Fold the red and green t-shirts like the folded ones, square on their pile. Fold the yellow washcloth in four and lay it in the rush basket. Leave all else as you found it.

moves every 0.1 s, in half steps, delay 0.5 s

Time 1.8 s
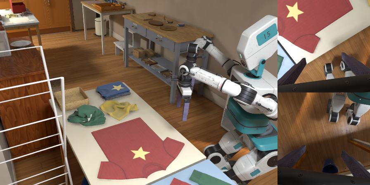C529 R592704642500600500509500400128e627648707 L565697546500600500490500600128e626642504

hold
R494484501499502504500 L508486481498492502500
R482462500500504508500 L522464451496482507500
R476446499502506513500 L532450433494476509500
R476444499502508513500 L533448427494472509500
R473446501500508512500 L531448429494472509500e553476462
R473444501500508512500 L533448429494474509500e553476468
R475444501502508513500 L533448429492474509500
R475444501501508515500e509472485 L533450429492472509500
R473444501501506515500e509472485 L533450429494472509500
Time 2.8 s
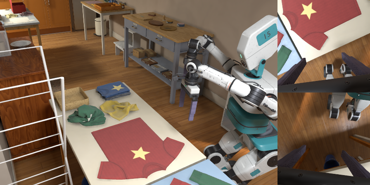C529 R587694642492600501505501400128e628645705 L571688533494600496473503596128e635638495

R473444501500506512500e505476483 L533448427494474509500
R473446501500508512500 L533448427493474507500
R473446501502508513500 L533448429493472507500
R475444501501508515500 L533448429492474509500
R475444501501506515500 L533448427492474509500
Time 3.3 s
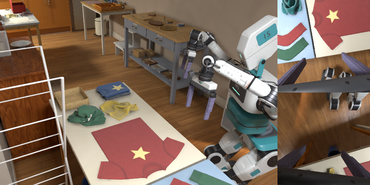C529 R580678642480598502498502400128e629638701 L580673513487598487448504586128e650633486

R475444501502506513500 L533448429494472509500e538486495
R473444501500508512500 L533448429494472509500e544478503
R473444501499508514500 L535448427492474509500e543474509
R475444501501508515500 L534448429492474509500e540476512
R481458502 L524462450495480507500e527482509
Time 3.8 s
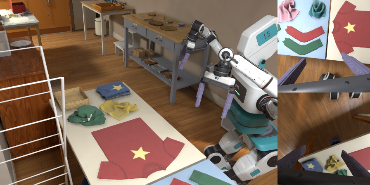C529 R573662642469595504490501400128e630632696 L589659493483596477428504569128e660632481

R492482500501502504500 L511484478e511492504
hold
L498500502498500500500
hold
B504500498
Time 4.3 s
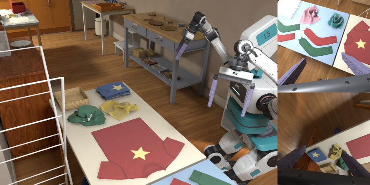C529 R566647643459591507484500401128e631627689 L598645474482593469413500550128e670626483

B514500493
B527500486
B539499480
R496504501 L496502501 B549499475
B556499471
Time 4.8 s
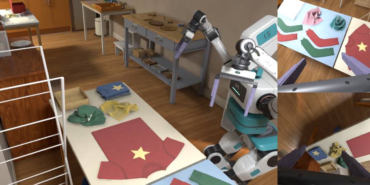C529 R566647643458590507483500401128e631626689 L597645474482593467413500549128e670625483

B560498469
B560498469
R502500502 B557498471
B551499474
B542499478
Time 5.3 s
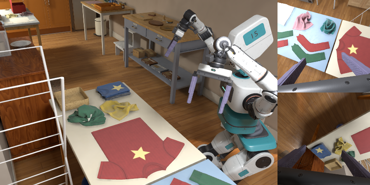C529 R547647652459590511475500403128e616626693 L565645481479593469418500557128e638625484

B530499483
R502498498 L504498499 B518500490
B506500498
B500500509
B500500522
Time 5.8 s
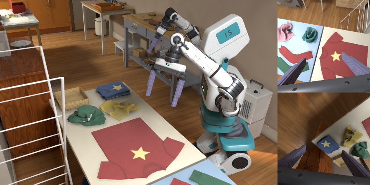C529 R524647666460591515465500406128e597626699 L523645494476593471424501565128e596625489

R498500498 B503500534
L498502498 B504500545
B505500555
L502500498 B506500563
R500500498 L500500498 B506501569
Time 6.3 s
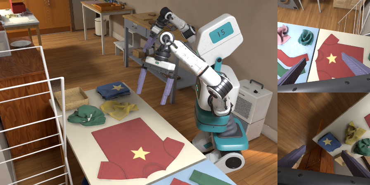C529 R519647665460591514466500406128e591626699 L520645493476593471423500564128e593625489

L500500498 B506501572
R500498498500498500500 B506500573
B506500572
B506500569
B506500563
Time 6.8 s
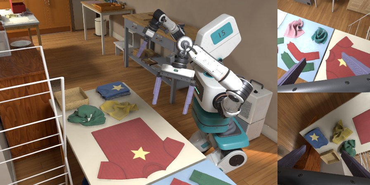C529 R503647637458591505488500401128e566626687 L543645470483593467411500546128e615626483

B505500555
B503501545
R500500502 L500500502 B502501534
L498500502 B502500522
R499502504 B501500509
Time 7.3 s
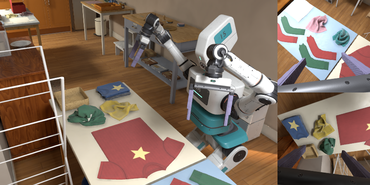C529 R494647600458591494516500401128e541626665 L577645450493593464402500520128e643626482

L496500501
hold
R500498500500502500500
hold
R500500500500500500500
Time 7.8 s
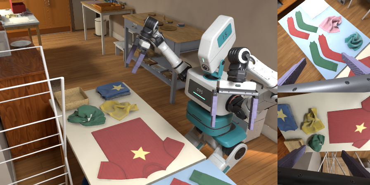C529 R493647584459591489527500404128e532627654 L593645445497593463400500509128e655626483

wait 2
R502510500498508498496e506494501 L495510515500514498496
R506520499499516496492e512490502 L488520530501530494492
R508522500499518494500e508494500 L487522536502534492500
R506520499497516493496 L487522536504534493488e505518483
R506522499497516493500 L485522536503534495500
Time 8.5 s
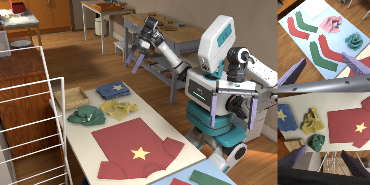C529 R493647585459591489526500403128e533626654 L592645445497593463400500509128e654625483

R506522499497518493496 L487524536501532494496
R506522499497518495500 L486524538502534492500
R506522501497518495496 L487522536504534493496
R506522499497516493500 L487522536503534495500
R508522500497516493496 L487522536503534495496
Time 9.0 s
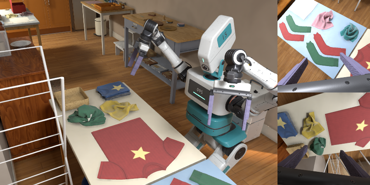C529 R495652585462592493512497401116e534625654 L589650453492594465407505536116e657629480

R508522500497518493500 L487522536502532492500
R506522499497518493496 L487524536502532492496
R506522499499516494500 L487522536503534495500e500504498
R508520500499516494496 L487522536503534495496
R508520500497518495500 L489522536501532494500
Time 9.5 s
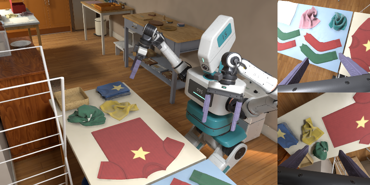C529 R496658585467594497495495400104e533626654 L585657464487595470424510564104e658632477

R506522499497518495496 L486524538502532492496
R506522499497516493500 L487524536504534493500
R507522497497516493496 L489522536503534495496
R507522497497518493500e500500500 L489522536501534494500
R506520499497518493496 L489522536502534492496
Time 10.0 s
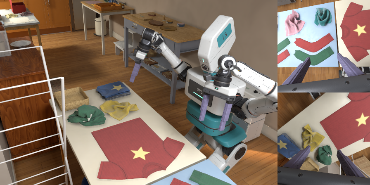C529 R499664585472596500478493403096e532627653 L582663474485596476449514585096e657634476

R508520500497516493500 L488522538504534493500
R506522499497516495496 L487522536503532495496e488498500
R506522499497518495500 L487522536501532494500e487496502
R508522500497518493496 L489522536501534494496e484500499
R509522498497518493500 L489524536504534493500e482502498
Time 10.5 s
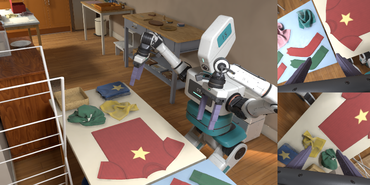C529 R500671584478597502461493408084e531628653 L578669484485597482480515597084e653635475

R507520497497518493496 L489524536504534493496
R506520499497516493500 L489522536501534494500
R506522499497516493496 L491522537501532494496
R507522497497518495500 L489522536503532495500
R507522497499518496496 L489522536503534495496
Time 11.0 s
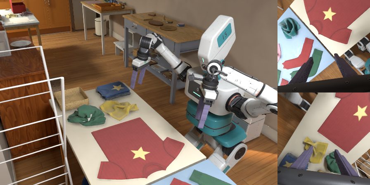C529 R502677584483599503445493416076e530629653 L575676494486598489514513598076e649634475

R509520498499516494500 L489522535502534492500
R509520498497516493496 L489522536501534494496e472496507
R506522499497518493500 L489522536503532495500e475496505
R506522499497518493496 L491522535502532492496e469500504
R507522497497516495500 L489522535501534494500e466502506
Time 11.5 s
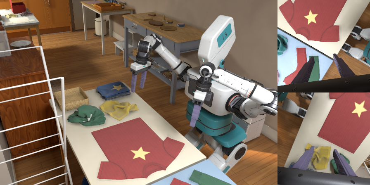C529 R504683583489599503432494427064e528631653 L572682505490599494545510589064e642635474

R507520497497516495496 L489522536503534495496e466502506
R509520498497518493500 L491522535503532495500e466502507
R506520499497516493500 L490520531501530494500
R504512501498510498500 L494512521501520496500
hold
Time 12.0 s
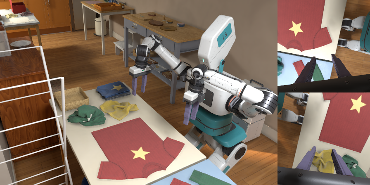C529 R506689583496600502420498440056e527633654 L569688515496600498572505569056e633635476

R500498498500500500500
hold
hold
R496538499e495508503 L496538501
R494576499500500500497e487520506 L493576503500500500497
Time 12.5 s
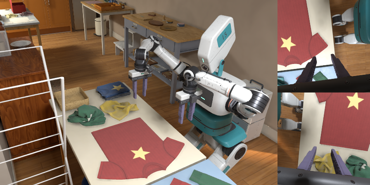C529 R508693583500600500413500451052e526634655 L567693523500600500587500549052e626635478

R490588500e481526504 L491588502
R492586500e481528502 L493586503
R494586501e482528500 L493586505
R492586498500500500497e482528498 L491586504
R492584498e481530494 L493584505
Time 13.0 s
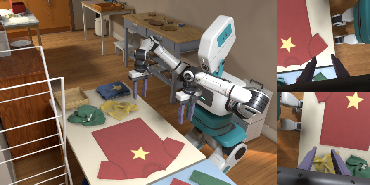C529 R508699582500600500413500451052e525636655 L566699523500600500587500549052e625638476

R492580500e483530495 L493580503
R494554499e488520498 L496554501
R498528500e494508499 L500528502500500500497
R502516500 L500516500
R500514500 L500514500
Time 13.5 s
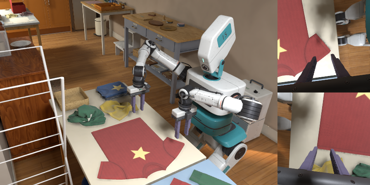C529 R505723582500600501413501451046e519644654 L564723524500600500587500549052e618645474

R498514500 L500514500
R500514500 L500514500
hold
L500504500
hold
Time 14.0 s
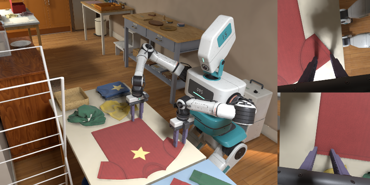C529 R505735582500600501413500451046e517647653 L563735524500600500587500549046e615649473

hold
R500504500500500500493 L500504500500500500493
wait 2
R500504500500498498504 L500504500500500500504
hold
R502504500500500500500
R502504500500500500495 L500504500500500500494
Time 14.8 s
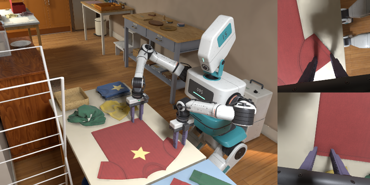C529 R504737582499600500413500451046e517648653 L563737524500600500587500549046e615649473

hold
R500504500500500498494 L500504500500500500494
hold
hold
hold
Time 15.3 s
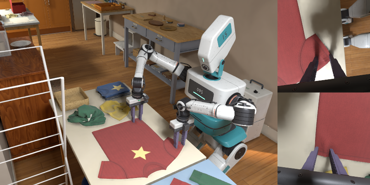C529 R504737582499600500413500450040e517648653 L563737524500600500587500549040e615649473

R500504502500500500494 L500504498500498500494
hold
hold
hold
hold
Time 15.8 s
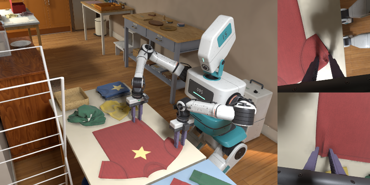C529 R504737582500600500413500450034e517648653 L563737524500600500587500549034e615649473

hold
R502504500500500498494 L498504500500500500494
hold
hold
L500504498
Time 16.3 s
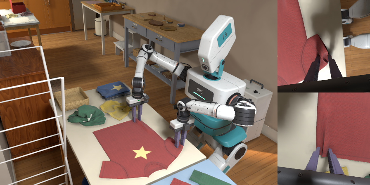C529 R504737582500600500413500450028e517648653 L563737524500600500587500550028e615650473

R500504502500500500500
hold
hold
R500504502500500498494 L500504500500500498494
hold
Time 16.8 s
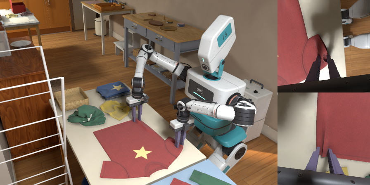C529 R504736582500600500413500450022e517648653 L563737524500600500587500550023e615650473

hold
R502504500502500500500
hold
hold
hold
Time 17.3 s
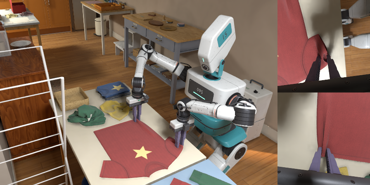C529 R504736582500600499413500450016e517648653 L563737524500600500587500550022e615650473

R500504502500500500494 L500504498500500500494
hold
hold
hold
hold
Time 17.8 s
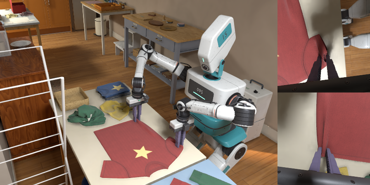C529 R504737582500600500413500450016e517648653 L563737524500600500587500550017e615650473

hold
R502504500500500498497 L500504500498500500497
R502504500500500498497 L500504500498500500497
L500504498500500500504
hold
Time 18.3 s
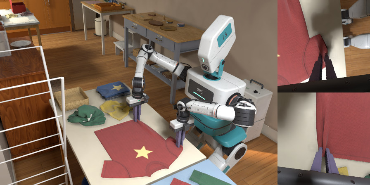C529 R504736582499600500413499450011e517648653 L563737524500600500587500550011e615650473

hold
hold
R500504502500500500495 L500504500500500498490
hold
hold
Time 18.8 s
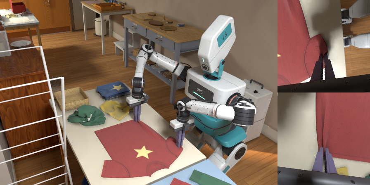C529 R504736582500600500413500450006e517648653 L563737524499600500587501550006e615650473

hold
hold
hold
hold
hold
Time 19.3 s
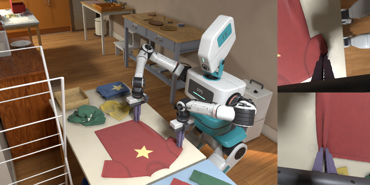C529 R504736582500600500413499450006e517648653 L563737524500600500587500550004e615650473

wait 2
R505490503500500502500 L498480498498500502500
R511476506499500504500 L498456498497500505500
R515466507497500505500 L500444500497500505500e521470506
R515464507497500505500 L500444500497500505500
R516466509496500507500 L498442500495500507500
R522468513496500507500 L500440500495500507500
R526468515496500507500e521480529 L500438500495500507500
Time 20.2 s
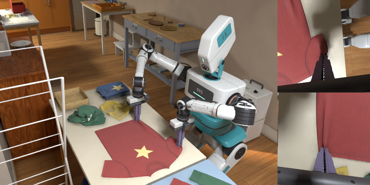C529 R505734583498600499413498450003e518647655 L563732524498600499587503550004e617648473

R524468515495500507500 L498440500494500509500
R524466513494500509500 L500440500496500509500e522474511
R524466513496500509500 L500438500496500507500e522472511
R526468513496500507500 L500440500495500507500e520474512
R524466513495500507500 L502440500494500509500
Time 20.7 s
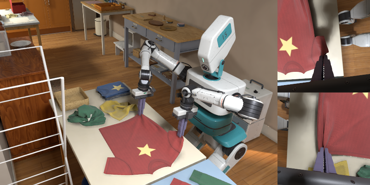C529 R511724586491599495414490451003e522642662 L563715524491599494586511549004e622640475

R522452513494500511500 L504432503494500511500
R520438512493500513500 L507426504491500513500
R520432512493500513500e521496529 L511424506491500515500e529472518
R518432512493500513500e517500526 L509424506491500515500e531472520
R518432510493500515500e516498522 L509422506491500513500e527474520
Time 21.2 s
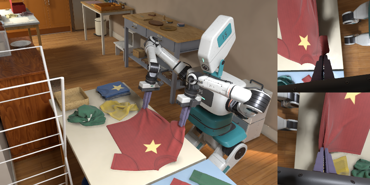C529 R518715589482598490415480451003e528639671 L563698524482598490585520549004e629634478

R518432510493500515500e511500518 L509422504491500513500e525476519
R520432510491500513500e509502514 L509424504491500515500e525476519
R520432512491500513500e508502512 L509424506491500515500e524478521
R518432512493500515500e507498507 L509422506493500515500e522480523
R516436509493500513500e504496501 L509428506493500513500e518482520
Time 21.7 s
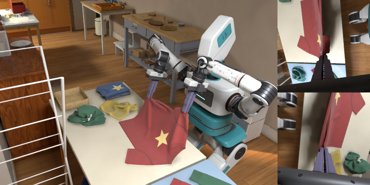C529 R523696592469594483419465453003e534638678 L565676525470594483581535547003e636626483

R511462504496500507500e500498498 L505456503495500507500
R504490503
R498500500 L498500498
hold
hold
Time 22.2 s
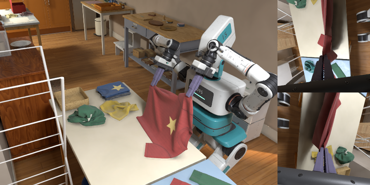C529 R529677596458587476424451456003e536638681 L568655527458587476576549544003e642621489

hold
R500498500 L500498500
R500490500e500488500 L500490500e502488498
R500476500e500474502 L500476500500500502500e502474498
R500464500e500464500 L500462500e500464498
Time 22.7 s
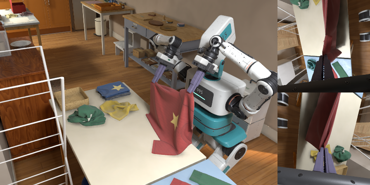C529 R529676596457587475425450457003e536638681 L568653527457587475575550543003e643620489

R500454500e500458500 L500452500e500458502
R500448500e502456498 L500448500e499456504
R500456500e500460500 L500458500e500460502
R500462500e500462500 L500464500e500462500
R500462500e500462502 L500462500e500462500
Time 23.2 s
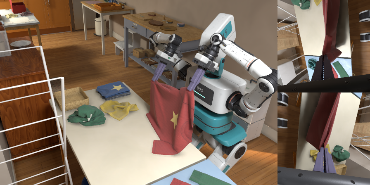C529 R529671596457587475425450457003e536633681 L568648527456586475575550543003e643615489

R500462500e500462502 L500462500e500460500
R500460500e500460500 L500460500e500460500
R500460500e500460500 L500458500e500460500
R500462500e500460502 L500460500e500460500
R500462500e500460502 L500462500e500460500
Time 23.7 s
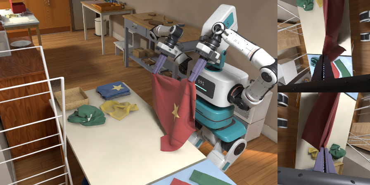C529 R529658596457587475425450457003e536621681 L568636527456587475575550543003e643604490

R500464500e500462502 L500466500e502460498
R500472500e499466504 L500474500e503462496
R500486500e500480502 L500486500e500478498
hold
hold
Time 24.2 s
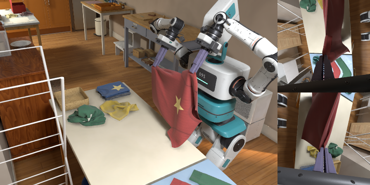C529 R529647596457587475425450457003e536610681 L568624527457587475575550543003e642592490

hold
R500498500
hold
hold
hold
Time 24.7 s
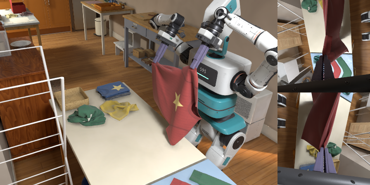C529 R529643596457587475425450457003e536605681 L568621527457587475575550543003e643588489

hold
hold
hold
hold
hold
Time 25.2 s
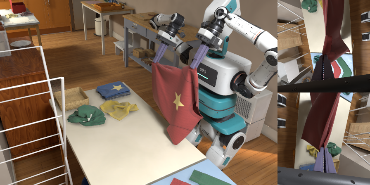C529 R529643596457587475425450457003e536605681 L568621527456587475575550543003e643588489

hold
hold
hold
hold
R518496512497500505500 L520496510497500504500
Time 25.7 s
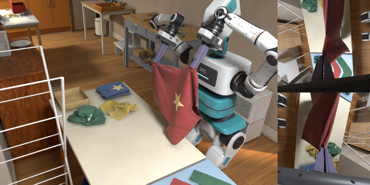C529 R529643596457587475425450457003e536605681 L568621527456587475575550543003e643588489

R536492522494500509500 L539492520494500509500
R546490527494500511500 L548490526494500511500
R538494522494500509500e506504509 L540492522495500507500e510500500
R505508503497500505500e490508498 L507506504497500504500
R472520486e483512493 L473520484
R462526478e484512491 L460524478
R462526478 L460524478
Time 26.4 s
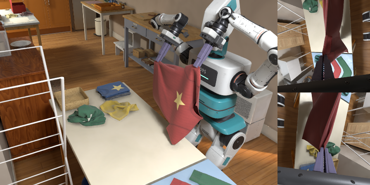C529 R536642600452583472428444459003e539605685 L575620531452583472572556541003e647587490

R462532478 L462532478
R460540478 L462540478
R460544478 L462544476
R462542478 L462544478
R464542478 L462544478
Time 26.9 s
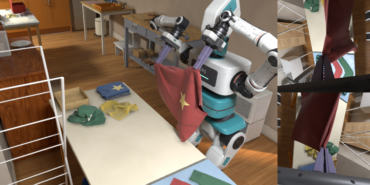C529 R531647597450582472429443459003e535609683 L570624528451582472572557541003e643589487

R462544478 L462544478
R462544478e486512489 L462544478e484514489
R462542478 L462542478
R462542478 L462542478
R462544478 L462544478
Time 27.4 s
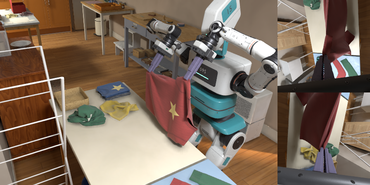C529 R520659591450582471429443459003e529614680 L559636522451582471571557541003e637594482

R462544478 L462544478
R462542478 L464542478
R462542478 L462544476
R462544478 L462544478e481516494
R462544478e487510481 L462544478e480514496
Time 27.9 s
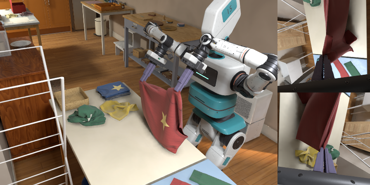C529 R509671584450582472429443459003e524618676 L548649515451582471572557541003e632599479

R462542478 L462542478
R462542478 L462542478
R462544478 L462544478
R462542478 L462544478
R465540481 L465540479
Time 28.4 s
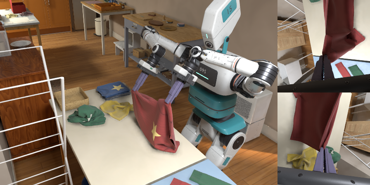C529 R498684578450582472429443459003e519623671 L538661509451582471572557541003e625604477

R478524487 L480524488
L495506497
hold
hold
hold
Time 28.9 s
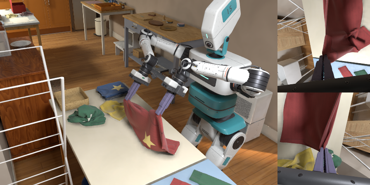C529 R487696572450582472429443459003e515628665 L527674503451582471572557541003e618611475

hold
hold
hold
hold
hold
hold
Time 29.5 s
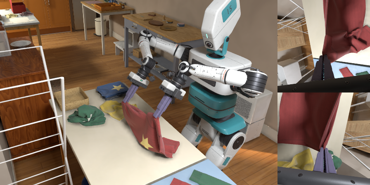C529 R486697572450582471429442459003e515628665 L526675503451582471571557541003e618611475

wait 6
R491512494 L485514491
R482522490 L471528482
R476524487 L465536479e479514502
R478524487 L465534481e479514504
R480524488 L467532481e479518502
R478524487 L465532481e479518502
R476522487 L465534481
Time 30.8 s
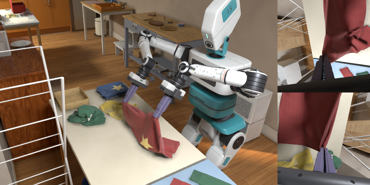C529 R485698571450582471429442459003e514629663 L524676502451582471571557541003e616613475

R478522487 L467534481
R478522487 L467532481
R478522487 L467532481
R478522487e496504481 L465532481500500502500
R480524488 L467532479
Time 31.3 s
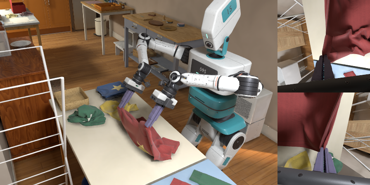C529 R479705567450582471429442459003e512632659 L514686496451582472572557541003e609618476

R480524488 L467532479
R478524487 L467532481
R478522489 L465532481
R480522488 L467532481
R482518488 L471530484500500502500e480518510
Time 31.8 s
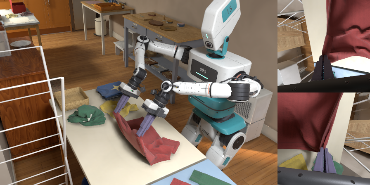C529 R472712564450582471429442459003e511635654 L505696491451582471571557541003e603624477

R483514493 L474528485497500504500e482514511
R485512493 L474526485
R487514493 L476528485499500504500
R487514491 L474526485499500506500
R485514491 L474526487
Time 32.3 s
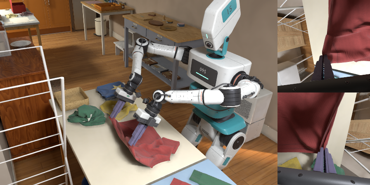C529 R467718560450582471429442459003e509638650 L496705485451582471571557541003e597631479

R485514491 L474524487497500504500
R487514493 L476526485497500504500
R485512493 L476526485497500504500
R485512491 L474526485497500504500
R487514491 L474526487497500504500
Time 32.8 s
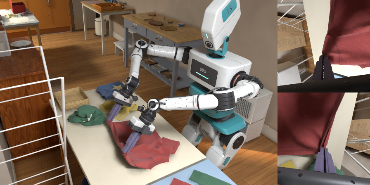C529 R463722558450582471429442459003e509641646 L489713481448580470570560540003e592637482

R487516493 L476526485497500504500
R485514493 L476526485499500504500
R487512493 L476524485499500504500
R493508496 L485514493
L496504497
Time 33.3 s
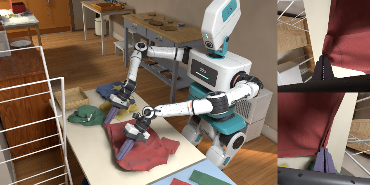C529 R459726556450582471429442459003e508643643 L482720477446578469568562539003e588645486

hold
hold
hold
hold
hold
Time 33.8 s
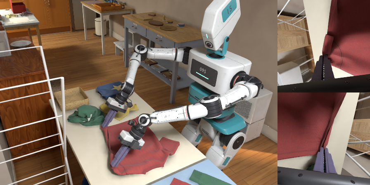C529 R456729554450582471429442459003e508645641 L476726474444577468567564538003e585650489

hold
R498498500503500496500 L509484506503498495500
R498496500505500493500 L520466512507498487500
R500496500506500491500 L524458513507500483500e502464500
R502498500506500491500 L526464515509502484500
R502498500506500491500 L531470518509500485500
R502498500506502491500 L536478522509500485500
R502496500504502491500 L538480522509500485500
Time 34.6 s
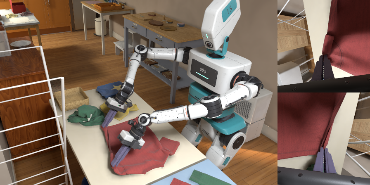C529 R456729554452583472428444459003e508645639 L478723475447579469568561540003e586647488

R502498500504500489500 L538482522507500485500
R504500503506500489500 L540490524507500485500
R504500503506500491500 L542498525509500485500
R504500501506500491500 L544500523509500485500e510486492
R505500503506500491500 L544502525509500485500
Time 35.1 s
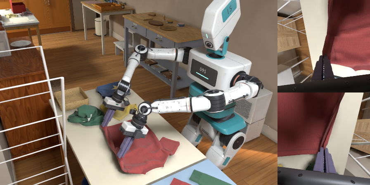C529 R456728554459589477423453456003e509644636 L487715480459588477576547544003e588640486

R505502503506500491500 L544512527509500485500
R505506503506500489500 L544524525509500484500
R505506503506500489500 L544530523509500484500
R505506503506500491500 L542530525509500484500
R507506504504500491500 L536532522507500485500
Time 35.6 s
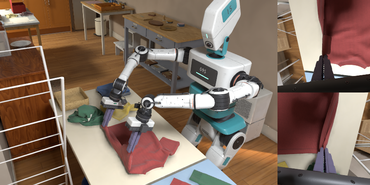C529 R457728555468593482419464454003e509645632 L498712487471594483582534547003e591636484

R505508503504500491500 L533534519507500487500
R504508503505500493500 L529536518507500487500e495512503
R505508503505500493500 L529536516509500487500e493514503
R507510504504500493500 L527540516509500485500e493522505
R507512504504500493500 L524544513509500485500e490524508
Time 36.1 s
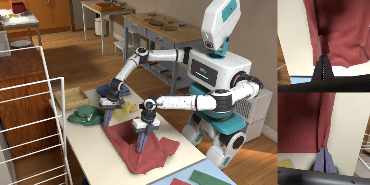C529 R459729556477597487416474452003e509646628 L510719493485598491585517549003e592640482

L513528509504500491500e495516507
L504508501
R500498502
R500500502 L500500500
hold
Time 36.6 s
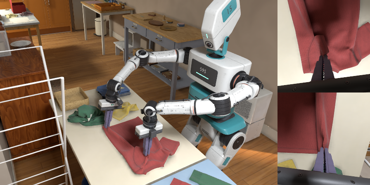C529 R460732557485598491414482451003e510649624 L518730498498600499587502550003e590645483

hold
R505500503503500496500 L504500503
R509500506 L509500506
R511500506503500496500 L511500504
R511500506503500495500 L511500504
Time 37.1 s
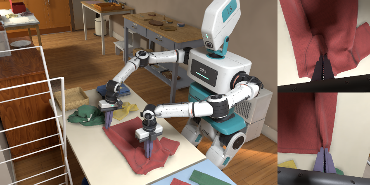C529 R461732557486599492414483451003e510649624 L519732499500600500587500550003e590646483

R511500506 L509500506
R511500506503500496500 L509500506
hold
R502500500500500498500 L502500500
hold
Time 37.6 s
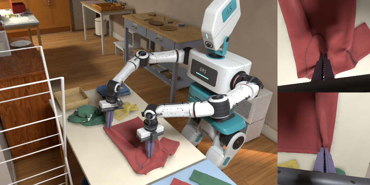C529 R463732558489599494414487451003e510649624 L521732500500600499587500550003e591645482

hold
R505500503500500498510 L505500503500500500510
R511500506503500496521 L511500506500500500521
R513500507503500496500 L513498507
R511500506503500496518 L511500506500500500518
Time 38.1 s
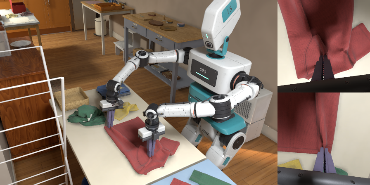C529 R464732559491599495414489451003e510649624 L523732500500600500587500550003e592645481

R509500506 L509500506
R507500504501500496508 L507500505502500500508
R507500505 L507500504
R509502504503500496508 L509500504500500500508
R509500506 L509500506
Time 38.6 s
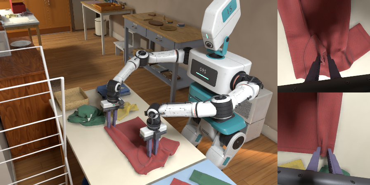C529 R467732560493600496413492451032e510648625 L525732502500600499587500550032e594644480

R507498504500500498500 L507498505
R504482503500500498500 L505484503
R504468503503500496500 L502468500
R502460500e503474496 L502460500
R502460500500500498500 L502460500
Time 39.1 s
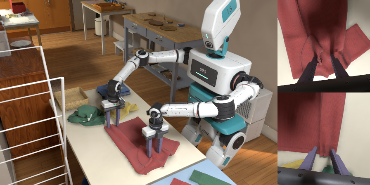C529 R469732562496600498413495451048e510648626 L527732503500600500587500550048e595644478

R502460502501500496500 L502462500e504474501
R505460503503500496497 L503460505500500498497
R523450507502500498500 L512450513
R542438513500500500496 L520438520
R551432518 L526432525
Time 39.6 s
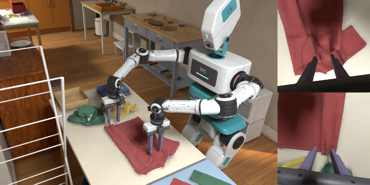C529 R470724562498600499413498451048e510643626 L528724504500600500587500550048e597640477

R554432517 L526434525
R552434516 L524434525500500500497e516460501
R552434516500500498496 L524434525500500500495e516460503
R552434516 L526434525e513464505
R548440516 L522440523
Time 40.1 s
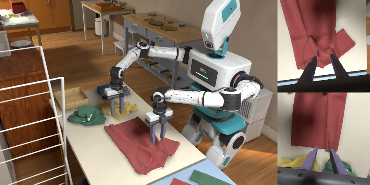C529 R478709565499600499413498450044e510635633 L532709508500600500587500550045e600631477

R529464510 L514462513
hold
R500500498
hold
hold
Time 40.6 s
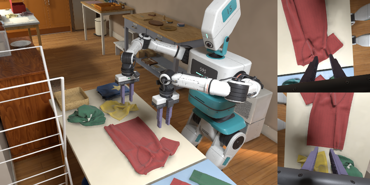C529 R492691569499600499413498450040e512625643 L539691514499600499587501550040e604621477

hold
R508532512 L515532509
R516564522500500500497 L529564518500500500497
R518576524 L536574522e509520485
R518574524 L536572522
R518572524e496524520 L535572519
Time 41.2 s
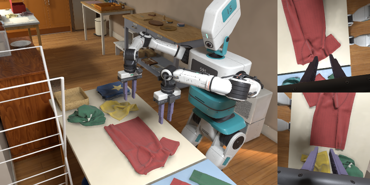C529 R493689570499600500413499451040e512624643 L540689515500600500587500550040e604621477

R518572524e498522522 L535574521
R518572524e496528518 L535572521
R518574524e497528516 L536572522
R518574524 L535572519
R516568522 L533568519500500500497
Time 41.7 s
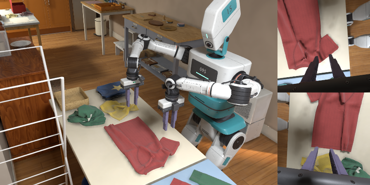C529 R498707575499600500413499451037e511631650 L548707520500600500587500550037e606627474

R509548514500500500497 L520550512
R503528505500500500497 L507528504
R500520500500500500497 L500518500
R498518498500500500497 L500518500500500500497
R500518500500500500497 L500520500
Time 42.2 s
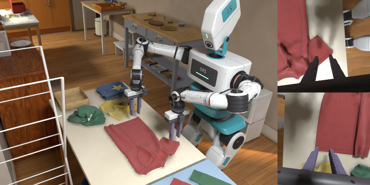C529 R503727582499600500413499451037e510639654 L558727526500600500587500550037e604636473

R500518500 L498518500
L500510500500500500497
R500504500
hold
hold
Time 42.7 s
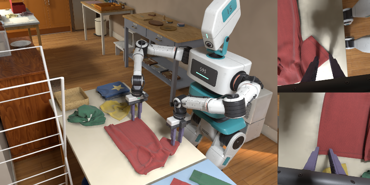C529 R503735583499600500413499451034e510642654 L559735527500600499587500550037e603640473

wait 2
R496502499500500498493 L500502500500500498493
R495502497500500498490 L500502500500500498490
R493504496500500500490 L500504500500500500490
R495504497
R495502497500500500490 L500502498500500500490
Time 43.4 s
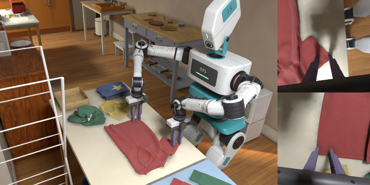C529 R503736583499600500413499451034e510643654 L559737527500600500587500550034e603640473

R493502496500500500490 L500502498500500500490
R493504496500500500491 L500502498500500500490
R495502497500500500493
R495502497 L500504500500500498493
R495504497500500500495 L500504500500500498493
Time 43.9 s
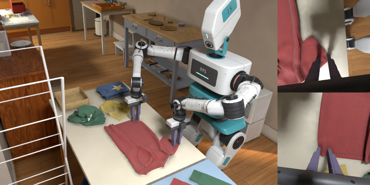C529 R502736582500600500413500451018e509643653 L559736527500600500587500550024e603640473

L502502498500500500495
R498502500
hold
hold
hold
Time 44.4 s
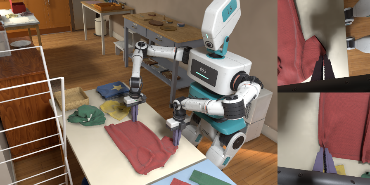C529 R500736581499600500413499451002e509643652 L559737527500600500587500550005e603640473

hold
hold
hold
L507500497
L511498496
R500500500 L513496494
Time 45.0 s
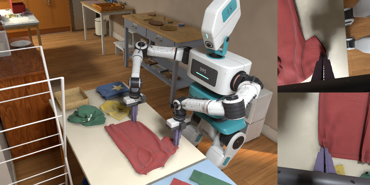C529 R500736581499600500413499451002e509643652 L559736527500600500587500550002e603640473

L513494494
R500498500 L513492496
L513492496
R500498502 L511494496e509488496
L511494496
hold
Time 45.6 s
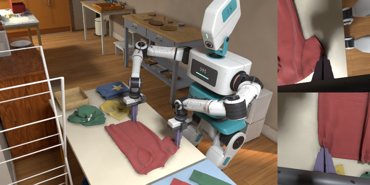C529 R500736581500600500413499450002e509643652 L562736526500600500587500550002e605640471

hold
R498500500 L502500500
hold
hold
hold
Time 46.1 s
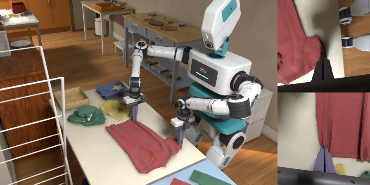C529 R500736581500600500413499450002e509643652 L565734525500600500587500550002e608638470

R500496500 L495484497
R500492500 L489470494
R500490500 L487464493
R500490500 L489464494
R498488500 L489464494
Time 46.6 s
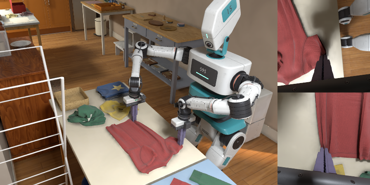C529 R500736581500600500413500451002e509643652 L565734525500600500587500550002e608638470

R498488500 L487466493
R498490500500500498500 L481470492
R498492500503500496500 L476472489
R496494497503500496500 L474474487
R496494497503500496500 L472474486
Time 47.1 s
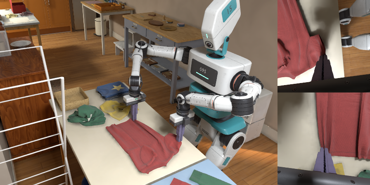C529 R500733581500600500413500451002e509642652 L562724523500600500587500550002e609633470

R498492498503500496500 L472474486e492488509
R498492500503500496500 L472476488e492486509
R494494499503500495500 L470482486e490492508
R495496497504500493500 L465488481e488498508
R495496495503500495500 L463490480
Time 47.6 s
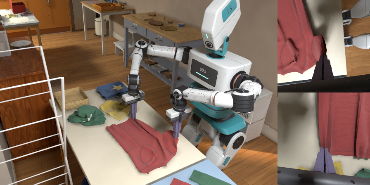C529 R499731581502600501413503451002e509641651 L555716520500600500587500550002e609631471

R495494495503500495500 L465490483
R493494496504500493500 L465492481
R493496496504500493500 L463494480
R493498496503498495500 L463500480500500500500
R493500496503500495500 L463508480500500498500
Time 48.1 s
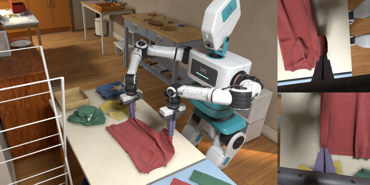C529 R498729580508600504413509451002e509641648 L546712516500600500587500550002e606629473

R493502496505500495500 L465514483503500496500
R493504496505500493500 L465514481503500496500
R493502495504500493500 L463514480e474508519
R493502496503500495500 L463514480500500498500
R491504496503500495500 L465522483503500496500
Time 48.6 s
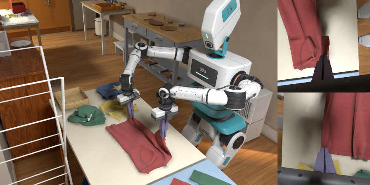C529 R496728579514599507414516451002e509642643 L536711510501600500587499550002e601631476

R491506496505500493500 L465532483503500495500
R493508496505500493500 L465534481503500495500
R493508496504500493500 L465532483503500495500
R495508497504500493500 L474530489
R495510497504500493500 L481528492500500498500
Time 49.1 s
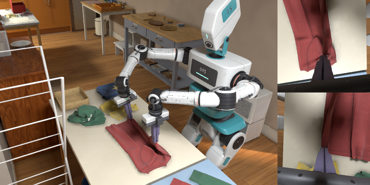C529 R494729578520597511415523452002e508645637 L526716505505600503587494550002e593636481

R495508495503500495500 L485528491501500496500
R496508497503500495500 L487526491
L493516495500500498500
hold
R500500500
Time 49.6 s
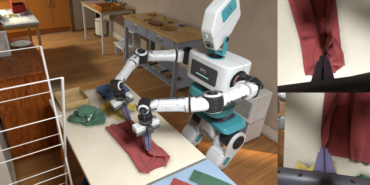C529 R492731577527595515417531453002e509648630 L518725501510599506586488549002e585645489

hold
hold
hold
hold
R496500499503500496500 L495502495500500502500
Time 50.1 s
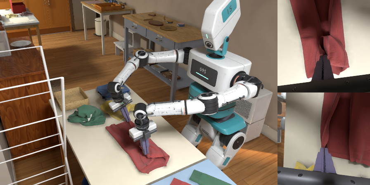C529 R491732576530594516418534454002e509650628 L517728500512599506586486549002e582648493

R493500496506500491500 L492504488499500506500
R493502495508498489500 L493506484497500505500
R495500497506498491500 L493506484497500505500
R496500499503500496500
hold
R500500500 L500500500
hold
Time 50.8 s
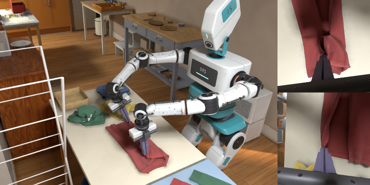C529 R490732576534592519420539455002e511652620 L515729498510599506586489549002e583648492

R500500500500500500510 L500500500500500500510
R498500500500500500507 L498500500498500502507
R496498497500500500514 L495500497497500504516
R495498497 L493500495
R493498496500500498521 L493500495499500504514
R493498496 L493500496497500504500
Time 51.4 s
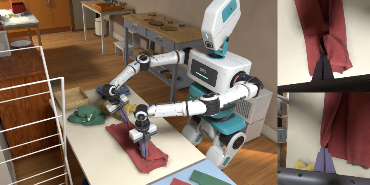C529 R490732575536591521421542455002e512653618 L515729497508600505586491550002e583649491

R493496495500500500507 L491498496497500505508
R493496495 L491498496497500505500
R493496496 L493496495497500505500e505488495
R491490494499500504500 L495488497497500505500e505484493
R487480493496500507500 L498476498e501480496
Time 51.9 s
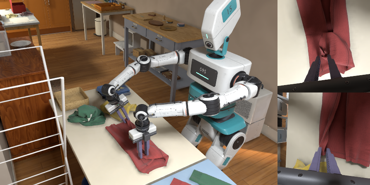C529 R488732575537591521421542455023e513654615 L513729496505600503587494550026e584648491

R483474493494500509500 L498466500e502482498
R484472491494500509500 L498464500e502482500
R484472491496500509500 L498464500
R484472491496500509506 L500464500500500500505
R488454487491500513500 L504452509
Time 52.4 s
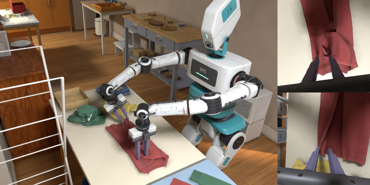C529 R486730573535592520420540455030e513653613 L511727495500600500587500550034e585645489

R497426483488500518513 L510432520500500498511
R504406480487500522500e495424554 L516420530
R506402479487500522509 L518418530500500500505
R504404478487500522500 L519420528
R504404478486500522500 L516420530e511452506
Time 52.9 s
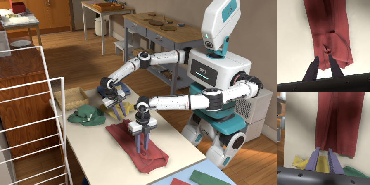C529 R481722571526595515417530453030e512645619 L511717495500600500587500550034e586639489

R503430486489500516500 L512442523
R501470494 L506476511
hold
L498502498
hold
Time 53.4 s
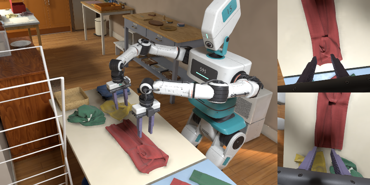C529 R482696565505600503413506450050e512626631 L515695503500600500587500550050e589627489

B503500494
B509500480
R498502502 L498502502 B518499463
B525499450
R497502504 L495502503 B528499442
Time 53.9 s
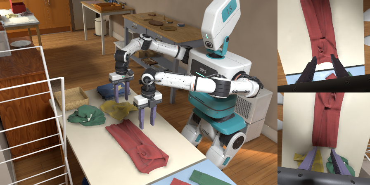C529 R482689563500600500413500451050e513624633 L516689505500600500587500550050e590625489

B528499442
B524499450
R500500500 B517499463
L502498498 B509499481
R502498498 L503498496
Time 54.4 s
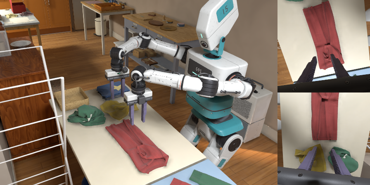C529 R472689578500600500408500462050e510624645 L498689516500600500592500539050e565625492

R503498496 L503498495
hold
hold
hold
hold
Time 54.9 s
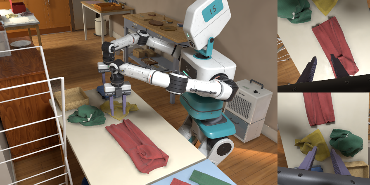C529 R462689597500600499403500475050e510625655 L479690531501600500597500525050e546625496

R502502498500502500500 L500502502500502500500
R512510490496514501500 L496508509500514500500
R524518482491528502500 L490516518498528502500
R529520479491532504500 L489520522498534502500
R529520477491532504497 L489522522498534502497
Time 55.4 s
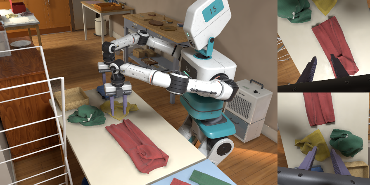C529 R462689596500600500403500475050e510625655 L480689530500600500597500525050e546625495

R529520477489534504500 L490520520498534502500
R529520479489534504500 L489520522498534500500
R529520477489532504500 L487520522498532502500
R527520477489532504500 L489520522498532502500e492508519
R529520477489534502500 L490520520498534502500e492506519
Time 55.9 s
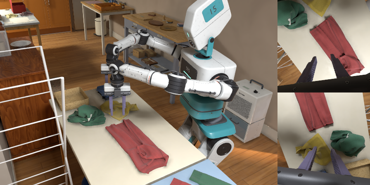C529 R468693592497600494400496495050e510625659 L478693534499600499600501504050e544628499

R529520479491534502500 L490520520498534502500e493510517
R527520479491534504500 L489520522500534502500e490512518
R527520479489532504497 L487520522500532502497
R528520481489532504500e502490498 L489520522498532502500
R528520481489534504500 L489520522498534502500
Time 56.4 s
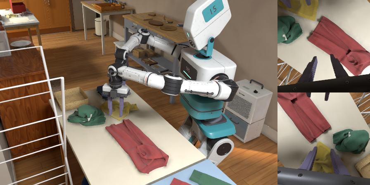C529 R475699585489599487404493528047e511625664 L475699540498600497596501472047e541631505

R529518479489534502500 L487520522498534502500
R527520479491534502500 L487520522498532502500
R527520479491532504500 L489520522498532502500
R528520481489532504500 L490520520498534502500
R528520481489534504500 L489520522498534502500
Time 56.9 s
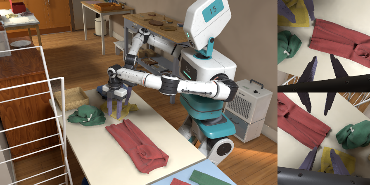C529 R483704580480596482418494557044e512623663 L472704546496600496582501443047e539635510

R524518480491532502500 L490518520500530502500
R515510489494520501500 L493512513500518500497
R505504497e502496492 L497504504500506500497
L500498502500502500497
L500498500500500500497
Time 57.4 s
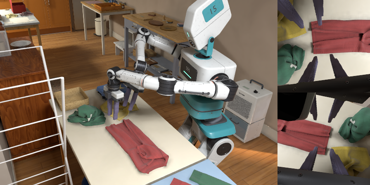C529 R491710574471594481441498580044e511623657 L469710552494600495559500419044e537639517

hold
R500500500
hold
hold
R496522499502500498500 L498522502
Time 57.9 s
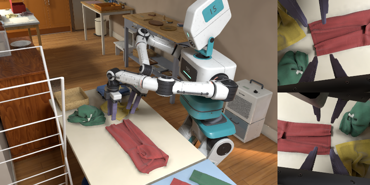C529 R494712572467593481451500587044e510622654 L468712555493600496549500413041e537641518

R492546500503500496500 L495546503e498518510
R490554500503500496500 L495554505
R492552498503500496500 L493552505
R492550498501500496500 L493552503
R492548500501500496500 L495550503
R496538501 L495538503
R498524500 L498526502
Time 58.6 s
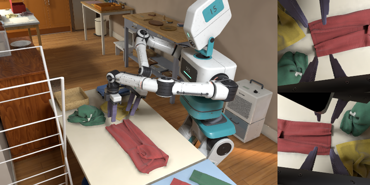C529 R493719572469594483451500587044e509627652 L467719555493600496549500413041e536644520

R500518500e498506489 L500520500
R500518500 L500520500
R500518500500500500497 L500520500
R500516500500500500509 L500520500
R500510500
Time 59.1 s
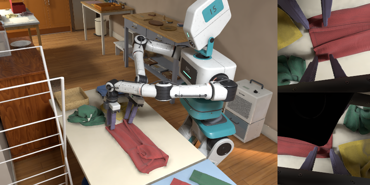C529 R491731572472595484451500587044e507634650 L466731556493600496549500413041e536652524

R500506500 L500506498
hold
hold
hold
hold
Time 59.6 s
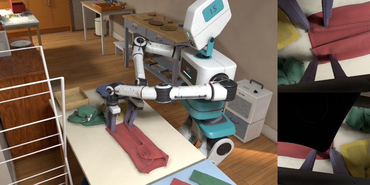C529 R491735572472595484451500587044e506635648 L466736556493600496549500413041e536654525

hold
R500506500500500500491 L500506498500500500494
hold
hold
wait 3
R500506502502500500493 L500506498498500500492
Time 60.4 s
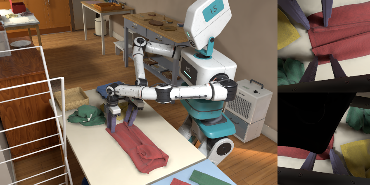C529 R491735572471594484451500587039e506635649 L466736556492600496549501413035e536654524

hold
hold
hold
R500506502500500498493 L500506498500500500493
hold
hold
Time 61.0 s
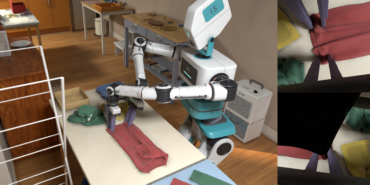C529 R491735571471594484451500587028e506635648 L466736556492600496549500413028e536654524

R500506502502500500500
R500506502502500500492 L500506498498500498492
hold
R499506504
hold
R499506504502500500495 L500506498500500500495
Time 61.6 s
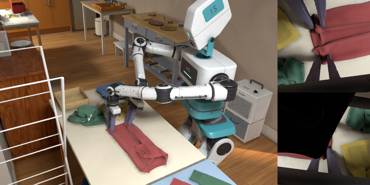C529 R491735571472594484451500587021e506635648 L466736556492600496549501413021e536654524

hold
R500506502 L500506498
hold
R500506502500500498500
hold
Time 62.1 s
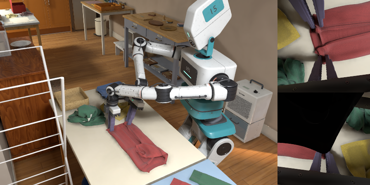C529 R491735571471594484451500587008e506635648 L466736556492600496549500413008e536654524

hold
hold
hold
hold
hold
hold
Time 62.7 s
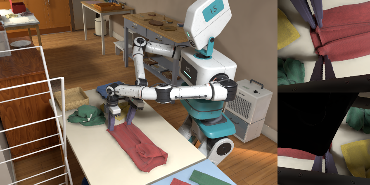C529 R491735571472594484451500587008e506635648 L466736556492600496549501413008e536654524

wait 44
R502490500 L503490496
R502476498 L503476495
R503466495 L503466495500500500495
R505464495 L505462495
R505464495 L503464495
R503468495 L503466496
R501480496 L503480496e501480496
Re503490496 L500494498e500488500
hold
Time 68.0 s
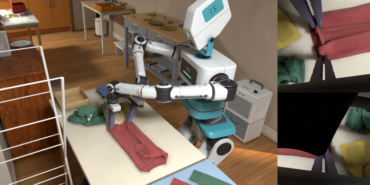C529 R492728571472595484451500587008e507632649 L467729555492600496549500413007e536650520

R500500500
hold
hold
hold
R506482491 L506482491
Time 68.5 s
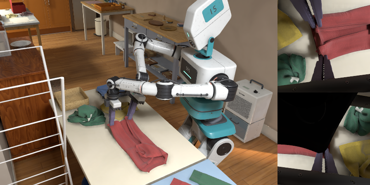C529 R492724570472595484451500587008e508629649 L467724554492600496549500413003e536646519

R512464482 L511464484
R516458479 L514456480
R514460480 L514460480
R514460480 L514460480
R514460478 L514460480
R518464473 L517464475500500498500
R521470467 L521470467
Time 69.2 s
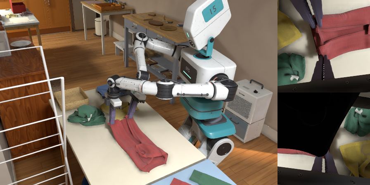C529 R494719567472595484451500587008e508626647 L469719552492600496549501413003e537642514

R522472464502500498500 L522472464501500496500e515478464
R522470464 L522470464e515480466
R521470465 L521470465501500496500e517482467
R521472465 L521472465503500496500e517482467
R524480460500500498500 L524480462
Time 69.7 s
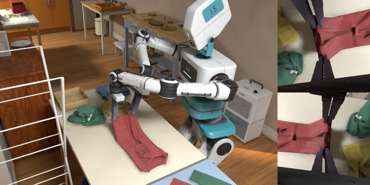C529 R498708561472595484451500587008e510621642 L473709546493600496549500413003e540636504

R527488456 L527488458500500498500
R529492455 L527490454
R527490454500500498500 L527490454500500498500
R527490454 L527492456
R527492456e517494456 L526492460500500498500
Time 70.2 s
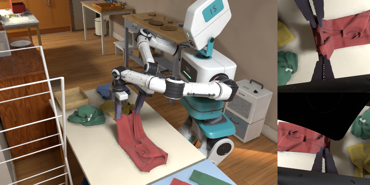C529 R504700551473595485451500587008e512617631 L479701536495600498549500413003e545631494

R517496475e513494474 L517494475
R505498493 L505498493500500498500
hold
hold
hold
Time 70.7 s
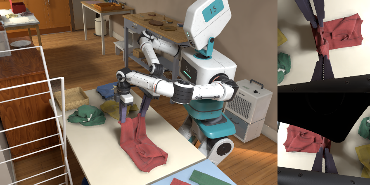C529 R512697538474596486451500587008e516616618 L487698523496600498549500413003e553630482

R498500502 L498500500 B500500501
L497500504 B500500503
R497500504 L497500505 B500500505
R497500505500502500500 L497500505500502500500 B500500508
R496500507500504500500 L494500509e496494507 B500500511
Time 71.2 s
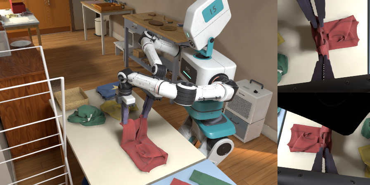C529 R514697536474596486451500587008e517616618 L488697521497600498549500413003e553630482

R494500509 L493500513500504500500e494494511 B500500513
R491500513500504500500 L491500516e491498515 B500500514
R491500516500506500500 L487500522500504500500 B500500516
R490500520500506500500 L485500526500506500500 B500500518
R489500522500506500500 L487500526500508500500 B500500520
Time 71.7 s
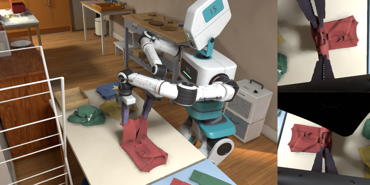C529 R514697535474596485450500587008e516616616 L489698520497600498550500413003e555630482

R487500522500506500500 L484500527500508502500 B500500521
R487500524500508500500 L482500531500506502500 B500500522
R484500527500508500500 L481500535500508500500 B500500522
R484500529500508500500 L480500537500510500500 B500500522
R484500529502508498500 L478500536500508500500 B500500523
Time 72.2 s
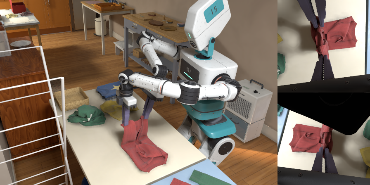C529 R515697533475596485449500586008e513615614 L490698518498600498551500414003e558630484

R484500529502510498500 L478500536500508500500e479500535 B500500523
R484500529500510500500 L478500536500508500500e483496533 B500500522
R484500529500508502500 L478500536500508502500 B500500521
R484500527500508500500 L480500537500508502500 B500500520
R485500526500508500500 L481500535500508500500 B500500518
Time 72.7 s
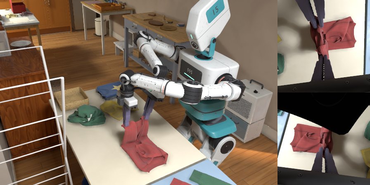C529 R515697533475596484448500585008e508615612 L490698517497600498552500415003e561631487

R485500526500508500500 L481500533500508500500 B500500516
R485500526500508500500 L482500531500508500500 B500500515
R487500522500506500500 L484500527500508500500 B500500513
R488500518500506500500 L487500524500506500500 B500500511
R491500516502506500500 L487500522500504500500 B500500509
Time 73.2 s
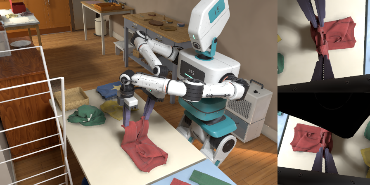C529 R515697532475596485448500585008e504614610 L490698517497600498552500415003e563632493

R493500515502504500500 L488500518500504500500 B500500506
R493500513500504500500 L491500515 B500500503
R494500509 L494500511500502502500
R496500507500502500500 L496500509500502502500
L497500505500502500500
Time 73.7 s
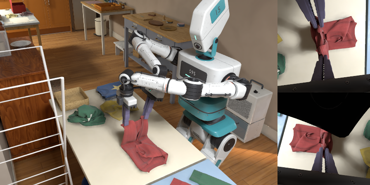C529 R515697534475596485449500586008e502613610 L489698519497600498551500414003e563633498

R499500504 L497500504
hold
hold
hold
R500500500
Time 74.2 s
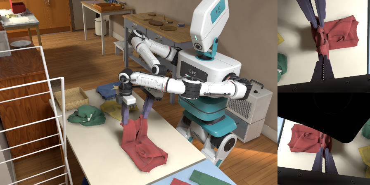C529 R514697536474596486451500587008e501613612 L488698521497600498549500413003e562633501

R503500496 L503500496
R509504485500500498500 L509504485502500498500
R517506475503500496500 L515506474505500497500
R520508469503500496500 L520508469505500497500
R520508469501500496500 L521508467505500497500
R518506469501498496500 L520506469505500497500
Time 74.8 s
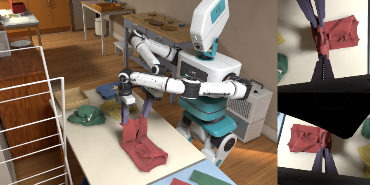C529 R514697536474596486451500587008e501613612 L488698521497600498549500413003e562633501

R518506469503498496500 L520506471505500497500
R520508469503500495500 L520506469503498496500
R520510469501500494500 L521508467505498497500
R519516467501500496500 L521516467505500497500
R521522465501500496500 L521522465507502497500e516510473
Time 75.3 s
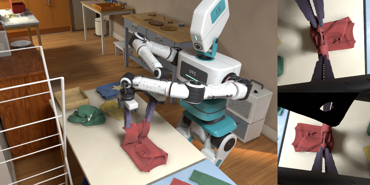C529 R519699528478597488450500587008e503615603 L493700513499600502549502413003e566635492

R521524465501500494500 L521526465507500497500e518508473
R521524465501500494500 L521524465507500497500
R521524465499500494500 L521524465507500497500
R521524467499500494500 L521526467507500497500
R518526471501500494500 L518528473507500497500
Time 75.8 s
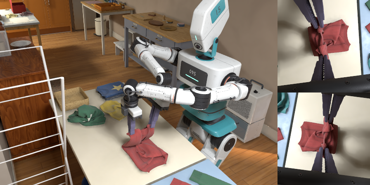C529 R524703519482598490450500587008e507619593 L499703504502600507550505413003e571637484

R517528477501500496500 L515528476505502497500
R514530478501498496500 L514530478505502497500
R513530478499498496500 L514530478505500497500
R514530478499500496500 L513532478504500499500
R512530480501500496500 L513532478504500499500
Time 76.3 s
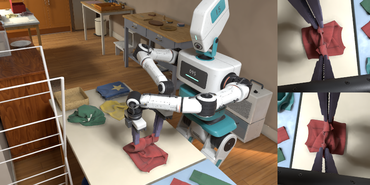C529 R530710510488599491451502587008e510626584 L505711495505599514550509414003e576642478

R512536482501500496500 L512538482504500499500
R509540485499500496500 L509542485
R509542487 L509544487502500498500e502520498
R506538489498500498500 L506540489e502512500
R504522493 L503524495502500500500
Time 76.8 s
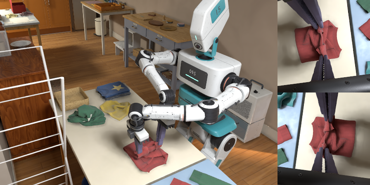C529 R534718504492599492450503586008e514633578 L508719489507598518550512414003e578648475

hold
hold
hold
hold
hold
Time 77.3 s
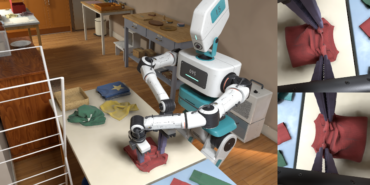C529 R536728501495600492450505587008e515640574 L510730486508598520549514414003e579652474

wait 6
R503502495498500498506 L503502495495500497511
R506502491495500497520 L506502489491500494525
R506502491495500497500 L507502487489500494500
R506502491495500497500 L507502487489500494500
R507504487493500496500 L507502487489500494500
R509504485493500496500 L509504485489500494500
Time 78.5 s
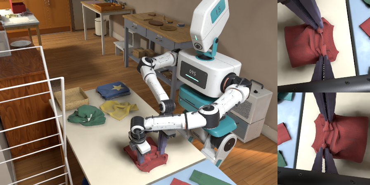C529 R536728500496599491450506586008e515640575 L511730485509598519550512414003e579652474

R509502484495500495500 L509506485491500494500
R509502484495500495500 L509504485491500494500
R509504485493500496500 L509504484491500494500
R509504485493500496500 L509504484491500494500
R509504485493500496500 L509504484493500496500
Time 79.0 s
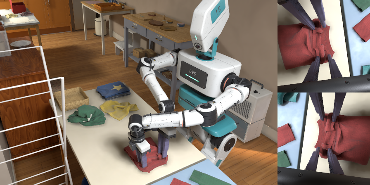C529 R538729497499599485450513586028e514641575 L513730482515598509550500413028e577651476

R509504484493500496500 L509502485493500496500
R509502484495500497500 L509502485493500496500
R507502485495500497500 L507502485495500497500
R507502485493500496500 L509502484495500497500
R507500485493500496500 L509502485493500496500
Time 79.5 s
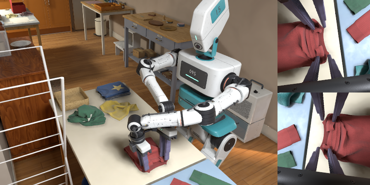C529 R541730493503598478451520585028e514643575 L515731477520598501550490414028e576651477

R508488489 L506488491
R505474493498502500500 L503472495498502502500
R503466495498502502500 L503466495497502504500
R500464500499500504500 L500464498497500504500e512474490
R493458515505500507500 L494454511501500506500e510468492
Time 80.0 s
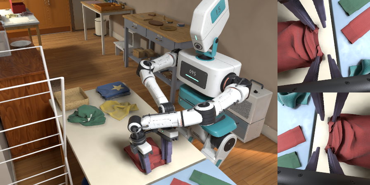C529 R543730488506596473452527583028e514645575 L518732473523597494550483415028e576651477

R486450530510502510500 L487446526505502507500e509468496
R482446537512502513500 L486442532505500507500
R482444539511500515500 L485440534505500507500
R482446539511500515500 L485442534505500507500
R483448535512502513500 L484446529505500507500
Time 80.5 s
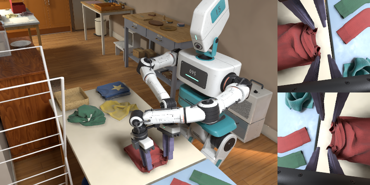C529 R543721489503596473452525584028e515639575 L518722473519598492549484415028e579644474

R490468520 L490466518
hold
R500502502
hold
hold
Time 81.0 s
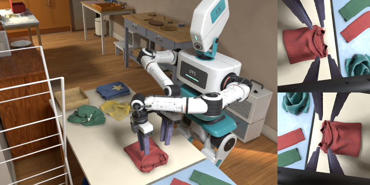C529 R538706499490598483451510586028e515626578 L513706482512599497550491414028e580637475

R493498527504486503505 L500500512500486502507
R485494556507474505511e474480538 L498500522499472504514e505492497
R478490567507472505500e468476547 L497500526499466506500e507490497
R480492567507470505516 L499498524499466506511
R481494566509470506500 L499500524499468506500
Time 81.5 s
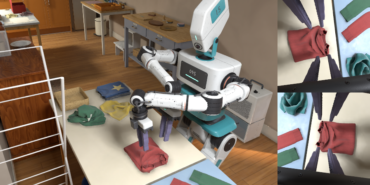C529 R538705500489598484451509587028e515625579 L513705483512599497550491414028e579636475

R481494566509472506505 L499500526499468504507
R482492568507472504500 L499500526501466504500
R480492567507470504506 L499500524501466506506
R481492566509470506500 L499500524499466506500
R481492566509472506505 L497500524499468504508e502490502
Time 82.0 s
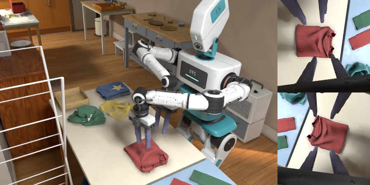C529 R533703517488598487429501570044e507620591 L513705489507600499574494433050e581635474

R481494566509472506500 L499500524499468504500
R479494565507470505505 L499502524499466506503
R473494564507470504500 L500510520499466504500
R467498565507468504505 L500518518500466500504
R465502564507468504500e487502573 L502522519500468498500
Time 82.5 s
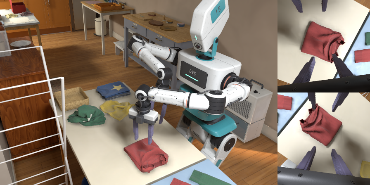C529 R528700536486599490412493547060e500618607 L512705496503600500592498460071e582634473

R462502566505468503505 L502522519500468500504
R463500564505468503500 L502522519500466500500
R463500564507468504505 L502522519500466500503e495500505
R463500564507468504500 L502524519500468500500
R463500564505466503505 L502522519502468500504
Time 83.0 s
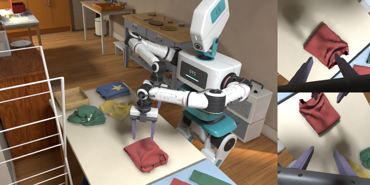C529 R519700554485598491403487518070e496619625 L512708502500600500600500491078e581634474

R463500564505466503500 L502522519502466500500
R463500564507468504505 L503522517500466500504
R463500564507468504500 L503522517500466500500
R466500560505468503500e526520573 L501522516500470500500
R478500538504478503500 L502526513500482500500
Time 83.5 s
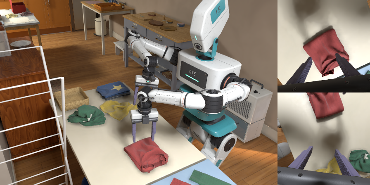C529 R509700572485598491402484485085e495624649 L513714508500600500597500524089e580635475

R491500515502490502505 L501530504
R497500504502494502500 L500532498
R497500504502496502500 L498530498e495508503
R497500505501496504500 L500530500
R497500505499494504505 L500528500
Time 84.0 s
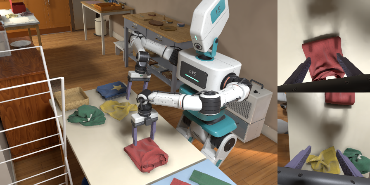C529 R500699588485598491411482458090e501631669 L514721512500600500587500550093e578638476

R497500505500494502500 L500530500
R497498504500496502500 L500528500
L500518500
R500500500
hold
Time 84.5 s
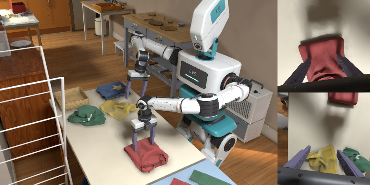C529 R499700589482598490414480453100e502632671 L514729512500600500587500550093e577642476

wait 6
L500504500
L500508500
hold
L500504500
hold
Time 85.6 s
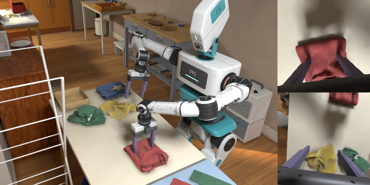C529 R499699590482598490415479452100e502632671 L514733512500600500587500550093e576644477

hold
L505502507500492500500
L509502514500482500500
L509502514500480500500
L509502514500482500500
L509500516500482500500
L511500516500480500500
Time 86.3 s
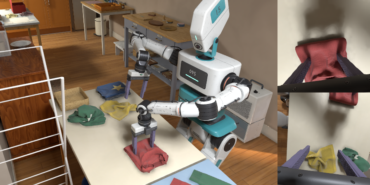C529 R499699590482598490415479452100e502632671 L514734512500600500586500551093e576644477

L511502516500480500500e497492504
L509502514500480500500e497490504
L509500514500480498500
L511502516500482498500
L511502516500482500500
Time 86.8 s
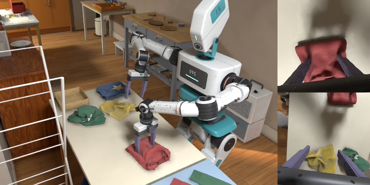C529 R499699590482598490415479452100e502632671 L516734516500600500576500566093e576644477

L509500514500480500500
L509502514500480500500
L509502514500482500500
hold
L501500504
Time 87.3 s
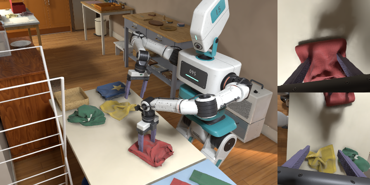C529 R499699590482598490415479452100e502632671 L519734521500600500562500579093e576642478

hold
L500502500
hold
hold
hold
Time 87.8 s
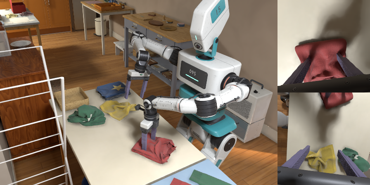C529 R499699590482598490415479452100e502632671 L521734523500600500550500586093e575642478

hold
L505502507500490500500
L507500514500480500500
L509500514500476500500
L507502514500476500500
L507502514500478500500e500492502
L509500514500478500500e500492502
L509500514500478500500e497496504
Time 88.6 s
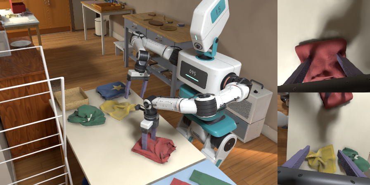C529 R499699590482598490415479452100e502632671 L522734524500600500546500589093e575642478

L509502516500478500500e497498504
L509502514500478500500e497498504
L509502514500478500500e497496504
L507502514500478500500e497496504
L507502514500478500500e497498504
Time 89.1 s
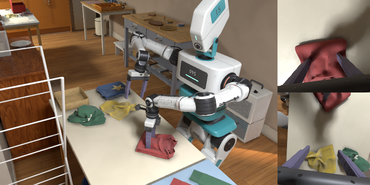C529 R499699590482598490415479452100e502632671 L524734528500600500525500597093e575640479

L507500514502478498500e497498504
L509500516502478498500
L509502516500478500500
L509502514500478500500
L507500514500478500500
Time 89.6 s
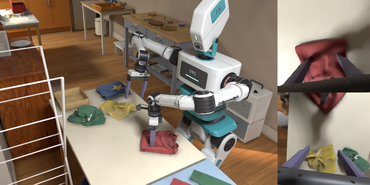C529 R499699590482598490415479452100e502632671 L527734532500600500504500600093e574639480

L507500514500478500500
L509502514500478500500
L509502514500478500500
L513502515500482500500
L517500518500488500500
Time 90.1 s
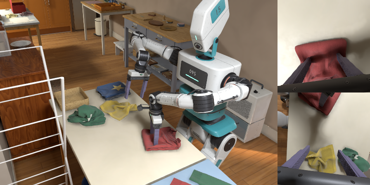C529 R499699590482598490415479452100e502632671 L529734536500600500482500598093e573639482

L521500518500492500500
L521502518500492500500
L521502518500492498500
L521502518500492498500e497490505
L521502518500492500500e497492505
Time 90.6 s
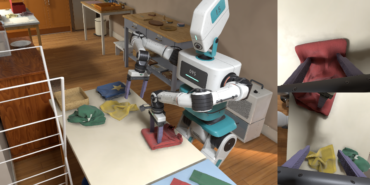C529 R499699590482598490415479452100e502632671 L532734540500600500463500593093e572638483

L519500518500490500500e497498504
L519500518500490500500e494498509
L519502518500492500500
L521502518500492500500
L519500516500492498500
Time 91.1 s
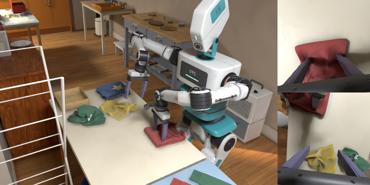C529 R499699590482598490415479452100e502632671 L538734545500600500456500590093e571637485

L510500510
L504502503
hold
hold
hold
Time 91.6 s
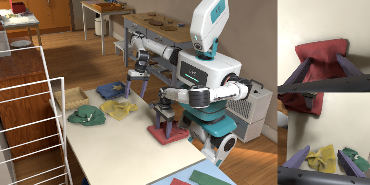C529 R499699590482598490415479452100e502632671 L544734550500600500448500586093e569636487

hold
hold
hold
hold
hold
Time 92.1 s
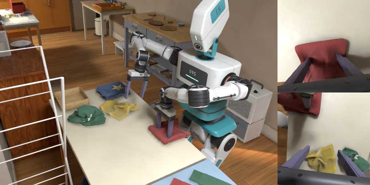C529 R499699590482598490415479452100e502632671 L544734551500600500447500585093e569637487

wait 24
L505502505
L511502508
L513500509
L513500507
hold
L502502500
hold
hold
L502482500
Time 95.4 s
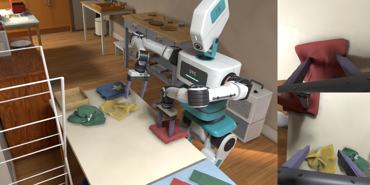C529 R499699590482598490415479452100e502632671 L547734553500600500447500585093e569636488

L502464500
L500456500
L498454498
L500444492500506500500e518464489
L502432482500514500500e528456481
L502426480500518500500
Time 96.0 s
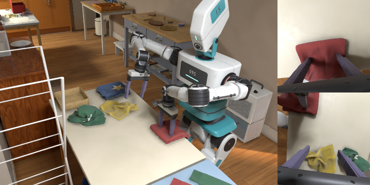C529 R499699590482598490415479452100e502632671 L547730553500600500447500585093e570634487

L500426480500518500500
L500426480500518500500
L500432480500516500500
L500460488500510498500
L501488496
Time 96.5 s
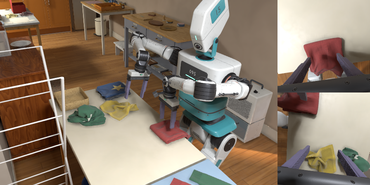C529 R499699590482598490415479452100e502632671 L547713550500600500455500589093e576625483

hold
hold
hold
hold
B495500500
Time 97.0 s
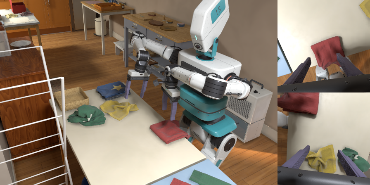C529 R499699590482598490415479452100e502632671 L547699546500600501466499594093e581620479

B486500499
B476500497
B466500496
B456500496
B449500496
B443500495
B439501494
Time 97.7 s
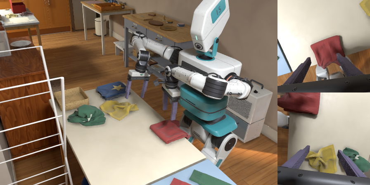C529 R502700592482598490415479452100e507632675 L550700548501600501466500594093e586620483

B436501494
B435500494
B436500494
B438500494
B442500495
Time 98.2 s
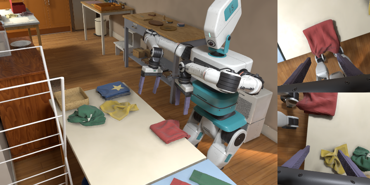C529 R525700609482598490414479453100e534632692 L573700564501600501468500595093e608620499

B447500495
B454501496
B463501497
B472500497
L498502500500500500500 B482500498
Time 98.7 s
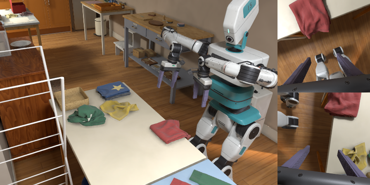C529 R556699630481598490413479455100e566632713 L603699584500600500470500595093e636620518

B492500499
hold
hold
hold
hold
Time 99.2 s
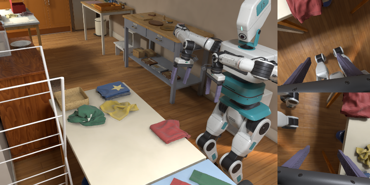C529 R575699642481598491412479457100e584632724 L621699595500600500471500596093e651620528

L496508487491510504500
L489518471482520511500
L488520469477522512500
L490518469477522512500
L490518469479524512500
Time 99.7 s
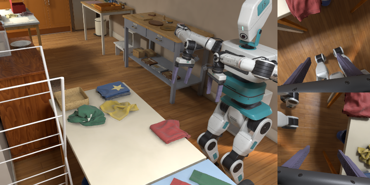C529 R576699643481598491412479457100e584632724 L622700596500600500471500596093e651620528

L488518469479524512500
L488518469477522512500
L487516471477522512503
L487516471479522512500
L488516469479522512500
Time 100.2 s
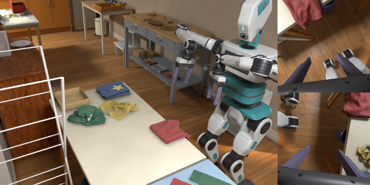C529 R576699643481598491412479457100e584632724 L619704589489598484489515598093e650618531

L487518471479524512500
L487518471477522512500
L487516471477522512500e487494524
L487516473479522512500
L489514473479522512500
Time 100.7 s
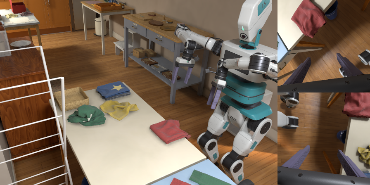C529 R576699643481598491412479457100e584632724 L616709580473591468507535593093e648616535

L489514473479522512500
L487516473477524512500
L487516475477524512500
L489514475479522512500
L489514475479522512503
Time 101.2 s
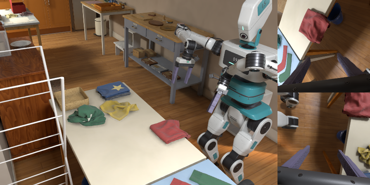C529 R576699643481598491412479457100e584632724 L612714572454579458521555581096e644616540

L489514475477522512500
L488514477479522512500
L486514479480524510500e489546494
L487516481480524510500e512592417
L488516477479522512500e545628368
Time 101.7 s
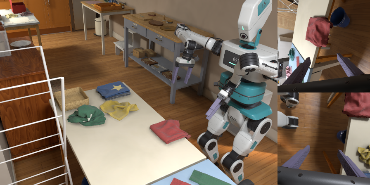C529 R576699643481598491412479457100e584632724 L609718565436563456530573561096e639620547

L489516471479522514500e569626371
L489514475479522514500e582602394
L490512478477522512500e591584414
L490512478477524514500e589564430
L490512480479524512500e582544447
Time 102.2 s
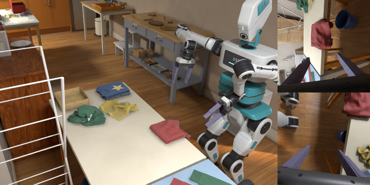C529 R576699643481598491412479457100e584632724 L605722559421547461533587537099e641640534

L494506489488514508500e549522471
L496500497e516508493
hold
hold
hold
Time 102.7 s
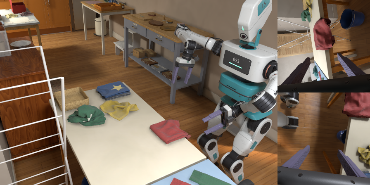C529 R576699643481598491412479457100e584632724 L603727552409529471527596511099e664662511

R503502496498500498500
R510508492495502495500
R520514484492504490500
R529518475487504485500
R540522465482508478500e502506502
R549526457479512473500e500506500
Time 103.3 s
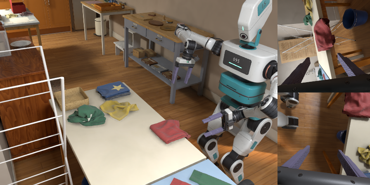C529 R576699643481598491412479457100e584632724 L602727551407526473525597507099e666663510

R555524450476514469500e499514504
R562520445473518462500e501518506
R563512439469524459500e502522509
R562504435468528455500e504520513
R556494432467534451500e504522511
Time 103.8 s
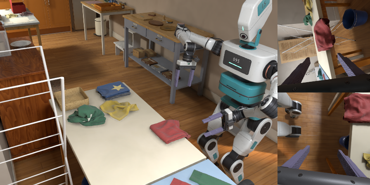C529 R584704636495598480408488464100e584634724 L602727551407526474525597507099e666663510

R542486431465540448500e507524516
R528480432465544448500e507522514
R511476437468550447500e507524514
R491474445470554445500e509524516
R468476455474558448500
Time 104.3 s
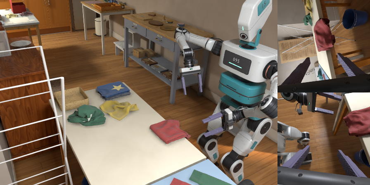C529 R601708619523585452403518485100e584639726 L602727551407526474525597507099e666662510

R449484467477560451500
R436494481479560453500
R423504497480562455500
R416514512483562460500
R415524526487560465500
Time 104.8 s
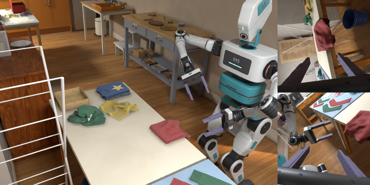C529 R604702602526551418424564515100e585645729 L602727551407526474525597507099e666663510

R417532537490556469500
R426536546493552472500
R435538550496548477500
R445536552498542481500e504504503
R456532548499536485500
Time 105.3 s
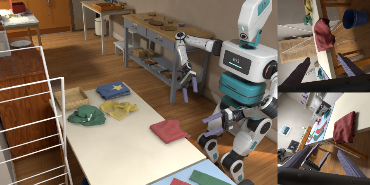C529 R584703600490530405474591532100e588650732 L602727551407526474525597507099e666663510

R465526542500528490500
R477522532500520492500
R486514522501514496500
R494506509
R500502502
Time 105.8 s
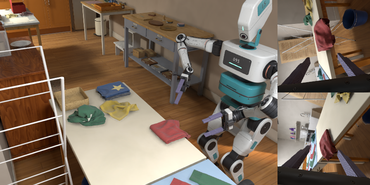C529 R566713614456532416511595530100e590653734 L602727551407526474525597507099e666663510

hold
hold
R513512474498506502500 L495504505
R527526446495510503500e441550419 L490508510e502516502
R531532435495512503500e445572406 L488510510e506520501
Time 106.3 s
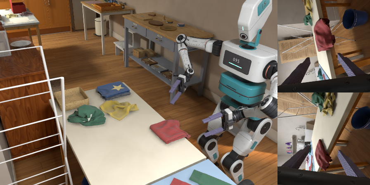C529 R561717620446534423519594528100e591654735 L602727551407526474525597507099e666663510

R533532439495514503500 L488508510e501518504
R533530439495512503500 L487508512e501518504
R533530439495512503500 L485508511e506520501
R533530439497512504500 L487508512e504518503
R531528445497512504500 L490508510e501516504
R519516467 Le502510502
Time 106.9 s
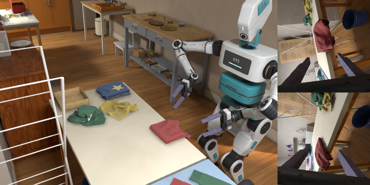C529 R567723609439531427519595524100e579667715 L600728553407526473525597507099e666666511

L498502502
R500500500500500500500
R500500500
R498502500500500500507 L500502500500500500509
R495510495495500505500 L494510499499500506500e509522504
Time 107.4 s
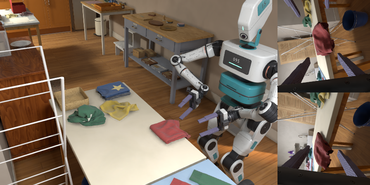C529 R575731593431526433519597518100e578684691 L597731556407526473525597507099e667671512

R492516490490500508515 L486520497496500511516e517544507
R493520486490502510500 L484524497495500515500e520552512
R490522488490502510509 L484524499495500515524e520552514
R490520488490500510500 L484524497497498514500e519548516
R489518485492500511500 L482522496497498514500e517544516
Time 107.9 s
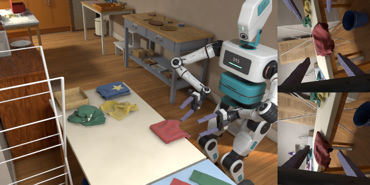C529 R575731592430525433518597517100e578685690 L596731556407525473524597507099e667673513

R480510478495502507500 L473512493e515528509
R471506472 L462504488e510512502
R464500468 L454500485e500500502
R464498466 L454500485e487494504
R466500467 L454500487
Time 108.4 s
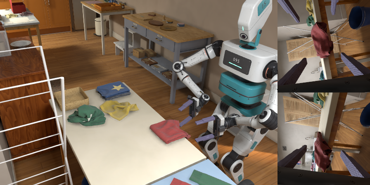C529 R572737589427511432508599507122e582691685 L592738555405511471510599504123e673687517

R464500466 L454500487
R464500466 L454500487500500500500
R467500471 L458500487
R481500484 L473500493
R495500495
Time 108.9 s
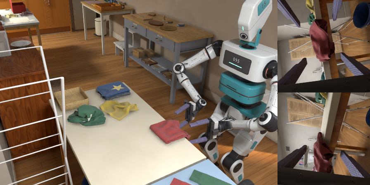C529 R564738581427508433506600506122e581691680 L580739552405509471508600503123e671688518

hold
hold
R502498500500500500494 L504498501500500500493
R504496503500500500488 L506494501500500500487
R505496505 L506494501
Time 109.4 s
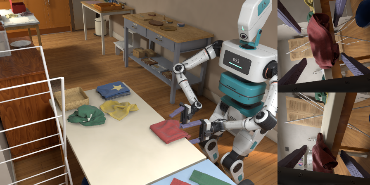C529 R556738574427508433506600506122e581690676 L570739549405508471508600503123e668687519

R503496505500500500483 L504494501500500500481
R504496503 L504494503
R504496503500500500493 L506494501500500500493
R503496505 L506494501e496492497
R503496505500500500494 L506494501500500500494
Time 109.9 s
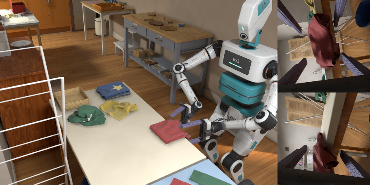C529 R557737574427509432506600506110e580690677 L571738549405509471508600503110e669687519

R503496505 L504494503
R505496503500500500494 L504494501500500500493
R505496503 L504494501
R504496503500500500491 L506494501500500500492
R502498502
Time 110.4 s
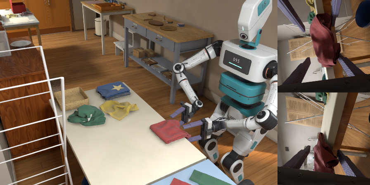C529 R558736575427509432506600506090e580689678 L573736550405509471508600503091e669685518

R502498500500500500491e496494497 L502498500500500500491
R502498500 L502498502
R502498500500500500491 L502498502500500500491
R502498502 L502498500
R502498502500500500492 L502498500500500500491
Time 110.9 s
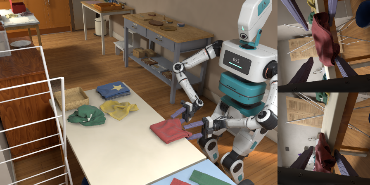C529 R559735576427509432506600506075e580689679 L574735550405509471508600503076e670685517

R502498500
R502498500500500500490 L500498500500500500491
R502498500 L502498500
L502498502
hold
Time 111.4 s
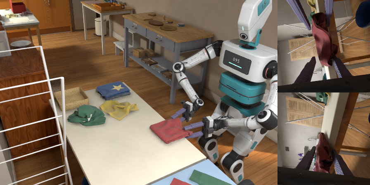C529 R559734576427509432507600506049e580688678 L574734550405509471509600503049e670685517

hold
R500500500500500500493 L500500500500500500493
R502500500
L502500500
hold
hold
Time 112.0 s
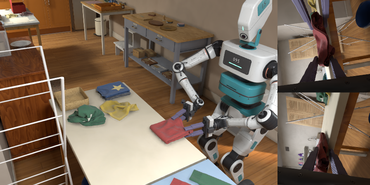C529 R560734576427509432507600506039e580688679 L574734550405509471509600503040e670685517

R500502500500500500494 L500500500500500500493
hold
R502500500 L500502500
R502500500
hold
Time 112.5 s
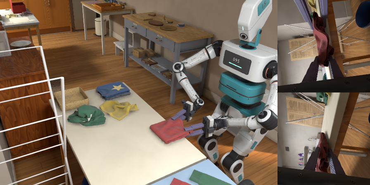C529 R560734576427509432507600506032e580688679 L575734551405509471509600503033e670685517

R500500500500500500493 L502500500500500500494
hold
R502502500
R502502502500500500493 L500500500500500500493
hold
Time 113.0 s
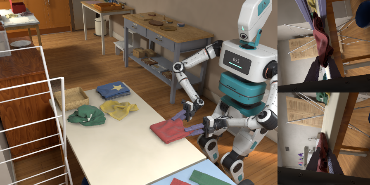C529 R560734577427509432507600506026e580689679 L575734550405509471509600503026e670685517

L502500502
R500500500500500500494 L502500502500500500493
R500500500500500500494 L500500500500500500493
hold
hold
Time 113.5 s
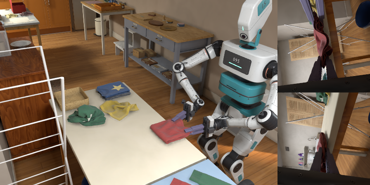C529 R560734577427509432507600506013e580689679 L575734551405509471509600503013e670685517

L500500500
hold
hold
hold
hold
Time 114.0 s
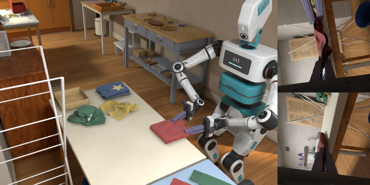C529 R560735577427509432507600506008e580689679 L575734551405509471509600503008e670685517

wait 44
R500488500503500496500 L500488500501500496500
R498474498504500493500 L498474500504500493500
R498468498504500491500 L496470497506500491500
R496470499506500491500 L498470498506500491500
R496470499506500491500e485470505 L498470500504500491500
R496468499506500491500e485468505 L496470497504500491500e499466485
R493464496507500485500e484460507 L495466495509500485500e497454483
R491458494510500480500 L491458494512500480500
R491458496513500478500 L491456496513500478500
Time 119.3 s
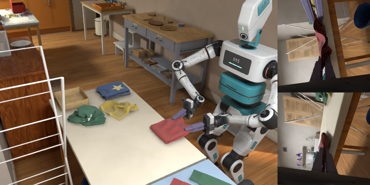C529 R560729576428515433512599509008e577684681 L575729550405515472514599506008e671680513

R491456496513500478500 L493456496513500476500
R491456496513500476500 L493456495513500476500
R493456495515500476500 L493456495513500478500
R493456495514500478500 L493458495513500478500
R492458498513502478500 L493456496513500476500e497432495
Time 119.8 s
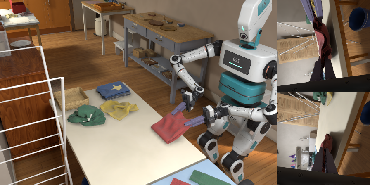C529 R558719576431531434526595517008e572672683 L573719549409531474528595514008e671667508

R500458502513502476500 L500456502515500476500
R505458505515500474500e496440497 L507458505515500474500
R509456508515500474500e500440500 L509458506513498474500e500466502
R509456508513500474500e500448498 L509458508513498474500e499452506
R509460508515500474500 L511460508515500474500e498440510
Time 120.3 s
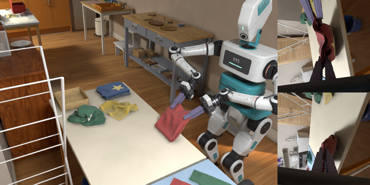C529 R556706574440552440545585529008e569656684 L571707548417552479547585524008e672650506

R511456508515500476500 L511454508515500474500
R513458509515500474500 L513458509515500474500
R515456509513500474500 L512454511515500474500
R529450518513500476500 L527450520513500476500
R543444531512500480500 L545444531512500480500
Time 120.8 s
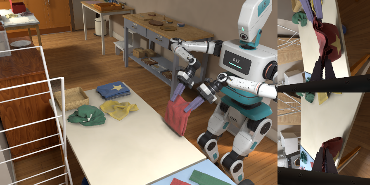C529 R557694576455572448563567538008e569641683 L572694549432572487565567535008e672635507

R550442534512500480500 L550442534512500480500
R550442534512500480500 L550442534510500480500
R546442534512500480500 L548442534510500480500e501464515
R545444531512500482500 L547446532510500480500e501466515
R529466518506502489500 L529466520507500487500
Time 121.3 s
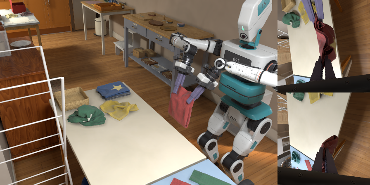C529 R563681579473587458576546546008e570632681 L578680554451587498578546542008e671626510

R509492506
R498502500500500498500
R498500500
L500500500
hold
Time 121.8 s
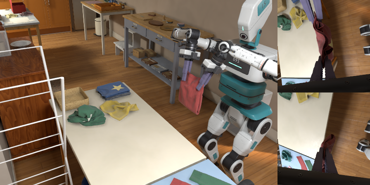C529 R576665588489594468582527550008e572625681 L591665563466594506585527546008e671618513

hold
hold
hold
hold
hold
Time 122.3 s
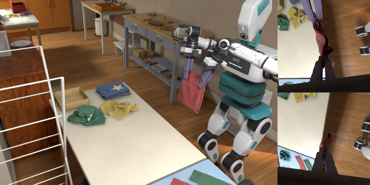C529 R576664589490594468583526550008e572625681 L591664563467594507585526546008e671618513

hold
hold
hold
hold
hold
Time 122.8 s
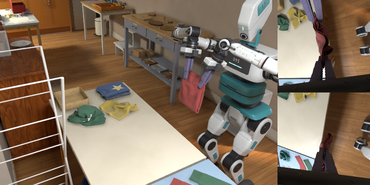C529 R576664589490594468583526550008e572625681 L591664563467594507585526546008e671618513

hold
hold
hold
hold
hold
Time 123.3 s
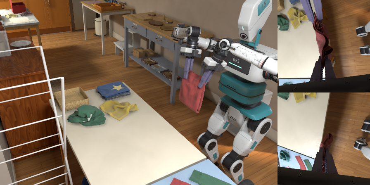C529 R576664589490594468583526550008e572625681 L591665563467594507585526546008e671618513

hold
hold
B501500497
B502500490
B502500481
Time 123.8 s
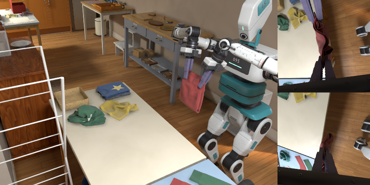C529 R576664589490594468583526549008e572625681 L591664563467594507585526546008e671618513

B502500472
R500500502 B503500463
R500500502 L500500502 B505500455
B506500448
R500500502 L500500502 B506499442
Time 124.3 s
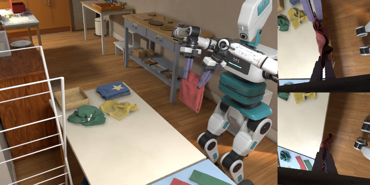C529 R575664591489594468584526548008e573625684 L589664564467594507586526544008e667618513

B506499436
L500498502500502500500 B506500431
B507500427
R500500500 L500500500 B508499424
B508499422
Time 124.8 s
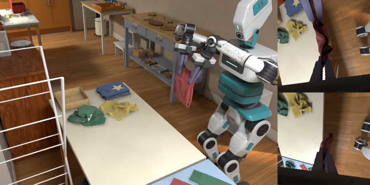C529 R567665609484594470591526533008e582625703 L577665581469594513592526529008e642618518

B508500421
B507500421
B507499422
B507499425
B507500428
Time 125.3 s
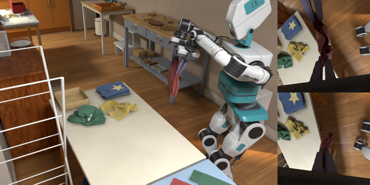C529 R561665642476594476596526507008e602625729 L562664612474594521597526502008e607618534

B507500432
B507500437
B506499444
B505499451
L500500498502500500500 B504500458
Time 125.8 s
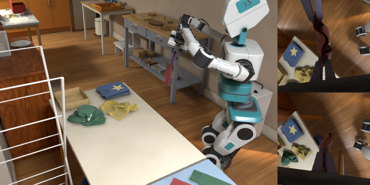C529 R565665678470594484594526478008e630625748 L558664649482594528593526473008e578618561

B503500465
R498500498 B502500474
B502500483
R498500498 L500500498 B501500492
B503500499
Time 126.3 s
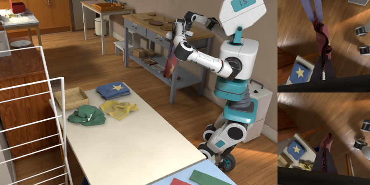C529 R575665703467594491587526457008e652625756 L561664676488594531585526453008e562618584

B511500501
L498500500 B521500500
B531500500
B540500500
B547500500
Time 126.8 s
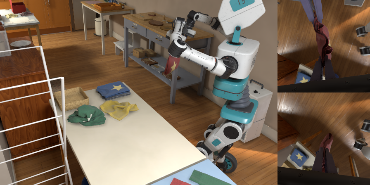C529 R579665710467594494583526451008e658625758 L564665685490594533581526448008e558619590

B553500501
B559500501
B563500500
B565500500
B566500501
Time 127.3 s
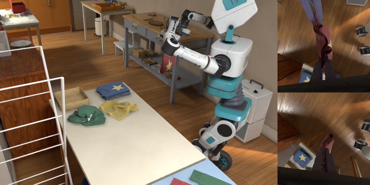C529 R566664718467594494583526451008e642625767 L550664692490594533581527448008e542619600

B566500501
B564500500
B560500500
B555500501
B549500501
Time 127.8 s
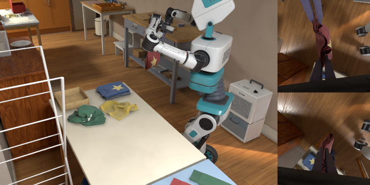C529 R536665736467594494583526451008e612625786 L521665710490594533581526448008e512619618

B542500500
B534500500
B525500500
B515500500
B506500501
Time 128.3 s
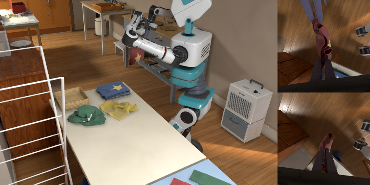C529 R507665754467594493584526452008e583625803 L492665728490594532581526448008e485619635

B502500506
B502500514
B504500524
R498500500 B506501535
L498500498 B508501544
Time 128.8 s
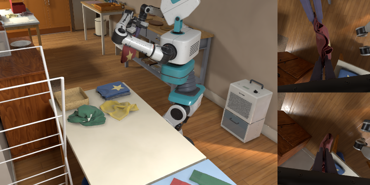C529 R494665761467594493584526452008e573625809 L479665736491594532581526448008e474619641

R498500498 B510500552
B511500559
L500500500 B512501565
B513501570
B513501574
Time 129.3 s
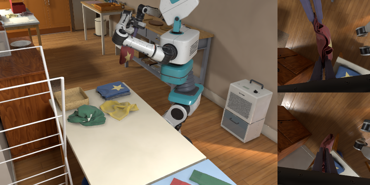C529 R487665753468594490588526459008e558625808 L473664726487594531586526456008e478619630

R500500498 L500500500498498500500 B513501576
R500498498 B513501577
B514501577
B513501575
B513501572
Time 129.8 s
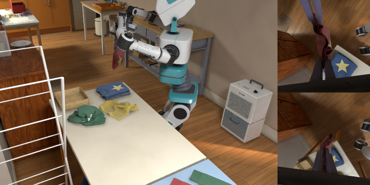C529 R467665729471594483595526482008e521625799 L461664699480594528594526478008e490619606

B512501567
R500500500500498502500 B511500561
B509500555
R502500502500500500500 B508500547
B507501538
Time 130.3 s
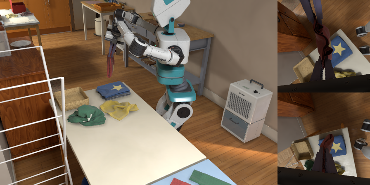C529 R453665694478594475596526511008e484625777 L456665664473594520596526507008e510619584

R500500502 B505500529
L500500502 B503500519
L499498504500500500500 B502500509
R499498504
hold
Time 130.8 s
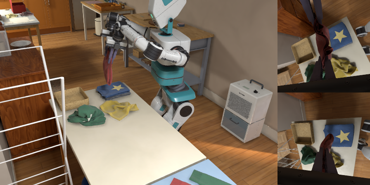C529 R450665667483594471591526531008e464625757 L459664639469594514593526528008e528619573

hold
hold
hold
hold
hold
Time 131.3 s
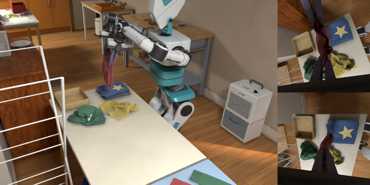C529 R449665661484594470590526536008e460625753 L460664633469594512591526532008e531618572

hold
hold
hold
hold
hold
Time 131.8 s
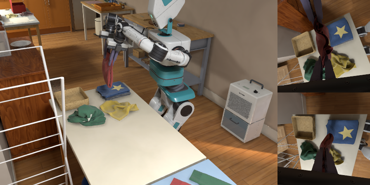C529 R450664662484594470590526536008e460625753 L460664633469594512591526532008e531618572

hold
hold
hold
hold
hold
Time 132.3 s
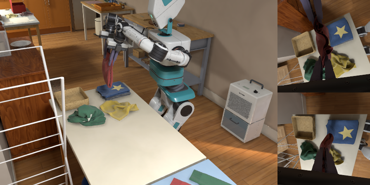C529 R450664662484594470590526536008e460625753 L460664633469594512591526532008e531618572

hold
hold
R517512528503496496500 L521512529501494496500
R536524554503490495500 L543524560503490495500
R542528565504488493500 L551528571503490495500
R540528565504490493500 L551528569504490493500
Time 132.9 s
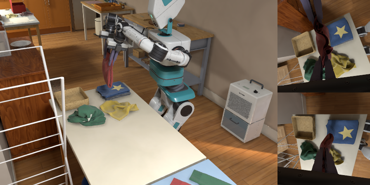C529 R450664662484594470590526536008e460625753 L460664633469594512591526532008e531618572

R540528563504490493500 L550528567504488491500e480484527
R540530563504488491500 L550528567504488493500e480482531
R540528563506488491500 L551528569504490493500e477486532
R539528559505490493500 L548528565505490493500e477490534
R532528543504494493500 L536528546505494493500
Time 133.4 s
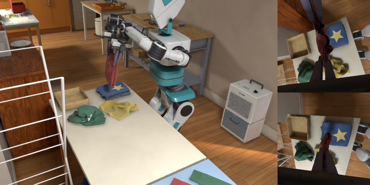C529 R457669673490595471588522542008e462630765 L469669646472595512590522538008e527617576

R523528527504496493500 L525528527504498493500
R518528520505498493500 L521528518504498493500
R518528520505498495500 L520528520503498495500
R518528520503498495500 L520528520503498495500
R517526518503498495500 L517526518505498495500
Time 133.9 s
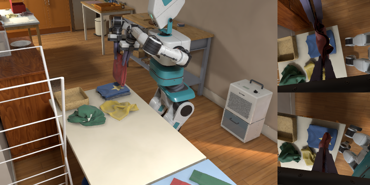C529 R468677690499596473585515551008e467636780 L483677664477596513587515548008e521614584

R505520507505498493500 L506520509505500493500
R495514497505500493500 L496514499504500493500
R489512494504500493500 L489510494504500493500
R489510496504500493500e494500491 L489510492505500493500
R491510494505500495500e492496488 L491510492505500493500
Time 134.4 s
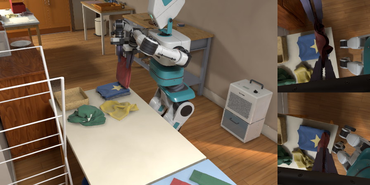C529 R473685696505597477585508553007e469640784 L488685670482597515586508550008e518617586

R491508494505500495500 L489510494504498493500
R489508494503500495500 L489510494503498495500
R489510494504500493500 L491510494503500495500
R487508493504500493500 L487506493504500493500
R484506491504500493500 L484504491505500493500
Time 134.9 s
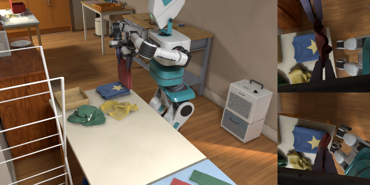C529 R472689695512597480585500553007e467641781 L487689669489597519587500550008e517622584

R484504491505500495500 L482504490505500493500
R484504489505500495500 L484504491504500493500e498508498
R482504488504500493500 L484504491504500493500e498506500
R482504490504500493500 L482504490505500495500
R484504491505500495500 L484506489505500493500
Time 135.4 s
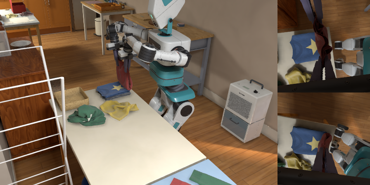C529 R468691693518597484585493553007e465642776 L484691667495597523586493550008e516626582

R484504491505500495500 L484504489504500493500
R484506491504500493500 L482504490504500493500
R483506493504500493500 L483504493503500495500
R489502494 L491502494503498496500
hold
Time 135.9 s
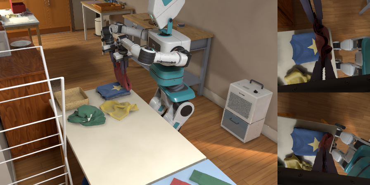C529 R463693690524596488584485552007e462642770 L479693665501596527586485549008e516630581

L500500500500500500500
hold
L500500500
hold
R500500500 L498500500
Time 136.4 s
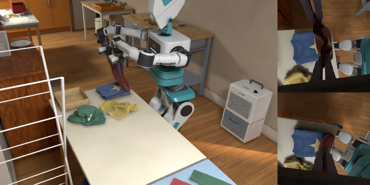C529 R460694688529595491583479552007e460643765 L475694662506595530585479549008e515632581

R493506496503500496500 L493504496501500496500
R485510493503500495500 L487510491503500495500
R482514490504500493500 L482514488505500493500
R484514491504500493500 L482512490505500493500
R484512489505500495500 L484512491503500495500
R484512491505500495500 L484512491503500495500
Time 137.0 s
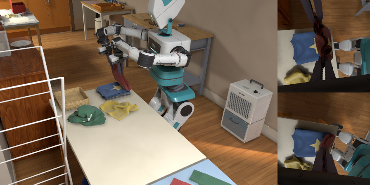C529 R460694688529595491583480552007e460643764 L475694662506595530585479549008e515633582

R484512491503500495500 L484512491503500495500
R482512490503500495500 L482512490503500495500
R482512490503500495500 L484512491503500495500
R484514489503500495500 L484514491504500493500
R484518491503500495500 L484516491504498493500
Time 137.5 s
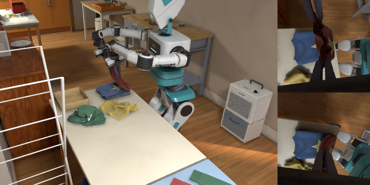C529 R455697685535594495582472551007e458645757 L470697659512594533583472548008e513637582

R485520493505500493500 L485520491503498495500e492510509
R487522493505500493500e498504471 L487524491505500495500e490512510
R487524491503500495500 L487522493505500493500
R485522491503500495500 L487522493504500493500
R487522493505500495500 L487522493503500495500
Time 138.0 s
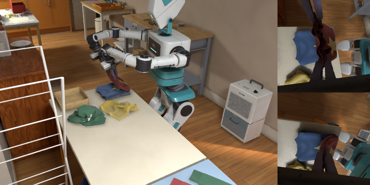C529 R450701682541591498580466550007e456647750 L465701657518591537581465547008e511642585

R487522493505500495500 L485522491503500495500
R487522491504500493500 L487524491504500493500
R489524494503500495500 L489524494504500493500
R491524496503500496500 L491522496503500495500
R493522496503500496500 L493522496503500496500
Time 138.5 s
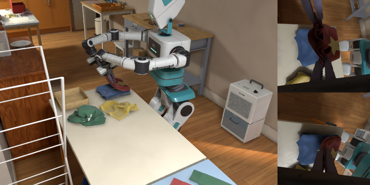C529 R446707680547589501577459548007e456650741 L461707655523589540579459545008e509646587

R493522495503500495500 L495522495503500496500
R493524495503500495500 L493522495503500495500
R493524496503500496500 L493522496503500495500
R493522496503498496500 L493524496503498496500
R495520495503498496500 L493522496503500496500
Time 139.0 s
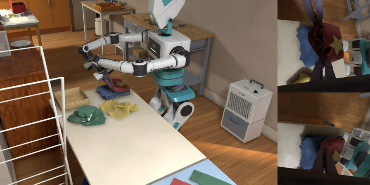C529 R443714679551586504575453547007e456653733 L458714653529586543576453544008e506652592

R496512497503500496500
L498504500
hold
hold
hold
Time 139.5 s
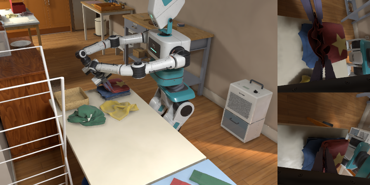C529 R441720677555583507572448546007e458657723 L456720652532583546574448542008e505656596

R496502497500500500505 L498500500500500500505
R495500497500500500509 L496500497500500500509
R495500497 L495500497
R495500497500500502516 L493500496500500500516
R495500497 L495498497
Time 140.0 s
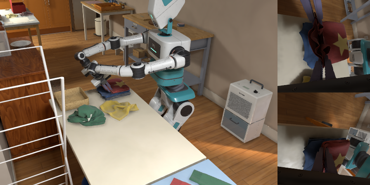C529 R441721677556582507572447545007e459657722 L456721651533583546574447542008e504657596

R493496496497500504507 L495496497498500502507
R495494495497500504500 L495494497497500504500
R493494496497500504500 L493496496497500505500
R485496491496500507500 L485496491494500509500
R478498487494500511500 L478496486494500511500
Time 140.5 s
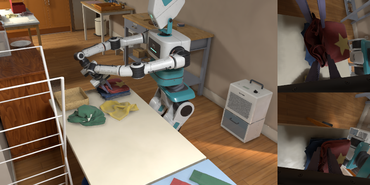C529 R439721676556583507572448546023e460657719 L454721651533583546574447542024e504657598

R474498485491500513500 L474498485493498513500e499482496
R474496487491500513500 L474498485491498513500
R474496487493500515500 L474496485491500513500
R473498484493500515500 L474496487493500513500
R473496482491500513500 L472496486493500513500
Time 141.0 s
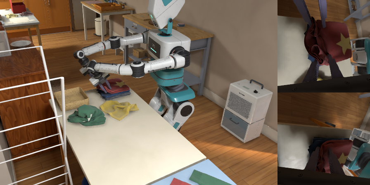C529 R436720674550586504575454548030e459655720 L451720648527587542578455544031e504654597

R474496485491500513500 L473496484491500513500
R473496484491500513500 L473496484491500513500
R473496484491500513500 L474496485491500515500
R473496484493500513500e499490504 L473496484493500513500
R474492487493502513500e498488512 L474494485493500513500
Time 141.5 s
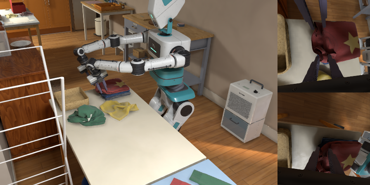C529 R428719670539592497580468551030e458653721 L444719644516592536582468547031e504651596

R483480493494502511500e495480527 L486480489494500511500
R493466503494500511500e489480543 L500466492494500511500
R497458505494500511500e491480545 L503458495494500511500
R500458508492500509500e494480550 L509458496494500509500
R518452524492500509500e495476576 L530452504494500509500
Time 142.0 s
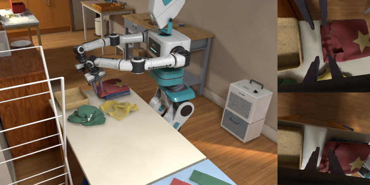C529 R421717666527596490583482552030e458651723 L436717640504596529585482549031e504648596

R537442540494500511500 L555444513494500511500e536448454
R549438549493500513500 L567438520491500513500
R553436549491500513500 L569436520491500513500
R553438551492498511500 L570438518494500511500
R547440548494498509500 L566440517494502509500
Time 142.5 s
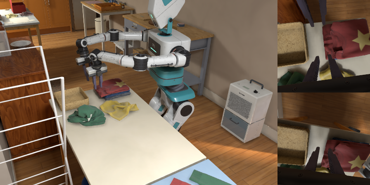C529 R421706668517597484585494553030e456644739 L439706639494597523586493550031e509639588

R531462531497500505500 L542460513495502505500
R512488511 L515488505
hold
hold
R502508492505514497500 L500494482500488498504
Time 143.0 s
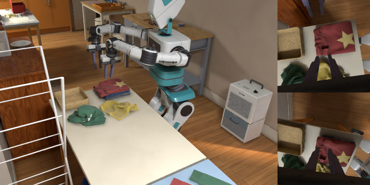C529 R435689682505597477585509553030e461638766 L457689644482597516586508550031e520626578

R503518484507528497500 L495490462498474498508e516484491
R504524480509532498500 L495490452496470497500
R504524482509534498500e493488472 L495490454496470497512
R504522480509534498500 L495492454496470497500
R504520480509534498497 L495492454496470499505
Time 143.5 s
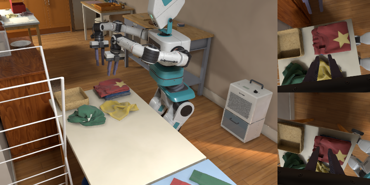C529 R436688683504597477587508549030e461638766 L459687643481597514585509553031e522624577

R504522482509534498500 L495490454494470499500
R504524482509532498500 L496490456496472497504
R504524482509532498500 L496490456496472497500
R505522483509534498500 L497490455496470497504
R505522483509534498500 L497490455496470497500
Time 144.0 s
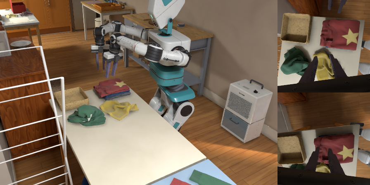C529 R438694677500599485598503519030e459636759 L458684630480598506566509575048e526621575

R505522483509534498500 L497492455496470497505e508488500
R506520481509532498500 L497492455496470497500
R505520483509532498500 L496490458496472499500
R505520485504532499500 L492494468500472502500
R507520487500530500500e499500484 L491500476501470504500
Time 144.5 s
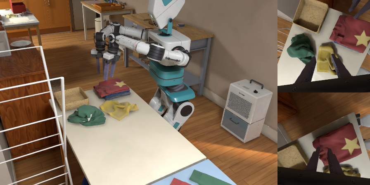C529 R439701673499600494599500486027e457637749 L457681618482598497542510590056e528619574

R507520487500530500500 L489500482503470505500
R507518487500530500500 L489498482503472507500
R509518487500528500500 L489500482503472507500
R509518487500528500500 L489500482505472507500
R507518487500530500500 L489500482505472507500e507496497
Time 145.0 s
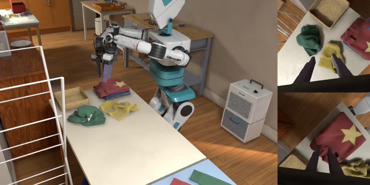C529 R440706668500600500590500456027e457637741 L455680607484598491515511598061e529617573

R507518487498530502500 L489502482503470507500e504494499
R509518487498530502500 L489500482503470507500e502498498
R509518487500530500500 L489500482503472507500e502500498
R507520485500528498500 L490500480503472507500e504498499
R507518487500526500500 L491500482505474505500
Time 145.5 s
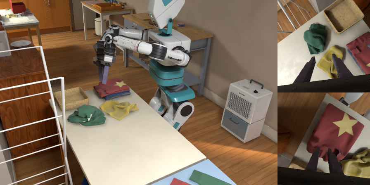C529 R443712664500600500574500432027e456639738 L452680602480598490487507599061e531617572

R504518493500516500500 L494498491504484503500
R500518498500506500500 L498500498
R500518502
R500518500
R500518500
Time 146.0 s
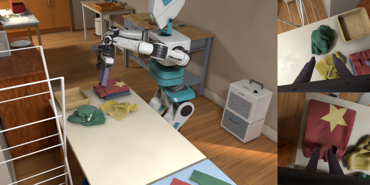C529 R445717661500600500552500415027e456641734 L449680597478597488460503591061e531617572

R500516500
R500516500500500500497
R500516500
R500510500
R500504500500500500508
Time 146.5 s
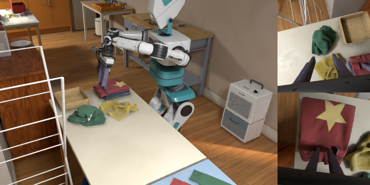C529 R445722660500600500550500413027e456644734 L449680597478597487458502591061e531617572

hold
hold
hold
hold
hold
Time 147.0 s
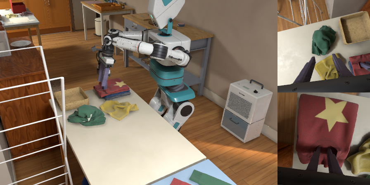C529 R445725660500600500550500413025e456646734 L449680597478597487458502591061e531617572

hold
R500502500500500500493
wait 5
R500500502500500500493
hold
R498502500
hold
R500502500500500500496
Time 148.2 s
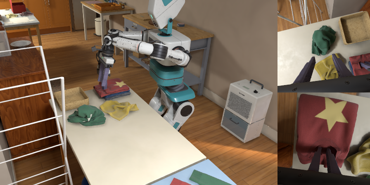C529 R445725660500600500550500413019e456646734 L449680597478597487458502591061e531617572

hold
hold
hold
R500500500500500500495
hold
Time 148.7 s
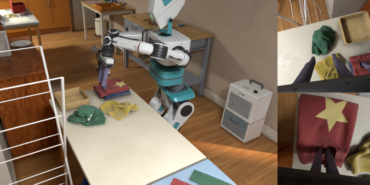C529 R445725660501600500550499413006e456646734 L449680597478597487458502591061e531617572

hold
hold
hold
hold
R498494500
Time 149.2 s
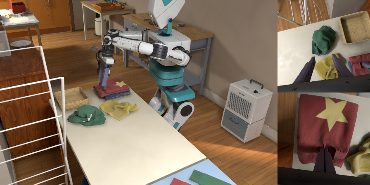C529 R445725660501600500550499413002e456646734 L449680597478597487458502591061e531617572

R498488500e501484496
R496486497e501482494
R496486497e500492498
R498486500e500496500
R496486499
R493490496
R487496493
R485500491
R485502491
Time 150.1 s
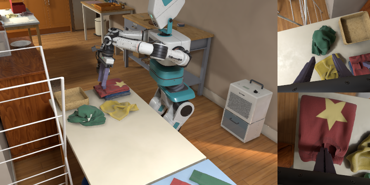C529 R444722660501600500549499413002e456643734 L449679597478597487458502591061e531617572

R485500493500500502500
R485500493
R485500493
R485500493
R491500496
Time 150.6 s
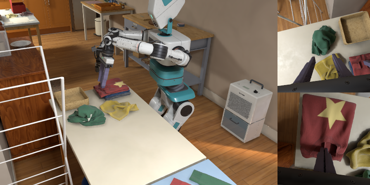C529 R441720659501600500550499413002e457643731 L449680597478597487458502591061e531617572

hold
hold
hold
hold
hold
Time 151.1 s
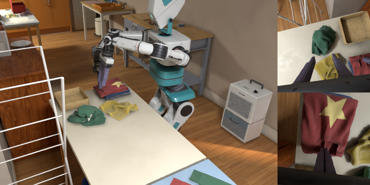C529 R437720657500600500550500413002e457644729 L449680597478597487458502591061e531617572

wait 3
R498508498
R498514498
R500518500
R500516500
R498516500
R498514498500500500532
R498510498
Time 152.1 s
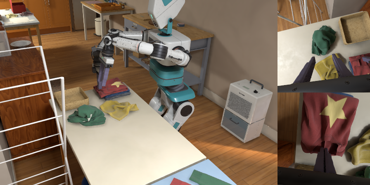C529 R437722657500600500550500413002e457645729 L449680597478597487458502591061e531617572

hold
hold
hold
hold
R502498500
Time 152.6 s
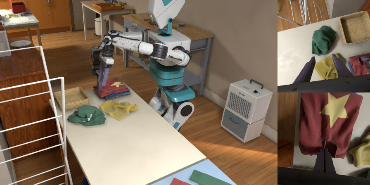C529 R437725656500600500550500413002e457647728 L449680597478597487458502591061e531617572

R502480500
R500460500
R500450500
R504448503500500500514e502466502
R516442513500500502500
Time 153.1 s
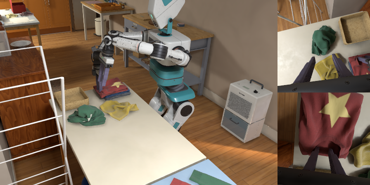C529 R437725657500600500550500413034e457647728 L449680597478597487458502591061e531617572

R530432524499500504528
R535428529497500504500
R537428530497500504540
R537428530497500504525
R537428530499500504517
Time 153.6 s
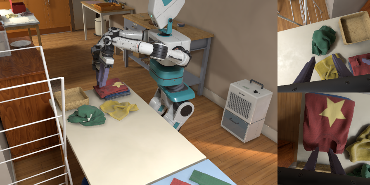C529 R438712658499600499550500413034e457639731 L449680597478597487458502591061e531617572

R537428530499500504500e512460533
R535434527497500504500e514460531
R521460516
R507488505
hold
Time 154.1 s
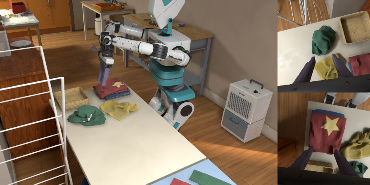C529 R448691666494600497550500413090e458629743 L449680597478597487458502591061e531617572

hold
L504530478501504496494
L509562457502508492489
L508576449504510491500
L508574449504512491483
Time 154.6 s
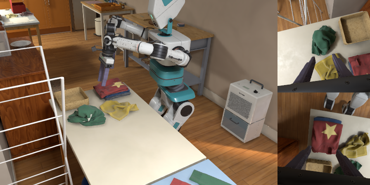C529 R453682670492600495550500413090e460623748 L449680597478597487458502591061e531617572

L510572451504512491500e505534483
L510572451504512491495e502528488
L510572451502510490500
L509570455502510492500
L504560470501506494500
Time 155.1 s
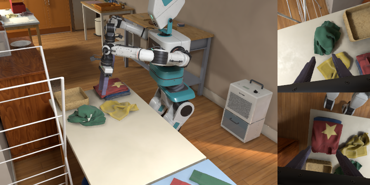C529 R453682670493600495550500413090e460623748 L451695586484598491465503594044e533626567

L499548485501502496500
L495544493500500498500
L495544495500500498500
L497544495502500498500
L497542493
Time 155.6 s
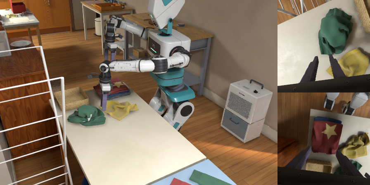C529 R453682670493600495550500413090e460623748 L453714574492600495474502597039e532635565

L499534496
L500524500
L500520500e491502504
L498520500
L498518500500500500500
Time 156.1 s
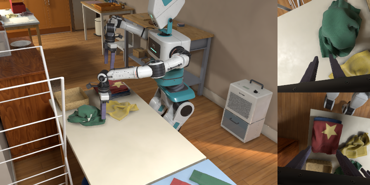C529 R453682670493600495550500413090e460623748 L452726573494600497474502597039e529642566

L500520500
L500522500
L502520500
L500512500
L500504500
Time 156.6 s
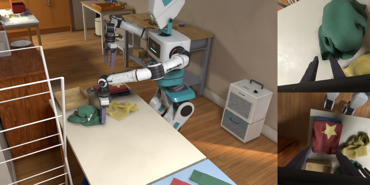C529 R453682670493600495550500413090e460623748 L452733572494600497474502597039e528644566

hold
hold
L500502500500500498492
hold
hold
hold
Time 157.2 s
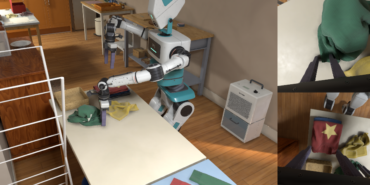C529 R453682670493600495550500413090e460623748 L452736572494600497474502597038e528646566

hold
hold
L500502500498500500492
hold
hold
L500502498
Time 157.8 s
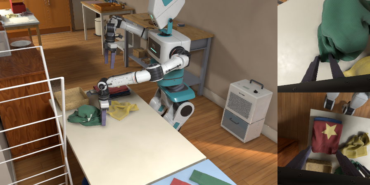C529 R453682670493600495550500413090e460623748 L452736573494600497474501597031e527646567

L500502498500500500490
L500502498500500500490
L500500500500500500503
hold
L500502500500500500496
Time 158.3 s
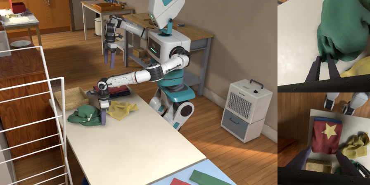C529 R453682670493600495550500413090e460623748 L452736573494600496474502597023e527646567

hold
hold
hold
hold
hold
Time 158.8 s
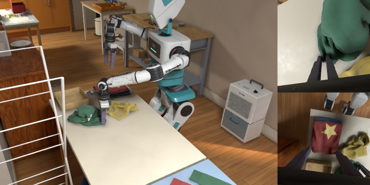C529 R453682670493600495550500413090e460623748 L452736572494600496474502597016e527646567

L500500500500500500495
hold
hold
hold
L513496488500500502500
L527490477
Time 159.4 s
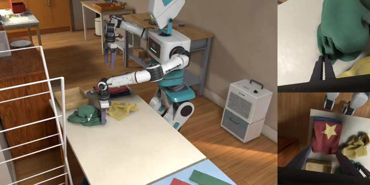C529 R453682670493600495550500413090e460623748 L452736573494600497474502597003e527646567

L532486474499500504500
L529484475
L529486475498500502500
L530486473
L532482474498498502500
L532476474497498504500e542482482
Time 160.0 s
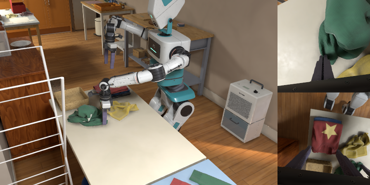C529 R453682670493600495550500413090e460623748 L456735569493600496474502597003e533645562

L532474472497500504500e546480483
L530472471497500504500
L532474472497500504500
L532474472497500504500
L532474472497500504500
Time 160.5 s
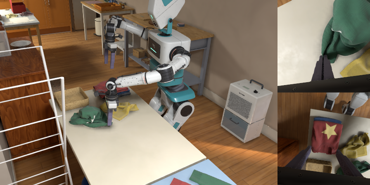C529 R453682670493600495550500413090e460623748 L465730562490599494474503596003e544642557

L530472471497500504500
L530474471497500504500
L529470475497500505500
R505494493499494506500 L524454484496498507500
R511490486498488510500 L514434493494498511500
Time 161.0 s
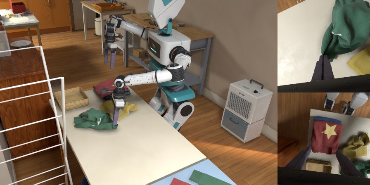C529 R453682670493600495550500413090e460623748 L474723554486599492474504596003e557639553

R513488484498484512500 L511426496494498511500
R513490484498484512500 L511426496494498511500
R513490484498486512500 L509426498494498511500e530488502
R513488484498486510500 L511428498494498511500e530490502
R513488484496486509500 L511428498494498511500e528496502
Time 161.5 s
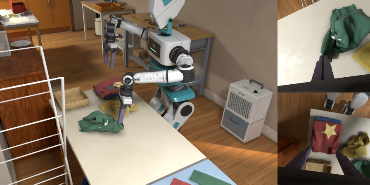C529 R454681669490599494553501415090e461622747 L481712548479597488473506596003e571639551

R515490485496486511500 L511428498494498511500e522496502
R515490485498486512500 L509426498494498511500e522496502
R513488484498484512500 L509426498494498511500
R514488482498484512500 L511426496494498511500
R511488484498486510500 L511426498494498511500
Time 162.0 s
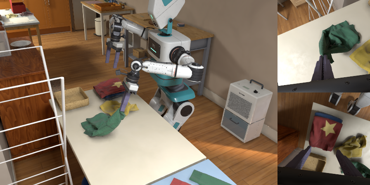C529 R458678664481598490564505423090e462620745 L484691547468593482470508595003e580637551

R511490486498490510500 L504426499493498513500
R509492485496494507500 L500428498493498515500
R507492485496496507500 L500428498493498515500
R509492485498496508500 L498426500493498515500
R509492485498494510500 L498426500491500515500
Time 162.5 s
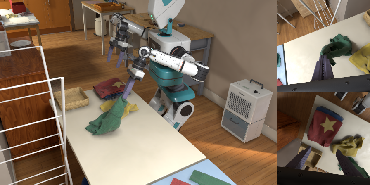C529 R462675660471594484574511433090e463617743 L487670546459588476468511594003e585636552

R509492485498494510500 L500426500491500515500e505484503
R509492485498496508500 L500426500493498515500e505484503
R507492485498496508500 L498428500493498515500e504486503
R507492485498494508500 L498428500491500515500
R509490485496494507500 L500426500491500515500
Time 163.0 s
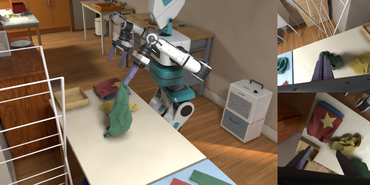C529 R464673656465591480576516437090e464615740 L487650546447579470465512593003e586634552

R509490485496496507500 L500426500493498517500
R509492485498496510500 L500426500493498517500
R509492485498494510500 L500426500491500515500
R507492487498494508500 L500426500491500515500
R509492487498496508500 L500426500491498515500e501480506
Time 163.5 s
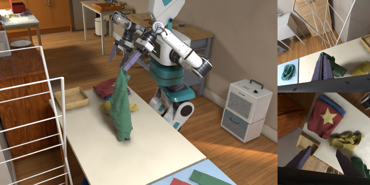C529 R466670651458588477578521441090e465612736 L487629546437568464463514592003e585629553

R509492487498496508500 L500430500493498515500e500478508
R506494491e507490495 L502456500496498509500
R501498496500498502500 L500486500497500504500
hold
hold
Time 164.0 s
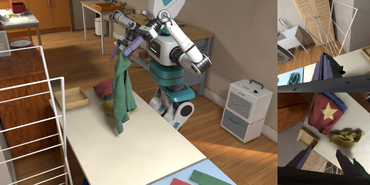C529 R469668648452584473579526444090e467610732 L487608546428556459460515590003e584624555

hold
hold
hold
hold
hold
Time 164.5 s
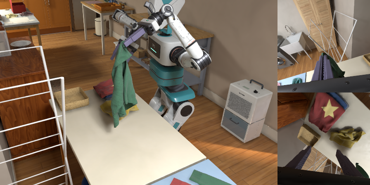C529 R470667646450582471579529445090e468608731 L487601546425550457458515590003e584622555

hold
hold
hold
hold
hold
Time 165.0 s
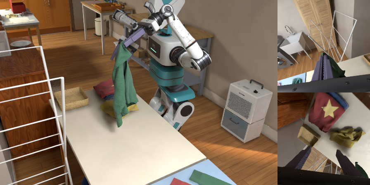C529 R470667646450582471579529445090e468608732 L487601546425550457459515590003e584622555

hold
hold
hold
hold
hold
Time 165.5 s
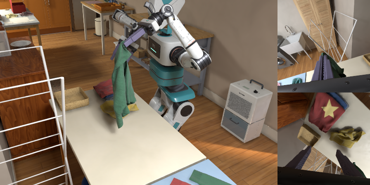C529 R470667646450582471579529445090e468608732 L487601546425550457459515590003e584622555

hold
hold
hold
hold
hold
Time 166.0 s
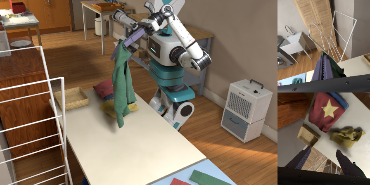C529 R470667646450582471579529445090e468608732 L487601546425550457459515590003e584622555

hold
hold
hold
L500498500
R500490500e500488500 L500488500e500490500
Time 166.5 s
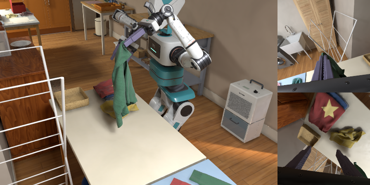C529 R470667646450582471579529445090e468608732 L487601546425550457459515590003e584622555

R500472500e500472500 L500472500e500472500
R502458500e500460502 L500458502e500460500
R502450500e502458502 L500450502e498454502
R500456500e500460502 L500456500e498460502
R498462502e500462502 L500462498e500464500
R500466500e498464500 L500466498e502466498
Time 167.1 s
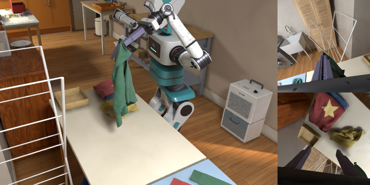C529 R470664646450582471579529445090e468605732 L487598546425550457459515590003e584619555

R500476500e496468497 L502474500e507472497
Re498482500
hold
L498502500
hold
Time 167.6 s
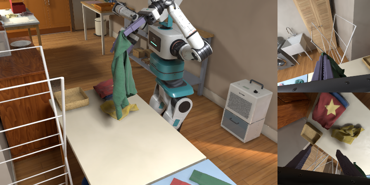C529 R470652646450582471579529445090e468594732 L487586546425550457459515590003e583608556

hold
hold
hold
hold
hold
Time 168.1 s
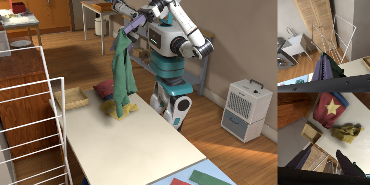C529 R470651646450582471579529445090e468592732 L487585546425550457459515590003e584606555

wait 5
R478504520500494502500 L489500516502500500500
R453506542500488502500 L477500532506502501500
R443508552500484502500 L471500541506502501500
R444510548499484504500 L472500539506502501500
R446508546499486504500 L475502534506504501500
R446508546499486504500 L475502534506504499500
R446508546499484504500 L475500536506504499500
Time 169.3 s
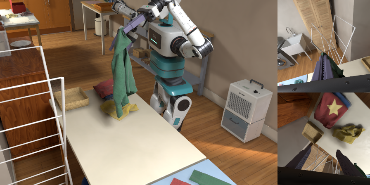C529 R465651650451581469581529449090e466595739 L485585550425551458459513590003e582605556

R446508548499484504500e513534578 L474500538506502501500
R448508547499486504500e518530575 L474500538506502501500
R448508547499486504500 L476500536506504501500
R446508546499484504500 L475500536506504501500e486482509
R446508546499484504500 L475500536506502501500
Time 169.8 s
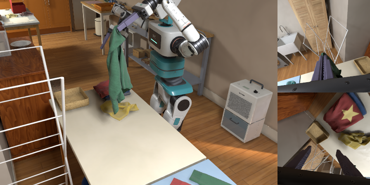C529 R449654664454579461587532462090e464606763 L477585560424553464462508592003e577600557

R446508548501486504500 L474500538506502499500
R450506547499484506500 L476502538506504499500
R473506544496480509500 L486502542
R495506544493476515500 L494500550
R506506544493472517500 L499500555500500498500
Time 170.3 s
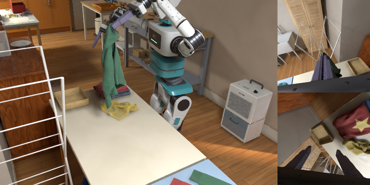C529 R434656677457577453590535475090e470615783 L470585570422555468464502593003e572595560

R508506542491472516500 L500500553
R506506542491472516500 L498502553500500498500e488474520
R508506542493472515500 L498502553502500498500
R507506544493472515500 L500500553502500498500
R507506544491472516500 L498502553501502496500
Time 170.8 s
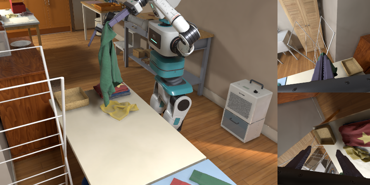C529 R428658690461571441590544492090e481624798 L466586583422556471465500594003e566591563

R507506544491472516500 L498502553
R507506544493472517500 L500500553500500498500
R508506542493472517500 L500500553
R510506543493472517500 L498500551502500498500e486474530
R509506545491470516500 L498502553
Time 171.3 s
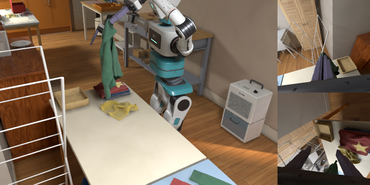C529 R430660702468559426582557511090e498631810 L466586598424558472466500594003e561584569

R509506545491470516500 L498502553500500498500
R509506545491472516500 L498502553500500498500
R510506541493474515500 L498500549502500498500
R507502526496484511500 L500500529
L500500508
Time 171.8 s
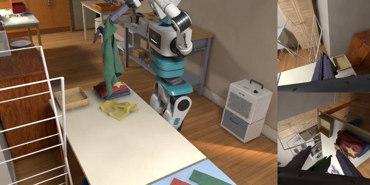C529 R432661714481548415567570525090e507633814 L465587613425560472465500594003e556578576

R500500498
hold
hold
B500500503
B500500508
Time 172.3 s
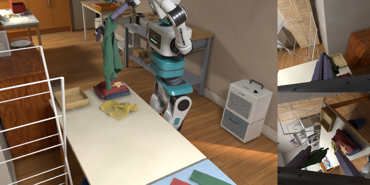C529 R434662723492542409553579531090e508633814 L465587623426561473465500594003e552574582

B500500514
B500500520
B500500526
R500500498 B500500532
L500500498 B500500538
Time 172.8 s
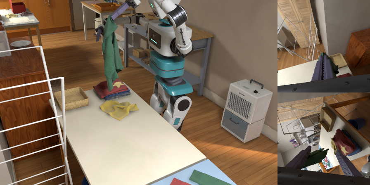C529 R434662721493542409553579532090e507633814 L466587621426561472464500593003e554574582

B500500543
B500500548
B500500553
B500500558
R498500498 L502498498 B500500562
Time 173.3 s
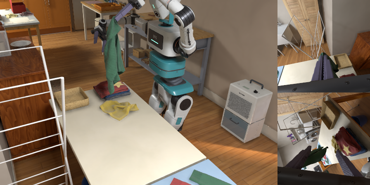C529 R431662706503542409549579538090e493633806 L474587611429561464454500589003e565574581

B500500566
B500500569
R500500500500500500500 L500500500500498498500 B500500572
B500500575
B500500578
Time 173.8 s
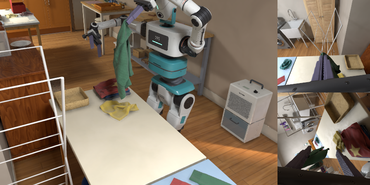C529 R430662677522542412540579547090e470633788 L493587593439561450437500577003e589574583

R502500500500500500500 L502500500 B500500579
R502498500 B500500581
B500500582
B500500583
B500500582
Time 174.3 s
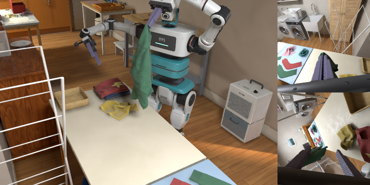C529 R439662639547542422525579557090e445633756 L523587576456562435417500556003e617574594

R500500500 B500500582
B500500582
B500500580
B500500578
B500500576
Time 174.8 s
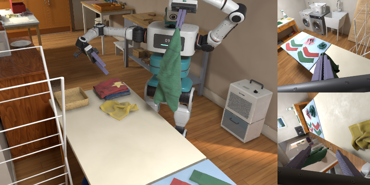C529 R461662601569542441505578562090e430633715 L561587568479562424404500527003e644574615

B500500574
B500500571
B500500568
B500500564
B500500560
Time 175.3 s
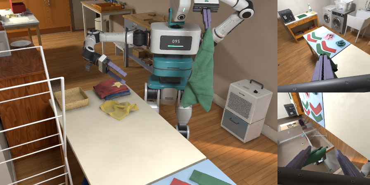C529 R493662573584542465486578560090e429633672 L598587572503562421400500496003e663574643

B500500555
R498500500 B500500550
L498500500 B500500546
R498500502 B500500541
B500500535
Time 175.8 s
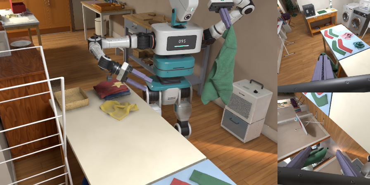C529 R526662559590542488471578555090e438633637 L627587584523562425405500470003e672574669

B500500529
B500500523
R498500500 B500500517
L498500498 B500500511
B500500506
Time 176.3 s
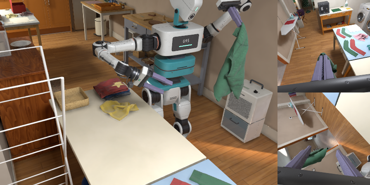C529 R548662554591542503462578549090e448633616 L644587596536562430411500454003e673574687

R498500500 B503500502
B511500500
B520500499
L503502495500500500500 B530500500
B538500501
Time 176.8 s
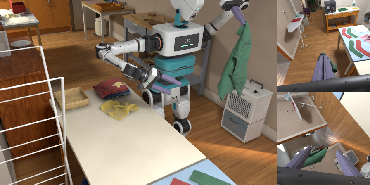C529 R556662553590542509459578547090e453633609 L649587601540562432414500449003e673574694

L502500498 B546500501
B552500500
B558500500
B562500500
B565500501
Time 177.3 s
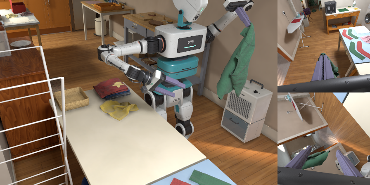C529 R562662542590542508459579547090e459633598 L655587590540561432414500449003e680574683

B566500501
B566500500
B565500500
B562500501
B558500501
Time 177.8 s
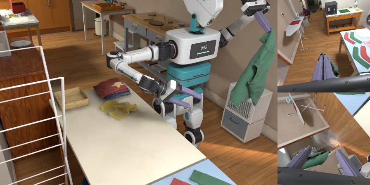C529 R579662513590542509459579547090e476633570 L673587562540561432414500449003e696574655

B553500500
B547500500
B539500500
B531500500
B522500500
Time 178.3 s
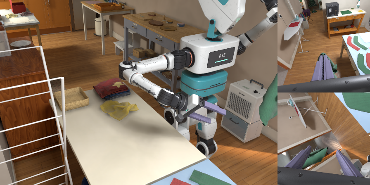C529 R598662482590542509459578546090e494633539 L691587531541562432414500449003e714574624

B513500501
B504500500
B500500495
B499500489
B500500482
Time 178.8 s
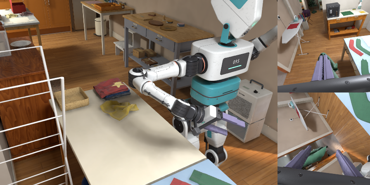C529 R608662465590542509459578547090e505633521 L701587513540562432414500449003e725574606

B500500475
L498500498 B501500469
R498500502 B501500463
R498500500 B500500456
L500500500500502500500 B500500450
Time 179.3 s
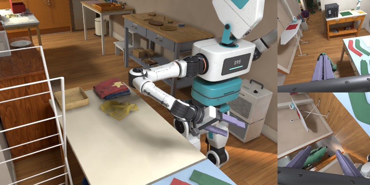C529 R604662465591542506460579548090e503633524 L699587510538561431413500451003e725574602

B500500445
B500500441
L498500500 B500500436
R498500502 B500500432
B500500429
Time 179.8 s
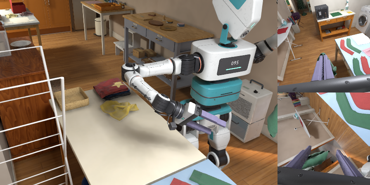C529 R583662468590542492468579553090e492633543 L684587499527562426406500466003e725574585

B500500426
B500500423
B500500420
B500500419
B500500419
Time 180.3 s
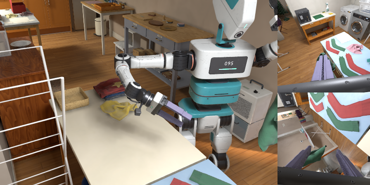C529 R551662481585542469483579559090e482633577 L656587485507562422400500491003e717574559

B500500418
B500500418
B500500420
B500500421
L500500500 B500500423
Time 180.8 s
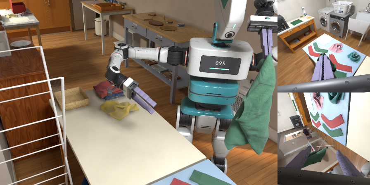C529 R518662508572542445502579562090e481633620 L619587479483562423402500522003e700574531

B500500426
B500500429
B500500432
B500500436
B500500441
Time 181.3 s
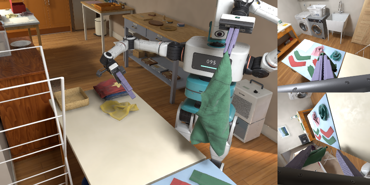C529 R494662543551542425521579558090e494633661 L582587485460562432414500551003e674574509

R500500498 B500500446
B500500451
B500500457
L502500498 B500500463
B500500470
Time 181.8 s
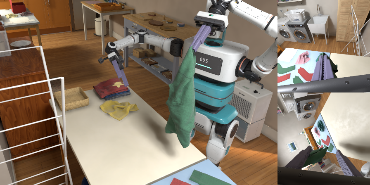C529 R484662577530542414535579551090e514633691 L553587498444562445430500571003e649574497

R500500498 B500500476
B500500482
R500500498 B500500489
hold
hold
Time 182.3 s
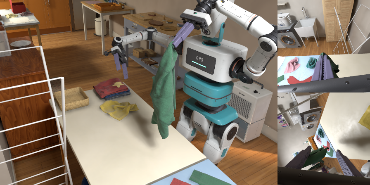C529 R482662599516542411543579545090e529633706 L538587510436561454442500582003e633574494

hold
hold
L500498500
hold
hold
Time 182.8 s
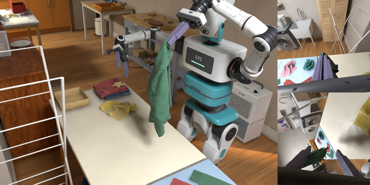C529 R482662603513542410544579543090e533633709 L535587513434561457445500584003e629574493

hold
hold
hold
hold
hold
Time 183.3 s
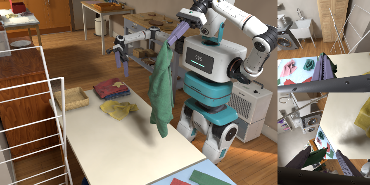C529 R482662603513542410544579543090e533633709 L535587513434562457445500584003e629574493

hold
hold
hold
hold
hold
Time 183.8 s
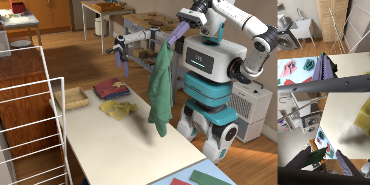C529 R482662603513542410544579543090e533633709 L535587513434561457445500584003e629574493

hold
hold
hold
hold
hold
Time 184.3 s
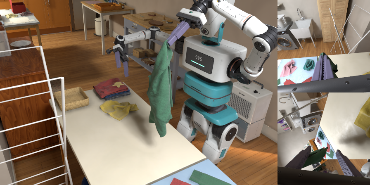C529 R482662603513542410544579543090e533633709 L535587513434561457445500584003e629574493

R502500500497496504500 L499504504507494504500
R504500501495492505500 L498508508515488507500
R504500501495490507500 L498508510517486507500
R504500501495490507500 L498508510519486508500
R504500499495490507500 L498508510518486510500
R504498499495490507500 L498508510518486510500
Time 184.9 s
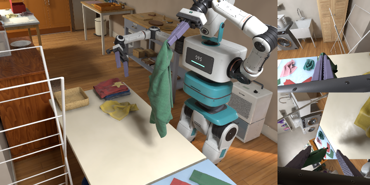C529 R482662603514541410543579543090e533633709 L535587513434562457444497582003e629574493

R504500501495492507500 L498510510517486507500
R504500501495492505500 L498510512517486507500
R506500501495490505500 L498508512516486509500
R504500501495490507500 L496508509518486510500
R504500501495490507500 L496508509519486508500
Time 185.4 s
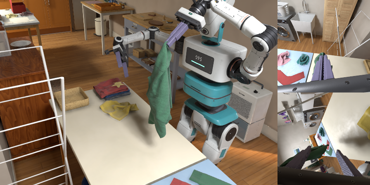C529 R483662603520538409533584542090e531633708 L534589516435564459434479572003e627574494

R504500501495490507500 L498508510519486508500
R506500501495490507500 L498508510517486507500e503496505
R504500501495492507500 L498508510517486507500
R504500501495492507500 L498508510516486509500
R506500501495490507497 L498508510516486509500
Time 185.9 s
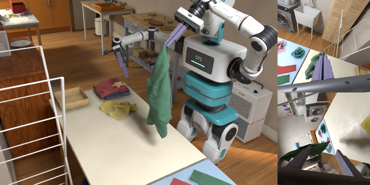C529 R484662604526534410524588540090e529633707 L533592518435566461427462557003e626574494

R506500501493492505500 L500508508519484508500
R506500501493494505500 L500508510517484505500
R502500500497496504497 L501506506509490504500
L500502502
hold
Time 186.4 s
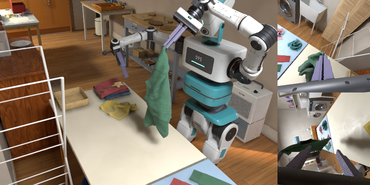C529 R486662604531531410515592537090e527633705 L533594521435567463424448539003e626573495

hold
hold
hold
hold
hold
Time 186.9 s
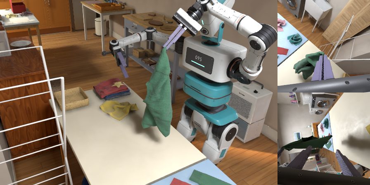C529 R486662604534530411511593535087e526633705 L533596522436568463423443529003e625573495

Re500500500
Re500500500
Re500500500
Re500500500
Re500500500
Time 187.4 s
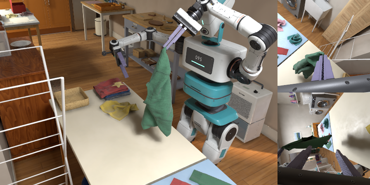C529 R486662604534530411511593535087e526633705 L533596522436568463423443529003e625573495

Re500500500
Re500500500
Re500500500
Re500500500
Re500502500
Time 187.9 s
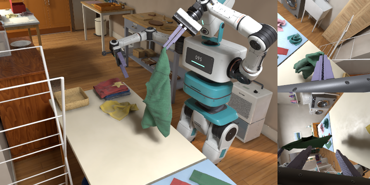C529 R486662604534530411511593535087e526633705 L533596522436568463423443529003e625573495

Re500502500
Re500500500
Re500498500
Re500500500
Re500500500
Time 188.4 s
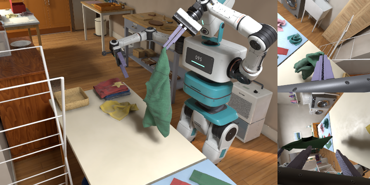C529 R486662604534530411511593535087e526633705 L533596522436568463423443529003e625573495

Re500500500
Re500500500
Re500502500
Re504524501
Re504532503 Le502496500
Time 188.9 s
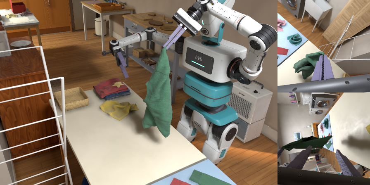C529 R486662604534530411511593535087e527633705 L533596523436568463423443529003e625573495

Re511618488
Re510728441
Re521766427
R474522540493518496500e539754436 L498504502504496501500
R460528566489528496500e556722452 L500506508511488504500
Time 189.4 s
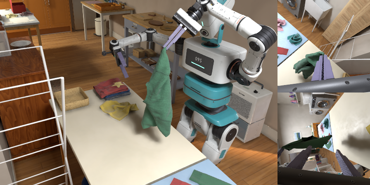C529 R486661604534530411511593535087e527635705 L533596523436568463423443529003e625574496

R456530577487530495496 L502506511515482505500
R461528574486526497500 L502508511517482505500
R478522551488514500493 L502510511517482505500
R500504510491496504500 L502510511517482507500
R507494495495490507500 L500510508517482507500
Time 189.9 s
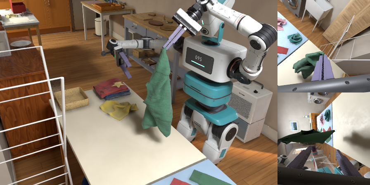C529 R492658595546532417501593536087e520655694 L533597523437568463423441524003e625573496

R509498498495492507500 L500510508517482505500
R506498501493494507495 L500508512517482505500
R506498501493494507500 L500508512517482507500
R506498501493494507500 L500510508517484507500
R506500499493494505500 L502510509517484505500
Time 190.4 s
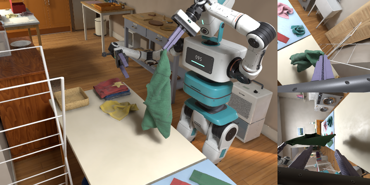C529 R489662604539524411503596527080e528673690 L533599526439571464424435500003e624572497

R506500499493492505495 L502510511517482505500
R506500501493492507500 L500508510517482505500
R504500501493496505500 L500506508513486505500
L501504504
hold
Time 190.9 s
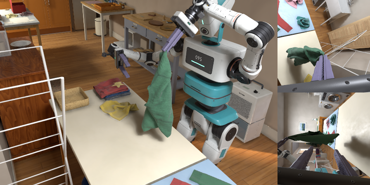C529 R490662604543520412496598520075e527675688 L533602529441573466430432476003e622571498

hold
hold
hold
hold
hold
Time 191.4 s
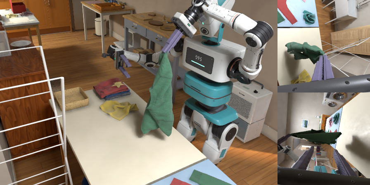C529 R491662604545517413492599515070e527676687 L533603530442574467435433463003e622571499

hold
hold
hold
hold
hold
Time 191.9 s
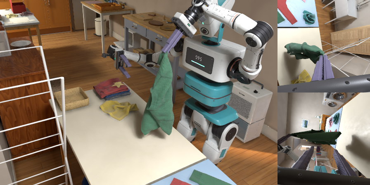C529 R491662604545517413492598515070e527676687 L533603530442574467435433463003e622571499

hold
hold
hold
hold
hold
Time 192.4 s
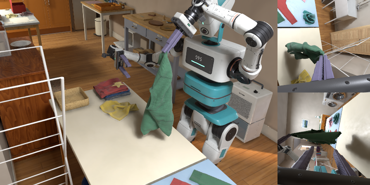C529 R491662604545517413492598515070e527676687 L533603530442574467435433464003e622571499

hold
hold
L498500500493510496500
L498500500484522491500
L500498500480526488500
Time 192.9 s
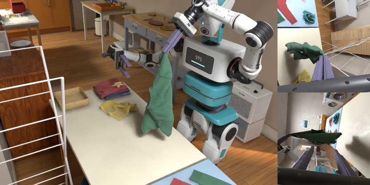C529 R491662604545517413492598515070e527676687 L533603530442574467435433464003e622571499

L498498500478528487500e500500502
L498500500478528487500
L500500500480526488500
L498500500480526488500
L498498498478526487500
L498498498478526489500
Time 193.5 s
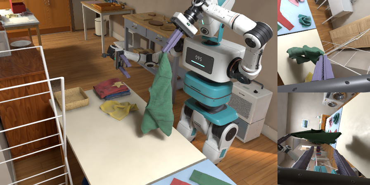C529 R491662604545517413492598515070e527676687 L533603530442574467425435487003e621572499

L500500500480526490500
L500500500480526488500
L498500500480528488500
L498500500478528487500
L498498498478526487500
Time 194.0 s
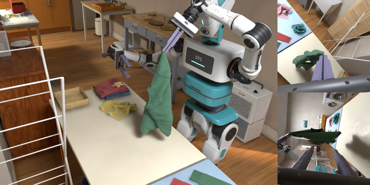C529 R491662604545517413492598515070e527676687 L533603530442574467419445519003e620573498

L498498500480526488500e502498502
L500500500480526488500
L500498500480526490500
L498498500480526490500
L498500498478526487500
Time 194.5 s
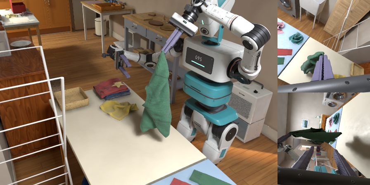C529 R491662604545517413492598515070e527676687 L532603530442574467422462550003e618574497

L498500500478528487500
L498500500480528488500
L500500498480526488500
L500498498480526490500
L498498500478526489500
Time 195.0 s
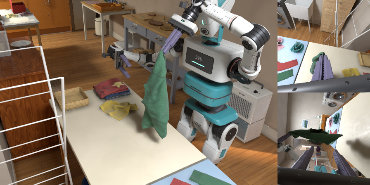C529 R491662604545517413492598515070e527676687 L532603529442574467435482574003e618574497

L498500500478526487500
L498500502480526488500
L498500500480526488500e502498500
L500498498478526487500
L500498500480526490500
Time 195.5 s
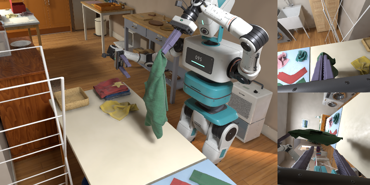C529 R491662604545517413492598515070e527676687 L532603529442574467456506590003e617575496

L498500500482526490500
L498500498487516493500
hold
hold
L500500500500502500500
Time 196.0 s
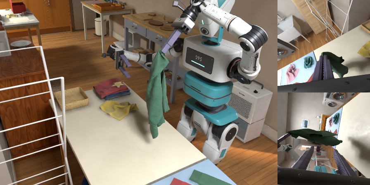C529 R491662604545517413492598515070e527676687 L531603529442574467482528594003e616575496

L500500500493510495500
L500500500484520491500
L498500500480526488500
L498498500480526488500
L500498500480526490500
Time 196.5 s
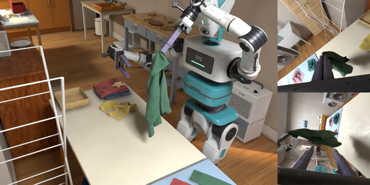C529 R491662604545517413492599515070e527676687 L531603529441574467490534594003e616576496

L500500500480526490500
L498500500480526488500
L498500500480524488500
L498500500480524490500e502498502
L498498500480526490500
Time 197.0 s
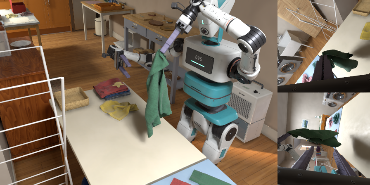C529 R491662604545517413492598515070e527676687 L531602529442574467515550585003e615576496

L500498498480526488500
L498500498480526488500
L498500500480526490500
L500500500480524490500
L500500500480524488500
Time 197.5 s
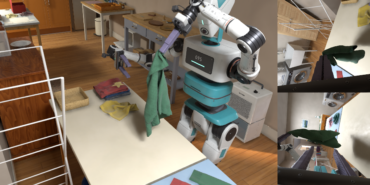C529 R491662604545517413492599515070e527676687 L530602529442574467540562567003e614577496

L498500500482526488500
L498500500482526490500
L498498500480526490500
L500498500480526488500e502496502
L498500500480524488500
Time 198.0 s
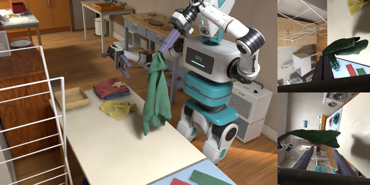C529 R491662604545517413492598515070e527676687 L530602528442574466561567542003e613577496

L498500500480524490500
L498500500480526490500
L500500500480526488500
L500500500480526488500
L498498500480526490500
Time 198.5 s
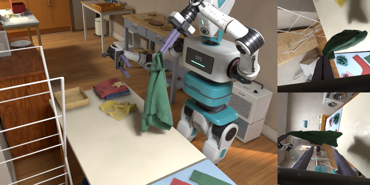C529 R491662604545517413492598515070e527676687 L530602528442574467575564512003e613577495

L498498498480526490500
L498500498480524488500
L498500500482524488500
L500500500482526488500
L500498498482524490500e504498501
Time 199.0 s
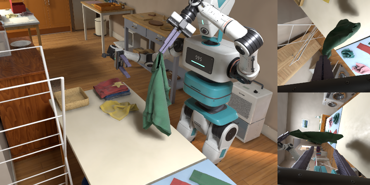C529 R491662604545517413492598515070e527676687 L529602528442574467581555480003e612578495

L500498500487514493500
hold
hold
hold
hold
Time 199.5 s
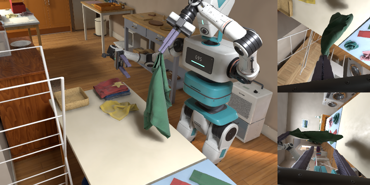C529 R491662604545517413492598515070e527676687 L529602528442574467578540452003e612579495

L500500500
hold
hold
hold
hold
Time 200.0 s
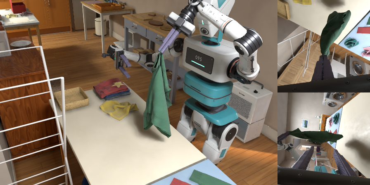C529 R491662604545517413492598515070e527676687 L529602528442574467578538450003e612578495

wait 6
R506504489506502489497 L500500500495510497500
R511510478514506478496 L500500500487518493500
R511512474517508475500e506494511 L500498500485518491500
R511512474515508474500e504492511 L500498500485518491500
R511512476515508474500 L500500500485520493500
R511512474515508474495 L500500500485520493500
R511512474515508474500 L500498500485518491500
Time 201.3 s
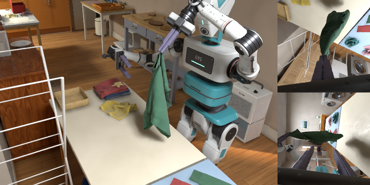C529 R492663602545518413501598521066e528676687 L529602528442574467575534443003e612579495

R511512476515508474500 L500498500485518491500
R511512476517508475500 L500500502485518491500
R511512474517508475496 L500500500485518493500
R511512474515508474500e497490505 L500498500485518493500
R511512474515508474497 L500498500485520491500
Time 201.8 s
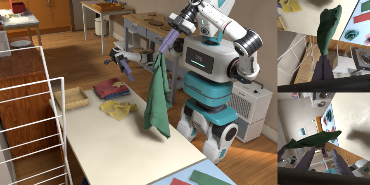C529 R496667594543520412526590534061e529675689 L529602528442574467566519427003e611579495

R511512476515508474500 L500498500485520491500
R511512476515508474500 L500500500485518493500
R511512476515506474500 L500498500485518493500
R511512476515506476496 L500498500485518491500
R511512474517508477500 L500498500485518491500e504498503
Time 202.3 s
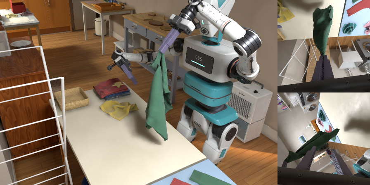C529 R499670587542524413550574544054e528673690 L529601528442574467552502414003e611579495

R511510474517508475500 L500500500485520491500
R513512476515508474500 L502498500485520493500
R513512474515508474495 L500500500487518493500
R513512474515508474500e491492494 L500500500485518491500
R511512476515508474500 L500498500485518491500
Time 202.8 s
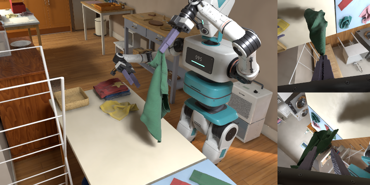C529 R502673580543527413569552550050e526672689 L529601528442574467535486408003e610579495

R511512476515508474500 L500498500485518491500
R513512474515508474495 L500498500485518491500
R511512476517508477500 L500498500485520493500
R511510478514506478500 L500500500487518493500
R507506485509504485500 L500500500493510496500
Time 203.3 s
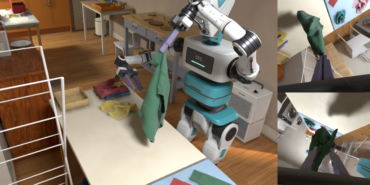C529 R506677573543529415583525550045e524671687 L529601528442574467516471406003e610579495

L500500500
L500500500498500500500
hold
hold
hold
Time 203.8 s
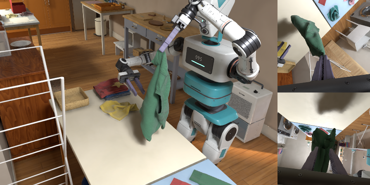C529 R508680566544531416589500547040e521672684 L529601528442574467500459409003e610580495

hold
hold
hold
hold
hold
hold
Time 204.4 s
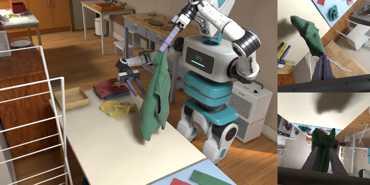C529 R508680566544531416589500546040e521672684 L529601528442574466500459409003e610580495

hold
hold
hold
hold
hold
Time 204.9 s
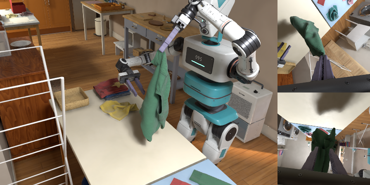C529 R508680567544531416589500546040e521672684 L529601528442574466500459409003e610580495

hold
hold
hold
hold
hold
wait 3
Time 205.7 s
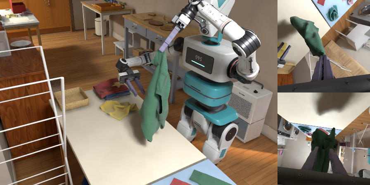C529 R508680567544531416589500546040e521672684 L529601528442574466500459409003e610580495

hold
hold
hold
hold
hold
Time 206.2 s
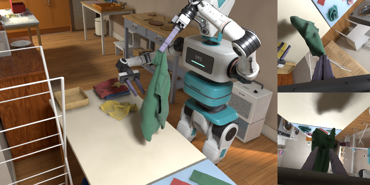C529 R508680567544531416589500546040e521672684 L529601528442574466500459409003e610580495

R504500499502498500500
R509500498504496503500e490490498
R511500498505494505500e486484499
R513502498509492508500e485482495
R516504501510490510500e483480493
R518504504512488513500e479474492
R517506505516488513500e477470491
R515508509520488514500e475466491
R511510515521488516500e475460493
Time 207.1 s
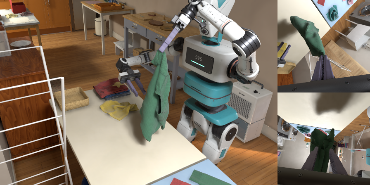C529 R510680566546535419587501550040e519669683 L529601528442574466500459409003e610580495

R506512520523490519500e478458496
R501514525525490519500e480454498
R496514532524492521500e482450498
R488514538526494522500e485450501
R481512543528498522500e489450504
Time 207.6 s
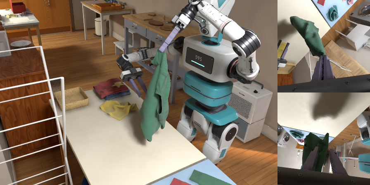C529 R515682568549553431580503560040e512660681 L529601528442574466500459409003e610580495

R475510546528500524500e491446504
R469508551528502524500e496448509
R467504555526504522500e500454510
R464500556524506521500e504458513
R464498556524508521500e504458513
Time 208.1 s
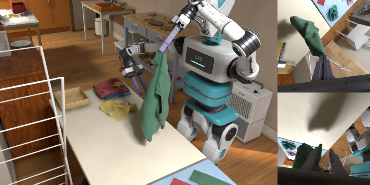C529 R514685576541576450575503566040e508647681 L529601528442574466500459409003e610580495

R462496556522510521500e507458514 Le500502500
R464492556521510518500e511464516
R467490555519510516500e510470512
R470490549517512516500e510474512
R475490544514512513500e511478515
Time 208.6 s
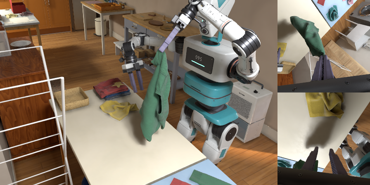C529 R505687591521593470577503564040e508634684 L529601528442574466500459409003e610580495

R478490540512510513500e511484515
R480492537510508510500e510484510
R486492530509508508500e508490510
R489494522507506507500e505494505
R491496516505504505500e505490505
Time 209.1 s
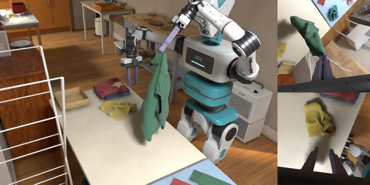C529 R496684606502599487583506556040e511625688 L529601528442574466500459409003e610580495

R494496511
R497498504502502500500
hold
hold
hold
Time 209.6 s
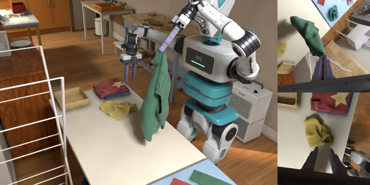C529 R491682614493600495586509550040e514622691 L529601528442574466500459409003e610580495

L486508528502500500500e486492518
L471516553502498500500e468488536
R500500502 L463520564e460488547
L463520564502498502500
L466518560504498503500
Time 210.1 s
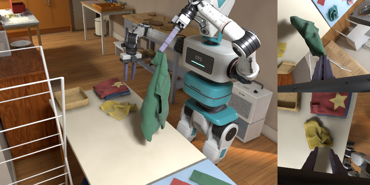C529 R491682615493600496587508549040e514622691 L529601528442574466500459409003e610580495

L466518560504498503500
L465520562
L465520562502498502500
L466520560
L466520560502498502500e470502557
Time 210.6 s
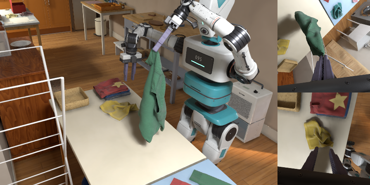C529 R491682615493600496587508549040e514622691 L521606542442574466502460408003e599577507

L464518560504498503500e474502560
L469518555504498503500
R502500498 L487522524502500500500
R503500495 L506526489502500498500
R504500491 L516526473
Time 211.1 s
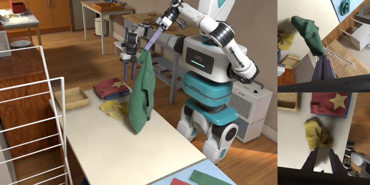C529 R491682615493600496587508549040e514622691 L511611560442574467504462408003e589578523

R504500491 L516528471501500496500
R505500495 L515528474501500496500
R505500493 L515528474501500496500
R509500485 L518530471503500495500
R512502480500500498500 L519534465503500495500
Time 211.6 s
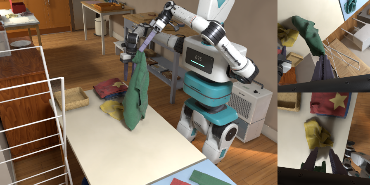C529 R491682615493600496587508549040e513622690 L507617566442575467506464407003e586580525

R513504476 L520536463503500495500
R513502476502500498500 L519536465e514508462
R513502476 L519536467501500496500
R513504476500500498500 L521534467503500495500
R513504476501500496500 L521534465503500495500
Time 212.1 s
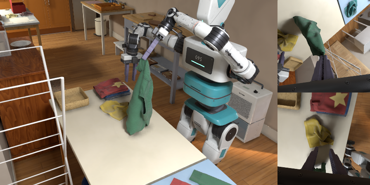C529 R493682612493600496587508549040e512621687 L512626558445577469505466406003e588584514

R513502476 L519536465501500494500
R515502476500500498500 L519536465501500494500
R514502478500500498500 L521536467503500495500
R513502478500500498500 L519534467503500496500
R513502476500500498500 L519536465503500495500
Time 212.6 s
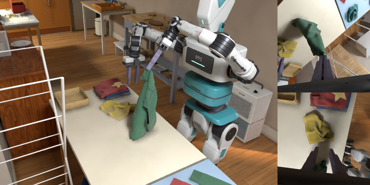C529 R497683605495600497587506549040e508619681 L517636549448580471503468405003e592587503

R513502476503500496500 L521536465503500495500
R515502476 L519536465503500495500
R515502476500500498500 L519534465e524516472
R513502476500500498500e494488478 L521534467501500496500
R513502476 L521534467503500495500
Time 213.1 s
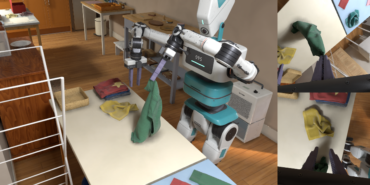C529 R500684598497600498587504549040e505617674 L523646539451583473502470405003e596593493

R513502474500500498500 L519536465503500495500
R516504473 L519536465503500495500
R518502469 L518536469503500495500
R519502467 L518536469503500495500
R519504465 L518536469
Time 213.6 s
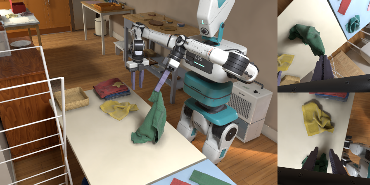C529 R504684592499600500587501549040e502615666 L528656529455586475501472404003e603599484

R519504465 L516536469501500496500
R519502467 L516536469503500495500
R519502467 L518536469503500495500
R519502465 L518534469503500495500
R519502465e502488462 L518536469503500495500
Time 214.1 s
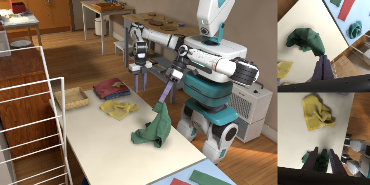C529 R509685583500600500587500549040e500614657 L534666520459588477499475403003e610606477

R519504467500500500497 L518536469503500495500e529518485
R519502467 L518536469503500495500e529514487
R521502467 L516536469
R521504465 L516536469501500496500
R519504465 L518534469503500495500
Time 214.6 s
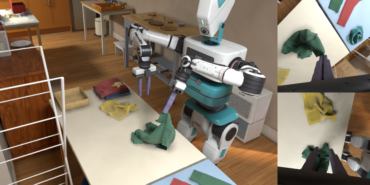C529 R515686574500600500587500549040e500612646 L539676511463591479498477403003e617613471

R519502467 L519534467503500495500
R518502469 L516534471503500495500
R510502482 L509520484
R503500495 L503506495
hold
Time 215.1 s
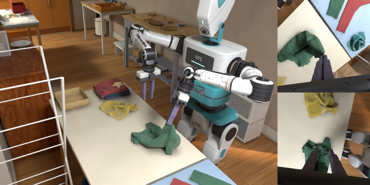C529 R520687564500600500587500549037e500611635 L544687503468593482497480402003e625618468

R500500500
hold
hold
hold
hold
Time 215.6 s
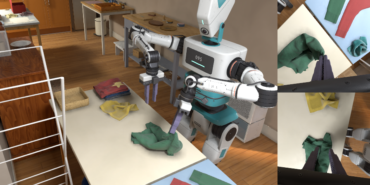C529 R523687559500600500587500549037e501612630 L546692497470594483497481402003e628621467

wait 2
R499526485500502500500
R500554469500506500500
R499564463500508500500
R499562463500508500497e504530462
R501562465500506500500e505528462
R499562463498506502500e507530463
R499562463498508502500e510534461
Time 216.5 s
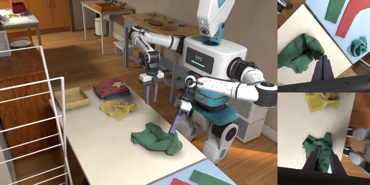C529 R523691557500600500588500548037e501615626 L546692498470594483497481402003e628621467

R499562465500508500500e512534462
R499562465500506500500
R500558467498506500500
R502546482
R499532494
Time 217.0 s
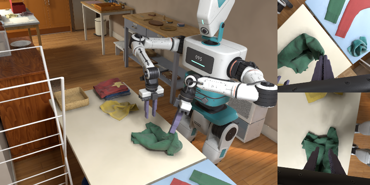C529 R523709546500600500591500542034e503624615 L546692497470594483497481402003e628621467

R500526500
R500526500
R500526498
R500526500
R500526500500500502497
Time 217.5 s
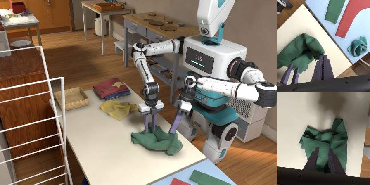C529 R523724539501600500593499537034e506633608 L546692497470594483497481402003e628621467

R500526500500500502509
R500514500
R500504500
R500500500500500500490
hold
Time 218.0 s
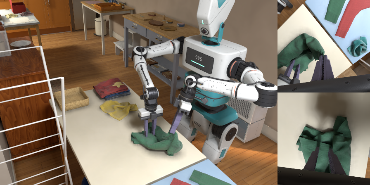C529 R523731539500600500593500537034e506637607 L546692497470594483497481402003e628621467

hold
R500500500500500498510
hold
hold
hold
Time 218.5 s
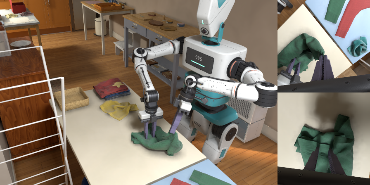C529 R523734539499600500593500537032e507638607 L546692497470594483497481402003e628621467

hold
hold
hold
hold
hold
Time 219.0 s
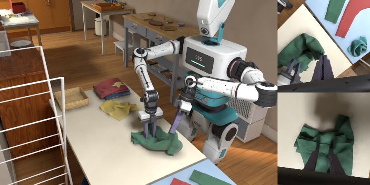C529 R523734539500600500593500537033e507639607 L546692497470594483497481402003e628621467

R500500500500500500492
hold
hold
hold
R500500500500500500493
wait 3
R500500500500500500494
hold
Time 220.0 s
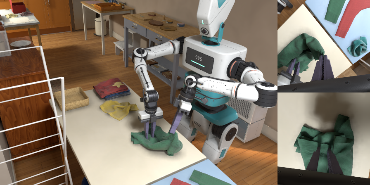C529 R523734539500600500593500537018e507638607 L546692497470594483497481402003e628621467

hold
hold
R500500500500500500496
hold
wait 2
R500502500500500500495
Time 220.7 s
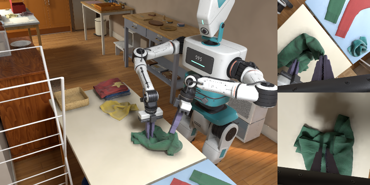C529 R523734539500600500593500537012e507638607 L546692497470594483497481402003e628621467

hold
R500500500
hold
hold
hold
R500484502
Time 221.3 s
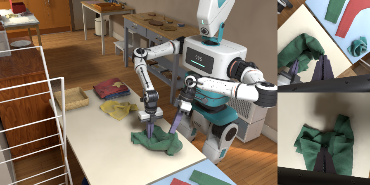C529 R523734539500600500593500537003e507639607 L546692497470594483497481402003e628621467

R501468504500498500500e495476507
R501462506e495470507
R501464506500496500500
R501462504
R501464506500498500500
R501464504500498500500
R501464504502496500500
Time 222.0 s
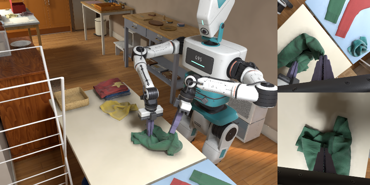C529 R523728540500600500592500538003e506634608 L546692497470594483497481402003e628621467

R501462506
R501466506500498500500
R502480502
R502494500
hold
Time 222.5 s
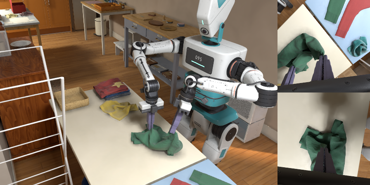C529 R523718541500600500591500541003e504629611 L546692497470594483497481402003e628621467

hold
hold
hold
hold
hold
hold
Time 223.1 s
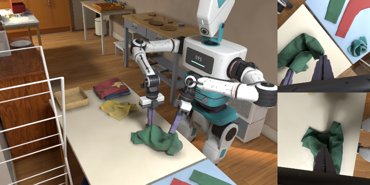C529 R523713542500600500591500542003e504626612 L546692497470594483497481402003e628621467

hold
R495472513497498505500e494474519 L503470507497502504500
R490444529493498513500e490450539 L506442511495502505500
R489434535493498515500e491448543 L507430514495502505500
R489436533493498513500e496452542 L506432513495504505500
R487436532493498513500e497456544 L504434511495504505500
R487436532493498513500e499460545 L506434513497504505500
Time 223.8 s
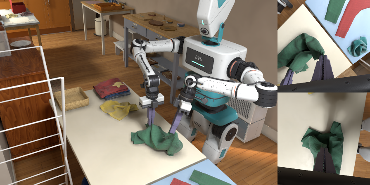C529 R523711543499600499591502542003e503624614 L546690498469594483497481402003e629620467

R489436533493498513500 L506434513495504505500
R491436533495498513500 L506434513495502505500
R497440534496498511500 L509436518497502504500
R503444535496498509500 L514438523498502502500e502466511
R507446536496498507500 L515438525498502502500e502462513
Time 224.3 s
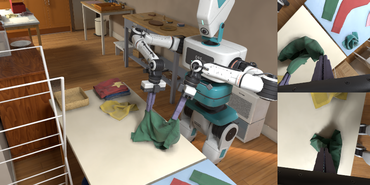C529 R520693552485598491589517543003e502611627 L548671502463591479495476403003e631612468

R509446536496498507500 L515438525498502502500e499466514
R509448536498498510500 L515440525498502500500e499468514
R509446536498498508500 L513440525498502500500e497468516
R507446536496498507500 L513438525498504500500e499466516
R507446538496498507500 L515438525
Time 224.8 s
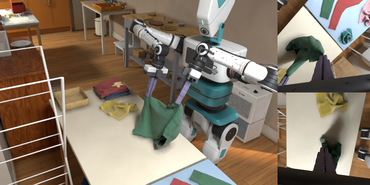C529 R520676562475596485585529544003e503602639 L551652507459588477494472404003e632603471

R509446538498500508500 L516438524498502502500
R509446536498500508500 L514440523498502502500
R507446536496498509500 L516440524498502502500
R507446536496498509500e522480545 L515438525
R509446538496498507500 L515438525498502500500
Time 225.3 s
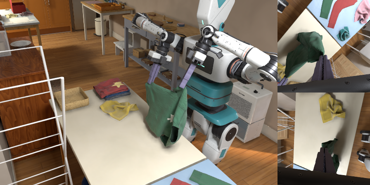C529 R522661572468593481582537544003e507595651 L555635514459588477492471405003e632594476

R507450534498498508500 L514444523498504500500e501466525
R504470521 L507466514498502502500e503478517
hold
L498500498
hold
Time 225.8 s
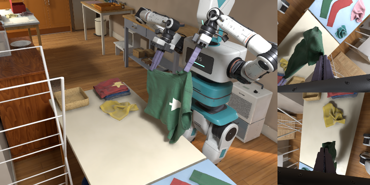C529 R525645583461589477578545544003e512590662 L560618521457587476490469405003e631586481

hold
hold
hold
hold
hold
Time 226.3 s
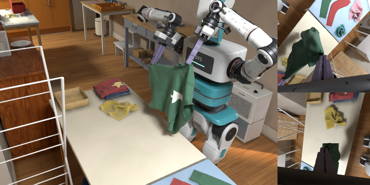C529 R525642585459588477577547544003e513589665 L561613523456587476490468406003e631583483

hold
hold
hold
hold
hold
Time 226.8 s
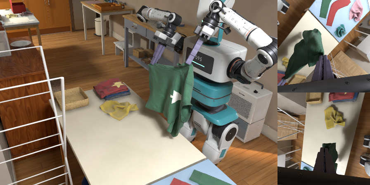C529 R525642585459588477577547544003e513589665 L561613523456587476490468406003e631583483

hold
hold
hold
hold
hold
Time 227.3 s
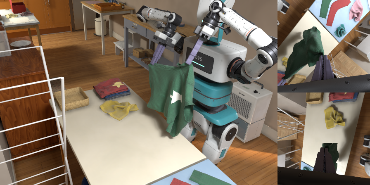C529 R525642585459588477577547544003e513589665 L561613523456587476490468406003e631583483

hold
hold
hold
hold
hold
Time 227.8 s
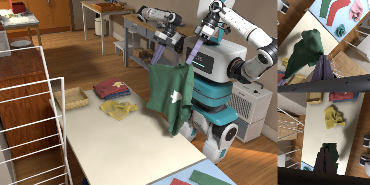C529 R525642585459588477577547544003e513589665 L561613523456587476490468406003e631583483

R511488504498502498500 L509500496
R524476511498506498500 L516500493500502498500
R530470512498506498500 L518500491
R531470510501506496500 L518502491498502498500
R528472512501506496500 L518502493
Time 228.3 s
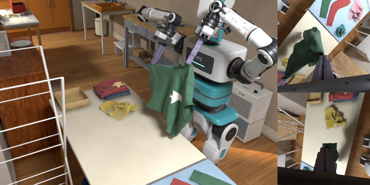C529 R525642585459588477577547544003e513589665 L561613523456587476490468406003e631583483

R530474512499504496500 L518502493499500496500
R530472512499506496500 L518502491
R528472512501506496500 L518502491500502498500
R531472510501506496500 L518502491
R531472510499506496500e522478502 L518502491
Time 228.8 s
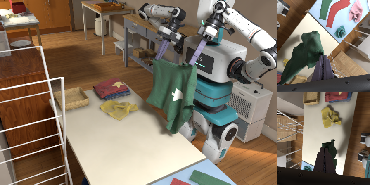C529 R533634588461590478580544540003e517585664 L565614521457587476488468406003e635585482

R528472512498506498500 L518502493498500498500
R526474511500504498500 L516500493499502496500
R517484507500502498500 L509500494
hold
hold
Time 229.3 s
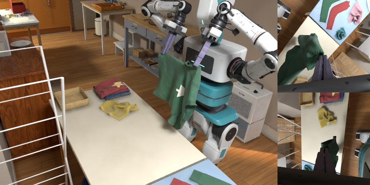C529 R542626591464591479584541535003e522579664 L570614519458588477487469406003e638587480

hold
hold
hold
hold
hold
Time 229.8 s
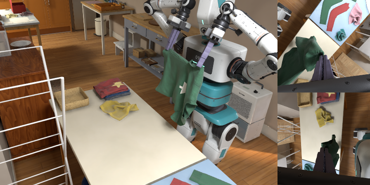C529 R546622593465591480585540533003e524577664 L572615518459588477485469406003e639588479

hold
hold
hold
hold
hold
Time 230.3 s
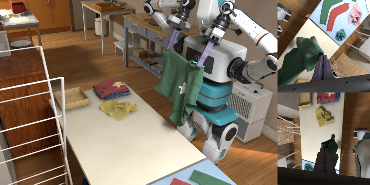C529 R546622593465591480585540533003e524577664 L572615518459588477485469406003e639588479

hold
hold
hold
hold
hold
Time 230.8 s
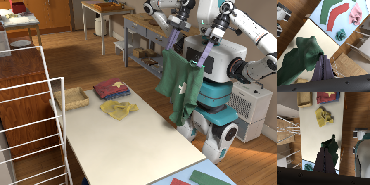C529 R546622593465591480585540533003e524577664 L572615518459588477485469406003e639588479

hold
hold
hold
hold
hold
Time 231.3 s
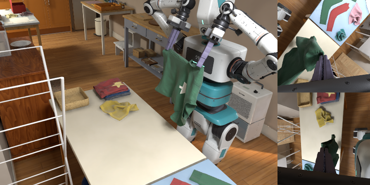C529 R546622593465591480585540533003e524577664 L572615518459588477485469406003e639588479

hold
hold
hold
hold
hold
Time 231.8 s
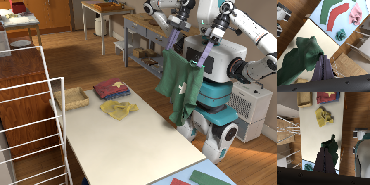C529 R546622593465591480585540533003e524577664 L572615518459588477485469406003e639588479

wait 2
R498502500500502500500 L497516495
R497502495 L493530493498500502500
R497502493500502500500 L492536490e510514492
R499502496498504502500 L490536490500500502500
R498502498 L490534490499500504500
R497502495 L492534490
R497502493500502500500 L492536490498498502500
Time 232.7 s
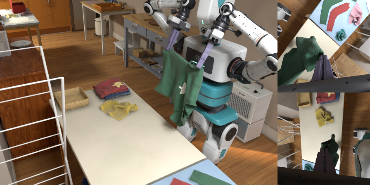C529 R545623592465591480586540532003e524577664 L571618517459588477485468406003e640590478

L491534492
R498500498 L495520495498500502500
hold
L500502498
hold
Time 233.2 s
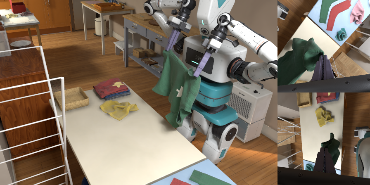C529 R545623591464591479586541530003e524577663 L569627515457587476486468406003e641594475

hold
hold
hold
hold
hold
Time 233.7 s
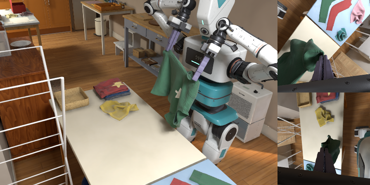C529 R545623590464591479586541530003e524576662 L568630515456587476487467407003e641596475

hold
hold
hold
hold
hold
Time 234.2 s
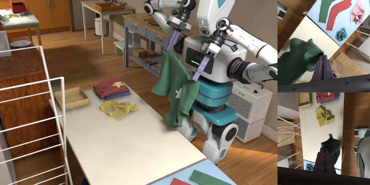C529 R545623590464591479586541530003e524576662 L568630515456587476487467407003e641596475

hold
hold
hold
hold
hold
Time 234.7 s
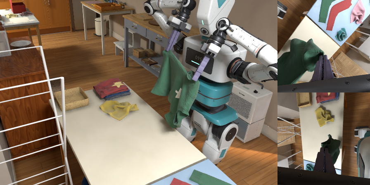C529 R545623590464591479586541530003e524576662 L568630515456587476487467407003e641596475

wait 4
R510504482495502493500 L509504477498500498500
R522508462491504486500 L515506456
R526510452491502484500 L519508447498502500500
R526510452491502484500e496496479 L521506447e547532489
R525508454489502484500 L520506449e546530493
R525508454489502484500 L518506451496502499500
R526508452489502484500 L518508449
R526508452489502484500 L518506449
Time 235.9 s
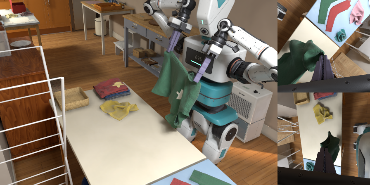C529 R549624585470592476589536527003e523576659 L570631509457587476486467407003e647601472

R525508454489502484500 L518506449498500498500
R521508457491502484500 L513508454
R499518473495500493500e494506491 L492514470498500502500
R475530493500500502500 L467522489
R462534505503500507500 L453526499498498502500
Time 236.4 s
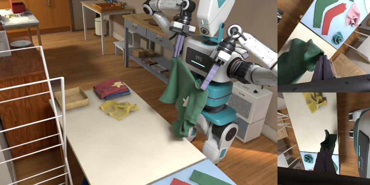C529 R556626572483593468594524522003e522576652 L576633495456587476484466407003e659610471

R460534504505500507500 L451526500497498504500
R463534503504500509500 L453526499
R463532503504500509500 L456526497499498504500e476492497
R460532504504500509500 L453524499499498504500
R462534505503498507500 L451524500497498504500
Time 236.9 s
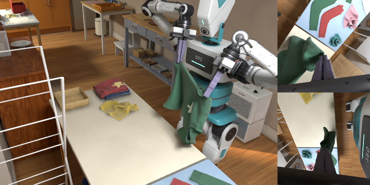C529 R556632565489593464596519520003e519578650 L574637487456586476484466407003e659614470

R462534505503498507500 L451526500497498504500
R460534504504500509500 L455526501499498504500
R458536506504500509500e493510505 L463522503499498504500
R458538506504498511500 L468520506
R456538507504496511500 L470518508
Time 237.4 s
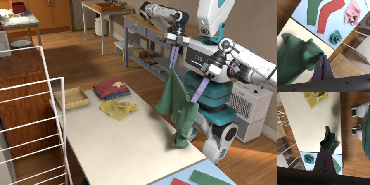C529 R546640565482593467594526522003e516582650 L561644487454585474486465407003e651612468

R456538507504496511500 L469518510500500502500
R456540506504498511500 L469520510499498504500
R456538506504498511500 L470520508
R456538507504496511500 L469520510
R454540507504496511500 L471518511500500502500
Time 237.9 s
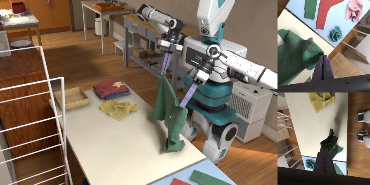C529 R535650566475592470591533524003e513586651 L550650488453584473488464407003e643612468

R454540507504496511500 L472518509
R456538506504498511500e494512501 L470518508500498502500
R456538506504498511500 L469518510
R456538506506496511500 L471520511500498502500
R456538507506496511500 L471520511
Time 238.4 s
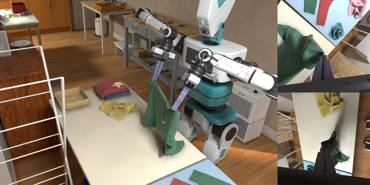C529 R523661567467590472587540528003e509591652 L542656491452583473490464407003e636613468

R460536506504496511500 L472518509
R475524505 L482510507498500502500
hold
hold
hold
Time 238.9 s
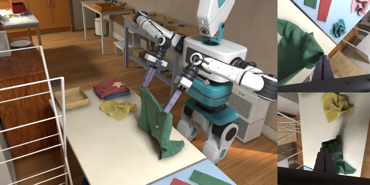C529 R511671569460588475582547532003e507596652 L535661493451583472492464407003e628614469

hold
hold
hold
hold
hold
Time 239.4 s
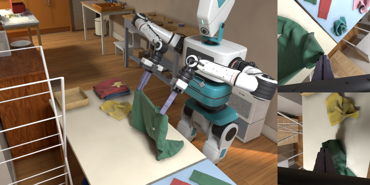C529 R507675569457587475580550534003e506598653 L532663494450582472492463407003e626614469

hold
hold
hold
hold
hold
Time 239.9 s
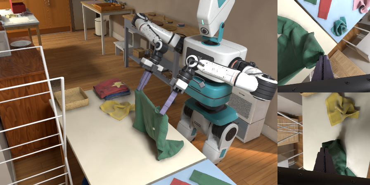C529 R507675569457587475580550534003e506598653 L532663494450582472492463407003e626614469

hold
hold
R484518497500500502500 L483514495500498500500e492500500
R467534491499500504500 L467528489e479504504
R461542490499498504500 L461534490502498502500
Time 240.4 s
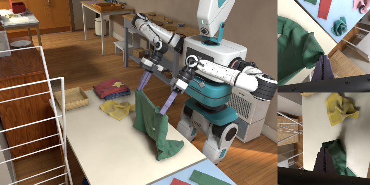C529 R507675569457587475580550534003e506598653 L532663494450582472492463407003e626614469

R462540488499498504500 L463534491
R463538491499498506500 L465532489500498502500
R463538491 L464534489
R463540491499498504500e492518490 L461534490500498500500
R461540490499498504500 L461534490502498500500
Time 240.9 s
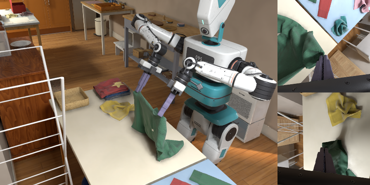C529 R502679568456586474579551533003e504601652 L527667493451582472493464407003e622616469

R463540491499498504500 L464532489502498502500
R463542491501498506500 L464532489
R463540491 L463534491500498502500
R463540491499498504500 L463534491500496502500
R465540491 L465532491
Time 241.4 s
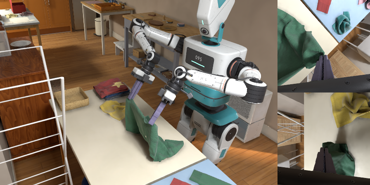C529 R492689564453584473577554534003e501607650 L517677490451582472494465407003e615620471

R467538491 L467528491502496502500
R469538492502498502500 L469528490
R469540492 L469528490502496502500
R469540492502498502500e497516485 L469528492
R469540492 L469528492502496502500
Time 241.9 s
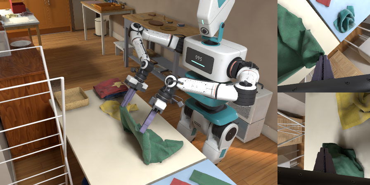C529 R482700561451582472575557534003e499614647 L508686487450582472497466406003e607625473

R471540492502498500500 L469528492
R471540492502498500500 L469528492
R469540492 L469528492502496500500
R471536492502498502500 L471526492
R482524496e498520500 L482516496500498502500
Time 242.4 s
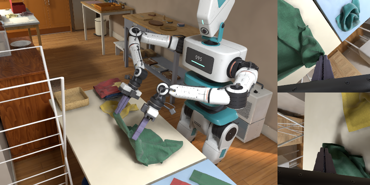C529 R473710558450582471574557536003e498620642 L499694484450582472500467405003e601630476

R494510501
hold
hold
hold
hold
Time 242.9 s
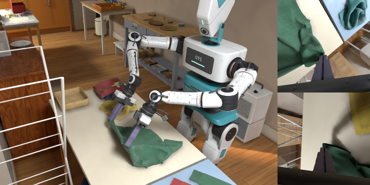C529 R466719555450582472573557537003e497626639 L492702482451582472502469405003e596634480

hold
hold
hold
hold
R487504495 L487510491502498500500
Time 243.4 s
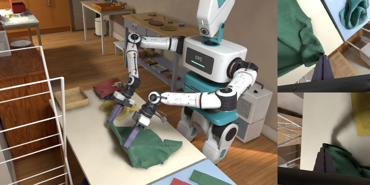C529 R465720555450582472573557537003e497626639 L491702482450582472502469405003e596634480

R476510487500500498500 L473522484502496500500
R473514484 L467528483502494502500
R473512484502498498500 L469526484502494502500
R471510484 L471522484502496502500
R471510482 L471524482502496502500
R473512484500500500500 L469524482502496502500
R473510484500500498500 L469524484502496502500
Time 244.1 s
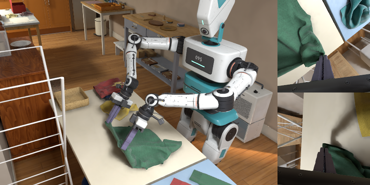C529 R461722553451583472574556537003e497628637 L486706480451582472505470405003e592637483

R473510484 L469524484502494502500
R474510485 L473524484502494502500
R484506491500500500500 L482512490
R495502497 L495502497
L500500500500500500500
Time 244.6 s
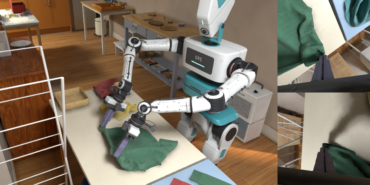C529 R453725549452584473574555538003e498631631 L478713475450582472509473404003e585642490

hold
L500500500
hold
hold
hold
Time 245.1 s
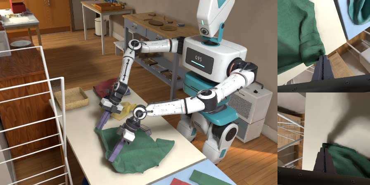C529 R450727547453584473575554538003e498633629 L474716473450582472512474404003e581645495

hold
R502498502502500500500 L513488507498504498500e509482484
R504496503502500498500 L527476516497508495500
R504494501503500496500 L535474519497508493500
R504494503 L535476519498508491500
R504496503502500498500 L533474519498508491500
R504496503502500498500 L533476519498508491500
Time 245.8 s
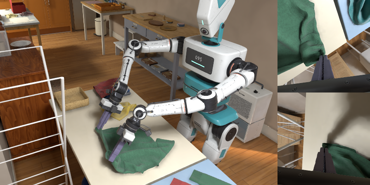C529 R450727547453584473575554538003e498633629 L475715474450582472510474404003e582644493

R505498503503500496500 L536486522498510491500
R507500504503498496500 L540498524496512491500
R505500505503498496500 L542504525495514493500
R507502505503498496500 L542504525495514493500
R507502505503498496500 L542504525496512491500
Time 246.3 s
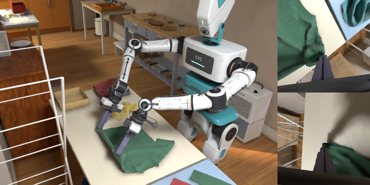C529 R451725548455586475576552539003e498632629 L484708479454585474501471404003e589637486

R507502505503500496500 L540506524496512491500
R505504505502500498500e501494496 L532514523497510493500
R505506503502498498500 L527522518497508493500
R507508504 L526528515497508493500
R507510505502500498500 L526528515497508495500
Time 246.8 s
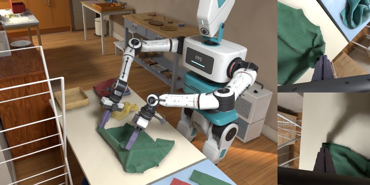C529 R453725549459588476577548542003e498631629 L496708486456587476487467407003e595635480

R505508505502500498500 L525526517497508495500
R505506503502498498500 L525526517497508495500
R505506503502498498500 L525526517499508496500
R507508504 L523526517499508496500e505500497
R507510504502500498500 L522530514497508495500
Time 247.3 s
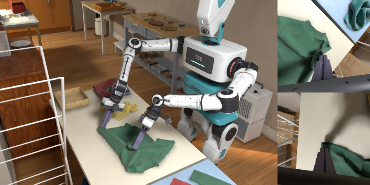C529 R455727550460589477578546543003e498631629 L504714491459588477477465409003e598636478

R505512505 L518532514499506496500
R505512505501500496500 L518534514499506496500
R507512505 L518534512499506496500
R507512504502500498500 L518534512499504496500
R507512504502500498500 L518532512499504496500
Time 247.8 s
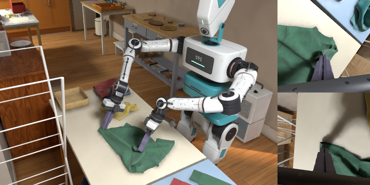C529 R457729551462590479578544545003e498632629 L510721496461589478469464412003e600638477

R504506503 L511520508
L504506503500502498500
hold
R500500500
hold
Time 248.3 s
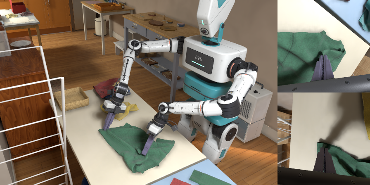C529 R459733552464591480579541545003e498634629 L515731500463590479463465414003e600642478

R500500500502500498500 L503500505500498498500
R500500502503500495500 L509500514503498495500
R502500502504500493500 L516498524506496491500
R502500500505500493500 L517498526508496491500
R504502501506500491510 L516500522508496491510
R507502504506500489500 L511500515506496491507
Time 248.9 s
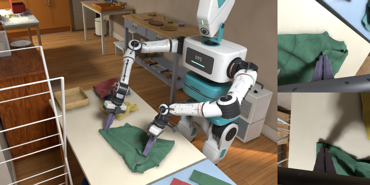C529 R459733552465591480579541545003e498634629 L516732500464591479462465414003e599642478

R509502508506500489521 L506500509506496489516
R511500506506500489500 L505498507508496489500
R511500506506500489512 L502498509508496491516
R511500504506500489500 L504500509506496491500
R511500506507500487512e503502484 L504500509506496491509
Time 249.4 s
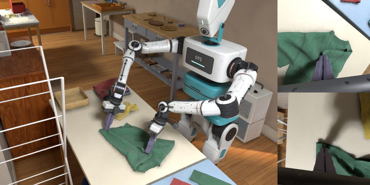C529 R460733552472595484582533547003e499635627 L519731506471594484463473411003e598642479

R511500506509500487500 L504500509506496491500
R511494506506500491500 L507492507507488493500
R513480507503500495500 L509474508507476497500
R515466509503500496500 L511460508506466499500
R515462509 L513458509506464499500
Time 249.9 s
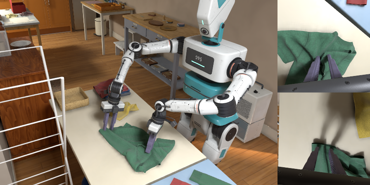C529 R463733554482598490585520548046e499636625 L521731508481597489465482408036e595642480

R513464509500500498500 L511460506506464499504
R513464507501500496500 L511458508506462501500
R513470507 L509466506506470501500
L505484503
L502498500500496498500
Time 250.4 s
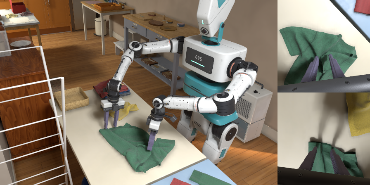C529 R466728556489599494586512549048e499632626 L523725511486599492484490402036e596639480

hold
R500500500
L500500500
hold
hold
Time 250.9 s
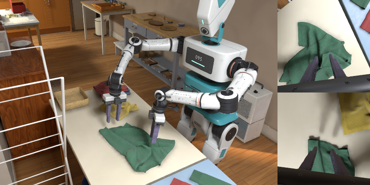C529 R469721558491599494586511549048e498629629 L525717512488599493508494401040e597636479

R505498503502500498500e502488498 L507498505502486500500
R513496507e500490500 L515496509502470500500
R515494507e498492508 L518494510502462500500e500490498
R515494507500500498497 L518494510504462501500
R513494507 L518494510504464501500
R513494507500500498500 L518494510504464499500
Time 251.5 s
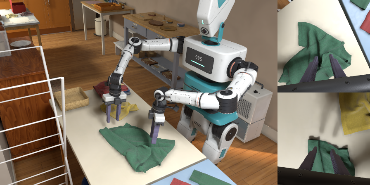C529 R469721558491600495587510549048e499628628 L526717512489599493513495401040e597636479

R515494507 L518494510502464498500
R515494507502500498500 L518496512502464498500
R515494509 L518496512502464498500
R513496507500500498500 L518494510504464501500
R513496507501500496500 L516494509504462501500
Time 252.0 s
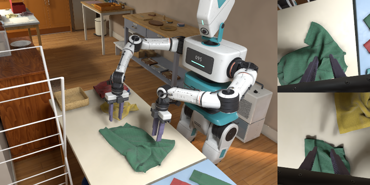C529 R474719560493600496587509549045e498626631 L531715515491599492547498412040e598635478

R515494507 L516494509502462498500
R515494507 L518496512502464498500
R515494507502500498500 L518496512504464501500
R515494507 L518494510504464501500e507494495
R513494507500500498500 L518494510502464498500
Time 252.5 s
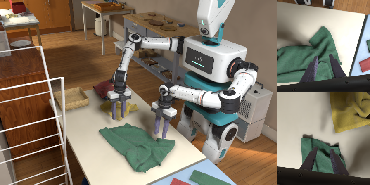C529 R477718562494600497587507549045e498625633 L536714518494600493575500434040e599636477

R513496509500500498500 L518494512502464498500
R515496507 L516494511504464499500
R515494505500500498500 L516494509504464499500
R515494507 L518496512502464500500
R513494509502500498500 L518496512502464500500
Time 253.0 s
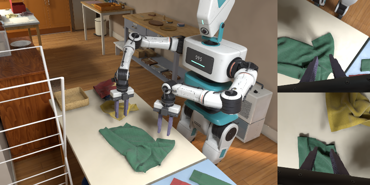C529 R481716564496600498587505549045e498623635 L541712521496600494594501465040e600635477

R513494507503500496500 L518494512504462499500
R515494505 L518494510504462499500
R515496509500500498497 L518494512502464498500
R515496509 L518494512502464498500
R515494507500500498500e502488502 L516496511504464501500e507496495
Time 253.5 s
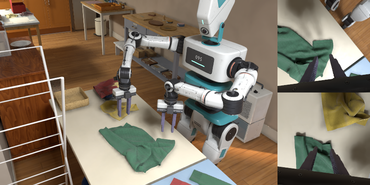C529 R485714566497600499587503549045e498622637 L546711524498600496600502499040e602636476

R515494507 L516496509504464501500
R513494507502500498500 L516494509502466498500
L509496508502480498500
R502500500
L500500500500500500500
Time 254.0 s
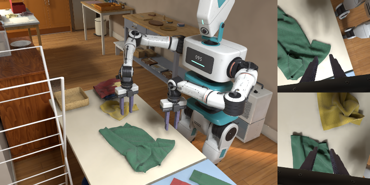C529 R490713568499600499587501549045e498620639 L551709527499600499594501535040e604636475

hold
hold
hold
R498522500 L500528502500500500497
R496542497500500500496 L501556504500500500496
R496550497 L501566506
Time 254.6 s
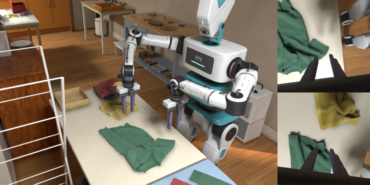C529 R491712569500600500587500549042e498620639 L553708529500600500587500550040e605636474

R496548497500500500494 L499562506
R496548499 L501562506500500500495
R496546497 L501560506
R496538497 L499546504
R500528500e500510492 L500528502e500508502
R500524500e501504496 L500522500
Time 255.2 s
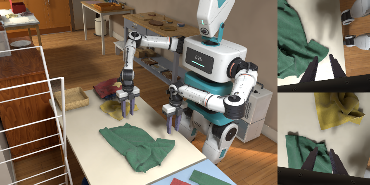C529 R491721568500600500587500549040e498625637 L553720530500600500587500549036e604643476

R500524500 L500520500
R500526500 L500522498
R500522500 L500520500
R500514500 L500512500
hold
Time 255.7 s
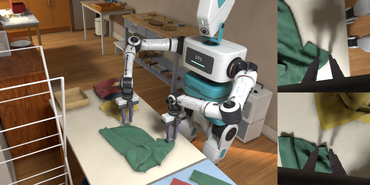C529 R490731568500600500587500549036e498630634 L553732531500600500587500549034e603649477

L500504500
hold
R500502500500500498494 L500502500500500500494
hold
R502502500
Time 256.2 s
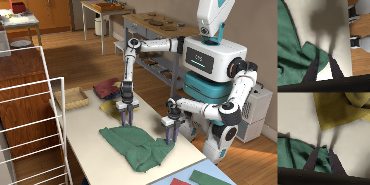C529 R490737568500600500587500549036e498633633 L553737531500600500587500549034e603650478

hold
hold
R502502500500500500500
R502502500500500500495 L500504500500500500496
hold
R502502502
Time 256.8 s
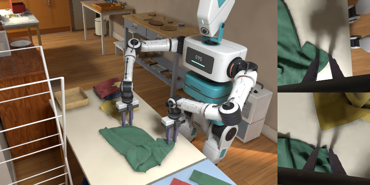C529 R490736568500600500587500549030e498633633 L553737531500600500587500549028e603651478

R502502502500500498495 L500502500500500500494
R502502502
hold
hold
R502502502500500500495 L500504500500500500496
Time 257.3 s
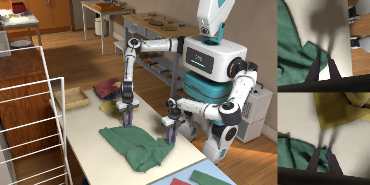C529 R490737568500600500587500549025e498633634 L553737531500600500587500549024e603651478

hold
hold
hold
R502502500502500500495 L502502500500500500495
hold
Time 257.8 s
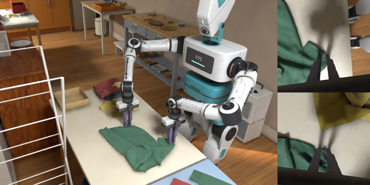C529 R490736568500600500587500549015e498633634 L553737531500600500587500549015e603651478

R502502502 L500504498
hold
R502502500500500498497 L500502498500498498497
R502502500500500498497
L500504500500500500504
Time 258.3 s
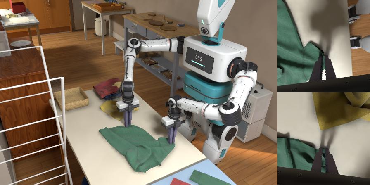C529 R491736568499600500587500549010e498633634 L553737531499600500587501549009e603651478

hold
R500502500500500500500
R500502500500500500495 L500504498500500500495
hold
hold
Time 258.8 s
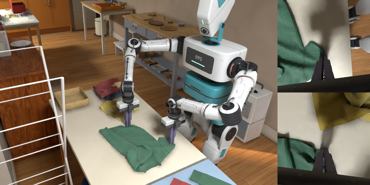C529 R491736568500600500587500550005e498633634 L553737531500600500587500550003e603651478

hold
R502502502
hold
hold
hold
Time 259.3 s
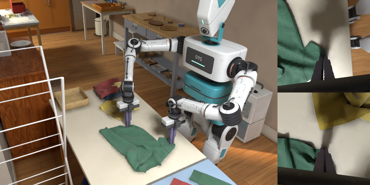C529 R491736568500600500587500550003e498633634 L553737531499600500587500549002e603651478

R501496504 L502498498
R504490509 L503492496
R506486509 L503488496
R506486509 L501486496
R508490512 L501490496
R511496516 L503494495
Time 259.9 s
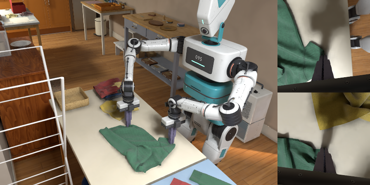C529 R491736569500600500587500549003e497632635 L553736531499600500587500549002e603651477

R513498519 L503496495
R513498519 L503496495
R513498519e500492512 L503496495
R513498519e501488516 L501496494
R513498519 L503496495e500494498
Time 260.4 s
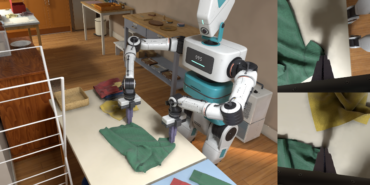C529 R494733573500600500587500549003e497630639 L554734529500600500587500550002e604649476

R513498519 L503494495e502492498
R506498509 Le500492500
hold
R500500500
hold
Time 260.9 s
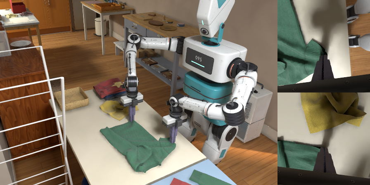C529 R497733578500600500587500549003e497628643 L554733528500600500587500549002e606648475

hold
hold
R496496497 L495484497
R495490497 L491466494
R495488497 L489460492
R495490497 L487462491
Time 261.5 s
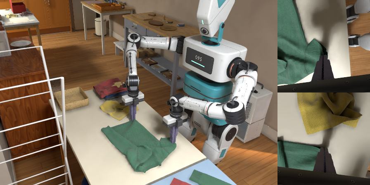C529 R498732579500600500587500550003e497627644 L555732528500600500587500549002e606647475

R495492497 L482464490
R495494495500500498500 L476468487
R493494495501500496500 L473470484
R493494496503500496500 L473470484
R495494497 L474468487
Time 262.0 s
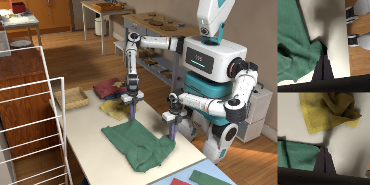C529 R497730578500600500587500550003e497626644 L552724526499600500587500549002e606643474

R495496497500500498500 L474470485
R493496496501500496500 L471478482
R493498496 L467486481500502500500
R493498495502500498500 L465488481
R493498495503500496500 L465488481498502500500
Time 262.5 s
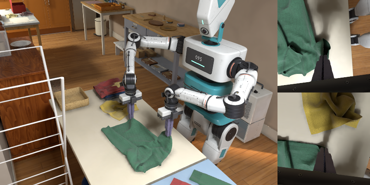C529 R495728577502600502587497549003e497626643 L545715522500600500587500550002e603639475

R493498496 L467486481
R493498496500500498500 L465488481500502502500
R493496495503500496500 L465488481
R493498495 L467490479500502502500
R491502496502500498500 L467500479500504502500
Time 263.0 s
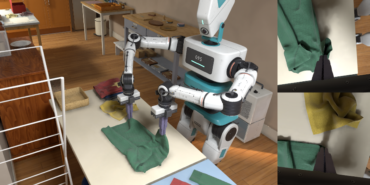C529 R493728576505600503587494549003e497627641 L536710517500600500588500548002e599637477

R491504496501500496500 L465512481e483498513
R491504496501500496500 L465518481498502502500
R491504494502500498500 L467518481497502504500
R491504494502500498500 L467516481497502504500
R491502494501500496500 L465514481
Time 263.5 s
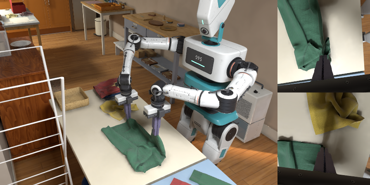C529 R491727575508600505587491549003e497628639 L527708511500600500589500546002e595636480

R491504496501500496500 L465516481499502504500
R491506496 L467518481499504504500
R491508494502500498500 L471528482497504504500
R491510494503500496500 L473538484
R491512494 L474542487497502504500
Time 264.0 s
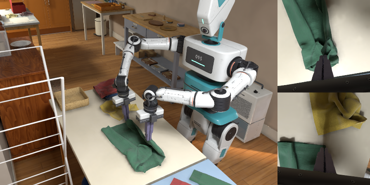C529 R488728573511599506586487549003e497630636 L517712506498600499589502545002e590638485

R491512496500500498500 L476542487497504504500
R491510496502500498500 L476542485497504504500
R493510495502500498500 L476540487
R495508495500500498500 L485524491
hold
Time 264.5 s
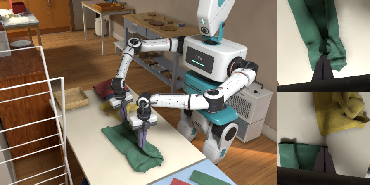C529 R486731572514599508586484549003e498633632 L509721502496600498591505542002e585643490

hold
L500500500
hold
hold
hold
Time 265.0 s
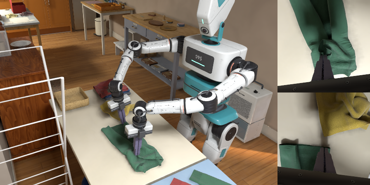C529 R484733571515598508586483549003e498635629 L504729499494600497591507540002e582647495

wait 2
R495500497497500504513 L496500497500500502511
R489500494496500507528 L493500496500500502523
R489500494496500509500 L493500496
R489500494494500509540 L493500496500502502526
R487498493494500509540 L493500496
R489496494494498509527 L493496496
R499478496494490509500 L493476503498510502500
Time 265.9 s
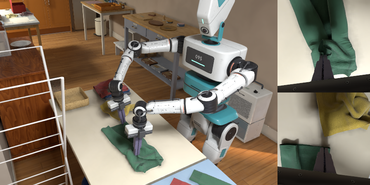C529 R483733570513599507586485549003e498635630 L504729498494600496591507540003e582647495

R509460498494482509500 L496454509496522501505
R515450499496478509500 L499446514496526501500e505466485
R514454501496478509500e500464520 L501452515496526499500
R508472500e502472513 L500470508498516500500
hold
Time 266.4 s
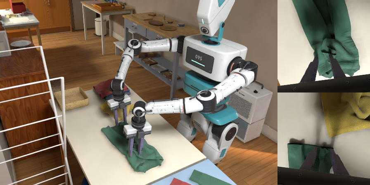C529 R480732569504600502586495551044e498632633 L502728498493600496592508539039e581646496

hold
R500500500500498500500
R500500500
R500498498500498500500 L500498502500502500500
R507494495502486502500 L494494511500510500500
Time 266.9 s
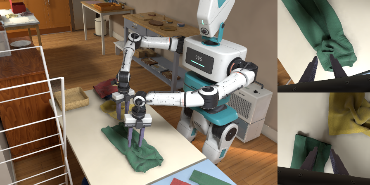C529 R483721568497600498577504563044e498625638 L502717501491599494597510520044e582640493

R516486493501472506500 L490488520498518498500
R520482492500468508500 L491486527496522497500
R518482491502466509500 L490486529496522499500
R518484491502466509500 L491488527498522500500
R520484492500466508500 L489486526498522498500
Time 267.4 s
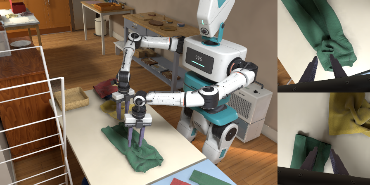C529 R483721568497600498575504566044e498624637 L501717501491599495598510518044e581640494

R518482491501466506500e503482496 L489486526498522498500
R518482491503468507500 L489486526498522500500
R520484490502468509500 L491486525496522499500
R520484490500466508500 L491486527496522499500
R518482491500466508500 L489486526498522500500
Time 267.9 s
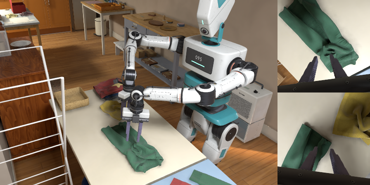C529 R488717566489599497550508586044e498621637 L499713508491599494600509497044e577638499

R518482491503466507500 L489486526498522498500
R520484490503466507500 L491486525498522498500
R520484490500468508500e505482495 L491486527498522500500
R520482490500468508500 L489486526496522499500
R520482490503466507500 L489486526496522499500
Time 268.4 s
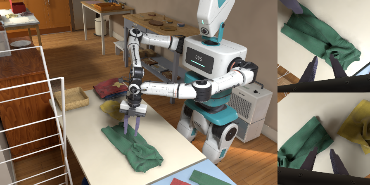C529 R494712563483598494519510598044e499617637 L496709516491599493597507476044e574636503

R518484489503466507500 L491486527498522500500
R518484489500466508500 L491486527498522498500
R520482490500466508500 L489486524498522498500
R520482490500468508500 L489486526498522500500
R521482488502468509500 L491486527496522499500
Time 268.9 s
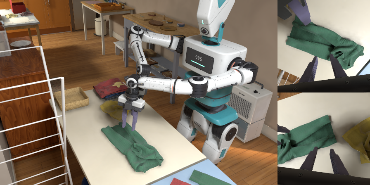C529 R499707560478597489486508599044e500613636 L493705523491599493589505455044e571634509

R522484490503466507500 L491486525496522499500
R520484490501466506500e506484501 L489486526498522500500
R518484489501470506500 L489488524498520500500
R511490494501482504500 L495494515498512500500
L497498505
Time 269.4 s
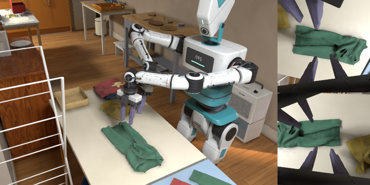C529 R505702557475595482455504589044e501610636 L490701530491599493578502437044e568633516

hold
R500500500500500500500 L500500500
hold
L503504495500502500497
Re500500498 L520518469502504498500e515500456
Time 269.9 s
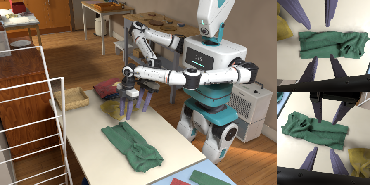C529 R510698555474594477434500575044e502607636 L488698536491599492566500425044e566631521

L538534442502504498500
L547542430502506498500
L547544430502506498500
L546542432502506498497
L546542432503508496496
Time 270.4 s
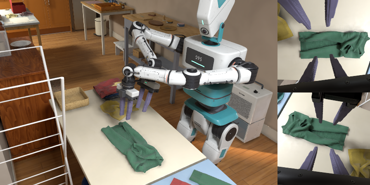C529 R509698555474594477434500575044e502607636 L488699535491599492565500424044e568631517

L547540430503506496500e541514447
L543540435500506498500e544512452
L528540461500504498500e525516474
L511538488500504498500
L504538499500504498500
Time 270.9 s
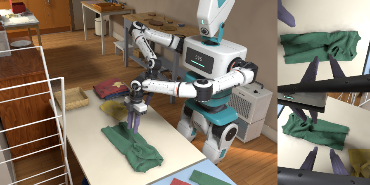C529 R509698555474594477434500575044e502607636 L501711516491599495561501421037e579637496

L502536500
L504536499500502498500
L502534498
L502522500500502500500
hold
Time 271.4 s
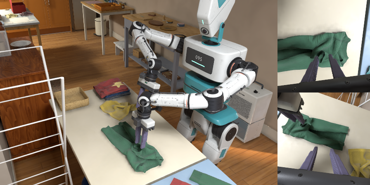C529 R509698555474594477434500575044e502607636 L509722505493600496557501418037e585642489

hold
hold
L500500500500500500490
L500500500500500500490
L500500500500500500490
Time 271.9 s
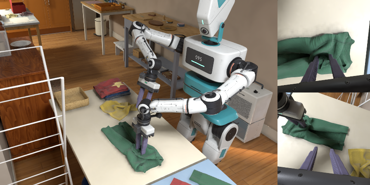C529 R509698555474594477434500575044e502607636 L510730505494600497555501417037e585646490

hold
hold
hold
L500500500500500500494
hold
hold
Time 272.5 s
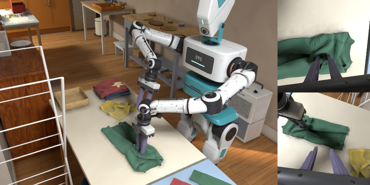C529 R510698555474594477434500575044e502607636 L510730505494600496555501417027e585646490

hold
L500498500500500500493
hold
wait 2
L500500500500500500495
hold
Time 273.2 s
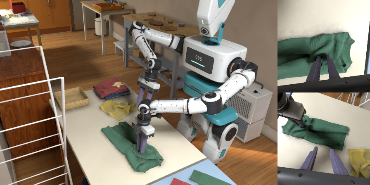C529 R510698555474594477434500575044e502607636 L510730505494600496555501417014e585646490

hold
hold
L500502500500500500495
hold
L500500500
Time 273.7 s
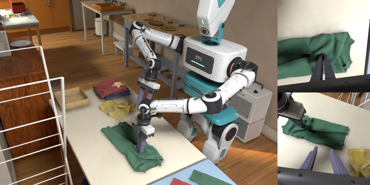C529 R509698555474594477434500575044e502607636 L510729505494600496555501417007e585646490

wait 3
L498508500
L496514497
L489510494500500502500
L482504490497500504500
L478502487497500505500
L476500487497500505500
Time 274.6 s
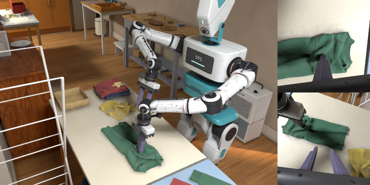C529 R510698555474594477434500575044e502607636 L509730505494600496555501417000e585646491

L476500487497500505500
L480500490497500505500
L487500493
hold
hold
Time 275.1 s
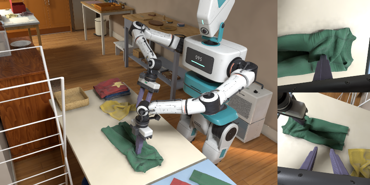C529 R509698555474594477434500575044e502607636 L505732502491599495555501417000e583647493

hold
L493502495498500502500
L487502491497500504500
L485502493499500504500
L483502493499500504500
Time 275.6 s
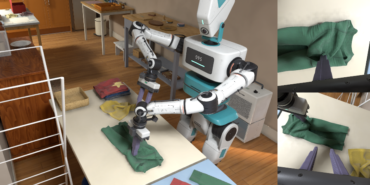C529 R510698555474594477434500575044e502607636 L502732500488599493555501417000e582648494

L484502491497500505500
L484502491496500507500
L482502488497500505500
L482498488497500505507
L488480500
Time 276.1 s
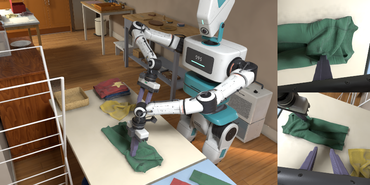C529 R510698555474594477434500575044e502607636 L498732498486599492555501417000e581648496

L493460507500498500510e494472499
L494452509500496498500
L495450517500496498518
L491450543503496496500
L488448571503494495508
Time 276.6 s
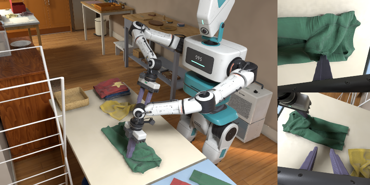C529 R509698555474594477434500575044e502607636 L494731496481598489555502417000e580648497

L488450583503492495500
L489448586503492495509
L489448584503492495500
L488448583501494494508
L487450585501494494500e471470566
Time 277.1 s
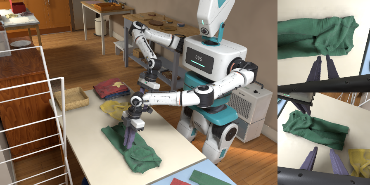C529 R510698555474594477434500575044e502607636 L492717506484598490559502419026e576640501

L488452579503492496500e475472564
L495472546e484484540
Re500500500 L499492514
hold
hold
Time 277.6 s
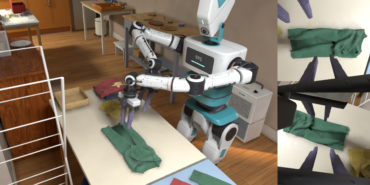C529 R509698555474594477434500575044e502607636 L488702530489599491564500423043e568633516

L500504500500500498500
hold
B503500495
B512500481
B524499463
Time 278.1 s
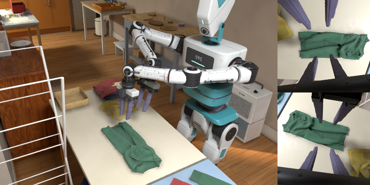C529 R510698555474594477434500575044e502607635 L488698536490599492566500425043e566630521

R494504501 L496504501 B533498450
R495504503 B535498447
L500500502 B531499453
B521500467
R502498498 B509500486
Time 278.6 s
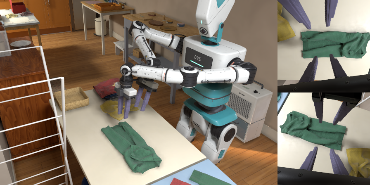C529 R503698559473594479438500579044e500607640 L480698541490599493562500421043e557630522

R503498496 L503498496
hold
hold
hold
hold
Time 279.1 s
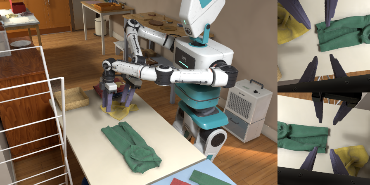C529 R485699570471594483451500587044e494607650 L460699555490599494550500413043e534630526

hold
hold
R500510500e500510500 L500510500e500510500
R500526500e500526500 L500526500e500526500
R500542500e500540500 L500540500e500540500
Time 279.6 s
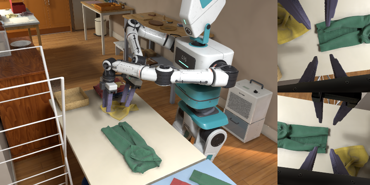C529 R486698569470594483450500587044e495607650 L461698555490599494550500413043e535630525

R500548500e498546500 L500548500e500546500
R500548500e498544498 L500550500e500544500
R500544500e500542500 L500544500e500542500
R500538500e502540502 L500536500e500540500
R500524500e503532505 L500524500e500530500
hold
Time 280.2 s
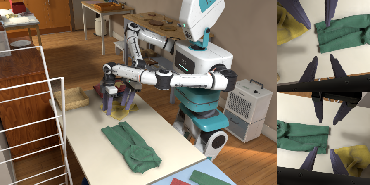C529 R486707569470594483450500587044e494615649 L461707555490599494550500413043e535638525

L500500500
hold
hold
hold
R501528494 L501528494
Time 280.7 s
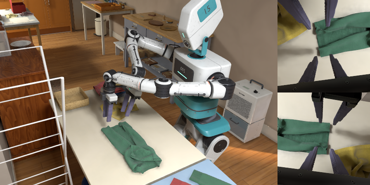C529 R486715569470594483450500587044e495624650 L461715555490599494550500413043e535647525

R500556490500500500497 L500556488
R500566488 L499568485500502500500
R500560490 L500564488
R501548494 L502550492
R500534498 L498536498
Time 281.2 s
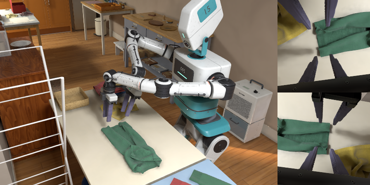C529 R486717569470594483450500587044e494625648 L461717554490599494550500413043e535648524

R500530500 L498530500
R500528500 L500530502
R500516500e500504492 L500518500500500500497
hold
hold
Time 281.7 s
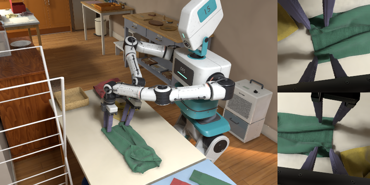C529 R486732567470594483450500587041e491634643 L461733551490599494549500413043e535656524

L500508500500500500509
hold
L500508498
hold
hold
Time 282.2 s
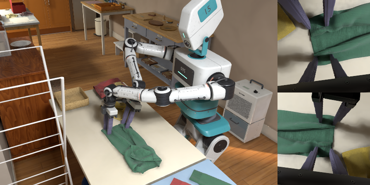C529 R486735567470594483450500587041e491635642 L461736552489599494549500413043e535658525

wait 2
R500506498500500498495 L501508496500500498494
R503506496500500498490 L503508495500500498490
R503506495 L504508493
R503506495500500500490 L504508493500498500490
R503506496500502500494 L504508493
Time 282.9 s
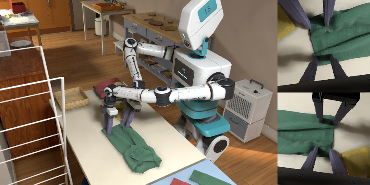C529 R486735567470594483450500587041e491635642 L461736552489599494549500413042e535658524

R503506495500500498490 L504508493500500500493
R505506495 L504508493
R505506495500500500490 L504508493500500500495
R503506495500500500493 L504508491
R503506495500500498490 L504508493498500498495
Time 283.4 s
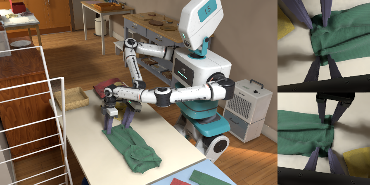C529 R487735565470594483451500587031e491635640 L461736551489599494549500413027e535658522

R505506495 L504508493
R505506495500500498490 L504508493500500500496
R505506493500500498491 L506508491
R504506493500500498494 L506508491
R503506495 L504508491
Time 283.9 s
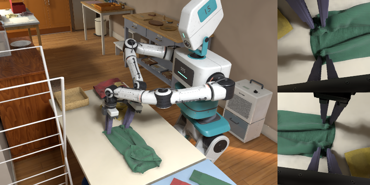C529 R487735564470594483451499587022e491635639 L462736549489599494549500413011e536658520

R505506497 L504508491
R505506497
hold
hold
hold
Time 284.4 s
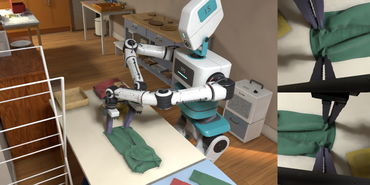C529 R488735563470594484451499587005e491635637 L463736548489599494549501413007e536658517

R503488496 L503490495
R505470493 L504470491e498476489
R506458489 L505456487
R509456484 L509454485
R512458482 L509458484
R510458480 L510458482
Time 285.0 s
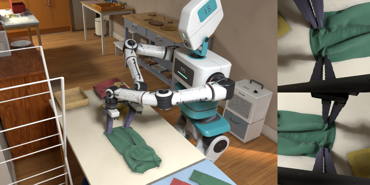C529 R489734562470594484451500587004e491635637 L463735547489599494549500413007e536657516

R512462480 L512462480
R514464478 L515466476
R515468476 L515468476
R515468476 L515466476
R515466476 L515466476
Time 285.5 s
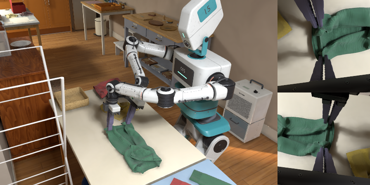C529 R491723558470594484451500587004e493629635 L465723543489599494549500413007e538650509

R515466476e512478480 L515468476e509476475
R515468476 L515468476
R515468474 L515468474
R521474467498500500500 L519474467
R525480458496500499500 L526480460
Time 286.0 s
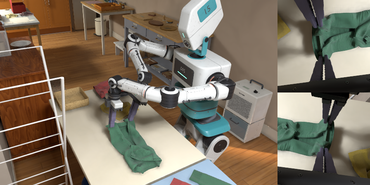C529 R495713551470594484451500587004e495624630 L470713537489599494549500413007e541645501

R527484454495500497500 L529482455
R529484455495500497500 L527482454
R527482454 L527482456
R527484454496500499500e517492465 L527486456
R527496456493500496500e512498470 L527498456e529492467
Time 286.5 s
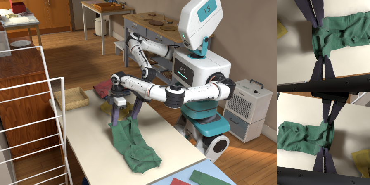C529 R501705543471594482451501587004e498620623 L475705528489599494549500413007e546640492

R527508458491500496500 L527508458
R526514460491500494500 L525514458
R524516460493500495500 L525516458
R525516458493498496500 L526514460
R524512462491498496500 L526514462
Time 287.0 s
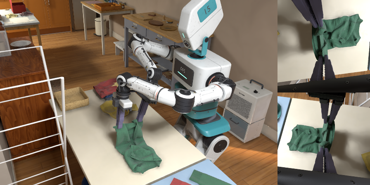C529 R508701530473594478451506587004e502620613 L483702516489599494549500413007e554639480

R514508478 L515508476498500498500
R504502493
hold
L500500500500500500500
L500500500
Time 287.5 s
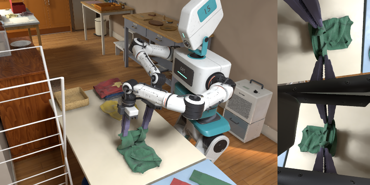C529 R515705519477593471451515586004e503625606 L490706504489599494549500413007e563641471

hold
hold
hold
hold
hold
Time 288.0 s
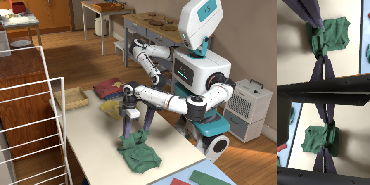C529 R516705518478593470451516586004e504625606 L490706503490599494549500413007e563641471

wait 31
R506514489498502498500 L506512489
R513526478495502497500 L513526478
R517532475493500496500e505514485 L515532474
R517530477493498496500 L515530474
R515528476493500496500 L515530476
R513530476493500496500 L513530476
R513530478 L513532478e519508487
R509532484 L509532484e514508491
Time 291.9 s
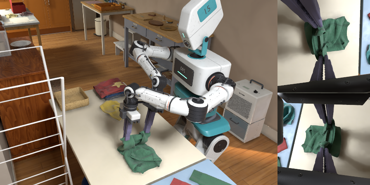C529 R518709515479592468452519586004e504628603 L492709500490599494549500413007e566643469

R509534485498500500500 L509532485e512510492
R509532485 L509534485
R509532484498500498500 L509534484
R507530485 L507530485
R506520491498500500500 L506518491
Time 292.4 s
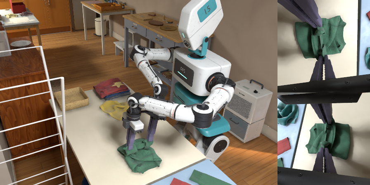C529 R521718509481591463452524584004e506634598 L496718494490599494549500413007e570647465

hold
hold
hold
hold
hold
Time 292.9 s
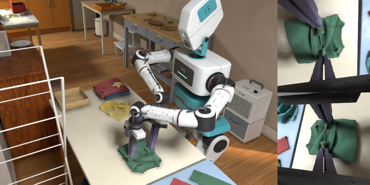C529 R524727505482591462452525584004e507639595 L498727490490599494549500413007e573650464

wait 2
R501498496498500498507 L501502496500500500505
R504498493496500497518 L504504493500500500516
R505498493 L504504491
R506498491496500499530 L506504491500500500523
R504498491496500497500 L506504491
R504498491496500497500 L506504491
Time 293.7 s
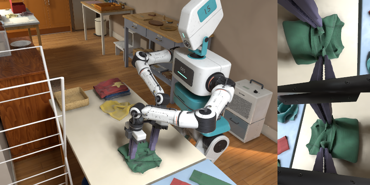C529 R524727504483591461453527584004e507639595 L498727490490599494549500413007e573650464

R507498485495500497500 L509504485
R512500480493500496500 L512504480
R513502478493500496500 L513504478
R513502478493500496500 L513502478
R514502478493500496500 L513502478
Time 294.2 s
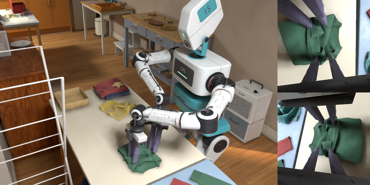C529 R525726502484590458453530583034e507640595 L500728487490599494549500413034e575651463

R513500478493500496500 L513504476
R513500478493500495500 L513504476
R512498480493500495503 L513500478500498500505
R511484488495502497500e502492498 L511484486502492500500
R511466496495502497506e500478502 L512468490502486502510
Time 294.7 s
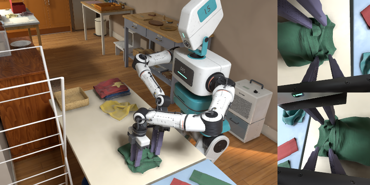C529 R529726496487587452454537581034e508643593 L503729481490599494549500413034e580651460

R512458500495502495500 L511460494502482502500
R508462500497504495500 L509462494502484500500
R504478499 L505478495500490500500
R502494500
hold
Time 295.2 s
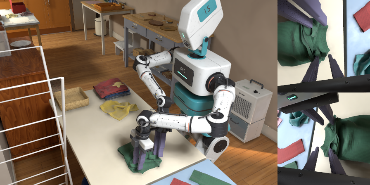C529 R532723492490584447457544579040e509642592 L507726476489599494554501416037e585650458

hold
R500500500
hold
hold
hold
hold
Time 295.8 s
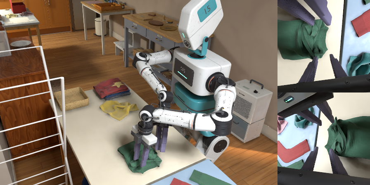C529 R533717492491584446459546579040e508640593 L508721475489599494561501421044e587648457

R491488525503506496500 L502488511502488500503
R482476551507512495500 L502476521504478501504
R478470561509514496500 L499470524502474500500e491482504
R480474559509516494503e480470539 L500474522502472500503
R477482563507522493500e482470537 L500484520504470501500
R474490568507526493500 L500494520504466499500
R473496572510526492500 L500500522502466498500
R473496572508526491500 L500500522502466498505
R474494570507528493500 L500498522504466499500
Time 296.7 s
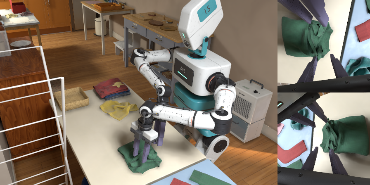C529 R530712502489587451468543584040e503634601 L508716480490599494573503432051e585645458

R476494571507528493500 L500498522504466499500
R476494571507528493503e489480545 L500500522503464496500
R474494570509528494500e491480545 L500500522503464496504
R473496572509528494500e491486545 L500498522504466499500
R476496571507526493500e492488549 L500498522504466499503
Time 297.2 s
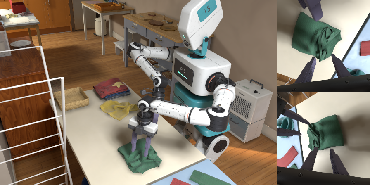C529 R522710522485591460493539592043e498630614 L508714486492600494591505459056e582645459

R476494571508526491500 L500498522502466498500
R476494571508528491500 L500498522502466498500
R476494571507528493500 L500498522504466499500
R475494573509528494503 L500500522504466499505
R475494573509528494500 L500500522502466498500
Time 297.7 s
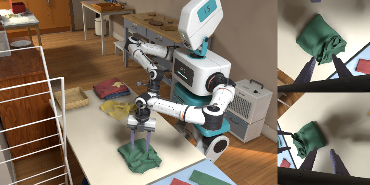C529 R515708542481594471520532593046e495625628 L508714492496600496600504492063e577645461

R476494571507526493504e504492554 L500500522502466498500
R478494571507526493500e505492556 L499500524504466499500
R479494565507526493500e506496552 L500498522504468499500
R488498540505516495500 L500500512502480498500
R495500513 L499500504500494498503
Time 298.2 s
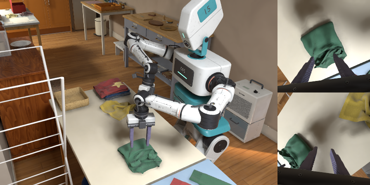C529 R509706562482597483547524585046e494624644 L508713498498600498597502525068e574645463

hold
hold
hold
hold
hold
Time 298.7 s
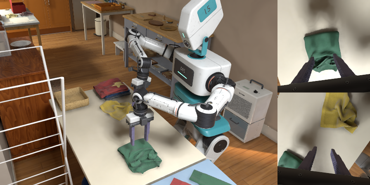C529 R504705577485598491564516575050e495624655 L508713503500600500587500549068e572645465

L500520502500500500503
L497540504500500500506
L497548504e496516501
L497546504500500502503e498514500
L497546505e495516503
L500544502
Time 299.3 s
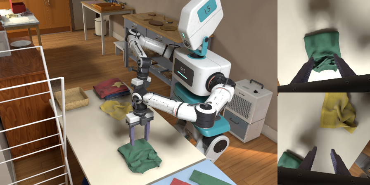C529 R504705577485599491564516575050e495624654 L508714503500600500587500549074e571646465

L507524487
L516508473
L519500467
L519500465
L519500467
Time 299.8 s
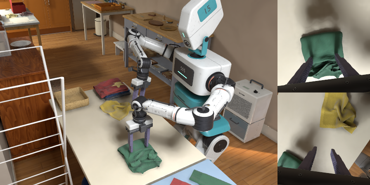C529 R504705577485599491564516575050e495623654 L507727504500600500587500549080e570651465

L519502467
L519504465
L519504465
L519504467
L519506467
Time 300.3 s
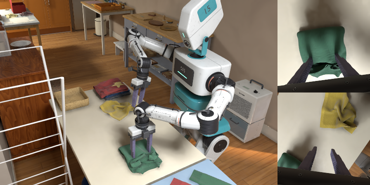C529 R504705577485599491564516575050e495623654 L511729497500600500587500549080e578651461

L518504471
L515502474
L513502478
L510500480
L507484485e511488496
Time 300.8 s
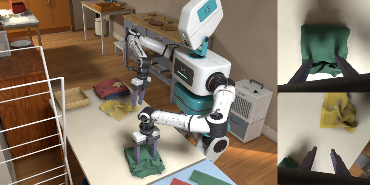C529 R504705577485599491564516575050e495623654 L517730487500600500587500549080e586652458

L506468491500500498503e507478495
L503460496e504482499
L497460504500500500506
L481468533
L462478568500500500509
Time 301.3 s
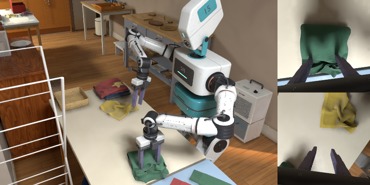C529 R504705577485599491564516575050e495623654 L520730481500600500587500549080e591651456

L453484582
L453484582500500500503
L453484582e429486537
L456484577
L474490548
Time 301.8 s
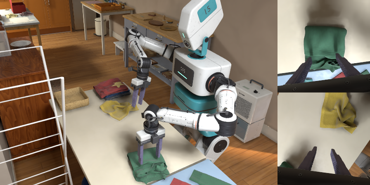C529 R504705577485599491564516575050e495624654 L518720485500600500587500549089e585647458

hold
hold
L500500498
L503500496
L518496473500506500500
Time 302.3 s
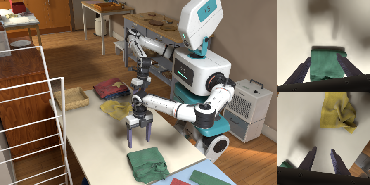C529 R504705577485599491564516575050e495623654 L505716507500600500587500549092e568645467

L535490446500512500500
L543488435500514500500
L545488438500516500500
L545490438500516500500
L542490441500514498500
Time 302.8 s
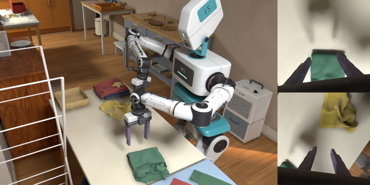C529 R504705577485599491564516575050e495624654 L506716507500600500588500548092e571645465

L525494464
hold
hold
hold
L497518505500502500500e496498501
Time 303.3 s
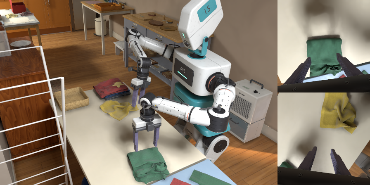C529 R504705577485599491564516575050e495624654 L518713489500600500594500535092e588645457

L491534515
R500500500 L488542518
L491542516
L491540516500502500500
L491540516
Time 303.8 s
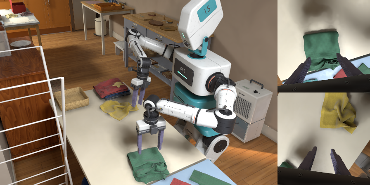C529 R504705577485599491564516575050e495623654 L520713486500600500594500533092e589645457

L494534509
L497526504500500502500
L500522502
L500522502
L500522502
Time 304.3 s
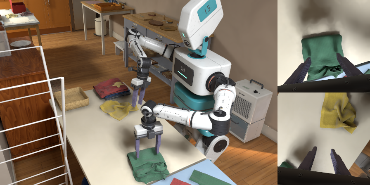C529 R504705577485599491564516575050e495623654 L517724491501600500595499532092e584650459

R500500502500502500503 L499522504
R499498514500506500500 L496514518500494500500
R498498528498512500506 L493504533500486500500
R497498534498514500500 L491500543500484500500e469496514
R497496534498514500510 L489500545500484500500
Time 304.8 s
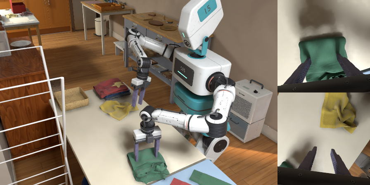C529 R504705577485599491564516575050e495623654 L517731492500600500595500532092e583652459

R500496533498516498500 L489500543500484500500
R498496530498514498500 L492502539500482500500
R497498524498510500500 L497502534500480500500
R497498516 L502500529502478500500
R498498512500502500500 L507502526502476500500
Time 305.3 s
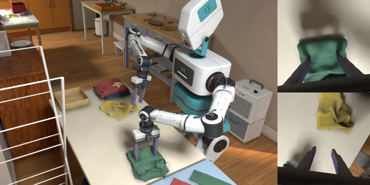C529 R503704583484598491570517569060e497624662 L515733500500600500591500541092e577653462

R496498511500502498504 L507502526500474498500
R496500511500502498500 L505500525500474498500
R496500511500504500505 L505500525500476500500
R498498510 L505502525500476500500
R498498510500502500506 L505502525500474500500
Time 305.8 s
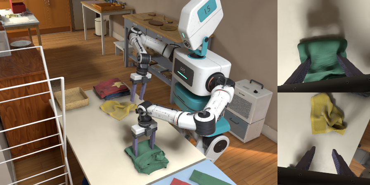C529 R503703590484598491576518562060e499625669 L514733509500600500581500558092e573654464

R498500512500502500500 L505500525500474500500
R498498512500504500500 L505500525502476500500e488494508
R498498512 L505502525502476500500e488494508
R496498511500502500500 L504502523500474500500e491504506
R496500511500504500503 L505500525500474500500e488508510
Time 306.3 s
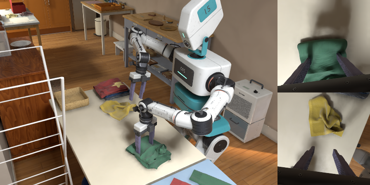C529 R502703593485598491578517560066e500626672 L516733517500600499565500576092e569655466

R498500512500504500504 L505500525500476498500e485504511
R498498512 L505502525500476498500
R496498509500502500500 L505502525502476500500
L506500522502476500500
R500500502 L507500518500476500500
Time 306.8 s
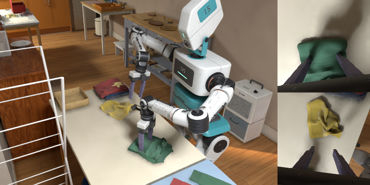C529 R501703596485598491580518558069e501626676 L517733524500600499544501590092e566655469

L507502518500476500500
R500500500 L507502518500476500500
L507500518500476500500
L507500518500478500500
L507502516502478500500
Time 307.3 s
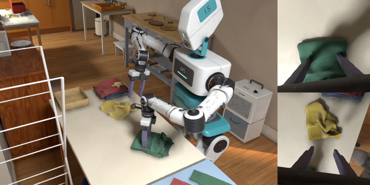C529 R500702598484598492581518556070e502627678 L518733530500600500521500598092e563656471

L507502516502476500500
L507500518500476500500
L509500518500476500500
L509502518500476500500
L507502518500478500500e490496508
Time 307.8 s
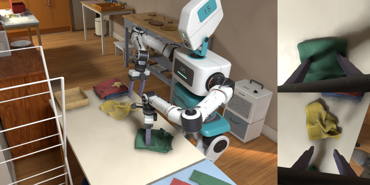C529 R500702598484598492581518556070e502627678 L520733535500600499499501600092e561657473

L507500518500478500500
L507500516502476498500
L511502516502478498500
L517502518500482500500
L518500520500482500500
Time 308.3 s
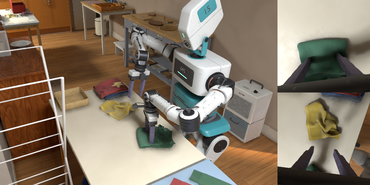C529 R500702598484598492581518556070e502627678 L523734540500600499476500597092e559658475

L517500518500484500500
L511502508500490500500
L504502503
hold
hold
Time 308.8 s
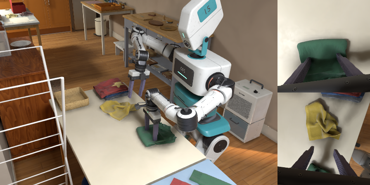C529 R500702598484598492581518556070e502627678 L526733544500600500456500590092e557659477

hold
hold
hold
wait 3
L500500500500492500500
L500500500500484500500
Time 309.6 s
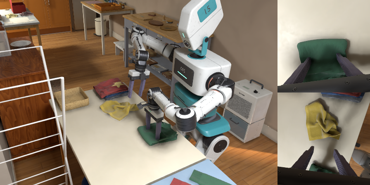C529 R500702598484598492581518556070e502627678 L528733546500600500451500587092e557659477

L500502500500482500500
L500502500500484500500
L500500500500490500500
hold
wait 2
B499500500
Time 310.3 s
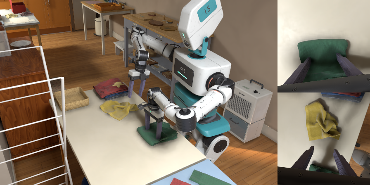C529 R500702598484598492581518556070e502627678 L528733546500600500440501580092e557660478

hold
B497500500
B496500500
B495500500
B495500500
B494500500
B493500500
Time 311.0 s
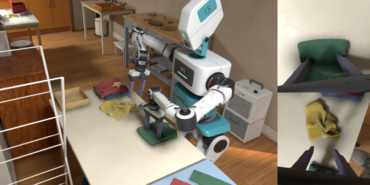C529 R501702598484598492581518556070e503627678 L528733546500600500439501580092e557660478

B492500500
B491500500
B491500500
B491500500
B490500500
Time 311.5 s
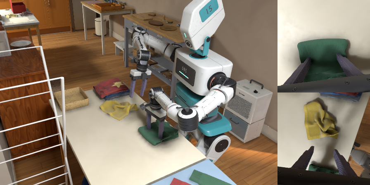C529 R504702599484598492581518556070e506627679 L531733547500600500439501579092e560660479

B490500500
B490500500
B490500499
B489500499
B490500500
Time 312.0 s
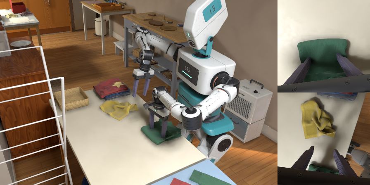C529 R508702601484598492581518556070e510627681 L535733549500600500439501579092e565660481

B490500500
B491500500
B491500500
B492500500
B492500500
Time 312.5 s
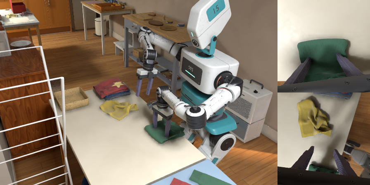C529 R514702604484598492581518556070e516627684 L541733552500600499439501580092e570660483

B493500500
B494500500
B495500500
B496500500
B497500500
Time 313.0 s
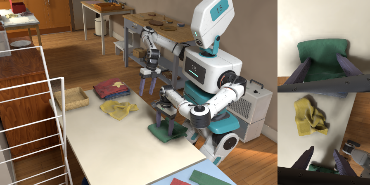C529 R518702606484598492581518556070e520627685 L545733553500600500439501580092e575660485

hold
B499500500
hold
hold
hold
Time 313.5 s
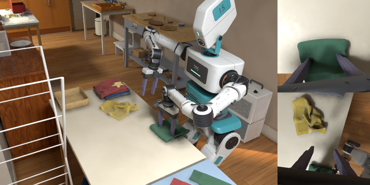C529 R521702607484598492581518556070e523627686 L548733554500600500439501580092e577660486

L500500500
hold
hold
hold
hold
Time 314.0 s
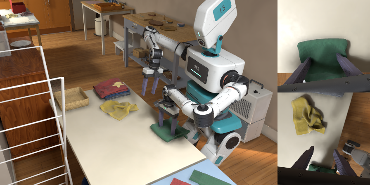C529 R521702607484598492581518556070e523627686 L549733555500600500439501580092e577660486

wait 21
L500490500
L500478500
L500474500
L500474498500502502506
L497472493499510504500
L494470491497520504512
L492470488495526505500
L494470489495528505517
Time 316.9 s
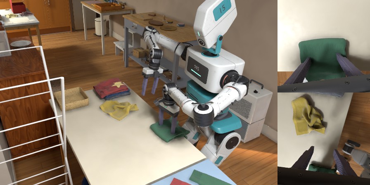C529 R521702607484598492581518556070e523627686 L549729555500600500439500580092e577658486

L494468489495528505500
L494470491495524505500
L495482493497514504500
hold
hold
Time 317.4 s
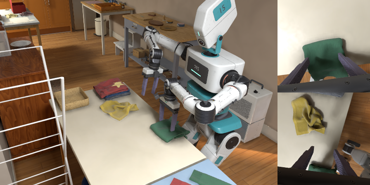C529 R521702607484598492581518556070e523627686 L547721552496600497456501590110e578653484

L500500502500500500500
hold
L500500500
hold
hold
B495500502
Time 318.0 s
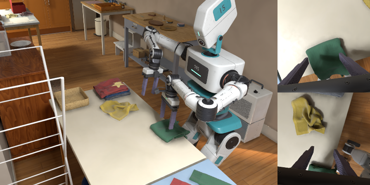C529 R521702607484598492581518556070e523627686 L546717551492600496466501594110e579650484

B484500504
B472500507
B461500511
B452499514
B445499515
B440499516
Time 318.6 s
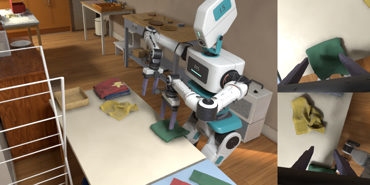C529 R524703607485598492581517556070e525627687 L549717551493600496466501594110e582650484

B438499517
B438499518
B440499517
B444499515
B451499513
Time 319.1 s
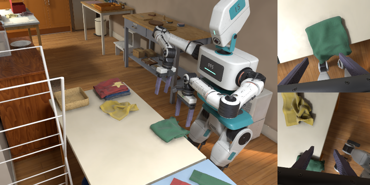C529 R549702613485598491578517561070e546627692 L577717558493600495461501592110e613650493

B460500511
B471500509
B482500506
B493500502
L498502500
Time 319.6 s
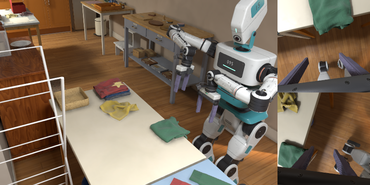C529 R578702621485598490574518565070e570627700 L610717569493600495455501590110e650650506

hold
hold
hold
hold
hold
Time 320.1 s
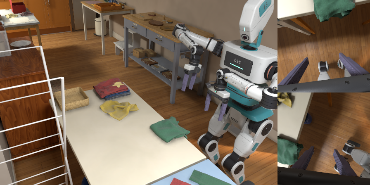C529 R586702624486598490572518567070e577627703 L618717572493600495454501589110e660650510

R494514489495500507504 L491506494489510504500
R488526477487500514508 L482512488478520508503
R485530473485500515500 L478514487476522509500
R485528473485500515513 L478514487474522509504
R487528473485500515500 L478514487474522509500
R487528473484498517504 L478512487476522509500
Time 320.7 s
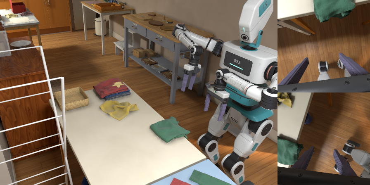C529 R586703623485598489572519566070e576627702 L618717571493600494455502589110e659650510

R487528473484498517500 L478512487475522511500
R487528473485500515504 L478512489475522511503
R487528473485500515500 L477512491476522509500
R487528473485500515505 L478512489476522509500
R487526473485500515500 L476512489474522509500
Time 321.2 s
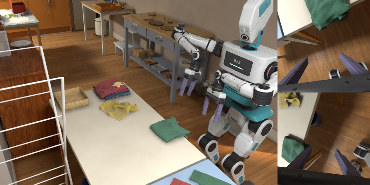C529 R582711616471592476568538562087e574633700 L612721568481594473474522594114e651648517

R487526473485500515504 L477512491474522509503
R487526473485498515500e494536478 L477510491476522509500
R487526475484498517503e494534476 L477510491476522509500
R489520475484500517500 L482512490476522509500
R492516478484500517503 L484512491474524509500e482502529
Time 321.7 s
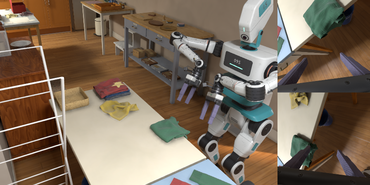C529 R578719608457582463561557556096e571642695 L606725565464583457491543590117e645648524

R496516479484500517500 L483512493474524509500
R496516479484500517503 L483512493473522511500
R496514479484500517500 L485512493473522511500
R498514479484498517503 L485512495474524509503
R496514481484498517500 L485512495474524509500
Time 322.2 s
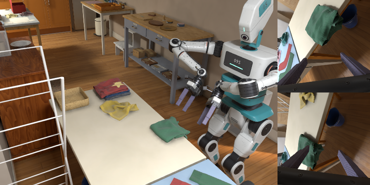C529 R575726601445568452550573546106e570652689 L600728562447567448504563577120e640648532

R496516481483500515503e512554492 L485512495474524509500e485510536
R498516479483500515500e516562499 L485512495474524509500e488518530
R498514481484500517503e520562502 L485512495474522509500e501538504
R498514481484498517500 L486514497474522509500e521564467
R496514481484498517503 L486514497473524511500e534574450
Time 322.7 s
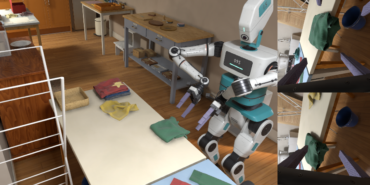C529 R574730595436550442537586535112e571665683 L595731560429547447513582556120e635651540

R498514479484500517500 L487512495473524511500e543570445
R500514482484500517503e522546484 L486512497474524509500e547560448
R500514482484500517500e523544488 L488512498474524509500e548552454
R499514484485500515500 L490510500476524509500e542540463
R498508489 L494506501484516507500e524522480
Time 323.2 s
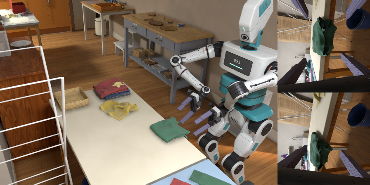C529 R573735590430530436522595520121e575680681 L591735559414527456514594530123e638664538

hold
hold
hold
R500500500
hold
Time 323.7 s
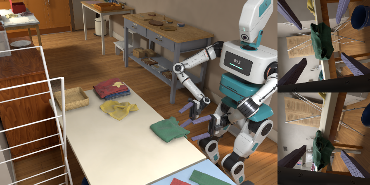C529 R573738585426509433507600506124e580690676 L588738558405510471509600503123e649677527

L498500500
L496500499
hold
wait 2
R487504495 L487504495e510506492
R474506489 L474506489500500500503e520512484
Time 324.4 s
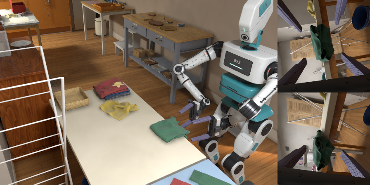C529 R573738585426509433507600506124e580690676 L587738559404509472508600502123e649677527

R468506486 L468506486e520510482
R468506486 L468506487e519512485
R468504486 L468504486e519510485
R467500483 L467500481e520508484
R467500481 L467500481e519508485
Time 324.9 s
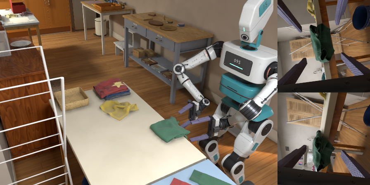C529 R570739584426509433507600506124e580689676 L584739557405509472508600502123e651678526

R467500479 L467500479e519508487
R465498481 L467498481e519508487
R469498484500500500493 L469498482500500500492e516510491
R484496491 L484496491e514508493
R500494500500500500485 L500494500500500500483e514506491
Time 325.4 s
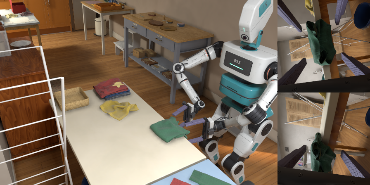C529 R560740579426509433507600506124e579687674 L575740553405509471508600502126e656681522

R507494504 L507492505e514506493
R507492505500500500492 L507492505502500500475e514506493
R505492505 L505492503e509502494
R505492503500500500491 L507492504500500500491
R505492503 L505490503
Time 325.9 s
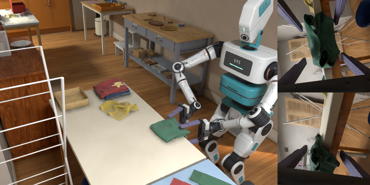C529 R555739576426509433507600506109e578685673 L569739549405509471508600502126e660683519

R507492504500500502492 L505492503500500500492
R507492504 L505492503
R505492503500500500489 L505492503500500500489
R504494503 L504494503
R502496500500500500489 L504496501500500500489
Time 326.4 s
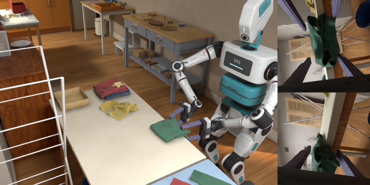C529 R556737577426509433507600506092e577684674 L571736551405509471508600503092e662684518

R502498500 L502498500
R502498502500500500489 L502498500500500500489
R502498502 L502498502
R502498500500500500490 L502498502500500500490
R502498500 L502498502500500500489
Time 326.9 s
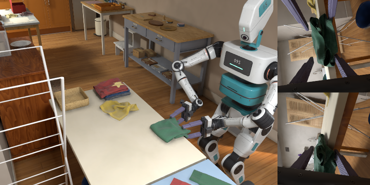C529 R558735577427509433506600506062e577684675 L572735551405509471509600503062e663683517

R502498500500500500490 L502498500500500500490
R502500500500500500490 L502500500500500500490
R502500500500500500490 L502502502500500500490
R502500500500500500490 L502502502500500500490
R500500500500500500490 L500500500500500502490
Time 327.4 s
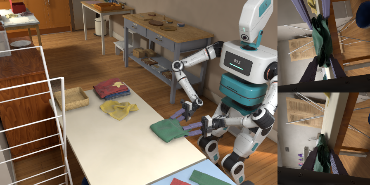C529 R558734578427509433507600506041e577684675 L573734552405509471509600503040e663683517

R500502500500500500490 L500500500500500500490
R500502500500500500494 L500500500500500500494
R500500500500500500494 L500500500500500500494
L500500500500500500495
L500500500500500500495
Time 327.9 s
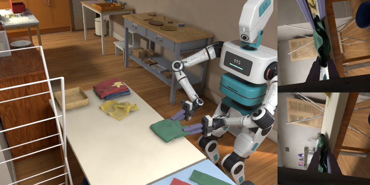C529 R559734578426509433507600506012e577684675 L573734552405509471508600503013e663683517

L500500500498500500495
hold
hold
hold
hold
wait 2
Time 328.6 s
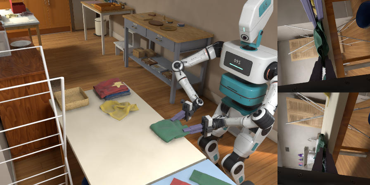C529 R559734578426509433506600506008e577684675 L573734552405509471508600502009e663683517

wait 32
R496478499506500489500 L496478497506500489500
R493454496513500478500e473440521 L493456495513500478500e503440466
R491446494515500474500e474428519 L493446495515500474500e504428462
R493450495515500474500e478432518 L493448496515500474500e506430469
R493454496513500476500e482436517 L493454496513500476500
R493458496513500478500 L493460496513500476500
R493462496513500478500 L495462497513500476500
R495462497513500478500 L495462497513500478500
R495462497513500478500 L495462497513500478500
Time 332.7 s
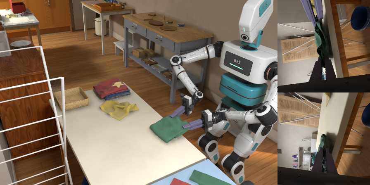C529 R557725577429526435522596515008e572670680 L572725551407526473523597512009e664669510

R494462499513500478500 L495462497513500478500
R494462499513500478500 L495462497513500478500
R496462497513500478500 L496462497513500476500e502436502
R500460500513500478500e502440498 L502460498513500476500e505436503
R505458503513500478500 L508458502513500478500e505446505
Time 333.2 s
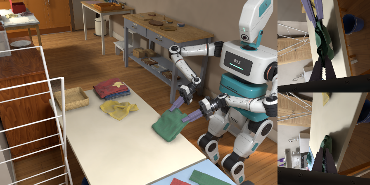C529 R555713576437548439542587526008e569654683 L570713550415548477543587523009e666654506

R509456506513500478500 L509456504513500478500
R509458506513502478500 L509456504513500478500
R509456506513502478500 L509456506513500478500
R509456506513500478500 L509456506513500478500
R509456506512500480500 L509456506513500478500
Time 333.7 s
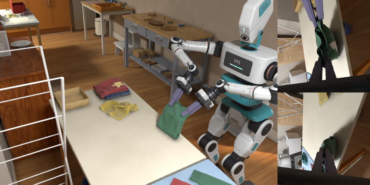C529 R554702576449566445558573535008e570639684 L569702550427567484560573532009e667638506

R511456506512500480500 L511456508513500478500
R516456509512500482500 L518456512510500482500
R524456513509500484500e509470496 L526456513509500485500
R527456516509500485500 L527456516509500485500
R527456516509500487500 L527456516507500485500e502472511
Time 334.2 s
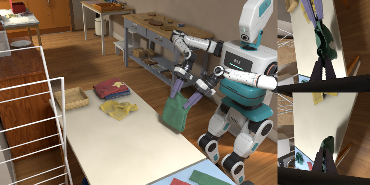C529 R557689577464581454571556542008e572629682 L571689551442581493573556539009e668628508

R526458515507500485500 L527458516507500485500
R526456515507500485500 L527456516509500485500
R527456516509500485500 L526456515509500484500
R526460513509500487500 L524458513507500485500
R515474509505500493500 L516476509
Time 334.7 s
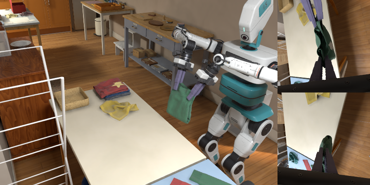C529 R563676580478590462579540547008e574622681 L577676554455589501581540543009e668622510

hold
L500500500502500498500
hold
hold
hold
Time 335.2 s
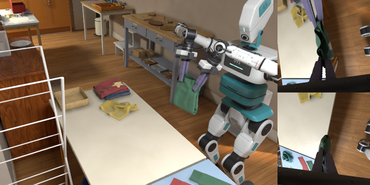C529 R570665584489594468583527549008e575618679 L584665558467594507585527546009e668617513

hold
hold
R498500500
hold
hold
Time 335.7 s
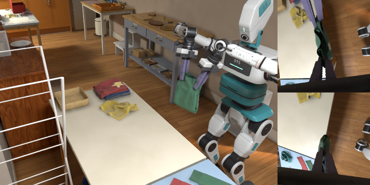C529 R570665584489594468583526550008e575618679 L584664558467594508585526546009e668618512

hold
hold
hold
hold
hold
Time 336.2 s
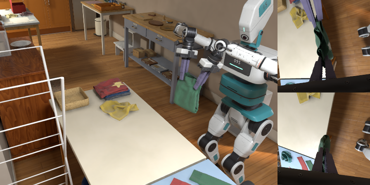C529 R570665584489594468583526550008e575618679 L584664558467594508585526546009e668618512

hold
hold
hold
hold
hold
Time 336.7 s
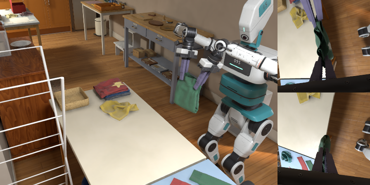C529 R570665584489594468583526550008e575618679 L584664558467594508585526546009e668618512

hold
hold
hold
hold
hold
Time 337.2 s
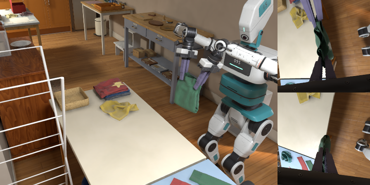C529 R570665584489594468583526550008e575618679 L584664558467594508585526546009e668618512

hold
hold
hold
hold
hold
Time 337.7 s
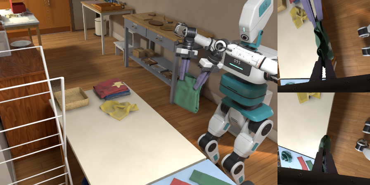C529 R570665584489594468583526550008e575618679 L584664558467594508585526546009e668618512

B501500497
B501500491
B502500482
B503500473
R500502502 L500500502 B504500465
R498502502500502498500 B504500457
R500500502 L500500502 B505500449
B505499443
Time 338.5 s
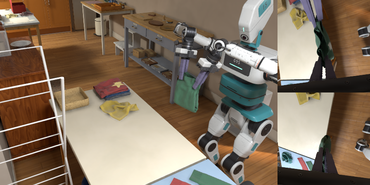C529 R568665587488594469584526547008e576618682 L582664561467594509586526543009e664618513

R500500502 L500500502 B506499437
L500500502 B507500432
L500500502500502500500 B507500428
R500500500 B507499425
B507499422
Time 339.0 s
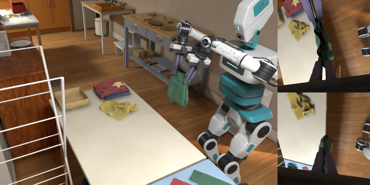C529 R560665608483594471592526531008e585618700 L569664580469594514593526528009e641618518

B508500421
B508500421
B508499422
B507499424
B507500427
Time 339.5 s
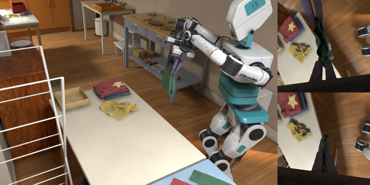C529 R555665644476594477597526504008e605618725 L556665614475594522597526500009e607618534

B507500431
B506500435
B505499441
B505499447
L500500498 B505500454
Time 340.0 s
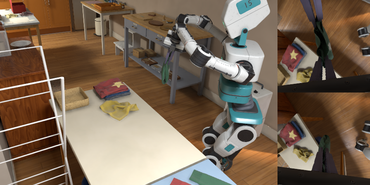C529 R561665681470594485593526475008e633618743 L553665652483594529592526471009e578618561

L498500498 B504500462
R498500498 B503500471
B502500479
L500500498 B501500488
R498500498 L498500498 B501500496
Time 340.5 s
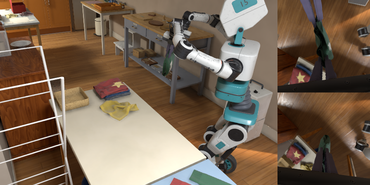C529 R572665707468594492586525455008e656618751 L558665680489594532584526452009e563618585

B506500500
B516500501
R497502504500500500500 B526500500
B535500500
B543500500
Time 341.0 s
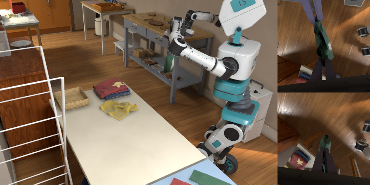C529 R577665714467594494582525449008e663618752 L561664688492594533580526446009e559618593

B550500500
B556500500
B561500501
B564500501
B566500500
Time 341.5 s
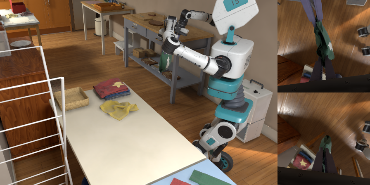C529 R564665722467594495582526450008e650618761 L548664696491594533580526446009e546618602

B566500500
B565500501
B562500501
B558500500
B553500500
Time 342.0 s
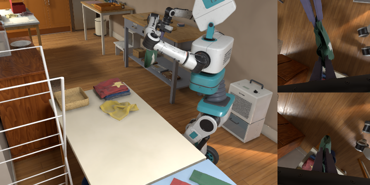C529 R534665740467594495583526450008e621618779 L518664715492594533580526446009e517618620

B547500500
B540500501
R502498498 B531500501
L502498498500500502500 B521500500
B512500500
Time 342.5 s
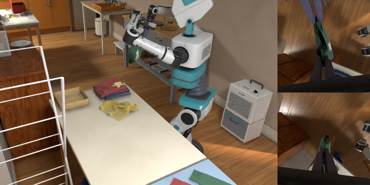C529 R505665758467594494583526450008e592618797 L489665733492594533580526446009e488618638

B504500501
B501500507
B502500518
B505500529
R496502499 L496502497 B508500538
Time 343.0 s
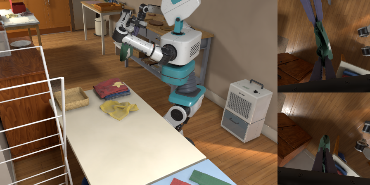C529 R492665767468594494583525450008e578618806 L476665741491594532581526447009e475617646

B509501546
R498500498 B510501554
B511501562
L500498498 B512500568
B513500572
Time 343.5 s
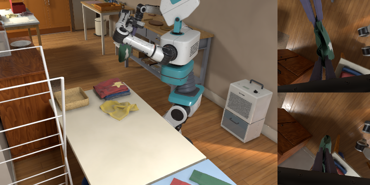C529 R484665759468594492587526457008e567618806 L470664732488594532585526454009e477618638

B513501575
B513501577
R500500498500498502500 L500500498500498500500 B514501577
B514501576
B513501573
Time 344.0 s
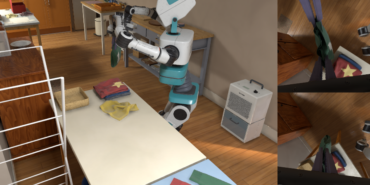C529 R463665734471594484594526479008e532618799 L456664705481594528593526475009e486618614

B512501570
B511501565
B510501558
B509500550
L500500502 B507500542
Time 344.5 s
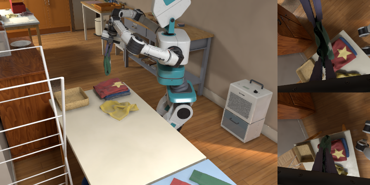C529 R447665698476594476596526508008e494618781 L449665668473594521596526504009e504618590

B506500533
R500498502500500500500 B504500524
B502500514
R501500504 L499500504
hold
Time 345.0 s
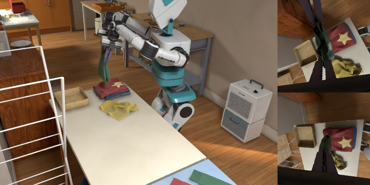C529 R443665670482594471592526529008e471618761 L451664641470594515593526525009e521618577

hold
hold
R500500498
hold
hold
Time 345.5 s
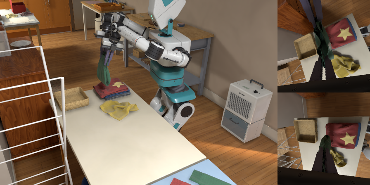C529 R443665664484594471591526533008e466618756 L453665636469594513592526529009e525618575

R518504520500498498500 L518504520500498498500
R535510540501498496500 L537510540503496496500
R541510549503498495500 L543510549503498495500
R541510549503496495500 L544510547501498494500
R540510547503496495500 L542512545501496494500
R540512547503498495500e514506542 L542512547503496495500e495488515
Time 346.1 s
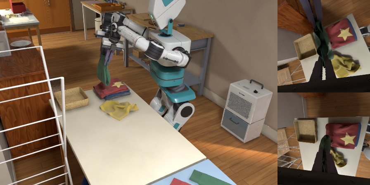C529 R443665664484594471591526533008e467618758 L453665636469594513592526529009e525617575

R540512547504498493500e516504542 L542510547504498493500e495486515
R540510545504496493500 L544510547504498493500
R540510545503496495500 L542512547503496495500
R538512544503498495500 L542512545503496495500
R532512535501498494500 L534512535503498495500
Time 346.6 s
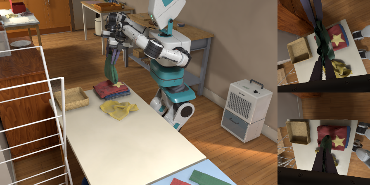C529 R455668677488595472591522536008e470621770 L465668649473595514592522532009e524615578

R524514525501498494500 L526514524503498495500
R521516518503498495500 L523518519
R521518518503498495500 L523518519501498494500
R522516521503496495500 L522516521501498494500e494496511
R520516520503496495500 L522516521503498495500e496496509
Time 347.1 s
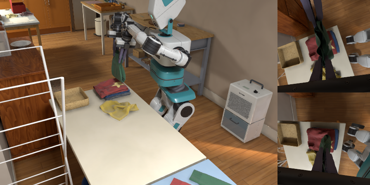C529 R465671690494596474591516538008e474625781 L477671662477596515592516535009e521613583

R521516518503498495500 L523516519503498495500
R521518518503498495500 L523516519503498495500
R520516520 L522516521
R518514520501498496500 L521516518501498496500
R512508511 L512510511
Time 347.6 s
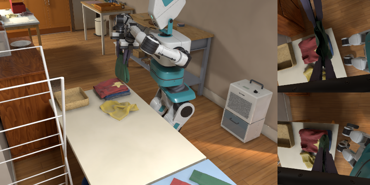C529 R471675695499597475591511540008e476628785 L483676668481597517593512536009e519613585

R504504503 L504502503
hold
hold
hold
hold
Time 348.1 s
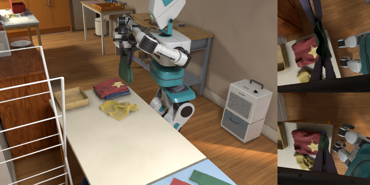C529 R477680701503597476591507541008e479631790 L489680673485597518592508537009e517613588

L500500500
R502498500
L502500500
hold
hold
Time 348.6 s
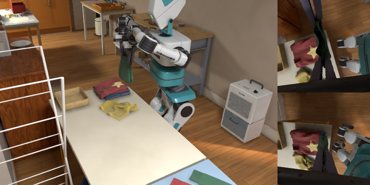C529 R477680701503597477591507541008e479631790 L489680673485597518593508537009e517613588

hold
hold
hold
hold
hold
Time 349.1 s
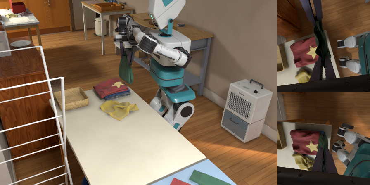C529 R477680701503597477591507541008e479631790 L489680673485597518593508537009e517613588

hold
hold
hold
R500510498 L498510500
R498520498 L498520498
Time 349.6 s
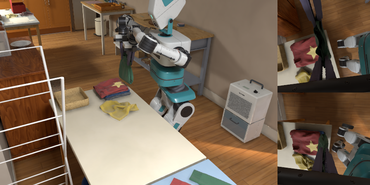C529 R477680701503597477591507541008e479631790 L489680673485597518593508537009e517613588

R498522498e500500498 L498522498
R495520497500500498500 L497520495500498498500
R485510491504498493500 L489510492504496493500
R477500483507496487500 L480500486507496485500
R473496480507496483500 L475496483509494484500
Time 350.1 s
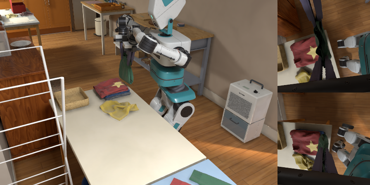C529 R477681700503597477591507541008e478631790 L489682673485597518593507537009e517614588

R473498482507494483500 L477496483507494483500
R473500484507494487500 L476500485507496485500
R471504482506496489500 L474504485506496489500e497516493
R471508482506496491500 L475508483504494491500e499510496
R471508482506496491500 L475508483504494489500
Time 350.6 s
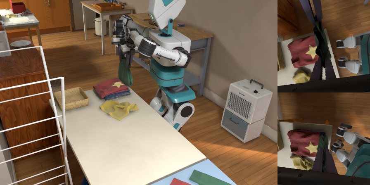C529 R473684698510597480590499543008e474631784 L486685670492597521592499539009e516619585

R471506482506496489500 L474506485506496489500
R471506482504496489500 L474506485506496489500
R473510482504496491500 L478510486506496491500
R476514485505496493500 L480514488504496493500
R478516486505496495500e489500465 L480516488504496493500
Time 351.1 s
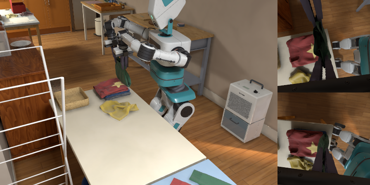C529 R465685693523596487587486547008e467631772 L479685666502596526589486543009e515624583

R478516486504498493500 L480516488504496491500
R478514486504498493500 L480514486504496491500
R478516486505498493500 L480516486505496493500
R478516486505498493500 L480516488505496493500
R478514487504496493500 L482514488504498493500
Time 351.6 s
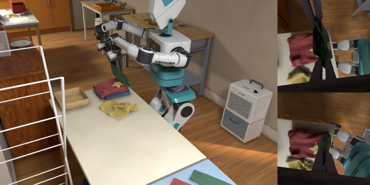C529 R458688688532594493584475549008e463632762 L472688662510594531586476545009e513630583

R487510493 L489508492
L498502498500498498500
hold
R500498500
L498500500
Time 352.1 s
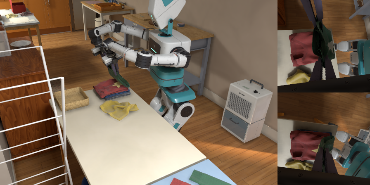C529 R452692684539592497580467550008e460635751 L467693658516592536582468547009e511635584

L498500500500500498500
hold
hold
L502500500
hold
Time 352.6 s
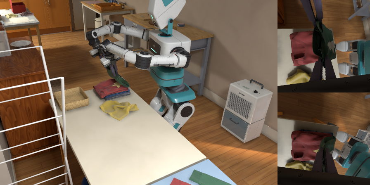C529 R451693683540591498580466550008e460635750 L466693657517592536582467547009e511636583

hold
R498502500 L498502500
R493510496503500496500 L495510497503500496500
R489518492505498493500 L489518494505498493500
R488524489505498493500 L487522491505498493500
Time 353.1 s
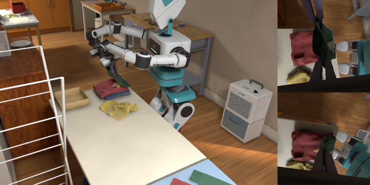C529 R451693683540592498580466550008e460635750 L466693657517592536582466547009e511636584

R485524491504498493500 L487522491504498493500
R485522491503498495500 L489522492504498493500e492512509
R485522491505498495500 L487522491504498493500
R485522491505498493500 L485522491505498493500
R487522491504498493500 L487522491505498493500
R487524491503498495500 L489524494504498493500
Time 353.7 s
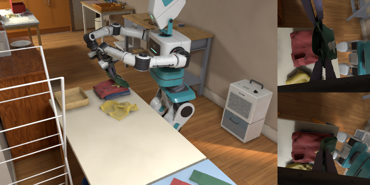C529 R448697681544590501578461550008e459639743 L463697656521590539580462546009e509640585

R489528494505500495500 L491526494503498495500
R491530494505500495500 L491530494503498495500
R491528494503498495500 L491528494504498493500
R489528496503498495500 L491528496504500493500
R491526496505500495500 L491526496503500495500
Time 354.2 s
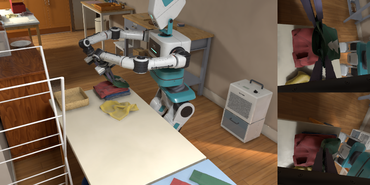C529 R444703679550586505574454549008e459644732 L460704654526586543576454546009e507645587

R495516497503500496500 L495516497503500496500
hold
hold
L502500500
hold
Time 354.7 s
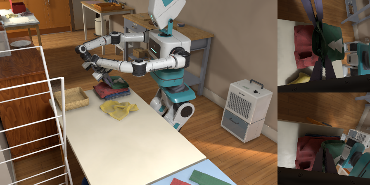C529 R441711678555583509571448548008e461650720 L457712652531583546573448545009e505651591

hold
hold
hold
hold
hold
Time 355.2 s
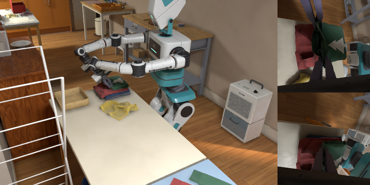C529 R441713677555583509570448548008e461651719 L457713652531583547573448544009e505652591

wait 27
R498498498 L498498500500500500508
R496498497500500502506 L496498497498500502510
R496498497497500504500 L495498497497500504505
R496498499497500504514 L495498497499500504512
R495498497497500504500 L495498497499500504500
R495498495497500504506 L495498497497498504514
R496498497497500504500 L495498497497498504500
R495500497497500505500 L495498497497500505500
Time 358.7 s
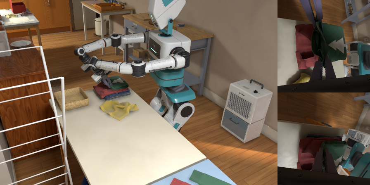C529 R440712677554583509571449548008e461650720 L456713652530584546573449545015e505651591

R485500493494500509500 L485500491494502509500
R478500487491502513500 L476500487491502515500
R474500485489502516500e496478522 L474500487489502516500e500474500
R474500487488502518503e493478527 L474500485489502516500
R474498487491502516500 L473498484491502516500
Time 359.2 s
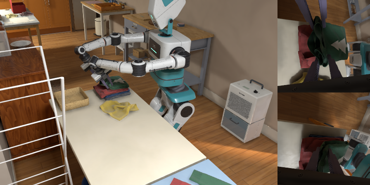C529 R439712676551586507573453549028e460649722 L455712651527586544575453546028e506650590

R473500484491502516500 L471500484491500516500
R473500482489502516500 L473502484491500516500
R474500487489502516500 L473500484491502516500
R474500487491502516500 L473500484491502515500
R473500484491502515500 L473500484491502515500
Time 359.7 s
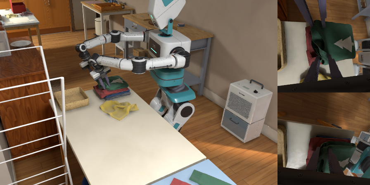C529 R433712673539592498579468552028e459645728 L448712647515592536581468548028e506645590

R474500485491502515500 L471500484491502516500
R476496487491502515500 L473496484491502516500
R485478491491502513500 L484478489491502513500
R495460493494502509500 L495460493494502509500
R501452496496502509500e502468519 L499452496496502507500
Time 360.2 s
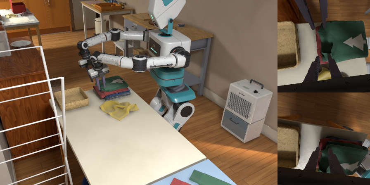C529 R425712669524596489584485553031e459644733 L441712643501596527586485549028e506642589

R501452496496502507500e506466520 L501452496496502507500
R500452498495502507500 L501452496495500507500e511468494
R501456496495500507500 L501454496495500507500e509466498
R501474496 L500472498
R500492498
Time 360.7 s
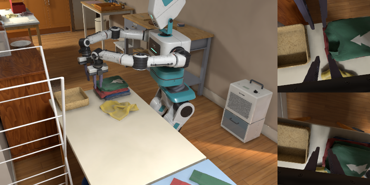C529 R421706666513597482586499552031e459639738 L436706640490597520588499548028e508637588

hold
hold
B500500501
B500500509
B500500523
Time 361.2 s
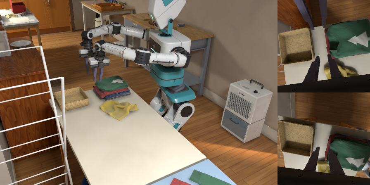C529 R421696665507597478586506551031e460634741 L436696639484597517588506548028e510631587

R500500498 L501500496 B500500539
R501500496 B500500552
B500500561
R500500498 L500500498 B500500565
B500500565
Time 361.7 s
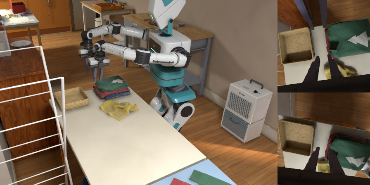C529 R422696662507597478585505553031e458634738 L437696636484597517587506549028e513631585

B500500561
B500500551
L500500502 B500500538
B500500523
R499500504 L497500504
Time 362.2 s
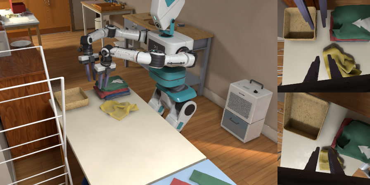C529 R431696630512597480571505570031e449634711 L451696608481597513574506567028e538632575

L497500504
hold
hold
R500500500
hold
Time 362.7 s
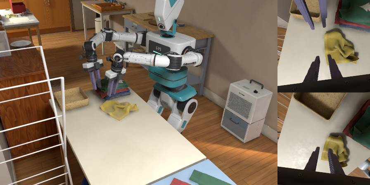C529 R441696610515597483560505580031e447634696 L465696592479597510563506577028e553632573

hold
hold
R526504503502514500500 L507506497498514498503
R552506506506530501500 L511514494495528497500
R560506508508534502500 L513516494495532497500
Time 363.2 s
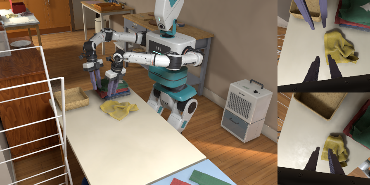C529 R441696611515597482560505580031e447634697 L464696593479597510563506577028e552632573

R558506507508534500500 L514516493495532497504
R557508509506534499500 L514516493495532497500
R559508510506534499503e507478497 L514514493493532496500
R560506508506534499500 L514514493493532496500
R560508508508534500500 L514516493495532495500
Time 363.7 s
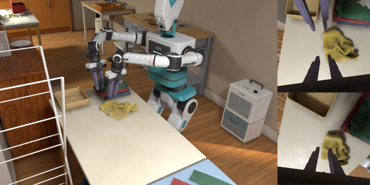C529 R448697612511598483571504570031e447632699 L466698592482598510573506568028e552633572

R560508508508534500500 L512516492495532495500e500502502
R559508510508534500500 L512514492495532497503
R561506510506534501500 L514514493493532496500
R560506508506534501500 L514516493493532496500
R560508508508534500500e522480472 L512514492495532497500
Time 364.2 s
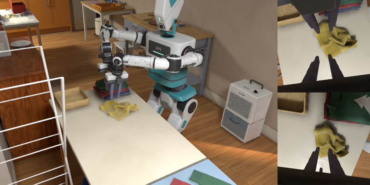C529 R465699615506599487590500544034e449627697 L470702590489599509591507541032e551636572

R560508508508534500500e526476471 L512514490495532497500
R562508508506534499500 L514514491495532497500
R561506510506534499503 L514516493495532495500
R559506510506534499500 L512516492495532495500
R555506509506532499500 L510514492495530497500
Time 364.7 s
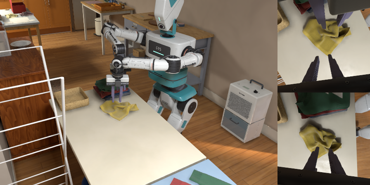C529 R481701617502600492599499512034e454622690 L473706588495600506599505510035e551637572

R534504505504520499500 L507506493496518499500
L502502498
R500500500
hold
hold
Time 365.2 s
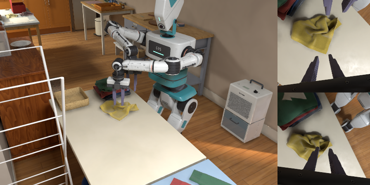C529 R498703620500600499598500479034e461618682 L477710585500600501598500479035e551639572

hold
R490502498500484500500 L511498494500496500500e511488494
R480502498500468500500 L524498491500490500500e521490486
R478500498500464500500 L527498489500488500500e524494484
R476500497500464502497 L527498487500490500500
R476502497500464500500 L527496487500490500500
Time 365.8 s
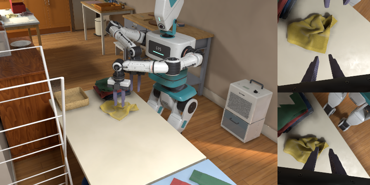C529 R501703620500600500596500474037e461618681 L477711585500600500597500474035e551639572

R478502498500464500500 L527498489500488500500
R476502497500464500500e495504505 L527498489500488498500
R476500495500466500500e495504505 L527498489500488498500
R478500496500466502500 L527498489500490500500
R478502498500464502500 L527498487500490500500
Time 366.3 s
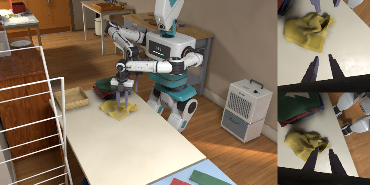C529 R496704619500600500600500503037e458621683 L483710582500600500598500483035e558637567

R476502497500464500500 L527498487500488500500
R476500497500464500500 L527498489500488498500
R478500498500464500497 L527498489500490498500
R478502498500464500500 L527498489500490500500
R478502498500464500500e495506503 L527498487500488500500
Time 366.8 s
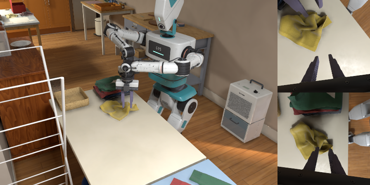C529 R489704618500600500593500537034e456624685 L491710579500600500600500493035e565636564

R476500497500466500500e497502504 L527498487500488500500
R476500497500466502500 L527496489500490500500
R478502498500464502500 L527496489500490500500
R478502496500464500500 L527498489500488498500
R478502496500464500500 L526500491500488498500e521492496
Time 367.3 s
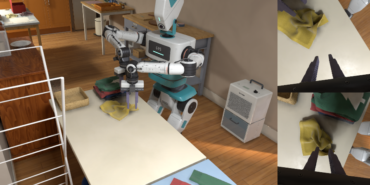C529 R483704618501600500574500567031e454627687 L498709575500600500600500505035e573636561

R486506487500464500500 L520500500500490500500
R496512479500466502500 L515498507500492500500
R501514474500466502500 L512500511500492500500
R503514474500464502500 L512500513500490500500
R501514476500464502500 L512500513500490500500
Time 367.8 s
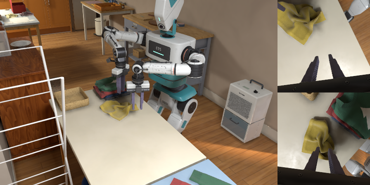C529 R476705617500600500547500588031e452629688 L506708572500600500599500516035e580635559

R501514476500466502500e515504474 L512500513500492498500
R501514474500466502500e515506476 L512500513500492498500
R501512474500464502500e513514478 L512500513500492500500
R501514476500464502500e512514480 L512500511500490500500
R499514475500466502500e514508480 L512500513500490500500
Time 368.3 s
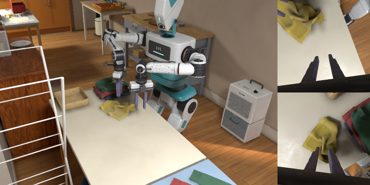C529 R476708611499600500515500599031e455634682 L510708574500600500597500525035e584635558

R501514476500466502500e514510480 L512500513502492500500
R501514474500464502497 L512500513502492500500
R501514474500464502500 L512500513500492500500
R501514474500466502500 L512500511500492500500
R499512475500466502500 L514500511500490500500
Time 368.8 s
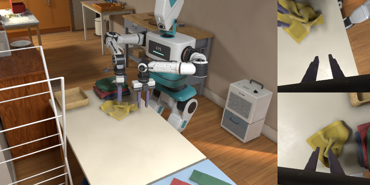C529 R476712604498600500480500598031e459636676 L513708578500600500594500533035e586634558

R501512476500464502500 L514500513500490500500
R501514474500464502500 L512500513500492500500
R499514473500466502500 L512500513500492498500
R501514474500466500500 L512500513500490498500
R503512476500466500500 L510500510500492500500
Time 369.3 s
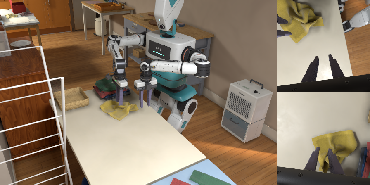C529 R476716597496600499449499586028e463640670 L517708581500600500591500541035e589634558

R501506486498480502500 L507500505500496500500
R501502496498494502500 L504500503
hold
hold
R498524498502502498500e507510495
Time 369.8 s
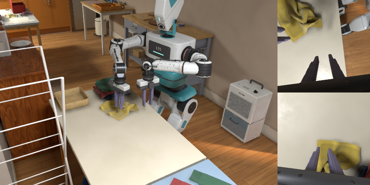C529 R476719590496600498423498564028e469645664 L520708585500600500587500549035e590634558

R499546496503502496503e513524488
R501556496503502496500e515530489
R501552496501502496500
R498538498
R498528500
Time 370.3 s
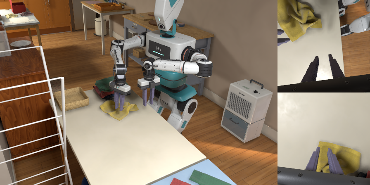C529 R476720588495600497419498559028e469646664 L521708585500600500587500550035e590634558

R500522498
R500520500
R500512500
R500504500500500500497
hold
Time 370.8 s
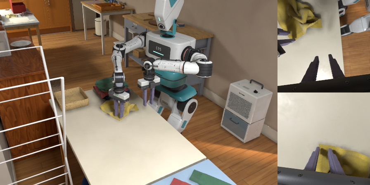C529 R476734587499600499420500560031e472653662 L521708585500600500587500550035e590634558

hold
R500504500500500500509
hold
hold
R500504500500500500497
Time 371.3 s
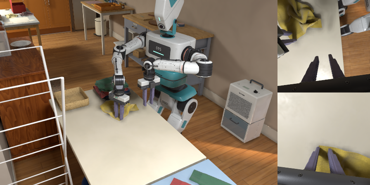C529 R476736587498600499420499560031e472654662 L521708585500600500587500550035e590634558

hold
hold
hold
hold
hold
R500506500500500500496
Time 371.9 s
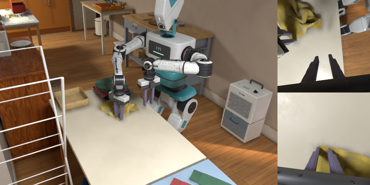C529 R476736587498600499420499560029e472654662 L521708585500600500587500550035e590634558

hold
hold
hold
R500504500500500498495
hold
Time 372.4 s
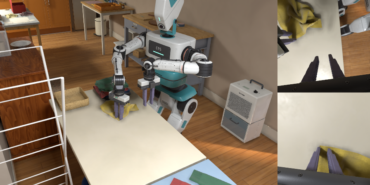C529 R476736587498600499420499560022e472654662 L521708585500600500587500550035e590634558

hold
hold
R502506500500500500495
hold
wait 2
R502504502500500500496
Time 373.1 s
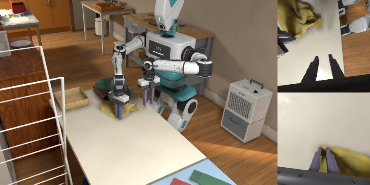C529 R476736587499600499420500560017e472655662 L521708585500600500587500550035e590634558

hold
R500506500
hold
R500506500500500498497
hold
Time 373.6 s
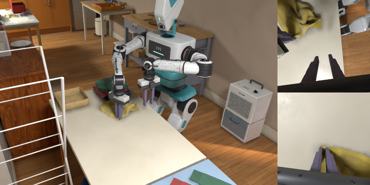C529 R476736587498600499420499560008e472654662 L521708585500600500587500550035e590634558

hold
hold
hold
R500506502502500500490
hold
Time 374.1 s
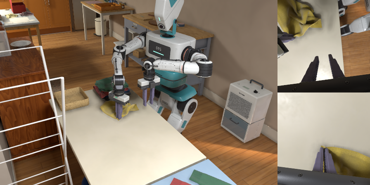C529 R476736587499600499420500560005e472655662 L521708585500600500587500550035e590634558

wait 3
R499476506500506502500
R496450511497514504500
R492446519495524503500e469458524 Le500498500
R490454529498530502500e468460526
R490460531498534500500
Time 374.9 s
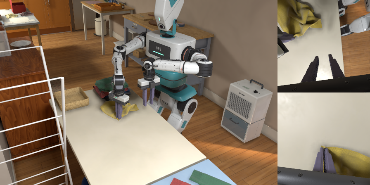C529 R476736587499600499420499560004e473655661 L521708585500600500587500550035e590634558

R490462531498534500500
R489462533498534502500
R489460533498534502500
R490460531498534502500
R490462531498534502500
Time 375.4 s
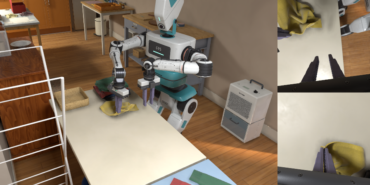C529 R474725592495600497433499574004e464645669 L521708585500600500587500550035e590634558

R491470533498534500500e484470527
R493476533498532498500
R495478534498532498500
R497478534498532498500
R497478534498532500500
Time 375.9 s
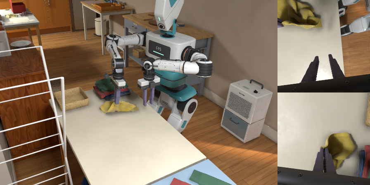C529 R471714601493600495461501592004e457637677 L521708585500600500587500550035e590634558

R495478534498532500500
R495478534498532498500
R497480534498530498500
R496478532498530498500e492480529
R496478530498530498500
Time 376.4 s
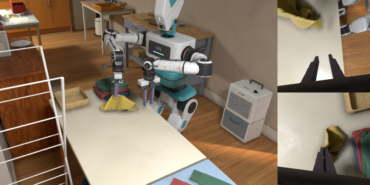C529 R470707610493600495491504600004e453631686 L521708585500600500587500550035e590634558

R498488520500518498500
R499498506500506500500
hold
R500500500
hold
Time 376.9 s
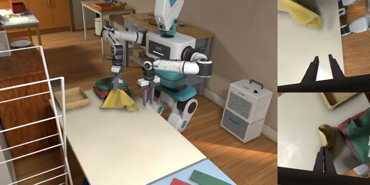C529 R469700620492600495521506598004e450627695 L521708585500600500587500550035e590634558

hold
hold
hold
L482514527
L467528555e444500507
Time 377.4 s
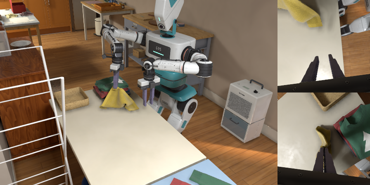C529 R469699621492600495526506596004e449626695 L521708585500600500587500550035e590634558

L461534564e433502511
L461534562500500500497e434506513
L462534560e433510517
L461532562e435512520
L461534562e436516522
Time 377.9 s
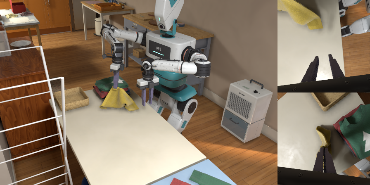C529 R469699621492600495526506596004e449626695 L517711591500600500587500549035e584634558

L464532556e442516523
L479518535e466508516
L493504513
hold
hold
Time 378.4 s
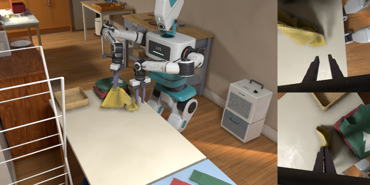C529 R468699621492600495526506596004e449626695 L506721608501600500587500550032e564637564

L498500498
L498504500500498500500
L495520507500496500500
L491532515500494500497
L488536518500494500500
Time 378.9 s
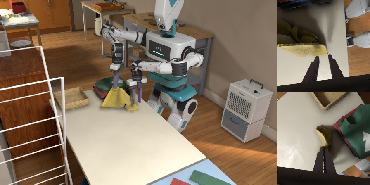C529 R469699621492600495526506596004e449626695 L504723613501600500587500550032e560638566

L491534516500494502500
L496526507
L498518502
L500516500
L500516500
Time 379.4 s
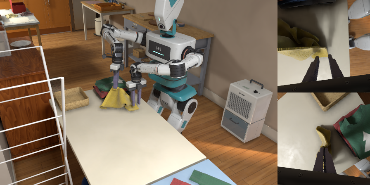C529 R468699621492600495526506596004e449626695 L502729616501600500585500553029e556642568

L500516500
L500514500
L502510498
hold
hold
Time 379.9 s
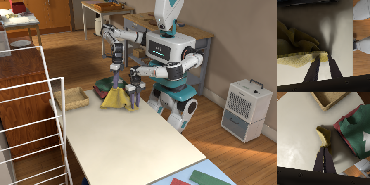C529 R468699621492600495526506596004e449626695 L501735617500600500584500554029e554645569

L502510498501500496496
hold
L502508498500500498500
hold
hold
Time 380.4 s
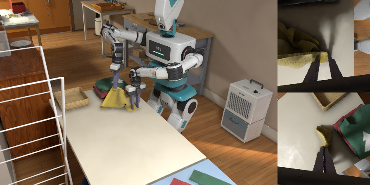C529 R469699621492600495526506596004e449626695 L501736617499600500584501554029e555645569

hold
L504510501501500496495
hold
L506508501500500498496
hold
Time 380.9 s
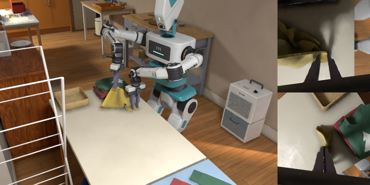C529 R469700621492600495526506596004e449626695 L501736617499600500584501554025e555646569

L506510501501500496495
hold
L506510501501500496497
hold
L506510501501500496497
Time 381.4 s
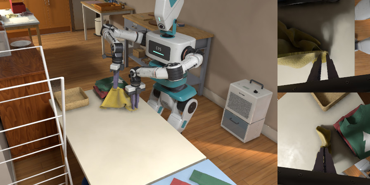C529 R469699621492600495526506596004e449626695 L501736616498600500584502554017e555646568

hold
L507510504500500498506
hold
L506510501501502496500
L506510501501502496495
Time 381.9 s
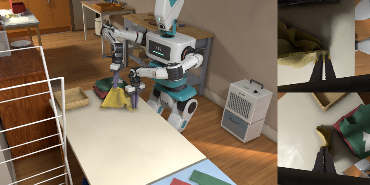C529 R469699621492600495526506596004e449626695 L500736616499600500584501555002e555646569

hold
hold
hold
hold
hold
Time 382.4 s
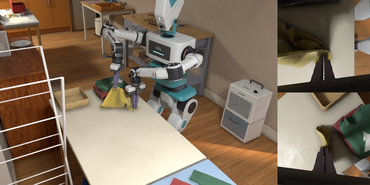C529 R469699622492600495526506596004e449626695 L501736617499600500584501554005e555646569

hold
L506492501498500500500
L506478501497500504512e507478497
L507480504496498507500
L509486508496496507524
L511490508496496507500
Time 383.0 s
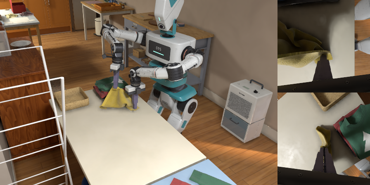C529 R469699621492600495526506596004e449626695 L501736616499600500584501554000e555646569

L511492508495496507521
L511494508495496507500
L509494508496496507500
L505496503
L502498500
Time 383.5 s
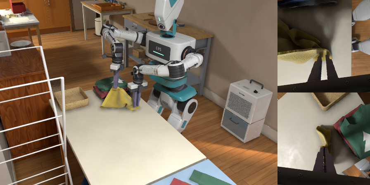C529 R468699621492600495526506596004e449627695 L503731618493600497582508556024e557641568

L500500500500500500500
hold
L500502500500498500500
L500506502500492500500
L497512505502486498500
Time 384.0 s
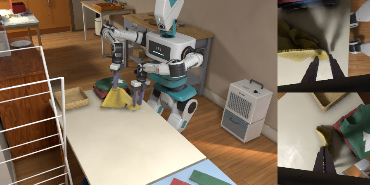C529 R468699621492600495526506596004e449627695 L505730619488599493580514558036e557640567

L495514505504482499500
L495514505504484499500
L497514504502490500500
L500516502
L500516500
L500514500500500500497
L500508500500500500509
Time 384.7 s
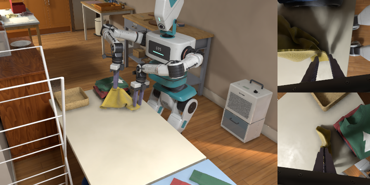C529 R468699621492600495526506596004e449627695 L504733620489599494573512567036e556643568

hold
hold
L502504498
hold
hold
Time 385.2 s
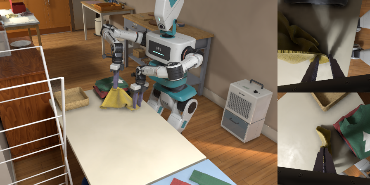C529 R469699621492600495526506596004e449626695 L504736621489599494571512569036e555645568

hold
L500504498500500498495
L499504496498500498490
L497502495498500498490
L497502495500500500490
L499504496500500500497
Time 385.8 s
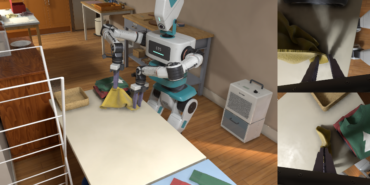C529 R469699621492600495526506596004e449627695 L504736621489599494571512569035e555645568

L499504496500500498491
L499504496500500498500
L499504496500500498497
L499504496
L499504496500500500496
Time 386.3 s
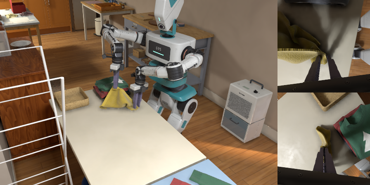C529 R469699621492600495526506596004e449627695 L503736620489599494571512569022e555645568

L497504495
L497504495500500498495
L497504495
L499504496
L499504496
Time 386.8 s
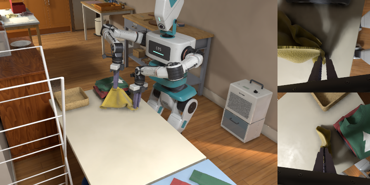C529 R469699621492600495526506596004e449627695 L502736619489599494571512569011e555645568

L497504495
hold
hold
L500504498
hold
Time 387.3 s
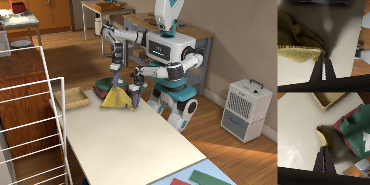C529 R469699621492600495526506596004e449627695 L501736618489599495571511569009e555645568

R500500500500502500500 L500502498
R500496500500504500500 L501490496498502500500e502486498
R500490500500506500500 L501478494498504500500e504478499
R502488500500508500500 L501472496498504500500
R504488501498508500500 L503468495500506500500
R508482502498514500500 L505458485500506500500
R514474503498520500500 L509450475498506500500
R518472504496522501500 L510444471498508502500
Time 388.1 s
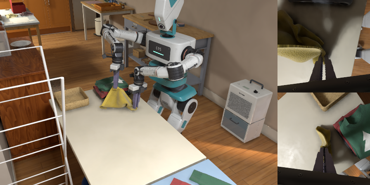C529 R469699621492600496527506596004e450626695 L501734617489599494572512568009e556642568

R515472505496522501500 L510444471498508502500
R515472505498524502500 L510446471498508502500
R515474505498524502500 L510446471498508502500e534466494
R518474504496522501500 L510444471498508502500e534470494
R516472503496522501500 L509444473498508500500e534476494
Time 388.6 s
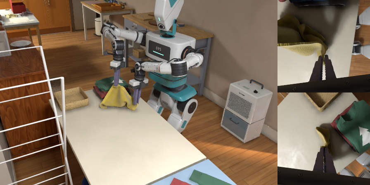C529 R471693622492600495540508591004e451623696 L503723613489599494576513564009e562636565

R516472503496520501500 L510446471498506500500
R520476504496518501500e512476502 L510446469498504502500
R520476504496516501500e512474502 L510446471498504502500
R519476506498516502500 L509448473498504502500
R517476505498516502500 L510448471
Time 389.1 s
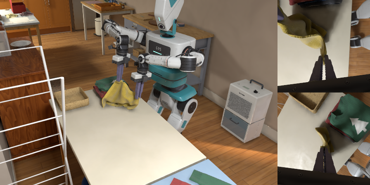C529 R475686623489599493558512580004e453617697 L506707605486599493580515558009e573628563

R518476504496516501500 L510446471498502502500
R520476504496516499500 L510448471498504502500
R520476504496516499500 L510448471498504502500
R520476504496518501500 L510448471498504502500
R519478506496518501500 L510446471498504502500
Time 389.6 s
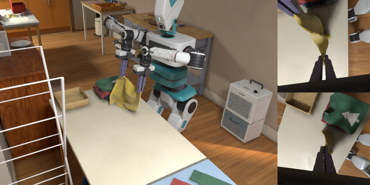C529 R480679625486599492571516569004e456611697 L508692597485598492582517554009e582623562

R519476506496516501500 L510446471498504500500e521480506
R516478503496514501500 L507450473498504502500
R510486502498510500500 L505470485
R504496501500504500500
hold
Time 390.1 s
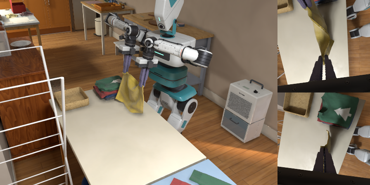C529 R486672626484598490580519556003e459606697 L511677589483598491584520551009e590620562

hold
L500500500
hold
hold
hold
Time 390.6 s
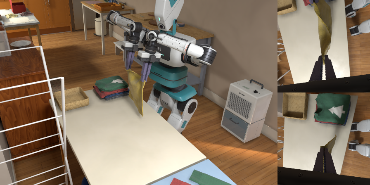C529 R489668626482598490585521549003e461604697 L513668585482598490585521548009e592618562

hold
hold
hold
hold
hold
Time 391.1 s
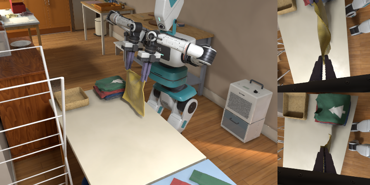C529 R489668626482598490585521549003e461604697 L513668585482598490585521549009e592618562

hold
hold
hold
hold
hold
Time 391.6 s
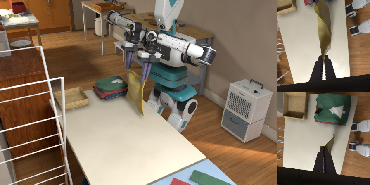C529 R489668626482598490585521549003e461604697 L513668585482598490585521549009e592618563

hold
hold
hold
hold
hold
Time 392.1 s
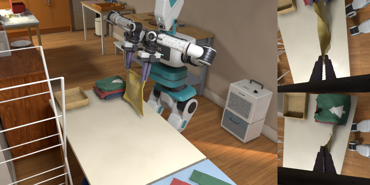C529 R489668626482598490585521549003e461604697 L513668585482598490585521549009e592618563

hold
hold
hold
hold
hold
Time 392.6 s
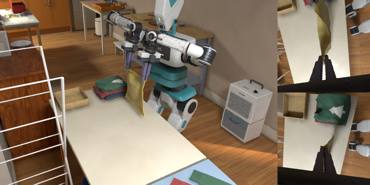C529 R489668626482598490585521549003e461604697 L513668585482598490585521549009e592618563

hold
hold
hold
hold
hold
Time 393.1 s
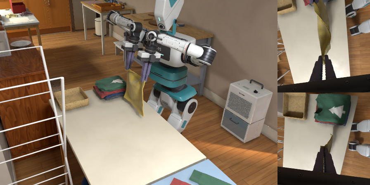C529 R489668626482598490585521549003e461604697 L513668585482598490585521549009e592618563

hold
hold
hold
hold
hold
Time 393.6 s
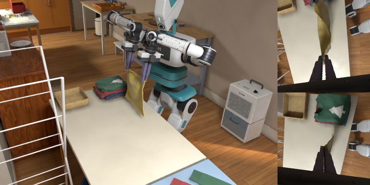C529 R489668626482598490585521549003e461604697 L513668585482598490585521549009e592618563

hold
hold
hold
hold
hold
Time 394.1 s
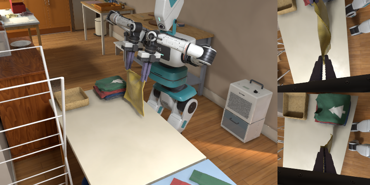C529 R489668626482598490585521549003e461604697 L513668585482598490585521549009e592618563

hold
hold
hold
hold
hold
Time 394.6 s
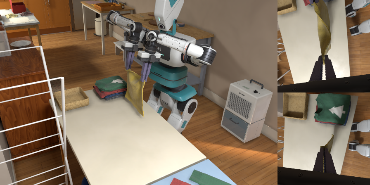C529 R489668626482598490585521549003e461604697 L513668585482598490585521549009e592618563

hold
hold
hold
hold
hold
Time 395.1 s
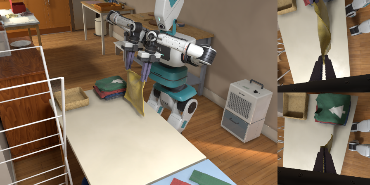C529 R489668626482598490585521549003e461604697 L513668585482598490585521549009e592618563

hold
R512508511 L515508505
R526518522e503492505 L531516510
R532522525 L536520513
R532522525 L534520513
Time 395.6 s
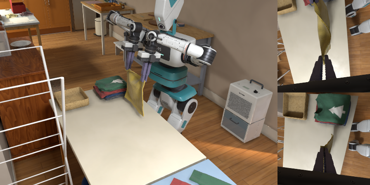C529 R489668626482598490585521549003e461604697 L513668585482598490585521549009e592618563

R530520524 L535520511
R530520524 L535520511
R532520523 L536518513
R527522520 L530518512
R507522507500500500500 L510520502500500500500
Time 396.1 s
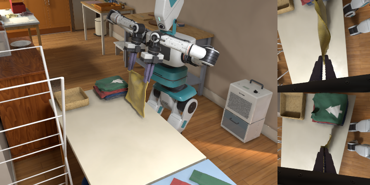C529 R494672631482598489585521549003e461603698 L519672587481598490585521549009e598620561

R487520495500500502500 L489520492498500502500
R478520487497502504500e498502500 L478522487497500504500
R476520485 L478520487
R476520487497500504500 L476520485499500504500
R473520484497500505500 L473522484497500504500
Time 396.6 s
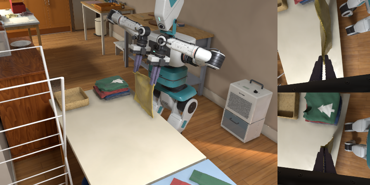C529 R502678637482598489585521549003e462603697 L527677590481598490585521549009e604624560

R473522484 L474522485497500504500
R473522484497500504500 L474522485497500504500
R473522484497500504500 L474522485497500504500e488502500
R473522484497500504500 L472522486499500504500
R473522484497500504500 L473520484499500504500
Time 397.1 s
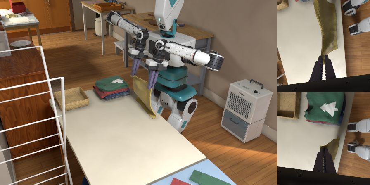C529 R496684633479597488584524548003e460605696 L522683586479597488584524548009e601626559

R473522484497500504500 L474522485497500504500
R473522484497502504500e497508495 L474522485497500505500
R473522484497502504500e499506496 L474522485
R473524484497500504500 L474524485
R473528484 L474528485498500502500
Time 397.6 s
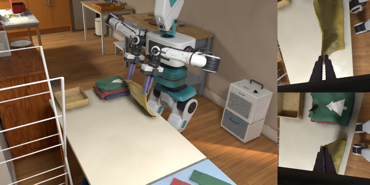C529 R488690629476596486583528548003e458610695 L514689582476596486583528548009e597628559

R473530484500500502500 L472530486497500504500
R474528485 L474530487
R474528485497500504500 L474528485500500502500
R474528485 L474528485500500502500
R474530485 L474530485
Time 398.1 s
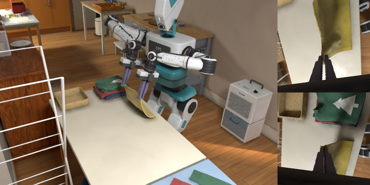C529 R480697624473595484583531547003e456613694 L507696578474595485583530547009e593631558

R474530485 L473530484499500504500
R474530487500500502500 L473528484e484508501
R474526487497500504500 L476526485498500502500
R485516491 L485516491
hold
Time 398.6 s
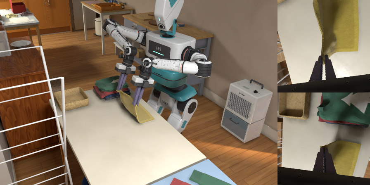C529 R473705620472594484582533547003e454619692 L500705574472595484582532547009e588635558

L500500500500500502500
hold
R500500500
hold
hold
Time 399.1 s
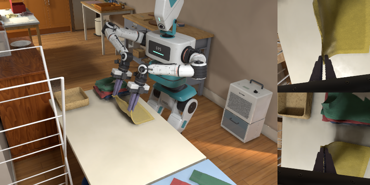C529 R467712617471594483582534547003e453622691 L494711570471594483582533547009e584637558

R515500507 L515498509
R527500516e507488497 L527498516
R533498519e509486496 L533498519
R531500518e507490495 L533502519
R529508518 L529508516
R526512515 L527512516
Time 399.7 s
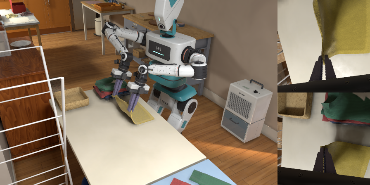C529 R468712617471594483582534547003e453622691 L494711571470594483582534547009e585637558

R526514515 L526516515
R526516515 L526516515
R526516515 L526516513
R526516513 L526516513
R522520513 L522520513
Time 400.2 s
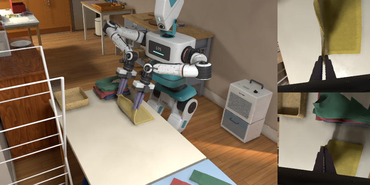C529 R476713622470594483582534547003e455620689 L503712576470594483581535547009e591638557

R518524512 L518524512
R516526509 L516528511
R518526510 L518528510
R518526510 L518526510
R516524509 L516526509e506504499
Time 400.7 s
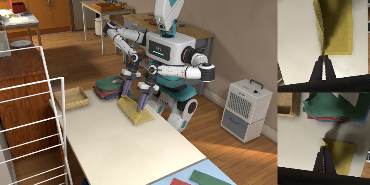C529 R483717626470594483582534547003e456622686 L510716580470594483581534547009e596640556

R509516506 L509516506
hold
hold
hold
R505502507500500500500e505494497 L509504504500500498500
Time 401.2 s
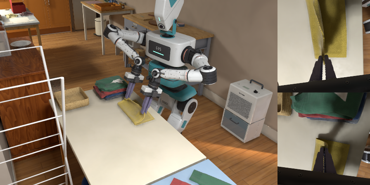C529 R488724629470594483582534547003e457626682 L515724583470594483581534547009e598643556

R511506515500500498500 L518510510
R516510520 L522512513
R515510519502500498500 L520512510502500498500
R511512515502500498500 L517514507503500496500
R508514510502502498500 L513516505
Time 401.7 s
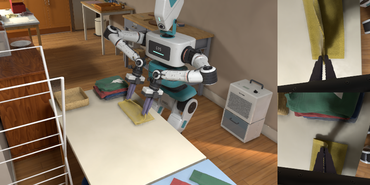C529 R489726630471594483582534547003e457625682 L516725583471594483582534547009e598643556

R504514509502502498500 L509516504500500498500
R504514509503500496500 L509514504501500496500
R504516509 L509516504501500496500
R502514509502500498500 L509516504
R503508507 L506508501500500498500
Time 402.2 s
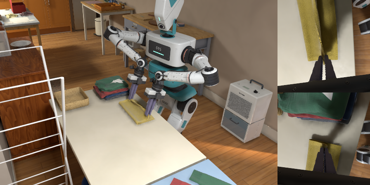C529 R493729634472595484582532547003e457627681 L521729586472595485582532547009e600645556

L502502498
hold
hold
R501502504503502496510 L504500499501500496500
R503502505506502491513 L508500502503500495508
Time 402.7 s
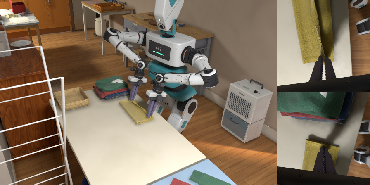C529 R495732636475596485583529548003e457629681 L523733588475596486583529547009e599647556

R505502505508500489500 L507500504504498493500
R507504505508500489521 L508502502504498491517
R508502502506500489500 L507502504504500493500
R506502501506500489508 L507502505505500493508
R507502504506500489500 L507502507505500493500
R507502504506500489500 L507500507504500493500
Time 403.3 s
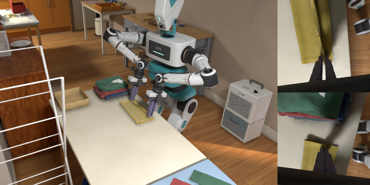C529 R495732636479597487584524548006e455630682 L525733588477597488584526548009e599647556

R511502504504500493500 L507500505503500495500
R513502507503500495500 L505500503503500496500
R513502509503500496500 L506500501501500496500
R513502509503500496500 L504500501501500496503
R515502509503500496500e503498496 L504500503
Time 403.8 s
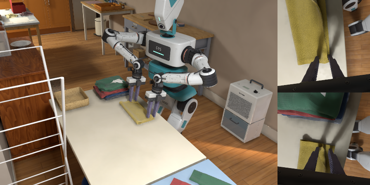C529 R497733637489599494586512550032e453633685 L527734590485599492585517549034e597646556

R513502507501500496500e502496498 L504500503502500498500
R507502504500500498500
L500500500500500500503
L500500500
hold
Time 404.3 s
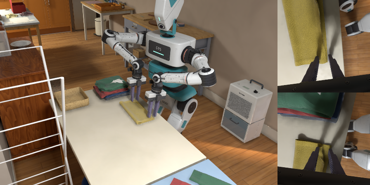C529 R501734639494600497586507550032e453634685 L528734591489599493586513550034e596646556

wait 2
R507500505
R516502509500500498500 L500498500
R518502510
R518502510 L500498500
R518502512502500498500
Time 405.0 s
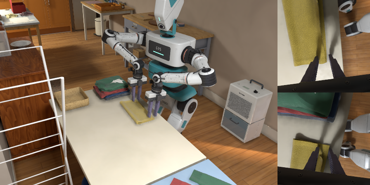C529 R502734640495600497587505550032e453633684 L529734591489599494586512550037e597646556

R516498509502500498504 L500494500
R509482504500494498500 L501478496
R503464496500486500508 L502460492500500500503
R499456494502484500500 L502450490
R499460494502486500500 L504454491
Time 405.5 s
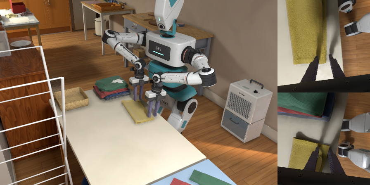C529 R507734642496600497586505550032e454634683 L529733591489599494586512550037e597646556

R499476496500492500500 L503474495e505482503
R500492498 L500492498
L500500500
hold
hold
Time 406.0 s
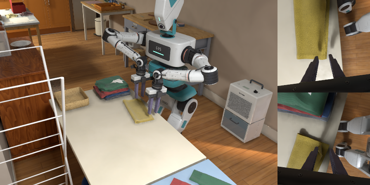C529 R508727642497600498581503558040e454629684 L529724589489599494586513550037e600642556

hold
R498496487500484500500 L503494486
R495492475500468500504 L504486472500500500503
R496492471502462500500 L505484466
R496492471502462500506 L506484469500500502500
R494490470500464500500e505498493 L506484469
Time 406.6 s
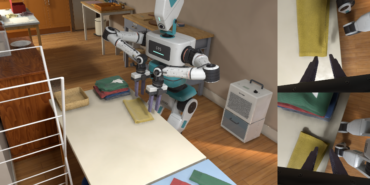C529 R508725642497600498580504560040e454629685 L529722589489599494586512550040e601640556

R496490471500464500500e505496493 L504484468498500502504
R496490469500462500500e506500491 L504486468
R496492471502462500504 L506486469
R496492471502464500500 L506484469
R496492471500464500500 L504484468
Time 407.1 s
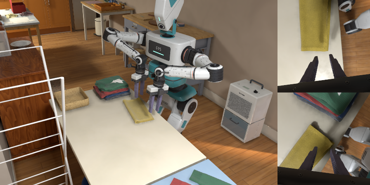C529 R507723635498600498558503581046e455630682 L531718581488599494586513550042e608640557

R496492471500462498500 L504484468498500502500
R496490471500462498504 L504484468498500502503
R496490471500464500500 L506486469
R494492470500464500500 L506486469500500502504
R494492470500462500500 L506484469
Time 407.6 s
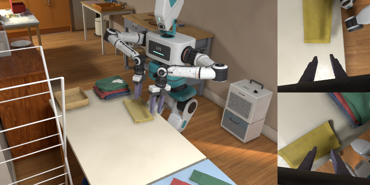C529 R506720627498600499526502597050e457631679 L532714572488599493586514550044e613640558

R496492471500462500504e513500484 L506484469500500502505
R496492471500462500500 L504484468
R496490471500464500500 L504484468
R495490473500464500500 L504484468498500500500
R495492473500466500500 L506486471
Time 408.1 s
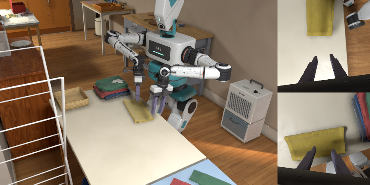C529 R504717618500600499490501600054e459634676 L533710563486599492585516549048e618640559

R497496483500478500500 L504492482
L501498494500500502500
hold
hold
R502520502500508500500
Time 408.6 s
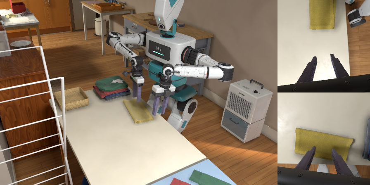C529 R503715610500600500456500590058e462635672 L535705554486599492585517549049e620640560

R505540505500514500500
R509546508500514500500e504514493
R507546507500514502500
R507546507500516500500
R507544507500514500500
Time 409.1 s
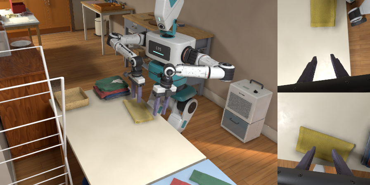C529 R503715609500600500451500587058e463636671 L535704553485598492585517549049e621640560

R503534505500508500500
R504522501
R500518500
R500518500
R500518500
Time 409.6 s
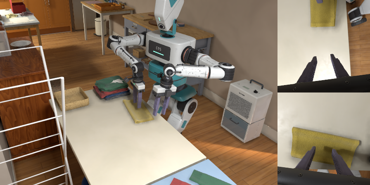C529 R505728611500600500464500593058e463641670 L535705553485598492585517549049e621640560

R500516500
R498510500
hold
hold
R500506500500500500495
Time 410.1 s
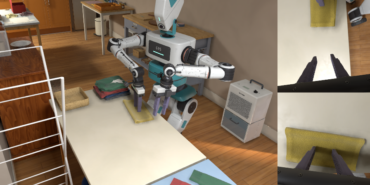C529 R505734611500600500466500594058e463645669 L535705553485598492585517549049e621640560

hold
hold
hold
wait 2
R498506500500500500493
hold
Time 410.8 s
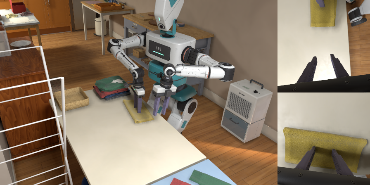C529 R505735611500600500466500594057e463645669 L535705553485598492585517549049e621640560

hold
hold
R500506502500500500494
hold
hold
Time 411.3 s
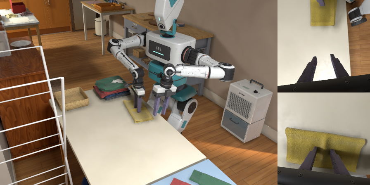C529 R505735611500600500466500594047e463645669 L535704553485598492585517549049e621640560

hold
R500506502500500500494
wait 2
R498506502502500500500
R498506502502500500493
hold
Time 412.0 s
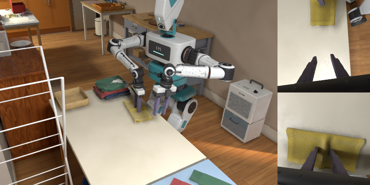C529 R505735611500600499466501594035e463645669 L535705553485598492585517549049e621640560

hold
hold
R500506500500500500494
hold
hold
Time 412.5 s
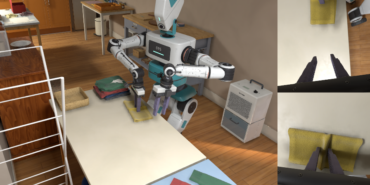C529 R505735611500600500466500594029e463645669 L535704553485598492585517549049e621640560

hold
R500506502500500500494
hold
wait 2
R500506502502500500493
hold
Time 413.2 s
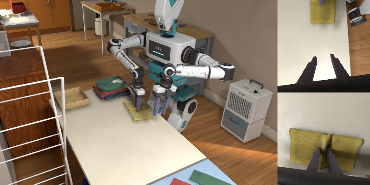C529 R505735611500600499466501594018e463645669 L535705553485598492585517549049e621640560

hold
hold
R500506502500500500495
hold
hold
hold
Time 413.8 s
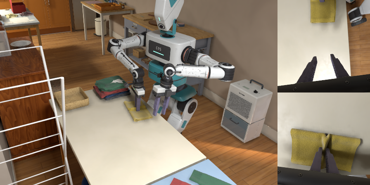C529 R505735611500600500466500594013e463645669 L535705553485598492585517549049e621640560

R500504502502500498495
hold
R500506500500500500500
hold
hold
R500494502
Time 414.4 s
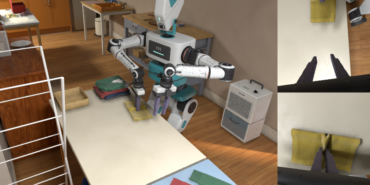C529 R505735611500600500466500594010e463645669 L535705553485598492585517549049e621640560

R500482502e500484502
R500476500e502478500
R500474500e500484502
R502474500e500486502
R500474500
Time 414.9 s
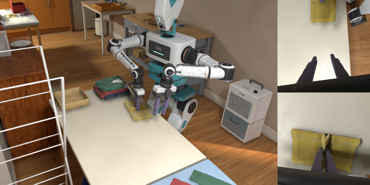C529 R505735611500600500467500594010e463645670 L535705553485598492585517549049e621640560

R500474500
R500474500
R498470500
R498466500
R498464500
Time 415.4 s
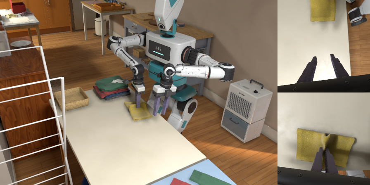C529 R505728611500600500467500594010e463640670 L535705553485598492585517549049e621640560

R498464500
R498464500
R498464500
R498464500
R498464500e503476505
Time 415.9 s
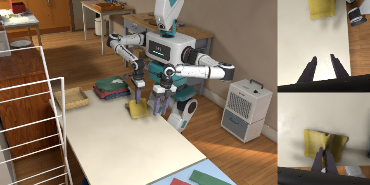C529 R505719611500600500466500594010e462636672 L535705553485598492585517549049e621640560

R496468501500504502500
R492472500499508504500
R492476500499510504500
R490474500497510504500
R491474502497510504500
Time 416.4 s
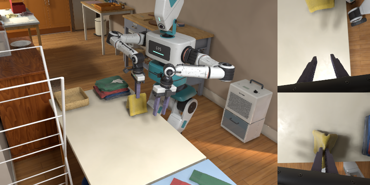C529 R505709611500600500467500594010e463631673 L535705553485598492585517549049e621640560

R492476500497510504500
R494486499500508502500
hold
R500500500500502500500
hold
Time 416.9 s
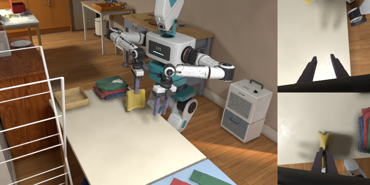C529 R502701612497600498474501597010e463626675 L535705553485598492585517549049e621640560

hold
hold
hold
hold
hold
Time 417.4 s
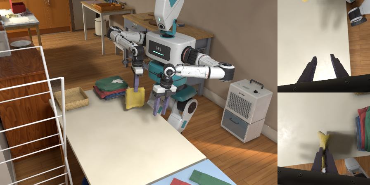C529 R502699611496600498478501597010e463625675 L535705553485598492585517549049e621640560

hold
hold
hold
hold
hold
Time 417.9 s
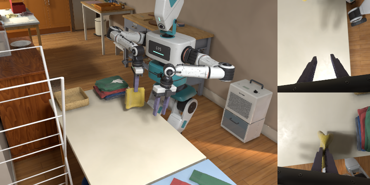C529 R501699611496600498478501597010e463625675 L535705553485598492585517549049e621640560

R476498495497512504500
R453494491493524505500
R443492489493526505500e488488520
R443492489493526505500
R445492487493526507500
R445494489493526507500
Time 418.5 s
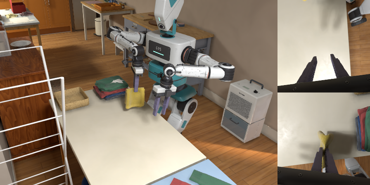C529 R501699611495600497479502598010e462625676 L535705553485598492585517549049e621640560

R445494489493526507500
R445494489493526505500
R443492489493526505500
R443492491493526507500e496494511
R444494493491524506500e495490515
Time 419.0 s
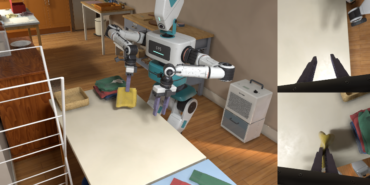C529 R485698608489599493502508600010e459623680 L535705553485598492585517549049e621640560

R442496497491524504500
R441496500489524502500
R441496500489522502500
R439496500491522504500
R441496498491522504500
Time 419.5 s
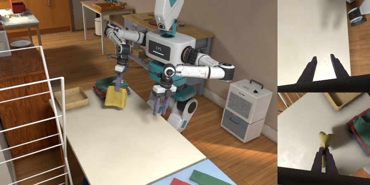C529 R470696605482598489525515596010e457622684 L535705553485598492585517549049e621640560

R441496498489522504500
R441496500489522504500e493498515
R439496500489522504500e494498511
R441494498489524502500e494502509
R441496500489524502500
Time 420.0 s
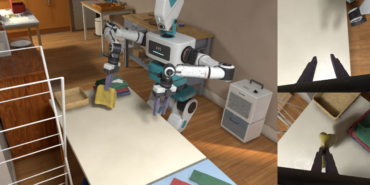C529 R453695605476596485544524586010e454623689 L535705553485598492585517549049e621640560

R445496501491520504500
R465498501495512503500
hold
hold
hold
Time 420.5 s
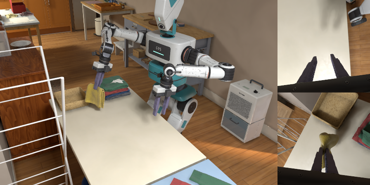C529 R436694605470594482560533573010e452624692 L535705553485598492585517549049e621640560

hold
hold
R500498498498502500500
hold
R500500500
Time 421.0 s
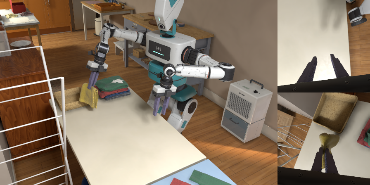C529 R430693605467593482565536567010e451625693 L535705553485598492585517549049e621640560

hold
hold
hold
hold
hold
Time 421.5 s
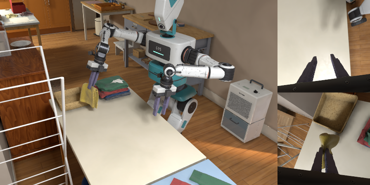C529 R430693605468593481565536567010e451625693 L535705553485598492585517549049e621640560

hold
hold
hold
hold
hold
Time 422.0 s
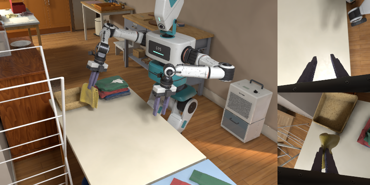C529 R430693605468593481565536567010e451625693 L535705553485598492585517549049e621640560

hold
R476496509498504502500
R454494517493508503500
R445492522491510502500
R447492520491512504500
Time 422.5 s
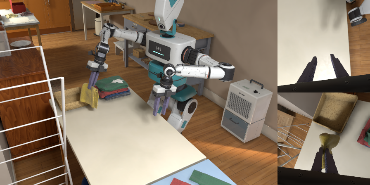C529 R430693605468593481565536567010e451625693 L535705553485598492585517549049e621640560

R447492520493512505500e493494523
R447494520493510505500
R445490520491510504500
R445492522493510505500
R450496525493508505500
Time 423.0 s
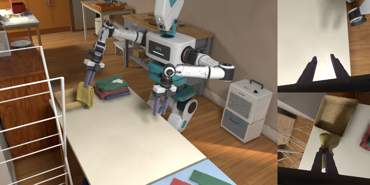C529 R420692609465591479568540562010e449626699 L535705553485598492585517549049e621640560

R456502528493508503500
R457504530493508503500
R457502530493506503500
R459504531495506503500
R458504528495506503500e495502524
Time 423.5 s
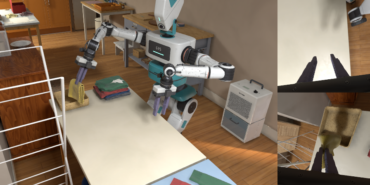C529 R406690615459588477571547553009e446626705 L535705553485598492585517549049e621640560

R456502528493508503500
R458502526493508503500
R467514520
R476520507498502502500
R481522502
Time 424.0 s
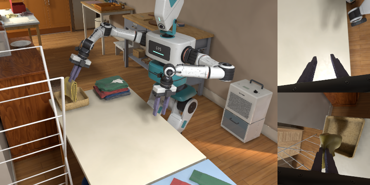C529 R394691623456586475573551546009e444628713 L535705553485598492585517549049e621640560

R483524503498500502500
R481522502
R481520504500502502500
R490512500
R496504499
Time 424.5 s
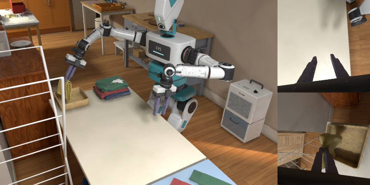C529 R384695628454585474574553542009e443632716 L535705553485598492585517549049e621640560

R500500500498500502500
hold
hold
hold
hold
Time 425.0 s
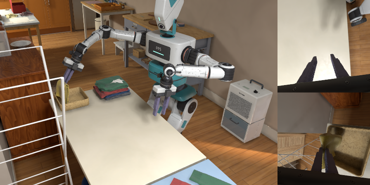C529 R381700629453584473573554542009e442634715 L535705553485598492585517549049e621640560

R498508498
R496518497
R495520497
R493518495
R491512494
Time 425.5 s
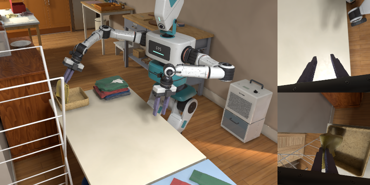C529 R381700629453584473573555542009e442634716 L535705553485598492585517549049e621640560

R489508494
R487504491
R488504489
R487504491
R487504491
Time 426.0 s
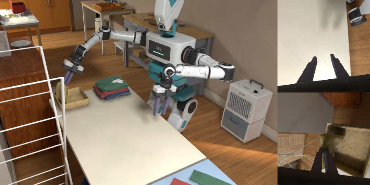C529 R379704628453584473573555542009e442637714 L535705553485598492585517549049e621640560

R487504491e502500480
R487502493
R487500493
R487502493
R485502491
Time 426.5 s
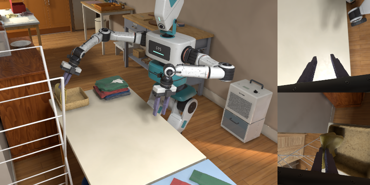C529 R376706626453584473573555542009e442639710 L535705553485598492585517549049e621640560

R487502491
R495506497
R500508500
R502510502
R505510503
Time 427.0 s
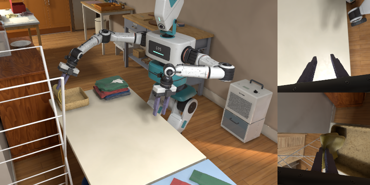C529 R372706624453584473573555542009e443640705 L535705553485598492585517549049e621640560

R509508506
R515504509
R516502509
R516502511
R516502509
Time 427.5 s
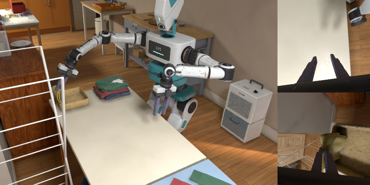C529 R372709623453584473573555542009e443641705 L535705553485598492585517549049e621640560

R516502509
R518502512
R520504510
R520504512
R520504512e498490512
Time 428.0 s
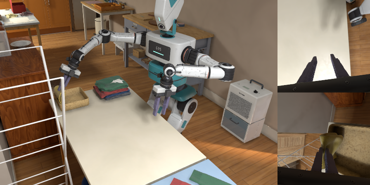C529 R376710626452584473572555542009e442640710 L535705553485598492585517549049e621640560

R520504512
R518504510
R511504506
hold
R500500500
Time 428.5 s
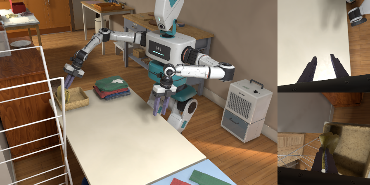C529 R381711629452584473573555541009e441638716 L535705553485598492585517549049e621640560

hold
hold
R509504506500500498500
R516510509
R520510512500502498500
R520510512501502496500
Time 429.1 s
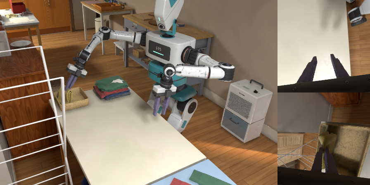C529 R385711631453584473573555542009e441637718 L535705553485598492585517549049e621640560

R520510512
R520512512501500496500
R518514510503500496500
R516514509503502495500
R516516509503502495500
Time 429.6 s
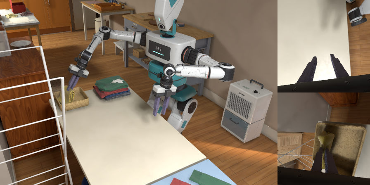C529 R389714633454585474574553542009e441637720 L535705553485598492585517549049e621640560

R516514509503500495500
R516514509503500495500
R516516509504502493500
R513516507504502493500e501498496
R509514504503500495500
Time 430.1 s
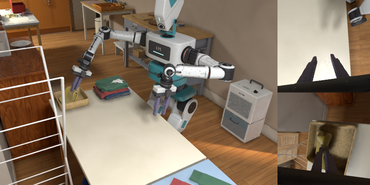C529 R394717636457587476576549543009e441638722 L535705553485598492585517549049e621640560

R507514504503500496500
R507516505503500495500
R507516505
R507514504501500494500
R504518503503500495500
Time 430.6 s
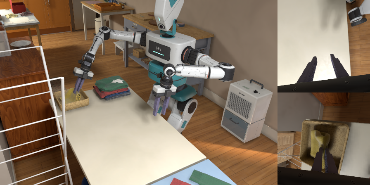C529 R397721638462590478578544545009e441639722 L535705553485598492585517549049e621640560

R500520500503500495500
R500520500
R500518500503500496500
R500512500
hold
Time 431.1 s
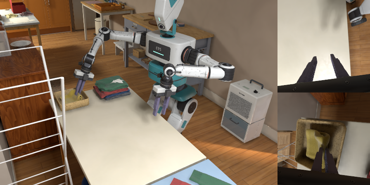C529 R399726639465592480579540546009e441640722 L535704553485598492585517549049e621640560

R500500500
hold
hold
R504502503503500495500
R507502505506500491500
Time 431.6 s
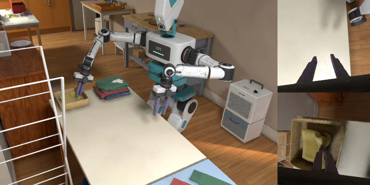C529 R399730639467593481580538546009e441642720 L535705553485598492585517549049e621640560

R509502506506500489500
R511502504506500489500
R511502506506502491500
R511502506506500491500
hold
R502500500500500498500
hold
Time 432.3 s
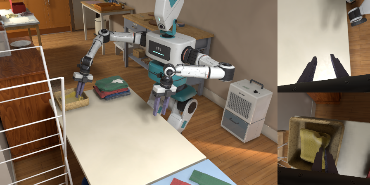C529 R401730640473595484582531547009e441643718 L535705553485598492585517549049e621640560

hold
R498498500500500498515
hold
R500498498
hold
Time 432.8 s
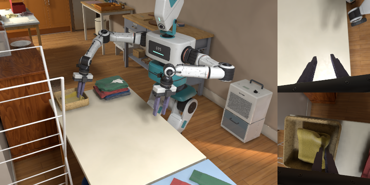C529 R402730641477596487584526548009e441643718 L535705553485598492585517549049e621640560

hold
hold
hold
hold
R500496502
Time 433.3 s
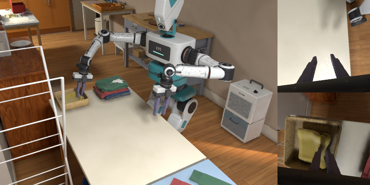C529 R402730640478597487584526548024e441643717 L535705553485598492585517549049e621640560

R500490502
R502486500
R502488500
R502488500e502486502
R502488500
R502486500
R502484502500500500503
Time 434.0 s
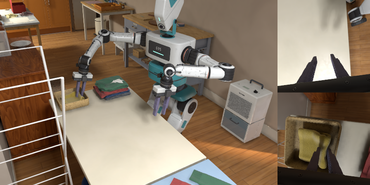C529 R402728641478597487584526548024e441642718 L535705553485598492585517549049e621640560

R502480502
R502482500500500500504
R502482500
R502480500500500500505
R503472496
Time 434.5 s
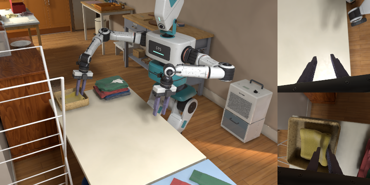C529 R403725641478597487584526548024e441639719 L535705553485598492585517549049e621640560

R504466493500500500506
R504462491
R504462491502500498505
R504460489
R504462489500500498506
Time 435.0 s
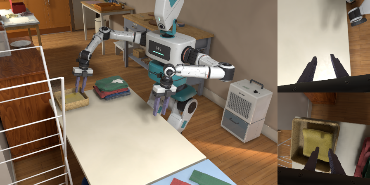C529 R403719641478597487584526548033e441637720 L535705553485598492585517549049e621640560

R504462491e506478491
R504464491
R503478495
hold
hold
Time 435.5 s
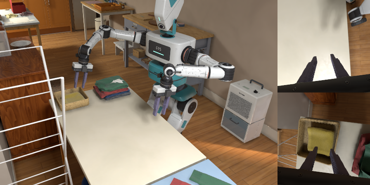C529 R404708638479597488584525549050e442633717 L535705553485598492585517549049e621640560

hold
hold
R520484504502500498507
R541468510502500498513
R551460512500500498500 L500500500
R551462512501500496520
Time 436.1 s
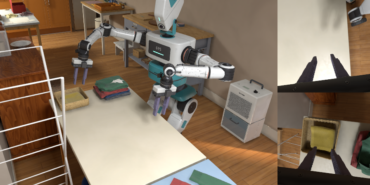C529 R405702637479597487584524548050e443630716 L535705553485598492585517549049e621640560

R549464512503500496500
R551466512503500496505
R556474515503500496500e507478514
R560482518503500496504e507480516
R559486520503500496500e505486517
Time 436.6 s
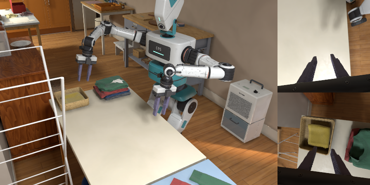C529 R415694639481597488584523549069e444626721 L535705553485598492585517549049e621640560

R560488518503500495504e503490515
R562488518e504490513
R561488520503500496504e506488513
R559486520501500496500e506488511
R559486520501500494504e506488509
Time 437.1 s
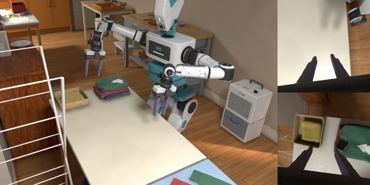C529 R431687644483598490585520549078e445621725 L535705553485598492585517549049e620640560

R561486520503500495500
R558488518
R535494509
hold
R500500500
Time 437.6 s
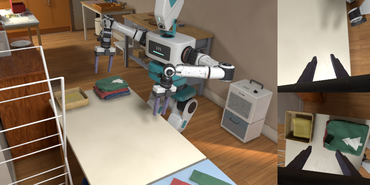C529 R448684649486599492586516549090e447618729 L535705553485598492585517549049e620640560

hold
R502500500500500500506 L502498500500500500515
R517498497500496502500 L505488503498500502500
R534496493499492506512 L509478506497500505529
R540494492498492508500 L511474506496500507500
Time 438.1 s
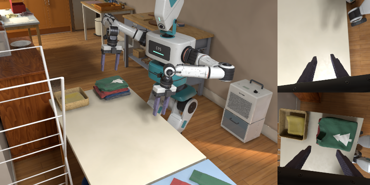C529 R455682651487599493586515549090e448616730 L535705553485598492585517549049e620640560

R540496492499492506518 L513474507497500505533
R540496492499492506500 L511472506497500505500
R540496492497490505506 L511474506497500505514
R540496492496490507500e511478484 L511474506497500505500
R540496494498492508506 L511474506497500505514
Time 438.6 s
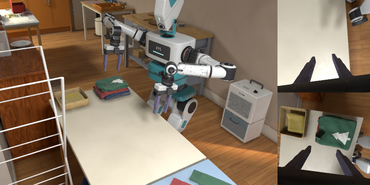C529 R462681650484598492583518553102e448614727 L537701554481598490585521549078e624640561

R540496494499492506500 L513474507497500505500
R538496493499492506500 L511476506497500505500
R524496494 L505484505
R507500497500498500500
L500500500500500500500
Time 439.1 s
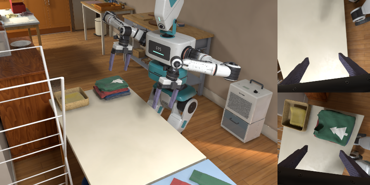C529 R473680648478597488577525559120e451609722 L540693556476596486583528548121e630641564

hold
hold
hold
hold
hold
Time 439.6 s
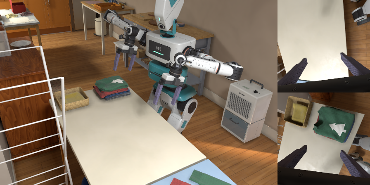C529 R478680647476596487574527562120e453607718 L542690557473595485583531547121e633641565

hold
hold
hold
hold
hold
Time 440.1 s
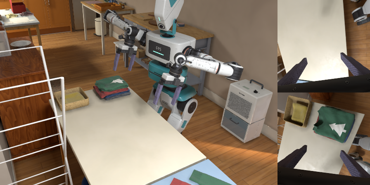C529 R478680647476596486574527562120e453607718 L542690557473595485583531547121e633641565

hold
hold
hold
hold
hold
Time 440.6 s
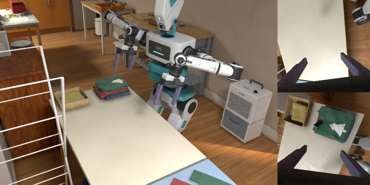C529 R478680647476596487574527562120e453607718 L542690557473595485583531547121e633641565

done
